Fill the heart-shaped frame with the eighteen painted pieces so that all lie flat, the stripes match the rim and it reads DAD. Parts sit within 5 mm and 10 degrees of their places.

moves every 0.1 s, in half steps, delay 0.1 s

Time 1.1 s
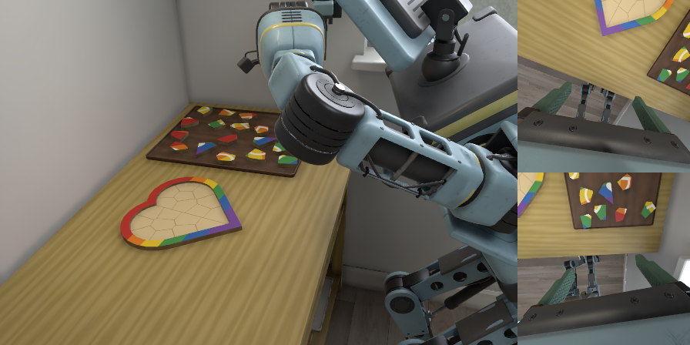C532 R536599554499600501512500599110e603554593 L511613475500600500511500599110e518573400

hold
B500499503
B499498509
B499495519
B498492529
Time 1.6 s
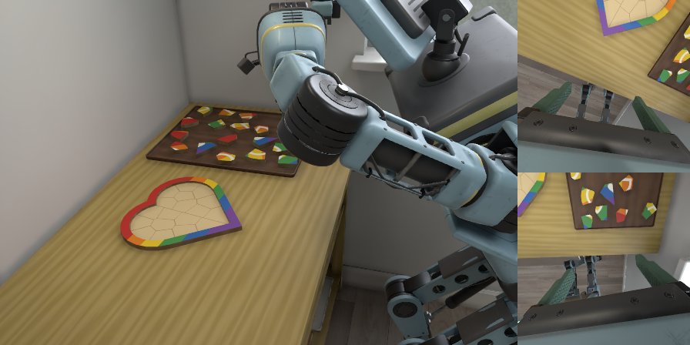C532 R535599553499600501510500599110e601554593 L511614474500600500509500600110e519573399

B497490537
B497488545
B497486553
B496485560
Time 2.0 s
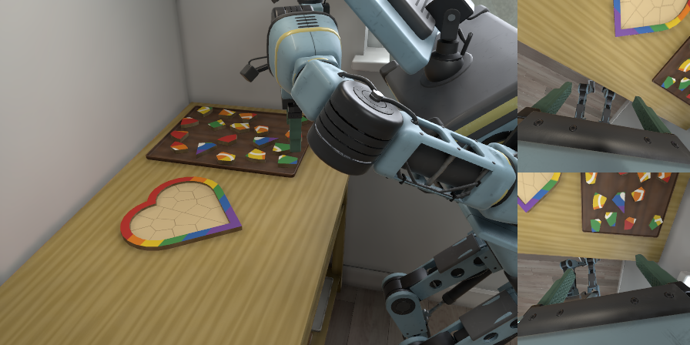C532 R525599545499600500496499600110e584554594 L513613463500600500495500600110e532573390

B496483566
B496482570
B496481574
B496480577
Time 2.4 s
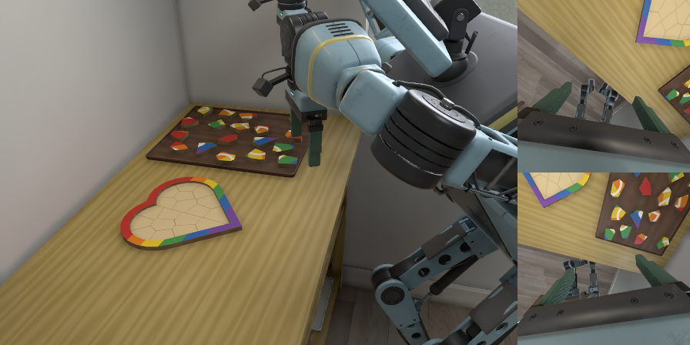C532 R515599533499600500477499597110e566554593 L518613450500600500476500597110e548573383

B495479579
B495480579
B496480578
B496480577
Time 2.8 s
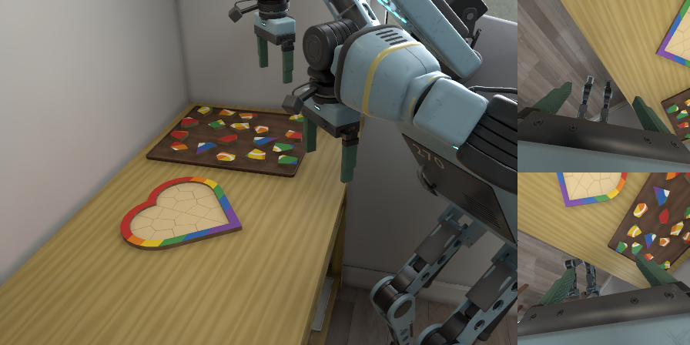C532 R504599512499600500452499588110e534554582 L529613434500600500451500587110e579573376

B496480574
B496482569
B496483565
B496485560
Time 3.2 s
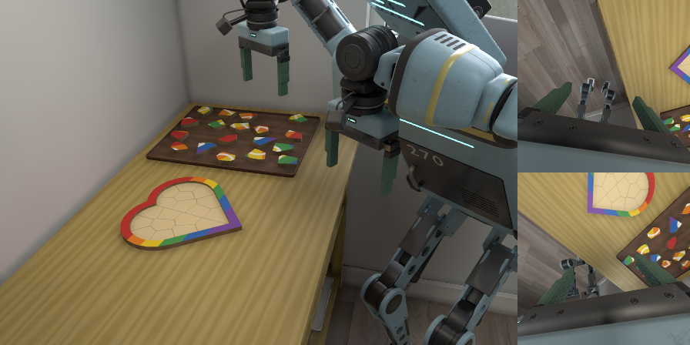C532 R499599496499600500436500576110e518554572 L539613424500600500435500576110e597573377

B497487552
B497489544
B497491536
B498493527
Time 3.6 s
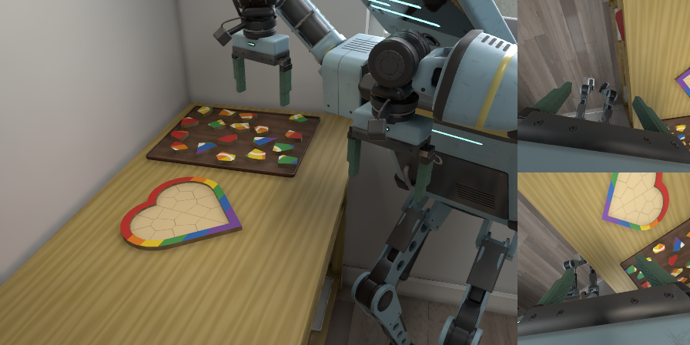C532 R498599482499600500425499566110e504554560 L549614418500600500424500565110e614573380

B499495518
B500498508
hold
hold
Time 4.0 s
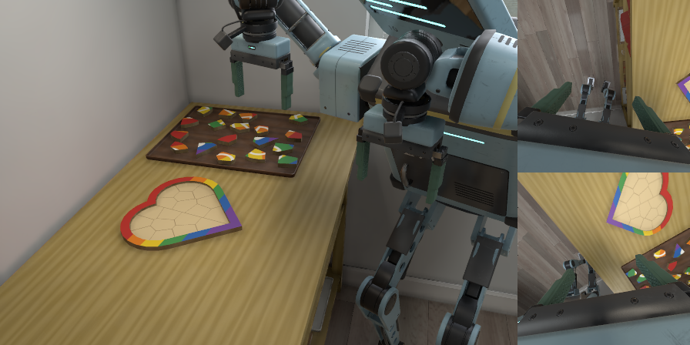C532 R498599478499600500422500562110e499554555 L552613416500600500421500561110e620573382

hold
hold
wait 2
R500498500 L500498500
R500490500e503490502 L500490500e493510496
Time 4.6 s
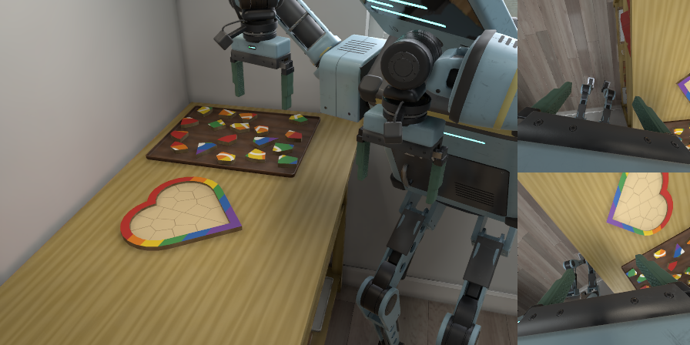C532 R498599478499600500422500562110e500554555 L552613416500600500421500562110e620573382

R502476501e506474502 L500476500e487512491
R502464501e508460503 L502462501e487502494
R502454501499500502500e511454502 L502452501499500502500e488490499
R500448500e512454501 L500448500e489484502
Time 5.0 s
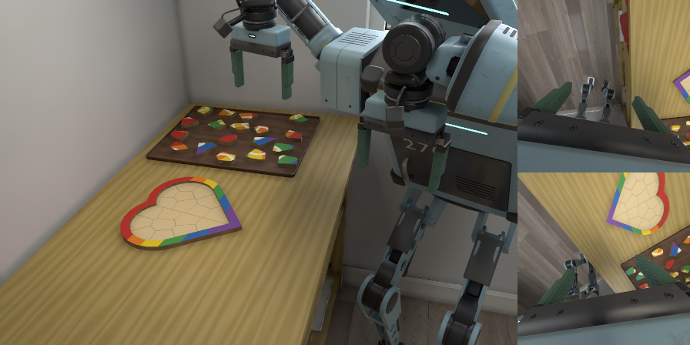C532 R498592479499600499422500562110e501549556 L552607416500600500421500562110e618574381

R500452500e507456500 L500454500e491480503
R500458500e504456501 L500458500e494476505
R500458500e506456502 L500458500e497472505
R500460500e506456502 L500460500e497470505
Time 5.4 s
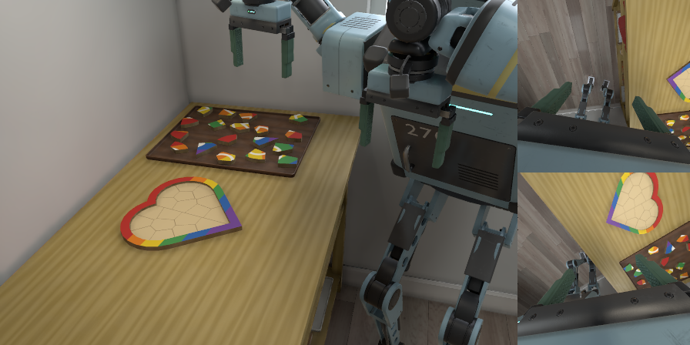C532 R499582479498600499422499562110e503539556 L552596416499600500421499562110e616569382

R500458500e506456502 L500458500e497470505
R500460500e506456502 L500458500e498470506
R500462500e506456502 L500462500e498470506
R500462500e506456502 L499462502e498470506
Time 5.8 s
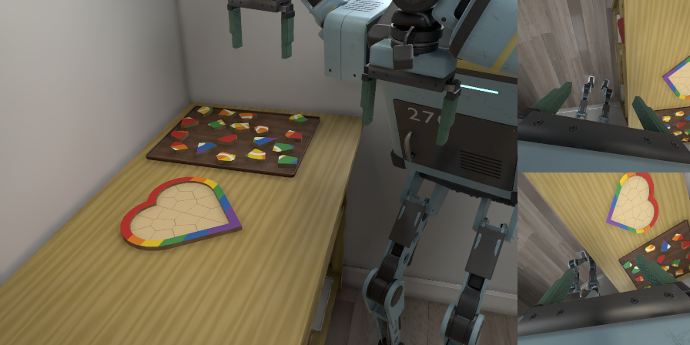C532 R499571479498600499422499562110e505526556 L552586416499600500421500562110e616561383

R500462500e506454502 L500462500e499472509
R498470499e503456499 L498472499e500476507
R497484498501500498500e501462498 L498484499e501484506
R497500498e498482496 L498500499501500498500e499500502
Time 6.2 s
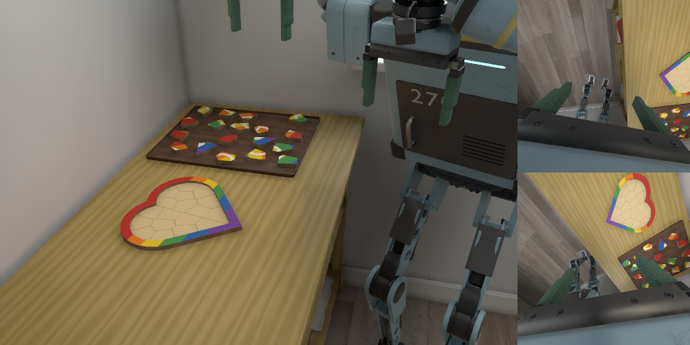C532 R498565479499600499422499562110e505517556 L552579416499600500421500562110e615555385

Le498508499
hold
L500494500
hold
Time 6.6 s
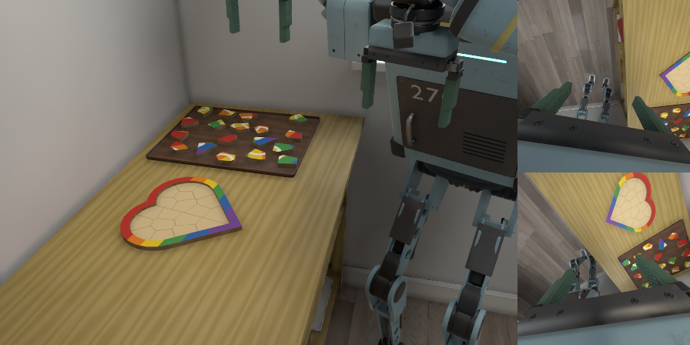C532 R498566478499600500422500562110e505517555 L552580416500600500421500562110e615557385

hold
R497500498
R491500496497502501500
R481500497494502498500e484514506
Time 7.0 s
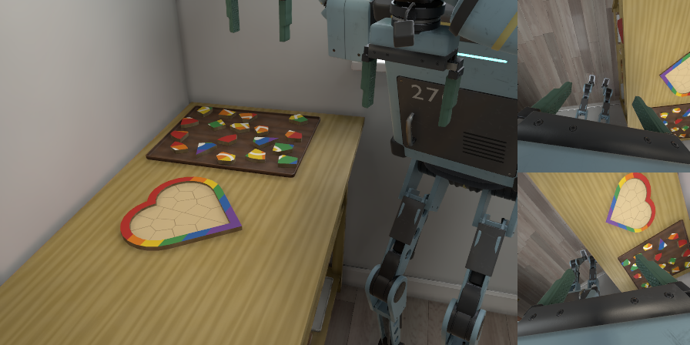C532 R497565478499600499422500563110e505517555 L552580416500600500421500562110e615556385

R471502497491504499500e474526509
R460504495490506500500e470532509
R448506494488508499500e467540509 L500500500
R438510495485512497500e464548514
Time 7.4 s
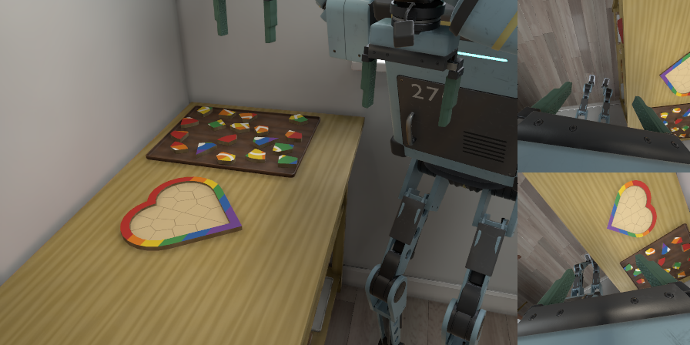C532 R490566477500600492424505565110e500522557 L552580416500600500421500562110e615556385

R430516501485516497500e462556517
R418520507482518498500e464564521
R407528516482522498500e464574524
R400538526483528496500e468580529
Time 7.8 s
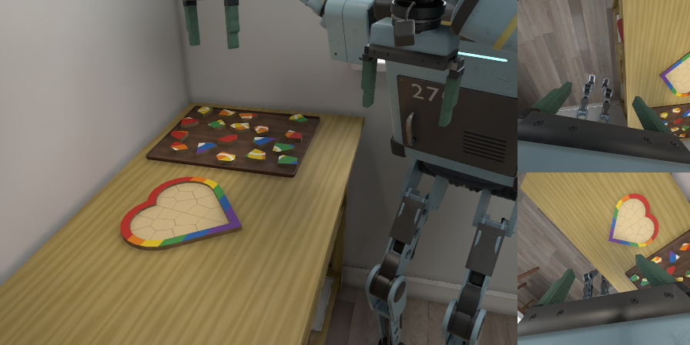C532 R473570478501598480433515573110e492534561 L552580416500600500421500562110e615556385

R394548539485532497500e475584534
R393560555488536497500e481588535
R389572575490542493500e491594542
R392582591493544493500e500592543
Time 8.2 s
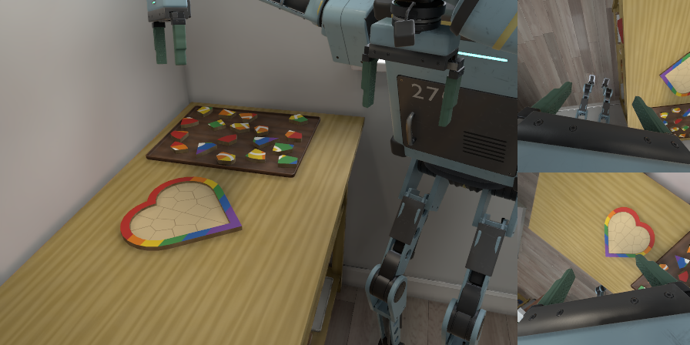C532 R446584490497595469459527587110e486558570 L552580416500600500421500562110e615556385

R402596610496546492500e509592547
R411606631500550493500
R430610643503550492500
R447616657507552490500e534578550
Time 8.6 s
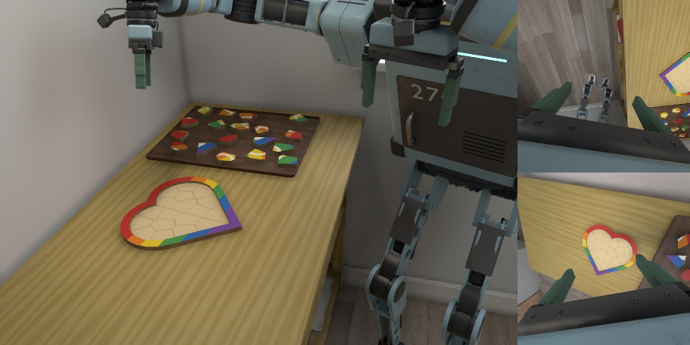C532 R427607518492595470495530595110e489578580 L552580416500600500421500562110e615556385

R466618668510552490500e544570549
R486612674514550490500e550562548
R506604669515546488500e550552544
R521594662515542488500e551544539
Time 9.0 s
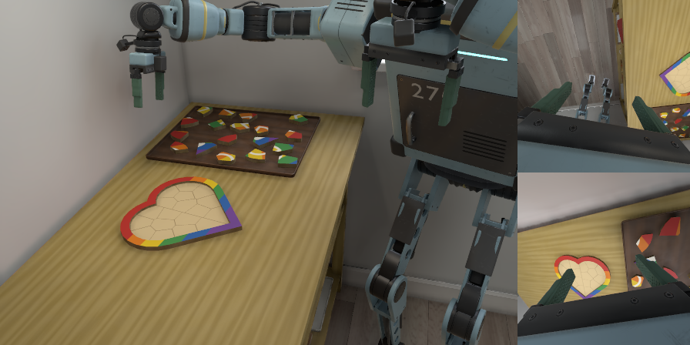C532 R422629552491597480530522593110e497589588 L552580416500600500421500562110e615556385

R532582652517538490500e551536535
R541570639516534491500e551530532
R546558621514530490500e543522526
R544548602511526491500
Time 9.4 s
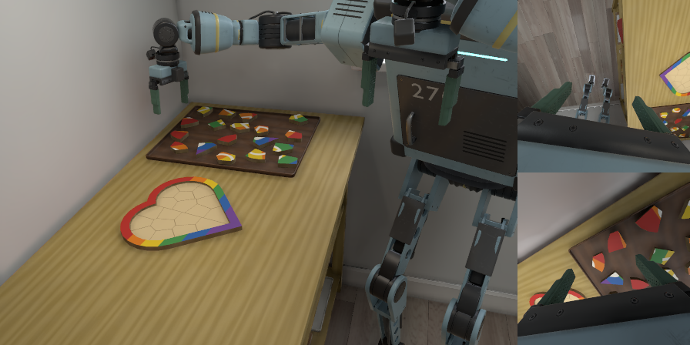C532 R431648588496600494559507581110e510599598 L552580416500600500421500562110e615556385

R537534581510520492500
R528524558508514496500
R519514532507508497500
R510506514
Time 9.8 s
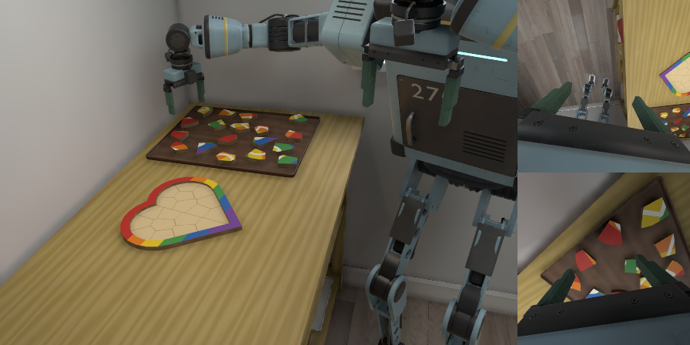C532 R438654602500600500568500573110e515601600 L552580416500600500421500562110e615556385

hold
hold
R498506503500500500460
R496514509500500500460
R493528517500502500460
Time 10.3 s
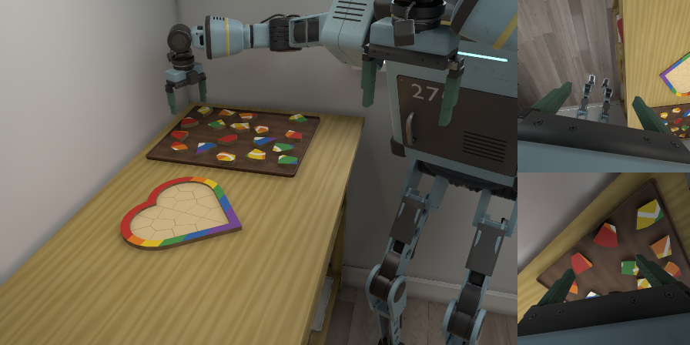C532 R438655603500600500568500573096e515601600 L552580416500600500421500562110e615556385

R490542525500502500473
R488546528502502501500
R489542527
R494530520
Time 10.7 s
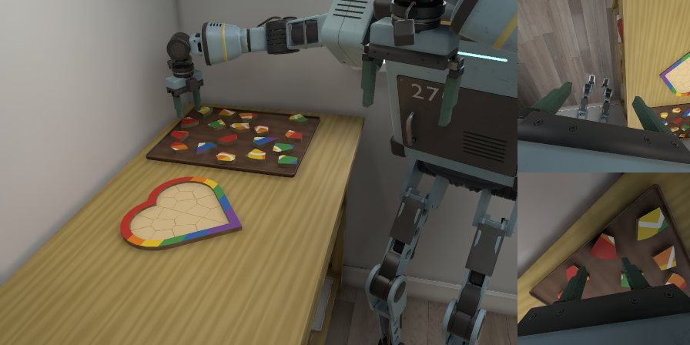C532 R436664608500600501569499572062e512602597 L552580416500600500421500562110e615556385

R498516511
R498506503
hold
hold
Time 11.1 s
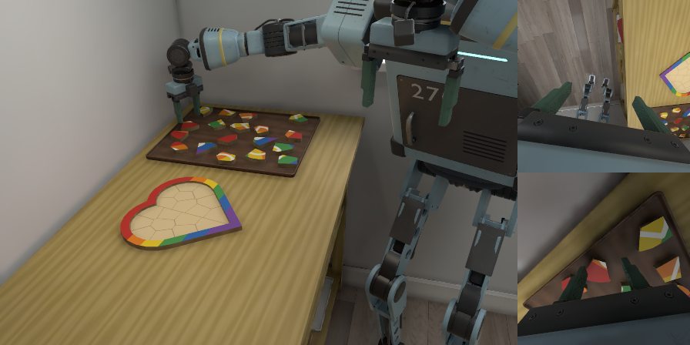C532 R435668610500600501569499572062e511603597 L552580416500600500421500562110e615556385

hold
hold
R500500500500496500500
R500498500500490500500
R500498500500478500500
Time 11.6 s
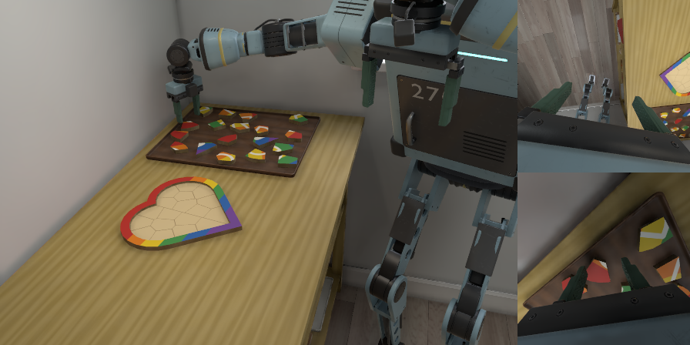C532 R435667610500600501568499574062e511603597 L552580416500600500421500562110e615556385

R499500497500464500500
R499500494500450500500
R499500494500438500500
R498500496500426500500
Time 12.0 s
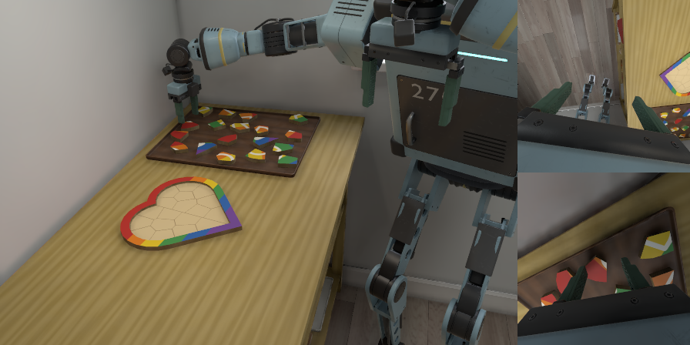C532 R435667610499600501547499588062e511602597 L552580416500600500421500562110e615556385

R499500494500416500500e497486505
R499500494499414497500
R499500494499414497500
R497500493500416500500
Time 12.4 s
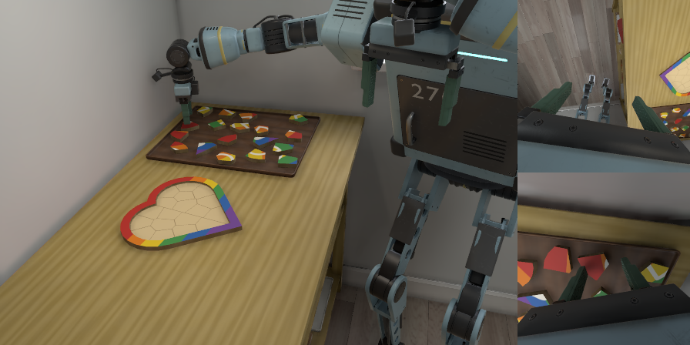C532 R435667609500600501488499599062e511600597 L552580416500600500421500562110e615556385

R499500494500414500500
R499500494500414500500
R499500494500416500500
R499500494500416500500
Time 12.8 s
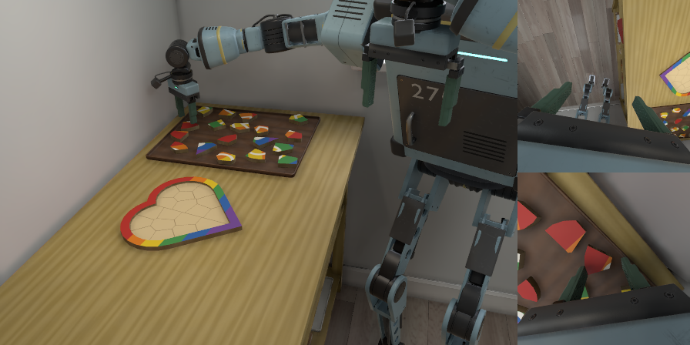C532 R434667607499600501430499571062e511599598 L552580416500600500421500562110e615556385

R498500496500416500500
R499500494500416500500
R499500494499414497500e496488499
R499500494499414497500
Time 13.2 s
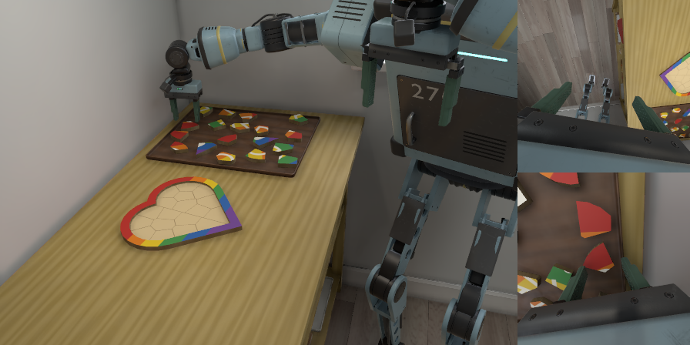C532 R434667606499600501400499507062e510598598 L552580416500600500421500562110e615556385

R499500494500416500500
R499498494499424502500
R499500497500434500500
R499500497500448500500
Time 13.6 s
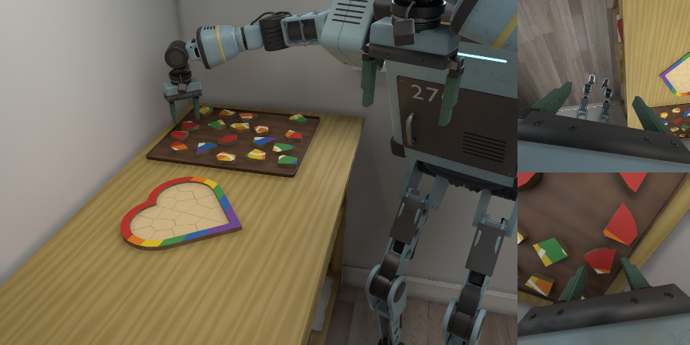C532 R434667605499600500414500449062e510597598 L552580416500600500421500562110e615556385

R498500496500460500500
R498500499500474500500
R500500500500488500500
R500500500500496500500
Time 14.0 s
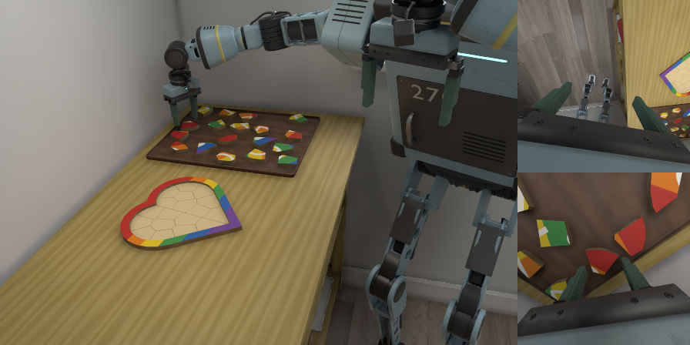C532 R434667604499600501431500428062e510597598 L552580416500600500421500562110e615556385

hold
hold
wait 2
R498506499
R497510498
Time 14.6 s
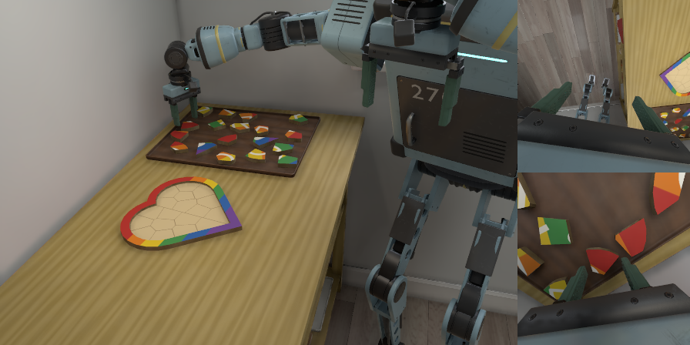C532 R434667604499600501431500427062e510597598 L552580416500600500421500562110e615556385

R498514496
R499516497
R500514500e492496497
R500510500
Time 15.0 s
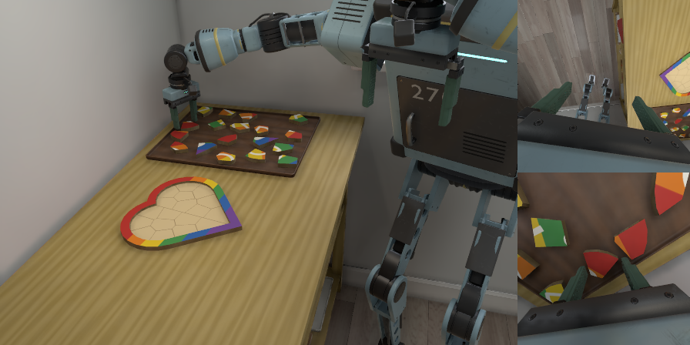C532 R433671604499600500431500427062e508598597 L552580416500600500421500562110e615556385

R502506501
hold
hold
R500500500500500500490
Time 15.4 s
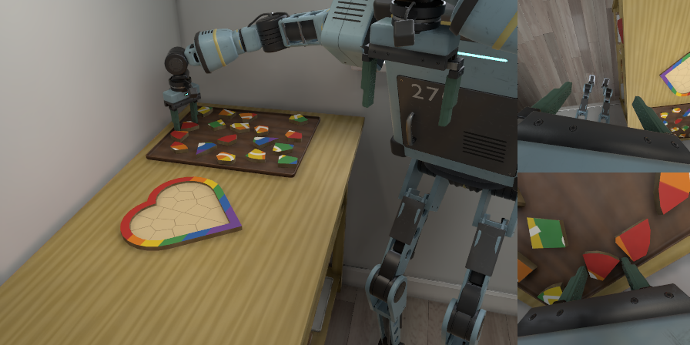C532 R433672604499600501431500427062e508597596 L552580416500600500421500562110e615556385

hold
hold
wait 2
R498500499500500500496
hold
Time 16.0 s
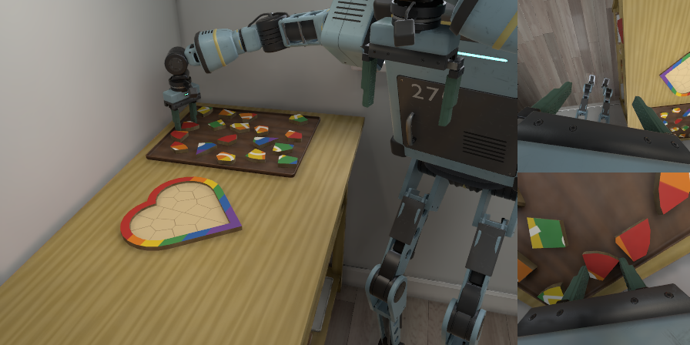C532 R433672604499600501431500427055e508597596 L552580416500600500421500562110e615556385

R500500500
hold
R500498500
R500492500
R500482500
R499474494500504500500
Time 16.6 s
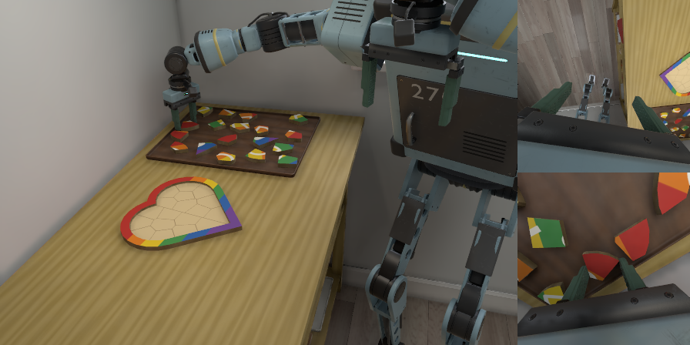C532 R433670604499600501431500427055e509597597 L552580416500600500421500562110e615556385

R498468484500508500500
R498468467500516500500
R497474447500524500500
R494482423500536500500
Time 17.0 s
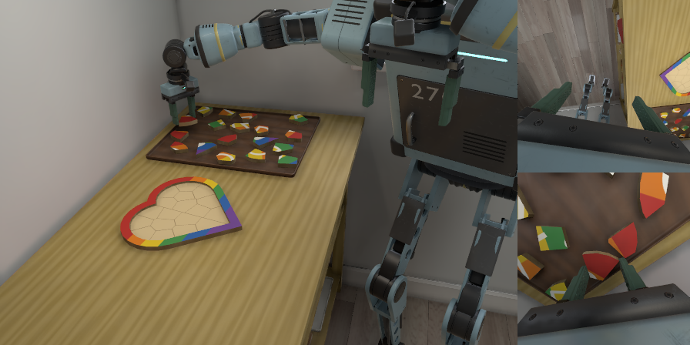C532 R433664600499600501427500432055e509596598 L552580416500600500421500562110e615556385

R492488405501544498500
R489494388500552500500
R488498378500558500500
R488498371498562499500e453472466
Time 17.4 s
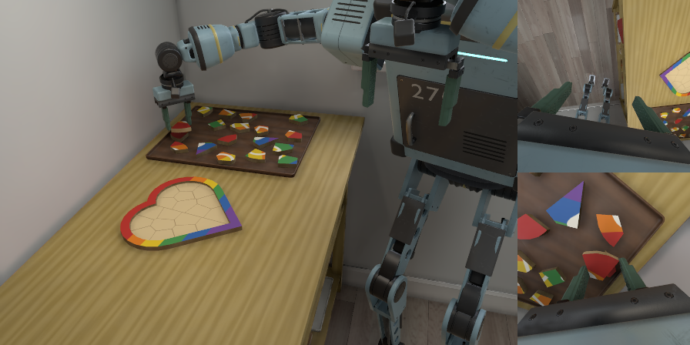C532 R431662576499600502407500464055e504594594 L552580416500600500421500562110e615556385

R489498374498562499500e444458457
R490500375500562500500
R489500374499562502500
R488498376499562502500
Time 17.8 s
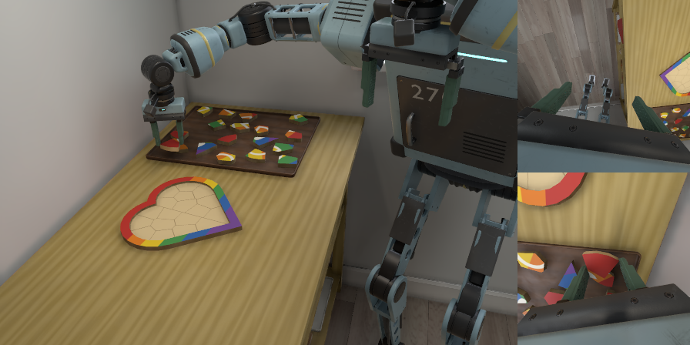C532 R429662552500600502400500504055e495587586 L552580416500600500421500562110e615556385

R487498377500562500500
R485498376500562500500
R485500376500562500500
R487500373499562502500
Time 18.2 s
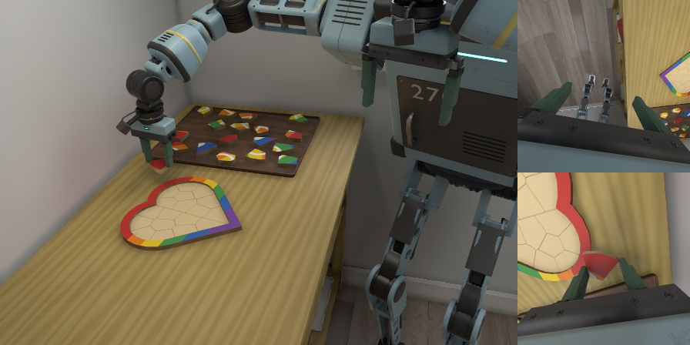C532 R426662524500600502413499549055e481571564 L552580416500600500421500562110e615556385

R489502374501560503500
R489506388502554501500
R490508401499546502500
R491510424499536502500
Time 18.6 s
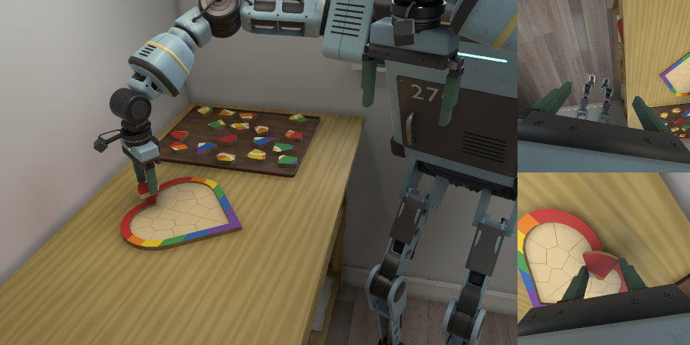C532 R424662496500600502443499582055e475569538 L552580416500600500421500562110e615556385

R494510445499528502500
R496510466500518500500
R498506482500508500500
R499502494
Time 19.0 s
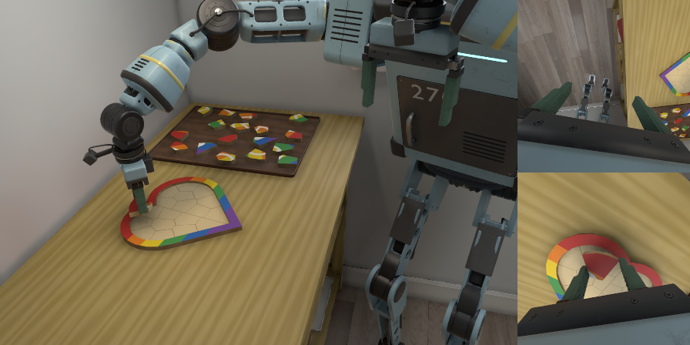C532 R423665483501600502463499593055e475573524 L552580416500600500421500562110e615556385

R498500499
R500500500
R500500500500502500500
hold
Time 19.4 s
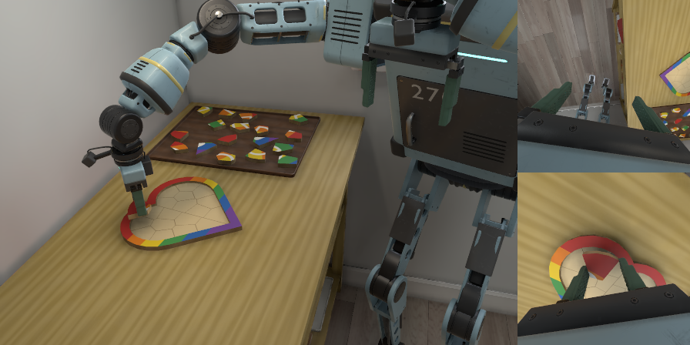C532 R423665482500600501463499593055e475573524 L552580416500600500421500562110e615556385

hold
hold
R501500498
R502502494497498501500
R502502489
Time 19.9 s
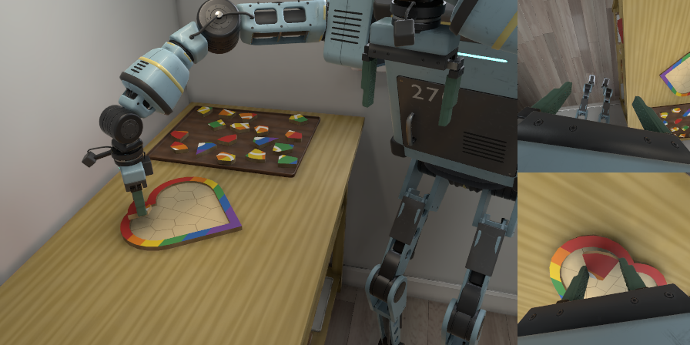C532 R423665482500600501463500593055e475573524 L552580416500600500421500562110e615556385

R504504491497500501500
R502506494
R501510498
R500512500
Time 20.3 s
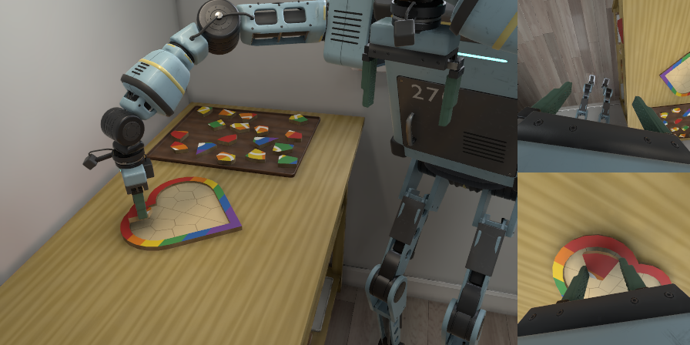C532 R423666480500600499463501593055e475573524 L552580416500600500421500562110e615556385

R500512500
R500512500
R498510499
R498510499
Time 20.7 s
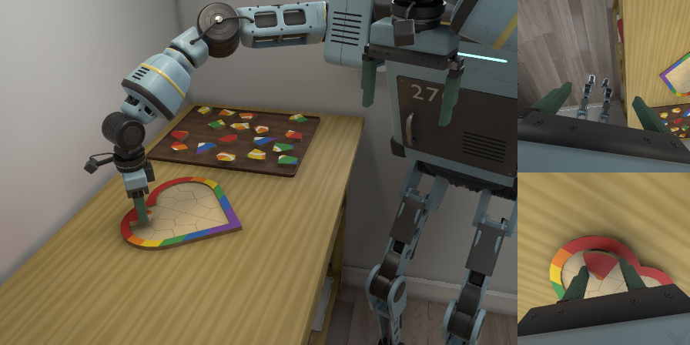C532 R423669480500600499463501593055e475575523 L552580416500600500421500562110e615556385

R500510500
R499510502
R497508501
hold
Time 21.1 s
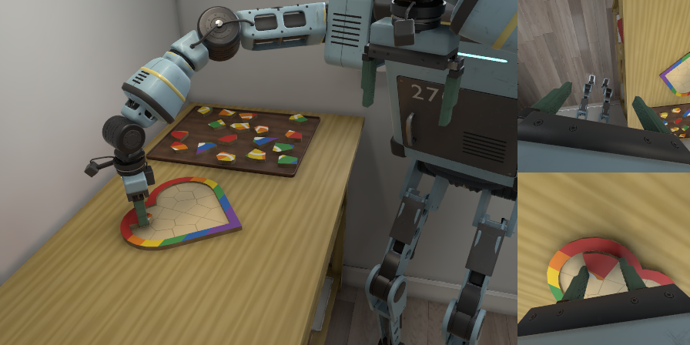C532 R423672480500600499463501593055e475577522 L552580416500600500421500562110e615556385

hold
R500500500502500501510
R500500500502500501505
R500500500500500500500
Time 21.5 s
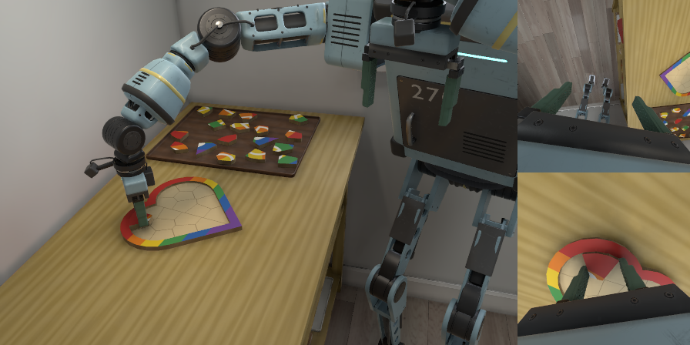C532 R423672480500600500463500593062e475577522 L552580416500600500421500562110e615556385

hold
hold
hold
R500492500
R501484503
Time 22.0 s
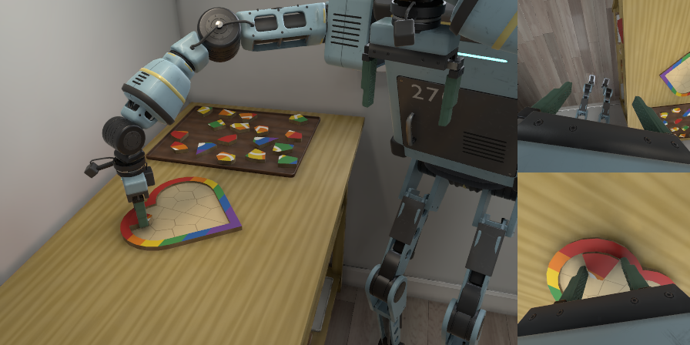C532 R423671480500600500463500593060e475577522 L552580416500600500421500562110e615556385

R500478507500496500500
R502476516500492500504
R502478533500482500500
R506482552500472500500
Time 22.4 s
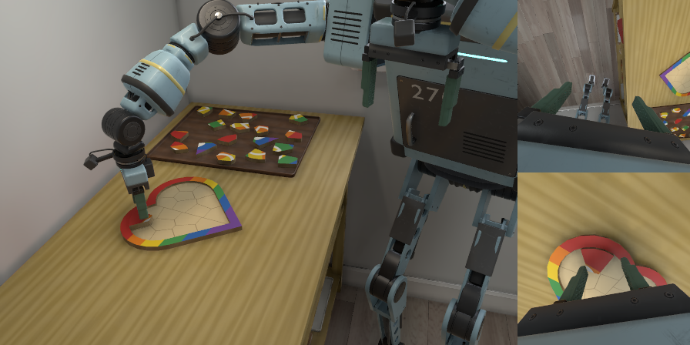C532 R423666484500600500457500590064e475572527 L552580416500600500421500562110e615556385

R506486577500462500500
R507490597500452500500
R510496613501442498500
R511500623501436498500
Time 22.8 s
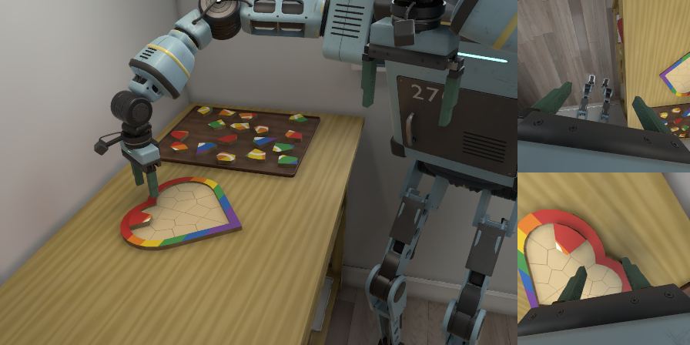C532 R424664501499600500432500573064e475569541 L552580416500600500421500562110e615556385

R511502626500434500500
R513502627500432500500
R512500624501434498500
R511502626501434498500
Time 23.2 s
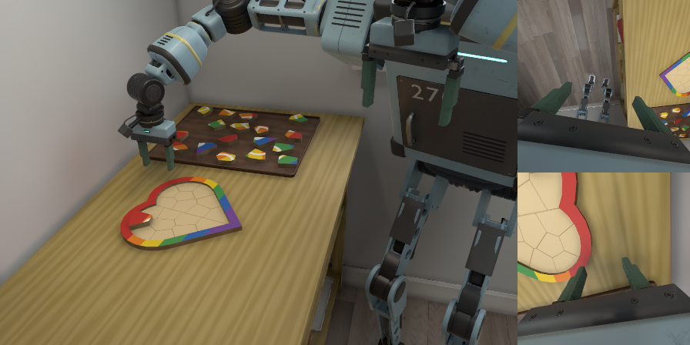C532 R427663533499600500403499525064e485576573 L552580416500600500421500562110e615556385

R510502625500432500500e562568590
R508502627500432500500
R509502629503434499500
R510504625502434501500
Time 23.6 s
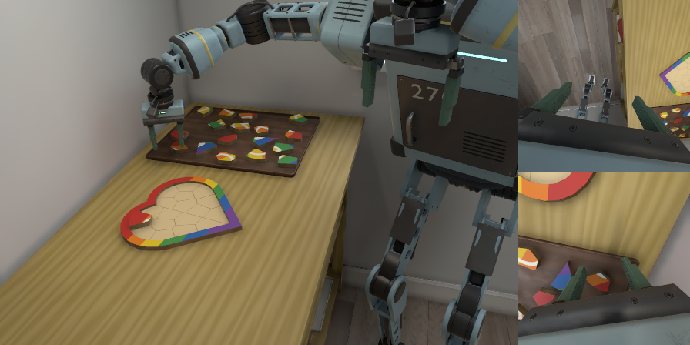C532 R429664561500600500403500475064e498590590 L552580416500600500421500562110e615556385

R509506615502440501500
R508510599503448499500
R504510575501458498500
R502510557500468500500
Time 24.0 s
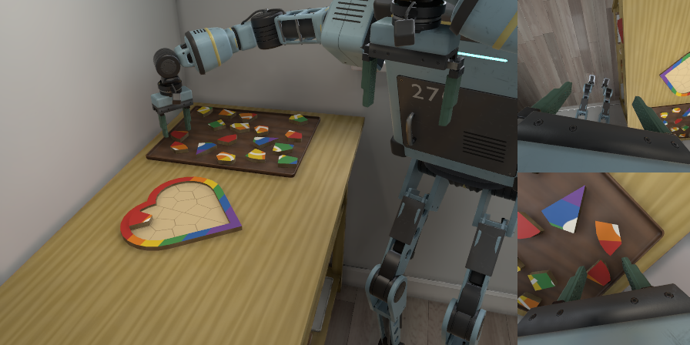C532 R430665582500600500419500442064e505594594 L552580416500600500421500562110e615556385

R501510537502480501500
R501506520502490501500
R500502507
hold
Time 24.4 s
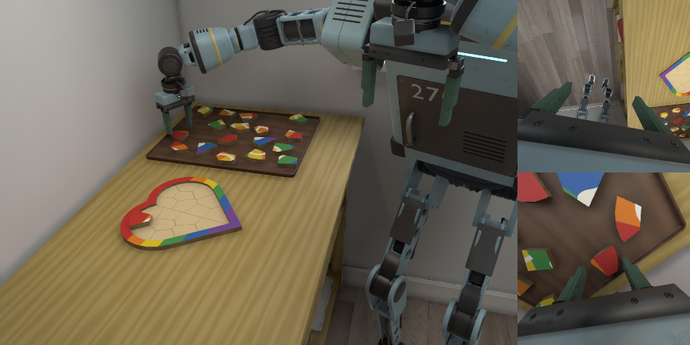C532 R431667589499600501427500431064e506595595 L552580416500600500421500562110e615556385

hold
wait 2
R498506499
R497512498
R497516498
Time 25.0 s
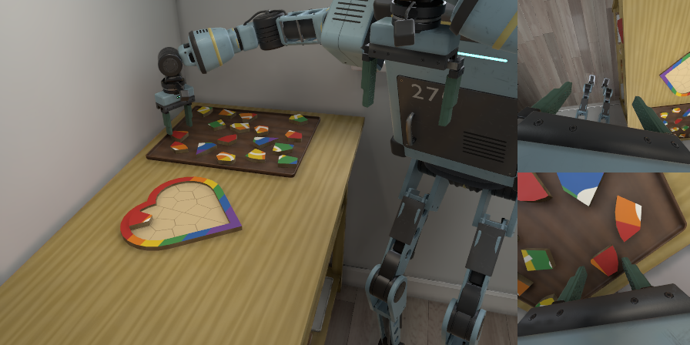C532 R431668589499600501427500431064e506596595 L552580416500600500421500562110e615556385

R498516499
R500514500
R501510498e498496499
R501506498e496492499
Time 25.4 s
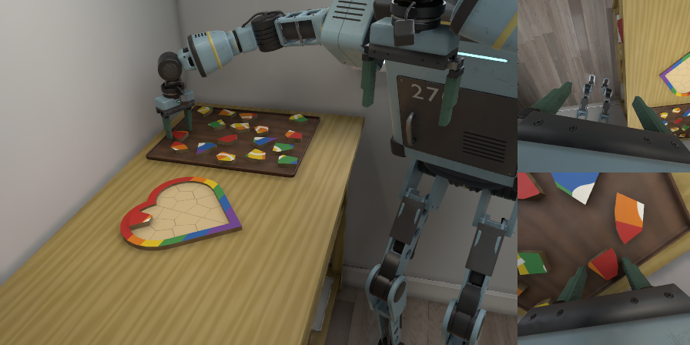C532 R430671589499600501427500431064e505596594 L552580416500600500421500562110e615556385

R500502500e500498500
Re500502500
R500500500498498499482
hold
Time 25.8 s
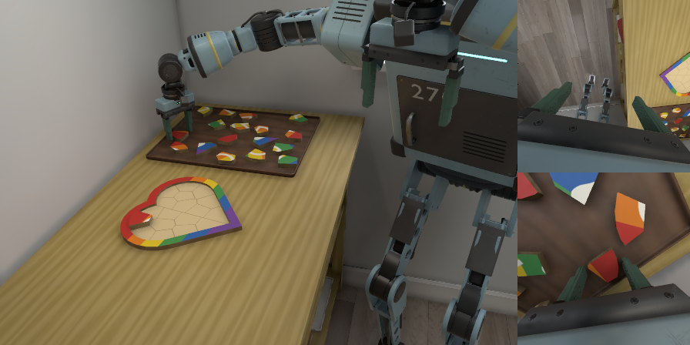C532 R430672588499600501427500431064e505595594 L552580416500600500421500562110e615556385

R500500500500500500500
hold
hold
hold
R500490500
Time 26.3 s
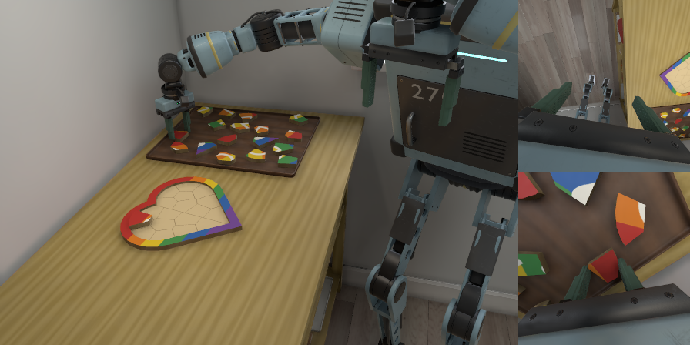C532 R430672588500600500428500431050e504595594 L552580416500600500421500562110e615556385

R500482500
R499476494500504500500
R500470486500508500500
R500472468500514500500
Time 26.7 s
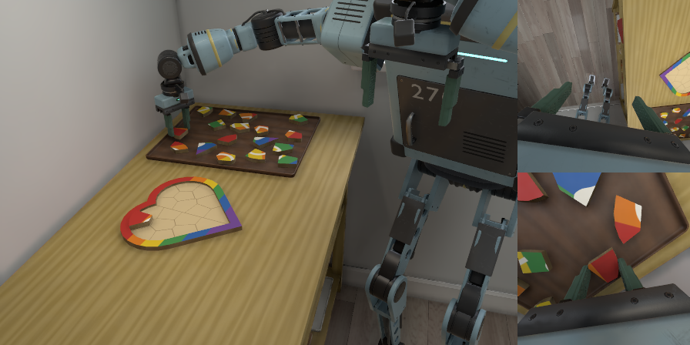C532 R430667587499600500426500433050e505595595 L552580416500600500421500562110e615556385

R499478451500522500500
R498482428500532500500
R498488410498540499500
R497494394498546499500
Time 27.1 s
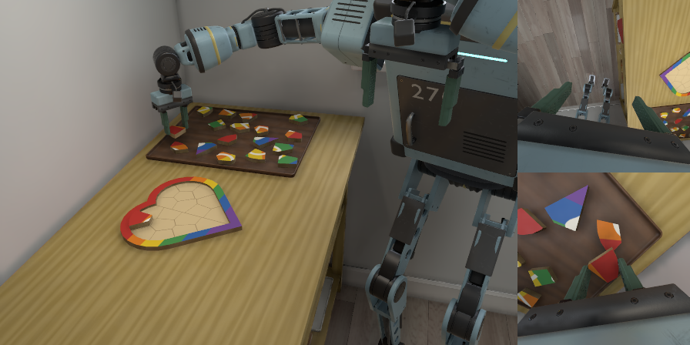C532 R430663575499600500414500449050e503593593 L552580416500600500421500562110e615556385

R495498386500552500500e459470468
R498500382500554500500e452456460
R498500382498554499500e448448448
R499500384498556499500e444444436
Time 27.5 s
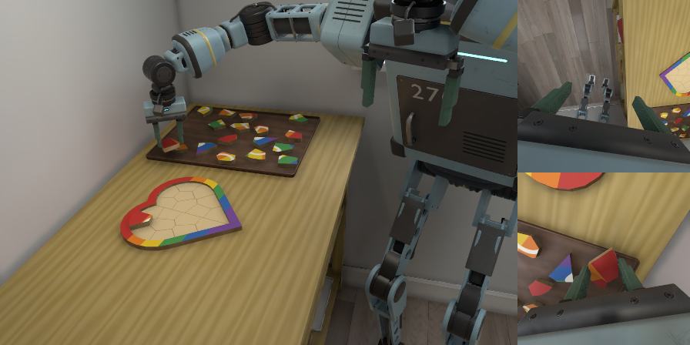C532 R430663549500600501401500485050e493585584 L552580416500600500421500562110e615556385

R496496381498556499500
R498500385498556499500
R495498383500556500500
R496500384500554500500
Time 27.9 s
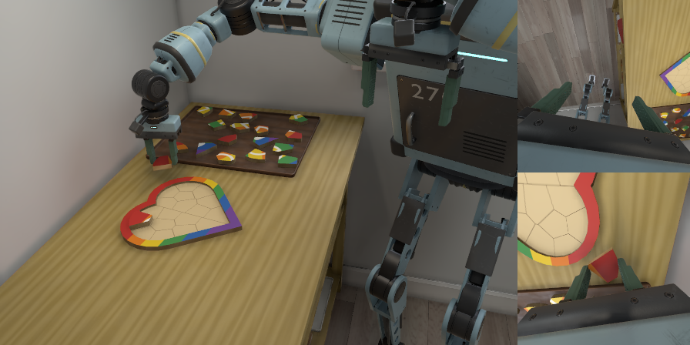C532 R429662526500600500402500522050e483574570 L552580416500600500421500562110e615556385

R496504384500554500500
R497506394497550501500
R495508407497542501500
R495510429500532500500
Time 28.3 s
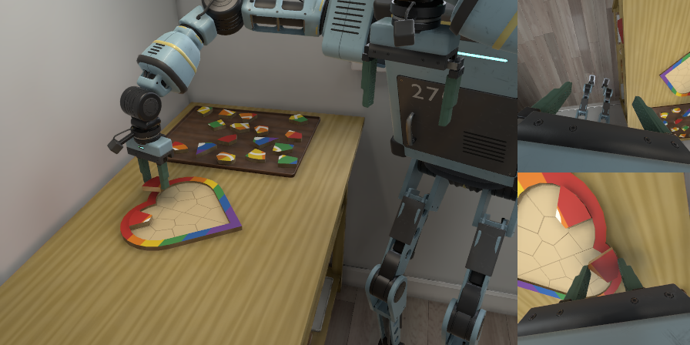C532 R429664498500600499421501562050e475569543 L552580416500600500421500562110e615556385

R499512448500524500500
R499510466499516502500
R498506484500508500500
R499502494
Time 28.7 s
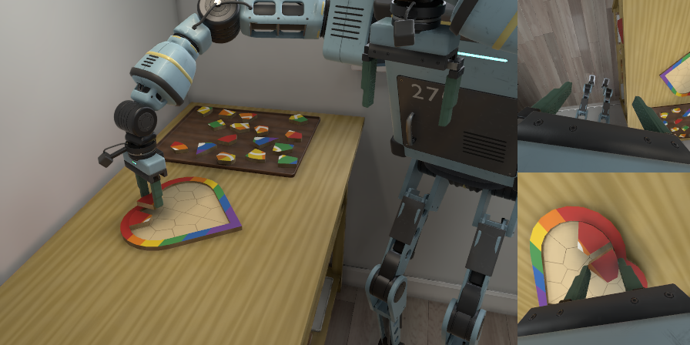C532 R428666488500600499432501573050e475570535 L552580416500600500421500562110e615556385

hold
R500498500499500502500
hold
hold
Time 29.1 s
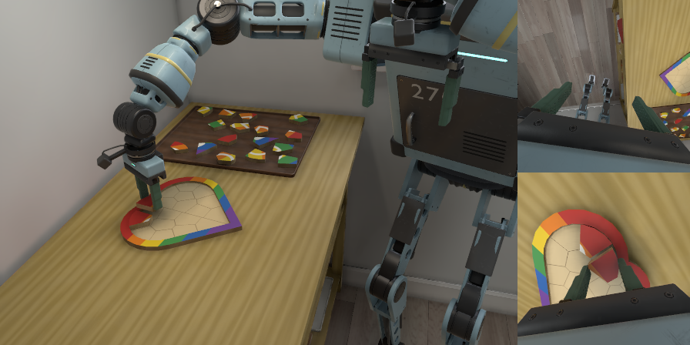C532 R428666487500600499433501574050e475570535 L552580416500600500421500562110e615556385

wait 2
R500502500
R499504502500498500500
R500508500
R500510500
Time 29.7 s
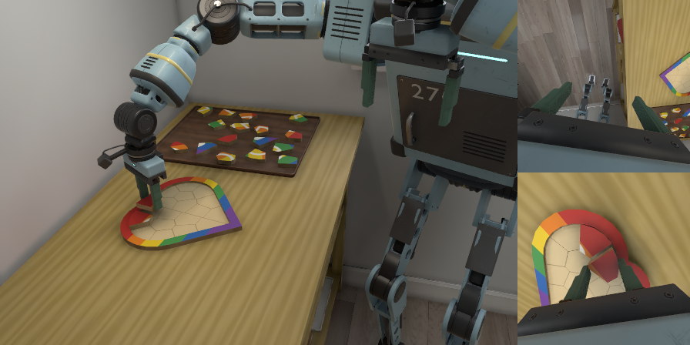C532 R428667488500600498432501573050e475571535 L552580416500600500421500562110e615556385

R500510500
R500510500
R500512500
R500512500
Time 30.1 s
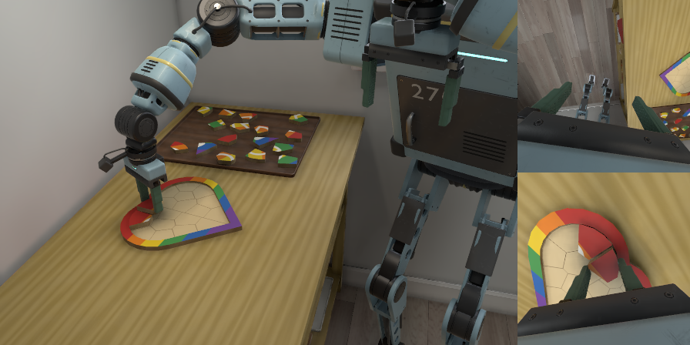C532 R428669488500600498432501573050e475572534 L552580416500600500421500562110e615556385

R498510499
R496508499
R496506499
hold
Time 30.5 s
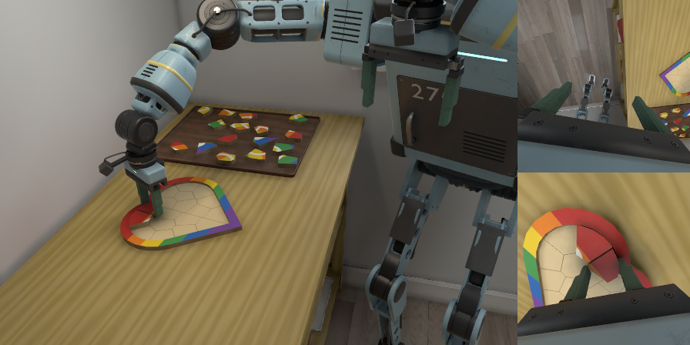C532 R428671488500600498432501573050e474574533 L552580416500600500421500562110e615556385

hold
hold
R500500500499500502510
R500500500500500500505
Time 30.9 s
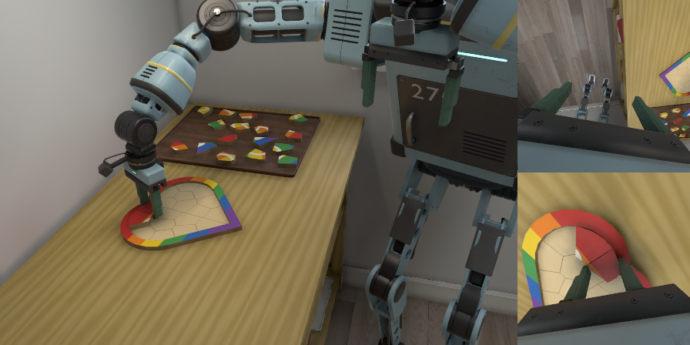C532 R428672487500600498432501573050e474574533 L552580416500600500421500562110e615556385

hold
R500500500500500500500
hold
hold
R500490500
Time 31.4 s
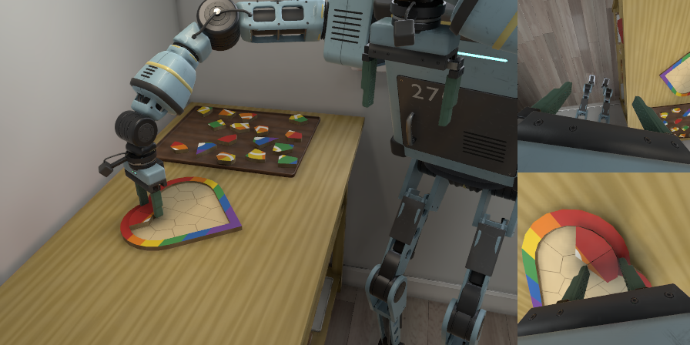C532 R428672488500600498432501573055e474573533 L552580416500600500421500562110e615556385

R502482501
R501478506
R502476516
R505478532500498500500
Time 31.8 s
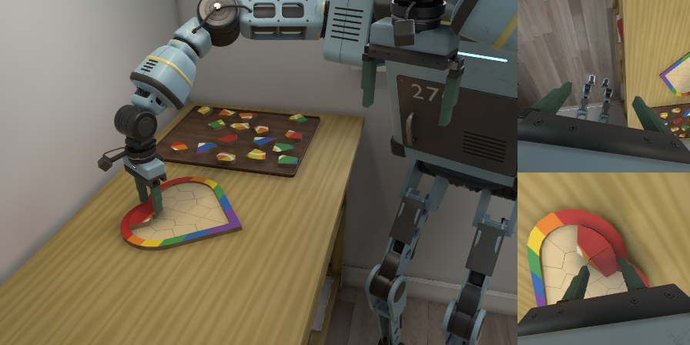C532 R428668488499600498432501573055e475571534 L552580416500600500421500562110e615556385

R507482551500496500500
R510488574500494500500
R512492593500494500500
R515496609501494498500
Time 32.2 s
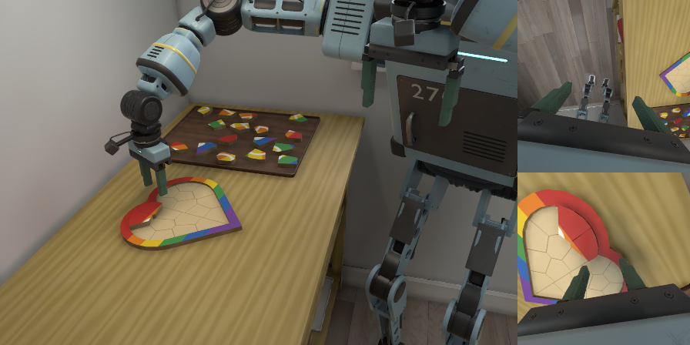C532 R429664502499600498430501571055e476568547 L552580416500600500421500562110e615556385

R517500618501492498500
R517502621500490500500
R517502621500490500500
R517502618501492498500e575602604
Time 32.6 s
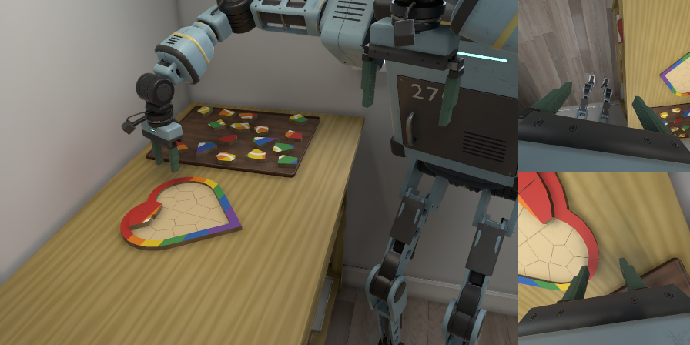C532 R433663532499600498425500566055e488580579 L552580416500600500421500562110e615556385

R517502618503492499500e578592582
R517502625503492499500
R514500625502492501500
R514498625502492501500
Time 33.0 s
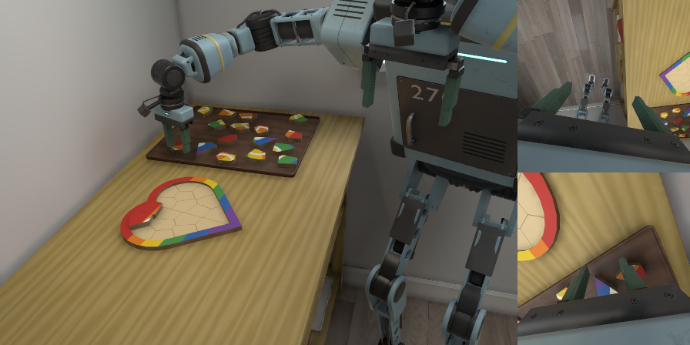C532 R436664558499600499421500561055e505597594 L552580416500600500421500562110e615556385

R516500627503492499500
R515500624503492499500
R515500624503492499500
R514500625502492501500e531496521
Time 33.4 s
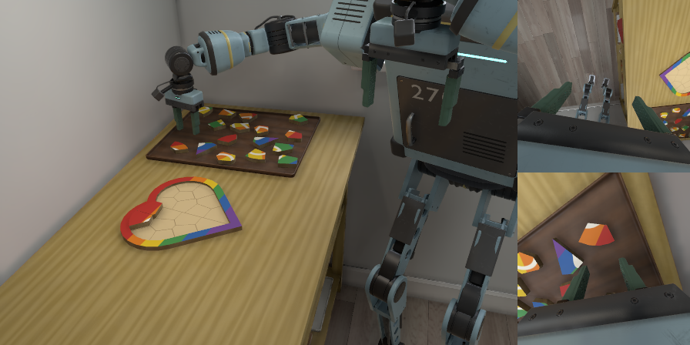C532 R440664583499600500418500557055e514601599 L552580416500600500421500562110e615556385

R513500623502492501500
R515500621502492501500
R514502618502492501500
R512506610503494499500
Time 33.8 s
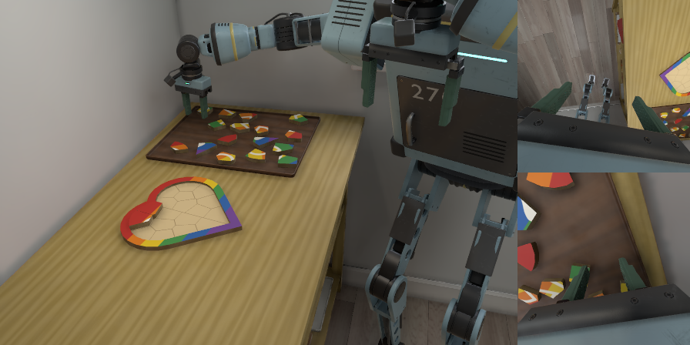C532 R443664613499600500414499551055e520600603 L552580416500600500421500562110e615556385

R511510597503494499500
R507510575
R503510555502496501500
R502508533
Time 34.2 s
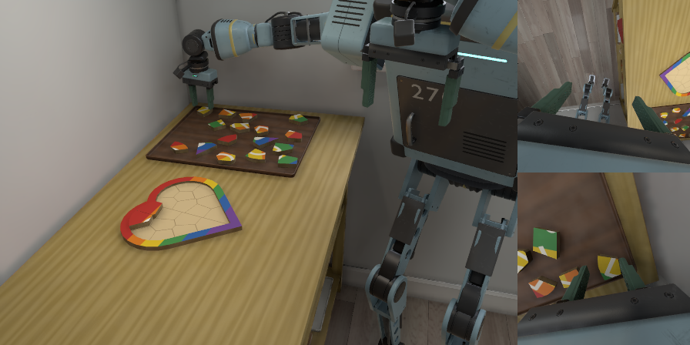C532 R445666630499600500412499547055e517599602 L552580416500600500421500562110e615556385

R500506517
hold
R499500502
hold
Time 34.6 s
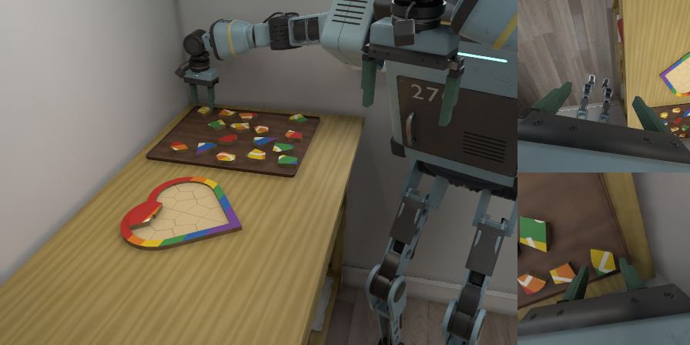C532 R446667633499600501412499547055e515599601 L552580416500600500421500562110e615556385

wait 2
R499506497
R499512497
R498516499
R498518499498498499500
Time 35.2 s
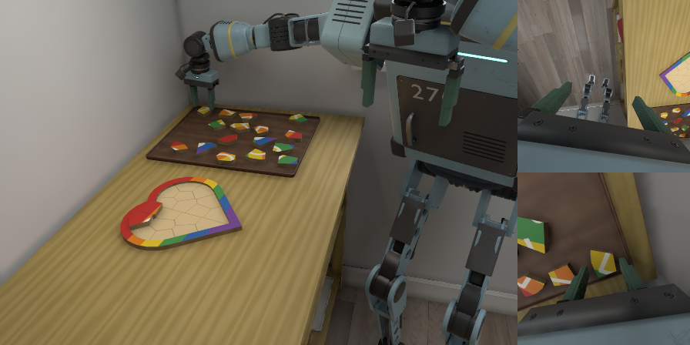C532 R446669633499600501412499547055e515600601 L552580416500600500421500562110e615556385

R498514499
R500510500
R500506500
hold
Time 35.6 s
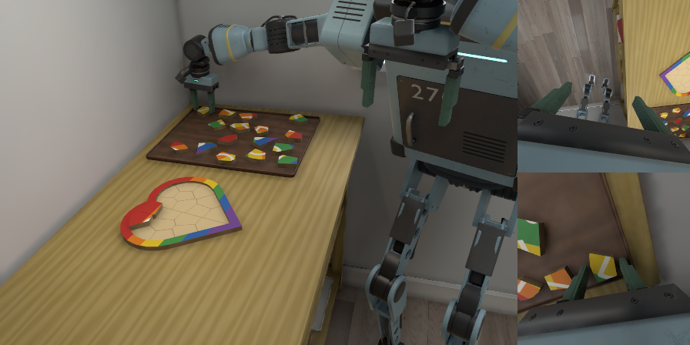C532 R445672632500600500411500546055e514601599 L552580416500600500421500562110e615556385

hold
R500500500500500500482
hold
hold
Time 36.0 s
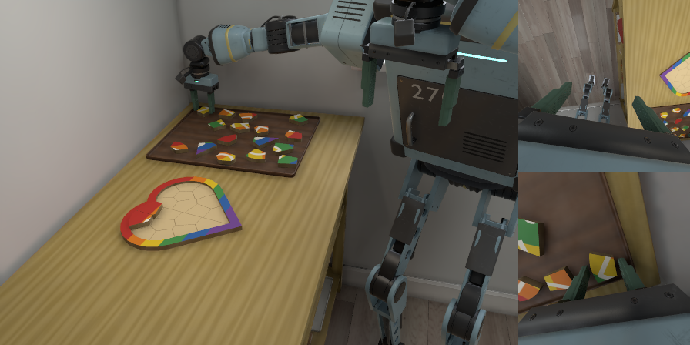C532 R445672632500600500411500546041e514601599 L552580416500600500421500562110e615556385

hold
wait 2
R500490500
R501482498
R500474493
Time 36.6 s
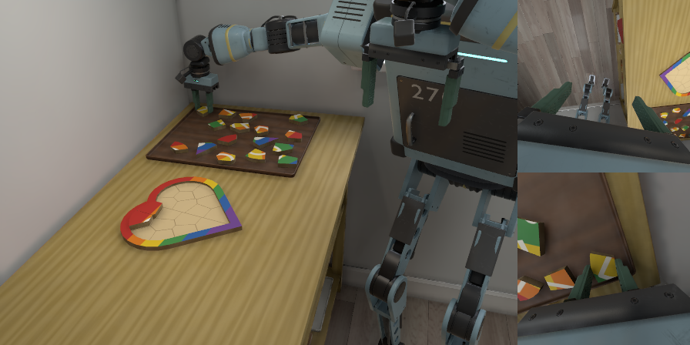C532 R445670632500600500411499546041e514600600 L552580416500600500421500562110e615556385

R500472486
R499472473
R498476464
R499484463e515494510
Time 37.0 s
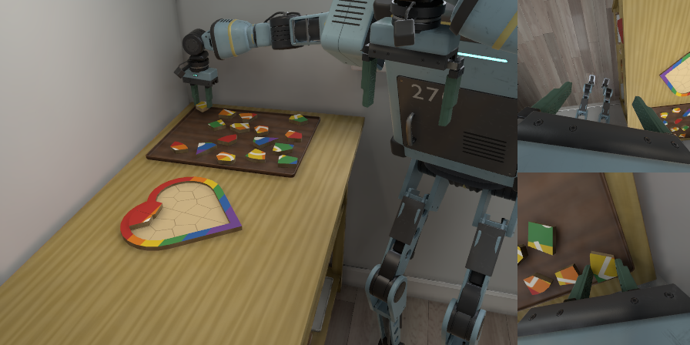C532 R445665628499600501411499546041e518599603 L552580416500600500421500562110e615556385

R498490467e510494507
R499494480e505498503
R500498493e504500501
Re500500500
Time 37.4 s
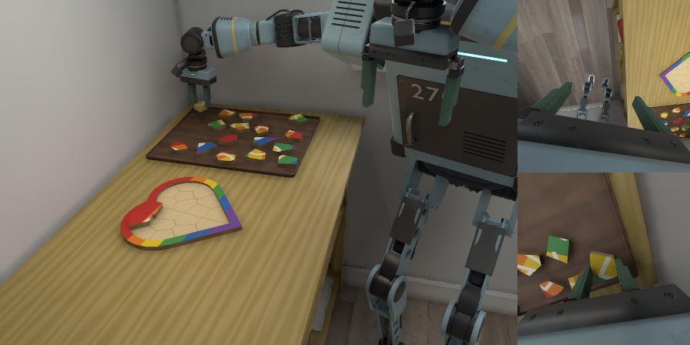C532 R445662622499600501411499546041e520598604 L552580416500600500421500562110e615556385

hold
hold
B504505500
B509513500
B515521500
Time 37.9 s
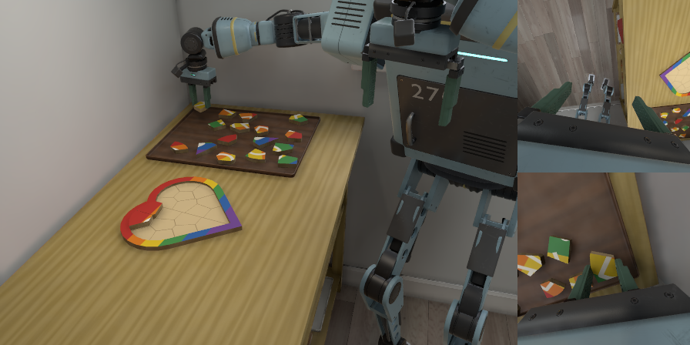C532 R445663621500600500411500547041e521598601 L552579415500600500421500562110e616556382

B519526500
B521528500
B520526500
B516521500
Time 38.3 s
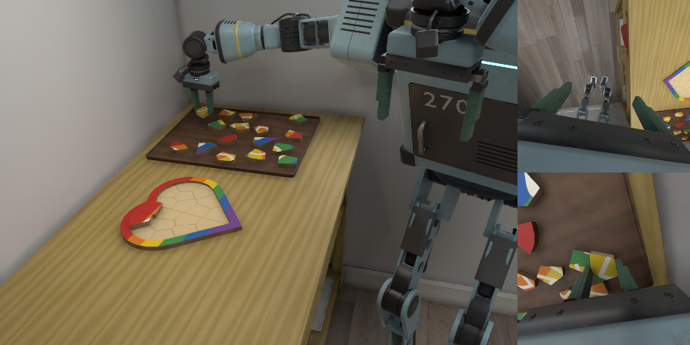C532 R449662608499600500411499546041e523598590 L556580402500600500421500562110e619556371

B510514500
B504506500
hold
R499504504
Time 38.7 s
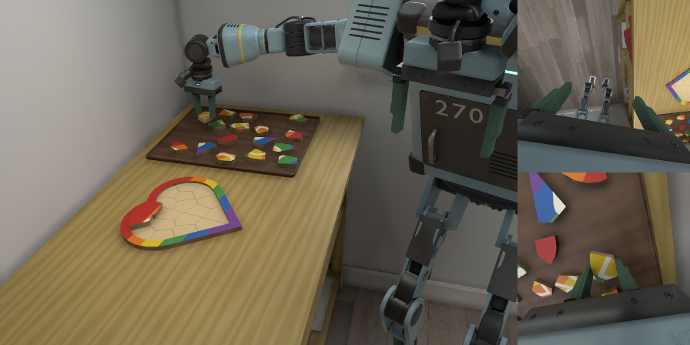C532 R451662600499600501411499546041e526598582 L558580394500600500421500562110e621556363

hold
hold
hold
hold
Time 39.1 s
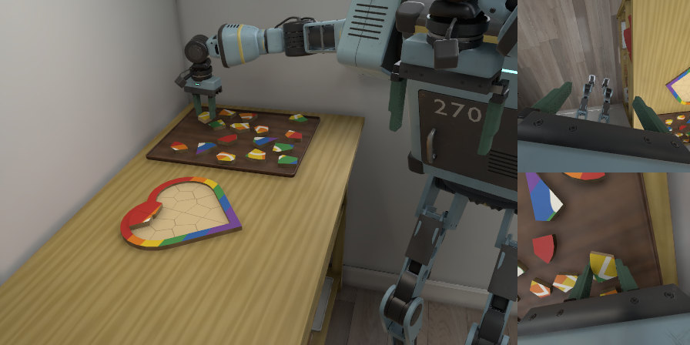C532 R451663601500600500411499546041e526598582 L558580395500600500421500562110e621556363

hold
R499500494500502500500
R498500484
R496500466500506500500
R495500446500510500500
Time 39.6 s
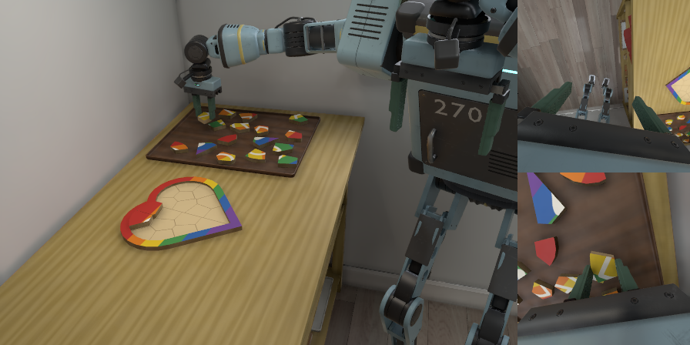C532 R451663599499600500412499547041e526598582 L558580394500600500421500562110e621556363

R493500425500514500500
R490500404498518499500
R489500388498522499500
R487500380500524500500
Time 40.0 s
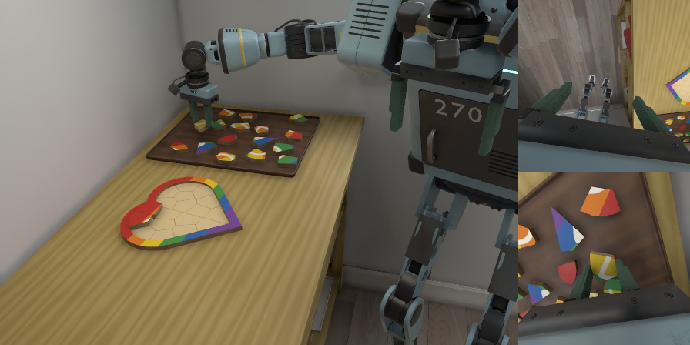C532 R449663583499600501417499556041e526600582 L558580395500600500421500562110e621556363

R486500375500526500500e468496483
R486500375498526499500
R488498376498524499500
R489498374500524500500
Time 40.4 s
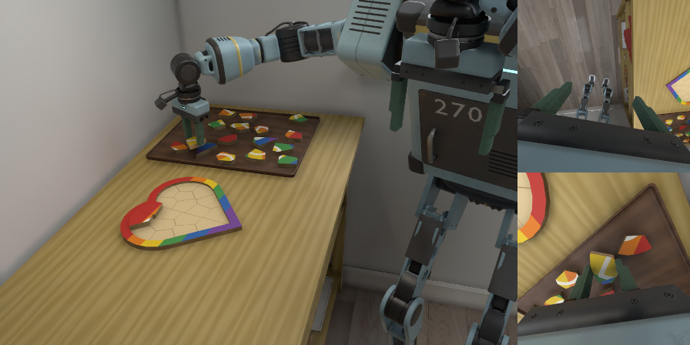C532 R446663552500600501431499573041e517600577 L558580394500600500421500562110e621556363

R487500373500526500500
R486500375500526500500
R487500380497524501500e428444446
R487498380497524501500
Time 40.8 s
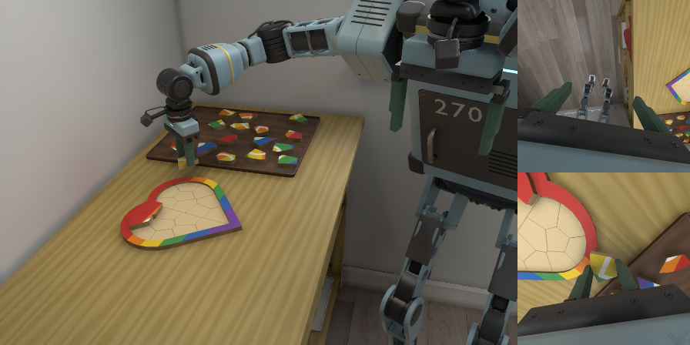C532 R443663524500600501446499584041e503592566 L558580394500600500421500562110e621556363

R487498387500524500500e420388415
R485496393500524500500e428394396 Le500504500
R485498391500524500500e440422385
R484500381499524502500
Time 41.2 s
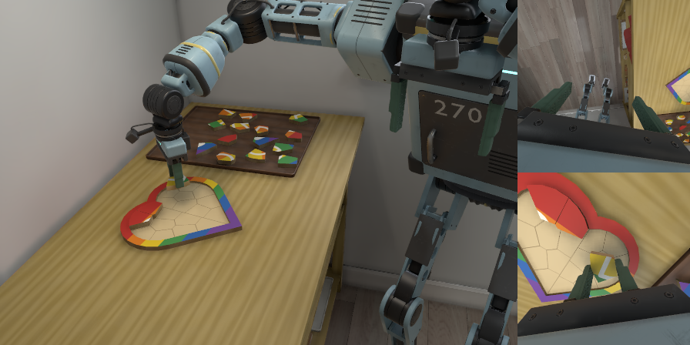C532 R441662500500600502462498593041e487570544 L558580394500600500421500562110e621556363

R484504381499522502500
R487506395499520502500
R491506414499518502500
R493506435500514500500
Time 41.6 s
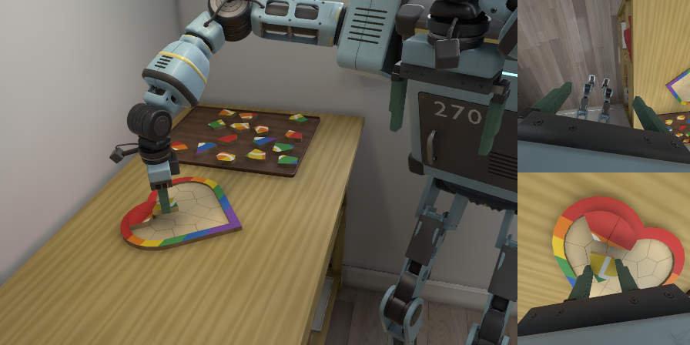C532 R438663477500600501476498597041e482566524 L558580394500600500421500562110e621556363

R495508458498508499500
R497506476
R499502487499502502500
hold
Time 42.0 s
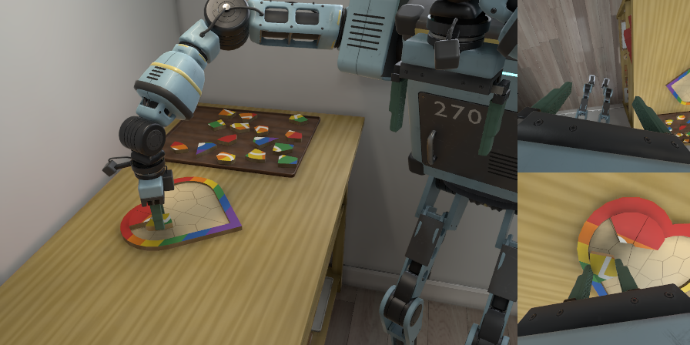C532 R437665466500600501483499599041e481568513 L558580394500600500421500562110e621556363

hold
R499500502
hold
hold
hold
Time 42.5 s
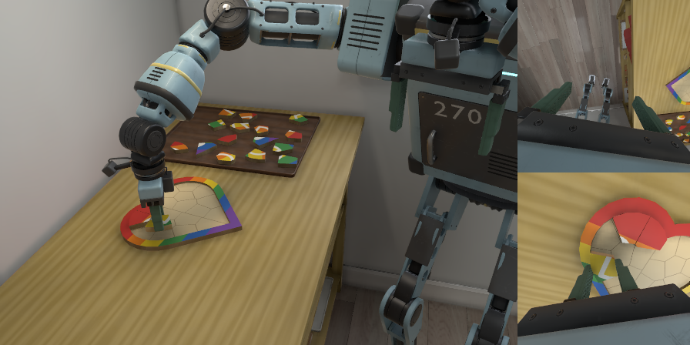C532 R437665466500600501484499599041e481567513 L558580394500600500421500562110e621556363

hold
R504502498498498499500
R504506498
R503510499
R500512500
R500512500
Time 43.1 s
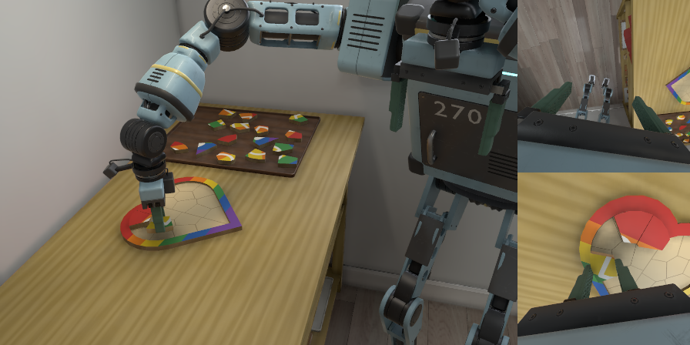C532 R438666466500600500483500599041e481568513 L558580394500600500421500562110e621556363

R500512500
R500510500499500502500
R500510500
R500512500
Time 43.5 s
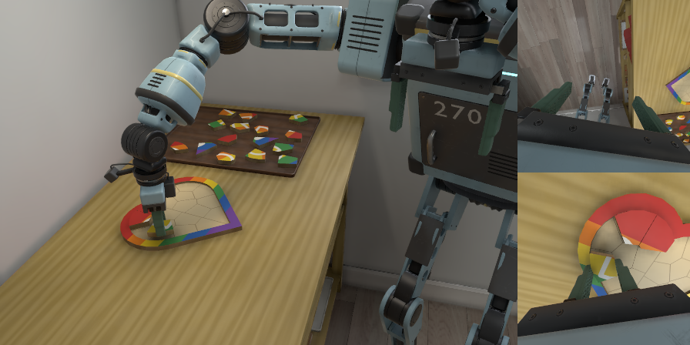C532 R438669466499600500483500599041e480570513 L558580394500600500421500562110e621556363

R501512498
R501510496
R501506496
hold
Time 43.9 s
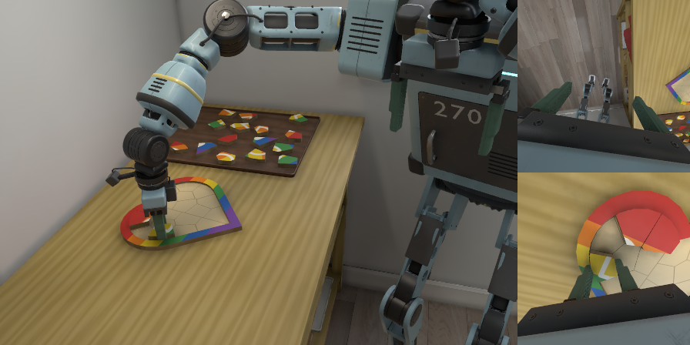C532 R438671465499600500483500599041e480571512 L558580394500600500421500562110e621556363

hold
R500500500500500500510
R500500500500500500505
hold
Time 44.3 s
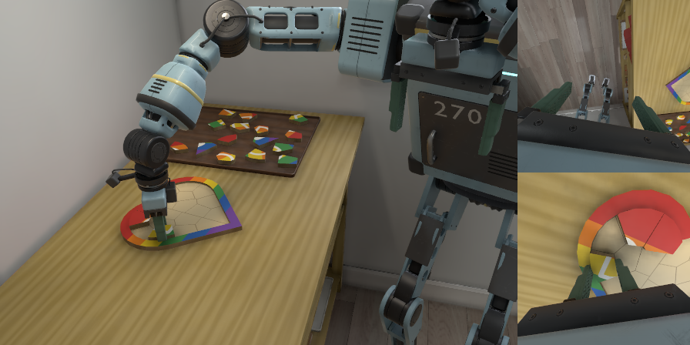C532 R438672465499600500483500599046e480571511 L558580394500600500421500562110e621556363

hold
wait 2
R500492500
R499482502
R501476506
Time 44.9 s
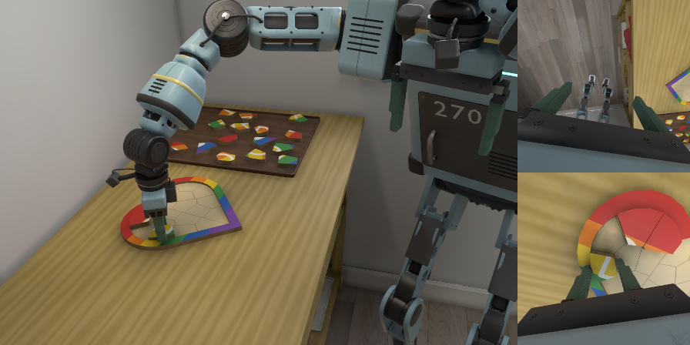C532 R438670465499600500483500599046e480570512 L558580394500600500421500562110e621556363

R505476513500500500514
R510478531501502498500
R515482549501504498500
R522486571500506500500
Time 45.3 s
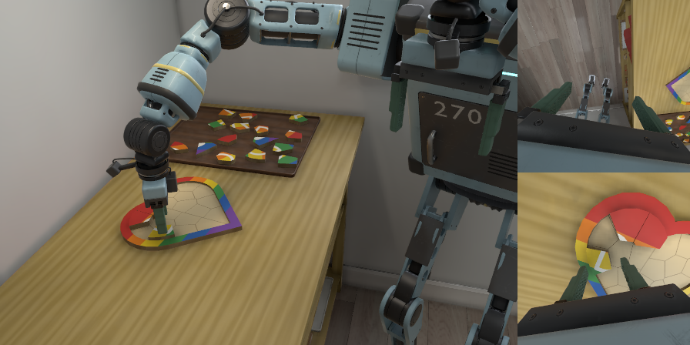C532 R439665470500600500484500599060e481566520 L558580394500600500421500562110e621556363

R527490588500508500500
R532494602500508500500
R535498606501508498500
R530502591501508498500
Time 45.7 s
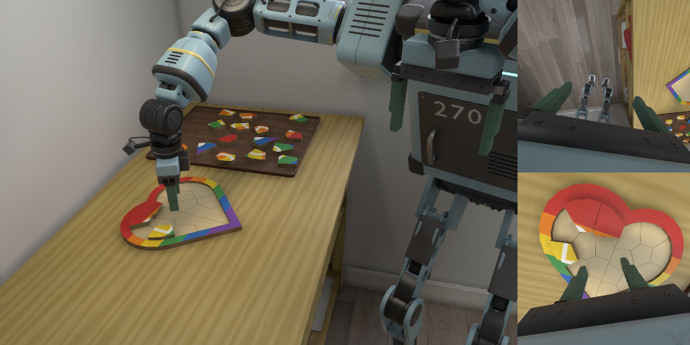C532 R445663491499600500490500599060e488569546 L558580394500600500421500562110e621556363

R525504570e557598601
R523504559500504500500e562608583
R522502571500506500500
R528502598501508498500
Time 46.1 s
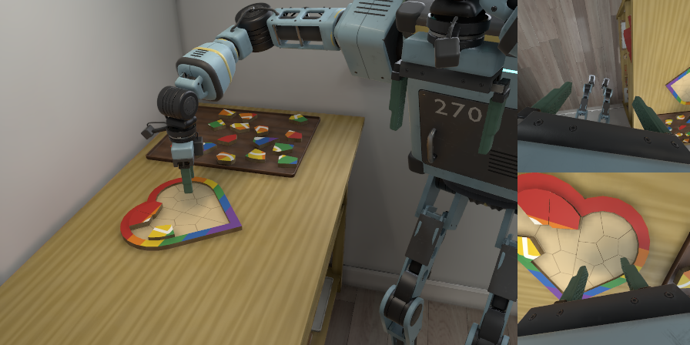C532 R451663506499600499494501600060e502592565 L558580394500600500421500562110e621556363

R533498612501510498500
R536500621503510499500
R536500618502510501500
R535500616500510500500e583518542
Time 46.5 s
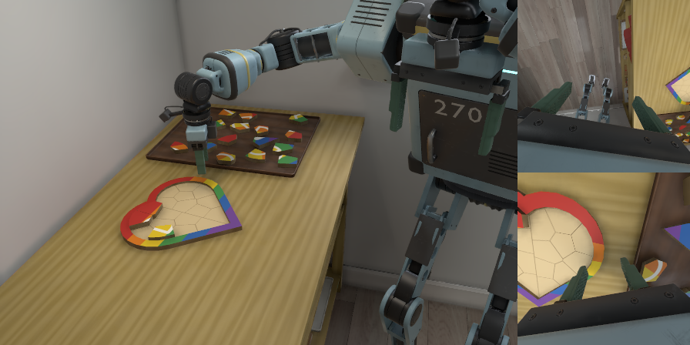C532 R458663531499600500502500600060e523606578 L558580395500600500421500562110e621556363

R535502616501510498500e575504536
R534502617503508499500
R534500617502508501500
R534500617500510500500
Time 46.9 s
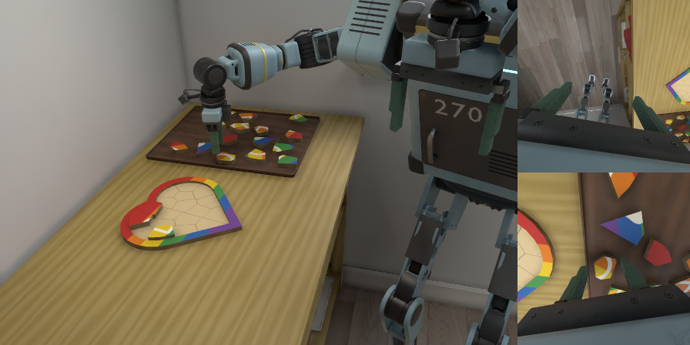C532 R466663557500600500509500600060e540607585 L558580394500600500421500562110e621556363

R535500616501510498500
R535500616501510498500
R534502617502510501500
R533502615502510501500e537500506
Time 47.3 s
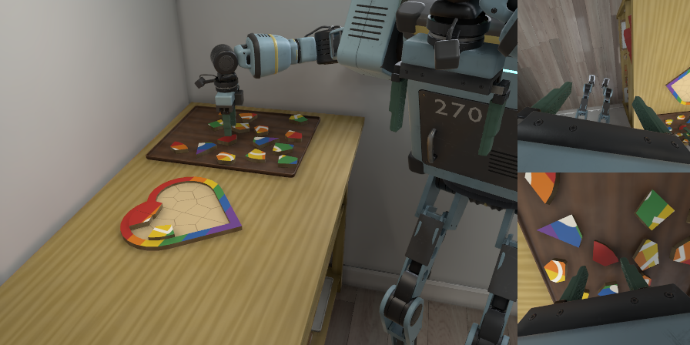C532 R473663584500600500516500599060e552606588 L558580394500600500421500562110e621556363

R532504609500510500500
R530508598500508500500
R525510585503506499500
R520512567503506499500
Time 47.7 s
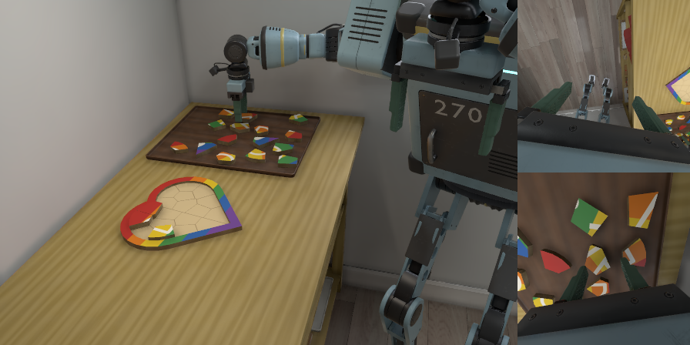C532 R480664604500600500522501597060e555606589 L558580394500600500421500562110e621556363

R513512545
R508508527500502500500
R504504512
R501502506
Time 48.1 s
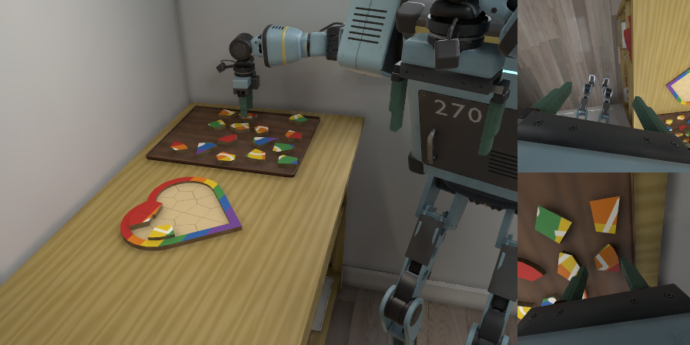C532 R483667615500600500525500597060e556605589 L558580394500600500421500562110e621556363

hold
hold
hold
hold
R500506500
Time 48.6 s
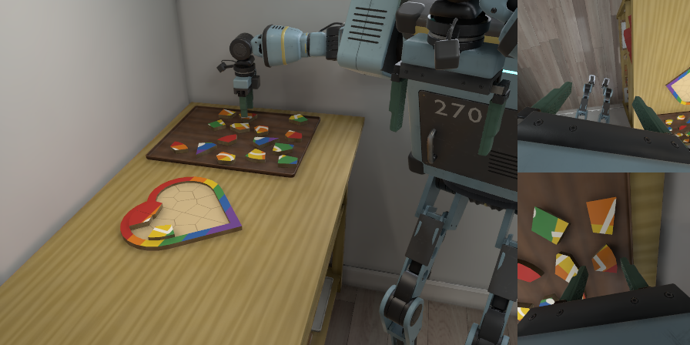C532 R483667616500600500525500597060e555605589 L558580394500600500421500562110e621556363

R499512502
R499518502
R501518503
R502516501
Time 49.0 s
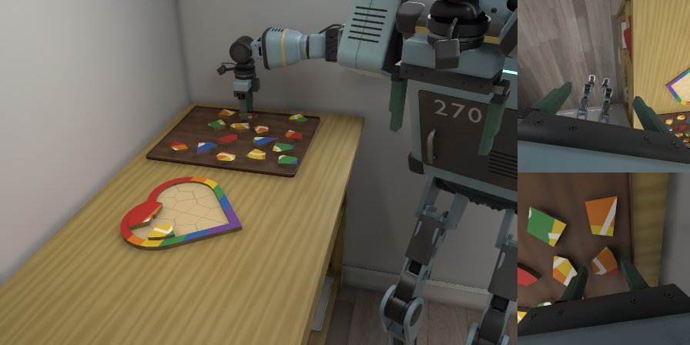C532 R483670617500600500525500597060e555607589 L558580394500600500421500562110e621556363

R500512500
hold
hold
R500500500500500500481
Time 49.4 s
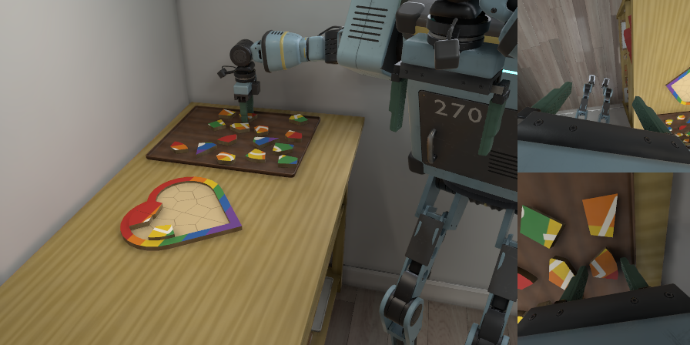C532 R483672617500600500525500597060e555608588 L558580394500600500421500562110e621556363

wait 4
R500500500500500500495
hold
hold
R500490500
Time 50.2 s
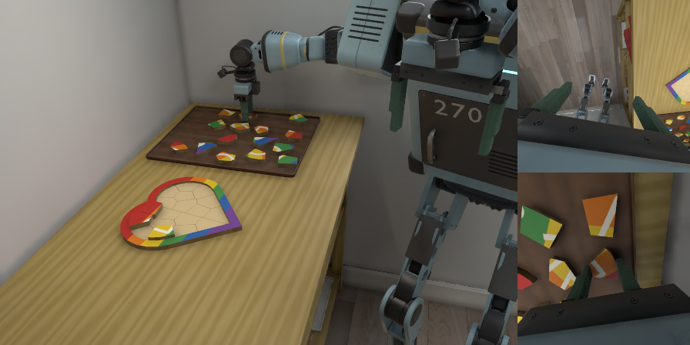C532 R483672617500600500525500597044e555608588 L558580394500600500421500562110e621556363

R500482500
R499474494500498500500
R496470485500494500500
R489472471500484500500
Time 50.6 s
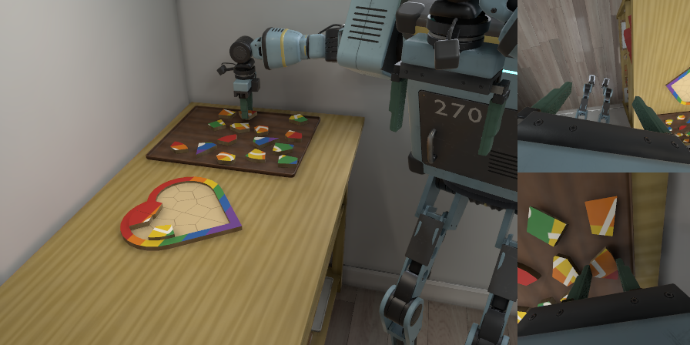C532 R483668616500600500525500597044e555606589 L558580394500600500421500562110e621556363

R481476453500476500500
R472482430500466500500
R467490413498456499500
R460496398498450499500
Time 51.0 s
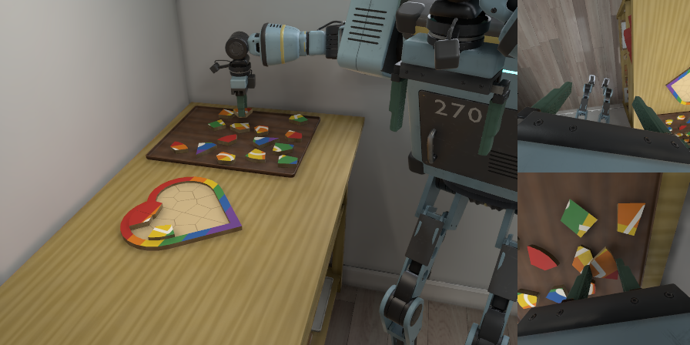C532 R479663606500600501507499600044e555604590 L558580395500600500421500562110e621556363

R457498389500446500500
R457498386500442500500
R457500386498442499500
R455500388498444499500
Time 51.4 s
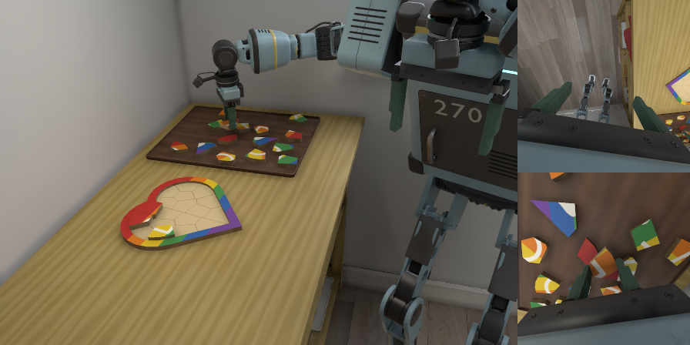C532 R469662579500600501461499592044e544604588 L558580394500600500421500562110e621556363

R455500385497442501500
R457500386497444501500e430484479
R455500388499444502500e421476473
R457500389500444500500
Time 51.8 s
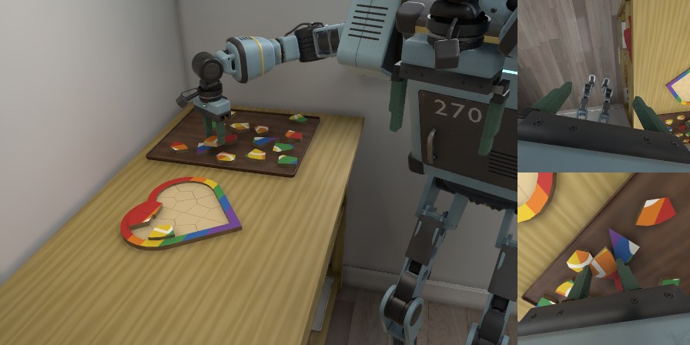C532 R460663556500600500429500571044e532602584 L558580395500600500421500562110e621556363

R458500387500442500500
R455498388497444501500
R454498386497444501500
R455498388500444500500
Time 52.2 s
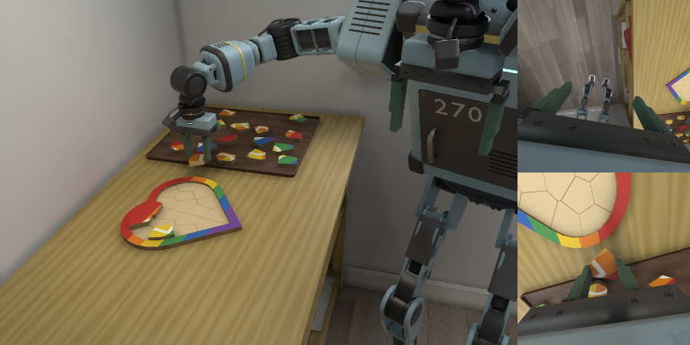C532 R449663528500600500404500529044e508593571 L558580394500600500421500562110e621556363

R457498389500444500500
R454498389499444502500e413402390
R451498390497444501500e426416375
R454502389498442499500e440448368
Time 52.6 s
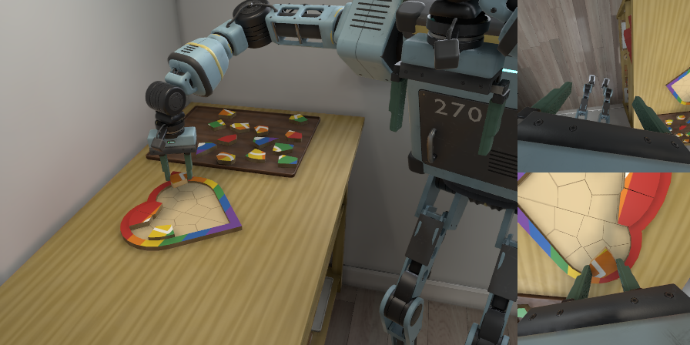C532 R441662506500600501400500491044e493578555 L558580395500600500421500562110e621556363

R454502386499442502500
R459504397499450502500
R466508412499456502500
R474512432499464502500
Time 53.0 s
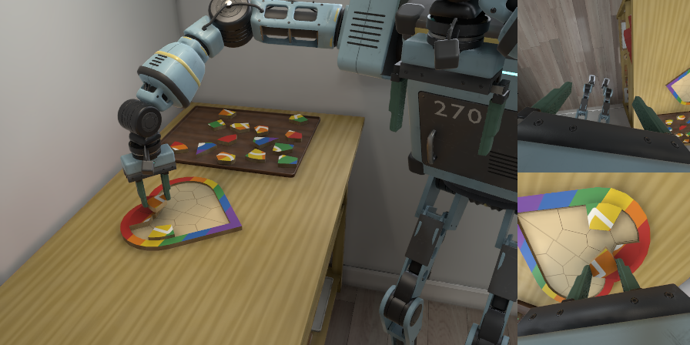C532 R430663479500600500415500447044e481571521 L558580394500600500421500562110e621556363

R480512448500474500500
R488510468500484500500
R494506484499492502500
R496502495
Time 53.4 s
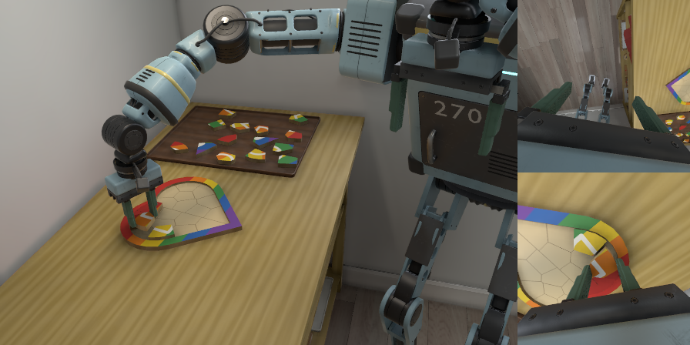C532 R427666469500600500425501433044e480575512 L558580394500600500421500562110e621556363

hold
R500500500
R500500500
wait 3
R501502498
R501506498
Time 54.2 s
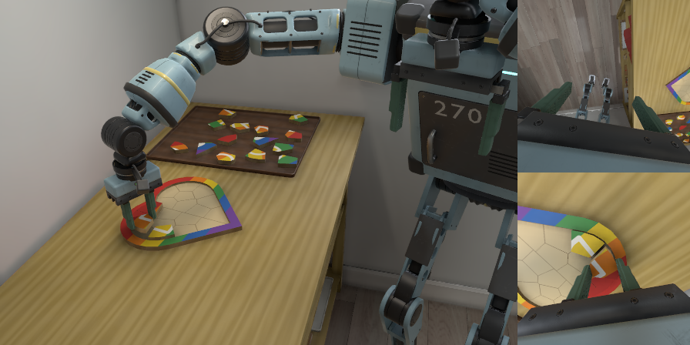C532 R427666469500600500426499433044e480575512 L558580394500600500421500562110e621556363

R501510498
R500510500
R500510500
R500512500
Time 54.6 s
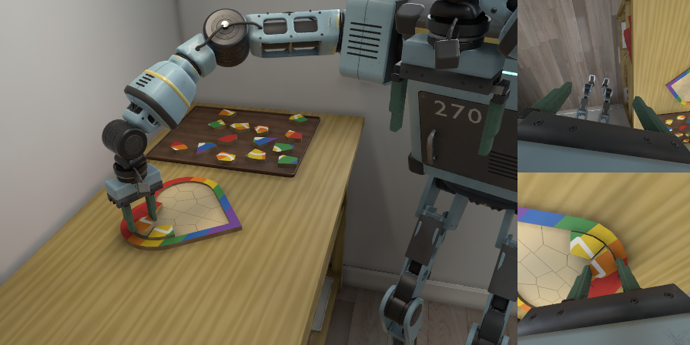C532 R427668468500600500426500433044e480576511 L558580394500600500421500562110e621556363

R500512500
R500510500
R498510499e500502486
R498510499e501500484
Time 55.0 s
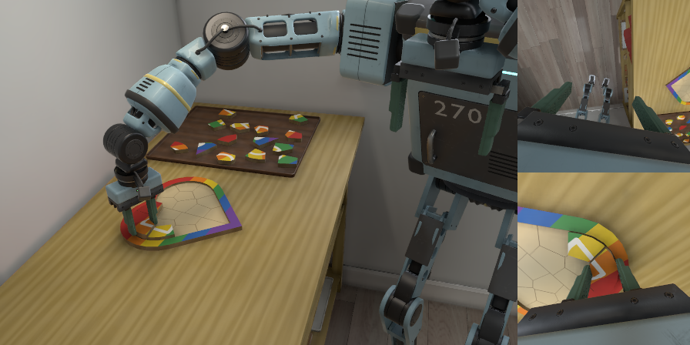C532 R427671468500600500426500433044e480577509 L558580394500600500421500562110e621556363

hold
hold
hold
R500500500500500500510
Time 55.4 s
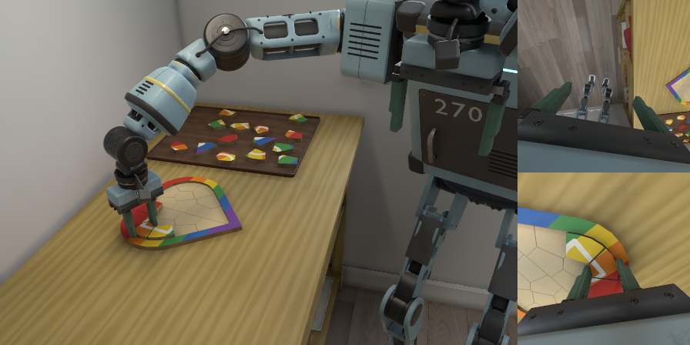C532 R427672468500600500426500433044e480577508 L558580394500600500421500562110e621556363

R500500500500500500505
hold
hold
hold
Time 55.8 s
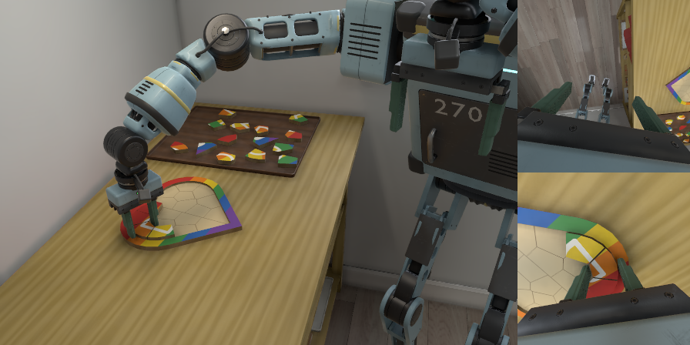C532 R427672468500600500426500433049e480577508 L558580394500600500421500562110e621556363

hold
R500492500
R500482500
R501476506500504500500
R504474515500508500500
R508476532500516500500
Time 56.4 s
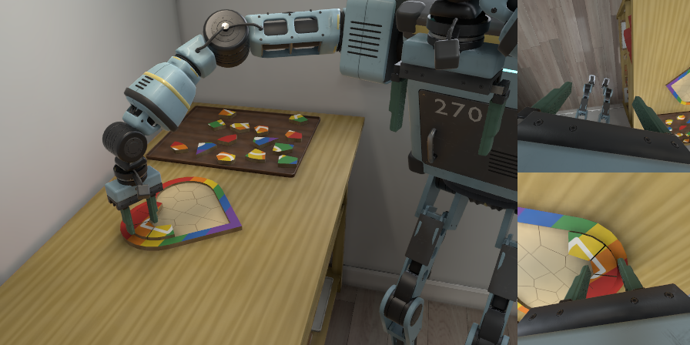C532 R427668469499600500425499434049e480574511 L558580394500600500421500562110e621556363

R514482551501524498500
R520486574501536498500
R525490592500546500500
R528496608500554500500
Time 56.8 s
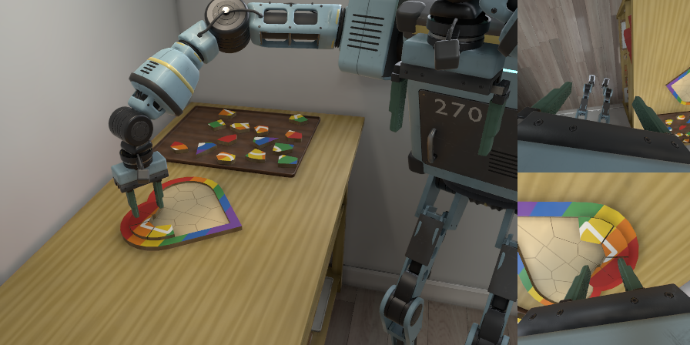C532 R429664480500600500414500448049e481570522 L558580394500600500421500562110e621556363

R529500614500558500500
R529502607501556498500
R527502596501550498500
R525502587500546500500
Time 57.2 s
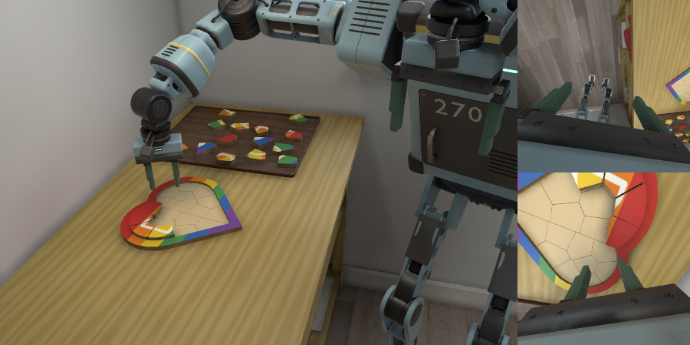C532 R436663506500600500400500493049e491575552 L558580395500600500421500562110e621556363

R526502590500548500500e573608595
R525502595501550498500e574596572
R526500612501554498500e579580561
R526498614500558500500e576558552
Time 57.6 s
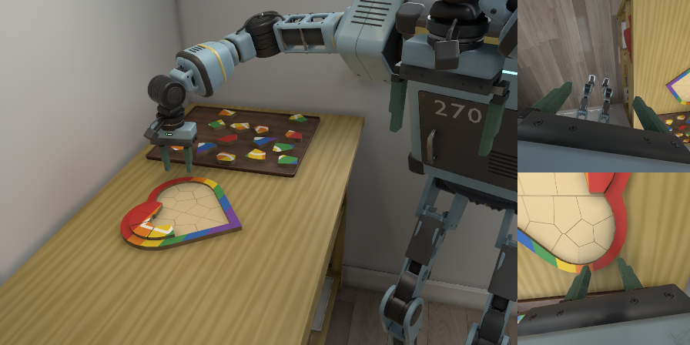C532 R441664527500600500405500530049e508596570 L558580395500600500421500562110e621556363

R531500622503562499500
R531500622503560499500
R529500621500560500500
R530500624501562498500
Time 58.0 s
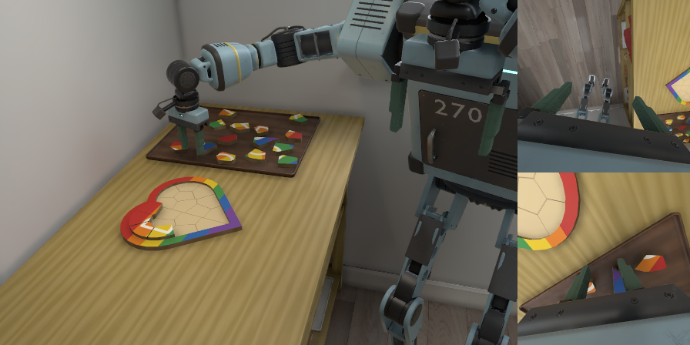C532 R447663551500600500425500566049e520603577 L558580394500600500421500562110e621556363

R527500620503562499500
R529500621503562499500
R529500621502560501500
R529500621502560501500e527496514
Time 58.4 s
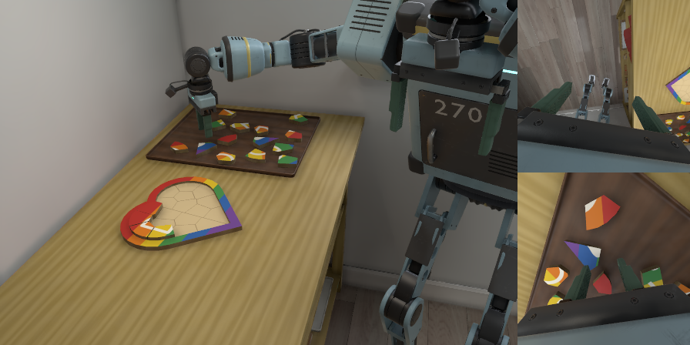C532 R454663581500600500469500595049e533607583 L558580394500600500421500562110e621556363

R529502621500562500500e515490510
R528504618500560500500
R526506607503554499500
R523508595503548499500
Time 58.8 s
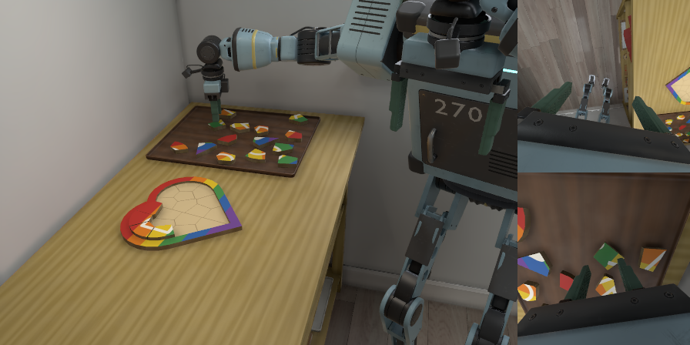C532 R461664608500600499515501599049e534605584 L558580395500600500421500562110e621556363

R516510576502538501500
R511512556502528501500
R505508535503518499500
R502504518503510499500
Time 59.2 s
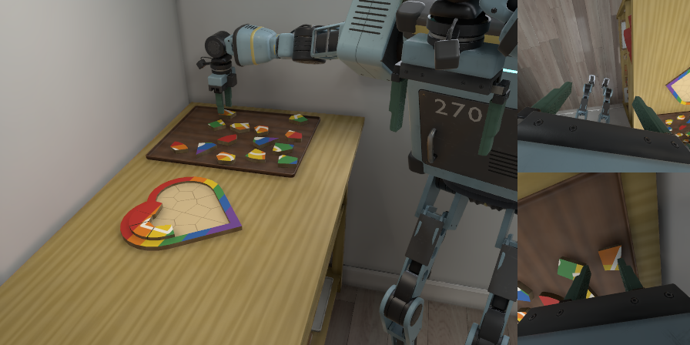C532 R465666622500600500539500592049e531604583 L558580395500600500421500562110e621556363

R502502508
hold
hold
hold
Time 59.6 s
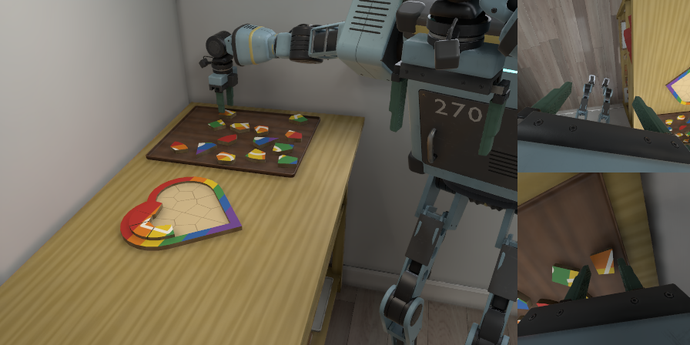C532 R465667625500600501543499590049e530604583 L558580394500600500421500562110e621556363

hold
R500506500
R500514500
R500518500
R498518499
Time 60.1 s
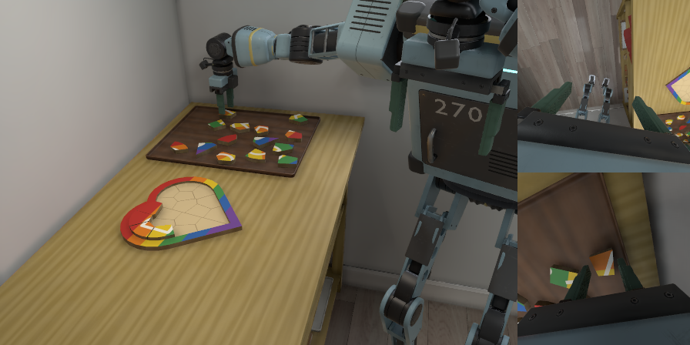C532 R465669625500600501543499590049e530604582 L558580394500600500421500562110e621556363

R500514500
R500510500
R501506498
R500502500
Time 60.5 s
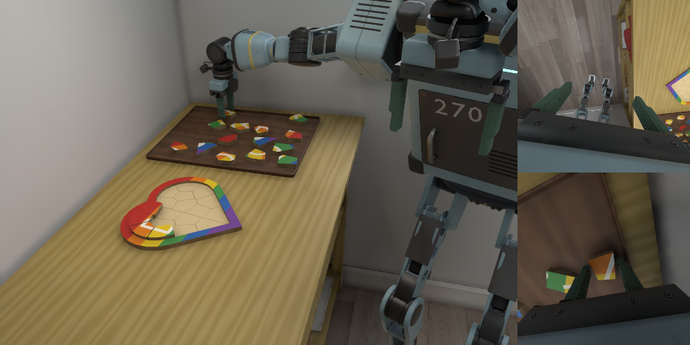C532 R465672624500600501543499590049e529605581 L558580394500600500421500562110e621556363

hold
R500500500500500500487
hold
R500500500
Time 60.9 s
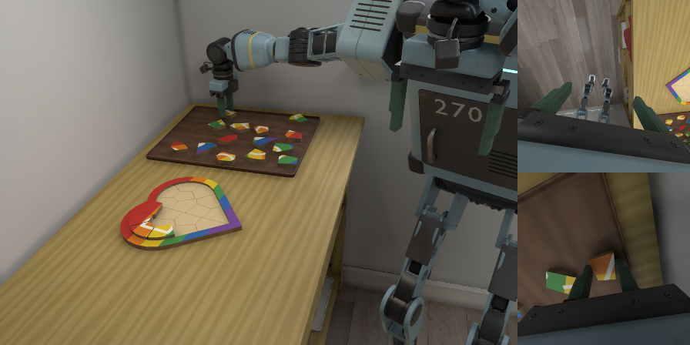C532 R465672624500600501543499590040e529605581 L558580394500600500421500562110e621556363

hold
hold
R500500500500500500496
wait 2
R500492500
R501482498
R500474493
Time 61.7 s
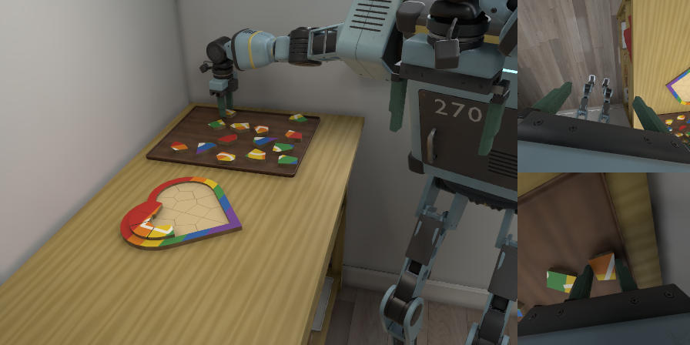C532 R465671624500600501543499590040e529605581 L558580394500600500421500562110e621556363

R497470486
R492470468
R489476452498498499500
R487484431
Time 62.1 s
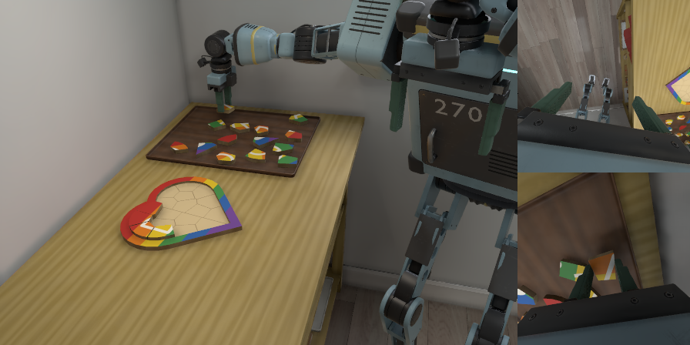C532 R464664618500600501543499590040e533605584 L558580394500600500421500562110e621556363

R483490411497498501500
R480494394499496502500
R476498385
R476500382498498499500e490514490
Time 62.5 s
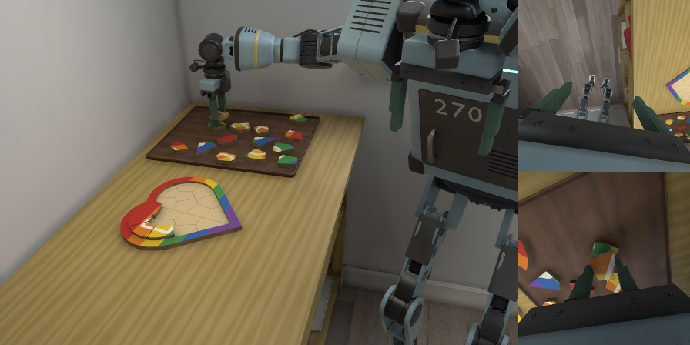C532 R460662596499600501541499591040e536609583 L558580394500600500421500562110e621556363

R475500379498496499500e481508489
R475500379498496499500
R476500382
R476500382498496499500
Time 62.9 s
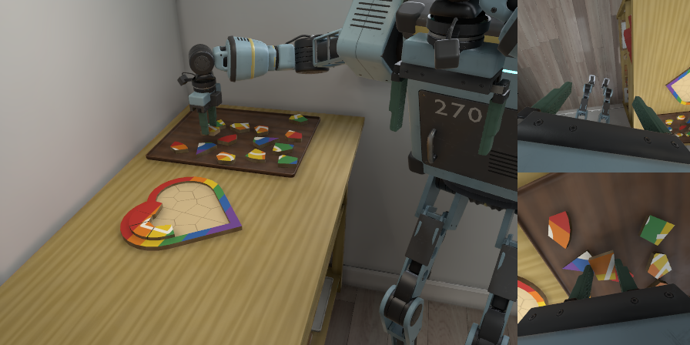C532 R455662569500600501539499592040e531611580 L558580394500600500421500562110e621556363

R476500382
R476500382499496502500
R476500382
R476500382498498499500e440482467
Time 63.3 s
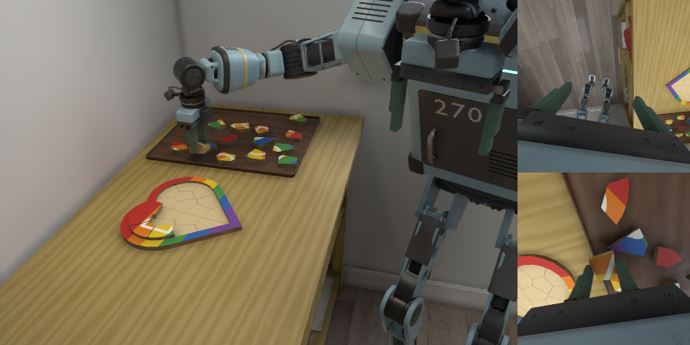C532 R450662547500600501537499593040e523612575 L558580394500600500421500562110e621556363

R476498382498496499500e435474463
R476500385e436470459
R479502389497496501500e433468452
R479500406e444466457
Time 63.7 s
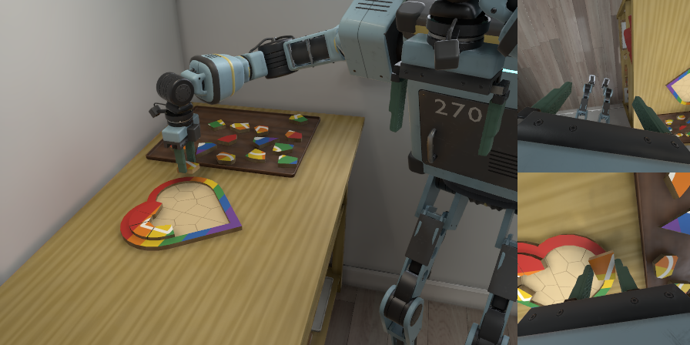C532 R445662520500600501535499594040e509607567 L558580394500600500421500562110e621556363

R483500426e455476460
R486500432e466492460
R486504432500498500500e474524449
R484508427500496500500e479550435
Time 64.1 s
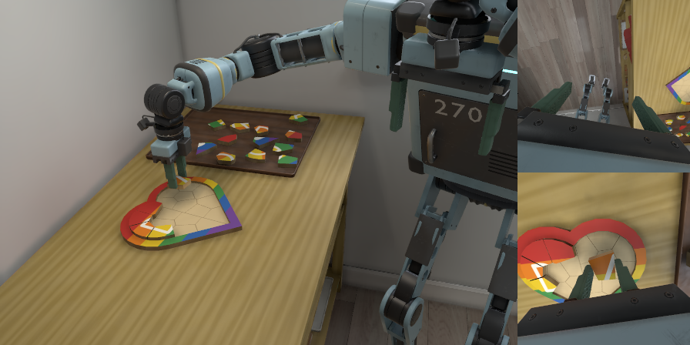C532 R441663502500600500534500594040e497604554 L558580395500600500421500562110e621556363

R484510424e481548432
R486510432499498502500
R488508446
R494508467
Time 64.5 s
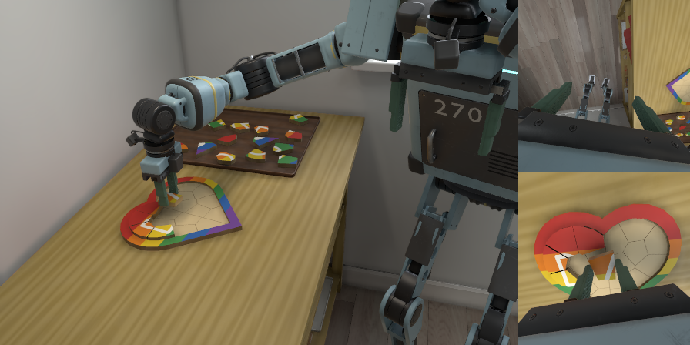C532 R438665488501600500532500595040e494612541 L558580394500600500421500562110e621556363

R497506483
R499502494500498500500
hold
hold
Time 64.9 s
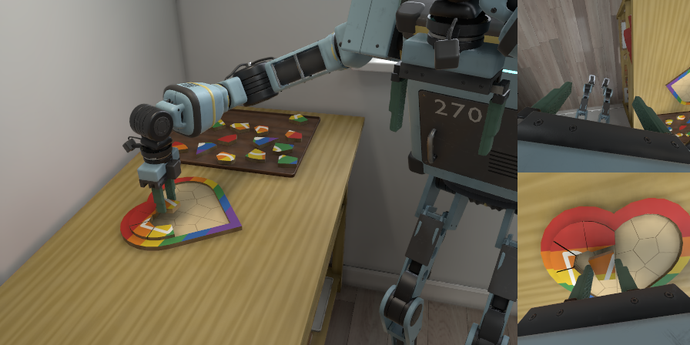C532 R438666485500600500531500595040e494613538 L558580394500600500421500562110e621556363

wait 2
R499500502
R498502506500502500500
R499504509
R499504509
R499506504
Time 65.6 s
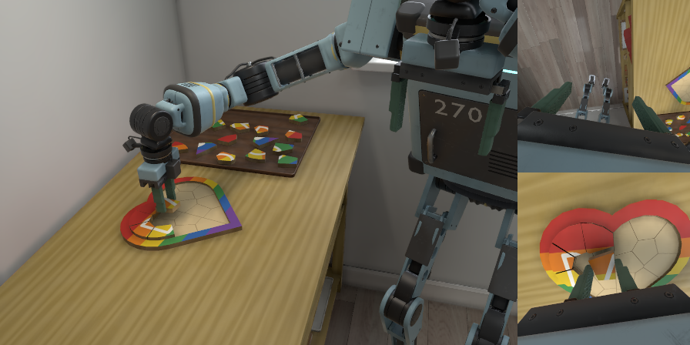C532 R438666487500600500532500595040e494613539 L558580394500600500421500562110e621556363

R500510500
R501512498
R500510500
R499510502
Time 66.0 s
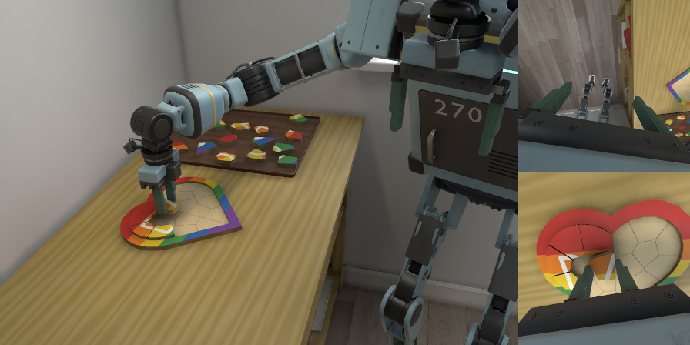C532 R438668487500600500532500595040e494614539 L558580394500600500421500562110e621556363

R500512500
R498512499
R497510501
hold
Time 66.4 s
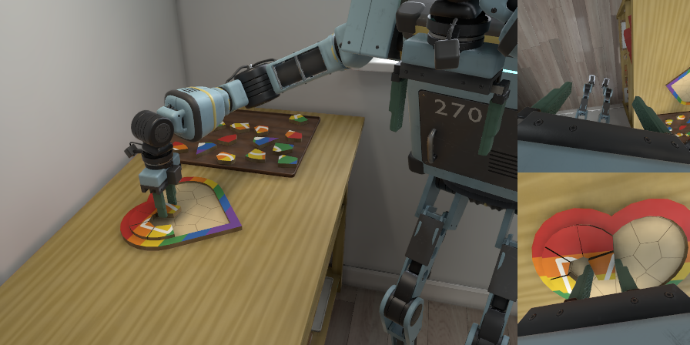C532 R437671487500600500532500595040e495615538 L558580394500600500421500562110e621556363

hold
R499500502500500500510
R499500502500500500505
hold
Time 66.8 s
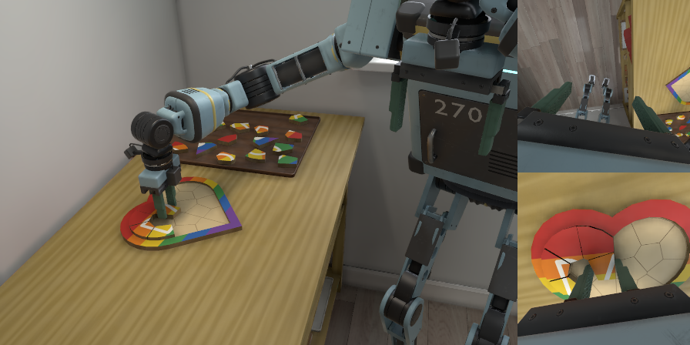C532 R437671487500600500532500595045e495615538 L558580394500600500421500562110e621556363

hold
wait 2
R500492500
R500482500
R505476503
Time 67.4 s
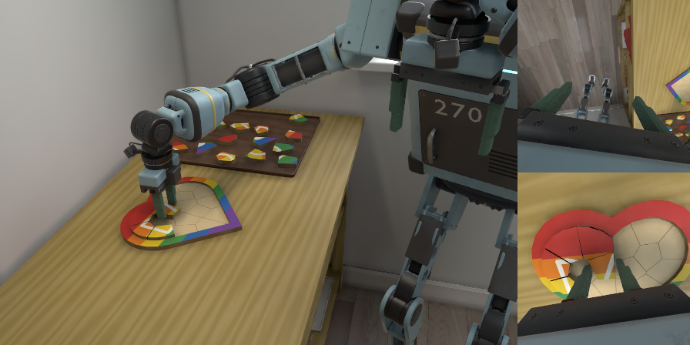C532 R437670487500600500532500595045e494615539 L558580394500600500421500562110e621556363

R513476509500500500517
R527480521500498500500
R539484531
R544488535500498500500e513454562
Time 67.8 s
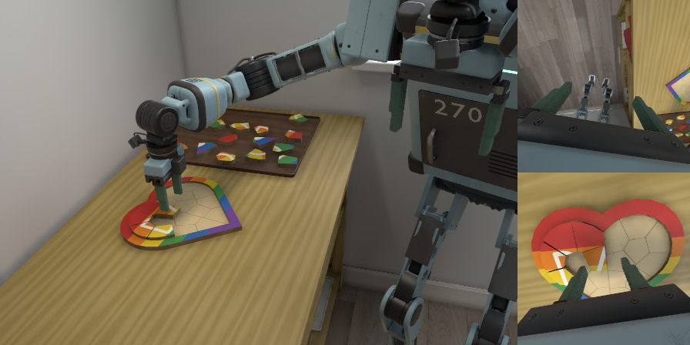C532 R441665490500600500531500595062e495612544 L558580394500600500421500562110e621556363

R544494535e512442561
R544496535499496497500e516454554
R549498535e527488545
R550498536500496500500e542514545
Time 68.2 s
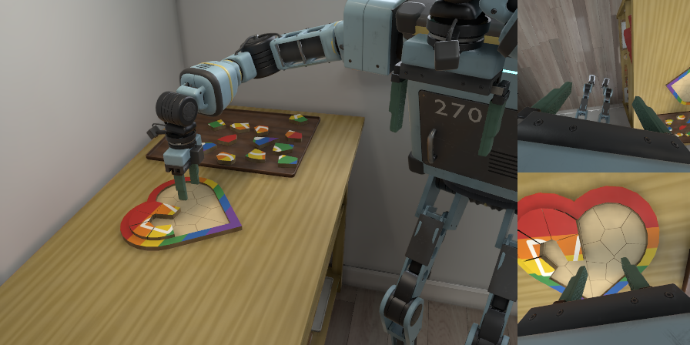C532 R451664498500600500529500596062e498601557 L558580394500600500421500562110e621556363

R556502543500496500500e551526546
R555502544501496498500e556530545
R568500553501494498500
R586498566500494500500
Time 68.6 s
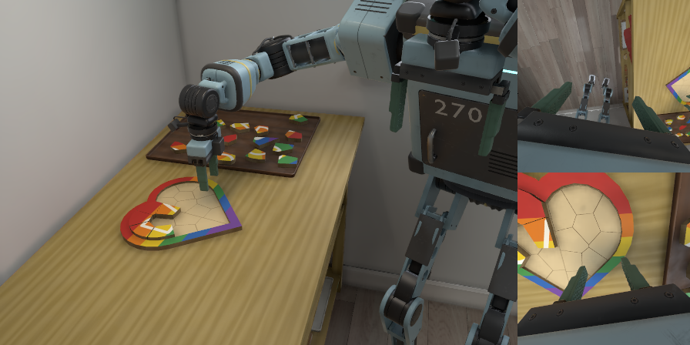C532 R463663507500600499526501597062e509606567 L558580394500600500421500562110e621556363

R598500576500494500500
R600500577500494500500
R599502575501492498500
R599504575501492498500
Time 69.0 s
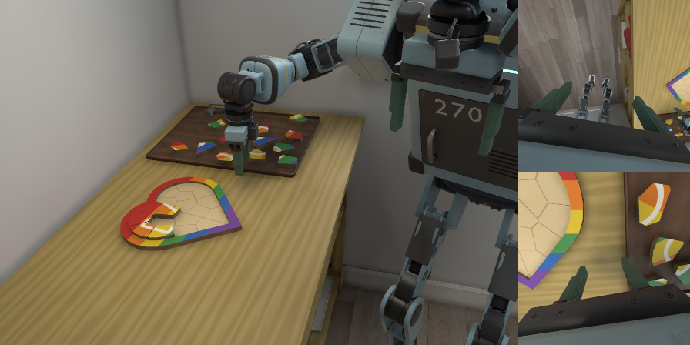C532 R485663524500600499521501598062e534614580 L558580395500600500421500562110e621556363

R593506570501494498500
R581508559500494500500
R566512549
R550512536500496500500e575490500
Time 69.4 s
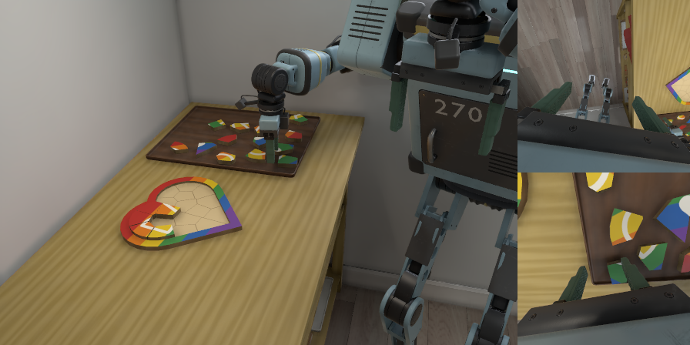C532 R504665539500600500516500599062e562612587 L558580395500600500421500562110e621556363

R532510524e551498496
R517508514e528502495
R508506506
hold
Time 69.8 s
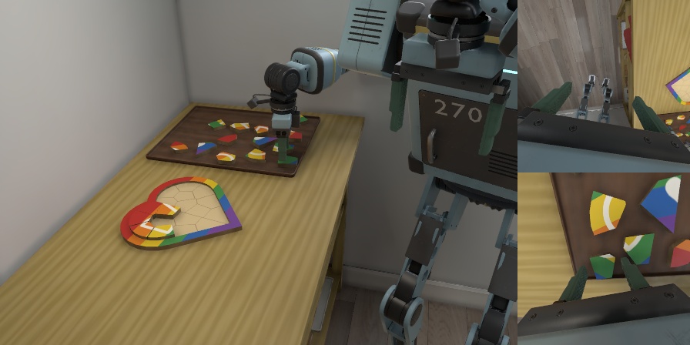C532 R510667544500600500514500599062e575611587 L558580394500600500421500562110e621556363

R500500500
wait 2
R500506500
R501514498
R501518498
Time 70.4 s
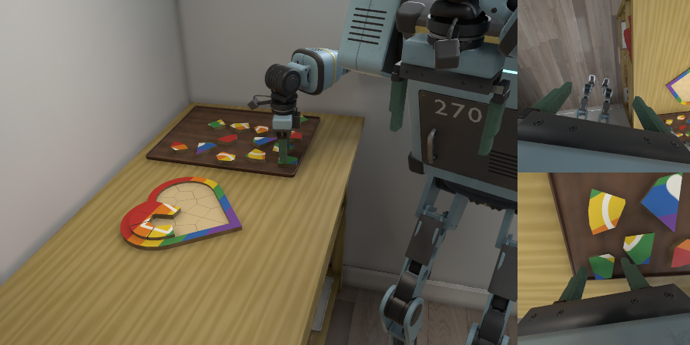C532 R510668544500600500514500599062e575611587 L558580394500600500421500562110e621556363

R501520498500498500500
R498516499
R498510499500500500500
hold
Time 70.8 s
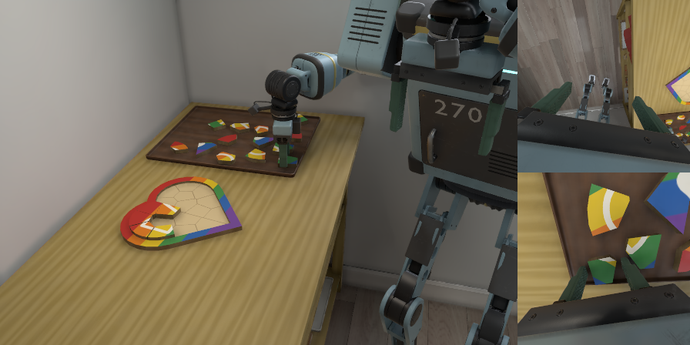C532 R510672543500600500514500599062e575612586 L558580394500600500421500562110e621556363

R500502500
R500500500500500500481
hold
R500500500
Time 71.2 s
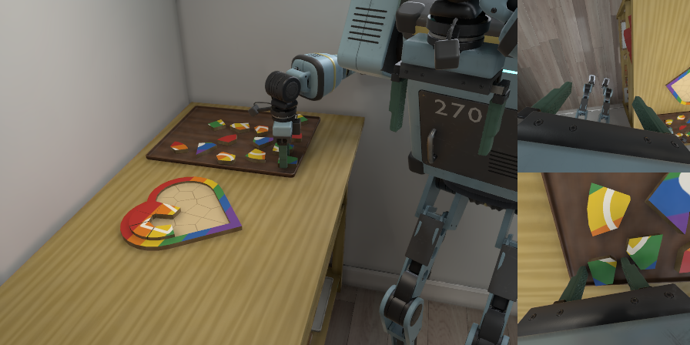C532 R510672543500600500514500599047e575613586 L558580394500600500421500562110e621556363

hold
hold
R500500500500500500495
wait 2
R500492500
R500482500
R496474495
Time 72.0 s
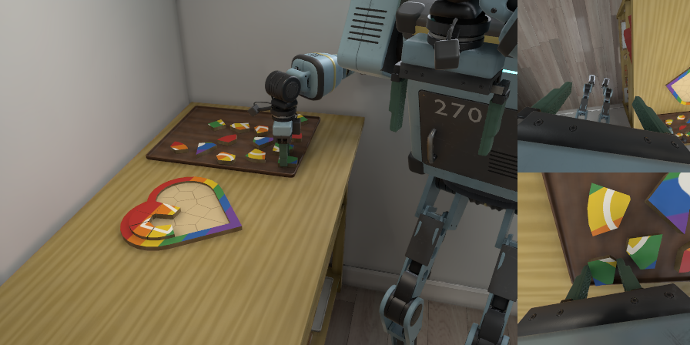C532 R510671543500600500514500599047e575612586 L558580394500600500421500562110e621556363

R491470489500498500500
R480470479500496500500
R468474466500492500500
R455482448500490500500
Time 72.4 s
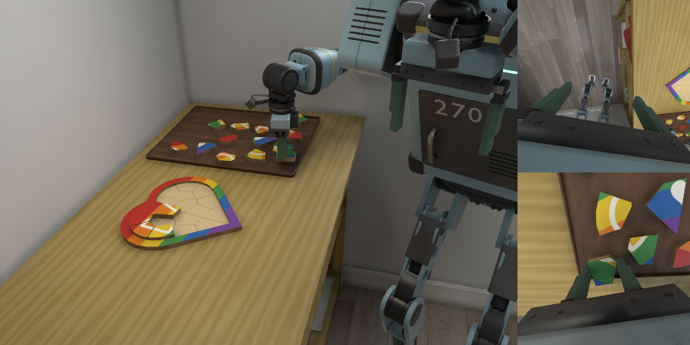C532 R507664540500600500512500599047e567612587 L558580394500600500421500562110e621556363

R444490436500488500500
R434496426500486500500
R430498418500484500500
R427498415500484500500
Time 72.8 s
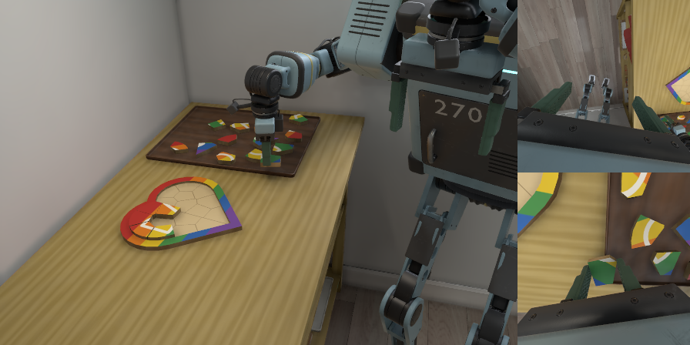C532 R496662527500600500503500600047e548614584 L558580395500600500421500562110e621556363

R426500413498482499500
R425500415497482501500e381466448
R428500417499484502500
R441500431499488502500
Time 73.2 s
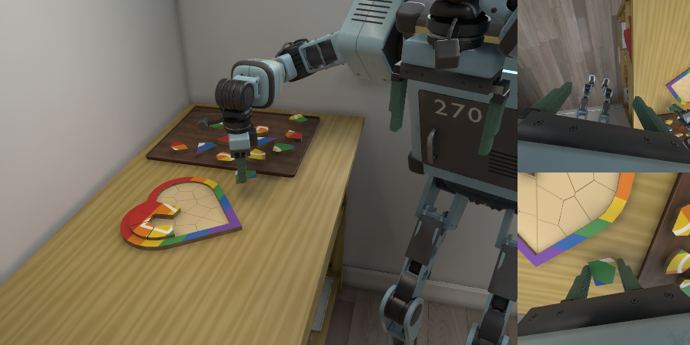C532 R480662508500600500490500600047e520610574 L558580394500600500421500562110e621556363

R453500444497490501500
R458502448497490501500
R461502454498490499500
R464500461498492499500
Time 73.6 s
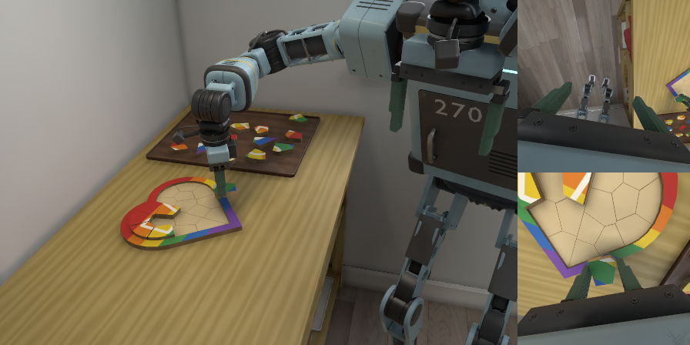C532 R467662493500600500481500598047e500597561 L558580395500600500421500562110e621556363

R467500463499494502500
R470502463499492502500
R471502461500492500500
R462504453500492500500
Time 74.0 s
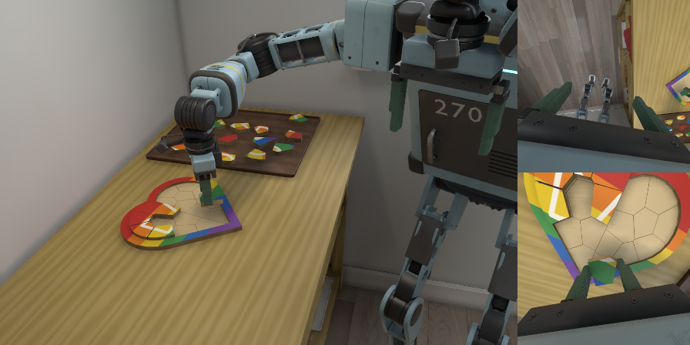C532 R461663486500600499476501597047e497602554 L558580395500600500421500562110e621556363

R451508440499488502500
R453512444499488502500
R461512454499492502500
R474510470499496502500
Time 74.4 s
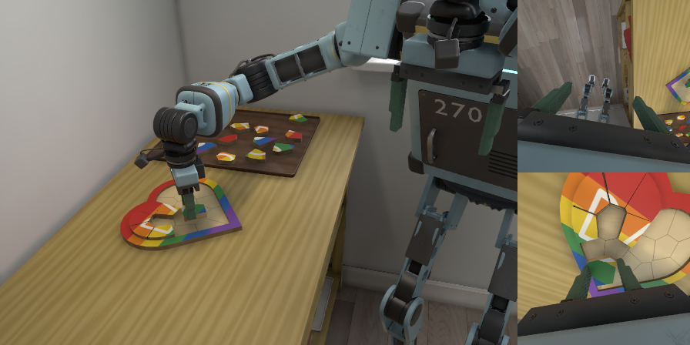C532 R452664475501600499469501595047e494613539 L558580394500600500421500562110e621556363

R487506484500496500500
R495502494500498500500
R498502499
hold
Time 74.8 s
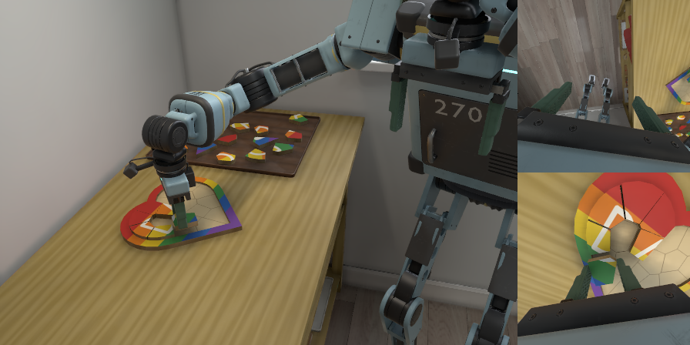C532 R448666470501600499466501594047e493615533 L558580394500600500421500562110e621556363

R500500500
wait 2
R499500502
R498502503
R498504506502502501500
R499506504
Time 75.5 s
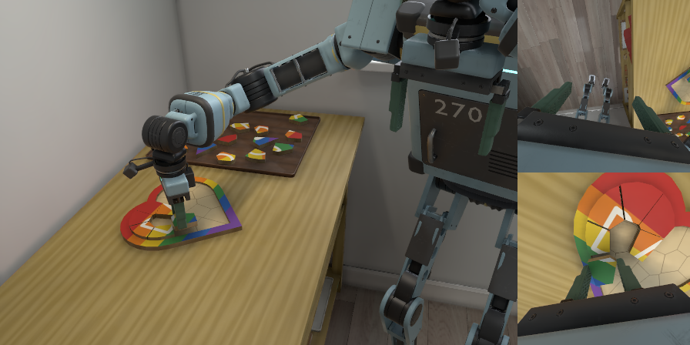C532 R447666471500600499466501594047e493615533 L558580394500600500421500562110e621556363

R499508502
R500510500
R501512498
R501512498
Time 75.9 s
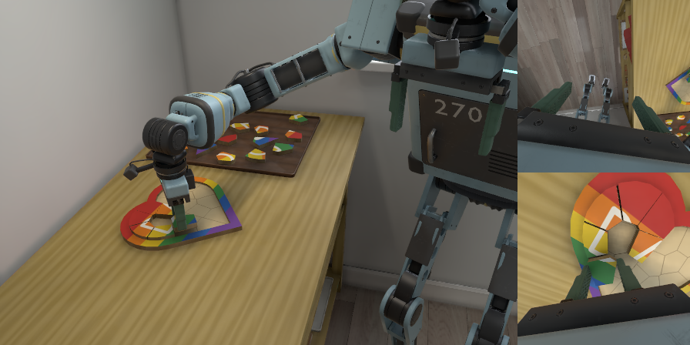C532 R447668471500600500467500594047e493616533 L558580394500600500421500562110e621556363

R500510500
R498510499
R499510497
R499508497
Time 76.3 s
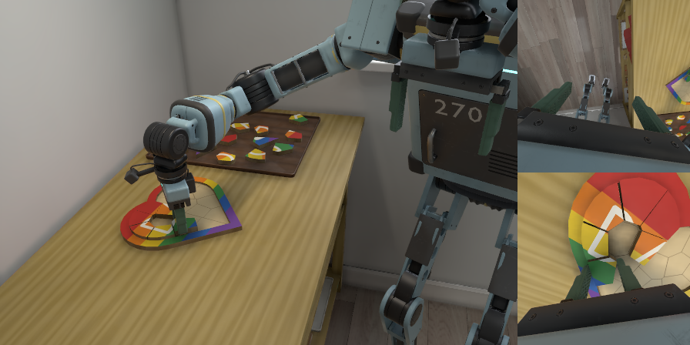C532 R447670471500600500467500594047e493616533 L558580394500600500421500562110e621556363

R499504497
hold
hold
hold
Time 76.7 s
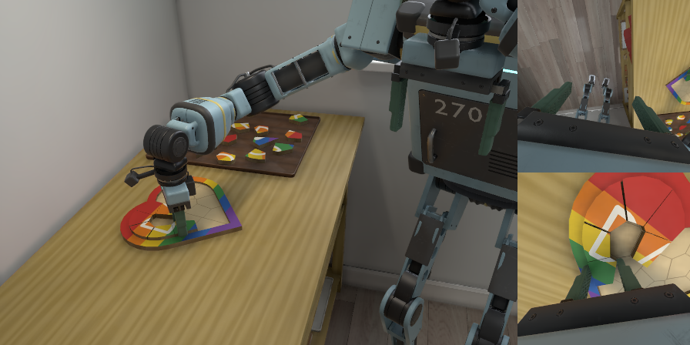C532 R447671470500600500467500594047e494617532 L558580394500600500421500562110e621556363

R500500500500500500510
R500500500500500500505
hold
hold
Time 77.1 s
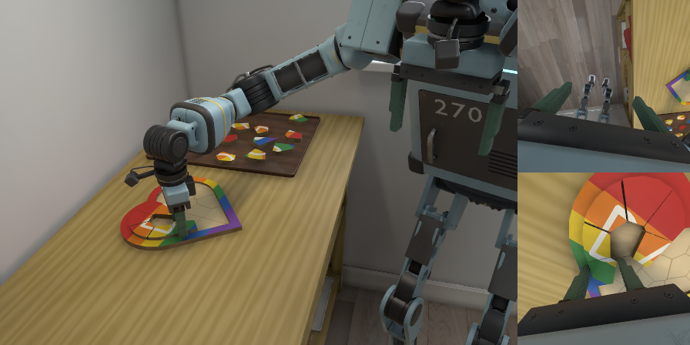C532 R447671470500600500467500594052e494617532 L558580394500600500421500562110e621556363

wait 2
R499492502
R499482502
R501476506
R507476512498500499516
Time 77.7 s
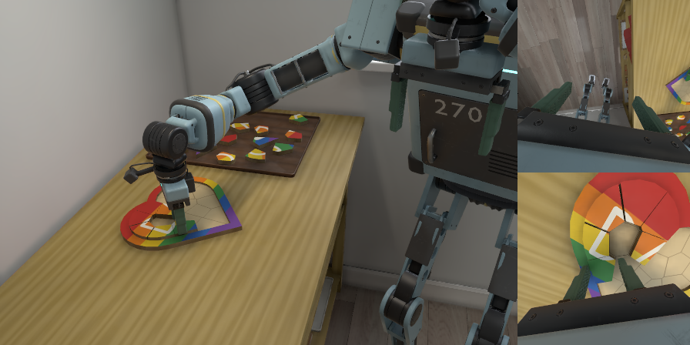C532 R447668471500600500467500594052e493616533 L558580394500600500421500562110e621556363

R514480529498498499500
R521484548500496500500
R530488566500496500500
R535492580500494500500e510418589
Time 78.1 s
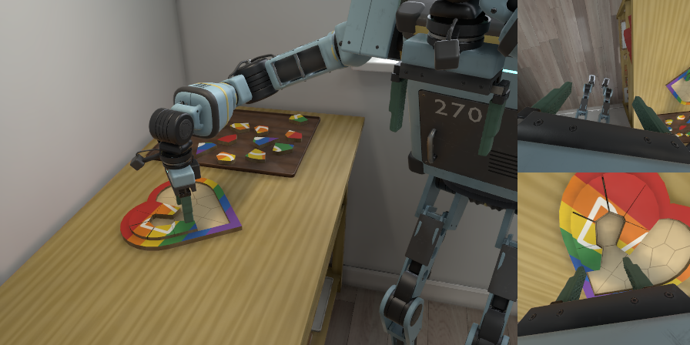C532 R451665479500600499465501594068e494612541 L558580394500600500421500562110e621556363

R533494576500494500500e502380579
R531496565501496498500e494354549
R530500559501496498500e494342523
R530500566500496500500e501342503
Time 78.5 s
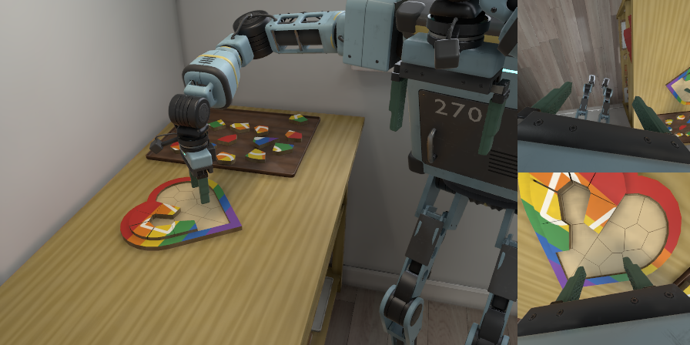C532 R458664494499600500461500592068e495587557 L558580395500600500421500562110e621556363

R536500582498494499500
R541498596498494499500
R544498602500494500500
R546498606500492500500
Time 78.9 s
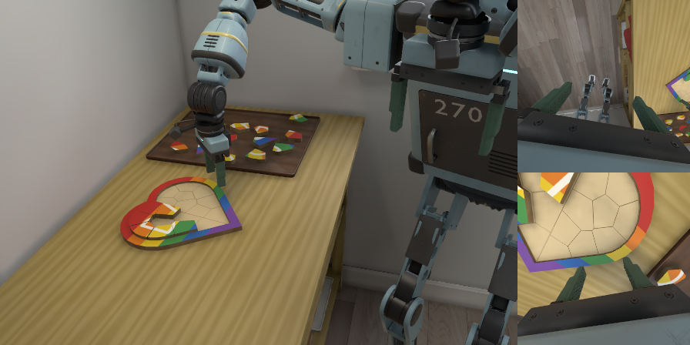C532 R467664513500600499457500590068e497556556 L558580394500600500421500562110e621556363

R549498606501492498500
R550498609501492498500
R551500607500492500500
R551502610500492500500
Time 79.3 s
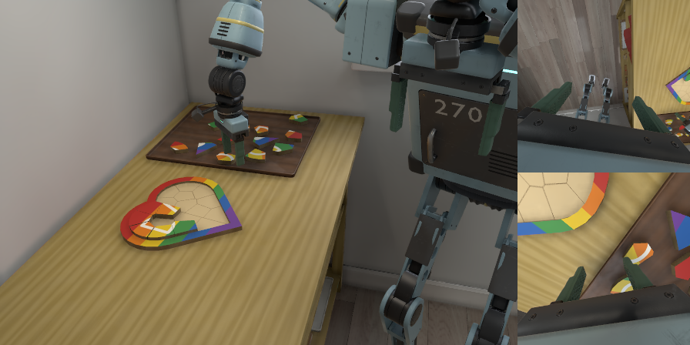C532 R479663539500600499450500587068e507539559 L558580394500600500421500562110e621556363

R550502609503492499500
R549504606503492499500
R544508595501494498500
R539510582500494500500
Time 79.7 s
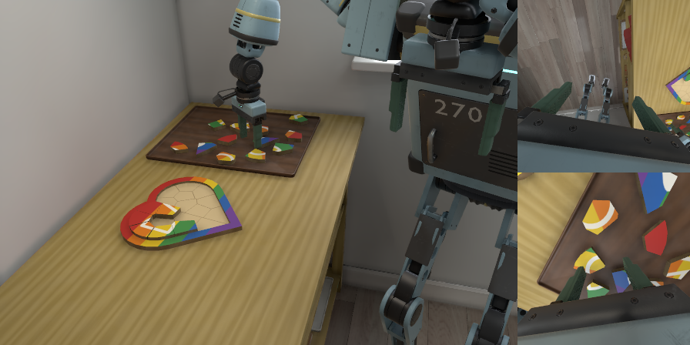C532 R488664560500600500446500584068e514537565 L558580394500600500421500562110e621556363

R531512565500494500500
R523512547501496498500
R514508529
R506504516
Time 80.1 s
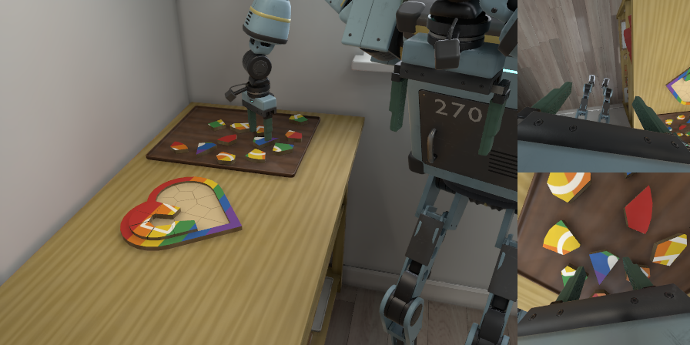C532 R494667573500600500443500582068e522540573 L558580395500600500421500562110e621556363

hold
hold
R500500500500498500500
hold
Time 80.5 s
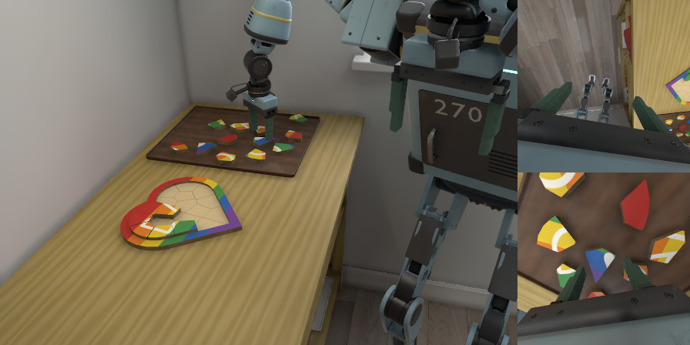C532 R494667574500600500443500582068e523541574 L558580394500600500421500562110e621556363

hold
R498502499
R499506497
R499512497500498500500
R499516497
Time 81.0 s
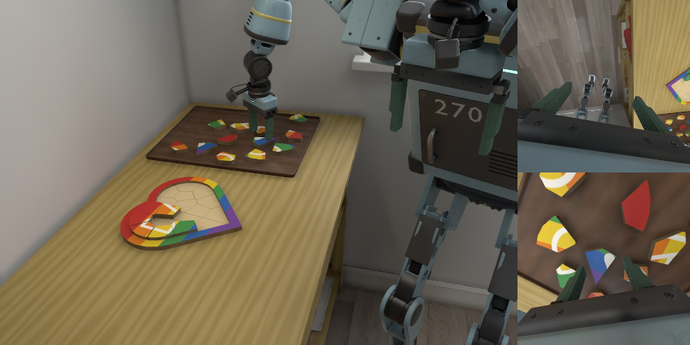C532 R494668574500600500443500582068e522541574 L558580394500600500421500562110e621556363

R498518499
R500516500
R500512500
hold
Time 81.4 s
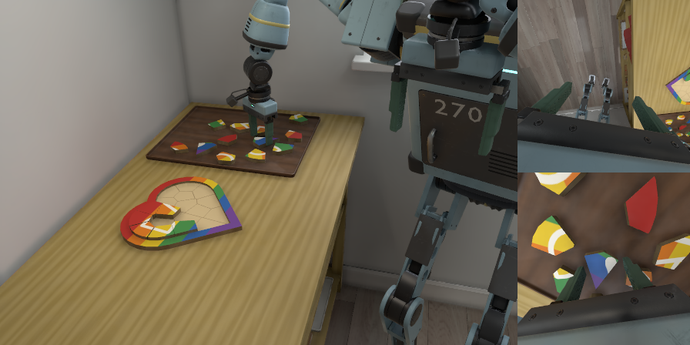C532 R494672574500600500442500581068e519544574 L558580394500600500421500562110e621556363

hold
R500500500500498500481
hold
R500500500500500500500
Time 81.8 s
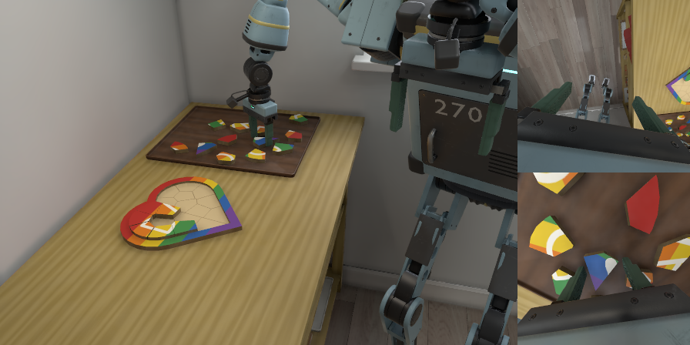C532 R494672574500600500441500581053e519544574 L558580394500600500421500562110e621556363

hold
hold
hold
R500492500
R500482500
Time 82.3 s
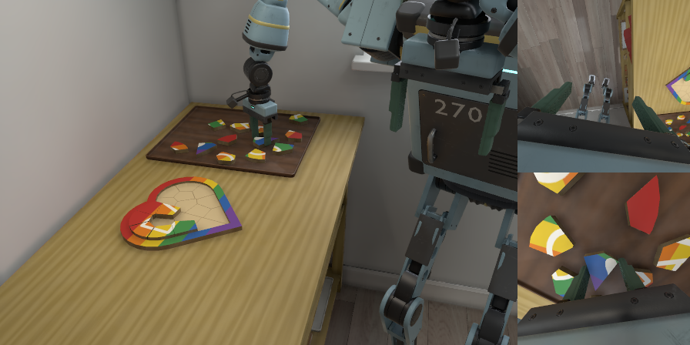C532 R494671574500600500441500581053e520544574 L558580394500600500421500562110e621556363

R497472493
R496468485500502500500
R490472472
R484476453500504500500
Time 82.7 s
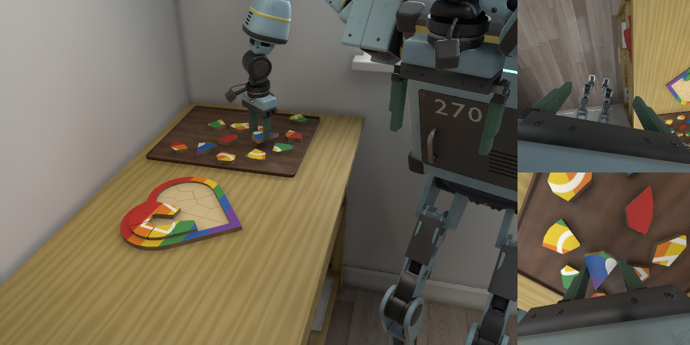C532 R493666571500600500442500582053e522540573 L558580395500600500421500562110e621556363

R477482431500506500500
R471488415500508500500
R465494402500508500500
R462498392500508500500
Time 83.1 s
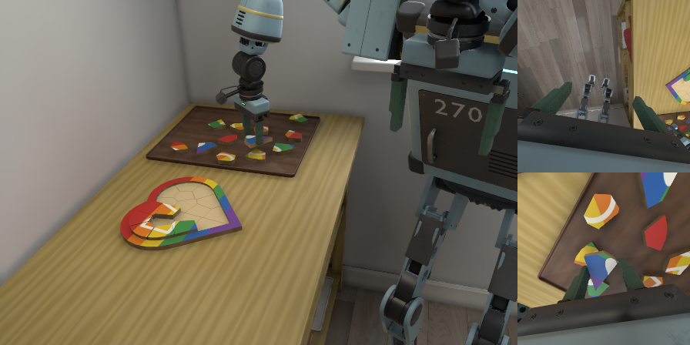C532 R488662555500600501446499584053e515536565 L558580394500600500421500562110e621556363

R464502386498510499500e450508449
R463502388497510501500e456516458
R460500384499508502500e461526471
R459498385499508502500e465536484
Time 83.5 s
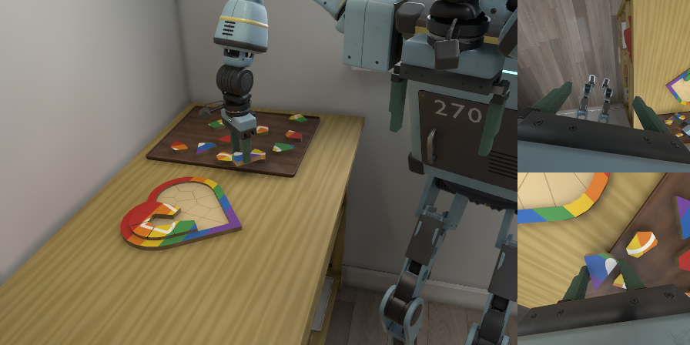C532 R479662527500600500452500588053e502539553 L558580394500600500421500562110e621556363

R461500387499510502500e465548488
R461500387497510501500e465560491
R467502403498508499500e470570499
R473502419e478584511
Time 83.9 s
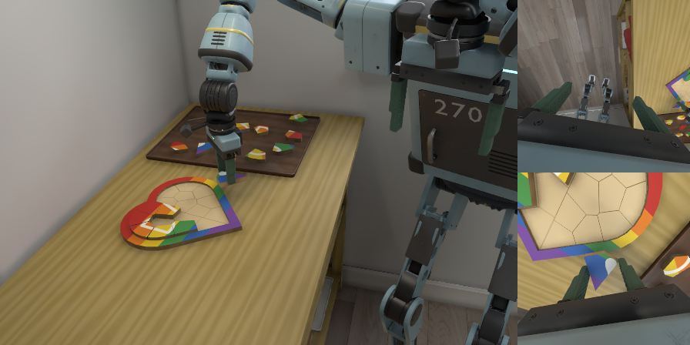C532 R472662506500600500458500591053e496548551 L558580394500600500421500562110e621556363

R476502425499504502500e486610524
R482504442e496630531
R485502461499502502500e510636531
R489502471499502502500e523652520
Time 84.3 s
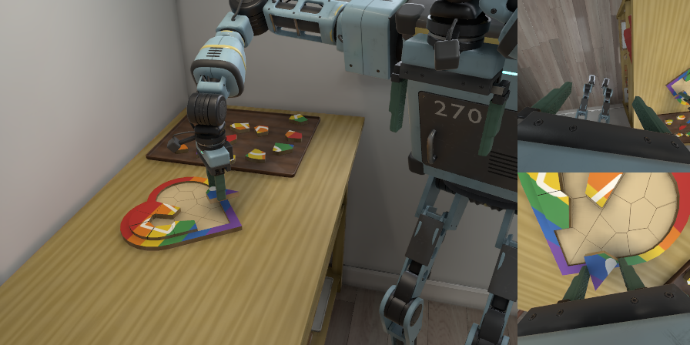C532 R467663492500600500461500592053e493572556 L558580394500600500421500562110e621556363

R489502473e522636500
R494508474500502500500e511594483
R490502469500502500500
R490508464500502500500
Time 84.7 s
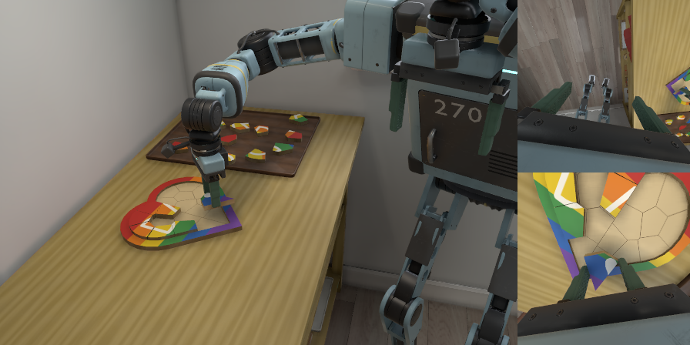C532 R465664486500600499463501593053e497599557 L558580394500600500421500562110e621556363

R488510458500504500500
R490510462
R492508476
R497504491
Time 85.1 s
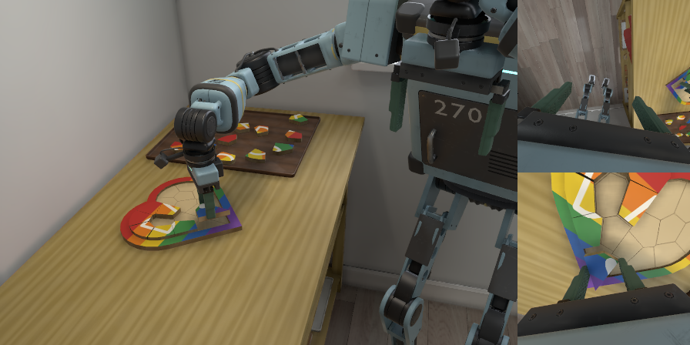C532 R462666478500600499465501594053e496609548 L558580394500600500421500562110e621556363

R499502497499500502500
hold
hold
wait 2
R500502500
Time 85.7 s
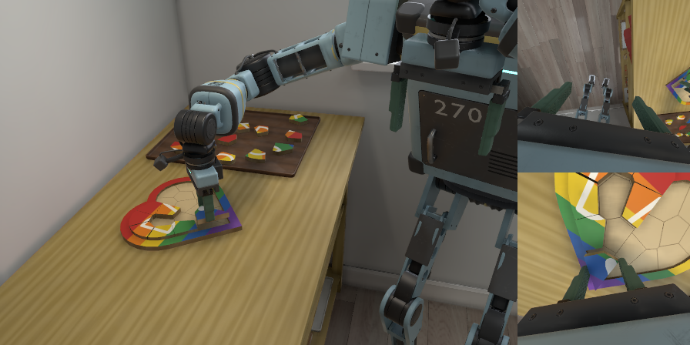C532 R462666477500600499465501594053e496611547 L558580394500600500421500562110e621556363

R499504502501500503500
R499508502
R500510500
R501512498
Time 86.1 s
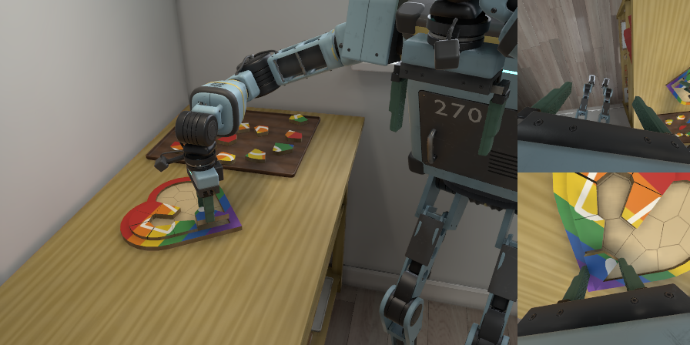C532 R462667477498600499465500594053e496611547 L558580394500600500421500562110e621556363

R498512499
R498510499
R500510500
R501510498
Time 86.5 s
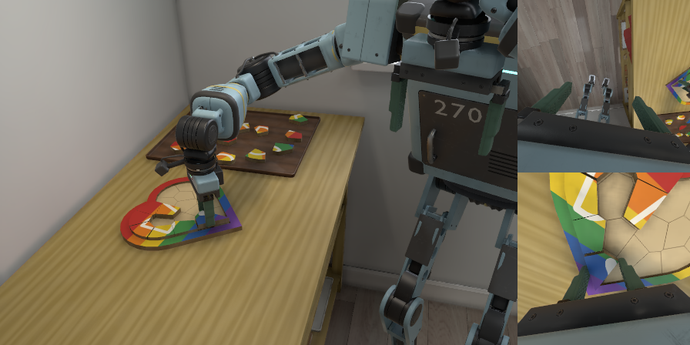C532 R462670477498600499465500594053e497612547 L558580394500600500421500562110e621556363

R499510497
R498506496
R499502497
hold
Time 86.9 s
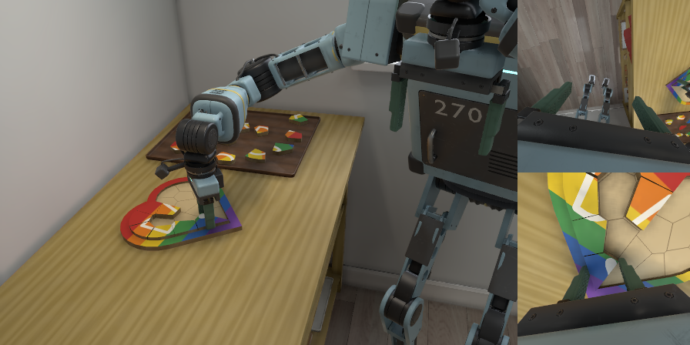C532 R462671476498600499465500594053e497613546 L558580394500600500421500562110e621556363

hold
R500502500500500500510
R500502500500500500505
hold
hold
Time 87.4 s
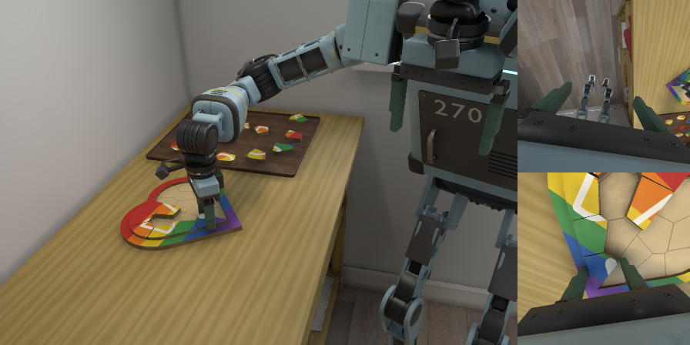C532 R462672476498600499465500594058e497613546 L558580394500600500421500562110e621556363

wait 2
R500490500
R501482503
R498476506
R500476514501498498506
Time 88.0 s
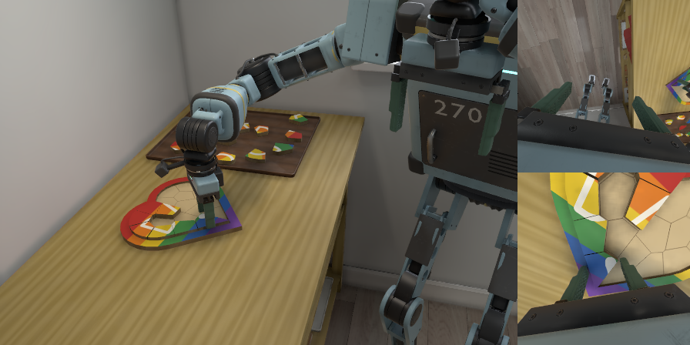C532 R462670477498600499465500594058e497612546 L558580394500600500421500562110e621556363

R498478532501496498500
R494482549500494500500
R492488550500494500500
R495494547500494500500e498428535
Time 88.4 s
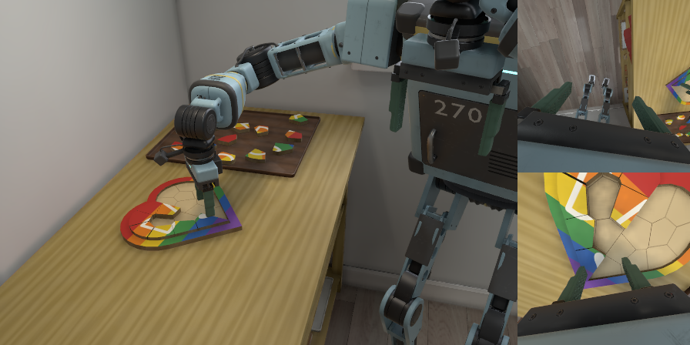C532 R461664485498600500462500592064e497602554 L558580394500600500421500562110e621556363

R496498545500494500500e492404526
R496496545500494500500e482372512
R495498550501494498500e481346485
R493500560499492497500e490358476
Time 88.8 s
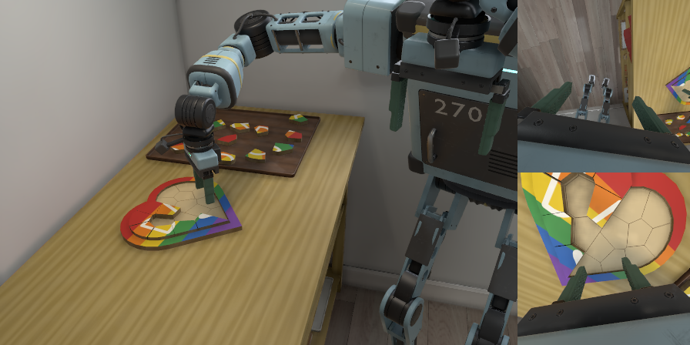C532 R460664495498600500457500590064e494574556 L558580395500600500421500562110e621556363

R489496570500492500500e505396486
R488496579499490502500
R490500597500488500500
R485500615501486498500
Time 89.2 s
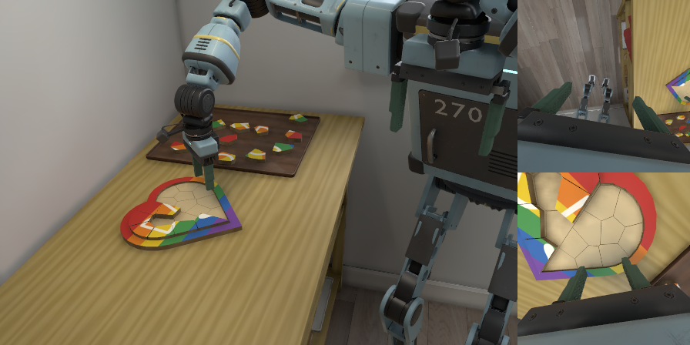C532 R458664508499600499452500587064e495559555 L558580394500600500421500562110e621556363

R485500622501484498500
R486500624500482500500
R487502622500482500500
R489506620501482498500
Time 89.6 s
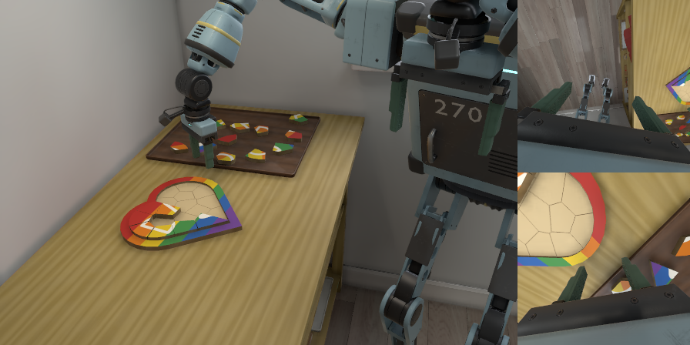C532 R455663534499600499442500581064e500551559 L558580394500600500421500562110e621556363

R489508609503484499500
R489510591503486499500
R491512574500490500500
R496512553500492500500
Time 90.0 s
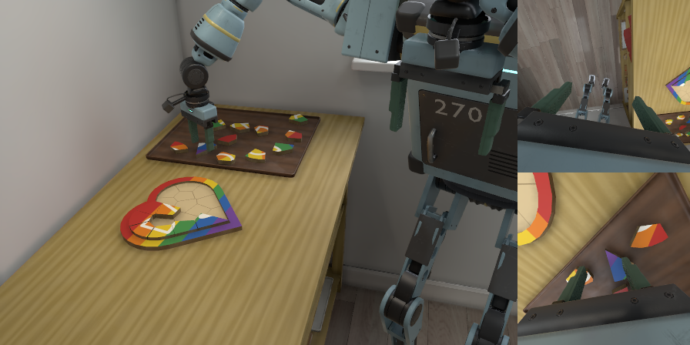C532 R452665558500600500433500574064e504553564 L558580395500600500421500562110e621556363

R498508532
R497506515
R498504506
hold
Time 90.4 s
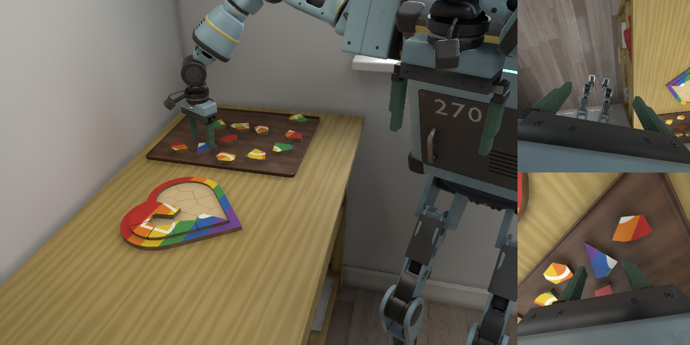C532 R451667566500600500430500572064e504556566 L558580394500600500421500562110e621556363

hold
R500500500500498500500
hold
hold
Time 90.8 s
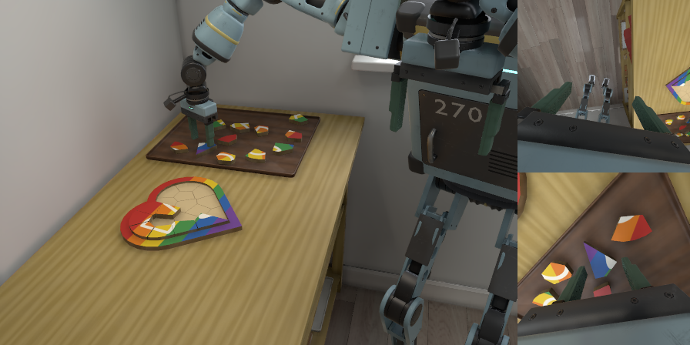C532 R451667567500600500430500571064e504557566 L558580394500600500421500562110e621556363

R500504500
R499510497
R498514499
R500516500
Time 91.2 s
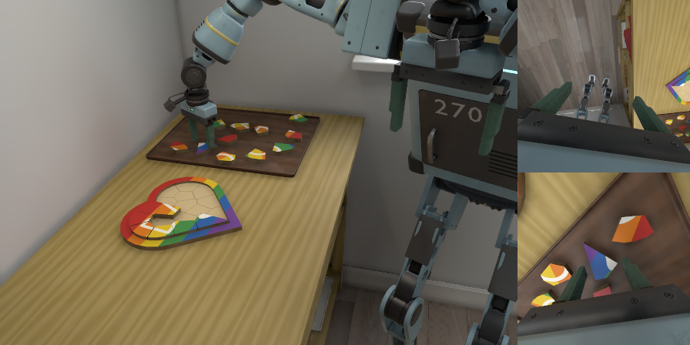C532 R451669566500600500430500571064e504557566 L558580394500600500421500562110e621556363

R500512500
R500508500
hold
R502502501
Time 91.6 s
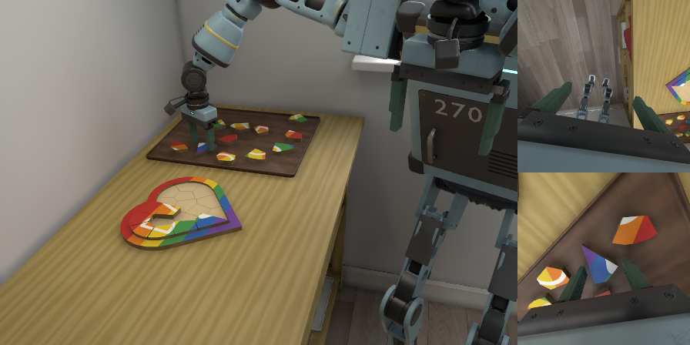C532 R451671566500600500430500571064e503559566 L558580394500600500421500562110e621556363

R500500500500500500481
R500500500
hold
hold
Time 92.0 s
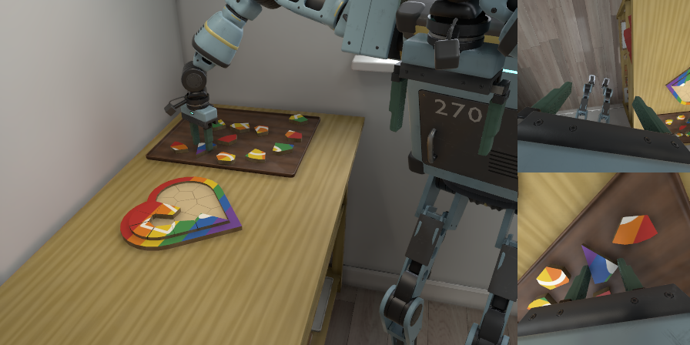C532 R451671566500600500430500571049e503559566 L558580394500600500421500562110e621556363

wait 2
R500492500
R501482498
R502472494500496500500
R502468487500494500500
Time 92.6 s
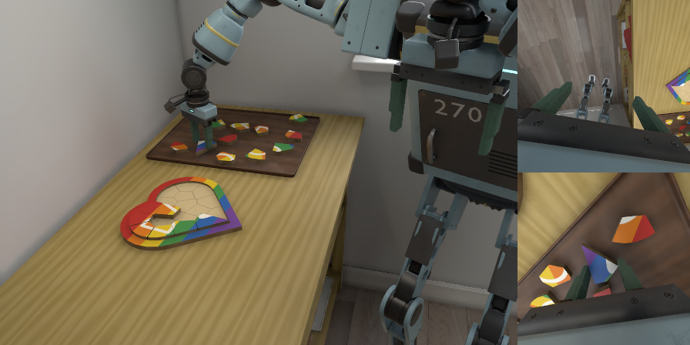C532 R451668566500600500429500571049e504558566 L558580394500600500421500562110e621556363

R503470471500488500500
R507476454500482500500
R512484433500474500500
R514488415500468500500
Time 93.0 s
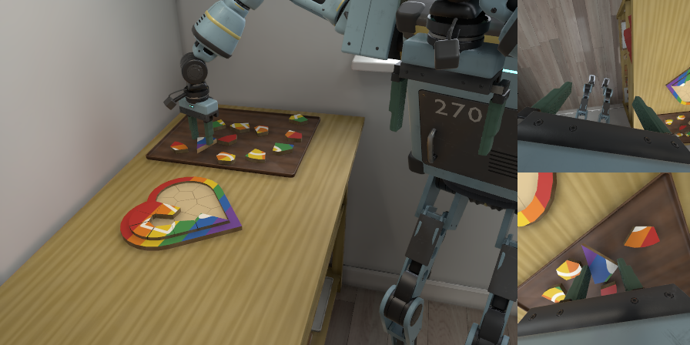C532 R452662558500600500422499562049e505553565 L558580395500600500421500562110e621556363

R517494403498462499500
R520498393498458499500
R519502390500456500500
R518500389500456500500
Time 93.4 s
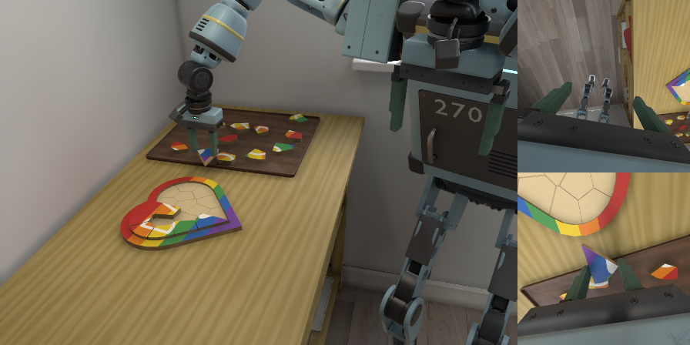C532 R456661536500600500407500536049e503551563 L558580394500600500421500562110e621556363

R519500387498456499500e477528484
R520500388498456499500
R519502390498456499500
R519504390497456501500
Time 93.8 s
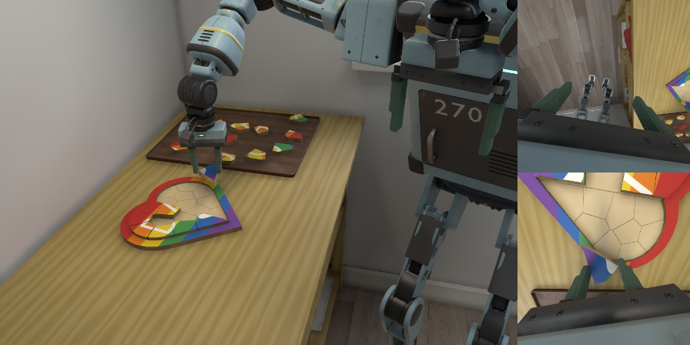C532 R461661508500600500400500498049e497562559 L558580394500600500421500562110e621556363

R517508400499462502500
R513510412500466500500
R510512432500474500500
R509514448499480502500
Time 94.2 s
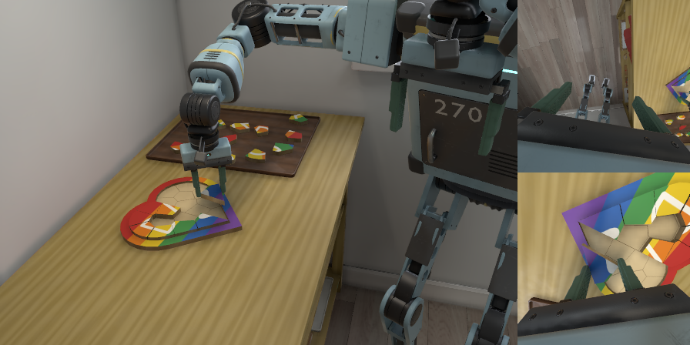C532 R464663490500600500403500474049e494580557 L558580394500600500421500562110e621556363

R507510468499486502500
R504506483500494500500
hold
hold
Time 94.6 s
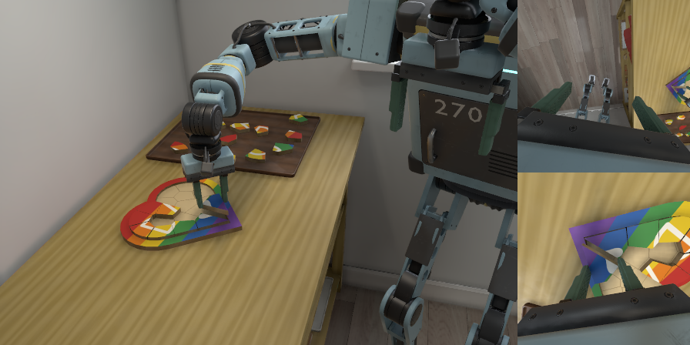C532 R465665484500600499406500467049e494593554 L558580394500600500421500562110e621556363

hold
hold
R500500500
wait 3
R498502499
R498506499
R500510500
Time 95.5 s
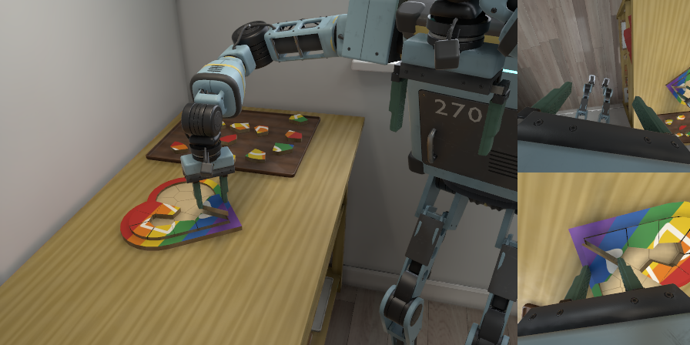C532 R465665484500600500406500467049e494594554 L558580394500600500421500562110e621556363

R501512498
R501512498
R501510498
R501510498
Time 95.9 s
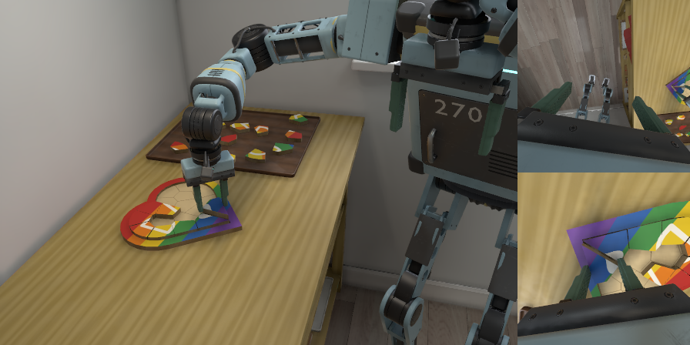C532 R465668484500600500406500467049e494595553 L558580394500600500421500562110e621556363

R501508498
R501506498
R501504498
hold
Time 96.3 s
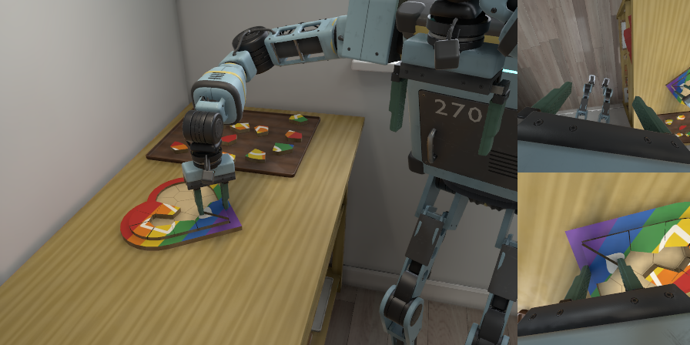C532 R465670483500600500406500467049e494597553 L558580394500600500421500562110e621556363

hold
R500500500500500500510
R500500500500498500505
hold
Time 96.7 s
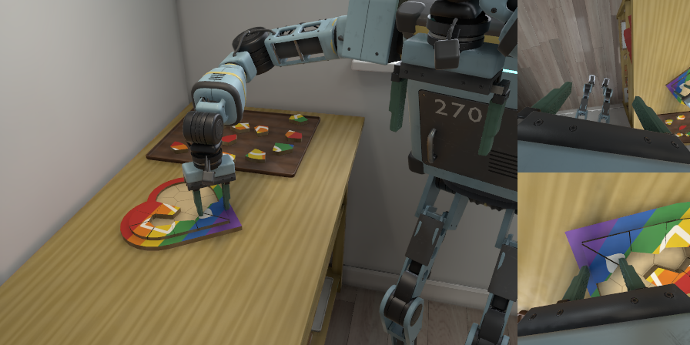C532 R465670483500600500406500467059e494597553 L558580394500600500421500562110e621556363

hold
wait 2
R500492500
R502482501500502500500
R500480507500504500500
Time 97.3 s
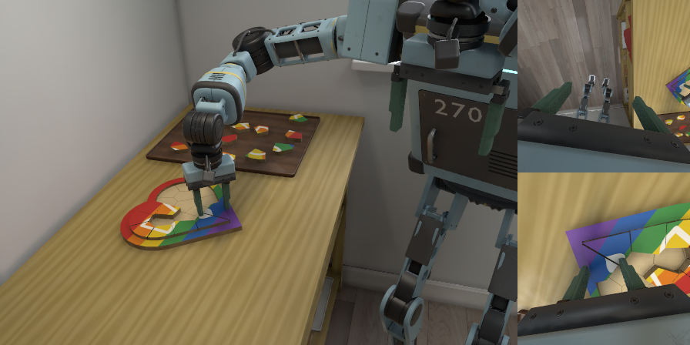C532 R465668483500600500406500466054e494595553 L558580394500600500421500562110e621556363

R500482517502506501518
R502486533500512500500
R503488553500522500500
R505492578500530500500
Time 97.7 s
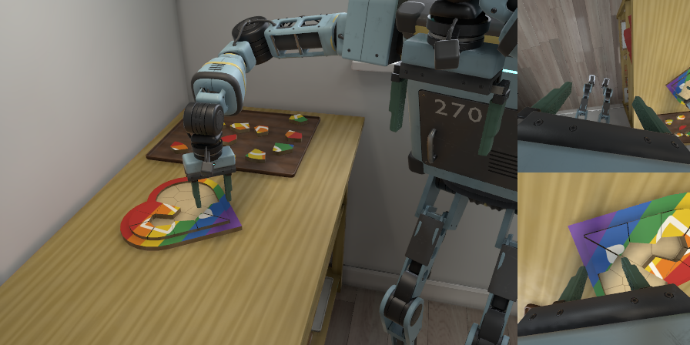C532 R466665489499600500404499474072e494582557 L558580394500600500421500562110e621556363

R506494598501538498500e513350506
R506494613501546498500e523370501
R506496623500550500500e531394504
R507500628500550500500
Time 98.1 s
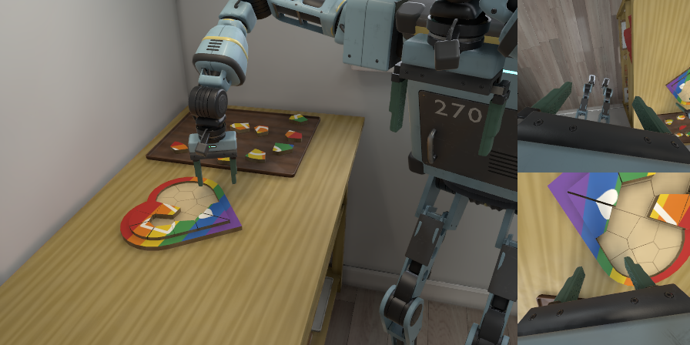C532 R467664508500600501400500499072e497559558 L558580394500600500421500562110e621556363

R507504628500550500500
R506508615500546500500
R504508597500538500500
R506510577501530498500
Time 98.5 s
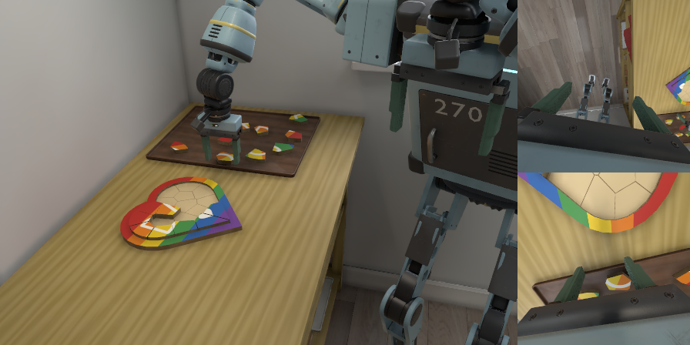C532 R468664535499600500407499536072e504546560 L558580394500600500421500562110e621556363

R506512559501522498500
R502510536502514501500
R500506517502508501500
R500504507
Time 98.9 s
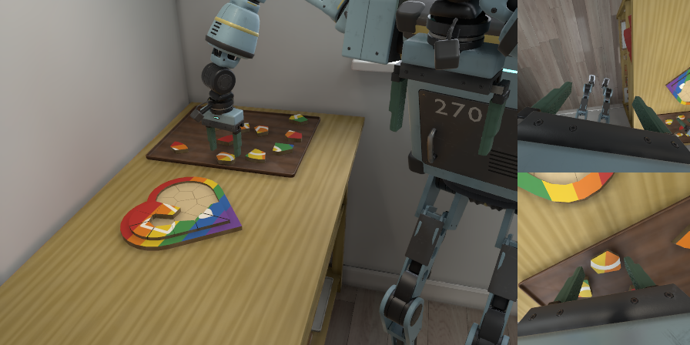C532 R469667548499600500415499552072e506546563 L558580395500600500421500562110e621556363

hold
hold
hold
hold
R501504498
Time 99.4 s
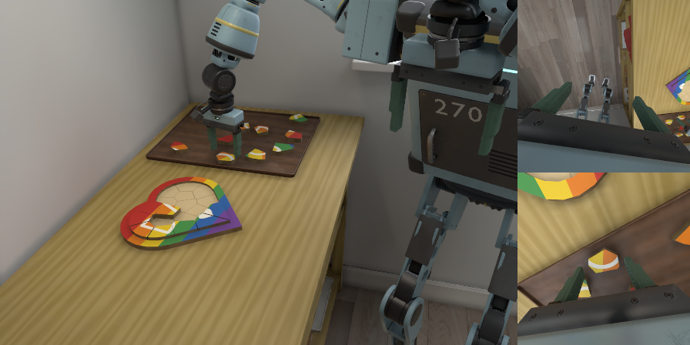C532 R469667549499600501416499554072e506546563 L558580394500600500421500562110e621556363

R501510498
R498516499
R498518499
R500514500
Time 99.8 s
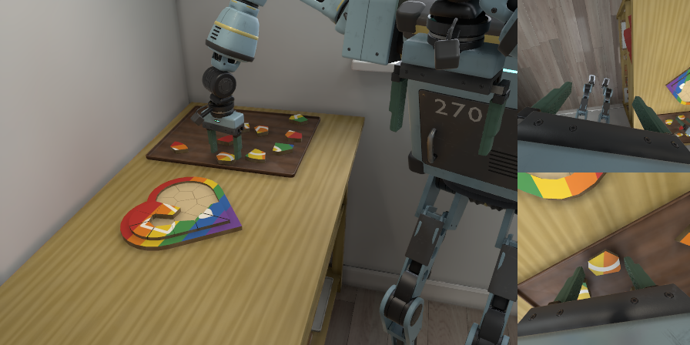C532 R469670549499600500415499553072e504548562 L558580394500600500421500562110e621556363

R500508500
R500504500
hold
hold
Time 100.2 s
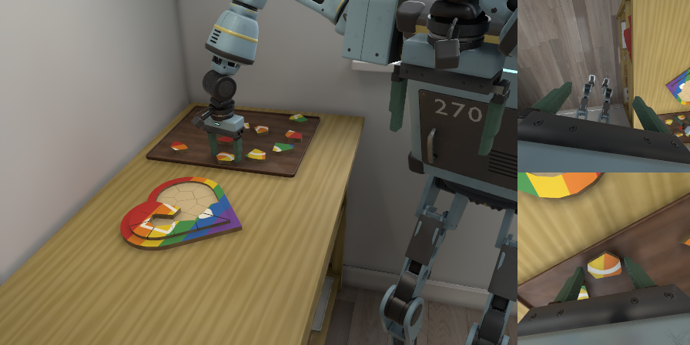C532 R469671549499600500416499553072e504549562 L558580394500600500421500562110e621556363

R499500502498498499481
hold
R500500500500500500500
hold
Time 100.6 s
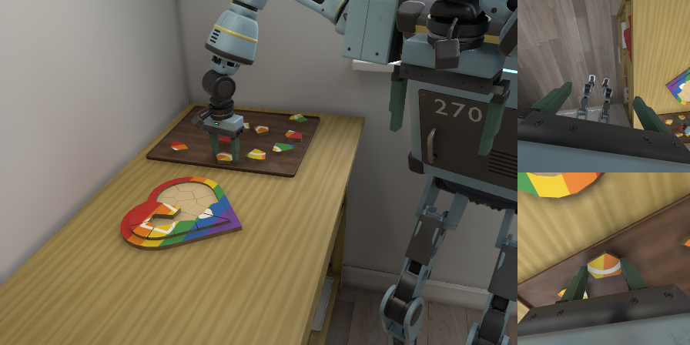C532 R469671549500600500415500553057e504549563 L558580395500600500421500562110e621556363

hold
R500500500500500500495
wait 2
R500492500
R500482500
R497472493
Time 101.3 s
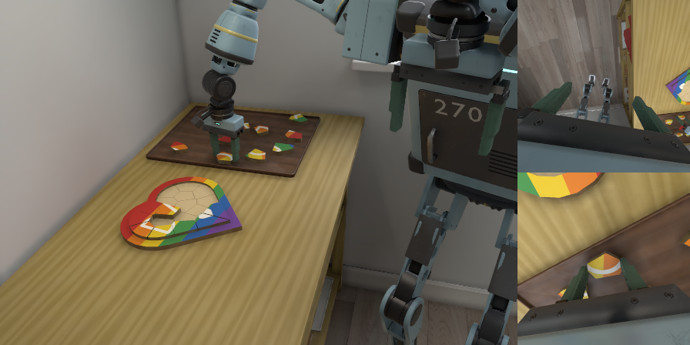C532 R469670549500600500415500553057e505548563 L558580394500600500421500562110e621556363

R494470484500498500500
R487472469500496500500
R478476454500492500500
R468482433500490500500
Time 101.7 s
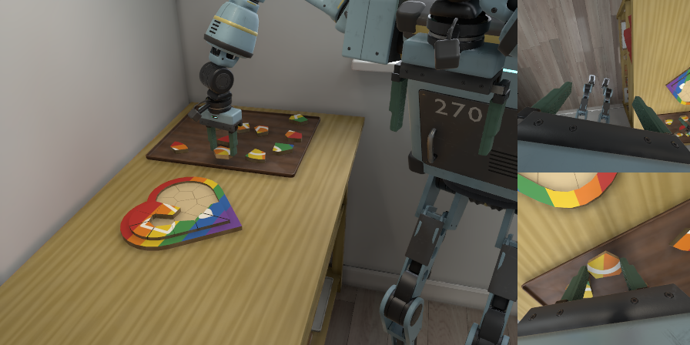C532 R467664544500600500414500551057e505545562 L558580394500600500421500562110e621556363

R460490413500486500500
R453496398500484500500
R449500390500484500500
R449502386500482500500
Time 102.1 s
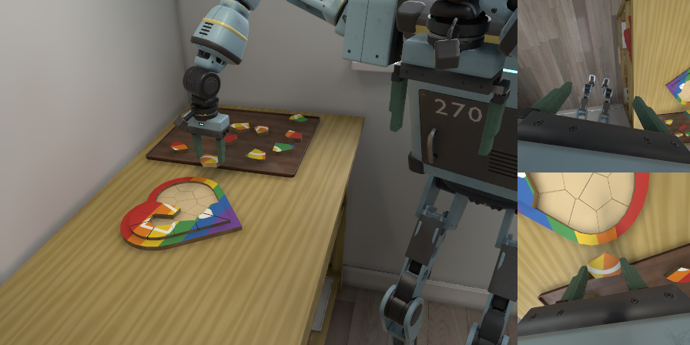C532 R457662524500600500409500541057e499556559 L558580394500600500421500562110e621556363

R453502391499482502500
R455500402499484502500
R459500414499488502500
R461502418499488502500
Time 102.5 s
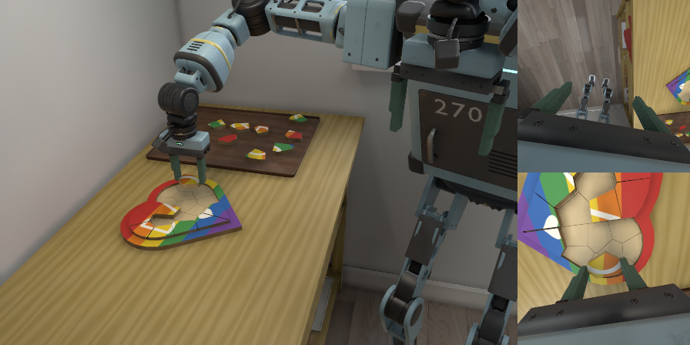C532 R449662504500600500405500531057e494577558 L558580394500600500421500562110e621556363

R461506415499486502500
R461508411500486500500
R468510423502488501500
R476512443501492503500
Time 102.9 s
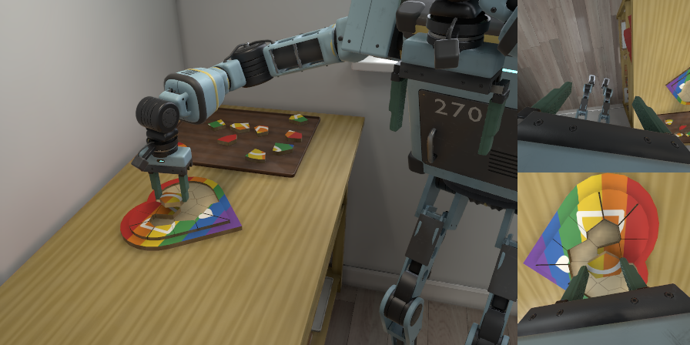C532 R439664483501600500402501521057e491608538 L558580394500600500421500562110e621556363

R484510463499494502500
R492506480
hold
hold
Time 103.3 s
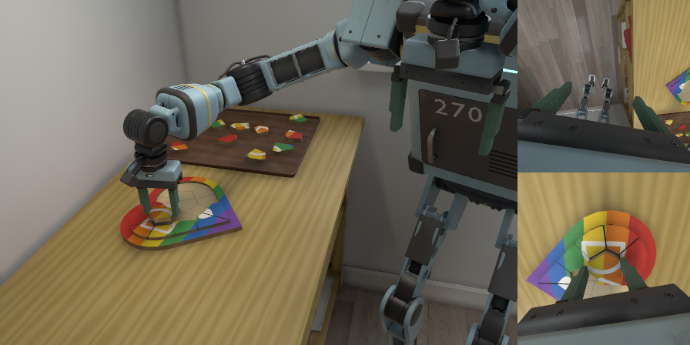C532 R436665477500600500402500518057e490610532 L558580394500600500421500562110e621556363

R500500500
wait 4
R499500502
R498502503
R499506504
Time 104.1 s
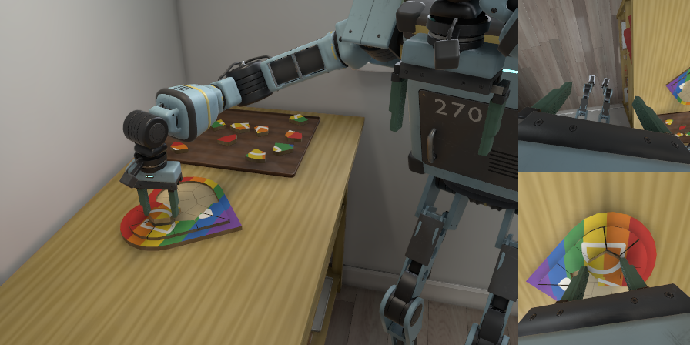C532 R436666476500600500402500518057e490610532 L558580394500600500421500562110e621556363

R501508503
R500508500
R500508500
R500508500
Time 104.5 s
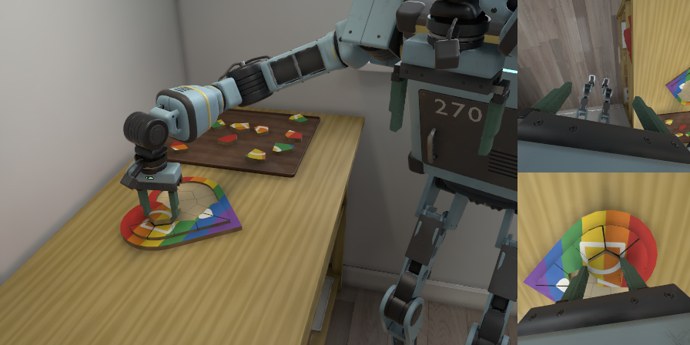C532 R436667477500600500402500518057e490611532 L558580394500600500421500562110e621556363

R498510499
R498510499
R497508501
hold
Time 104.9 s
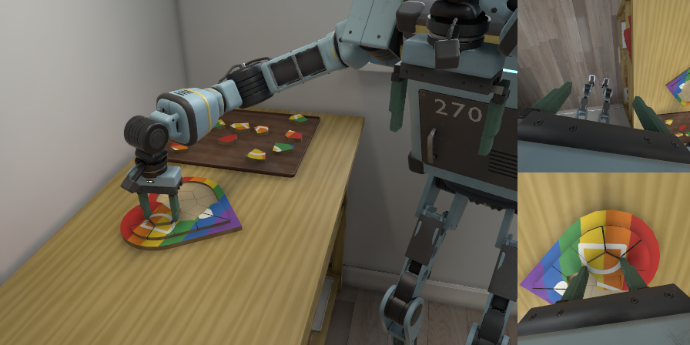C532 R436669477500600500402500518057e491611532 L558580394500600500421500562110e621556363

R500502500
hold
hold
R500500500500500500510
R500500500500500500505
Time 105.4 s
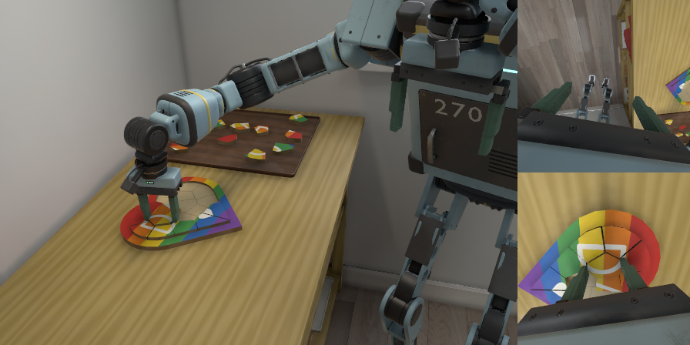C532 R436670477500600500402500518057e491611531 L558580394500600500421500562110e621556363

hold
hold
hold
hold
R500492500
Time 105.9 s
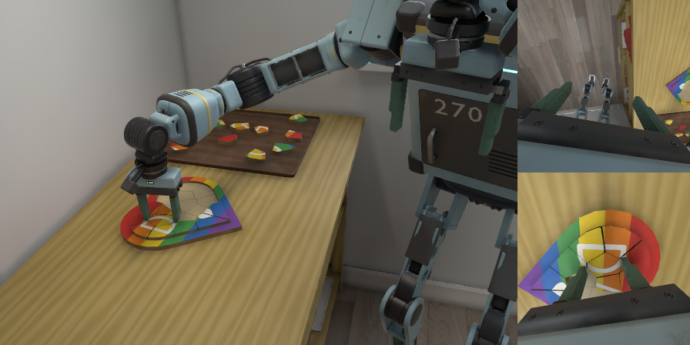C532 R436670477500600500402500518062e491611531 L558580394500600500421500562110e621556363

R500482500
R501480506500502500500
R502482516500504500494
R505484532500506500500
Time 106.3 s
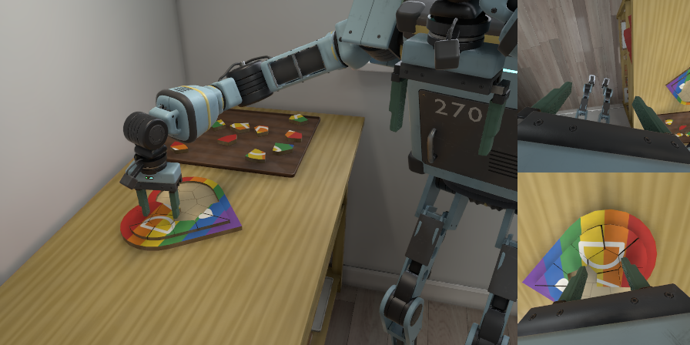C532 R436666478499600500402500519060e490610534 L558580394500600500421500562110e621556363

R510488550500510500500
R514492572500514500500e511456573
R516494591500518500500
R518496602500520500500e514400582
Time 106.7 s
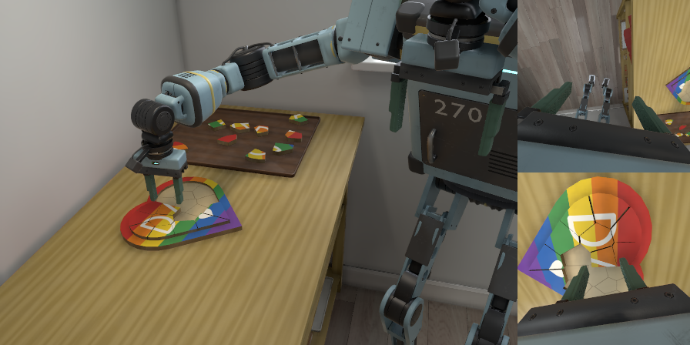C532 R439664494499600500404499529056e493600549 L558580394500600500421500562110e621556363

R520498606499522497500e511364566
R522500609499522497500
R523500612501522498500
R519496614500524500500
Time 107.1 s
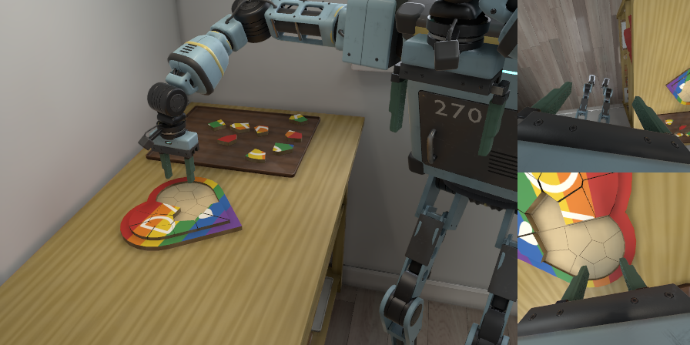C532 R443664517500600500410500544056e495569558 L558580394500600500421500562110e621556363

R518498619500526500500
R521498618500524500500
R523498619500524500500
R523500619500524500500
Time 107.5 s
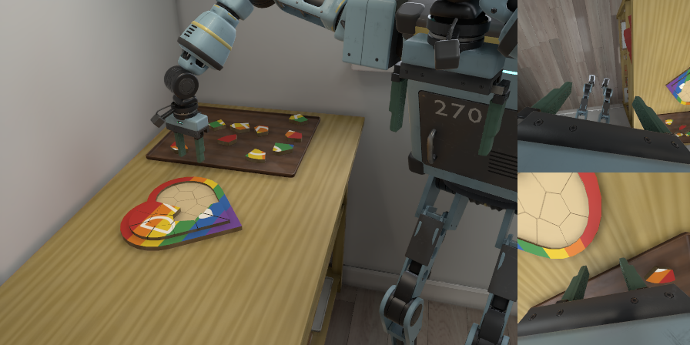C532 R447663540499600500419499558056e499556559 L558580394500600500421500562110e621556363

R522500617500524500500
R521500618501524498500
R523500619501524498500
R523502619501524498500
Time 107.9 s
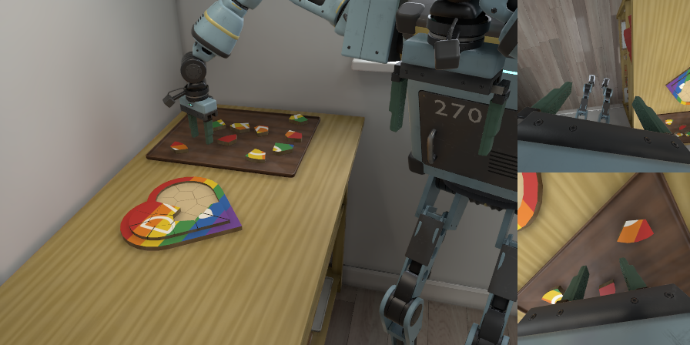C532 R452663567500600500431500572056e504552564 L558580394500600500421500562110e621556363

R522504617500522500500
R520506606500520500500
R517508596503518499500e519532530
R515512578503516499500e519536530
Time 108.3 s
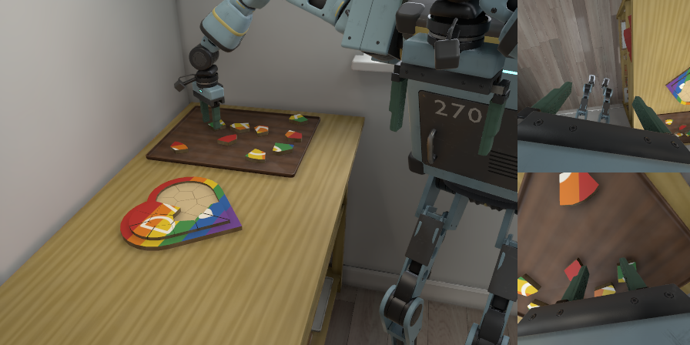C532 R456664591500600500444500583056e508556570 L558580395500600500421500562110e621556363

R511514558500512500500e514532519
R507510539500508500500e510526514
R504506522e506516509
R503502509503502499500e501508506
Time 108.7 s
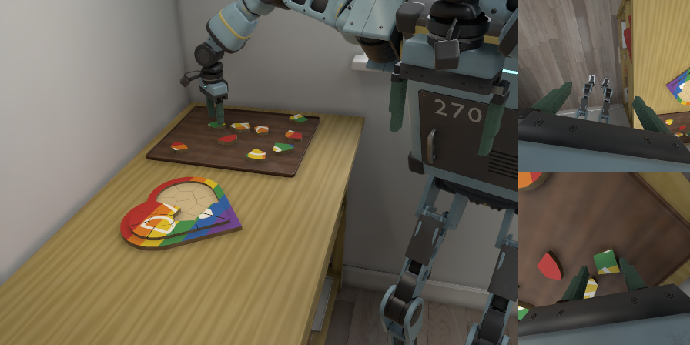C532 R458667603500600500451500587056e512564575 L558580394500600500421500562110e621556363

R501502503e500502500
R498500499500500500500e498500499
hold
hold
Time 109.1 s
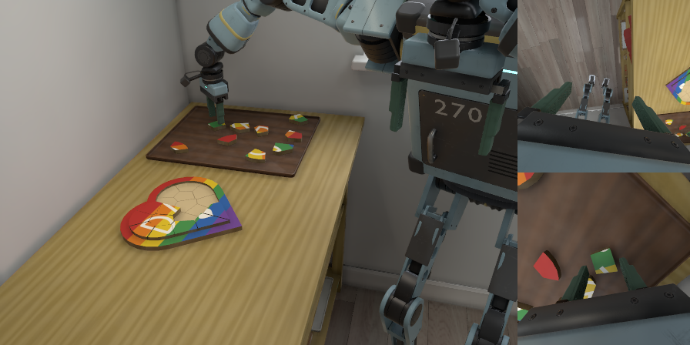C532 R458667604500600500452500588056e512564575 L558580394500600500421500562110e621556363

hold
hold
R500506500
R502512501
R500518500500502500500e502516504
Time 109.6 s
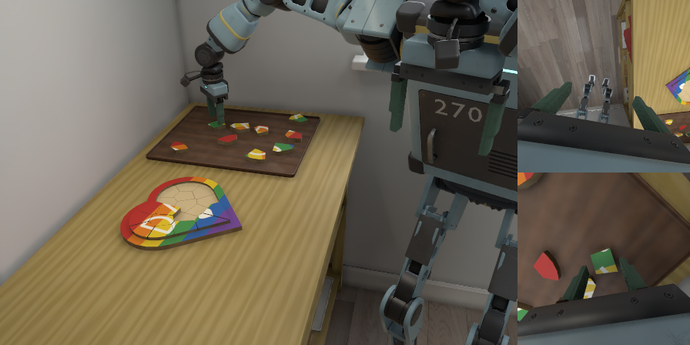C532 R459668604500600500452500588056e511565575 L558580394500600500421500562110e621556363

R499518502e502518504
R499516502e501516503
R500510500e501510503
hold
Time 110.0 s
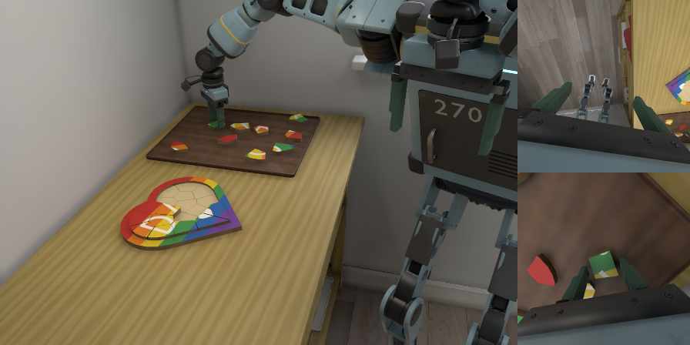C532 R459671604500600500453500588056e512568576 L558580394500600500421500562110e621556363

R500502500
R500502500500500500481
R500500500
hold
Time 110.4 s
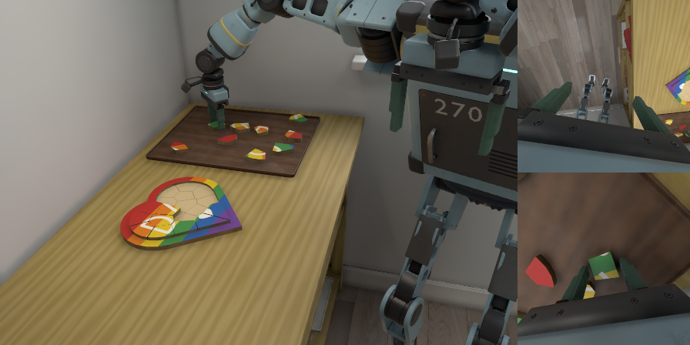C532 R459672604500600500453500588056e512568576 L558580394500600500421500562110e621556363

hold
hold
R500500500500500500496
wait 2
R500492500
R500482500
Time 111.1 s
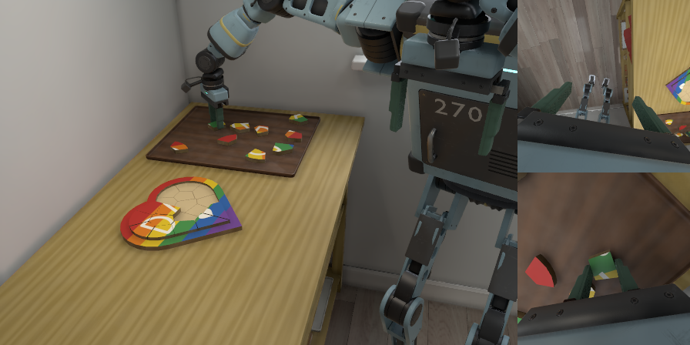C532 R459672604500600500452500588041e512568576 L558580394500600500421500562110e621556363

R502474494500496500500
R500470486500492500500
R500470468500484500500
R499476451500474500500
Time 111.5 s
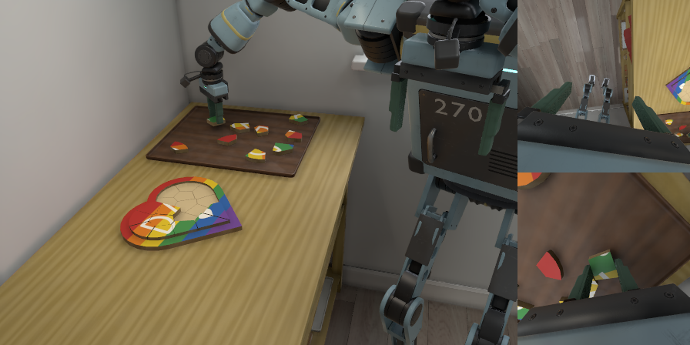C532 R459665600500600501447499584041e515562577 L558580395500600500421500562110e621556363

R497484430498464499500
R497490411498454499500
R497494394500446500500
R495498386499440502500
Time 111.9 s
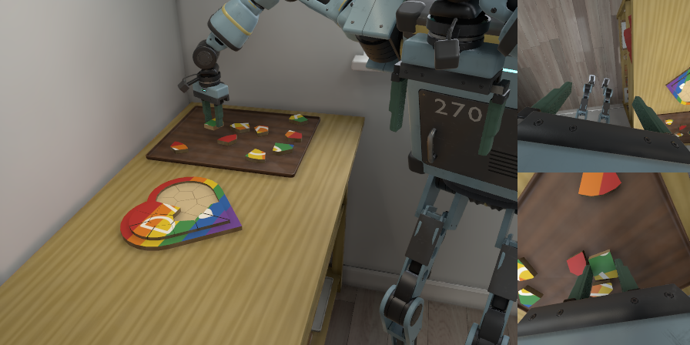C532 R458662584500600501425499566041e516557577 L558580395500600500421500562110e621556363

R496500381497438501500
R496500381498438499500
R498500382500438500500
R496500381500438500500
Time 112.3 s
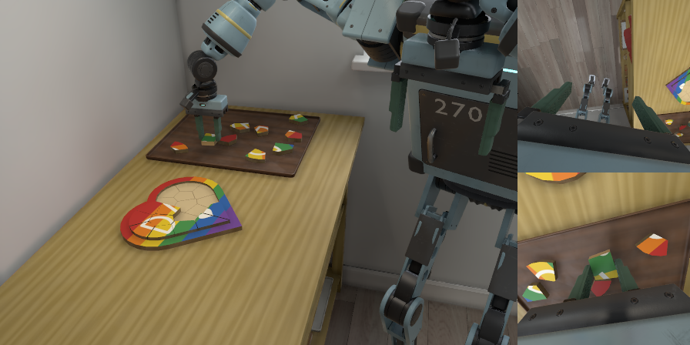C532 R457662558500600500403499524041e513555574 L558580394500600500421500562110e621556363

R497500380500438500500
R497502380498438499500
R496502381498438499500
R496500381500440500500
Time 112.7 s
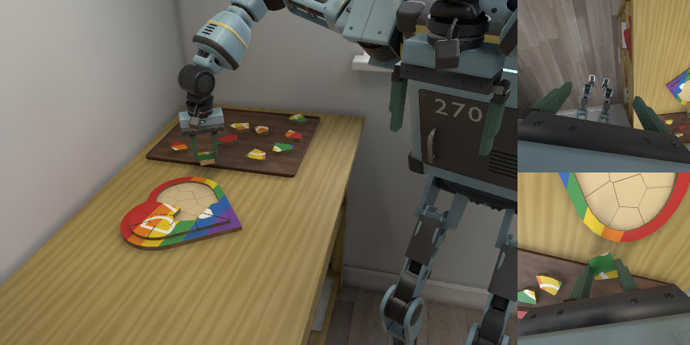C532 R457662531500600500403500476041e507560570 L558580394500600500421500562110e621556363

R496502381499438502500
R496504384499440502500
R497508394500444500500
R495510407500452500500
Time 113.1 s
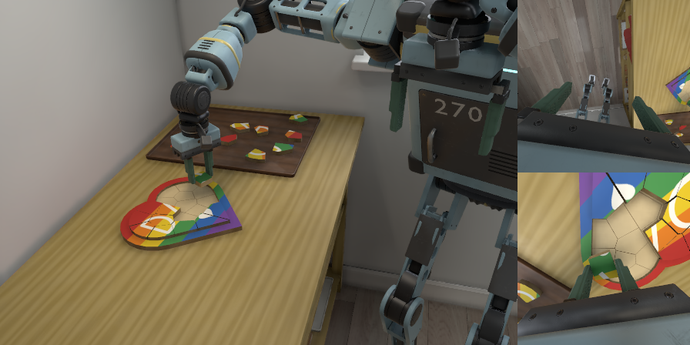C532 R456663506499600500424499435041e498572563 L558580394500600500421500562110e621556363

R496512427499464502500
R498512446499472502500
R499510466500482500500
R500506483500490500500
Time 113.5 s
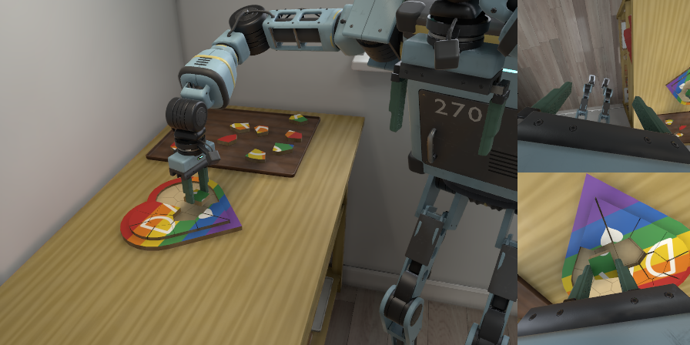C532 R455666490499600500445500417041e492585553 L558580394500600500421500562110e621556363

hold
hold
R500500500
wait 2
R500502500
R500504500500502500500
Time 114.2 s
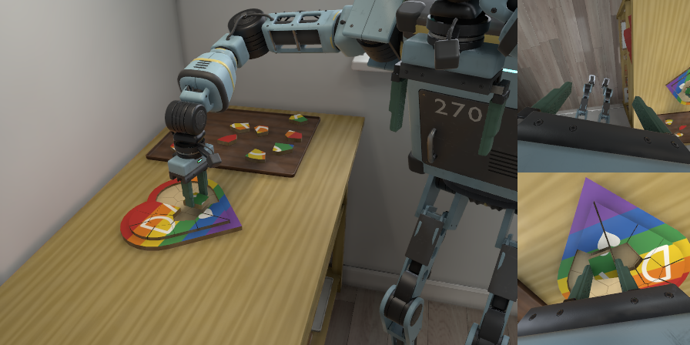C532 R455666489499600500446499416041e492586553 L558580394500600500421500562110e621556363

R500506500
R500508500
R500510500
R500512500
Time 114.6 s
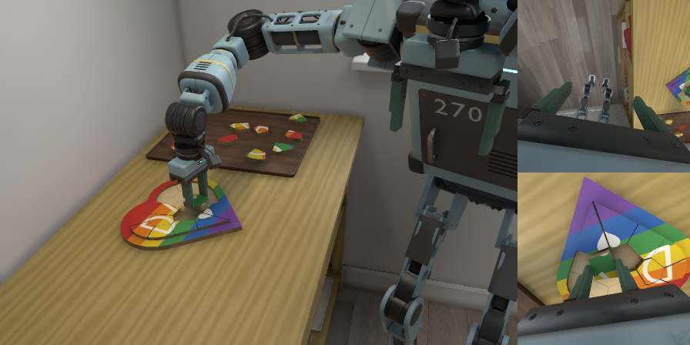C532 R455668489499600500446499416041e492586552 L558580394500600500421500562110e621556363

R500512500
R500510500
R500510500
R501510498
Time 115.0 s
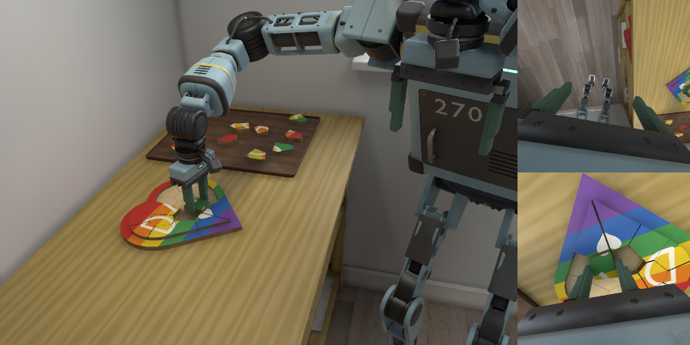C532 R455670489499600500446499416041e492587552 L558580394500600500421500562110e621556363

R504508498
R503504499
hold
hold
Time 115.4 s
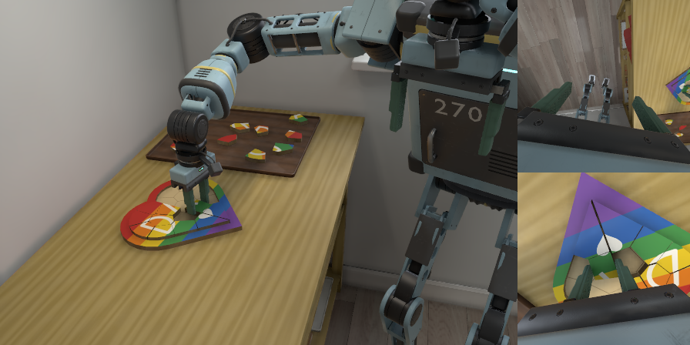C532 R456671489499600500446499416041e491588551 L558580394500600500421500562110e621556363

R500502500500500500510
R500502500500500500505
hold
hold
hold
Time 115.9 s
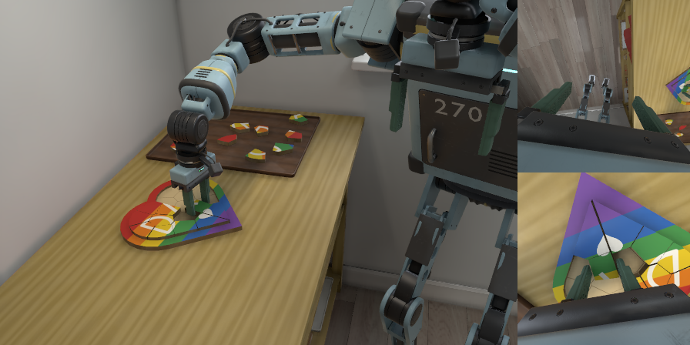C532 R456672489499600500446499416046e491588551 L558580394500600500421500562110e621556363

hold
R500490500
R500482500
R504476505500502500500
R507476514500504500530
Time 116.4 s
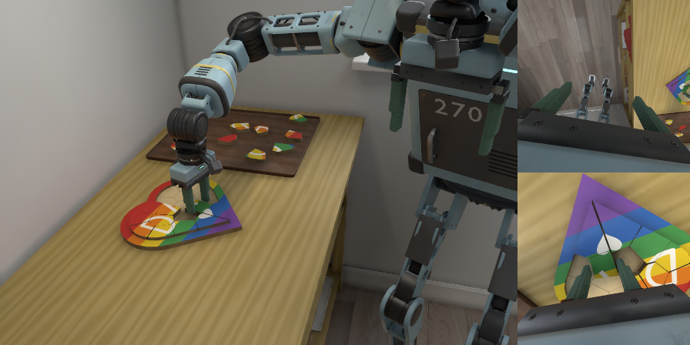C532 R456669489499600500446499416046e492586553 L558580394500600500421500562110e621556363

R516478530500510500500
R528484548500516500500
R540488566498522499500
R549492584498528499500
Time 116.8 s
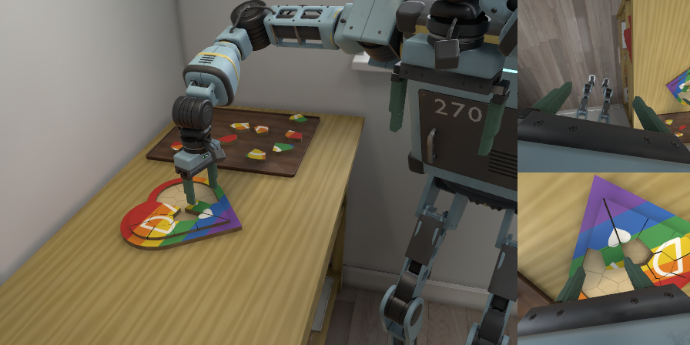C532 R459665495498600500440499420076e494580558 L558580394500600500421500562110e621556363

R559496598501532498500e548418550
R565498607501536498500e555420544
R567498611498538499500e561418539
R566498610500536500500e559424530
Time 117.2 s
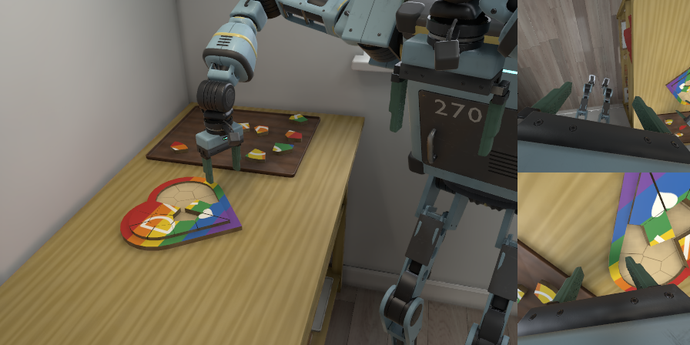C532 R473664520499600500420499440076e508557570 L558580394500600500421500562110e621556363

R566500610501536498500e558434522
R566500613499538497500e558440518
R567500611499538497500e555448515
R566498610501536498500e553456514
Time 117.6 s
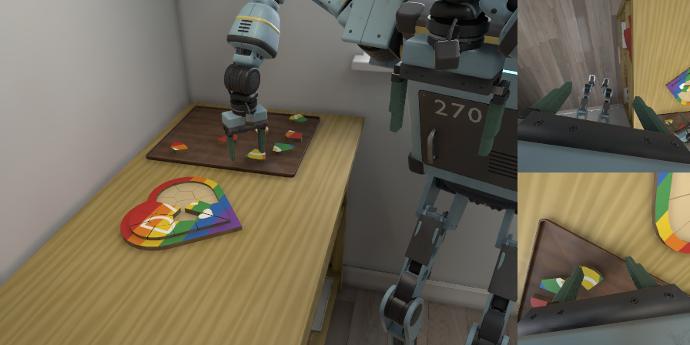C532 R488664544499600499406499465076e521543575 L558580394500600500421500562110e621556363

R566500610501536498500e551466513
R565500611500536500500e555476515
R564500609500536500500e563486521
R565500611503536499500e575498529
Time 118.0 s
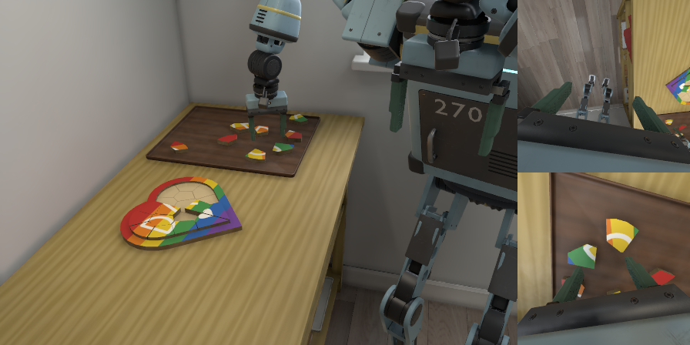C532 R502664569499600499400499492076e534538579 L558580394500600500421500562110e621556363

R565502611501536498500e587510535
R565504607501536498500e580514532
R561506599501532498500e553512519
R549508584501528498500e537514513
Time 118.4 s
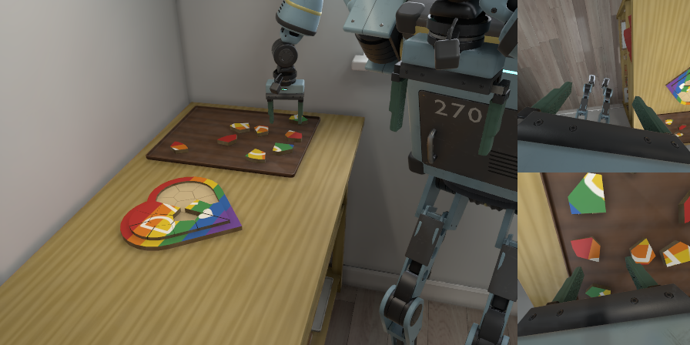C532 R515664591500600500401500517076e548540584 L558580395500600500421500562110e621556363

R539512567501522498500e533520512
R528512551500516500500e522518510
R519508532500510500500e505508506
R510504517
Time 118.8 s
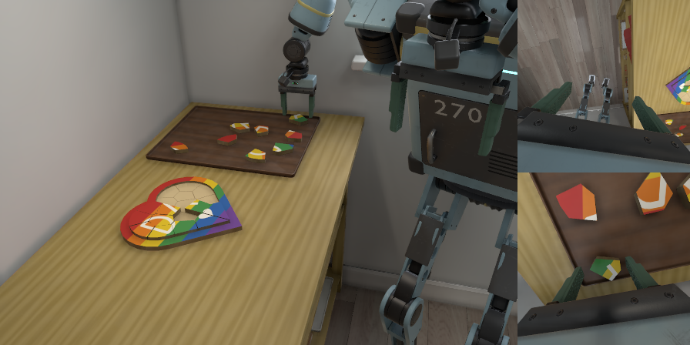C532 R525667607500600500406500535076e556544588 L558580395500600500421500562110e621556363

R504502505503502499500
hold
R500500500500500500500
hold
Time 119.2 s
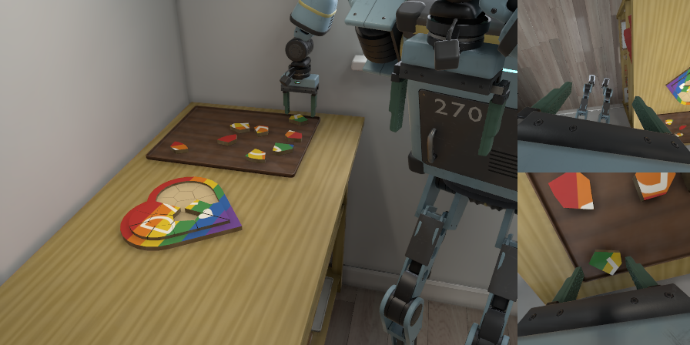C532 R526667608500600501407500536076e555544588 L558580394500600500421500562110e621556363

hold
hold
hold
R497506501
R497510501502500501500
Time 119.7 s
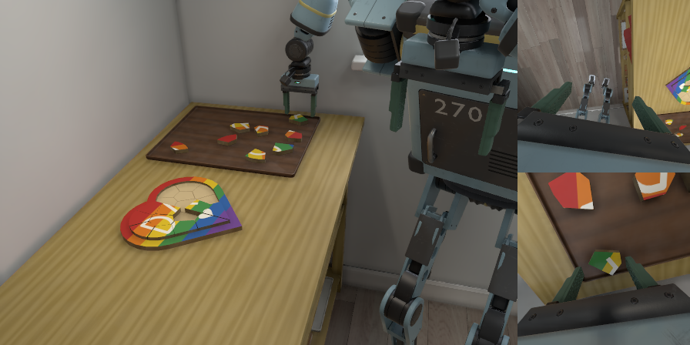C532 R526667608500600500407500536076e555545588 L558580394500600500421500562110e621556363

R497514501
R497516501
R499514502
R500508500
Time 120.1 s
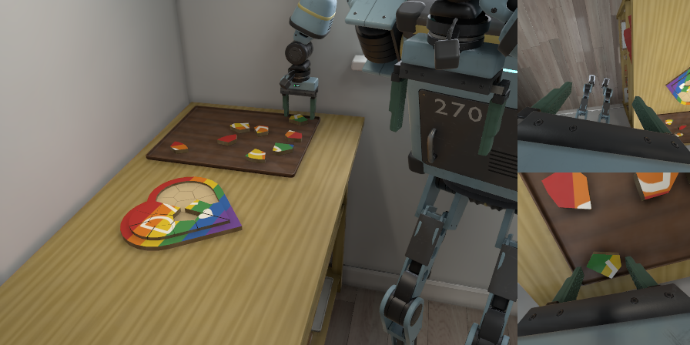C532 R525670608500600501407499536076e554546588 L558580394500600500421500562110e621556363

R500504500
hold
R500500500
R500500500500500500481
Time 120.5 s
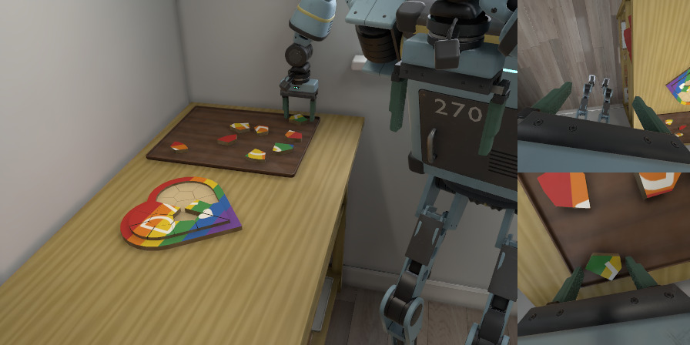C532 R525671609500600501407499536076e554547589 L558580394500600500421500562110e621556363

hold
hold
hold
hold
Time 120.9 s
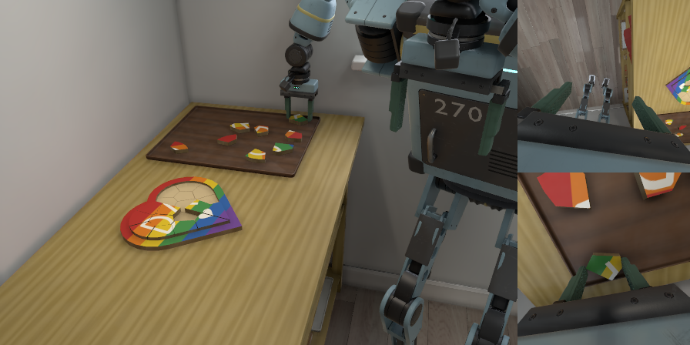C532 R525671609500600501407499536061e554547589 L558580394500600500421500562110e621556363

hold
R500490500
R498482499
R497474493
R493470486
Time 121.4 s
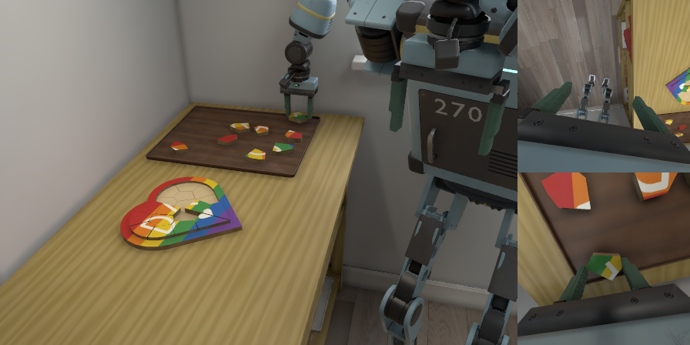C532 R525669608500600501407499536061e554546588 L558580394500600500421500562110e621556363

R485470473500496500500
R473474458500492500500e464466478
R461482437500490500500e441466470
R450490420500488500500
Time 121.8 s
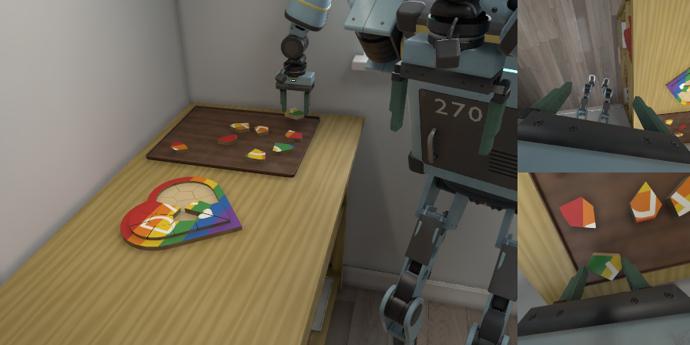C532 R519662598499600501405499532061e547537583 L558580395500600500421500562110e621556363

R442494407500486500500
R437498397498484499500
R436500394498484499500
R436500394500484500500e397488423
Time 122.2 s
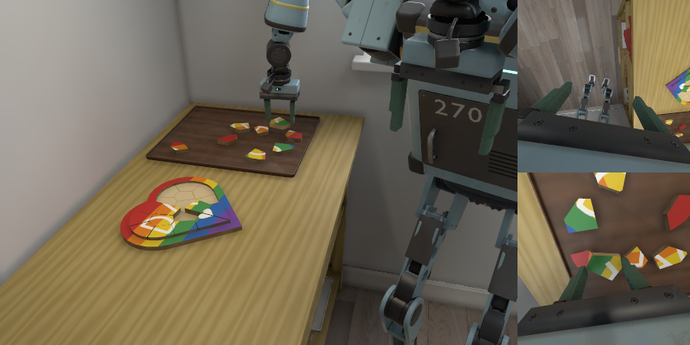C532 R506661576500600501402500520061e526532571 L558580394500600500421500562110e621556363

R436500391499484502500e401490414
R436500391499484502500e416496417
R435500393500484500500e433500421
R435502393498484499500e444504426
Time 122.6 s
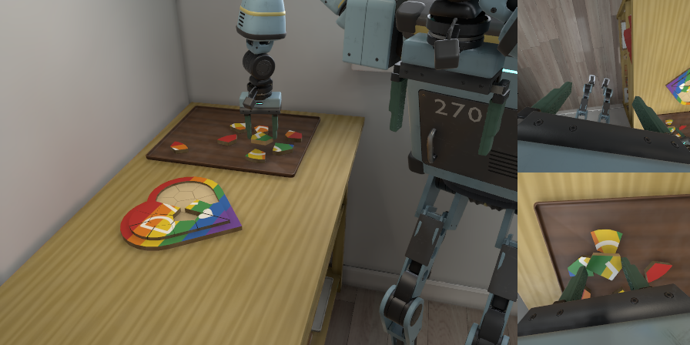C532 R493661555500600501400500510061e510531556 L558580394500600500421500562110e621556363

R435500393497484501500e454506433
R433498392499484502500e463508441
R433500392499482502500e467514449
R433500392499482502500e470520458
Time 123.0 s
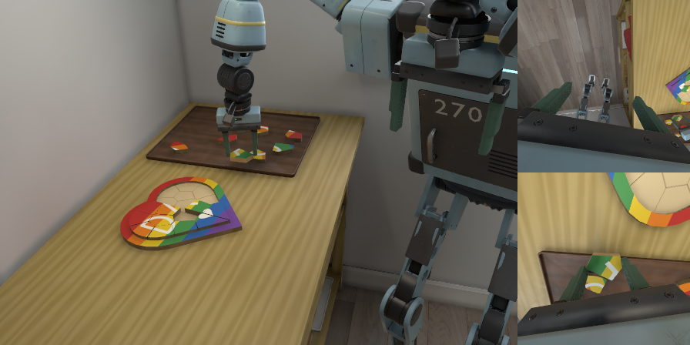C532 R478662528500600501400500496061e498533538 L558580394500600500421500562110e621556363

R432498391497484501500e471524464
R433500392498484499500
R435502393500482500500
R436504394499484502500e469540460
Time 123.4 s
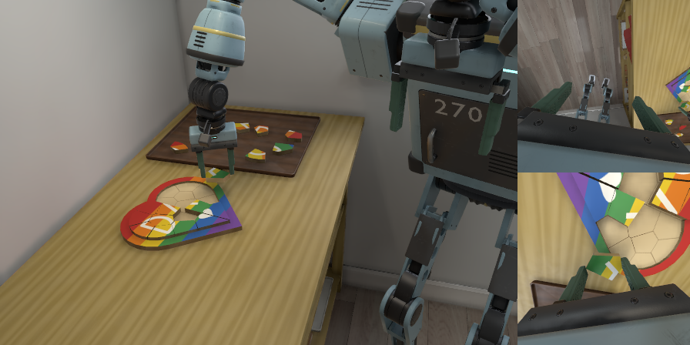C532 R465662507501600501401501485061e493538532 L558580394500600500421500562110e621556363

R443506403497486501500e473538455
R449508415497486501500
R460512434499490502500
R469512450499492502500
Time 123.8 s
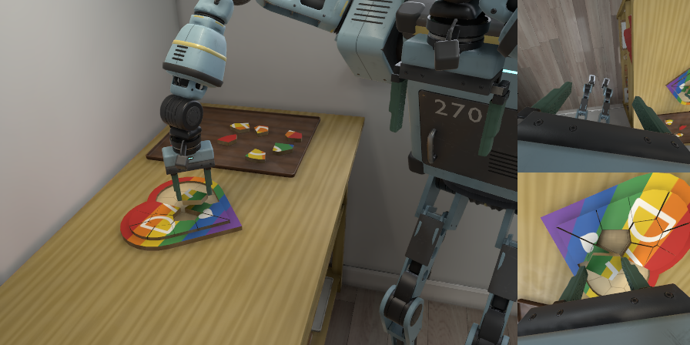C532 R453664487501600500403501474061e487547523 L558580394500600500421500562110e621556363

R482508469
R490504483
R495502494
hold
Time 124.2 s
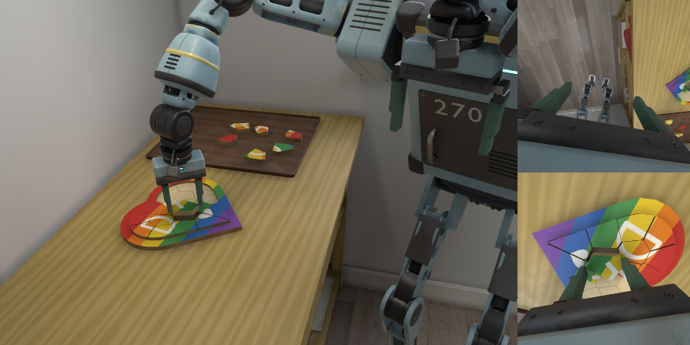C532 R450665481500600500404500472061e484552518 L558580394500600500421500562110e621556363

hold
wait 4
R501502498500498500500
R503504495500496500500
R504504493
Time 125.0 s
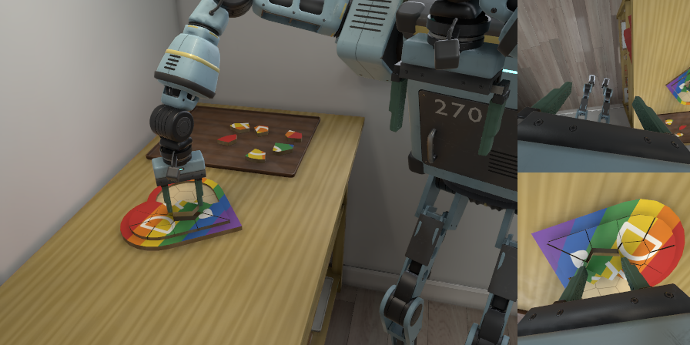C532 R450666481500600500404500470061e484552517 L558580394500600500421500562110e621556363

R502506497
R501510498
R500510500
R500508500
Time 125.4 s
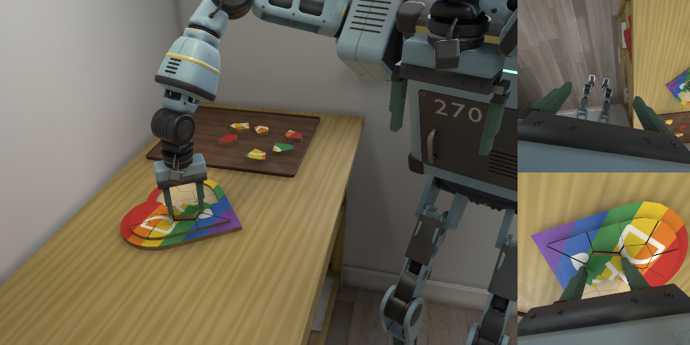C532 R450668480500600500405500470061e484553517 L558580394500600500421500562110e621556363

R498508499
R498510499
R500510500
hold
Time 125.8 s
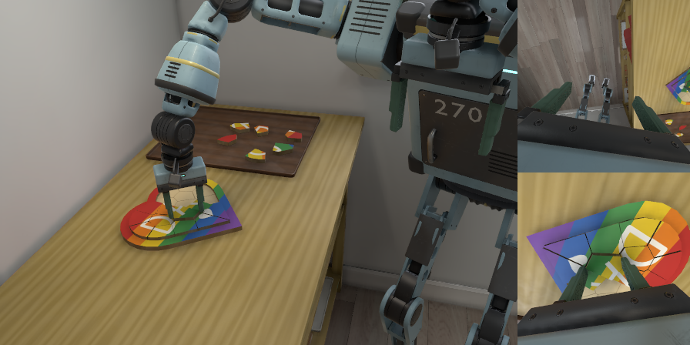C532 R450670480500600500405500470061e483555516 L558580394500600500421500562110e621556363

hold
R500500500
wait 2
R500500500500500500510
R500500500500500500505
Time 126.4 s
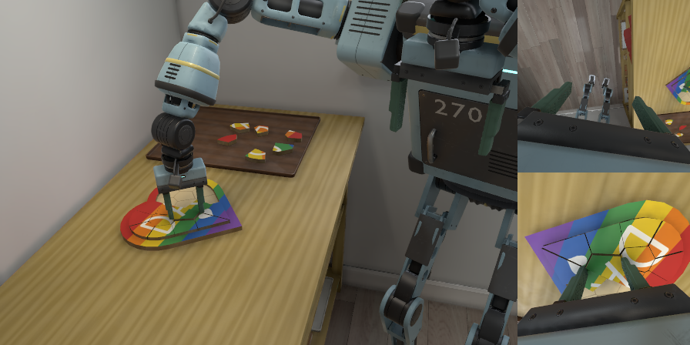C532 R450670480500600500405500470061e483555516 L558580394500600500421500562110e621556363

hold
hold
hold
hold
R500492500
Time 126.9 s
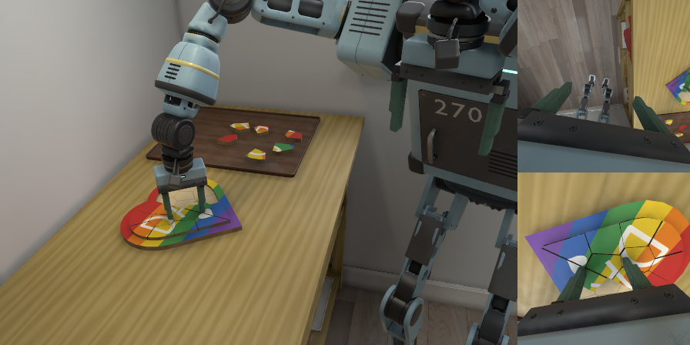C532 R450670480500600500405500470066e483555516 L558580394500600500421500562110e621556363

R502482501e504484501
R504480505500498500500
R509482511500496500500
R518486524500494500500
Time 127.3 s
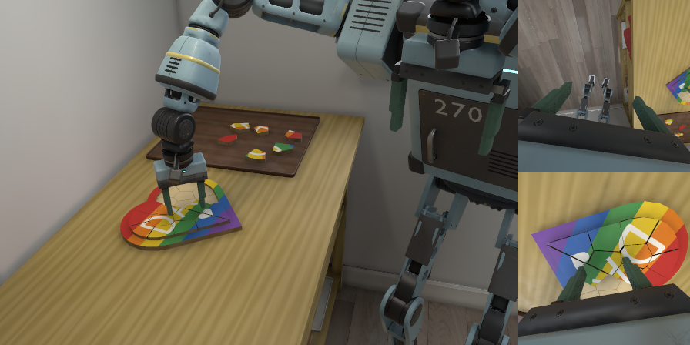C532 R451666481500600500405500469066e484552517 L558580394500600500421500562110e621556363

R527488538500490500500
R541490557500484500500e517472543
R553494572500480500500e522466549
R561498585500476500500e526466551
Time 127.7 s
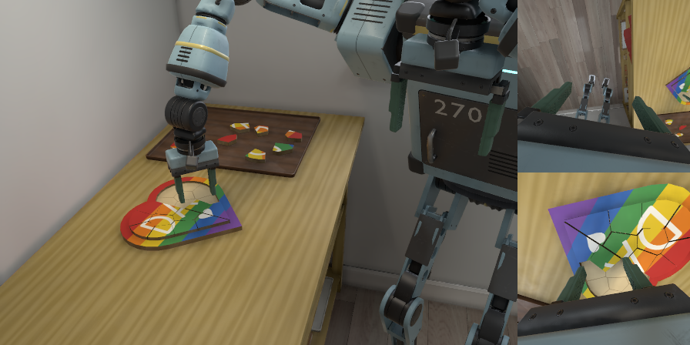C532 R459664493500600500409499458066e488545527 L558580394500600500421500562110e621556363

R564498591500474500500e528466548
R567500594501474498500e528468541
R569500595501474498500e527466531
R567500596500474500500
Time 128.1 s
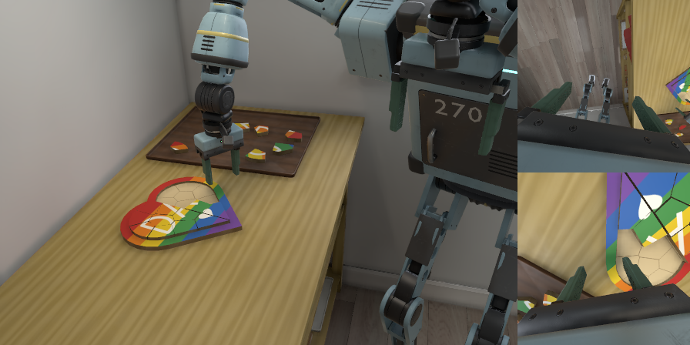C532 R472664511500600499418499443066e493540535 L558580395500600500421500562110e621556363

R566500595502474501500
R566500595503474499500
R569500595501474498500e508482488
R569500595501474498500e486494449
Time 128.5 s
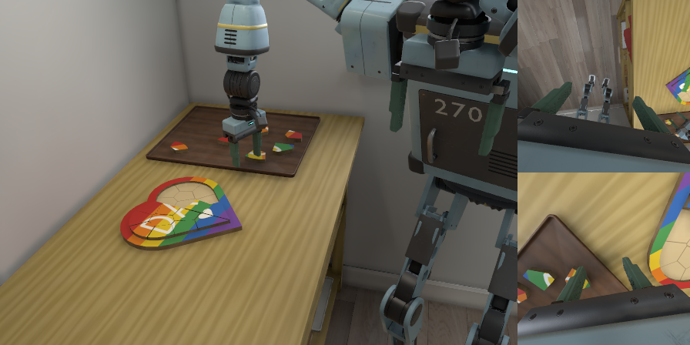C532 R487664533500600499431499427066e498533539 L558580394500600500421500562110e621556363

R564502594503474499500e474512449
R558506585502476501500e477526477
R550510575502480501500e482532502
R540512559500484500500
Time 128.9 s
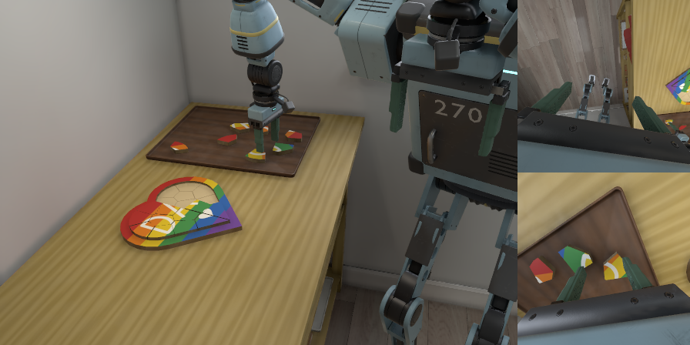C532 R500665552499600500446500416066e494535531 L558580394500600500421500562110e621556363

R530510545500488500500
R520508528
R510506514501496498500
R504504505
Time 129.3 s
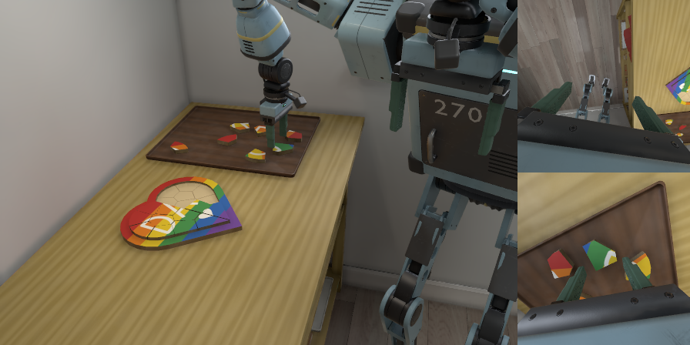C532 R506667561500600500453500411066e492541535 L558580394500600500421500562110e621556363

hold
hold
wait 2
R499506497
R501514496
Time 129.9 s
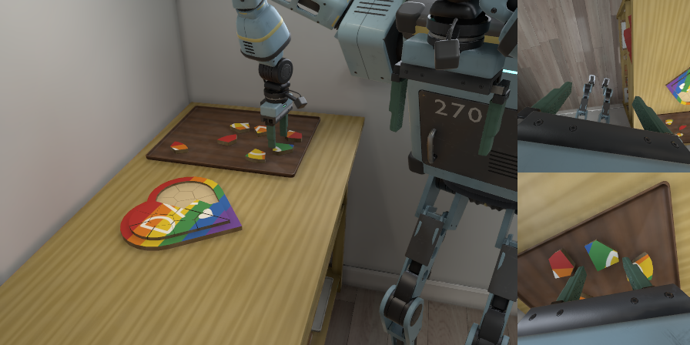C532 R506667561500600500454500411066e492541535 L558580394500600500421500562110e621556363

R501518496
R501518498501500503500
R500516500
R500512500500500500500
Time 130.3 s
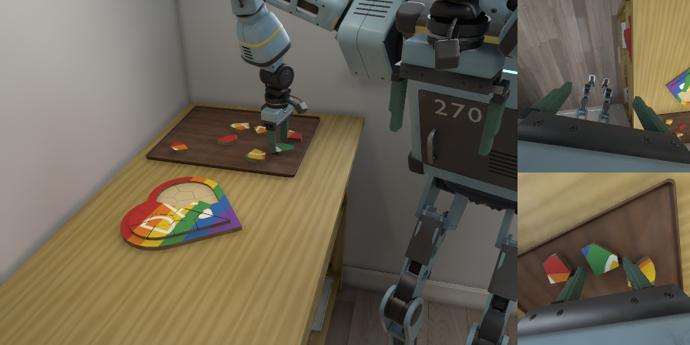C532 R507671560499600500454500411066e491545536 L558580394500600500421500562110e621556363

hold
hold
R500500500500500500479
hold
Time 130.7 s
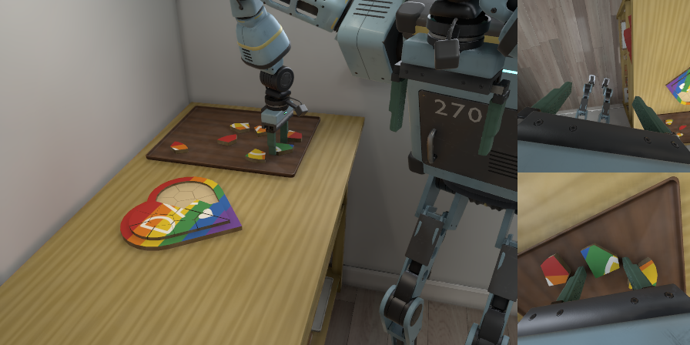C532 R507672560499600500454500411066e490546536 L558580394500600500421500562110e621556363

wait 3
R500500500500500500495
hold
hold
R500492500
R498482499500502500500
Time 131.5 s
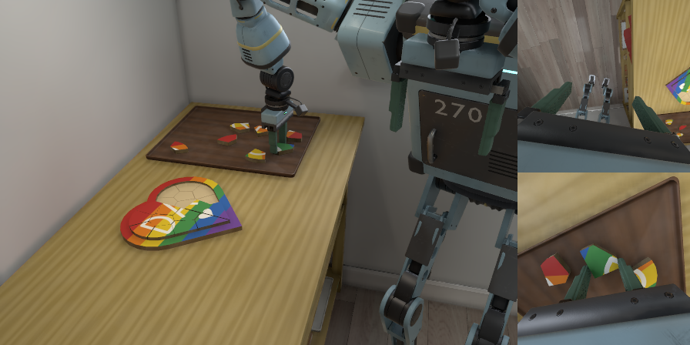C532 R507672560499600500454500411049e490546536 L558580394500600500421500562110e621556363

R496472495
R491468489500504500500
R481470475500512500500
R468474461500518500500
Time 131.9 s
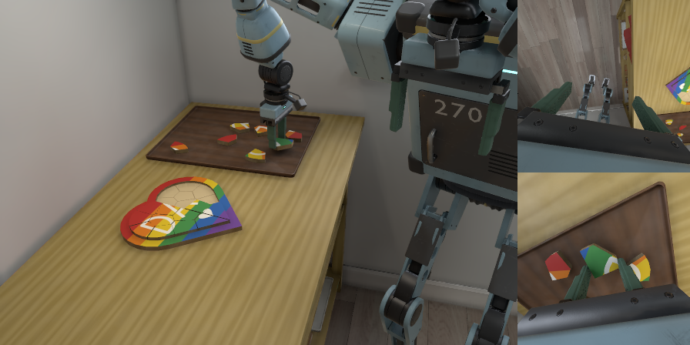C532 R505666559499600500451500413049e493538533 L558580394500600500421500562110e621556363

R456482444498524499500
R445488431498530499500
R444494433500530500500
R448498438499528502500
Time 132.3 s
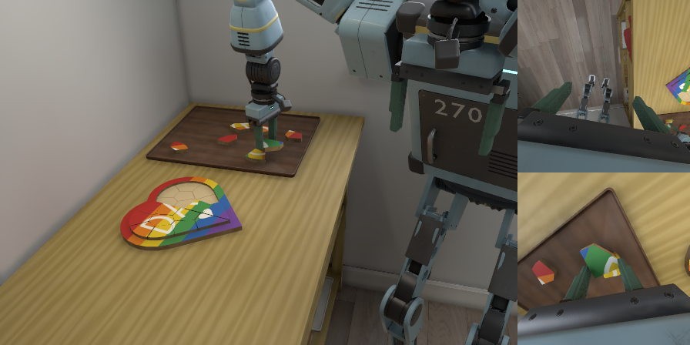C532 R495662546500600500435500424049e497531531 L558580394500600500421500562110e621556363

R450498442499526502500
R444498436499530502500
R435500425499536502500
R440502425500534500500e490518390
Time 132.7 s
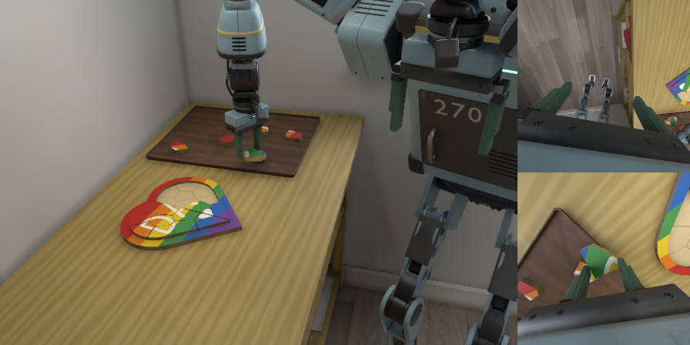C532 R483662531499600500420499440049e492534509 L558580395500600500421500562110e621556363

R450502435498528499500e499508448
R454502443497526501500e501500491
R454502447499526502500e499502502
R453506444500528500500e496508495
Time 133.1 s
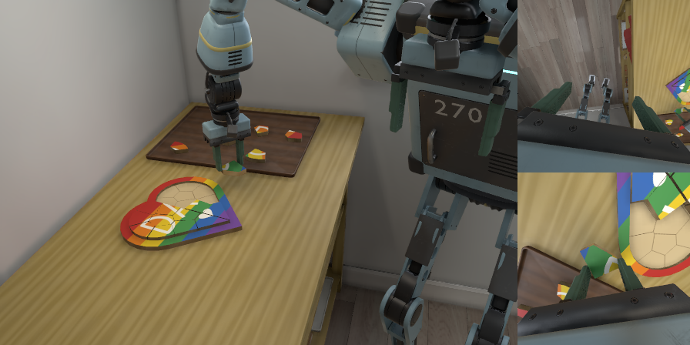C532 R473663518499600499410499456049e492535501 L558580394500600500421500562110e621556363

R452508443500528500500e493514488
R457510449500524500500e493514488
R464510456499520502500e492518490
R476510472499516502500e494516491
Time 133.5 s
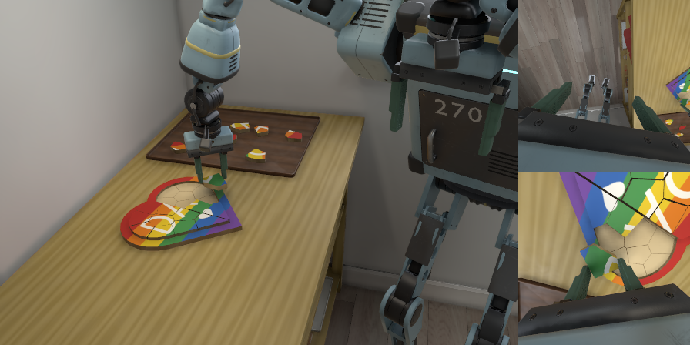C532 R462664505499600500403499475049e491539498 L558580394500600500421500562110e621556363

R485508483e496508495
R494504491500504500500e497506498
hold
hold
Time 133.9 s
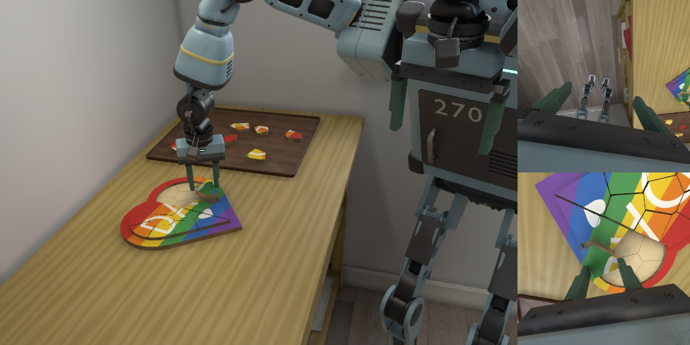C532 R459666501498600500402498482049e490540497 L558580394500600500421500562110e621556363

hold
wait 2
R502502497498498499500
R503506495
R502508497e497506505
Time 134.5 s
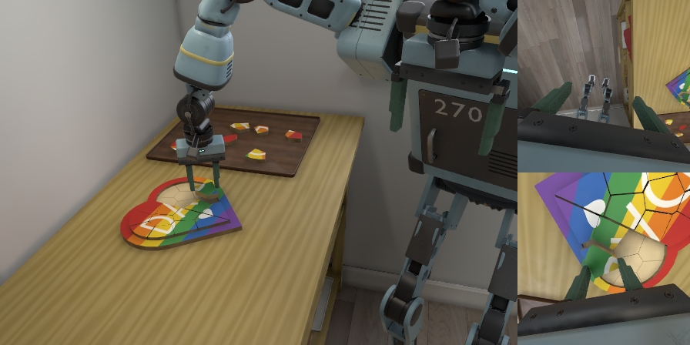C532 R459666501499600499402499481049e490540498 L558580394500600500421500562110e621556363

R503510499e496508507
R500510500e496508507
R500510500e495510504
R500512500e496510499
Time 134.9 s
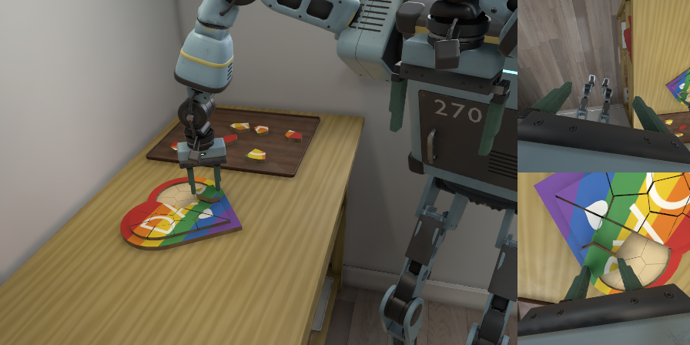C532 R460668501499600499402499481049e489542499 L558580394500600500421500562110e621556363

R500512500e496510499
R500510500e494512501
R501510498e496510499
R504508498e497506501
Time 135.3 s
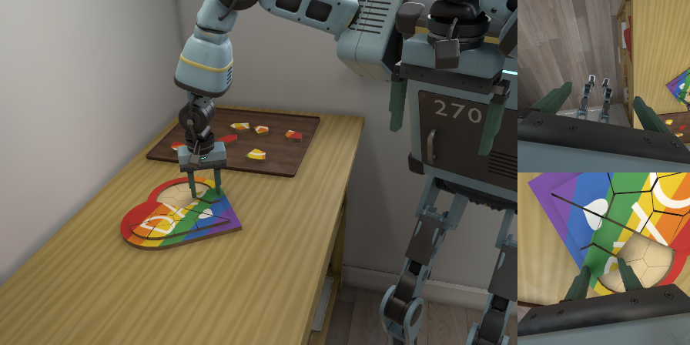C532 R460671500499600499402499481049e488544499 L558580394500600500421500562110e621556363

R503506499e498504499
Re499502502
hold
hold
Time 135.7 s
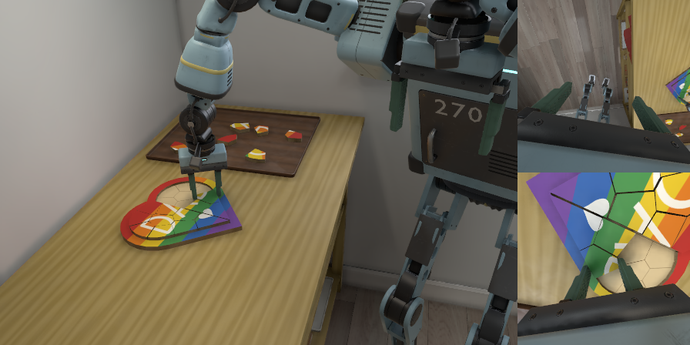C532 R460672500499600499402499481049e488545499 L558580394500600500421500562110e621556363

R500500500
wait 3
R500500500500500500510
R500500500500500500505
hold
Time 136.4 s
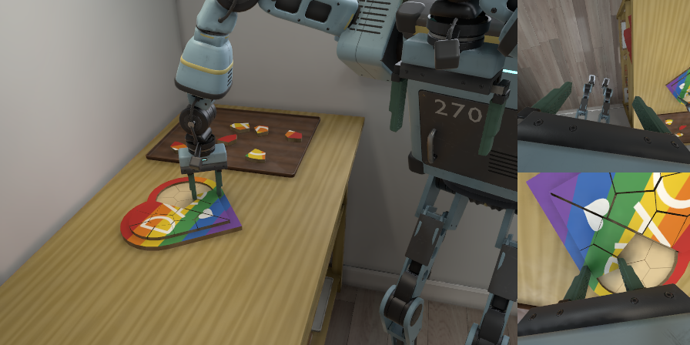C532 R460672500499600499402499481059e488545499 L558580394500600500421500562110e621556363

hold
hold
hold
R500492500
R500484500
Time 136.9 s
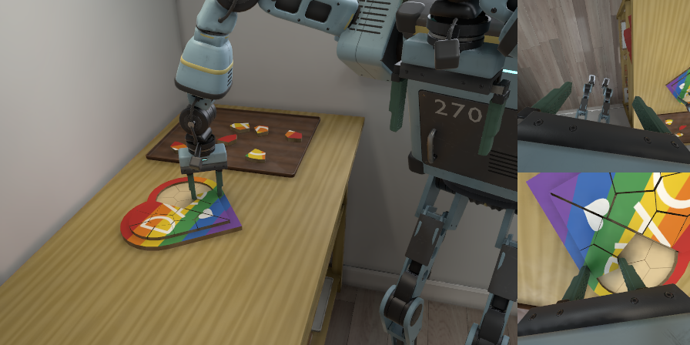C532 R460672500499600499402499481054e488545499 L558580394500600500421500562110e621556363

R504478505500498500500
R508476513501496498510
R515478525501490498500
R524480540500486500500
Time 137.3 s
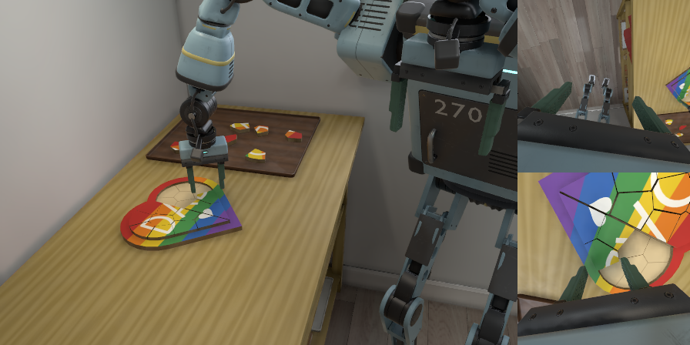C532 R461667502499600499402499478065e490541499 L558580394500600500421500562110e621556363

R537486559500480500500
R546492575500472500500
R551496585500468500500
R557500594503466499500
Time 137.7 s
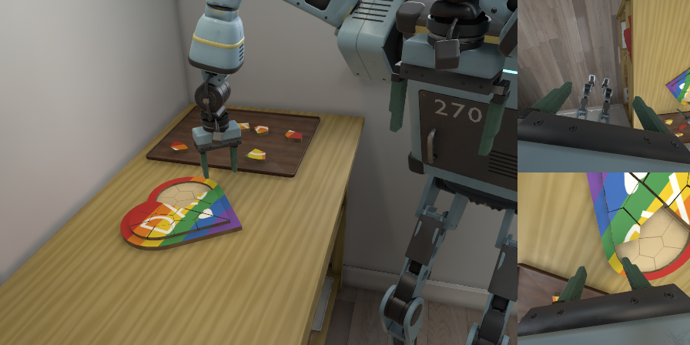C532 R470664516499600499408499461064e491535512 L558580394500600500421500562110e621556363

R559504598503464499500
R559504595501466498500
R553506586501470498500
R545510576500472500500
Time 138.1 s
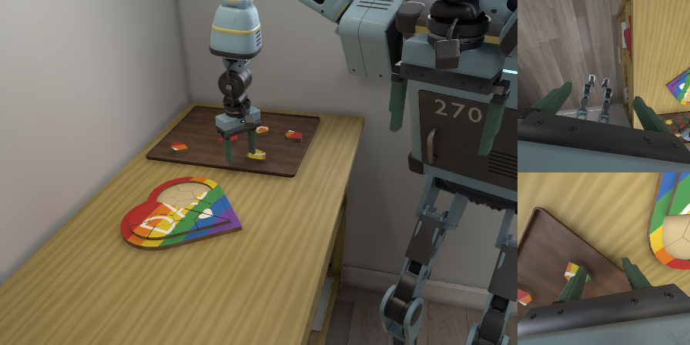C532 R482664538499600500421499439064e495534532 L558580394500600500421500562110e621556363

R534512560500478500500
R527512545501484498500
R517508528501490498500
R507506514
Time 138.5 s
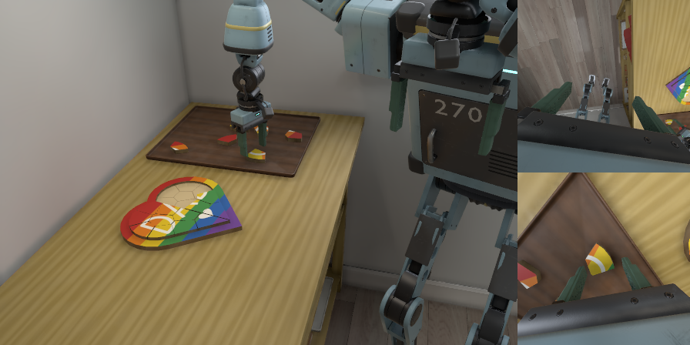C532 R489667550500600500432500427064e500536546 L558580395500600500421500562110e621556363

R503504507502498501500
hold
hold
hold
hold
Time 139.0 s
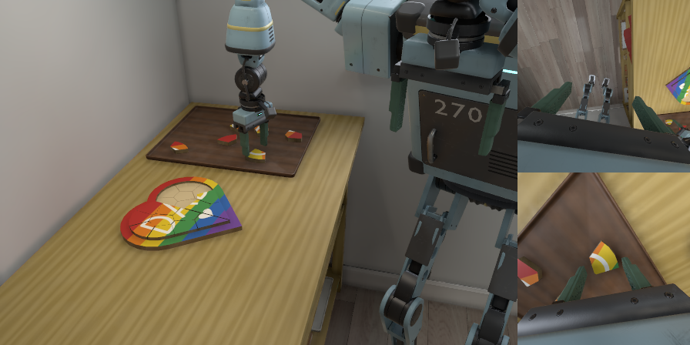C532 R490667551499600500433500426064e500536547 L558580394500600500421500562110e621556363

R498506499
R499512497
R501516498
R500518500
R500516500
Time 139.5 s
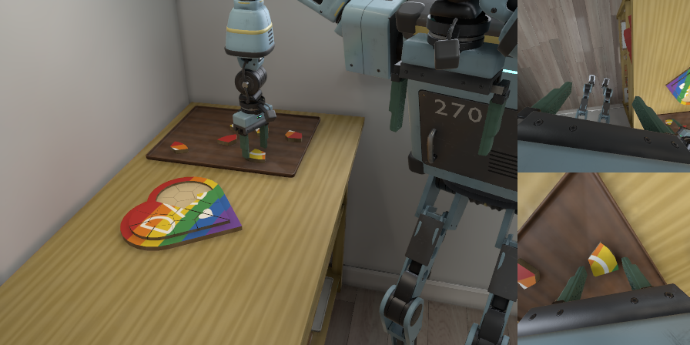C532 R490670551499600500433500426064e498539547 L558580394500600500421500562110e621556363

R500510500500498500500
hold
R500502500
R500500500500500500480
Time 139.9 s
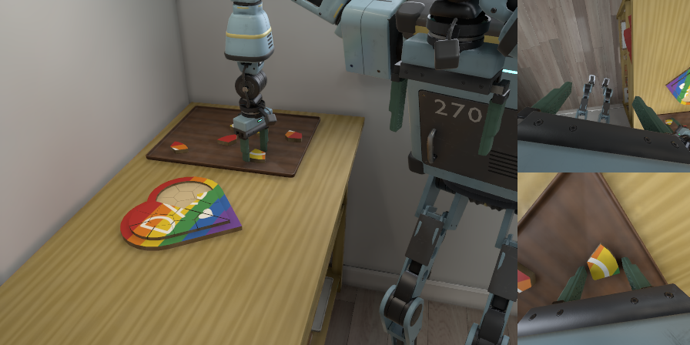C532 R490672551499600500433500425064e498541547 L558580394500600500421500562110e621556363

hold
hold
hold
hold
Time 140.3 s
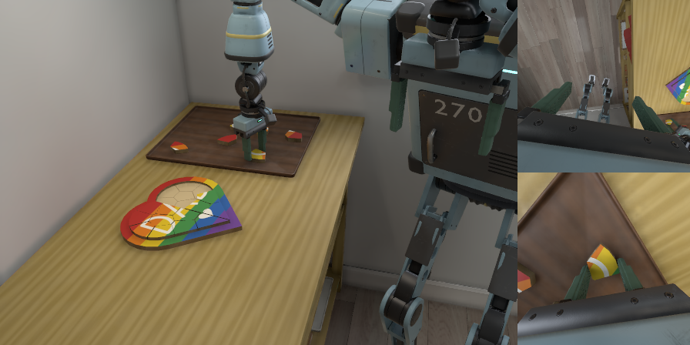C532 R490672551499600500433500425049e498541547 L558580394500600500421500562110e621556363

hold
R500492500
R498482499
R498472496500496500500
R496468495500490500500
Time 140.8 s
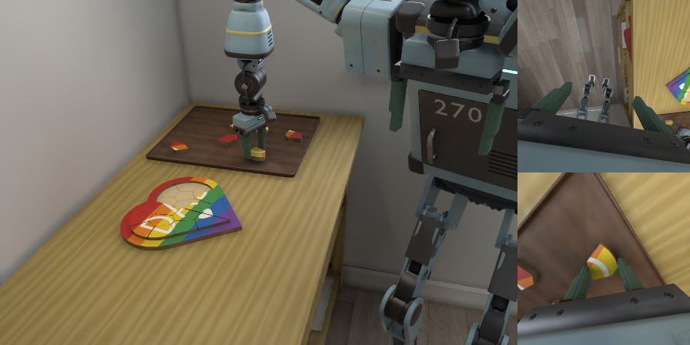C532 R489669551499600500434500425049e499537546 L558580394500600500421500562110e621556363

R489470488500476500500
R483474479500462500500
R477482470500448500500
R470488463500434500500
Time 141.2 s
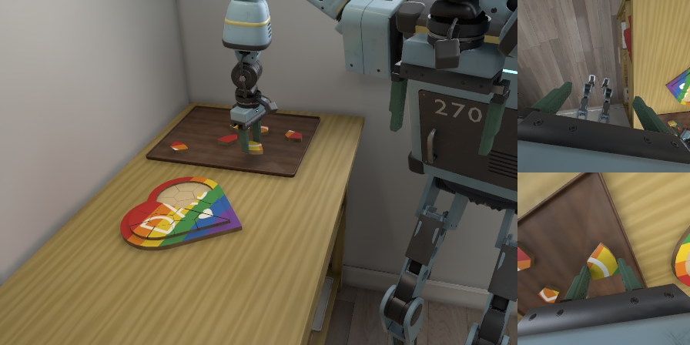C532 R486663546499600500458500409049e500532542 L558580394500600500421500562110e621556363

R464494456500422500500
R460500451498414499500
R459500450498410499500
R460500451500410500500
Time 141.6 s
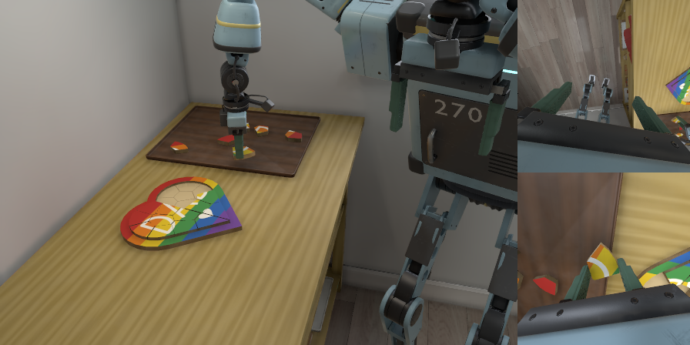C532 R479662537500600500512500401049e498532538 L558580394500600500421500562110e621556363

R459500450500410500500
R459500450500412500500
R460500449499410502500
R462502450497412501500
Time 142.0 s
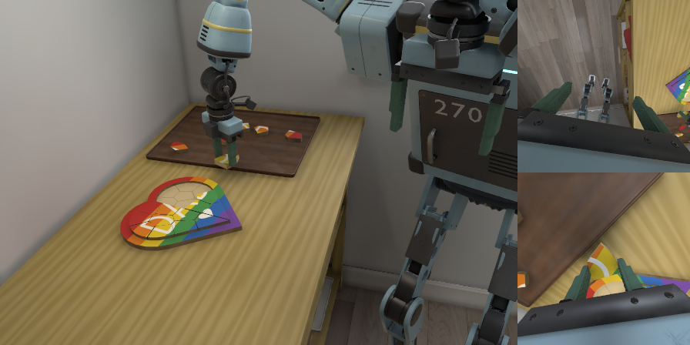C532 R470662526499600500573501431049e496535535 L558580394500600500421500562110e621556363

R462502450498412499500
R462504453500414500500
R464508456499422502500
R470510463500432500500
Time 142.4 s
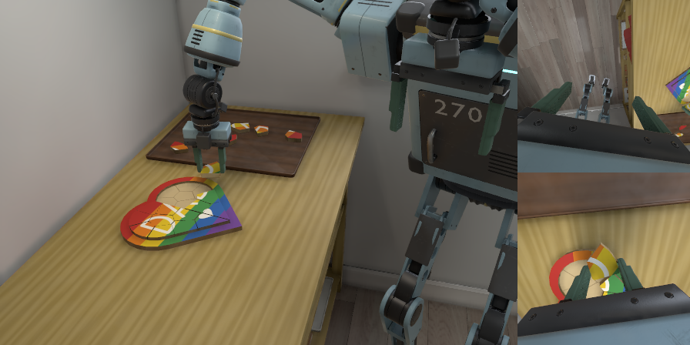C532 R461663515499600500600501492049e494541539 L558580395500600500421500562110e621556363

R477512470500446500500
R481514478500458500500
R488510485499474502500
R494506491500486500500
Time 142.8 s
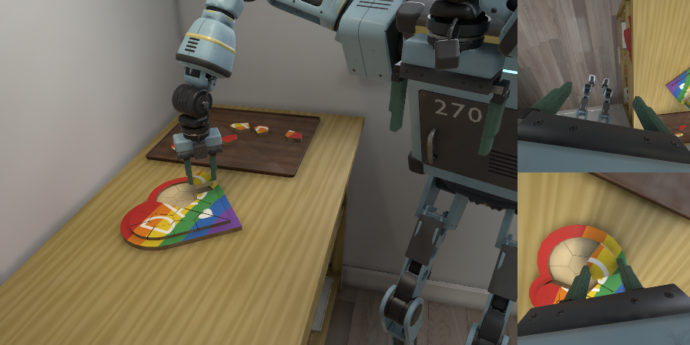C532 R456666509499600500595501531049e491550541 L558580394500600500421500562110e621556363

hold
hold
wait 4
R500502500
R499506497499500502500
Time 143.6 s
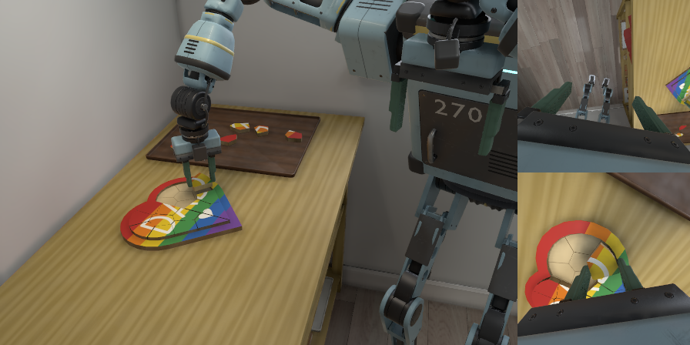C532 R456666508499600500594501533049e491551541 L558580394500600500421500562110e621556363

R498510499
R500512500
R500512500
R502510501
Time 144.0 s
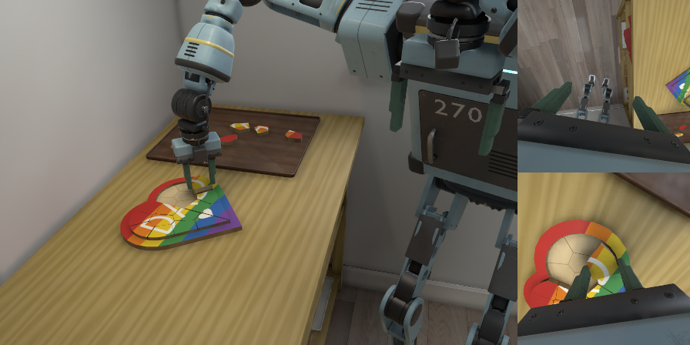C532 R456668508499600500594501533049e490552541 L558580394500600500421500562110e621556363

R502510501
R501510498
R503510499
R504508501
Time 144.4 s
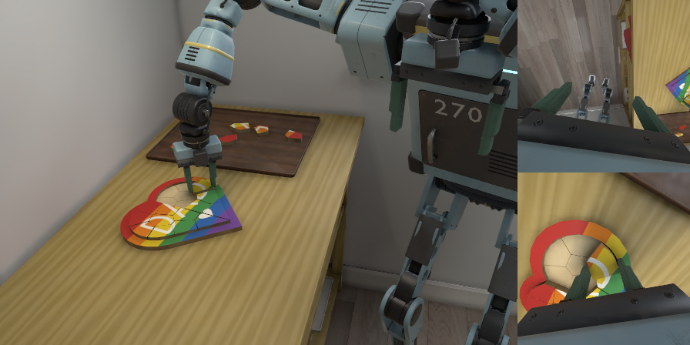C532 R456670508499600499594501533049e489554541 L558580394500600500421500562110e621556363

R503504499
hold
hold
R500500500500500500510
R500500500500500500505
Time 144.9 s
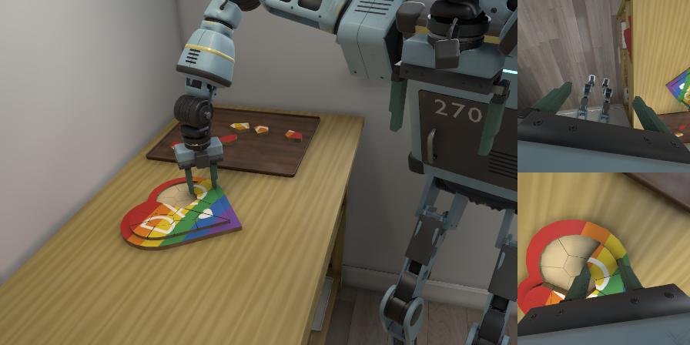C532 R457671508499600499594501533049e489554541 L558580394500600500421500562110e621556363

hold
hold
hold
hold
R500492500
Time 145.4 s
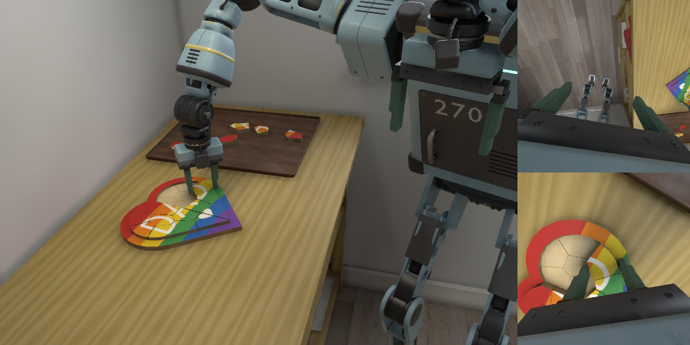C532 R457671508499600499594501533054e489554541 L558580394500600500421500562110e621556363

R499482502
R497478505500498500500
R495478514
R490480529501496498500
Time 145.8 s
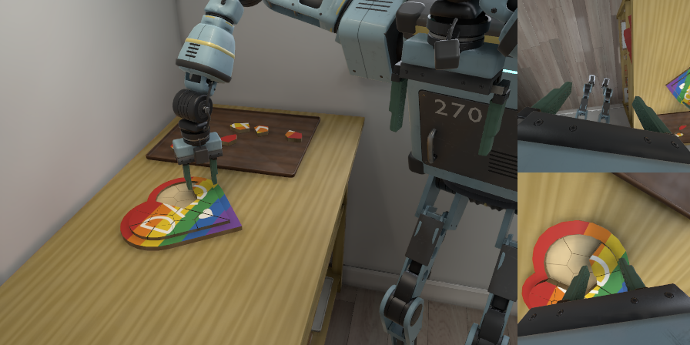C532 R456667509499600499594501534054e491551542 L558580394500600500421500562110e621556363

R481482545500492500500
R473486569500490500500
R466492586501488498500
R460498598500484500500
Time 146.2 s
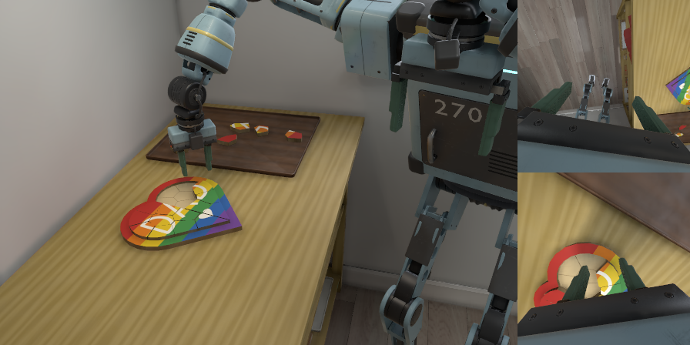C532 R450664524499600500591501541054e495551550 L558580394500600500421500562110e621556363

R456500608500484500500
R454502614500484500500
R455504612500482500500
R459508603501484498500
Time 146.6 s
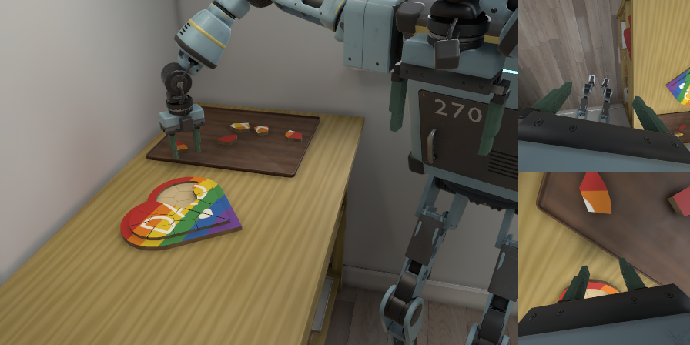C532 R440664548500600499585501552054e497558558 L558580394500600500421500562110e621556363

R465510587503486499500
R473512569502488501500
R480512551500492500500
R486510534500494500500
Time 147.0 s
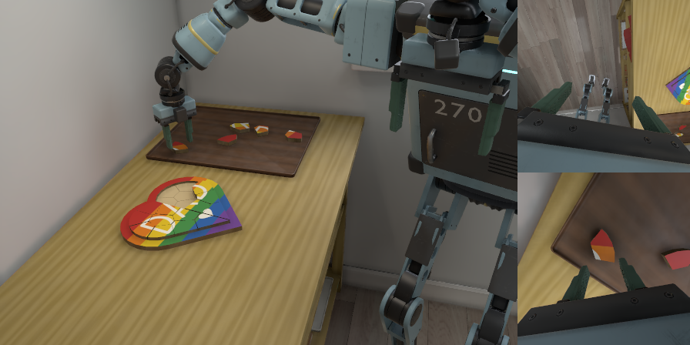C532 R434666563500600500581500559054e497565560 L558580394500600500421500562110e621556363

R492506516
R496502507
R499500502
hold
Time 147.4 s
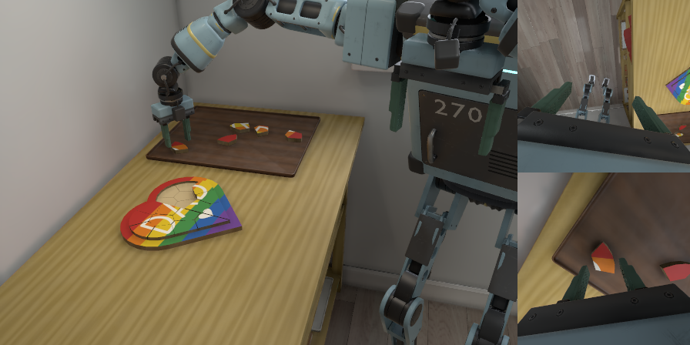C532 R433667567500600500580500560054e497570560 L558580394500600500421500562110e621556363

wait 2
R499506502
R499512502
R500516500500502500500
R500516500
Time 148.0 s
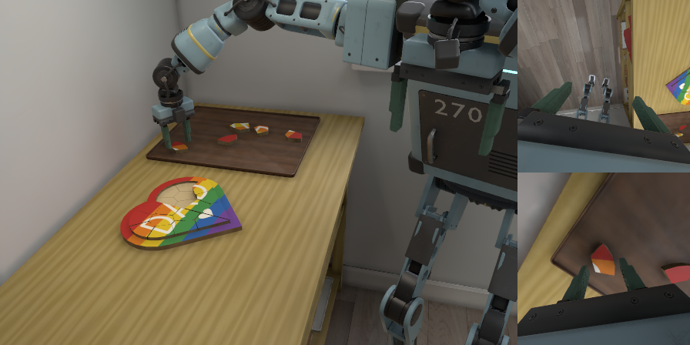C532 R433669567500600500580500560054e496571560 L558580394500600500421500562110e621556363

R500514500
R500510500
R500506500
hold
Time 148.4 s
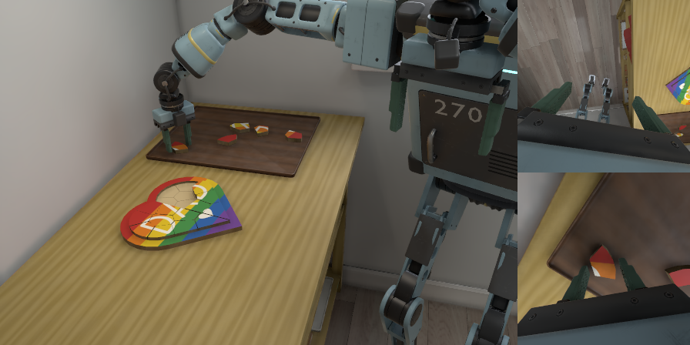C532 R433672567500600500581500559054e496574560 L558580394500600500421500562110e621556363

hold
R500500500500500500479
hold
hold
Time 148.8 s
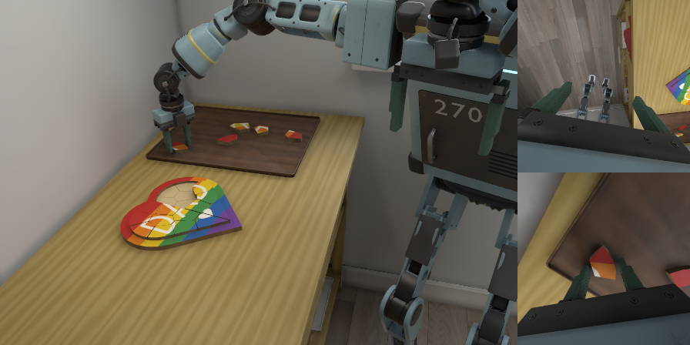C532 R433672567500600500581500559043e496574560 L558580394500600500421500562110e621556363

hold
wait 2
R500490500
R500480500
R501474496500498500500
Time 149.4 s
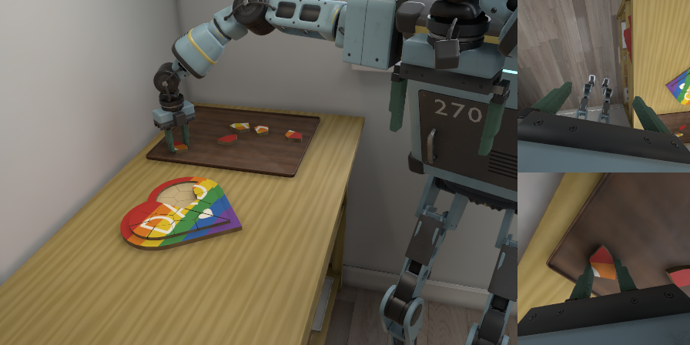C532 R433671567500600500580500559038e496573560 L558580394500600500421500562110e621556363

R503472488500494500500
R508472474500488500500
R512476457500480500500
R514482440500472500500
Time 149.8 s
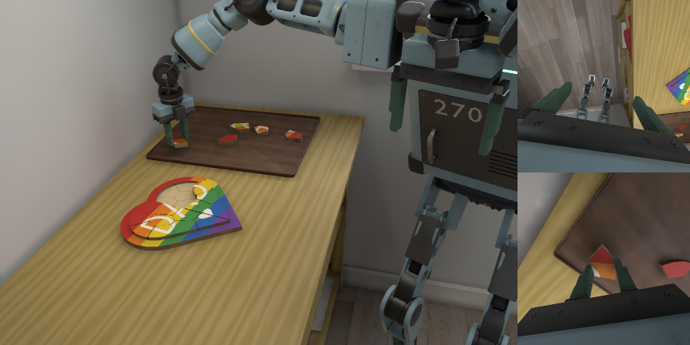C532 R434664563500600500576500565038e497564560 L558580395500600500421500562110e621556363

R519488426500464500500
R522494414498460499500
R525498403498456499500
R527502400500454500500
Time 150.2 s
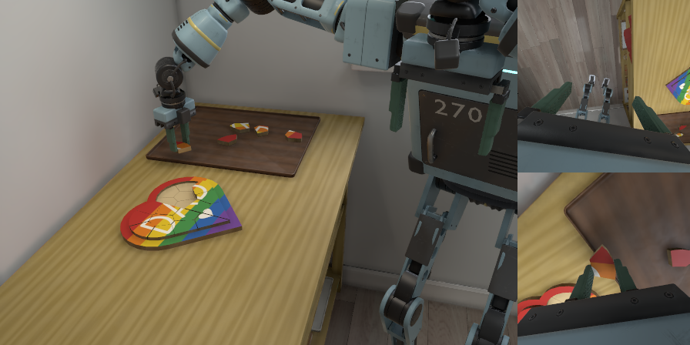C532 R437662548500600500559500581038e497560559 L558580394500600500421500562110e621556363

R527504400500454500500
R523508409498458499500
R519510421498462499500
R514512440498472499500
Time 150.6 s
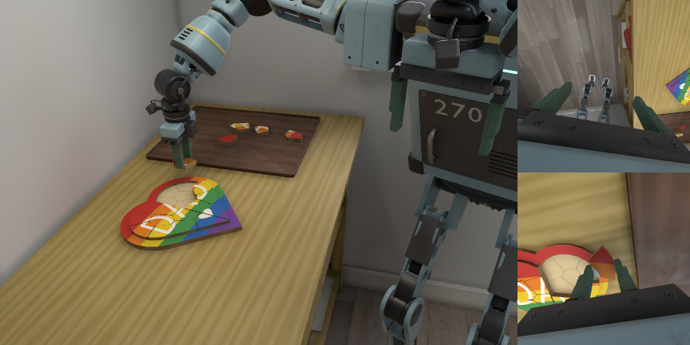C532 R444663525500600500524500597038e496563557 L558580394500600500421500562110e621556363

R511512455500480500500
R507510471500486500500
R505508486500492500500
R502504494
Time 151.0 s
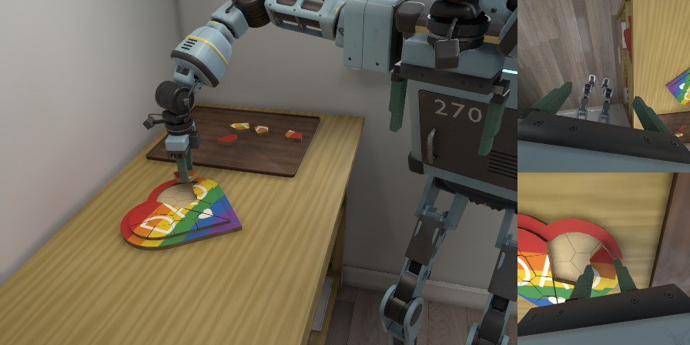C532 R446666516500600500510500599038e495568557 L558580394500600500421500562110e621556363

hold
hold
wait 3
R497502501499500502500
R497506501
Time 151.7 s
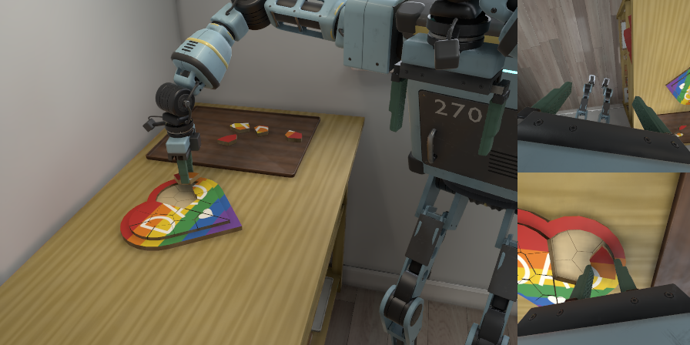C532 R446666515500600500510500600038e495568557 L558580394500600500421500562110e621556363

R500510500
R500512500
R500510500
R500510500
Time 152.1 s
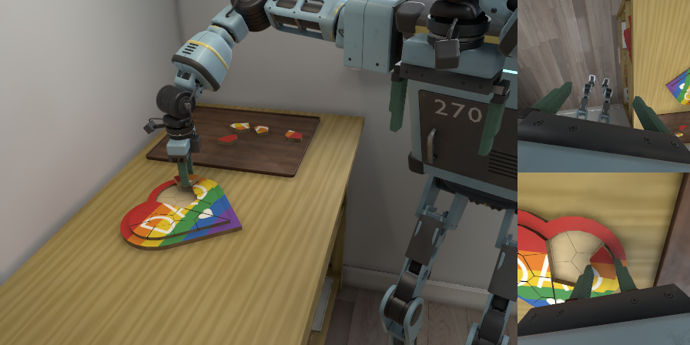C532 R446668515500600499510501600038e495570557 L558580394500600500421500562110e621556363

R500512500
R502512501
R503510502
R503506502
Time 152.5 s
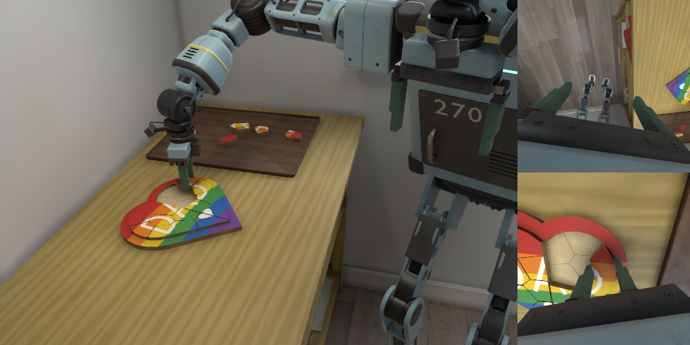C532 R446671516499600499510501600038e494572557 L558580394500600500421500562110e621556363

hold
hold
R500500500500500500510
R500500500500500500505
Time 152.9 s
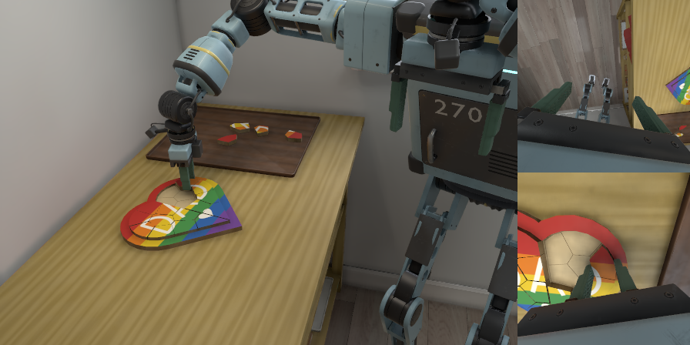C532 R446671516499600499510501600040e494572558 L558580394500600500421500562110e621556363

hold
hold
hold
hold
R500492500
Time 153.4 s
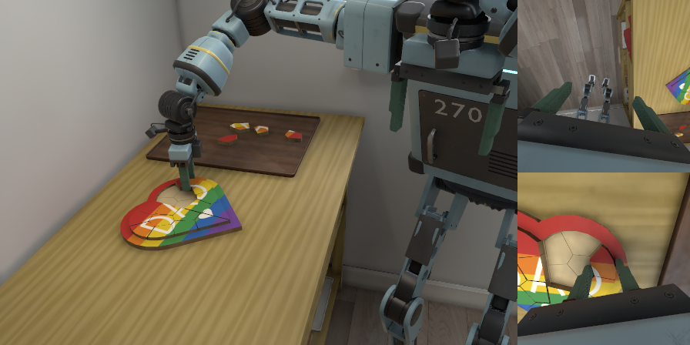C532 R446671516499600499510501600043e494572558 L558580394500600500421500562110e621556363

R499484502500502500500
R501478506500504500500
R503476509500510500511
R507478519500522500500
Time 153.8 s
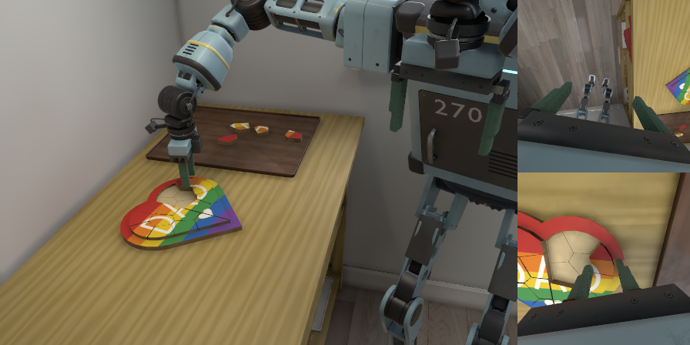C532 R447667517499600499514501599049e495566557 L558580394500600500421500562110e621556363

R511482529500532500500
R515486542500546500500
R521490555501560498500
R524496565501572498500
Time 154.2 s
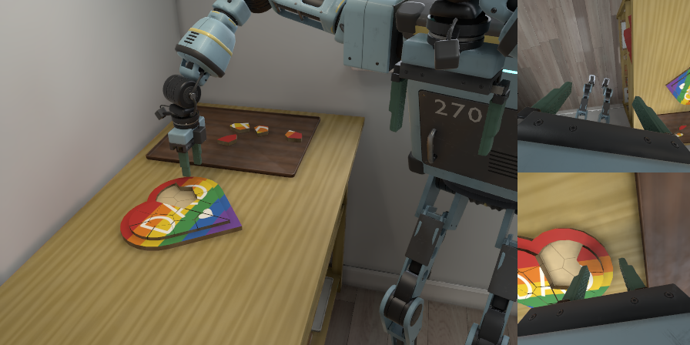C532 R450664526500600500546500589054e497556556 L558580394500600500421500562110e621556363

R526498568500578500500
R528500572500580500500
R527500574500580500500
R528500572500580500500
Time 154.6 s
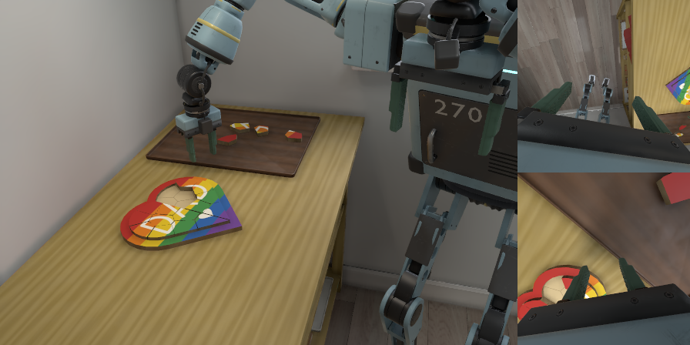C532 R455664540499600500585501553054e499549556 L558580394500600500421500562110e621556363

R527500571501578498500
R527500571501578498500
R528500572500580500500
R527500571502578501500
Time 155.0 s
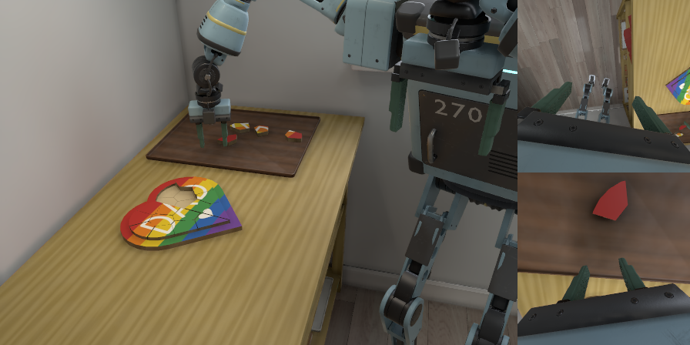C532 R461664556500600499600500494054e503544558 L558580394500600500421500562110e621556363

R525504570503576499500
R524508565501570498500
R522510553500562500500
R517510543500548500500
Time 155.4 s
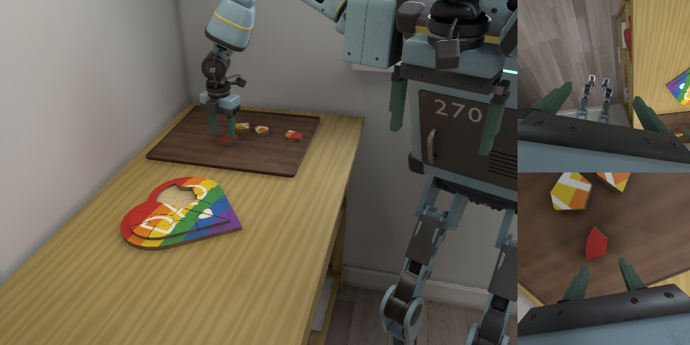C532 R466665571500600500581500441054e505544560 L558580394500600500421500562110e621556363

R512512532500534500500
R508510520500522500500
R505506511500512500500
R502502504
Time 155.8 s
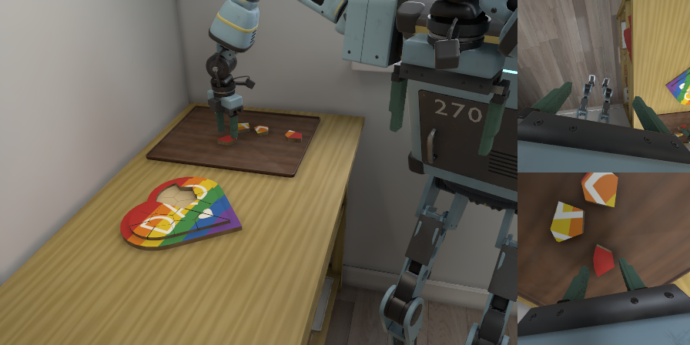C532 R469667577499600500564500423054e505546562 L558580394500600500421500562110e621556363

hold
hold
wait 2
R498506499
R498512499
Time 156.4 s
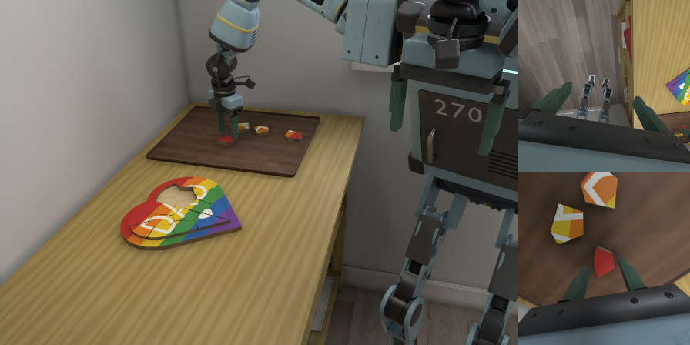C532 R469668577499600500564500423054e505546562 L558580394500600500421500562110e621556363

R498518499499502502500
R498518499
R500514500
R500510500
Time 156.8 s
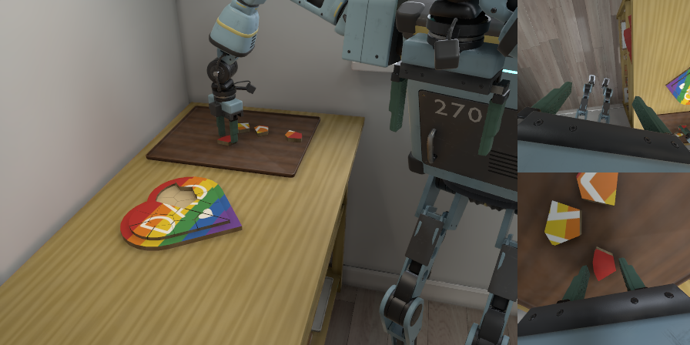C532 R469671577499600499563500423054e505549563 L558580395500600500421500562110e621556363

hold
hold
R500500500500500500481
hold
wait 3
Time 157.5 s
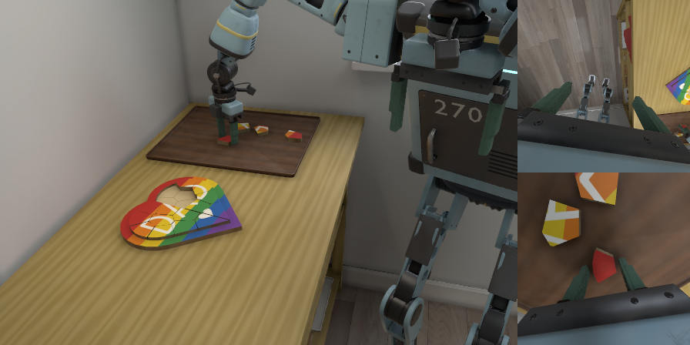C532 R469672577499600499563500423054e504550563 L558580394500600500421500562110e621556363

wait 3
R500500500500500500495
hold
hold
R500492500
R500482500
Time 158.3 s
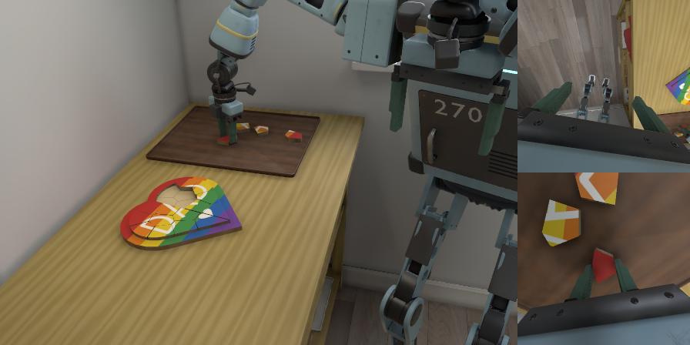C532 R469672577499600499563500423039e504550563 L558580394500600500421500562110e621556363

R496472495500498500500
R492468487500496500500
R485470473500494500500
R478476454500492500500
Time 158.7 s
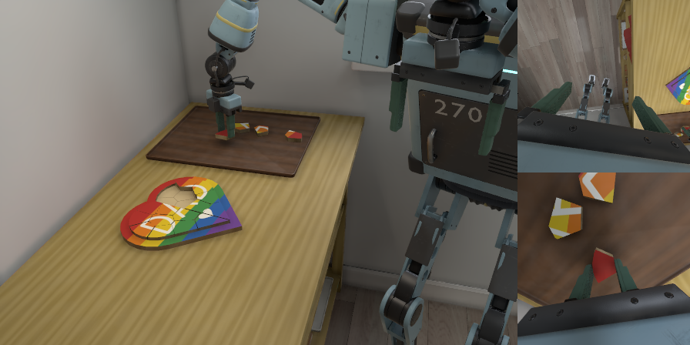C532 R467665573499600499565500424039e505544561 L558580395500600500421500562110e621556363

R468482437500488500500
R458490419500484500500
R450494406500480500500
R446498398500478500500e464506449
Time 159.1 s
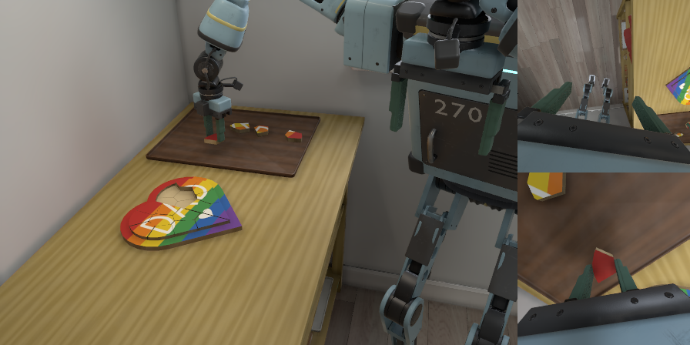C532 R458662556499600499574500433039e500542553 L558580394500600500421500562110e621556363

R444500394500478500500e462510445
R445500393500478500500
R443500391499478502500
R445504393499478502500
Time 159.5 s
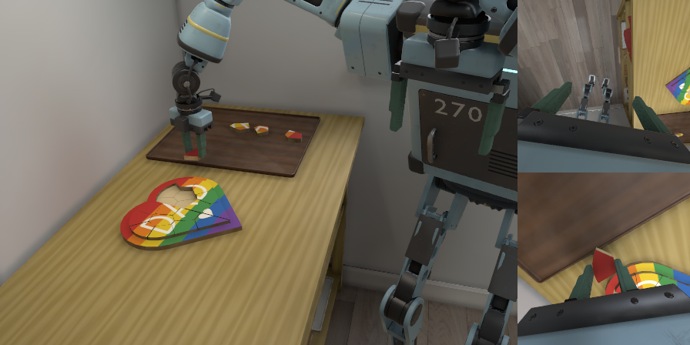C532 R448662535499600500583501445039e494544543 L558580394500600500421500562110e621556363

R450508403497480501500
R455510414497482501500
R464510432499486502500
R474510449499490502500
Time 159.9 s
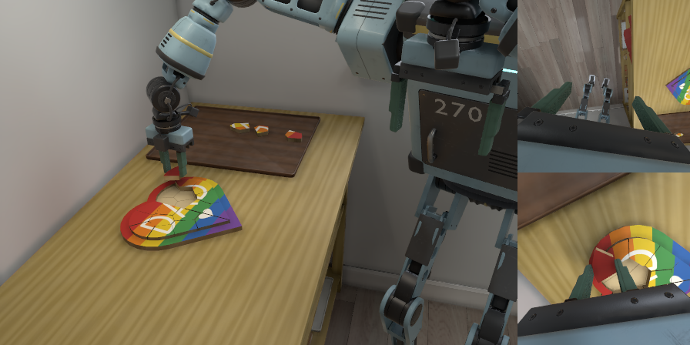C532 R437664514499600499591500458039e487553532 L558580394500600500421500562110e621556363

R484508467499494502500
R491506484500496500500
hold
R500500500
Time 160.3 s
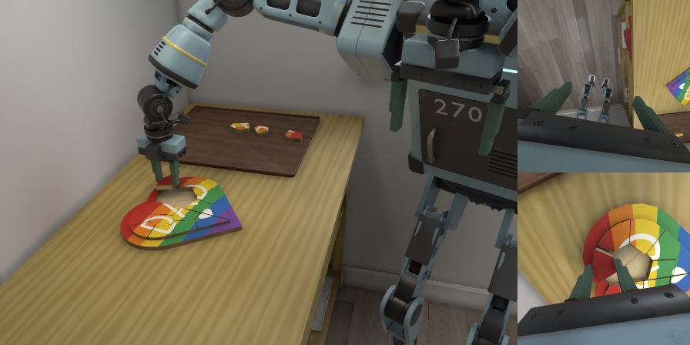C532 R434666509499600499592500461039e485555529 L558580394500600500421500562110e621556363

hold
R500500500
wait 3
R499502497
R501504496500498500500
R499506497
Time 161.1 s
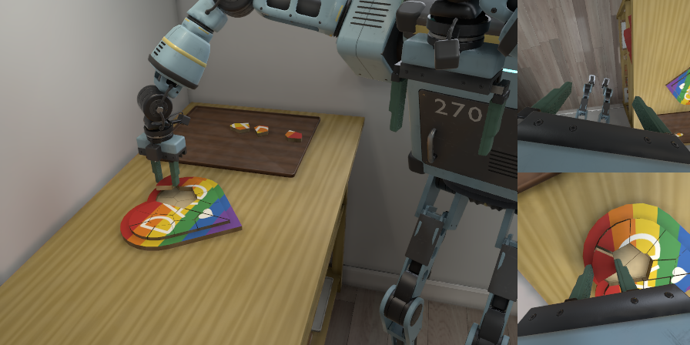C532 R434666509499600499592500461039e485556529 L558580394500600500421500562110e621556363

R500510500
R500512500
R500510500
R500510500
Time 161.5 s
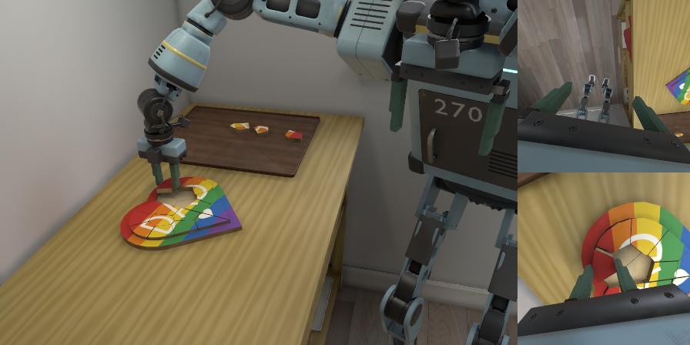C532 R434668508499600499593500462039e484557528 L558580394500600500421500562110e621556363

R500512500
R500512500
R499510502
R498508503
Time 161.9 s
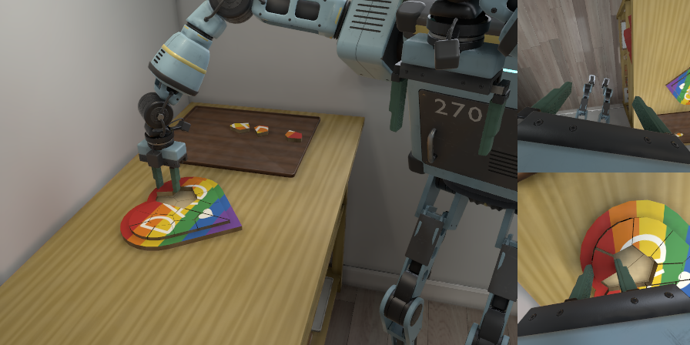C532 R434671509499600499593500462039e484560528 L558580394500600500421500562110e621556363

hold
hold
hold
R502502501500500500510
R502502501500500500505
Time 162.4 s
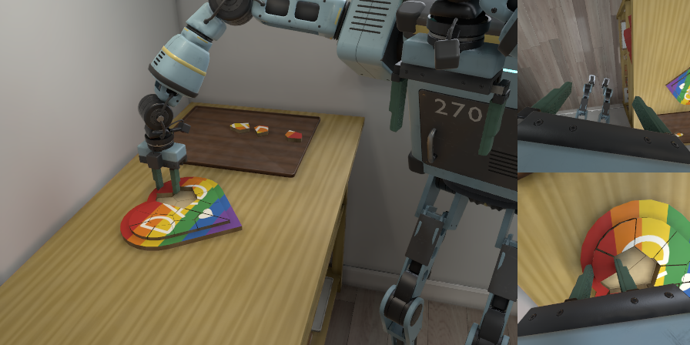C532 R434671509499600499592500462039e484560528 L558580394500600500421500562110e621556363

hold
hold
hold
hold
R500490500
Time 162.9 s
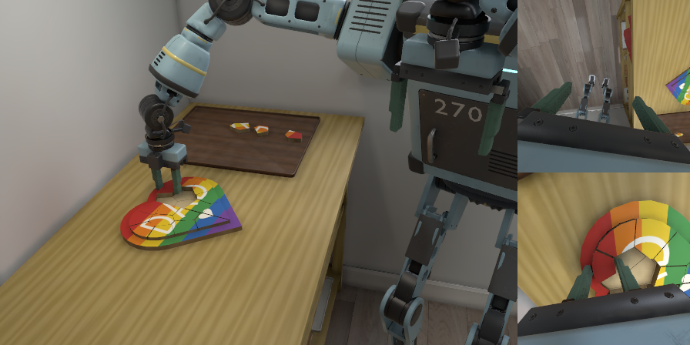C532 R434672509499600499592500462044e484560528 L558580394500600500421500562110e621556363

R500482500e503482495
R503476502499504502500e506476502
R512476508500512500518e508472503
R524480518500524500500e512466508
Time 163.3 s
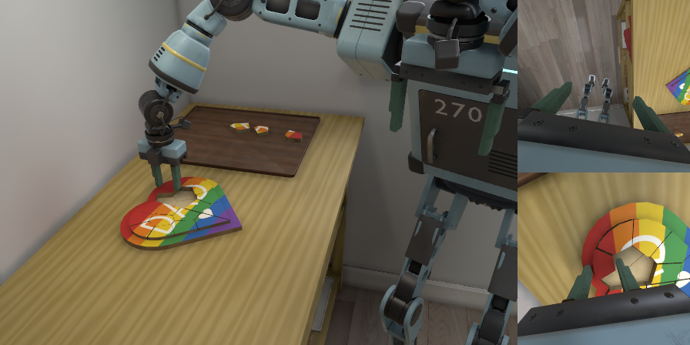C532 R435668509499600499592501461044e485557528 L558580394500600500421500562110e621556363

R537482530500538500500
R555488544501554498500
R567490555501568498500
R577496564500578500500
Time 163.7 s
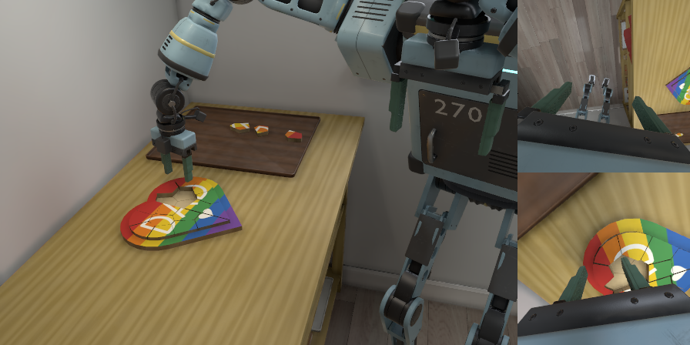C532 R445664517499600499573500432062e489545531 L558580394500600500421500562110e621556363

R585498570500586500500
R590500573499590497500
R589500572499590497500
R589500572501592498500
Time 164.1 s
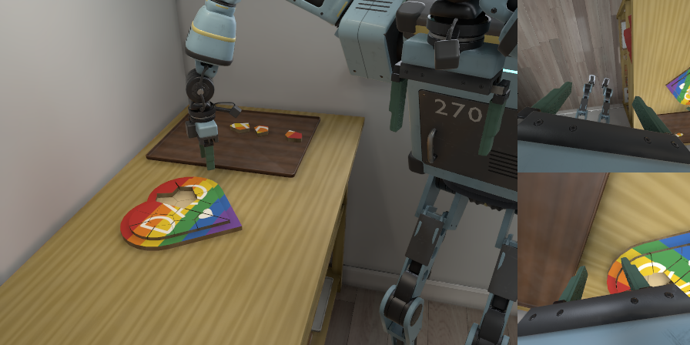C532 R461664531499600499524499403062e493539533 L558580394500600500421500562110e621556363

R589500572501590498500
R589500572501588498500
R592500572501590498500
R589500572501588498500
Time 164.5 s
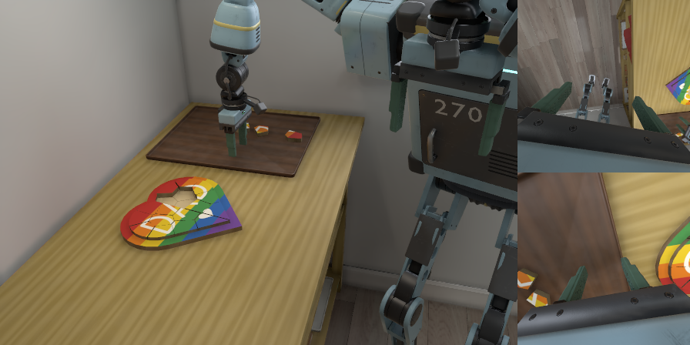C532 R480664547499600499455499411062e499534542 L558580394500600500421500562110e621556363

R589502572501588498500
R590502573500590500500
R589502572500588500500
R582506565501580498500
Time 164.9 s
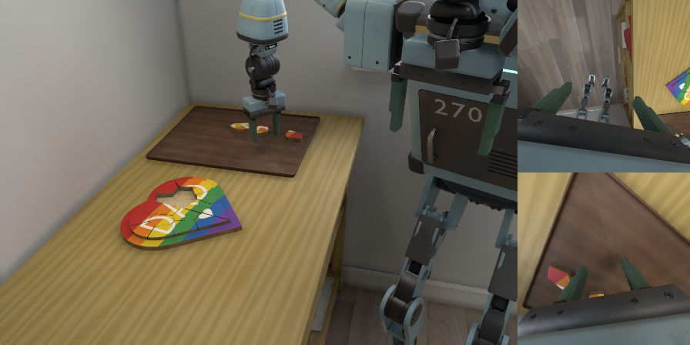C532 R500664564499600500409499460062e509533557 L558580394500600500421500562110e621556363

R569510554501568498500
R555512544501556498500
R540512534501540498500
R526508522501524498500
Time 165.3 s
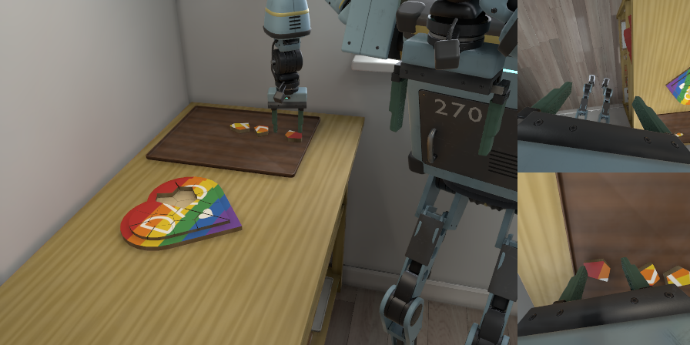C532 R515666576499600500401499513062e521535569 L558580394500600500421500562110e621556363

R514504512501512498500
R505502503500506500500
R502502501
hold
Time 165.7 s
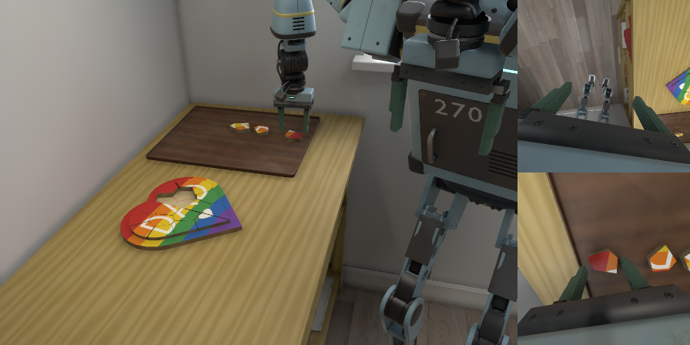C532 R519667579499600500403499526062e524536572 L558580394500600500421500562110e621556363

hold
hold
R498506499
R497512501
R499516502503500499500
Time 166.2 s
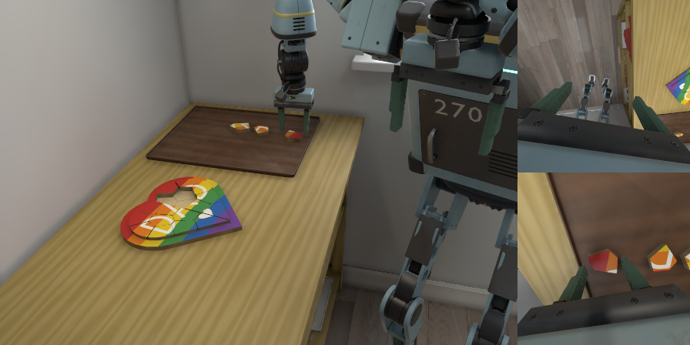C532 R519668579499600500403499525062e524536572 L558580394500600500421500562110e621556363

R500518500
R501516498500500500500
R500510500
hold
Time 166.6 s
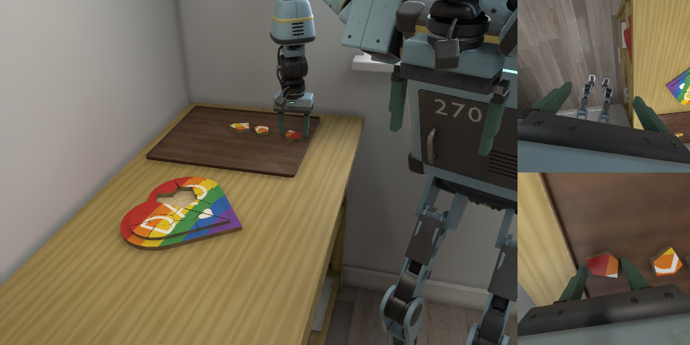C532 R519672579499600501403499526062e523540574 L558580394500600500421500562110e621556363

hold
R500500500500500500487
hold
hold
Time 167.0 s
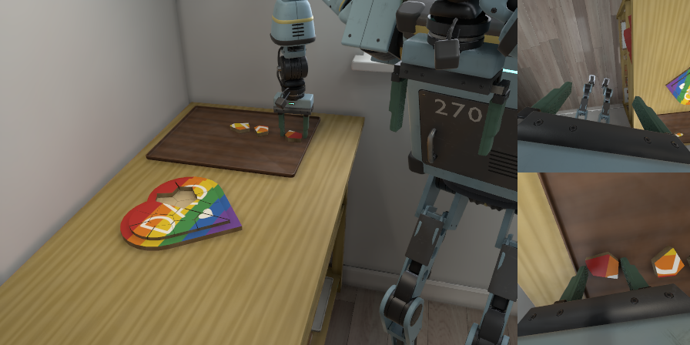C532 R519672579499600501403499526053e523540574 L558580394500600500421500562110e621556363

hold
R500500500500500500495
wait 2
R500492500
R500482500
R496474495500496500500
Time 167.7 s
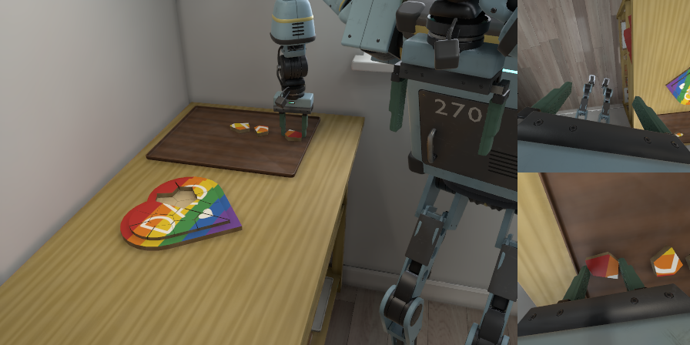C532 R519671579499600501403499525053e523540574 L558580395500600500421500562110e621556363

R490468490500488500500
R479470481500476500500
R468474469500464500500
R453482456500448500500
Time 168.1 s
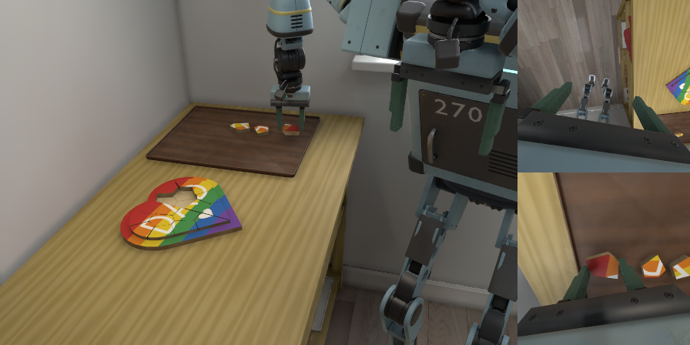C532 R514664575499600501400499508053e520532567 L558580395500600500421500562110e621556363

R439488444498432499500
R430496433498420499500
R423498428500414500500
R420500426499410502500
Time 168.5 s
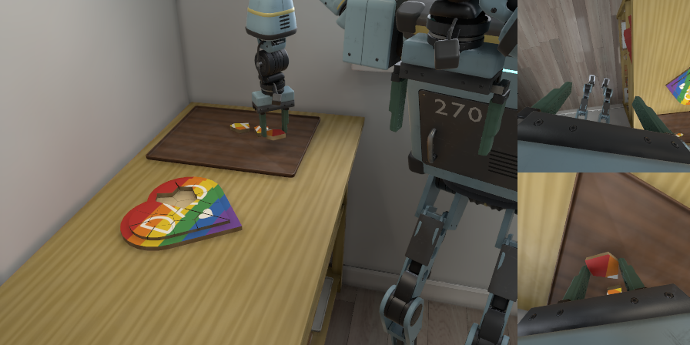C532 R502662563500600501409500459053e511531557 L558580394500600500421500562110e621556363

R418500425499410502500
R418500425500410500500
R421500424498412499500
R420500422497410501500
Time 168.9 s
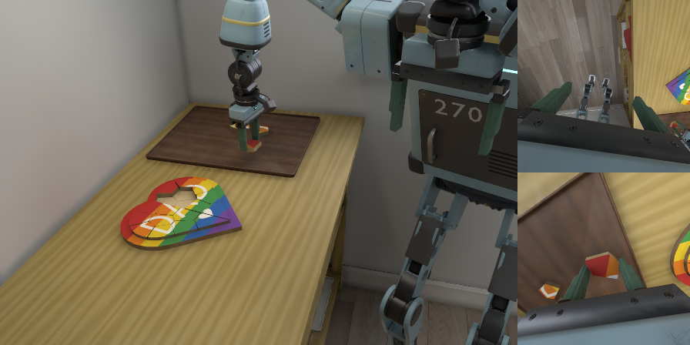C532 R482662544500600501464501407053e498532538 L558580394500600500421500562110e621556363

R419498423497410501500
R420500426500412500500
R418500425500410500500
R421500424497410501500
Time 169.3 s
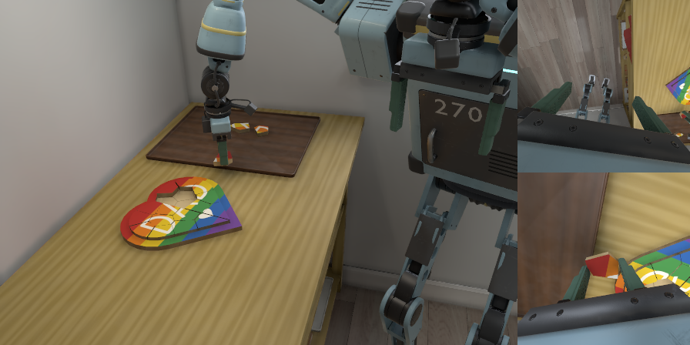C532 R464662527500600501533501406053e493536528 L558580394500600500421500562110e621556363

R422500426497412501500
R421502424500410500500
R422504426500412500500
R428508432497420501500e477552494
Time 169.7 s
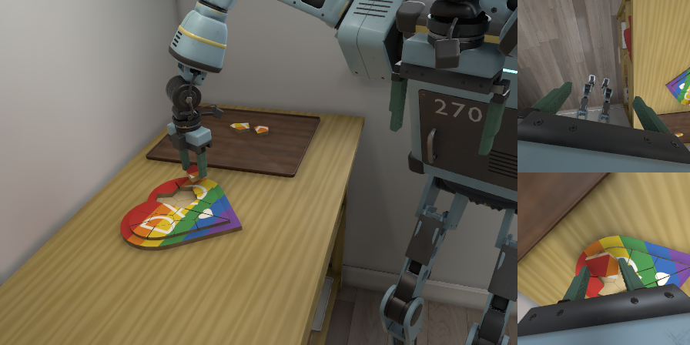C532 R449663512500600501581500441053e490542527 L558580395500600500421500562110e621556363

R437510443497430501500
R451512455499444502500
R463512465499458502500
R479510478500474500500
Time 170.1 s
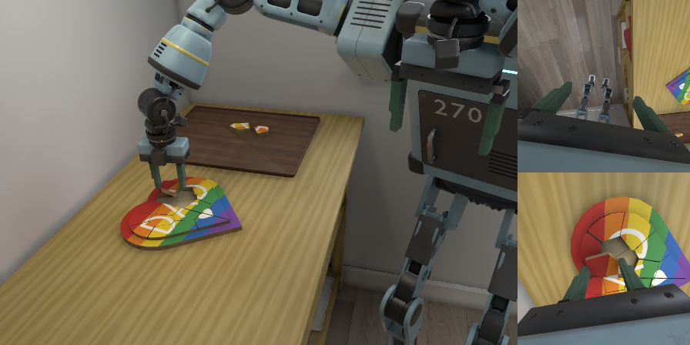C532 R437665501500600500599500486053e485553525 L558580394500600500421500562110e621556363

R489506488500488500500
hold
hold
hold
hold
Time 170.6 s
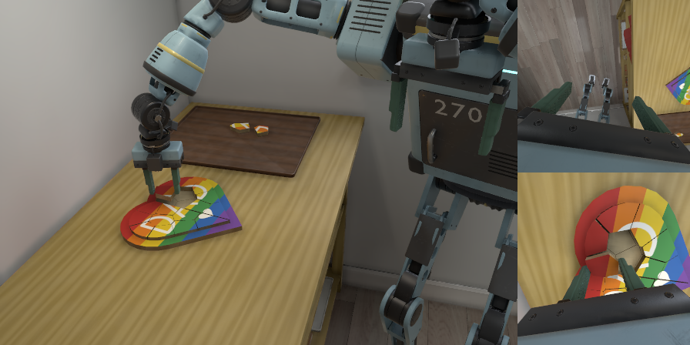C532 R435666498500600500600500495053e484557523 L558580394500600500421500562110e621556363

hold
R501502498500498500500
hold
R501504496
R499508497498500499500
R500510500
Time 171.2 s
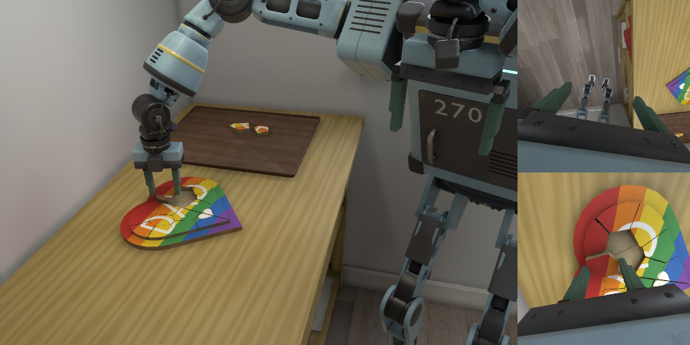C532 R435667497500600500600500496053e483558523 L558580394500600500421500562110e621556363

R501512503
R500510500
R500510500
R500512500
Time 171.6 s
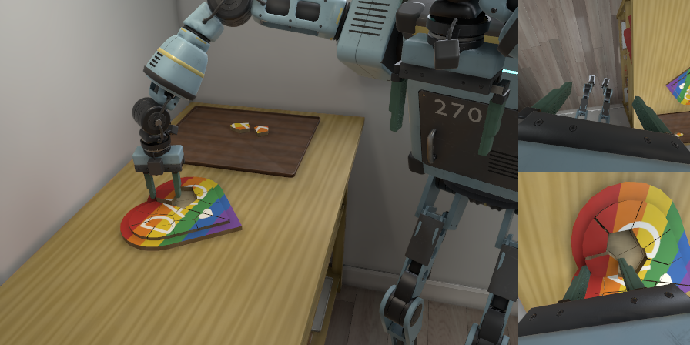C532 R435669498500600499600500496053e483559523 L558580394500600500421500562110e621556363

R497512501
R494508501
R497506501
hold
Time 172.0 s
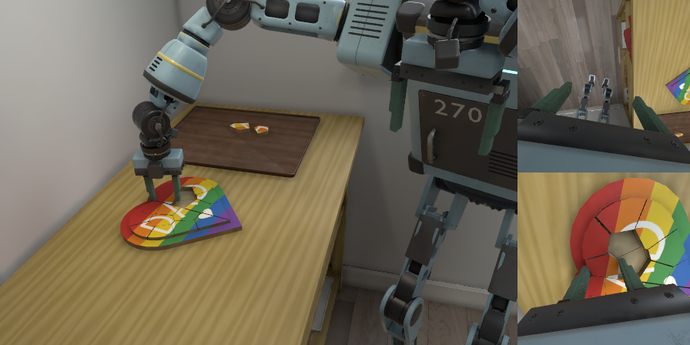C532 R434671498500600499600500496053e482561522 L558580394500600500421500562110e621556363

hold
R498502499500500500510
R498502499500500500505
hold
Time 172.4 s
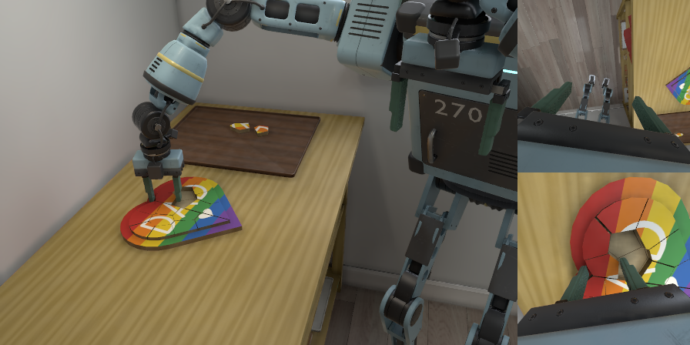C532 R434672498500600499600500496063e482561522 L558580394500600500421500562110e621556363

hold
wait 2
R502490501
R502482501
R504478505500504500500
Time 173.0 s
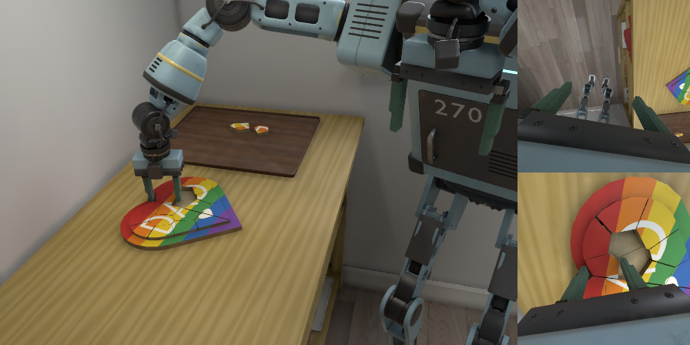C532 R434671498500600500600500496058e483561522 L558580394500600500421500562110e621556363

R507476514500510500509
R513478531500520500500
R522482549500532500500
R532486570500546500500
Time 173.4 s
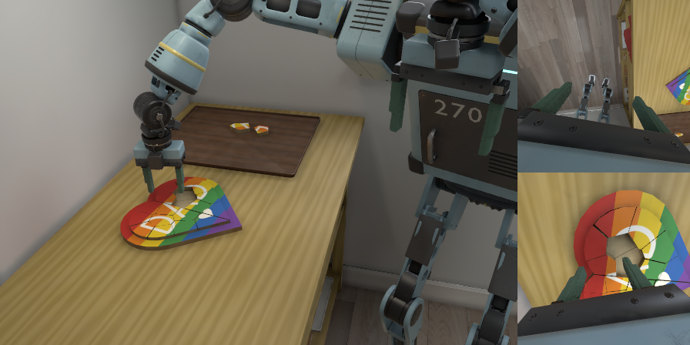C532 R436665503500600499599500484067e485554528 L558580394500600500421500562110e621556363

R540490587501558498500
R547496605501568498500
R552500615500574500500e526464537
R555500619502576501500
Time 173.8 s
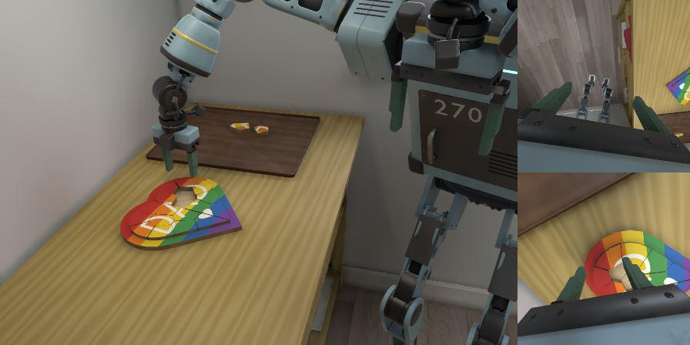C532 R445664523500600499581500441067e491546537 L558580394500600500421500562110e621556363

R553500618503578499500
R555500619501578498500
R553500621501576498500
R553500621501576498500
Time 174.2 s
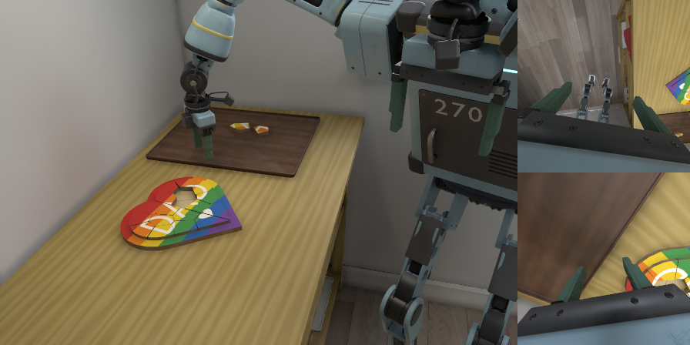C532 R457663550499600499534499406067e497542547 L558580394500600500421500562110e621556363

R555502622503578499500
R553502618503576499500
R553504618501576498500
R549506606500568500500
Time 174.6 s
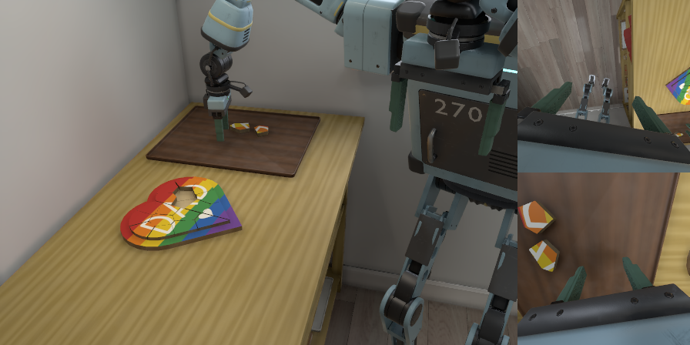C532 R467664573499600500482500402067e501542555 L558580394500600500421500562110e621556363

R542508591502558501500
R533510573503546499500
R523512555501534498500
R515510535501522498500
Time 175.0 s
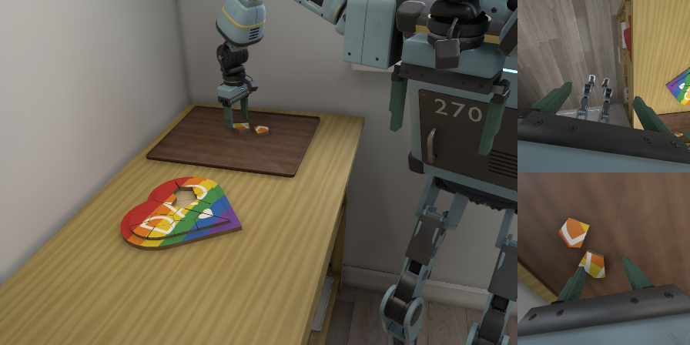C532 R477666595499600500437500422067e505548563 L558580395500600500421500562110e621556363

R508506517500510500500
R504502508502504501500
hold
hold
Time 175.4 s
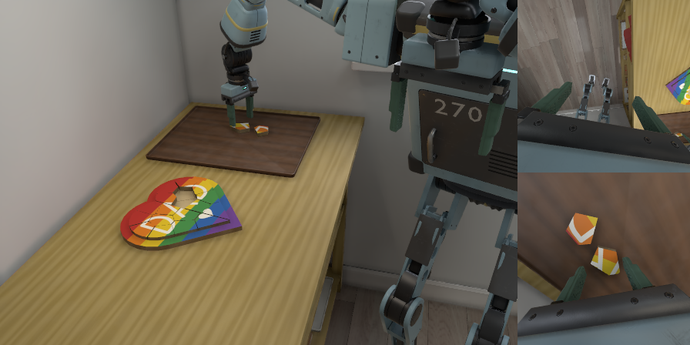C532 R478667599499600500431500427067e505549564 L558580394500600500421500562110e621556363

hold
hold
R498506499
R499512497
R499516497
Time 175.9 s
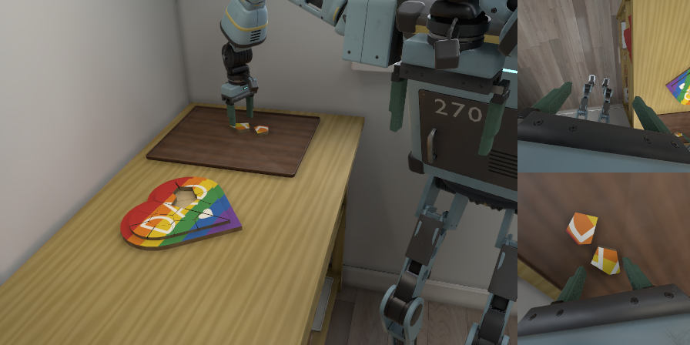C532 R478667599499600501431500427067e505549564 L558580394500600500421500562110e621556363

R498516499
R497514501
R499510502
hold
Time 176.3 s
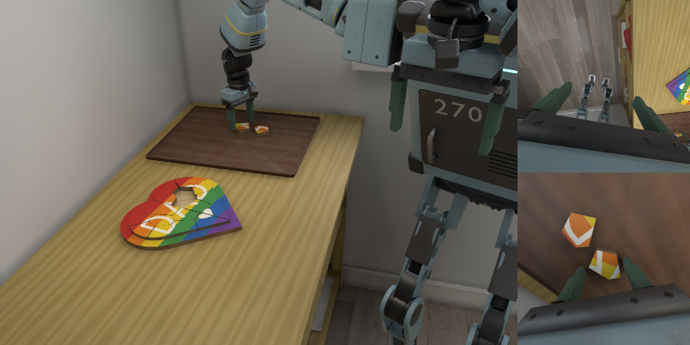C532 R478671598499600500431500427067e504552564 L558580394500600500421500562110e621556363

hold
R500500500500500500481
hold
hold
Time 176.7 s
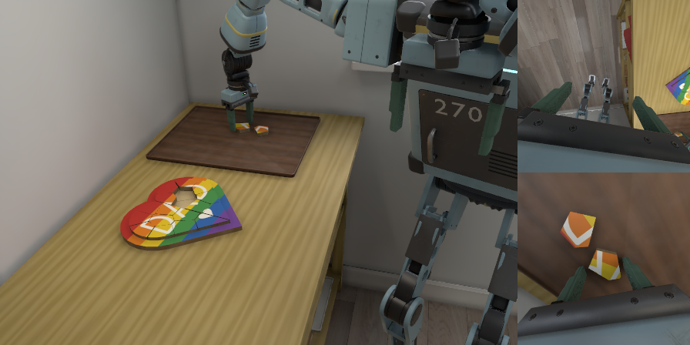C532 R478671599499600501431500427062e504552565 L558580394500600500421500562110e621556363

hold
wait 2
R500492500
R501482498
R499472494500496500500
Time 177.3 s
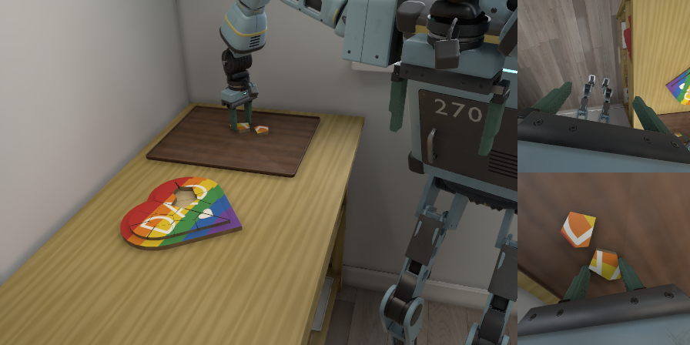C532 R478670599499600501431500427052e505551564 L558580395500600500421500562110e621556363

R497468491500490500500
R495470482500478500500
R491476470500464500500
R487484455500450500500
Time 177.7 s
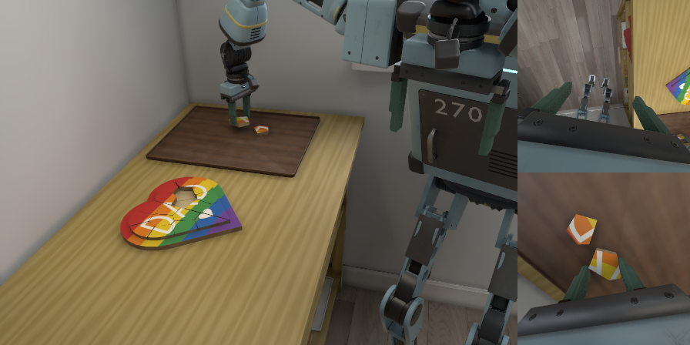C532 R477664596499600501438500421052e506546563 L558580394500600500421500562110e621556363

R482488444500438500500
R480494433498426499500
R478498429498418499500
R477500427500416500500
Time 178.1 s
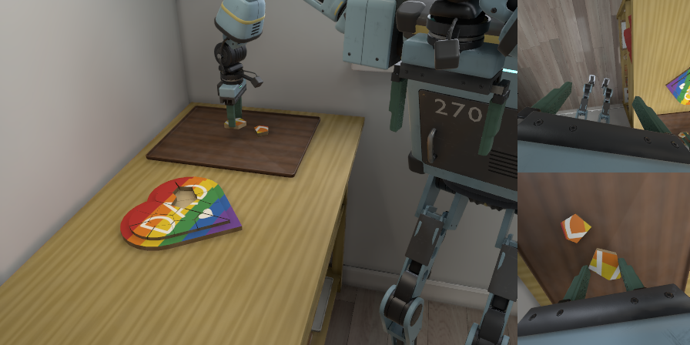C532 R473662582499600500488500401052e506540559 L558580394500600500421500562110e621556363

R476500425500416500500
R477500424500416500500
R478500425500418500500
R477500427498418499500
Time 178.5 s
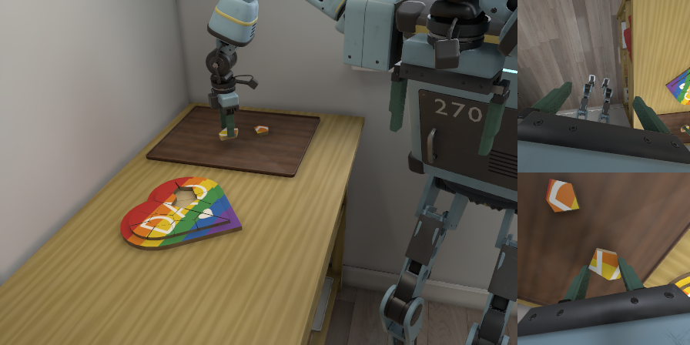C532 R468662566499600501551501414052e503539555 L558580394500600500421500562110e621556363

R476500425498416499500
R478502425500416500500
R478502425500416500500
R477500427498418499500
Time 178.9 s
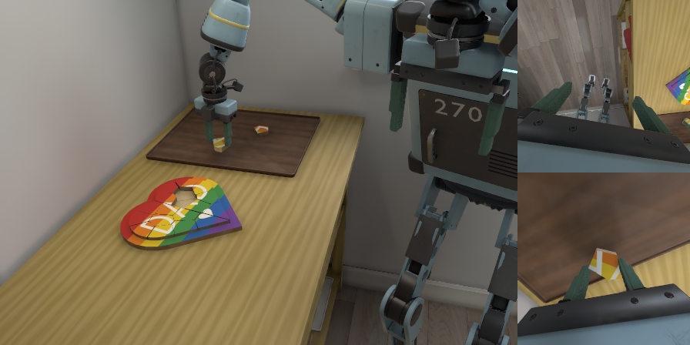C532 R464662549499600501593501462052e501540551 L558580394500600500421500562110e621556363

R476500425498416499500
R477500427499416502500
R477500427499418502500e485518490
R477500427500418500500
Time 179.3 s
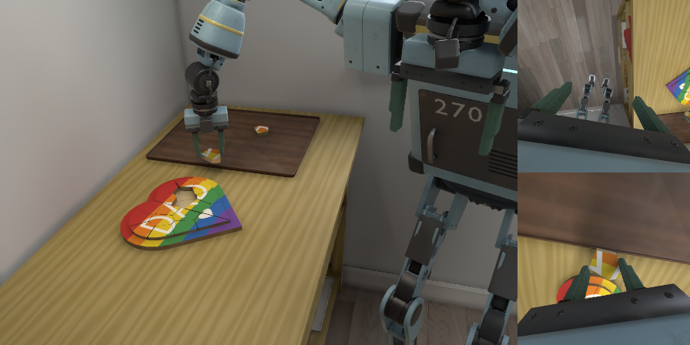C532 R459662532499600500596501526052e498543549 L558580395500600500421500562110e621556363

R477500427500416500500
R478500425498416499500
R478500425498416499500
R478502425500416500500e480546494
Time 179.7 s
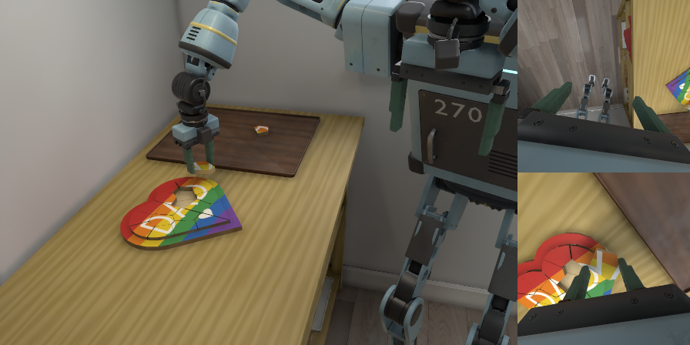C532 R454662518499600500568501574052e495549549 L558580394500600500421500562110e621556363

R476504428499418502500e480550491
R479508435499426502500e481552489
R482510442499436502500e480536477
R485510454499448502500e481520470
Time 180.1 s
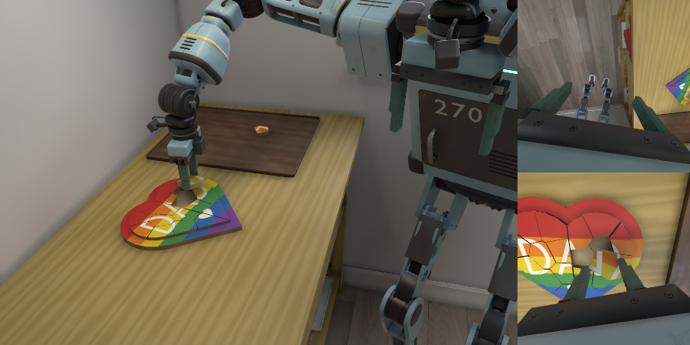C532 R450663502499600500512500599052e491560548 L558580394500600500421500562110e621556363

R489510463499460502500
R494510477498476499500
R496506488498488499500
R498502496
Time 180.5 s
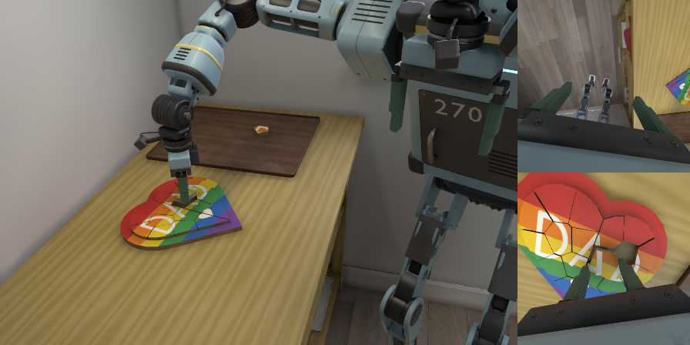C532 R447665494499600499481500598052e487563541 L558580394500600500421500562110e621556363

hold
hold
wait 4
R500502500
hold
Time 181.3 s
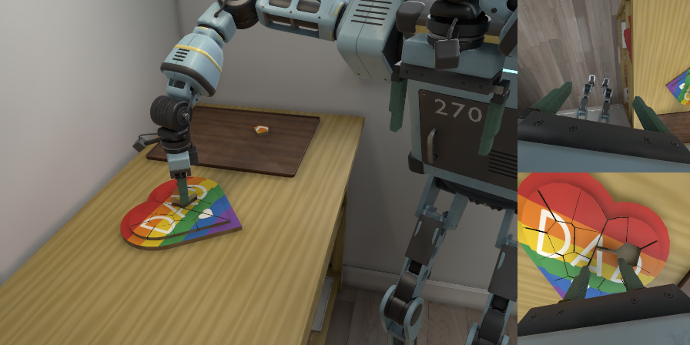C532 R447666494499600499479501598052e487563541 L558580394500600500421500562110e621556363

R499504497
R498508499
R500512500
R500512500
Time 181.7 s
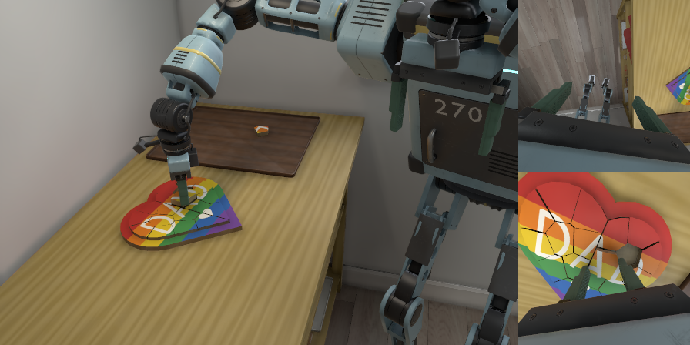C532 R447667493499600499479501598052e486564540 L558580394500600500421500562110e621556363

R500510500
R499508497
R499508497
R501506498
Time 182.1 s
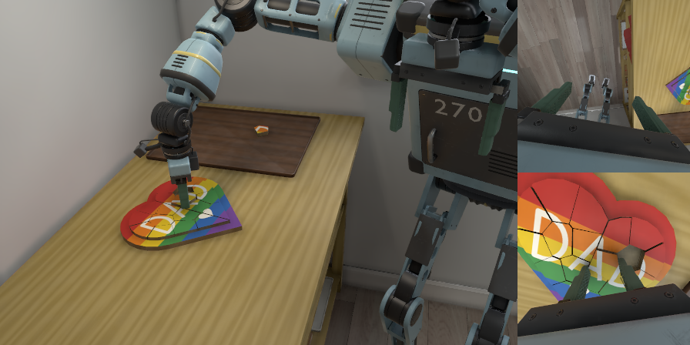C532 R447669493499600499479501598052e486564538 L558580394500600500421500562110e621556363

hold
hold
hold
R500500500502500501510
R500500500502500501505
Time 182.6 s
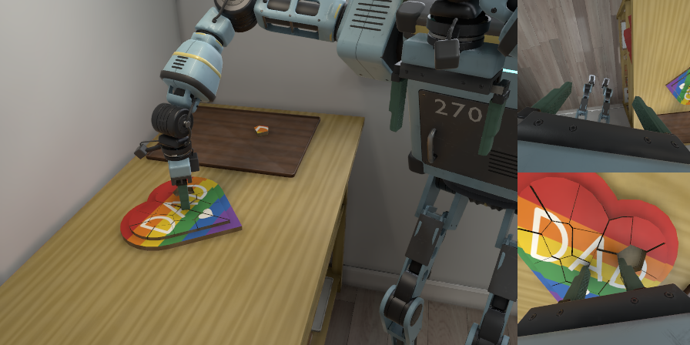C532 R447670493499600499479501598052e486564538 L558580394500600500421500562110e621556363

hold
hold
hold
hold
R500492500
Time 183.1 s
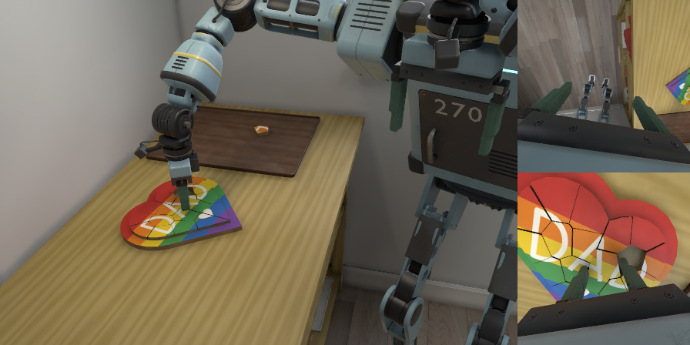C532 R447670493499600500479500598057e486564537 L558580394500600500421500562110e621556363

R500484500
R502480504500504500500
R505482511500510500511
R510486521500522500500
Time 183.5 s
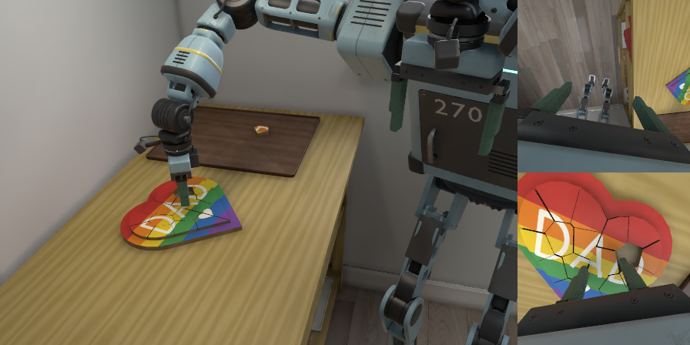C532 R448666494499600500483500598064e487563541 L558580394500600500421500562110e621556363

R515488532500536500500
R521492543498548499500
R527496550498554499500
R531498557501564498500e518448510
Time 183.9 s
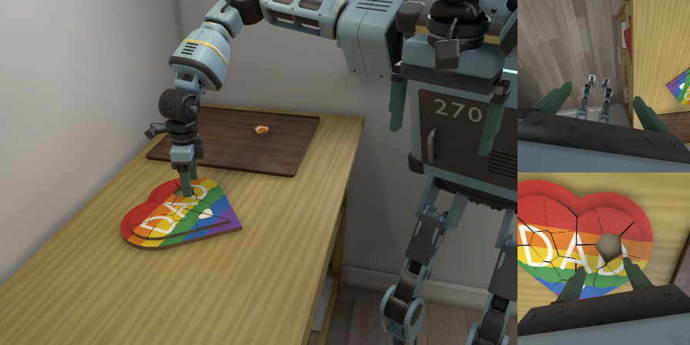C532 R452664503499600499517501599068e492562550 L558580395500600500421500562110e621556363

R535496570503578499500e517426492
R539498582502588501500e521430495
R541500586500590500500e521442497
R541500586501592498500e519450496
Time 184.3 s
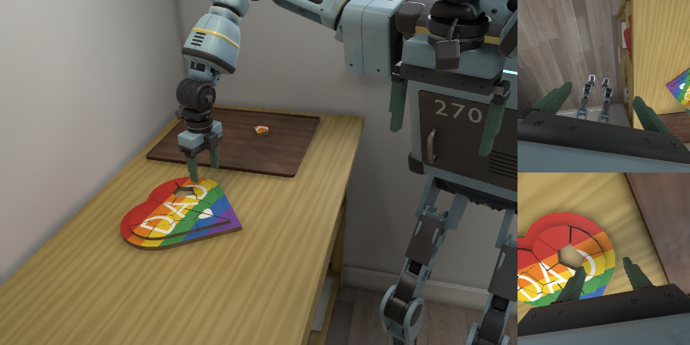C532 R459664517498600499566501575068e495550549 L558580394500600500421500562110e621556363

R540500583501592498500e518460495
R540500583500592500500e517466500
R540500583500590500500e518474505
R540500583501590498500e515480506
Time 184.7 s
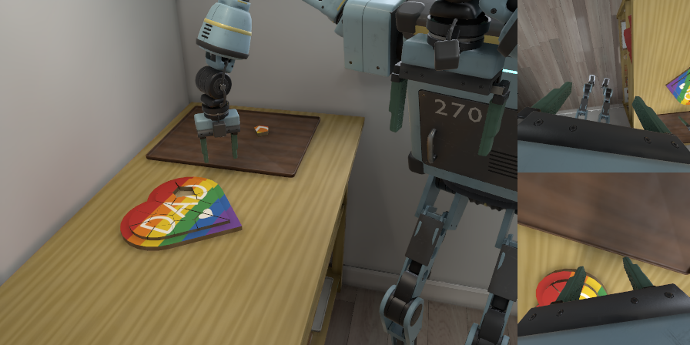C532 R469664538499600500600501506068e500539550 L558580394500600500421500562110e621556363

R542500581501588498500e517486511
R540498580500588500500e520488521
R540500580500590500500e523494527
R540500580500588500500
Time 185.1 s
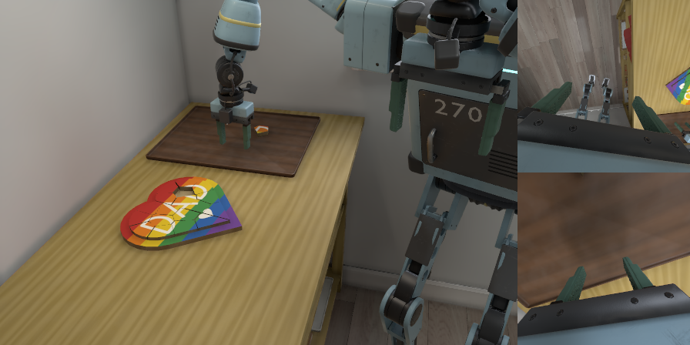C532 R477664554499600500585501448068e503537552 L558580394500600500421500562110e621556363

R539500582501588498500
R540500583501590498500
R540502580502588501500
R538506576502584501500
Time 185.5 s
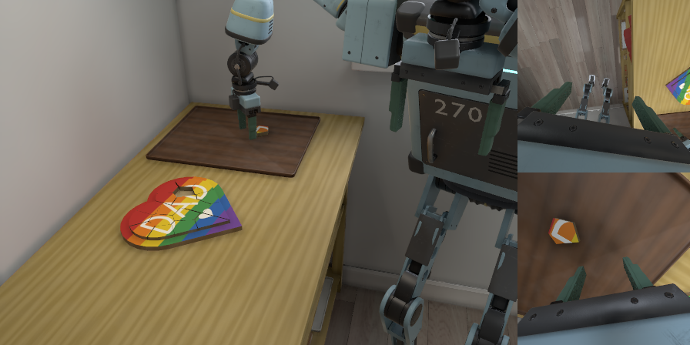C532 R486664575499600500524500403068e511537562 L558580394500600500421500562110e621556363

R533508568500574500500
R528510555501562498500
R521512543501548498500
R516512530500532500500
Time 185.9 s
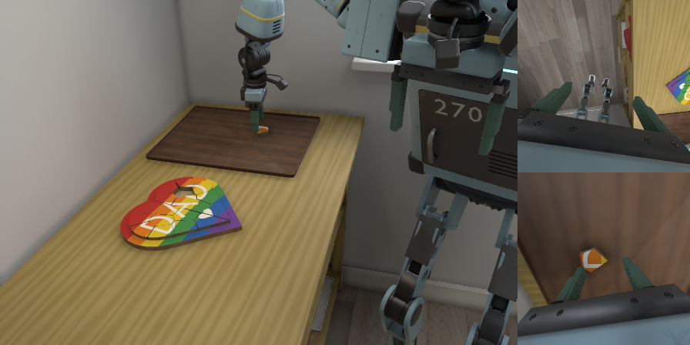C532 R492666587500600500479500402068e514539566 L558580395500600500421500562110e621556363

R508508517500518500500
R504504508
hold
R500500500502500501500
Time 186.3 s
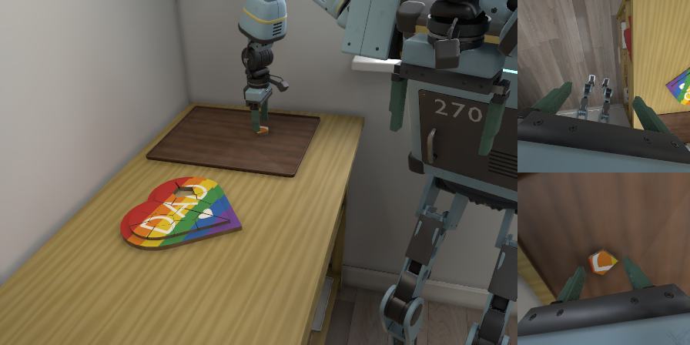C532 R494667590500600500467500406068e514541568 L558580394500600500421500562110e621556363

hold
R500500500500500500500
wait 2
R500504500
R498510499
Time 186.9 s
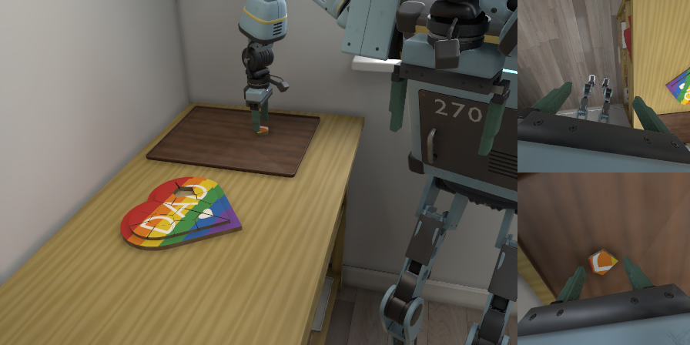C532 R494667590499600501467500406068e514541568 L558580394500600500421500562110e621556363

R498516499
R498516499
R500514500
R500510500
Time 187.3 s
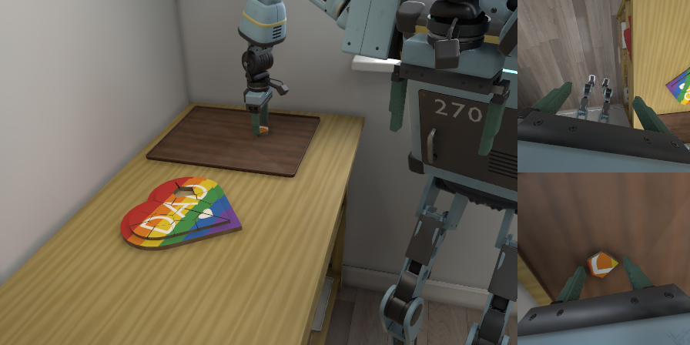C532 R493671590499600500467500406068e513544569 L558580394500600500421500562110e621556363

hold
hold
R500500500500500500481
hold
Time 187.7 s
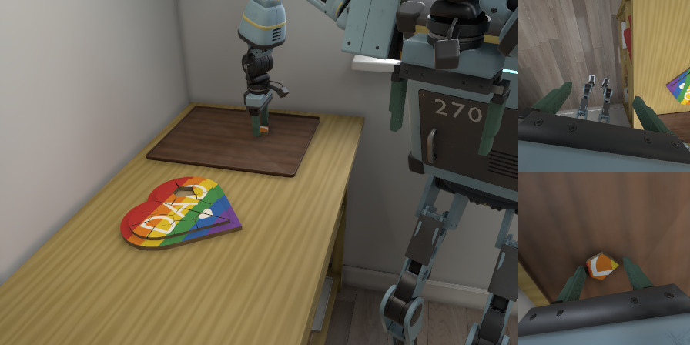C532 R493671590499600500467500406067e513545569 L558580394500600500421500562110e621556363

hold
hold
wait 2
R500490500
R500482500
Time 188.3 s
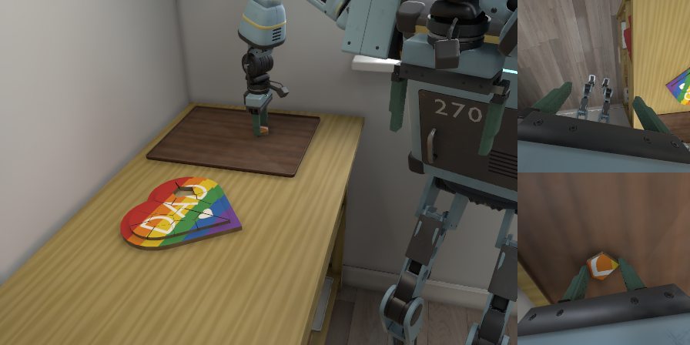C532 R493671590499600500467500406053e513544569 L558580394500600500421500562110e621556363

R496474495500498500500
R493470486500494500500
R486470474500486500500
R476474460498478499500
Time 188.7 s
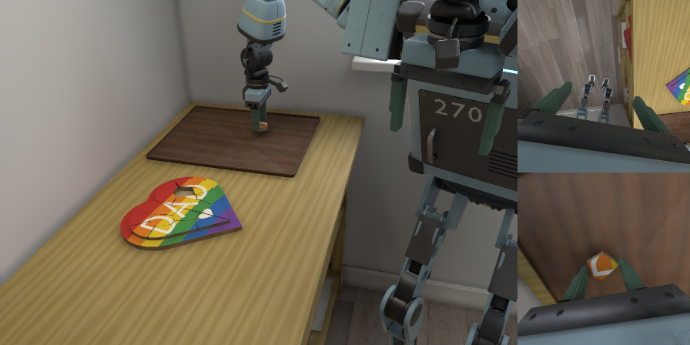C532 R493666589499600501469500405053e514540567 L558580395500600500421500562110e621556363

R464482442498470499500
R457488425500462500500
R450494410500456500500
R444498404500452500500
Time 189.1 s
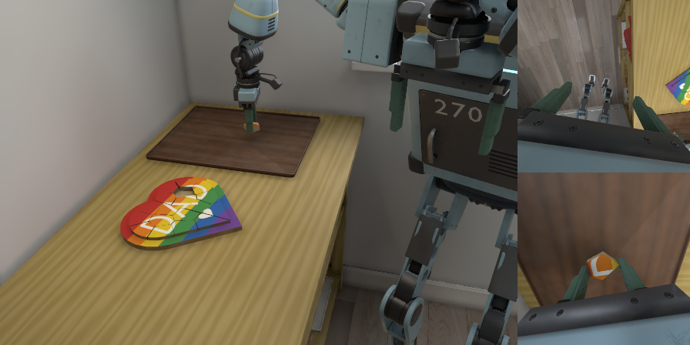C532 R486662576499600500491500400053e510536560 L558580395500600500421500562110e621556363

R444500401500450500500
R443500399498448499500
R442500400498448499500
R442500400499450502500
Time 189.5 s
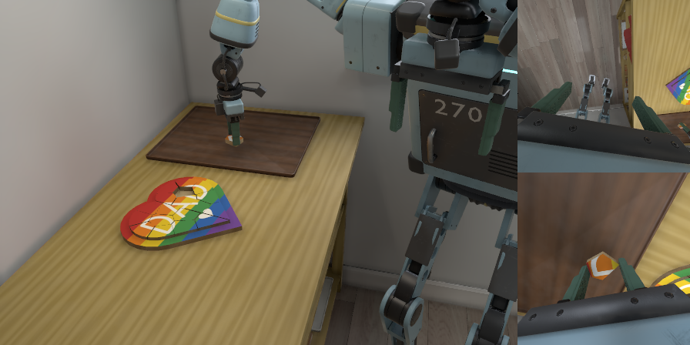C532 R472662551500600501534500406053e499535544 L558580394500600500421500562110e621556363

R442500400499450502500
R442500400497450501500
R440502399497450501500
R442504400500450500500
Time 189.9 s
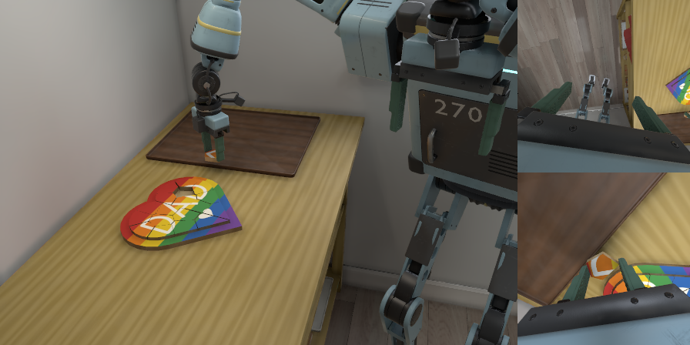C532 R461662532500600500564500423053e494537535 L558580394500600500421500562110e621556363

R449506412500454500500
R455508421497460501500
R464512439497470501500
R474512456499478502500
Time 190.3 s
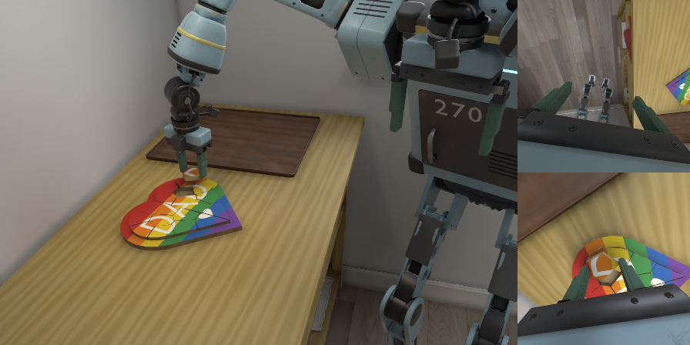C532 R450663512500600500586500450053e489544527 L558580394500600500421500562110e621556363

R483510472499486502500
R491506484500492500500
R497502493
R498500499
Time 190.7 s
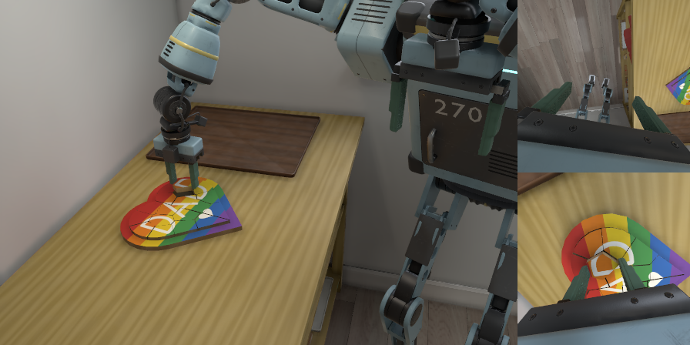C532 R446665505500600500592500461053e487548524 L558580394500600500421500562110e621556363

hold
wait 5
R501502498
R501506498499498502500
R501510498
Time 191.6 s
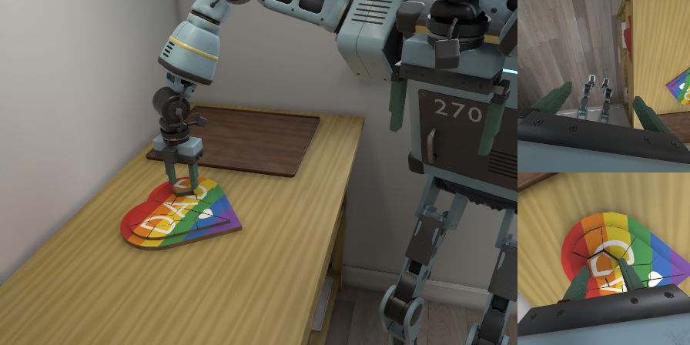C532 R446666504500600500592500461053e486548524 L558580394500600500421500562110e621556363

R500512500500500500500
R500510500e495508489
R500510500
R500510500
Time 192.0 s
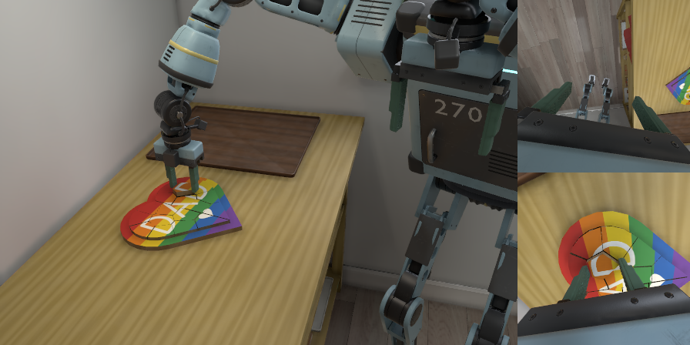C532 R446668504500600500592500461053e486550522 L558580394500600500421500562110e621556363

R498508499
R500506500
R500504500
hold
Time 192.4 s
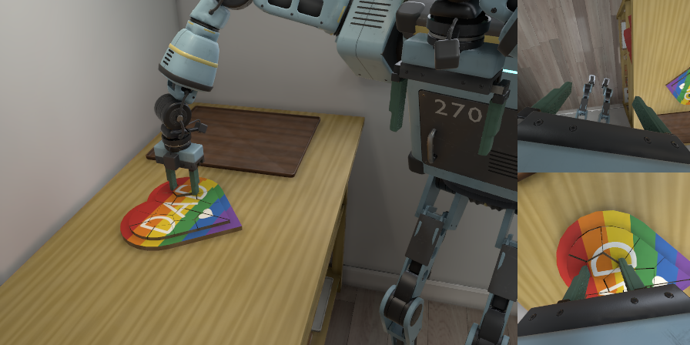C532 R446670504500600500592500461053e485551522 L558580394500600500421500562110e621556363

hold
R500500500500500500510
R500500500500500500505
hold
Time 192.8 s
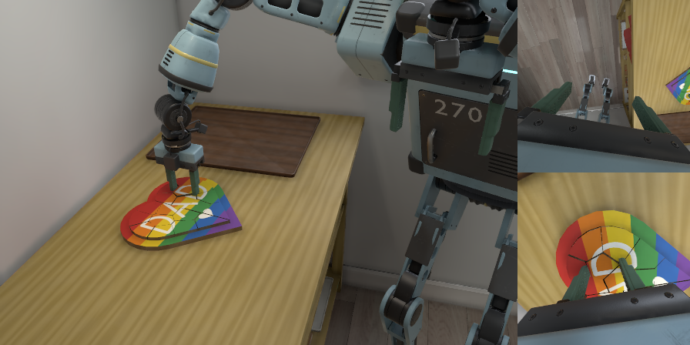C532 R446670504500600500592500461062e485551522 L558580394500600500421500562110e621556363

hold
hold
hold
R500490500
R500482500
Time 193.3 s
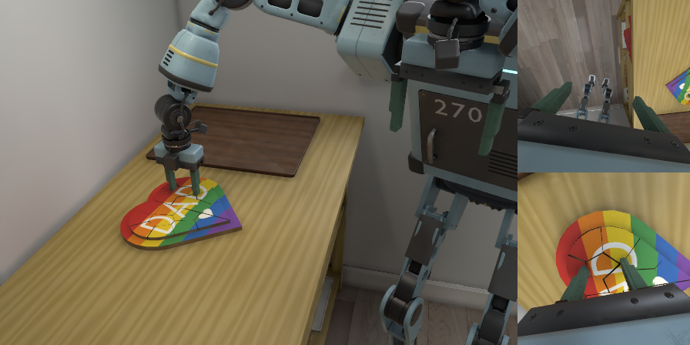C532 R446669504500600500592500461058e485550522 L558580394500600500421500562110e621556363

R501476496
R500470490500500500540
R496456478500500500540
R493444464500500500540
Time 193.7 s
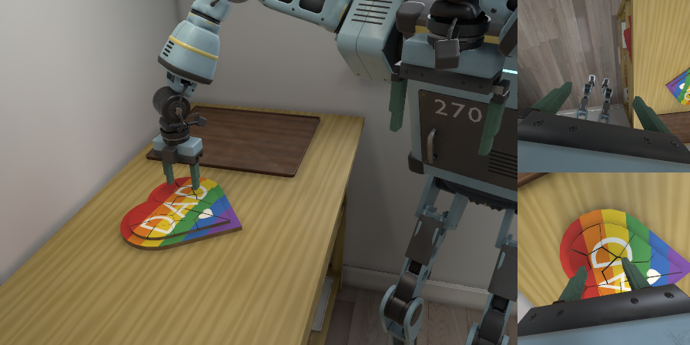C532 R445662502499600499592500461077e487545522 L558580395500600500421500562110e621556363

R492434448500500500533
R489426434
R487424423
R486426418e510480482
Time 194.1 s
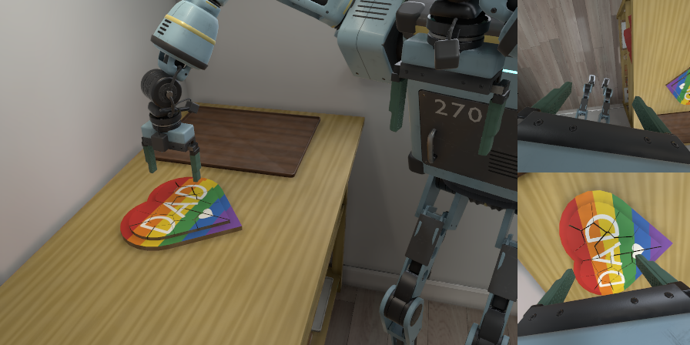C532 R443648490499600499592500461110e490539518 L558580394500600500421500562110e621556363

R488434422e502496497
R488446436e498504499
R490458450e497502491
R493470461e497502491
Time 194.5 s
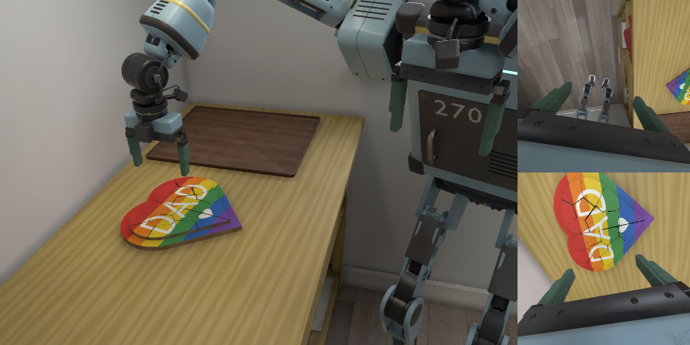C532 R441634474499600500592500461110e491536515 L558580394500600500421500562110e621556363

R496484473e496506495
R498494489e496508502
R498496496
hold
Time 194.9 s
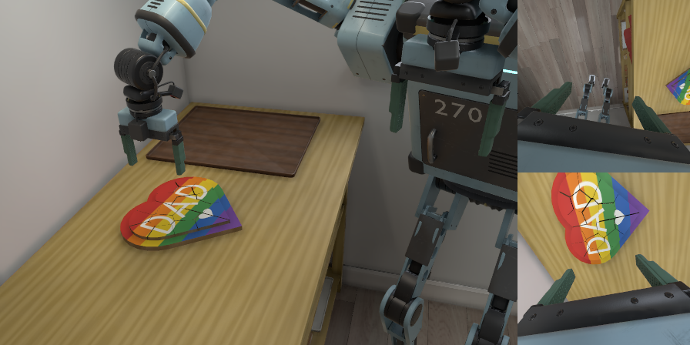C532 R440631470499600500592500461110e490537514 L558580394500600500421500562110e621556363

hold
hold
hold
hold
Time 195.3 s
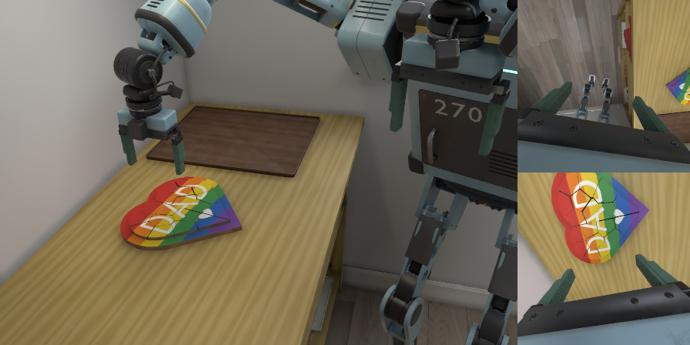C532 R440631469499600499592500461110e490537514 L558580394500600500421500562110e621556363

hold
hold
hold
hold
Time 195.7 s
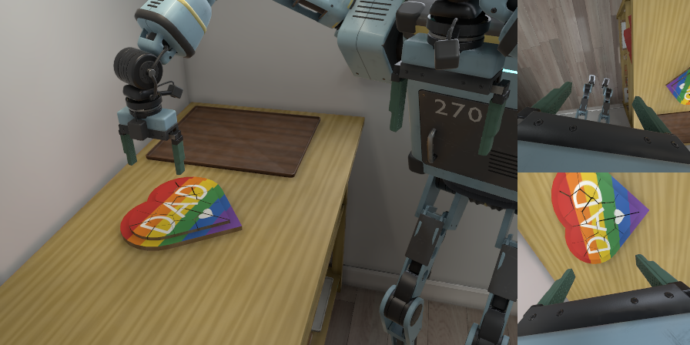C532 R440631470499600499592500461110e490537514 L558580394500600500421500562110e621556363

done
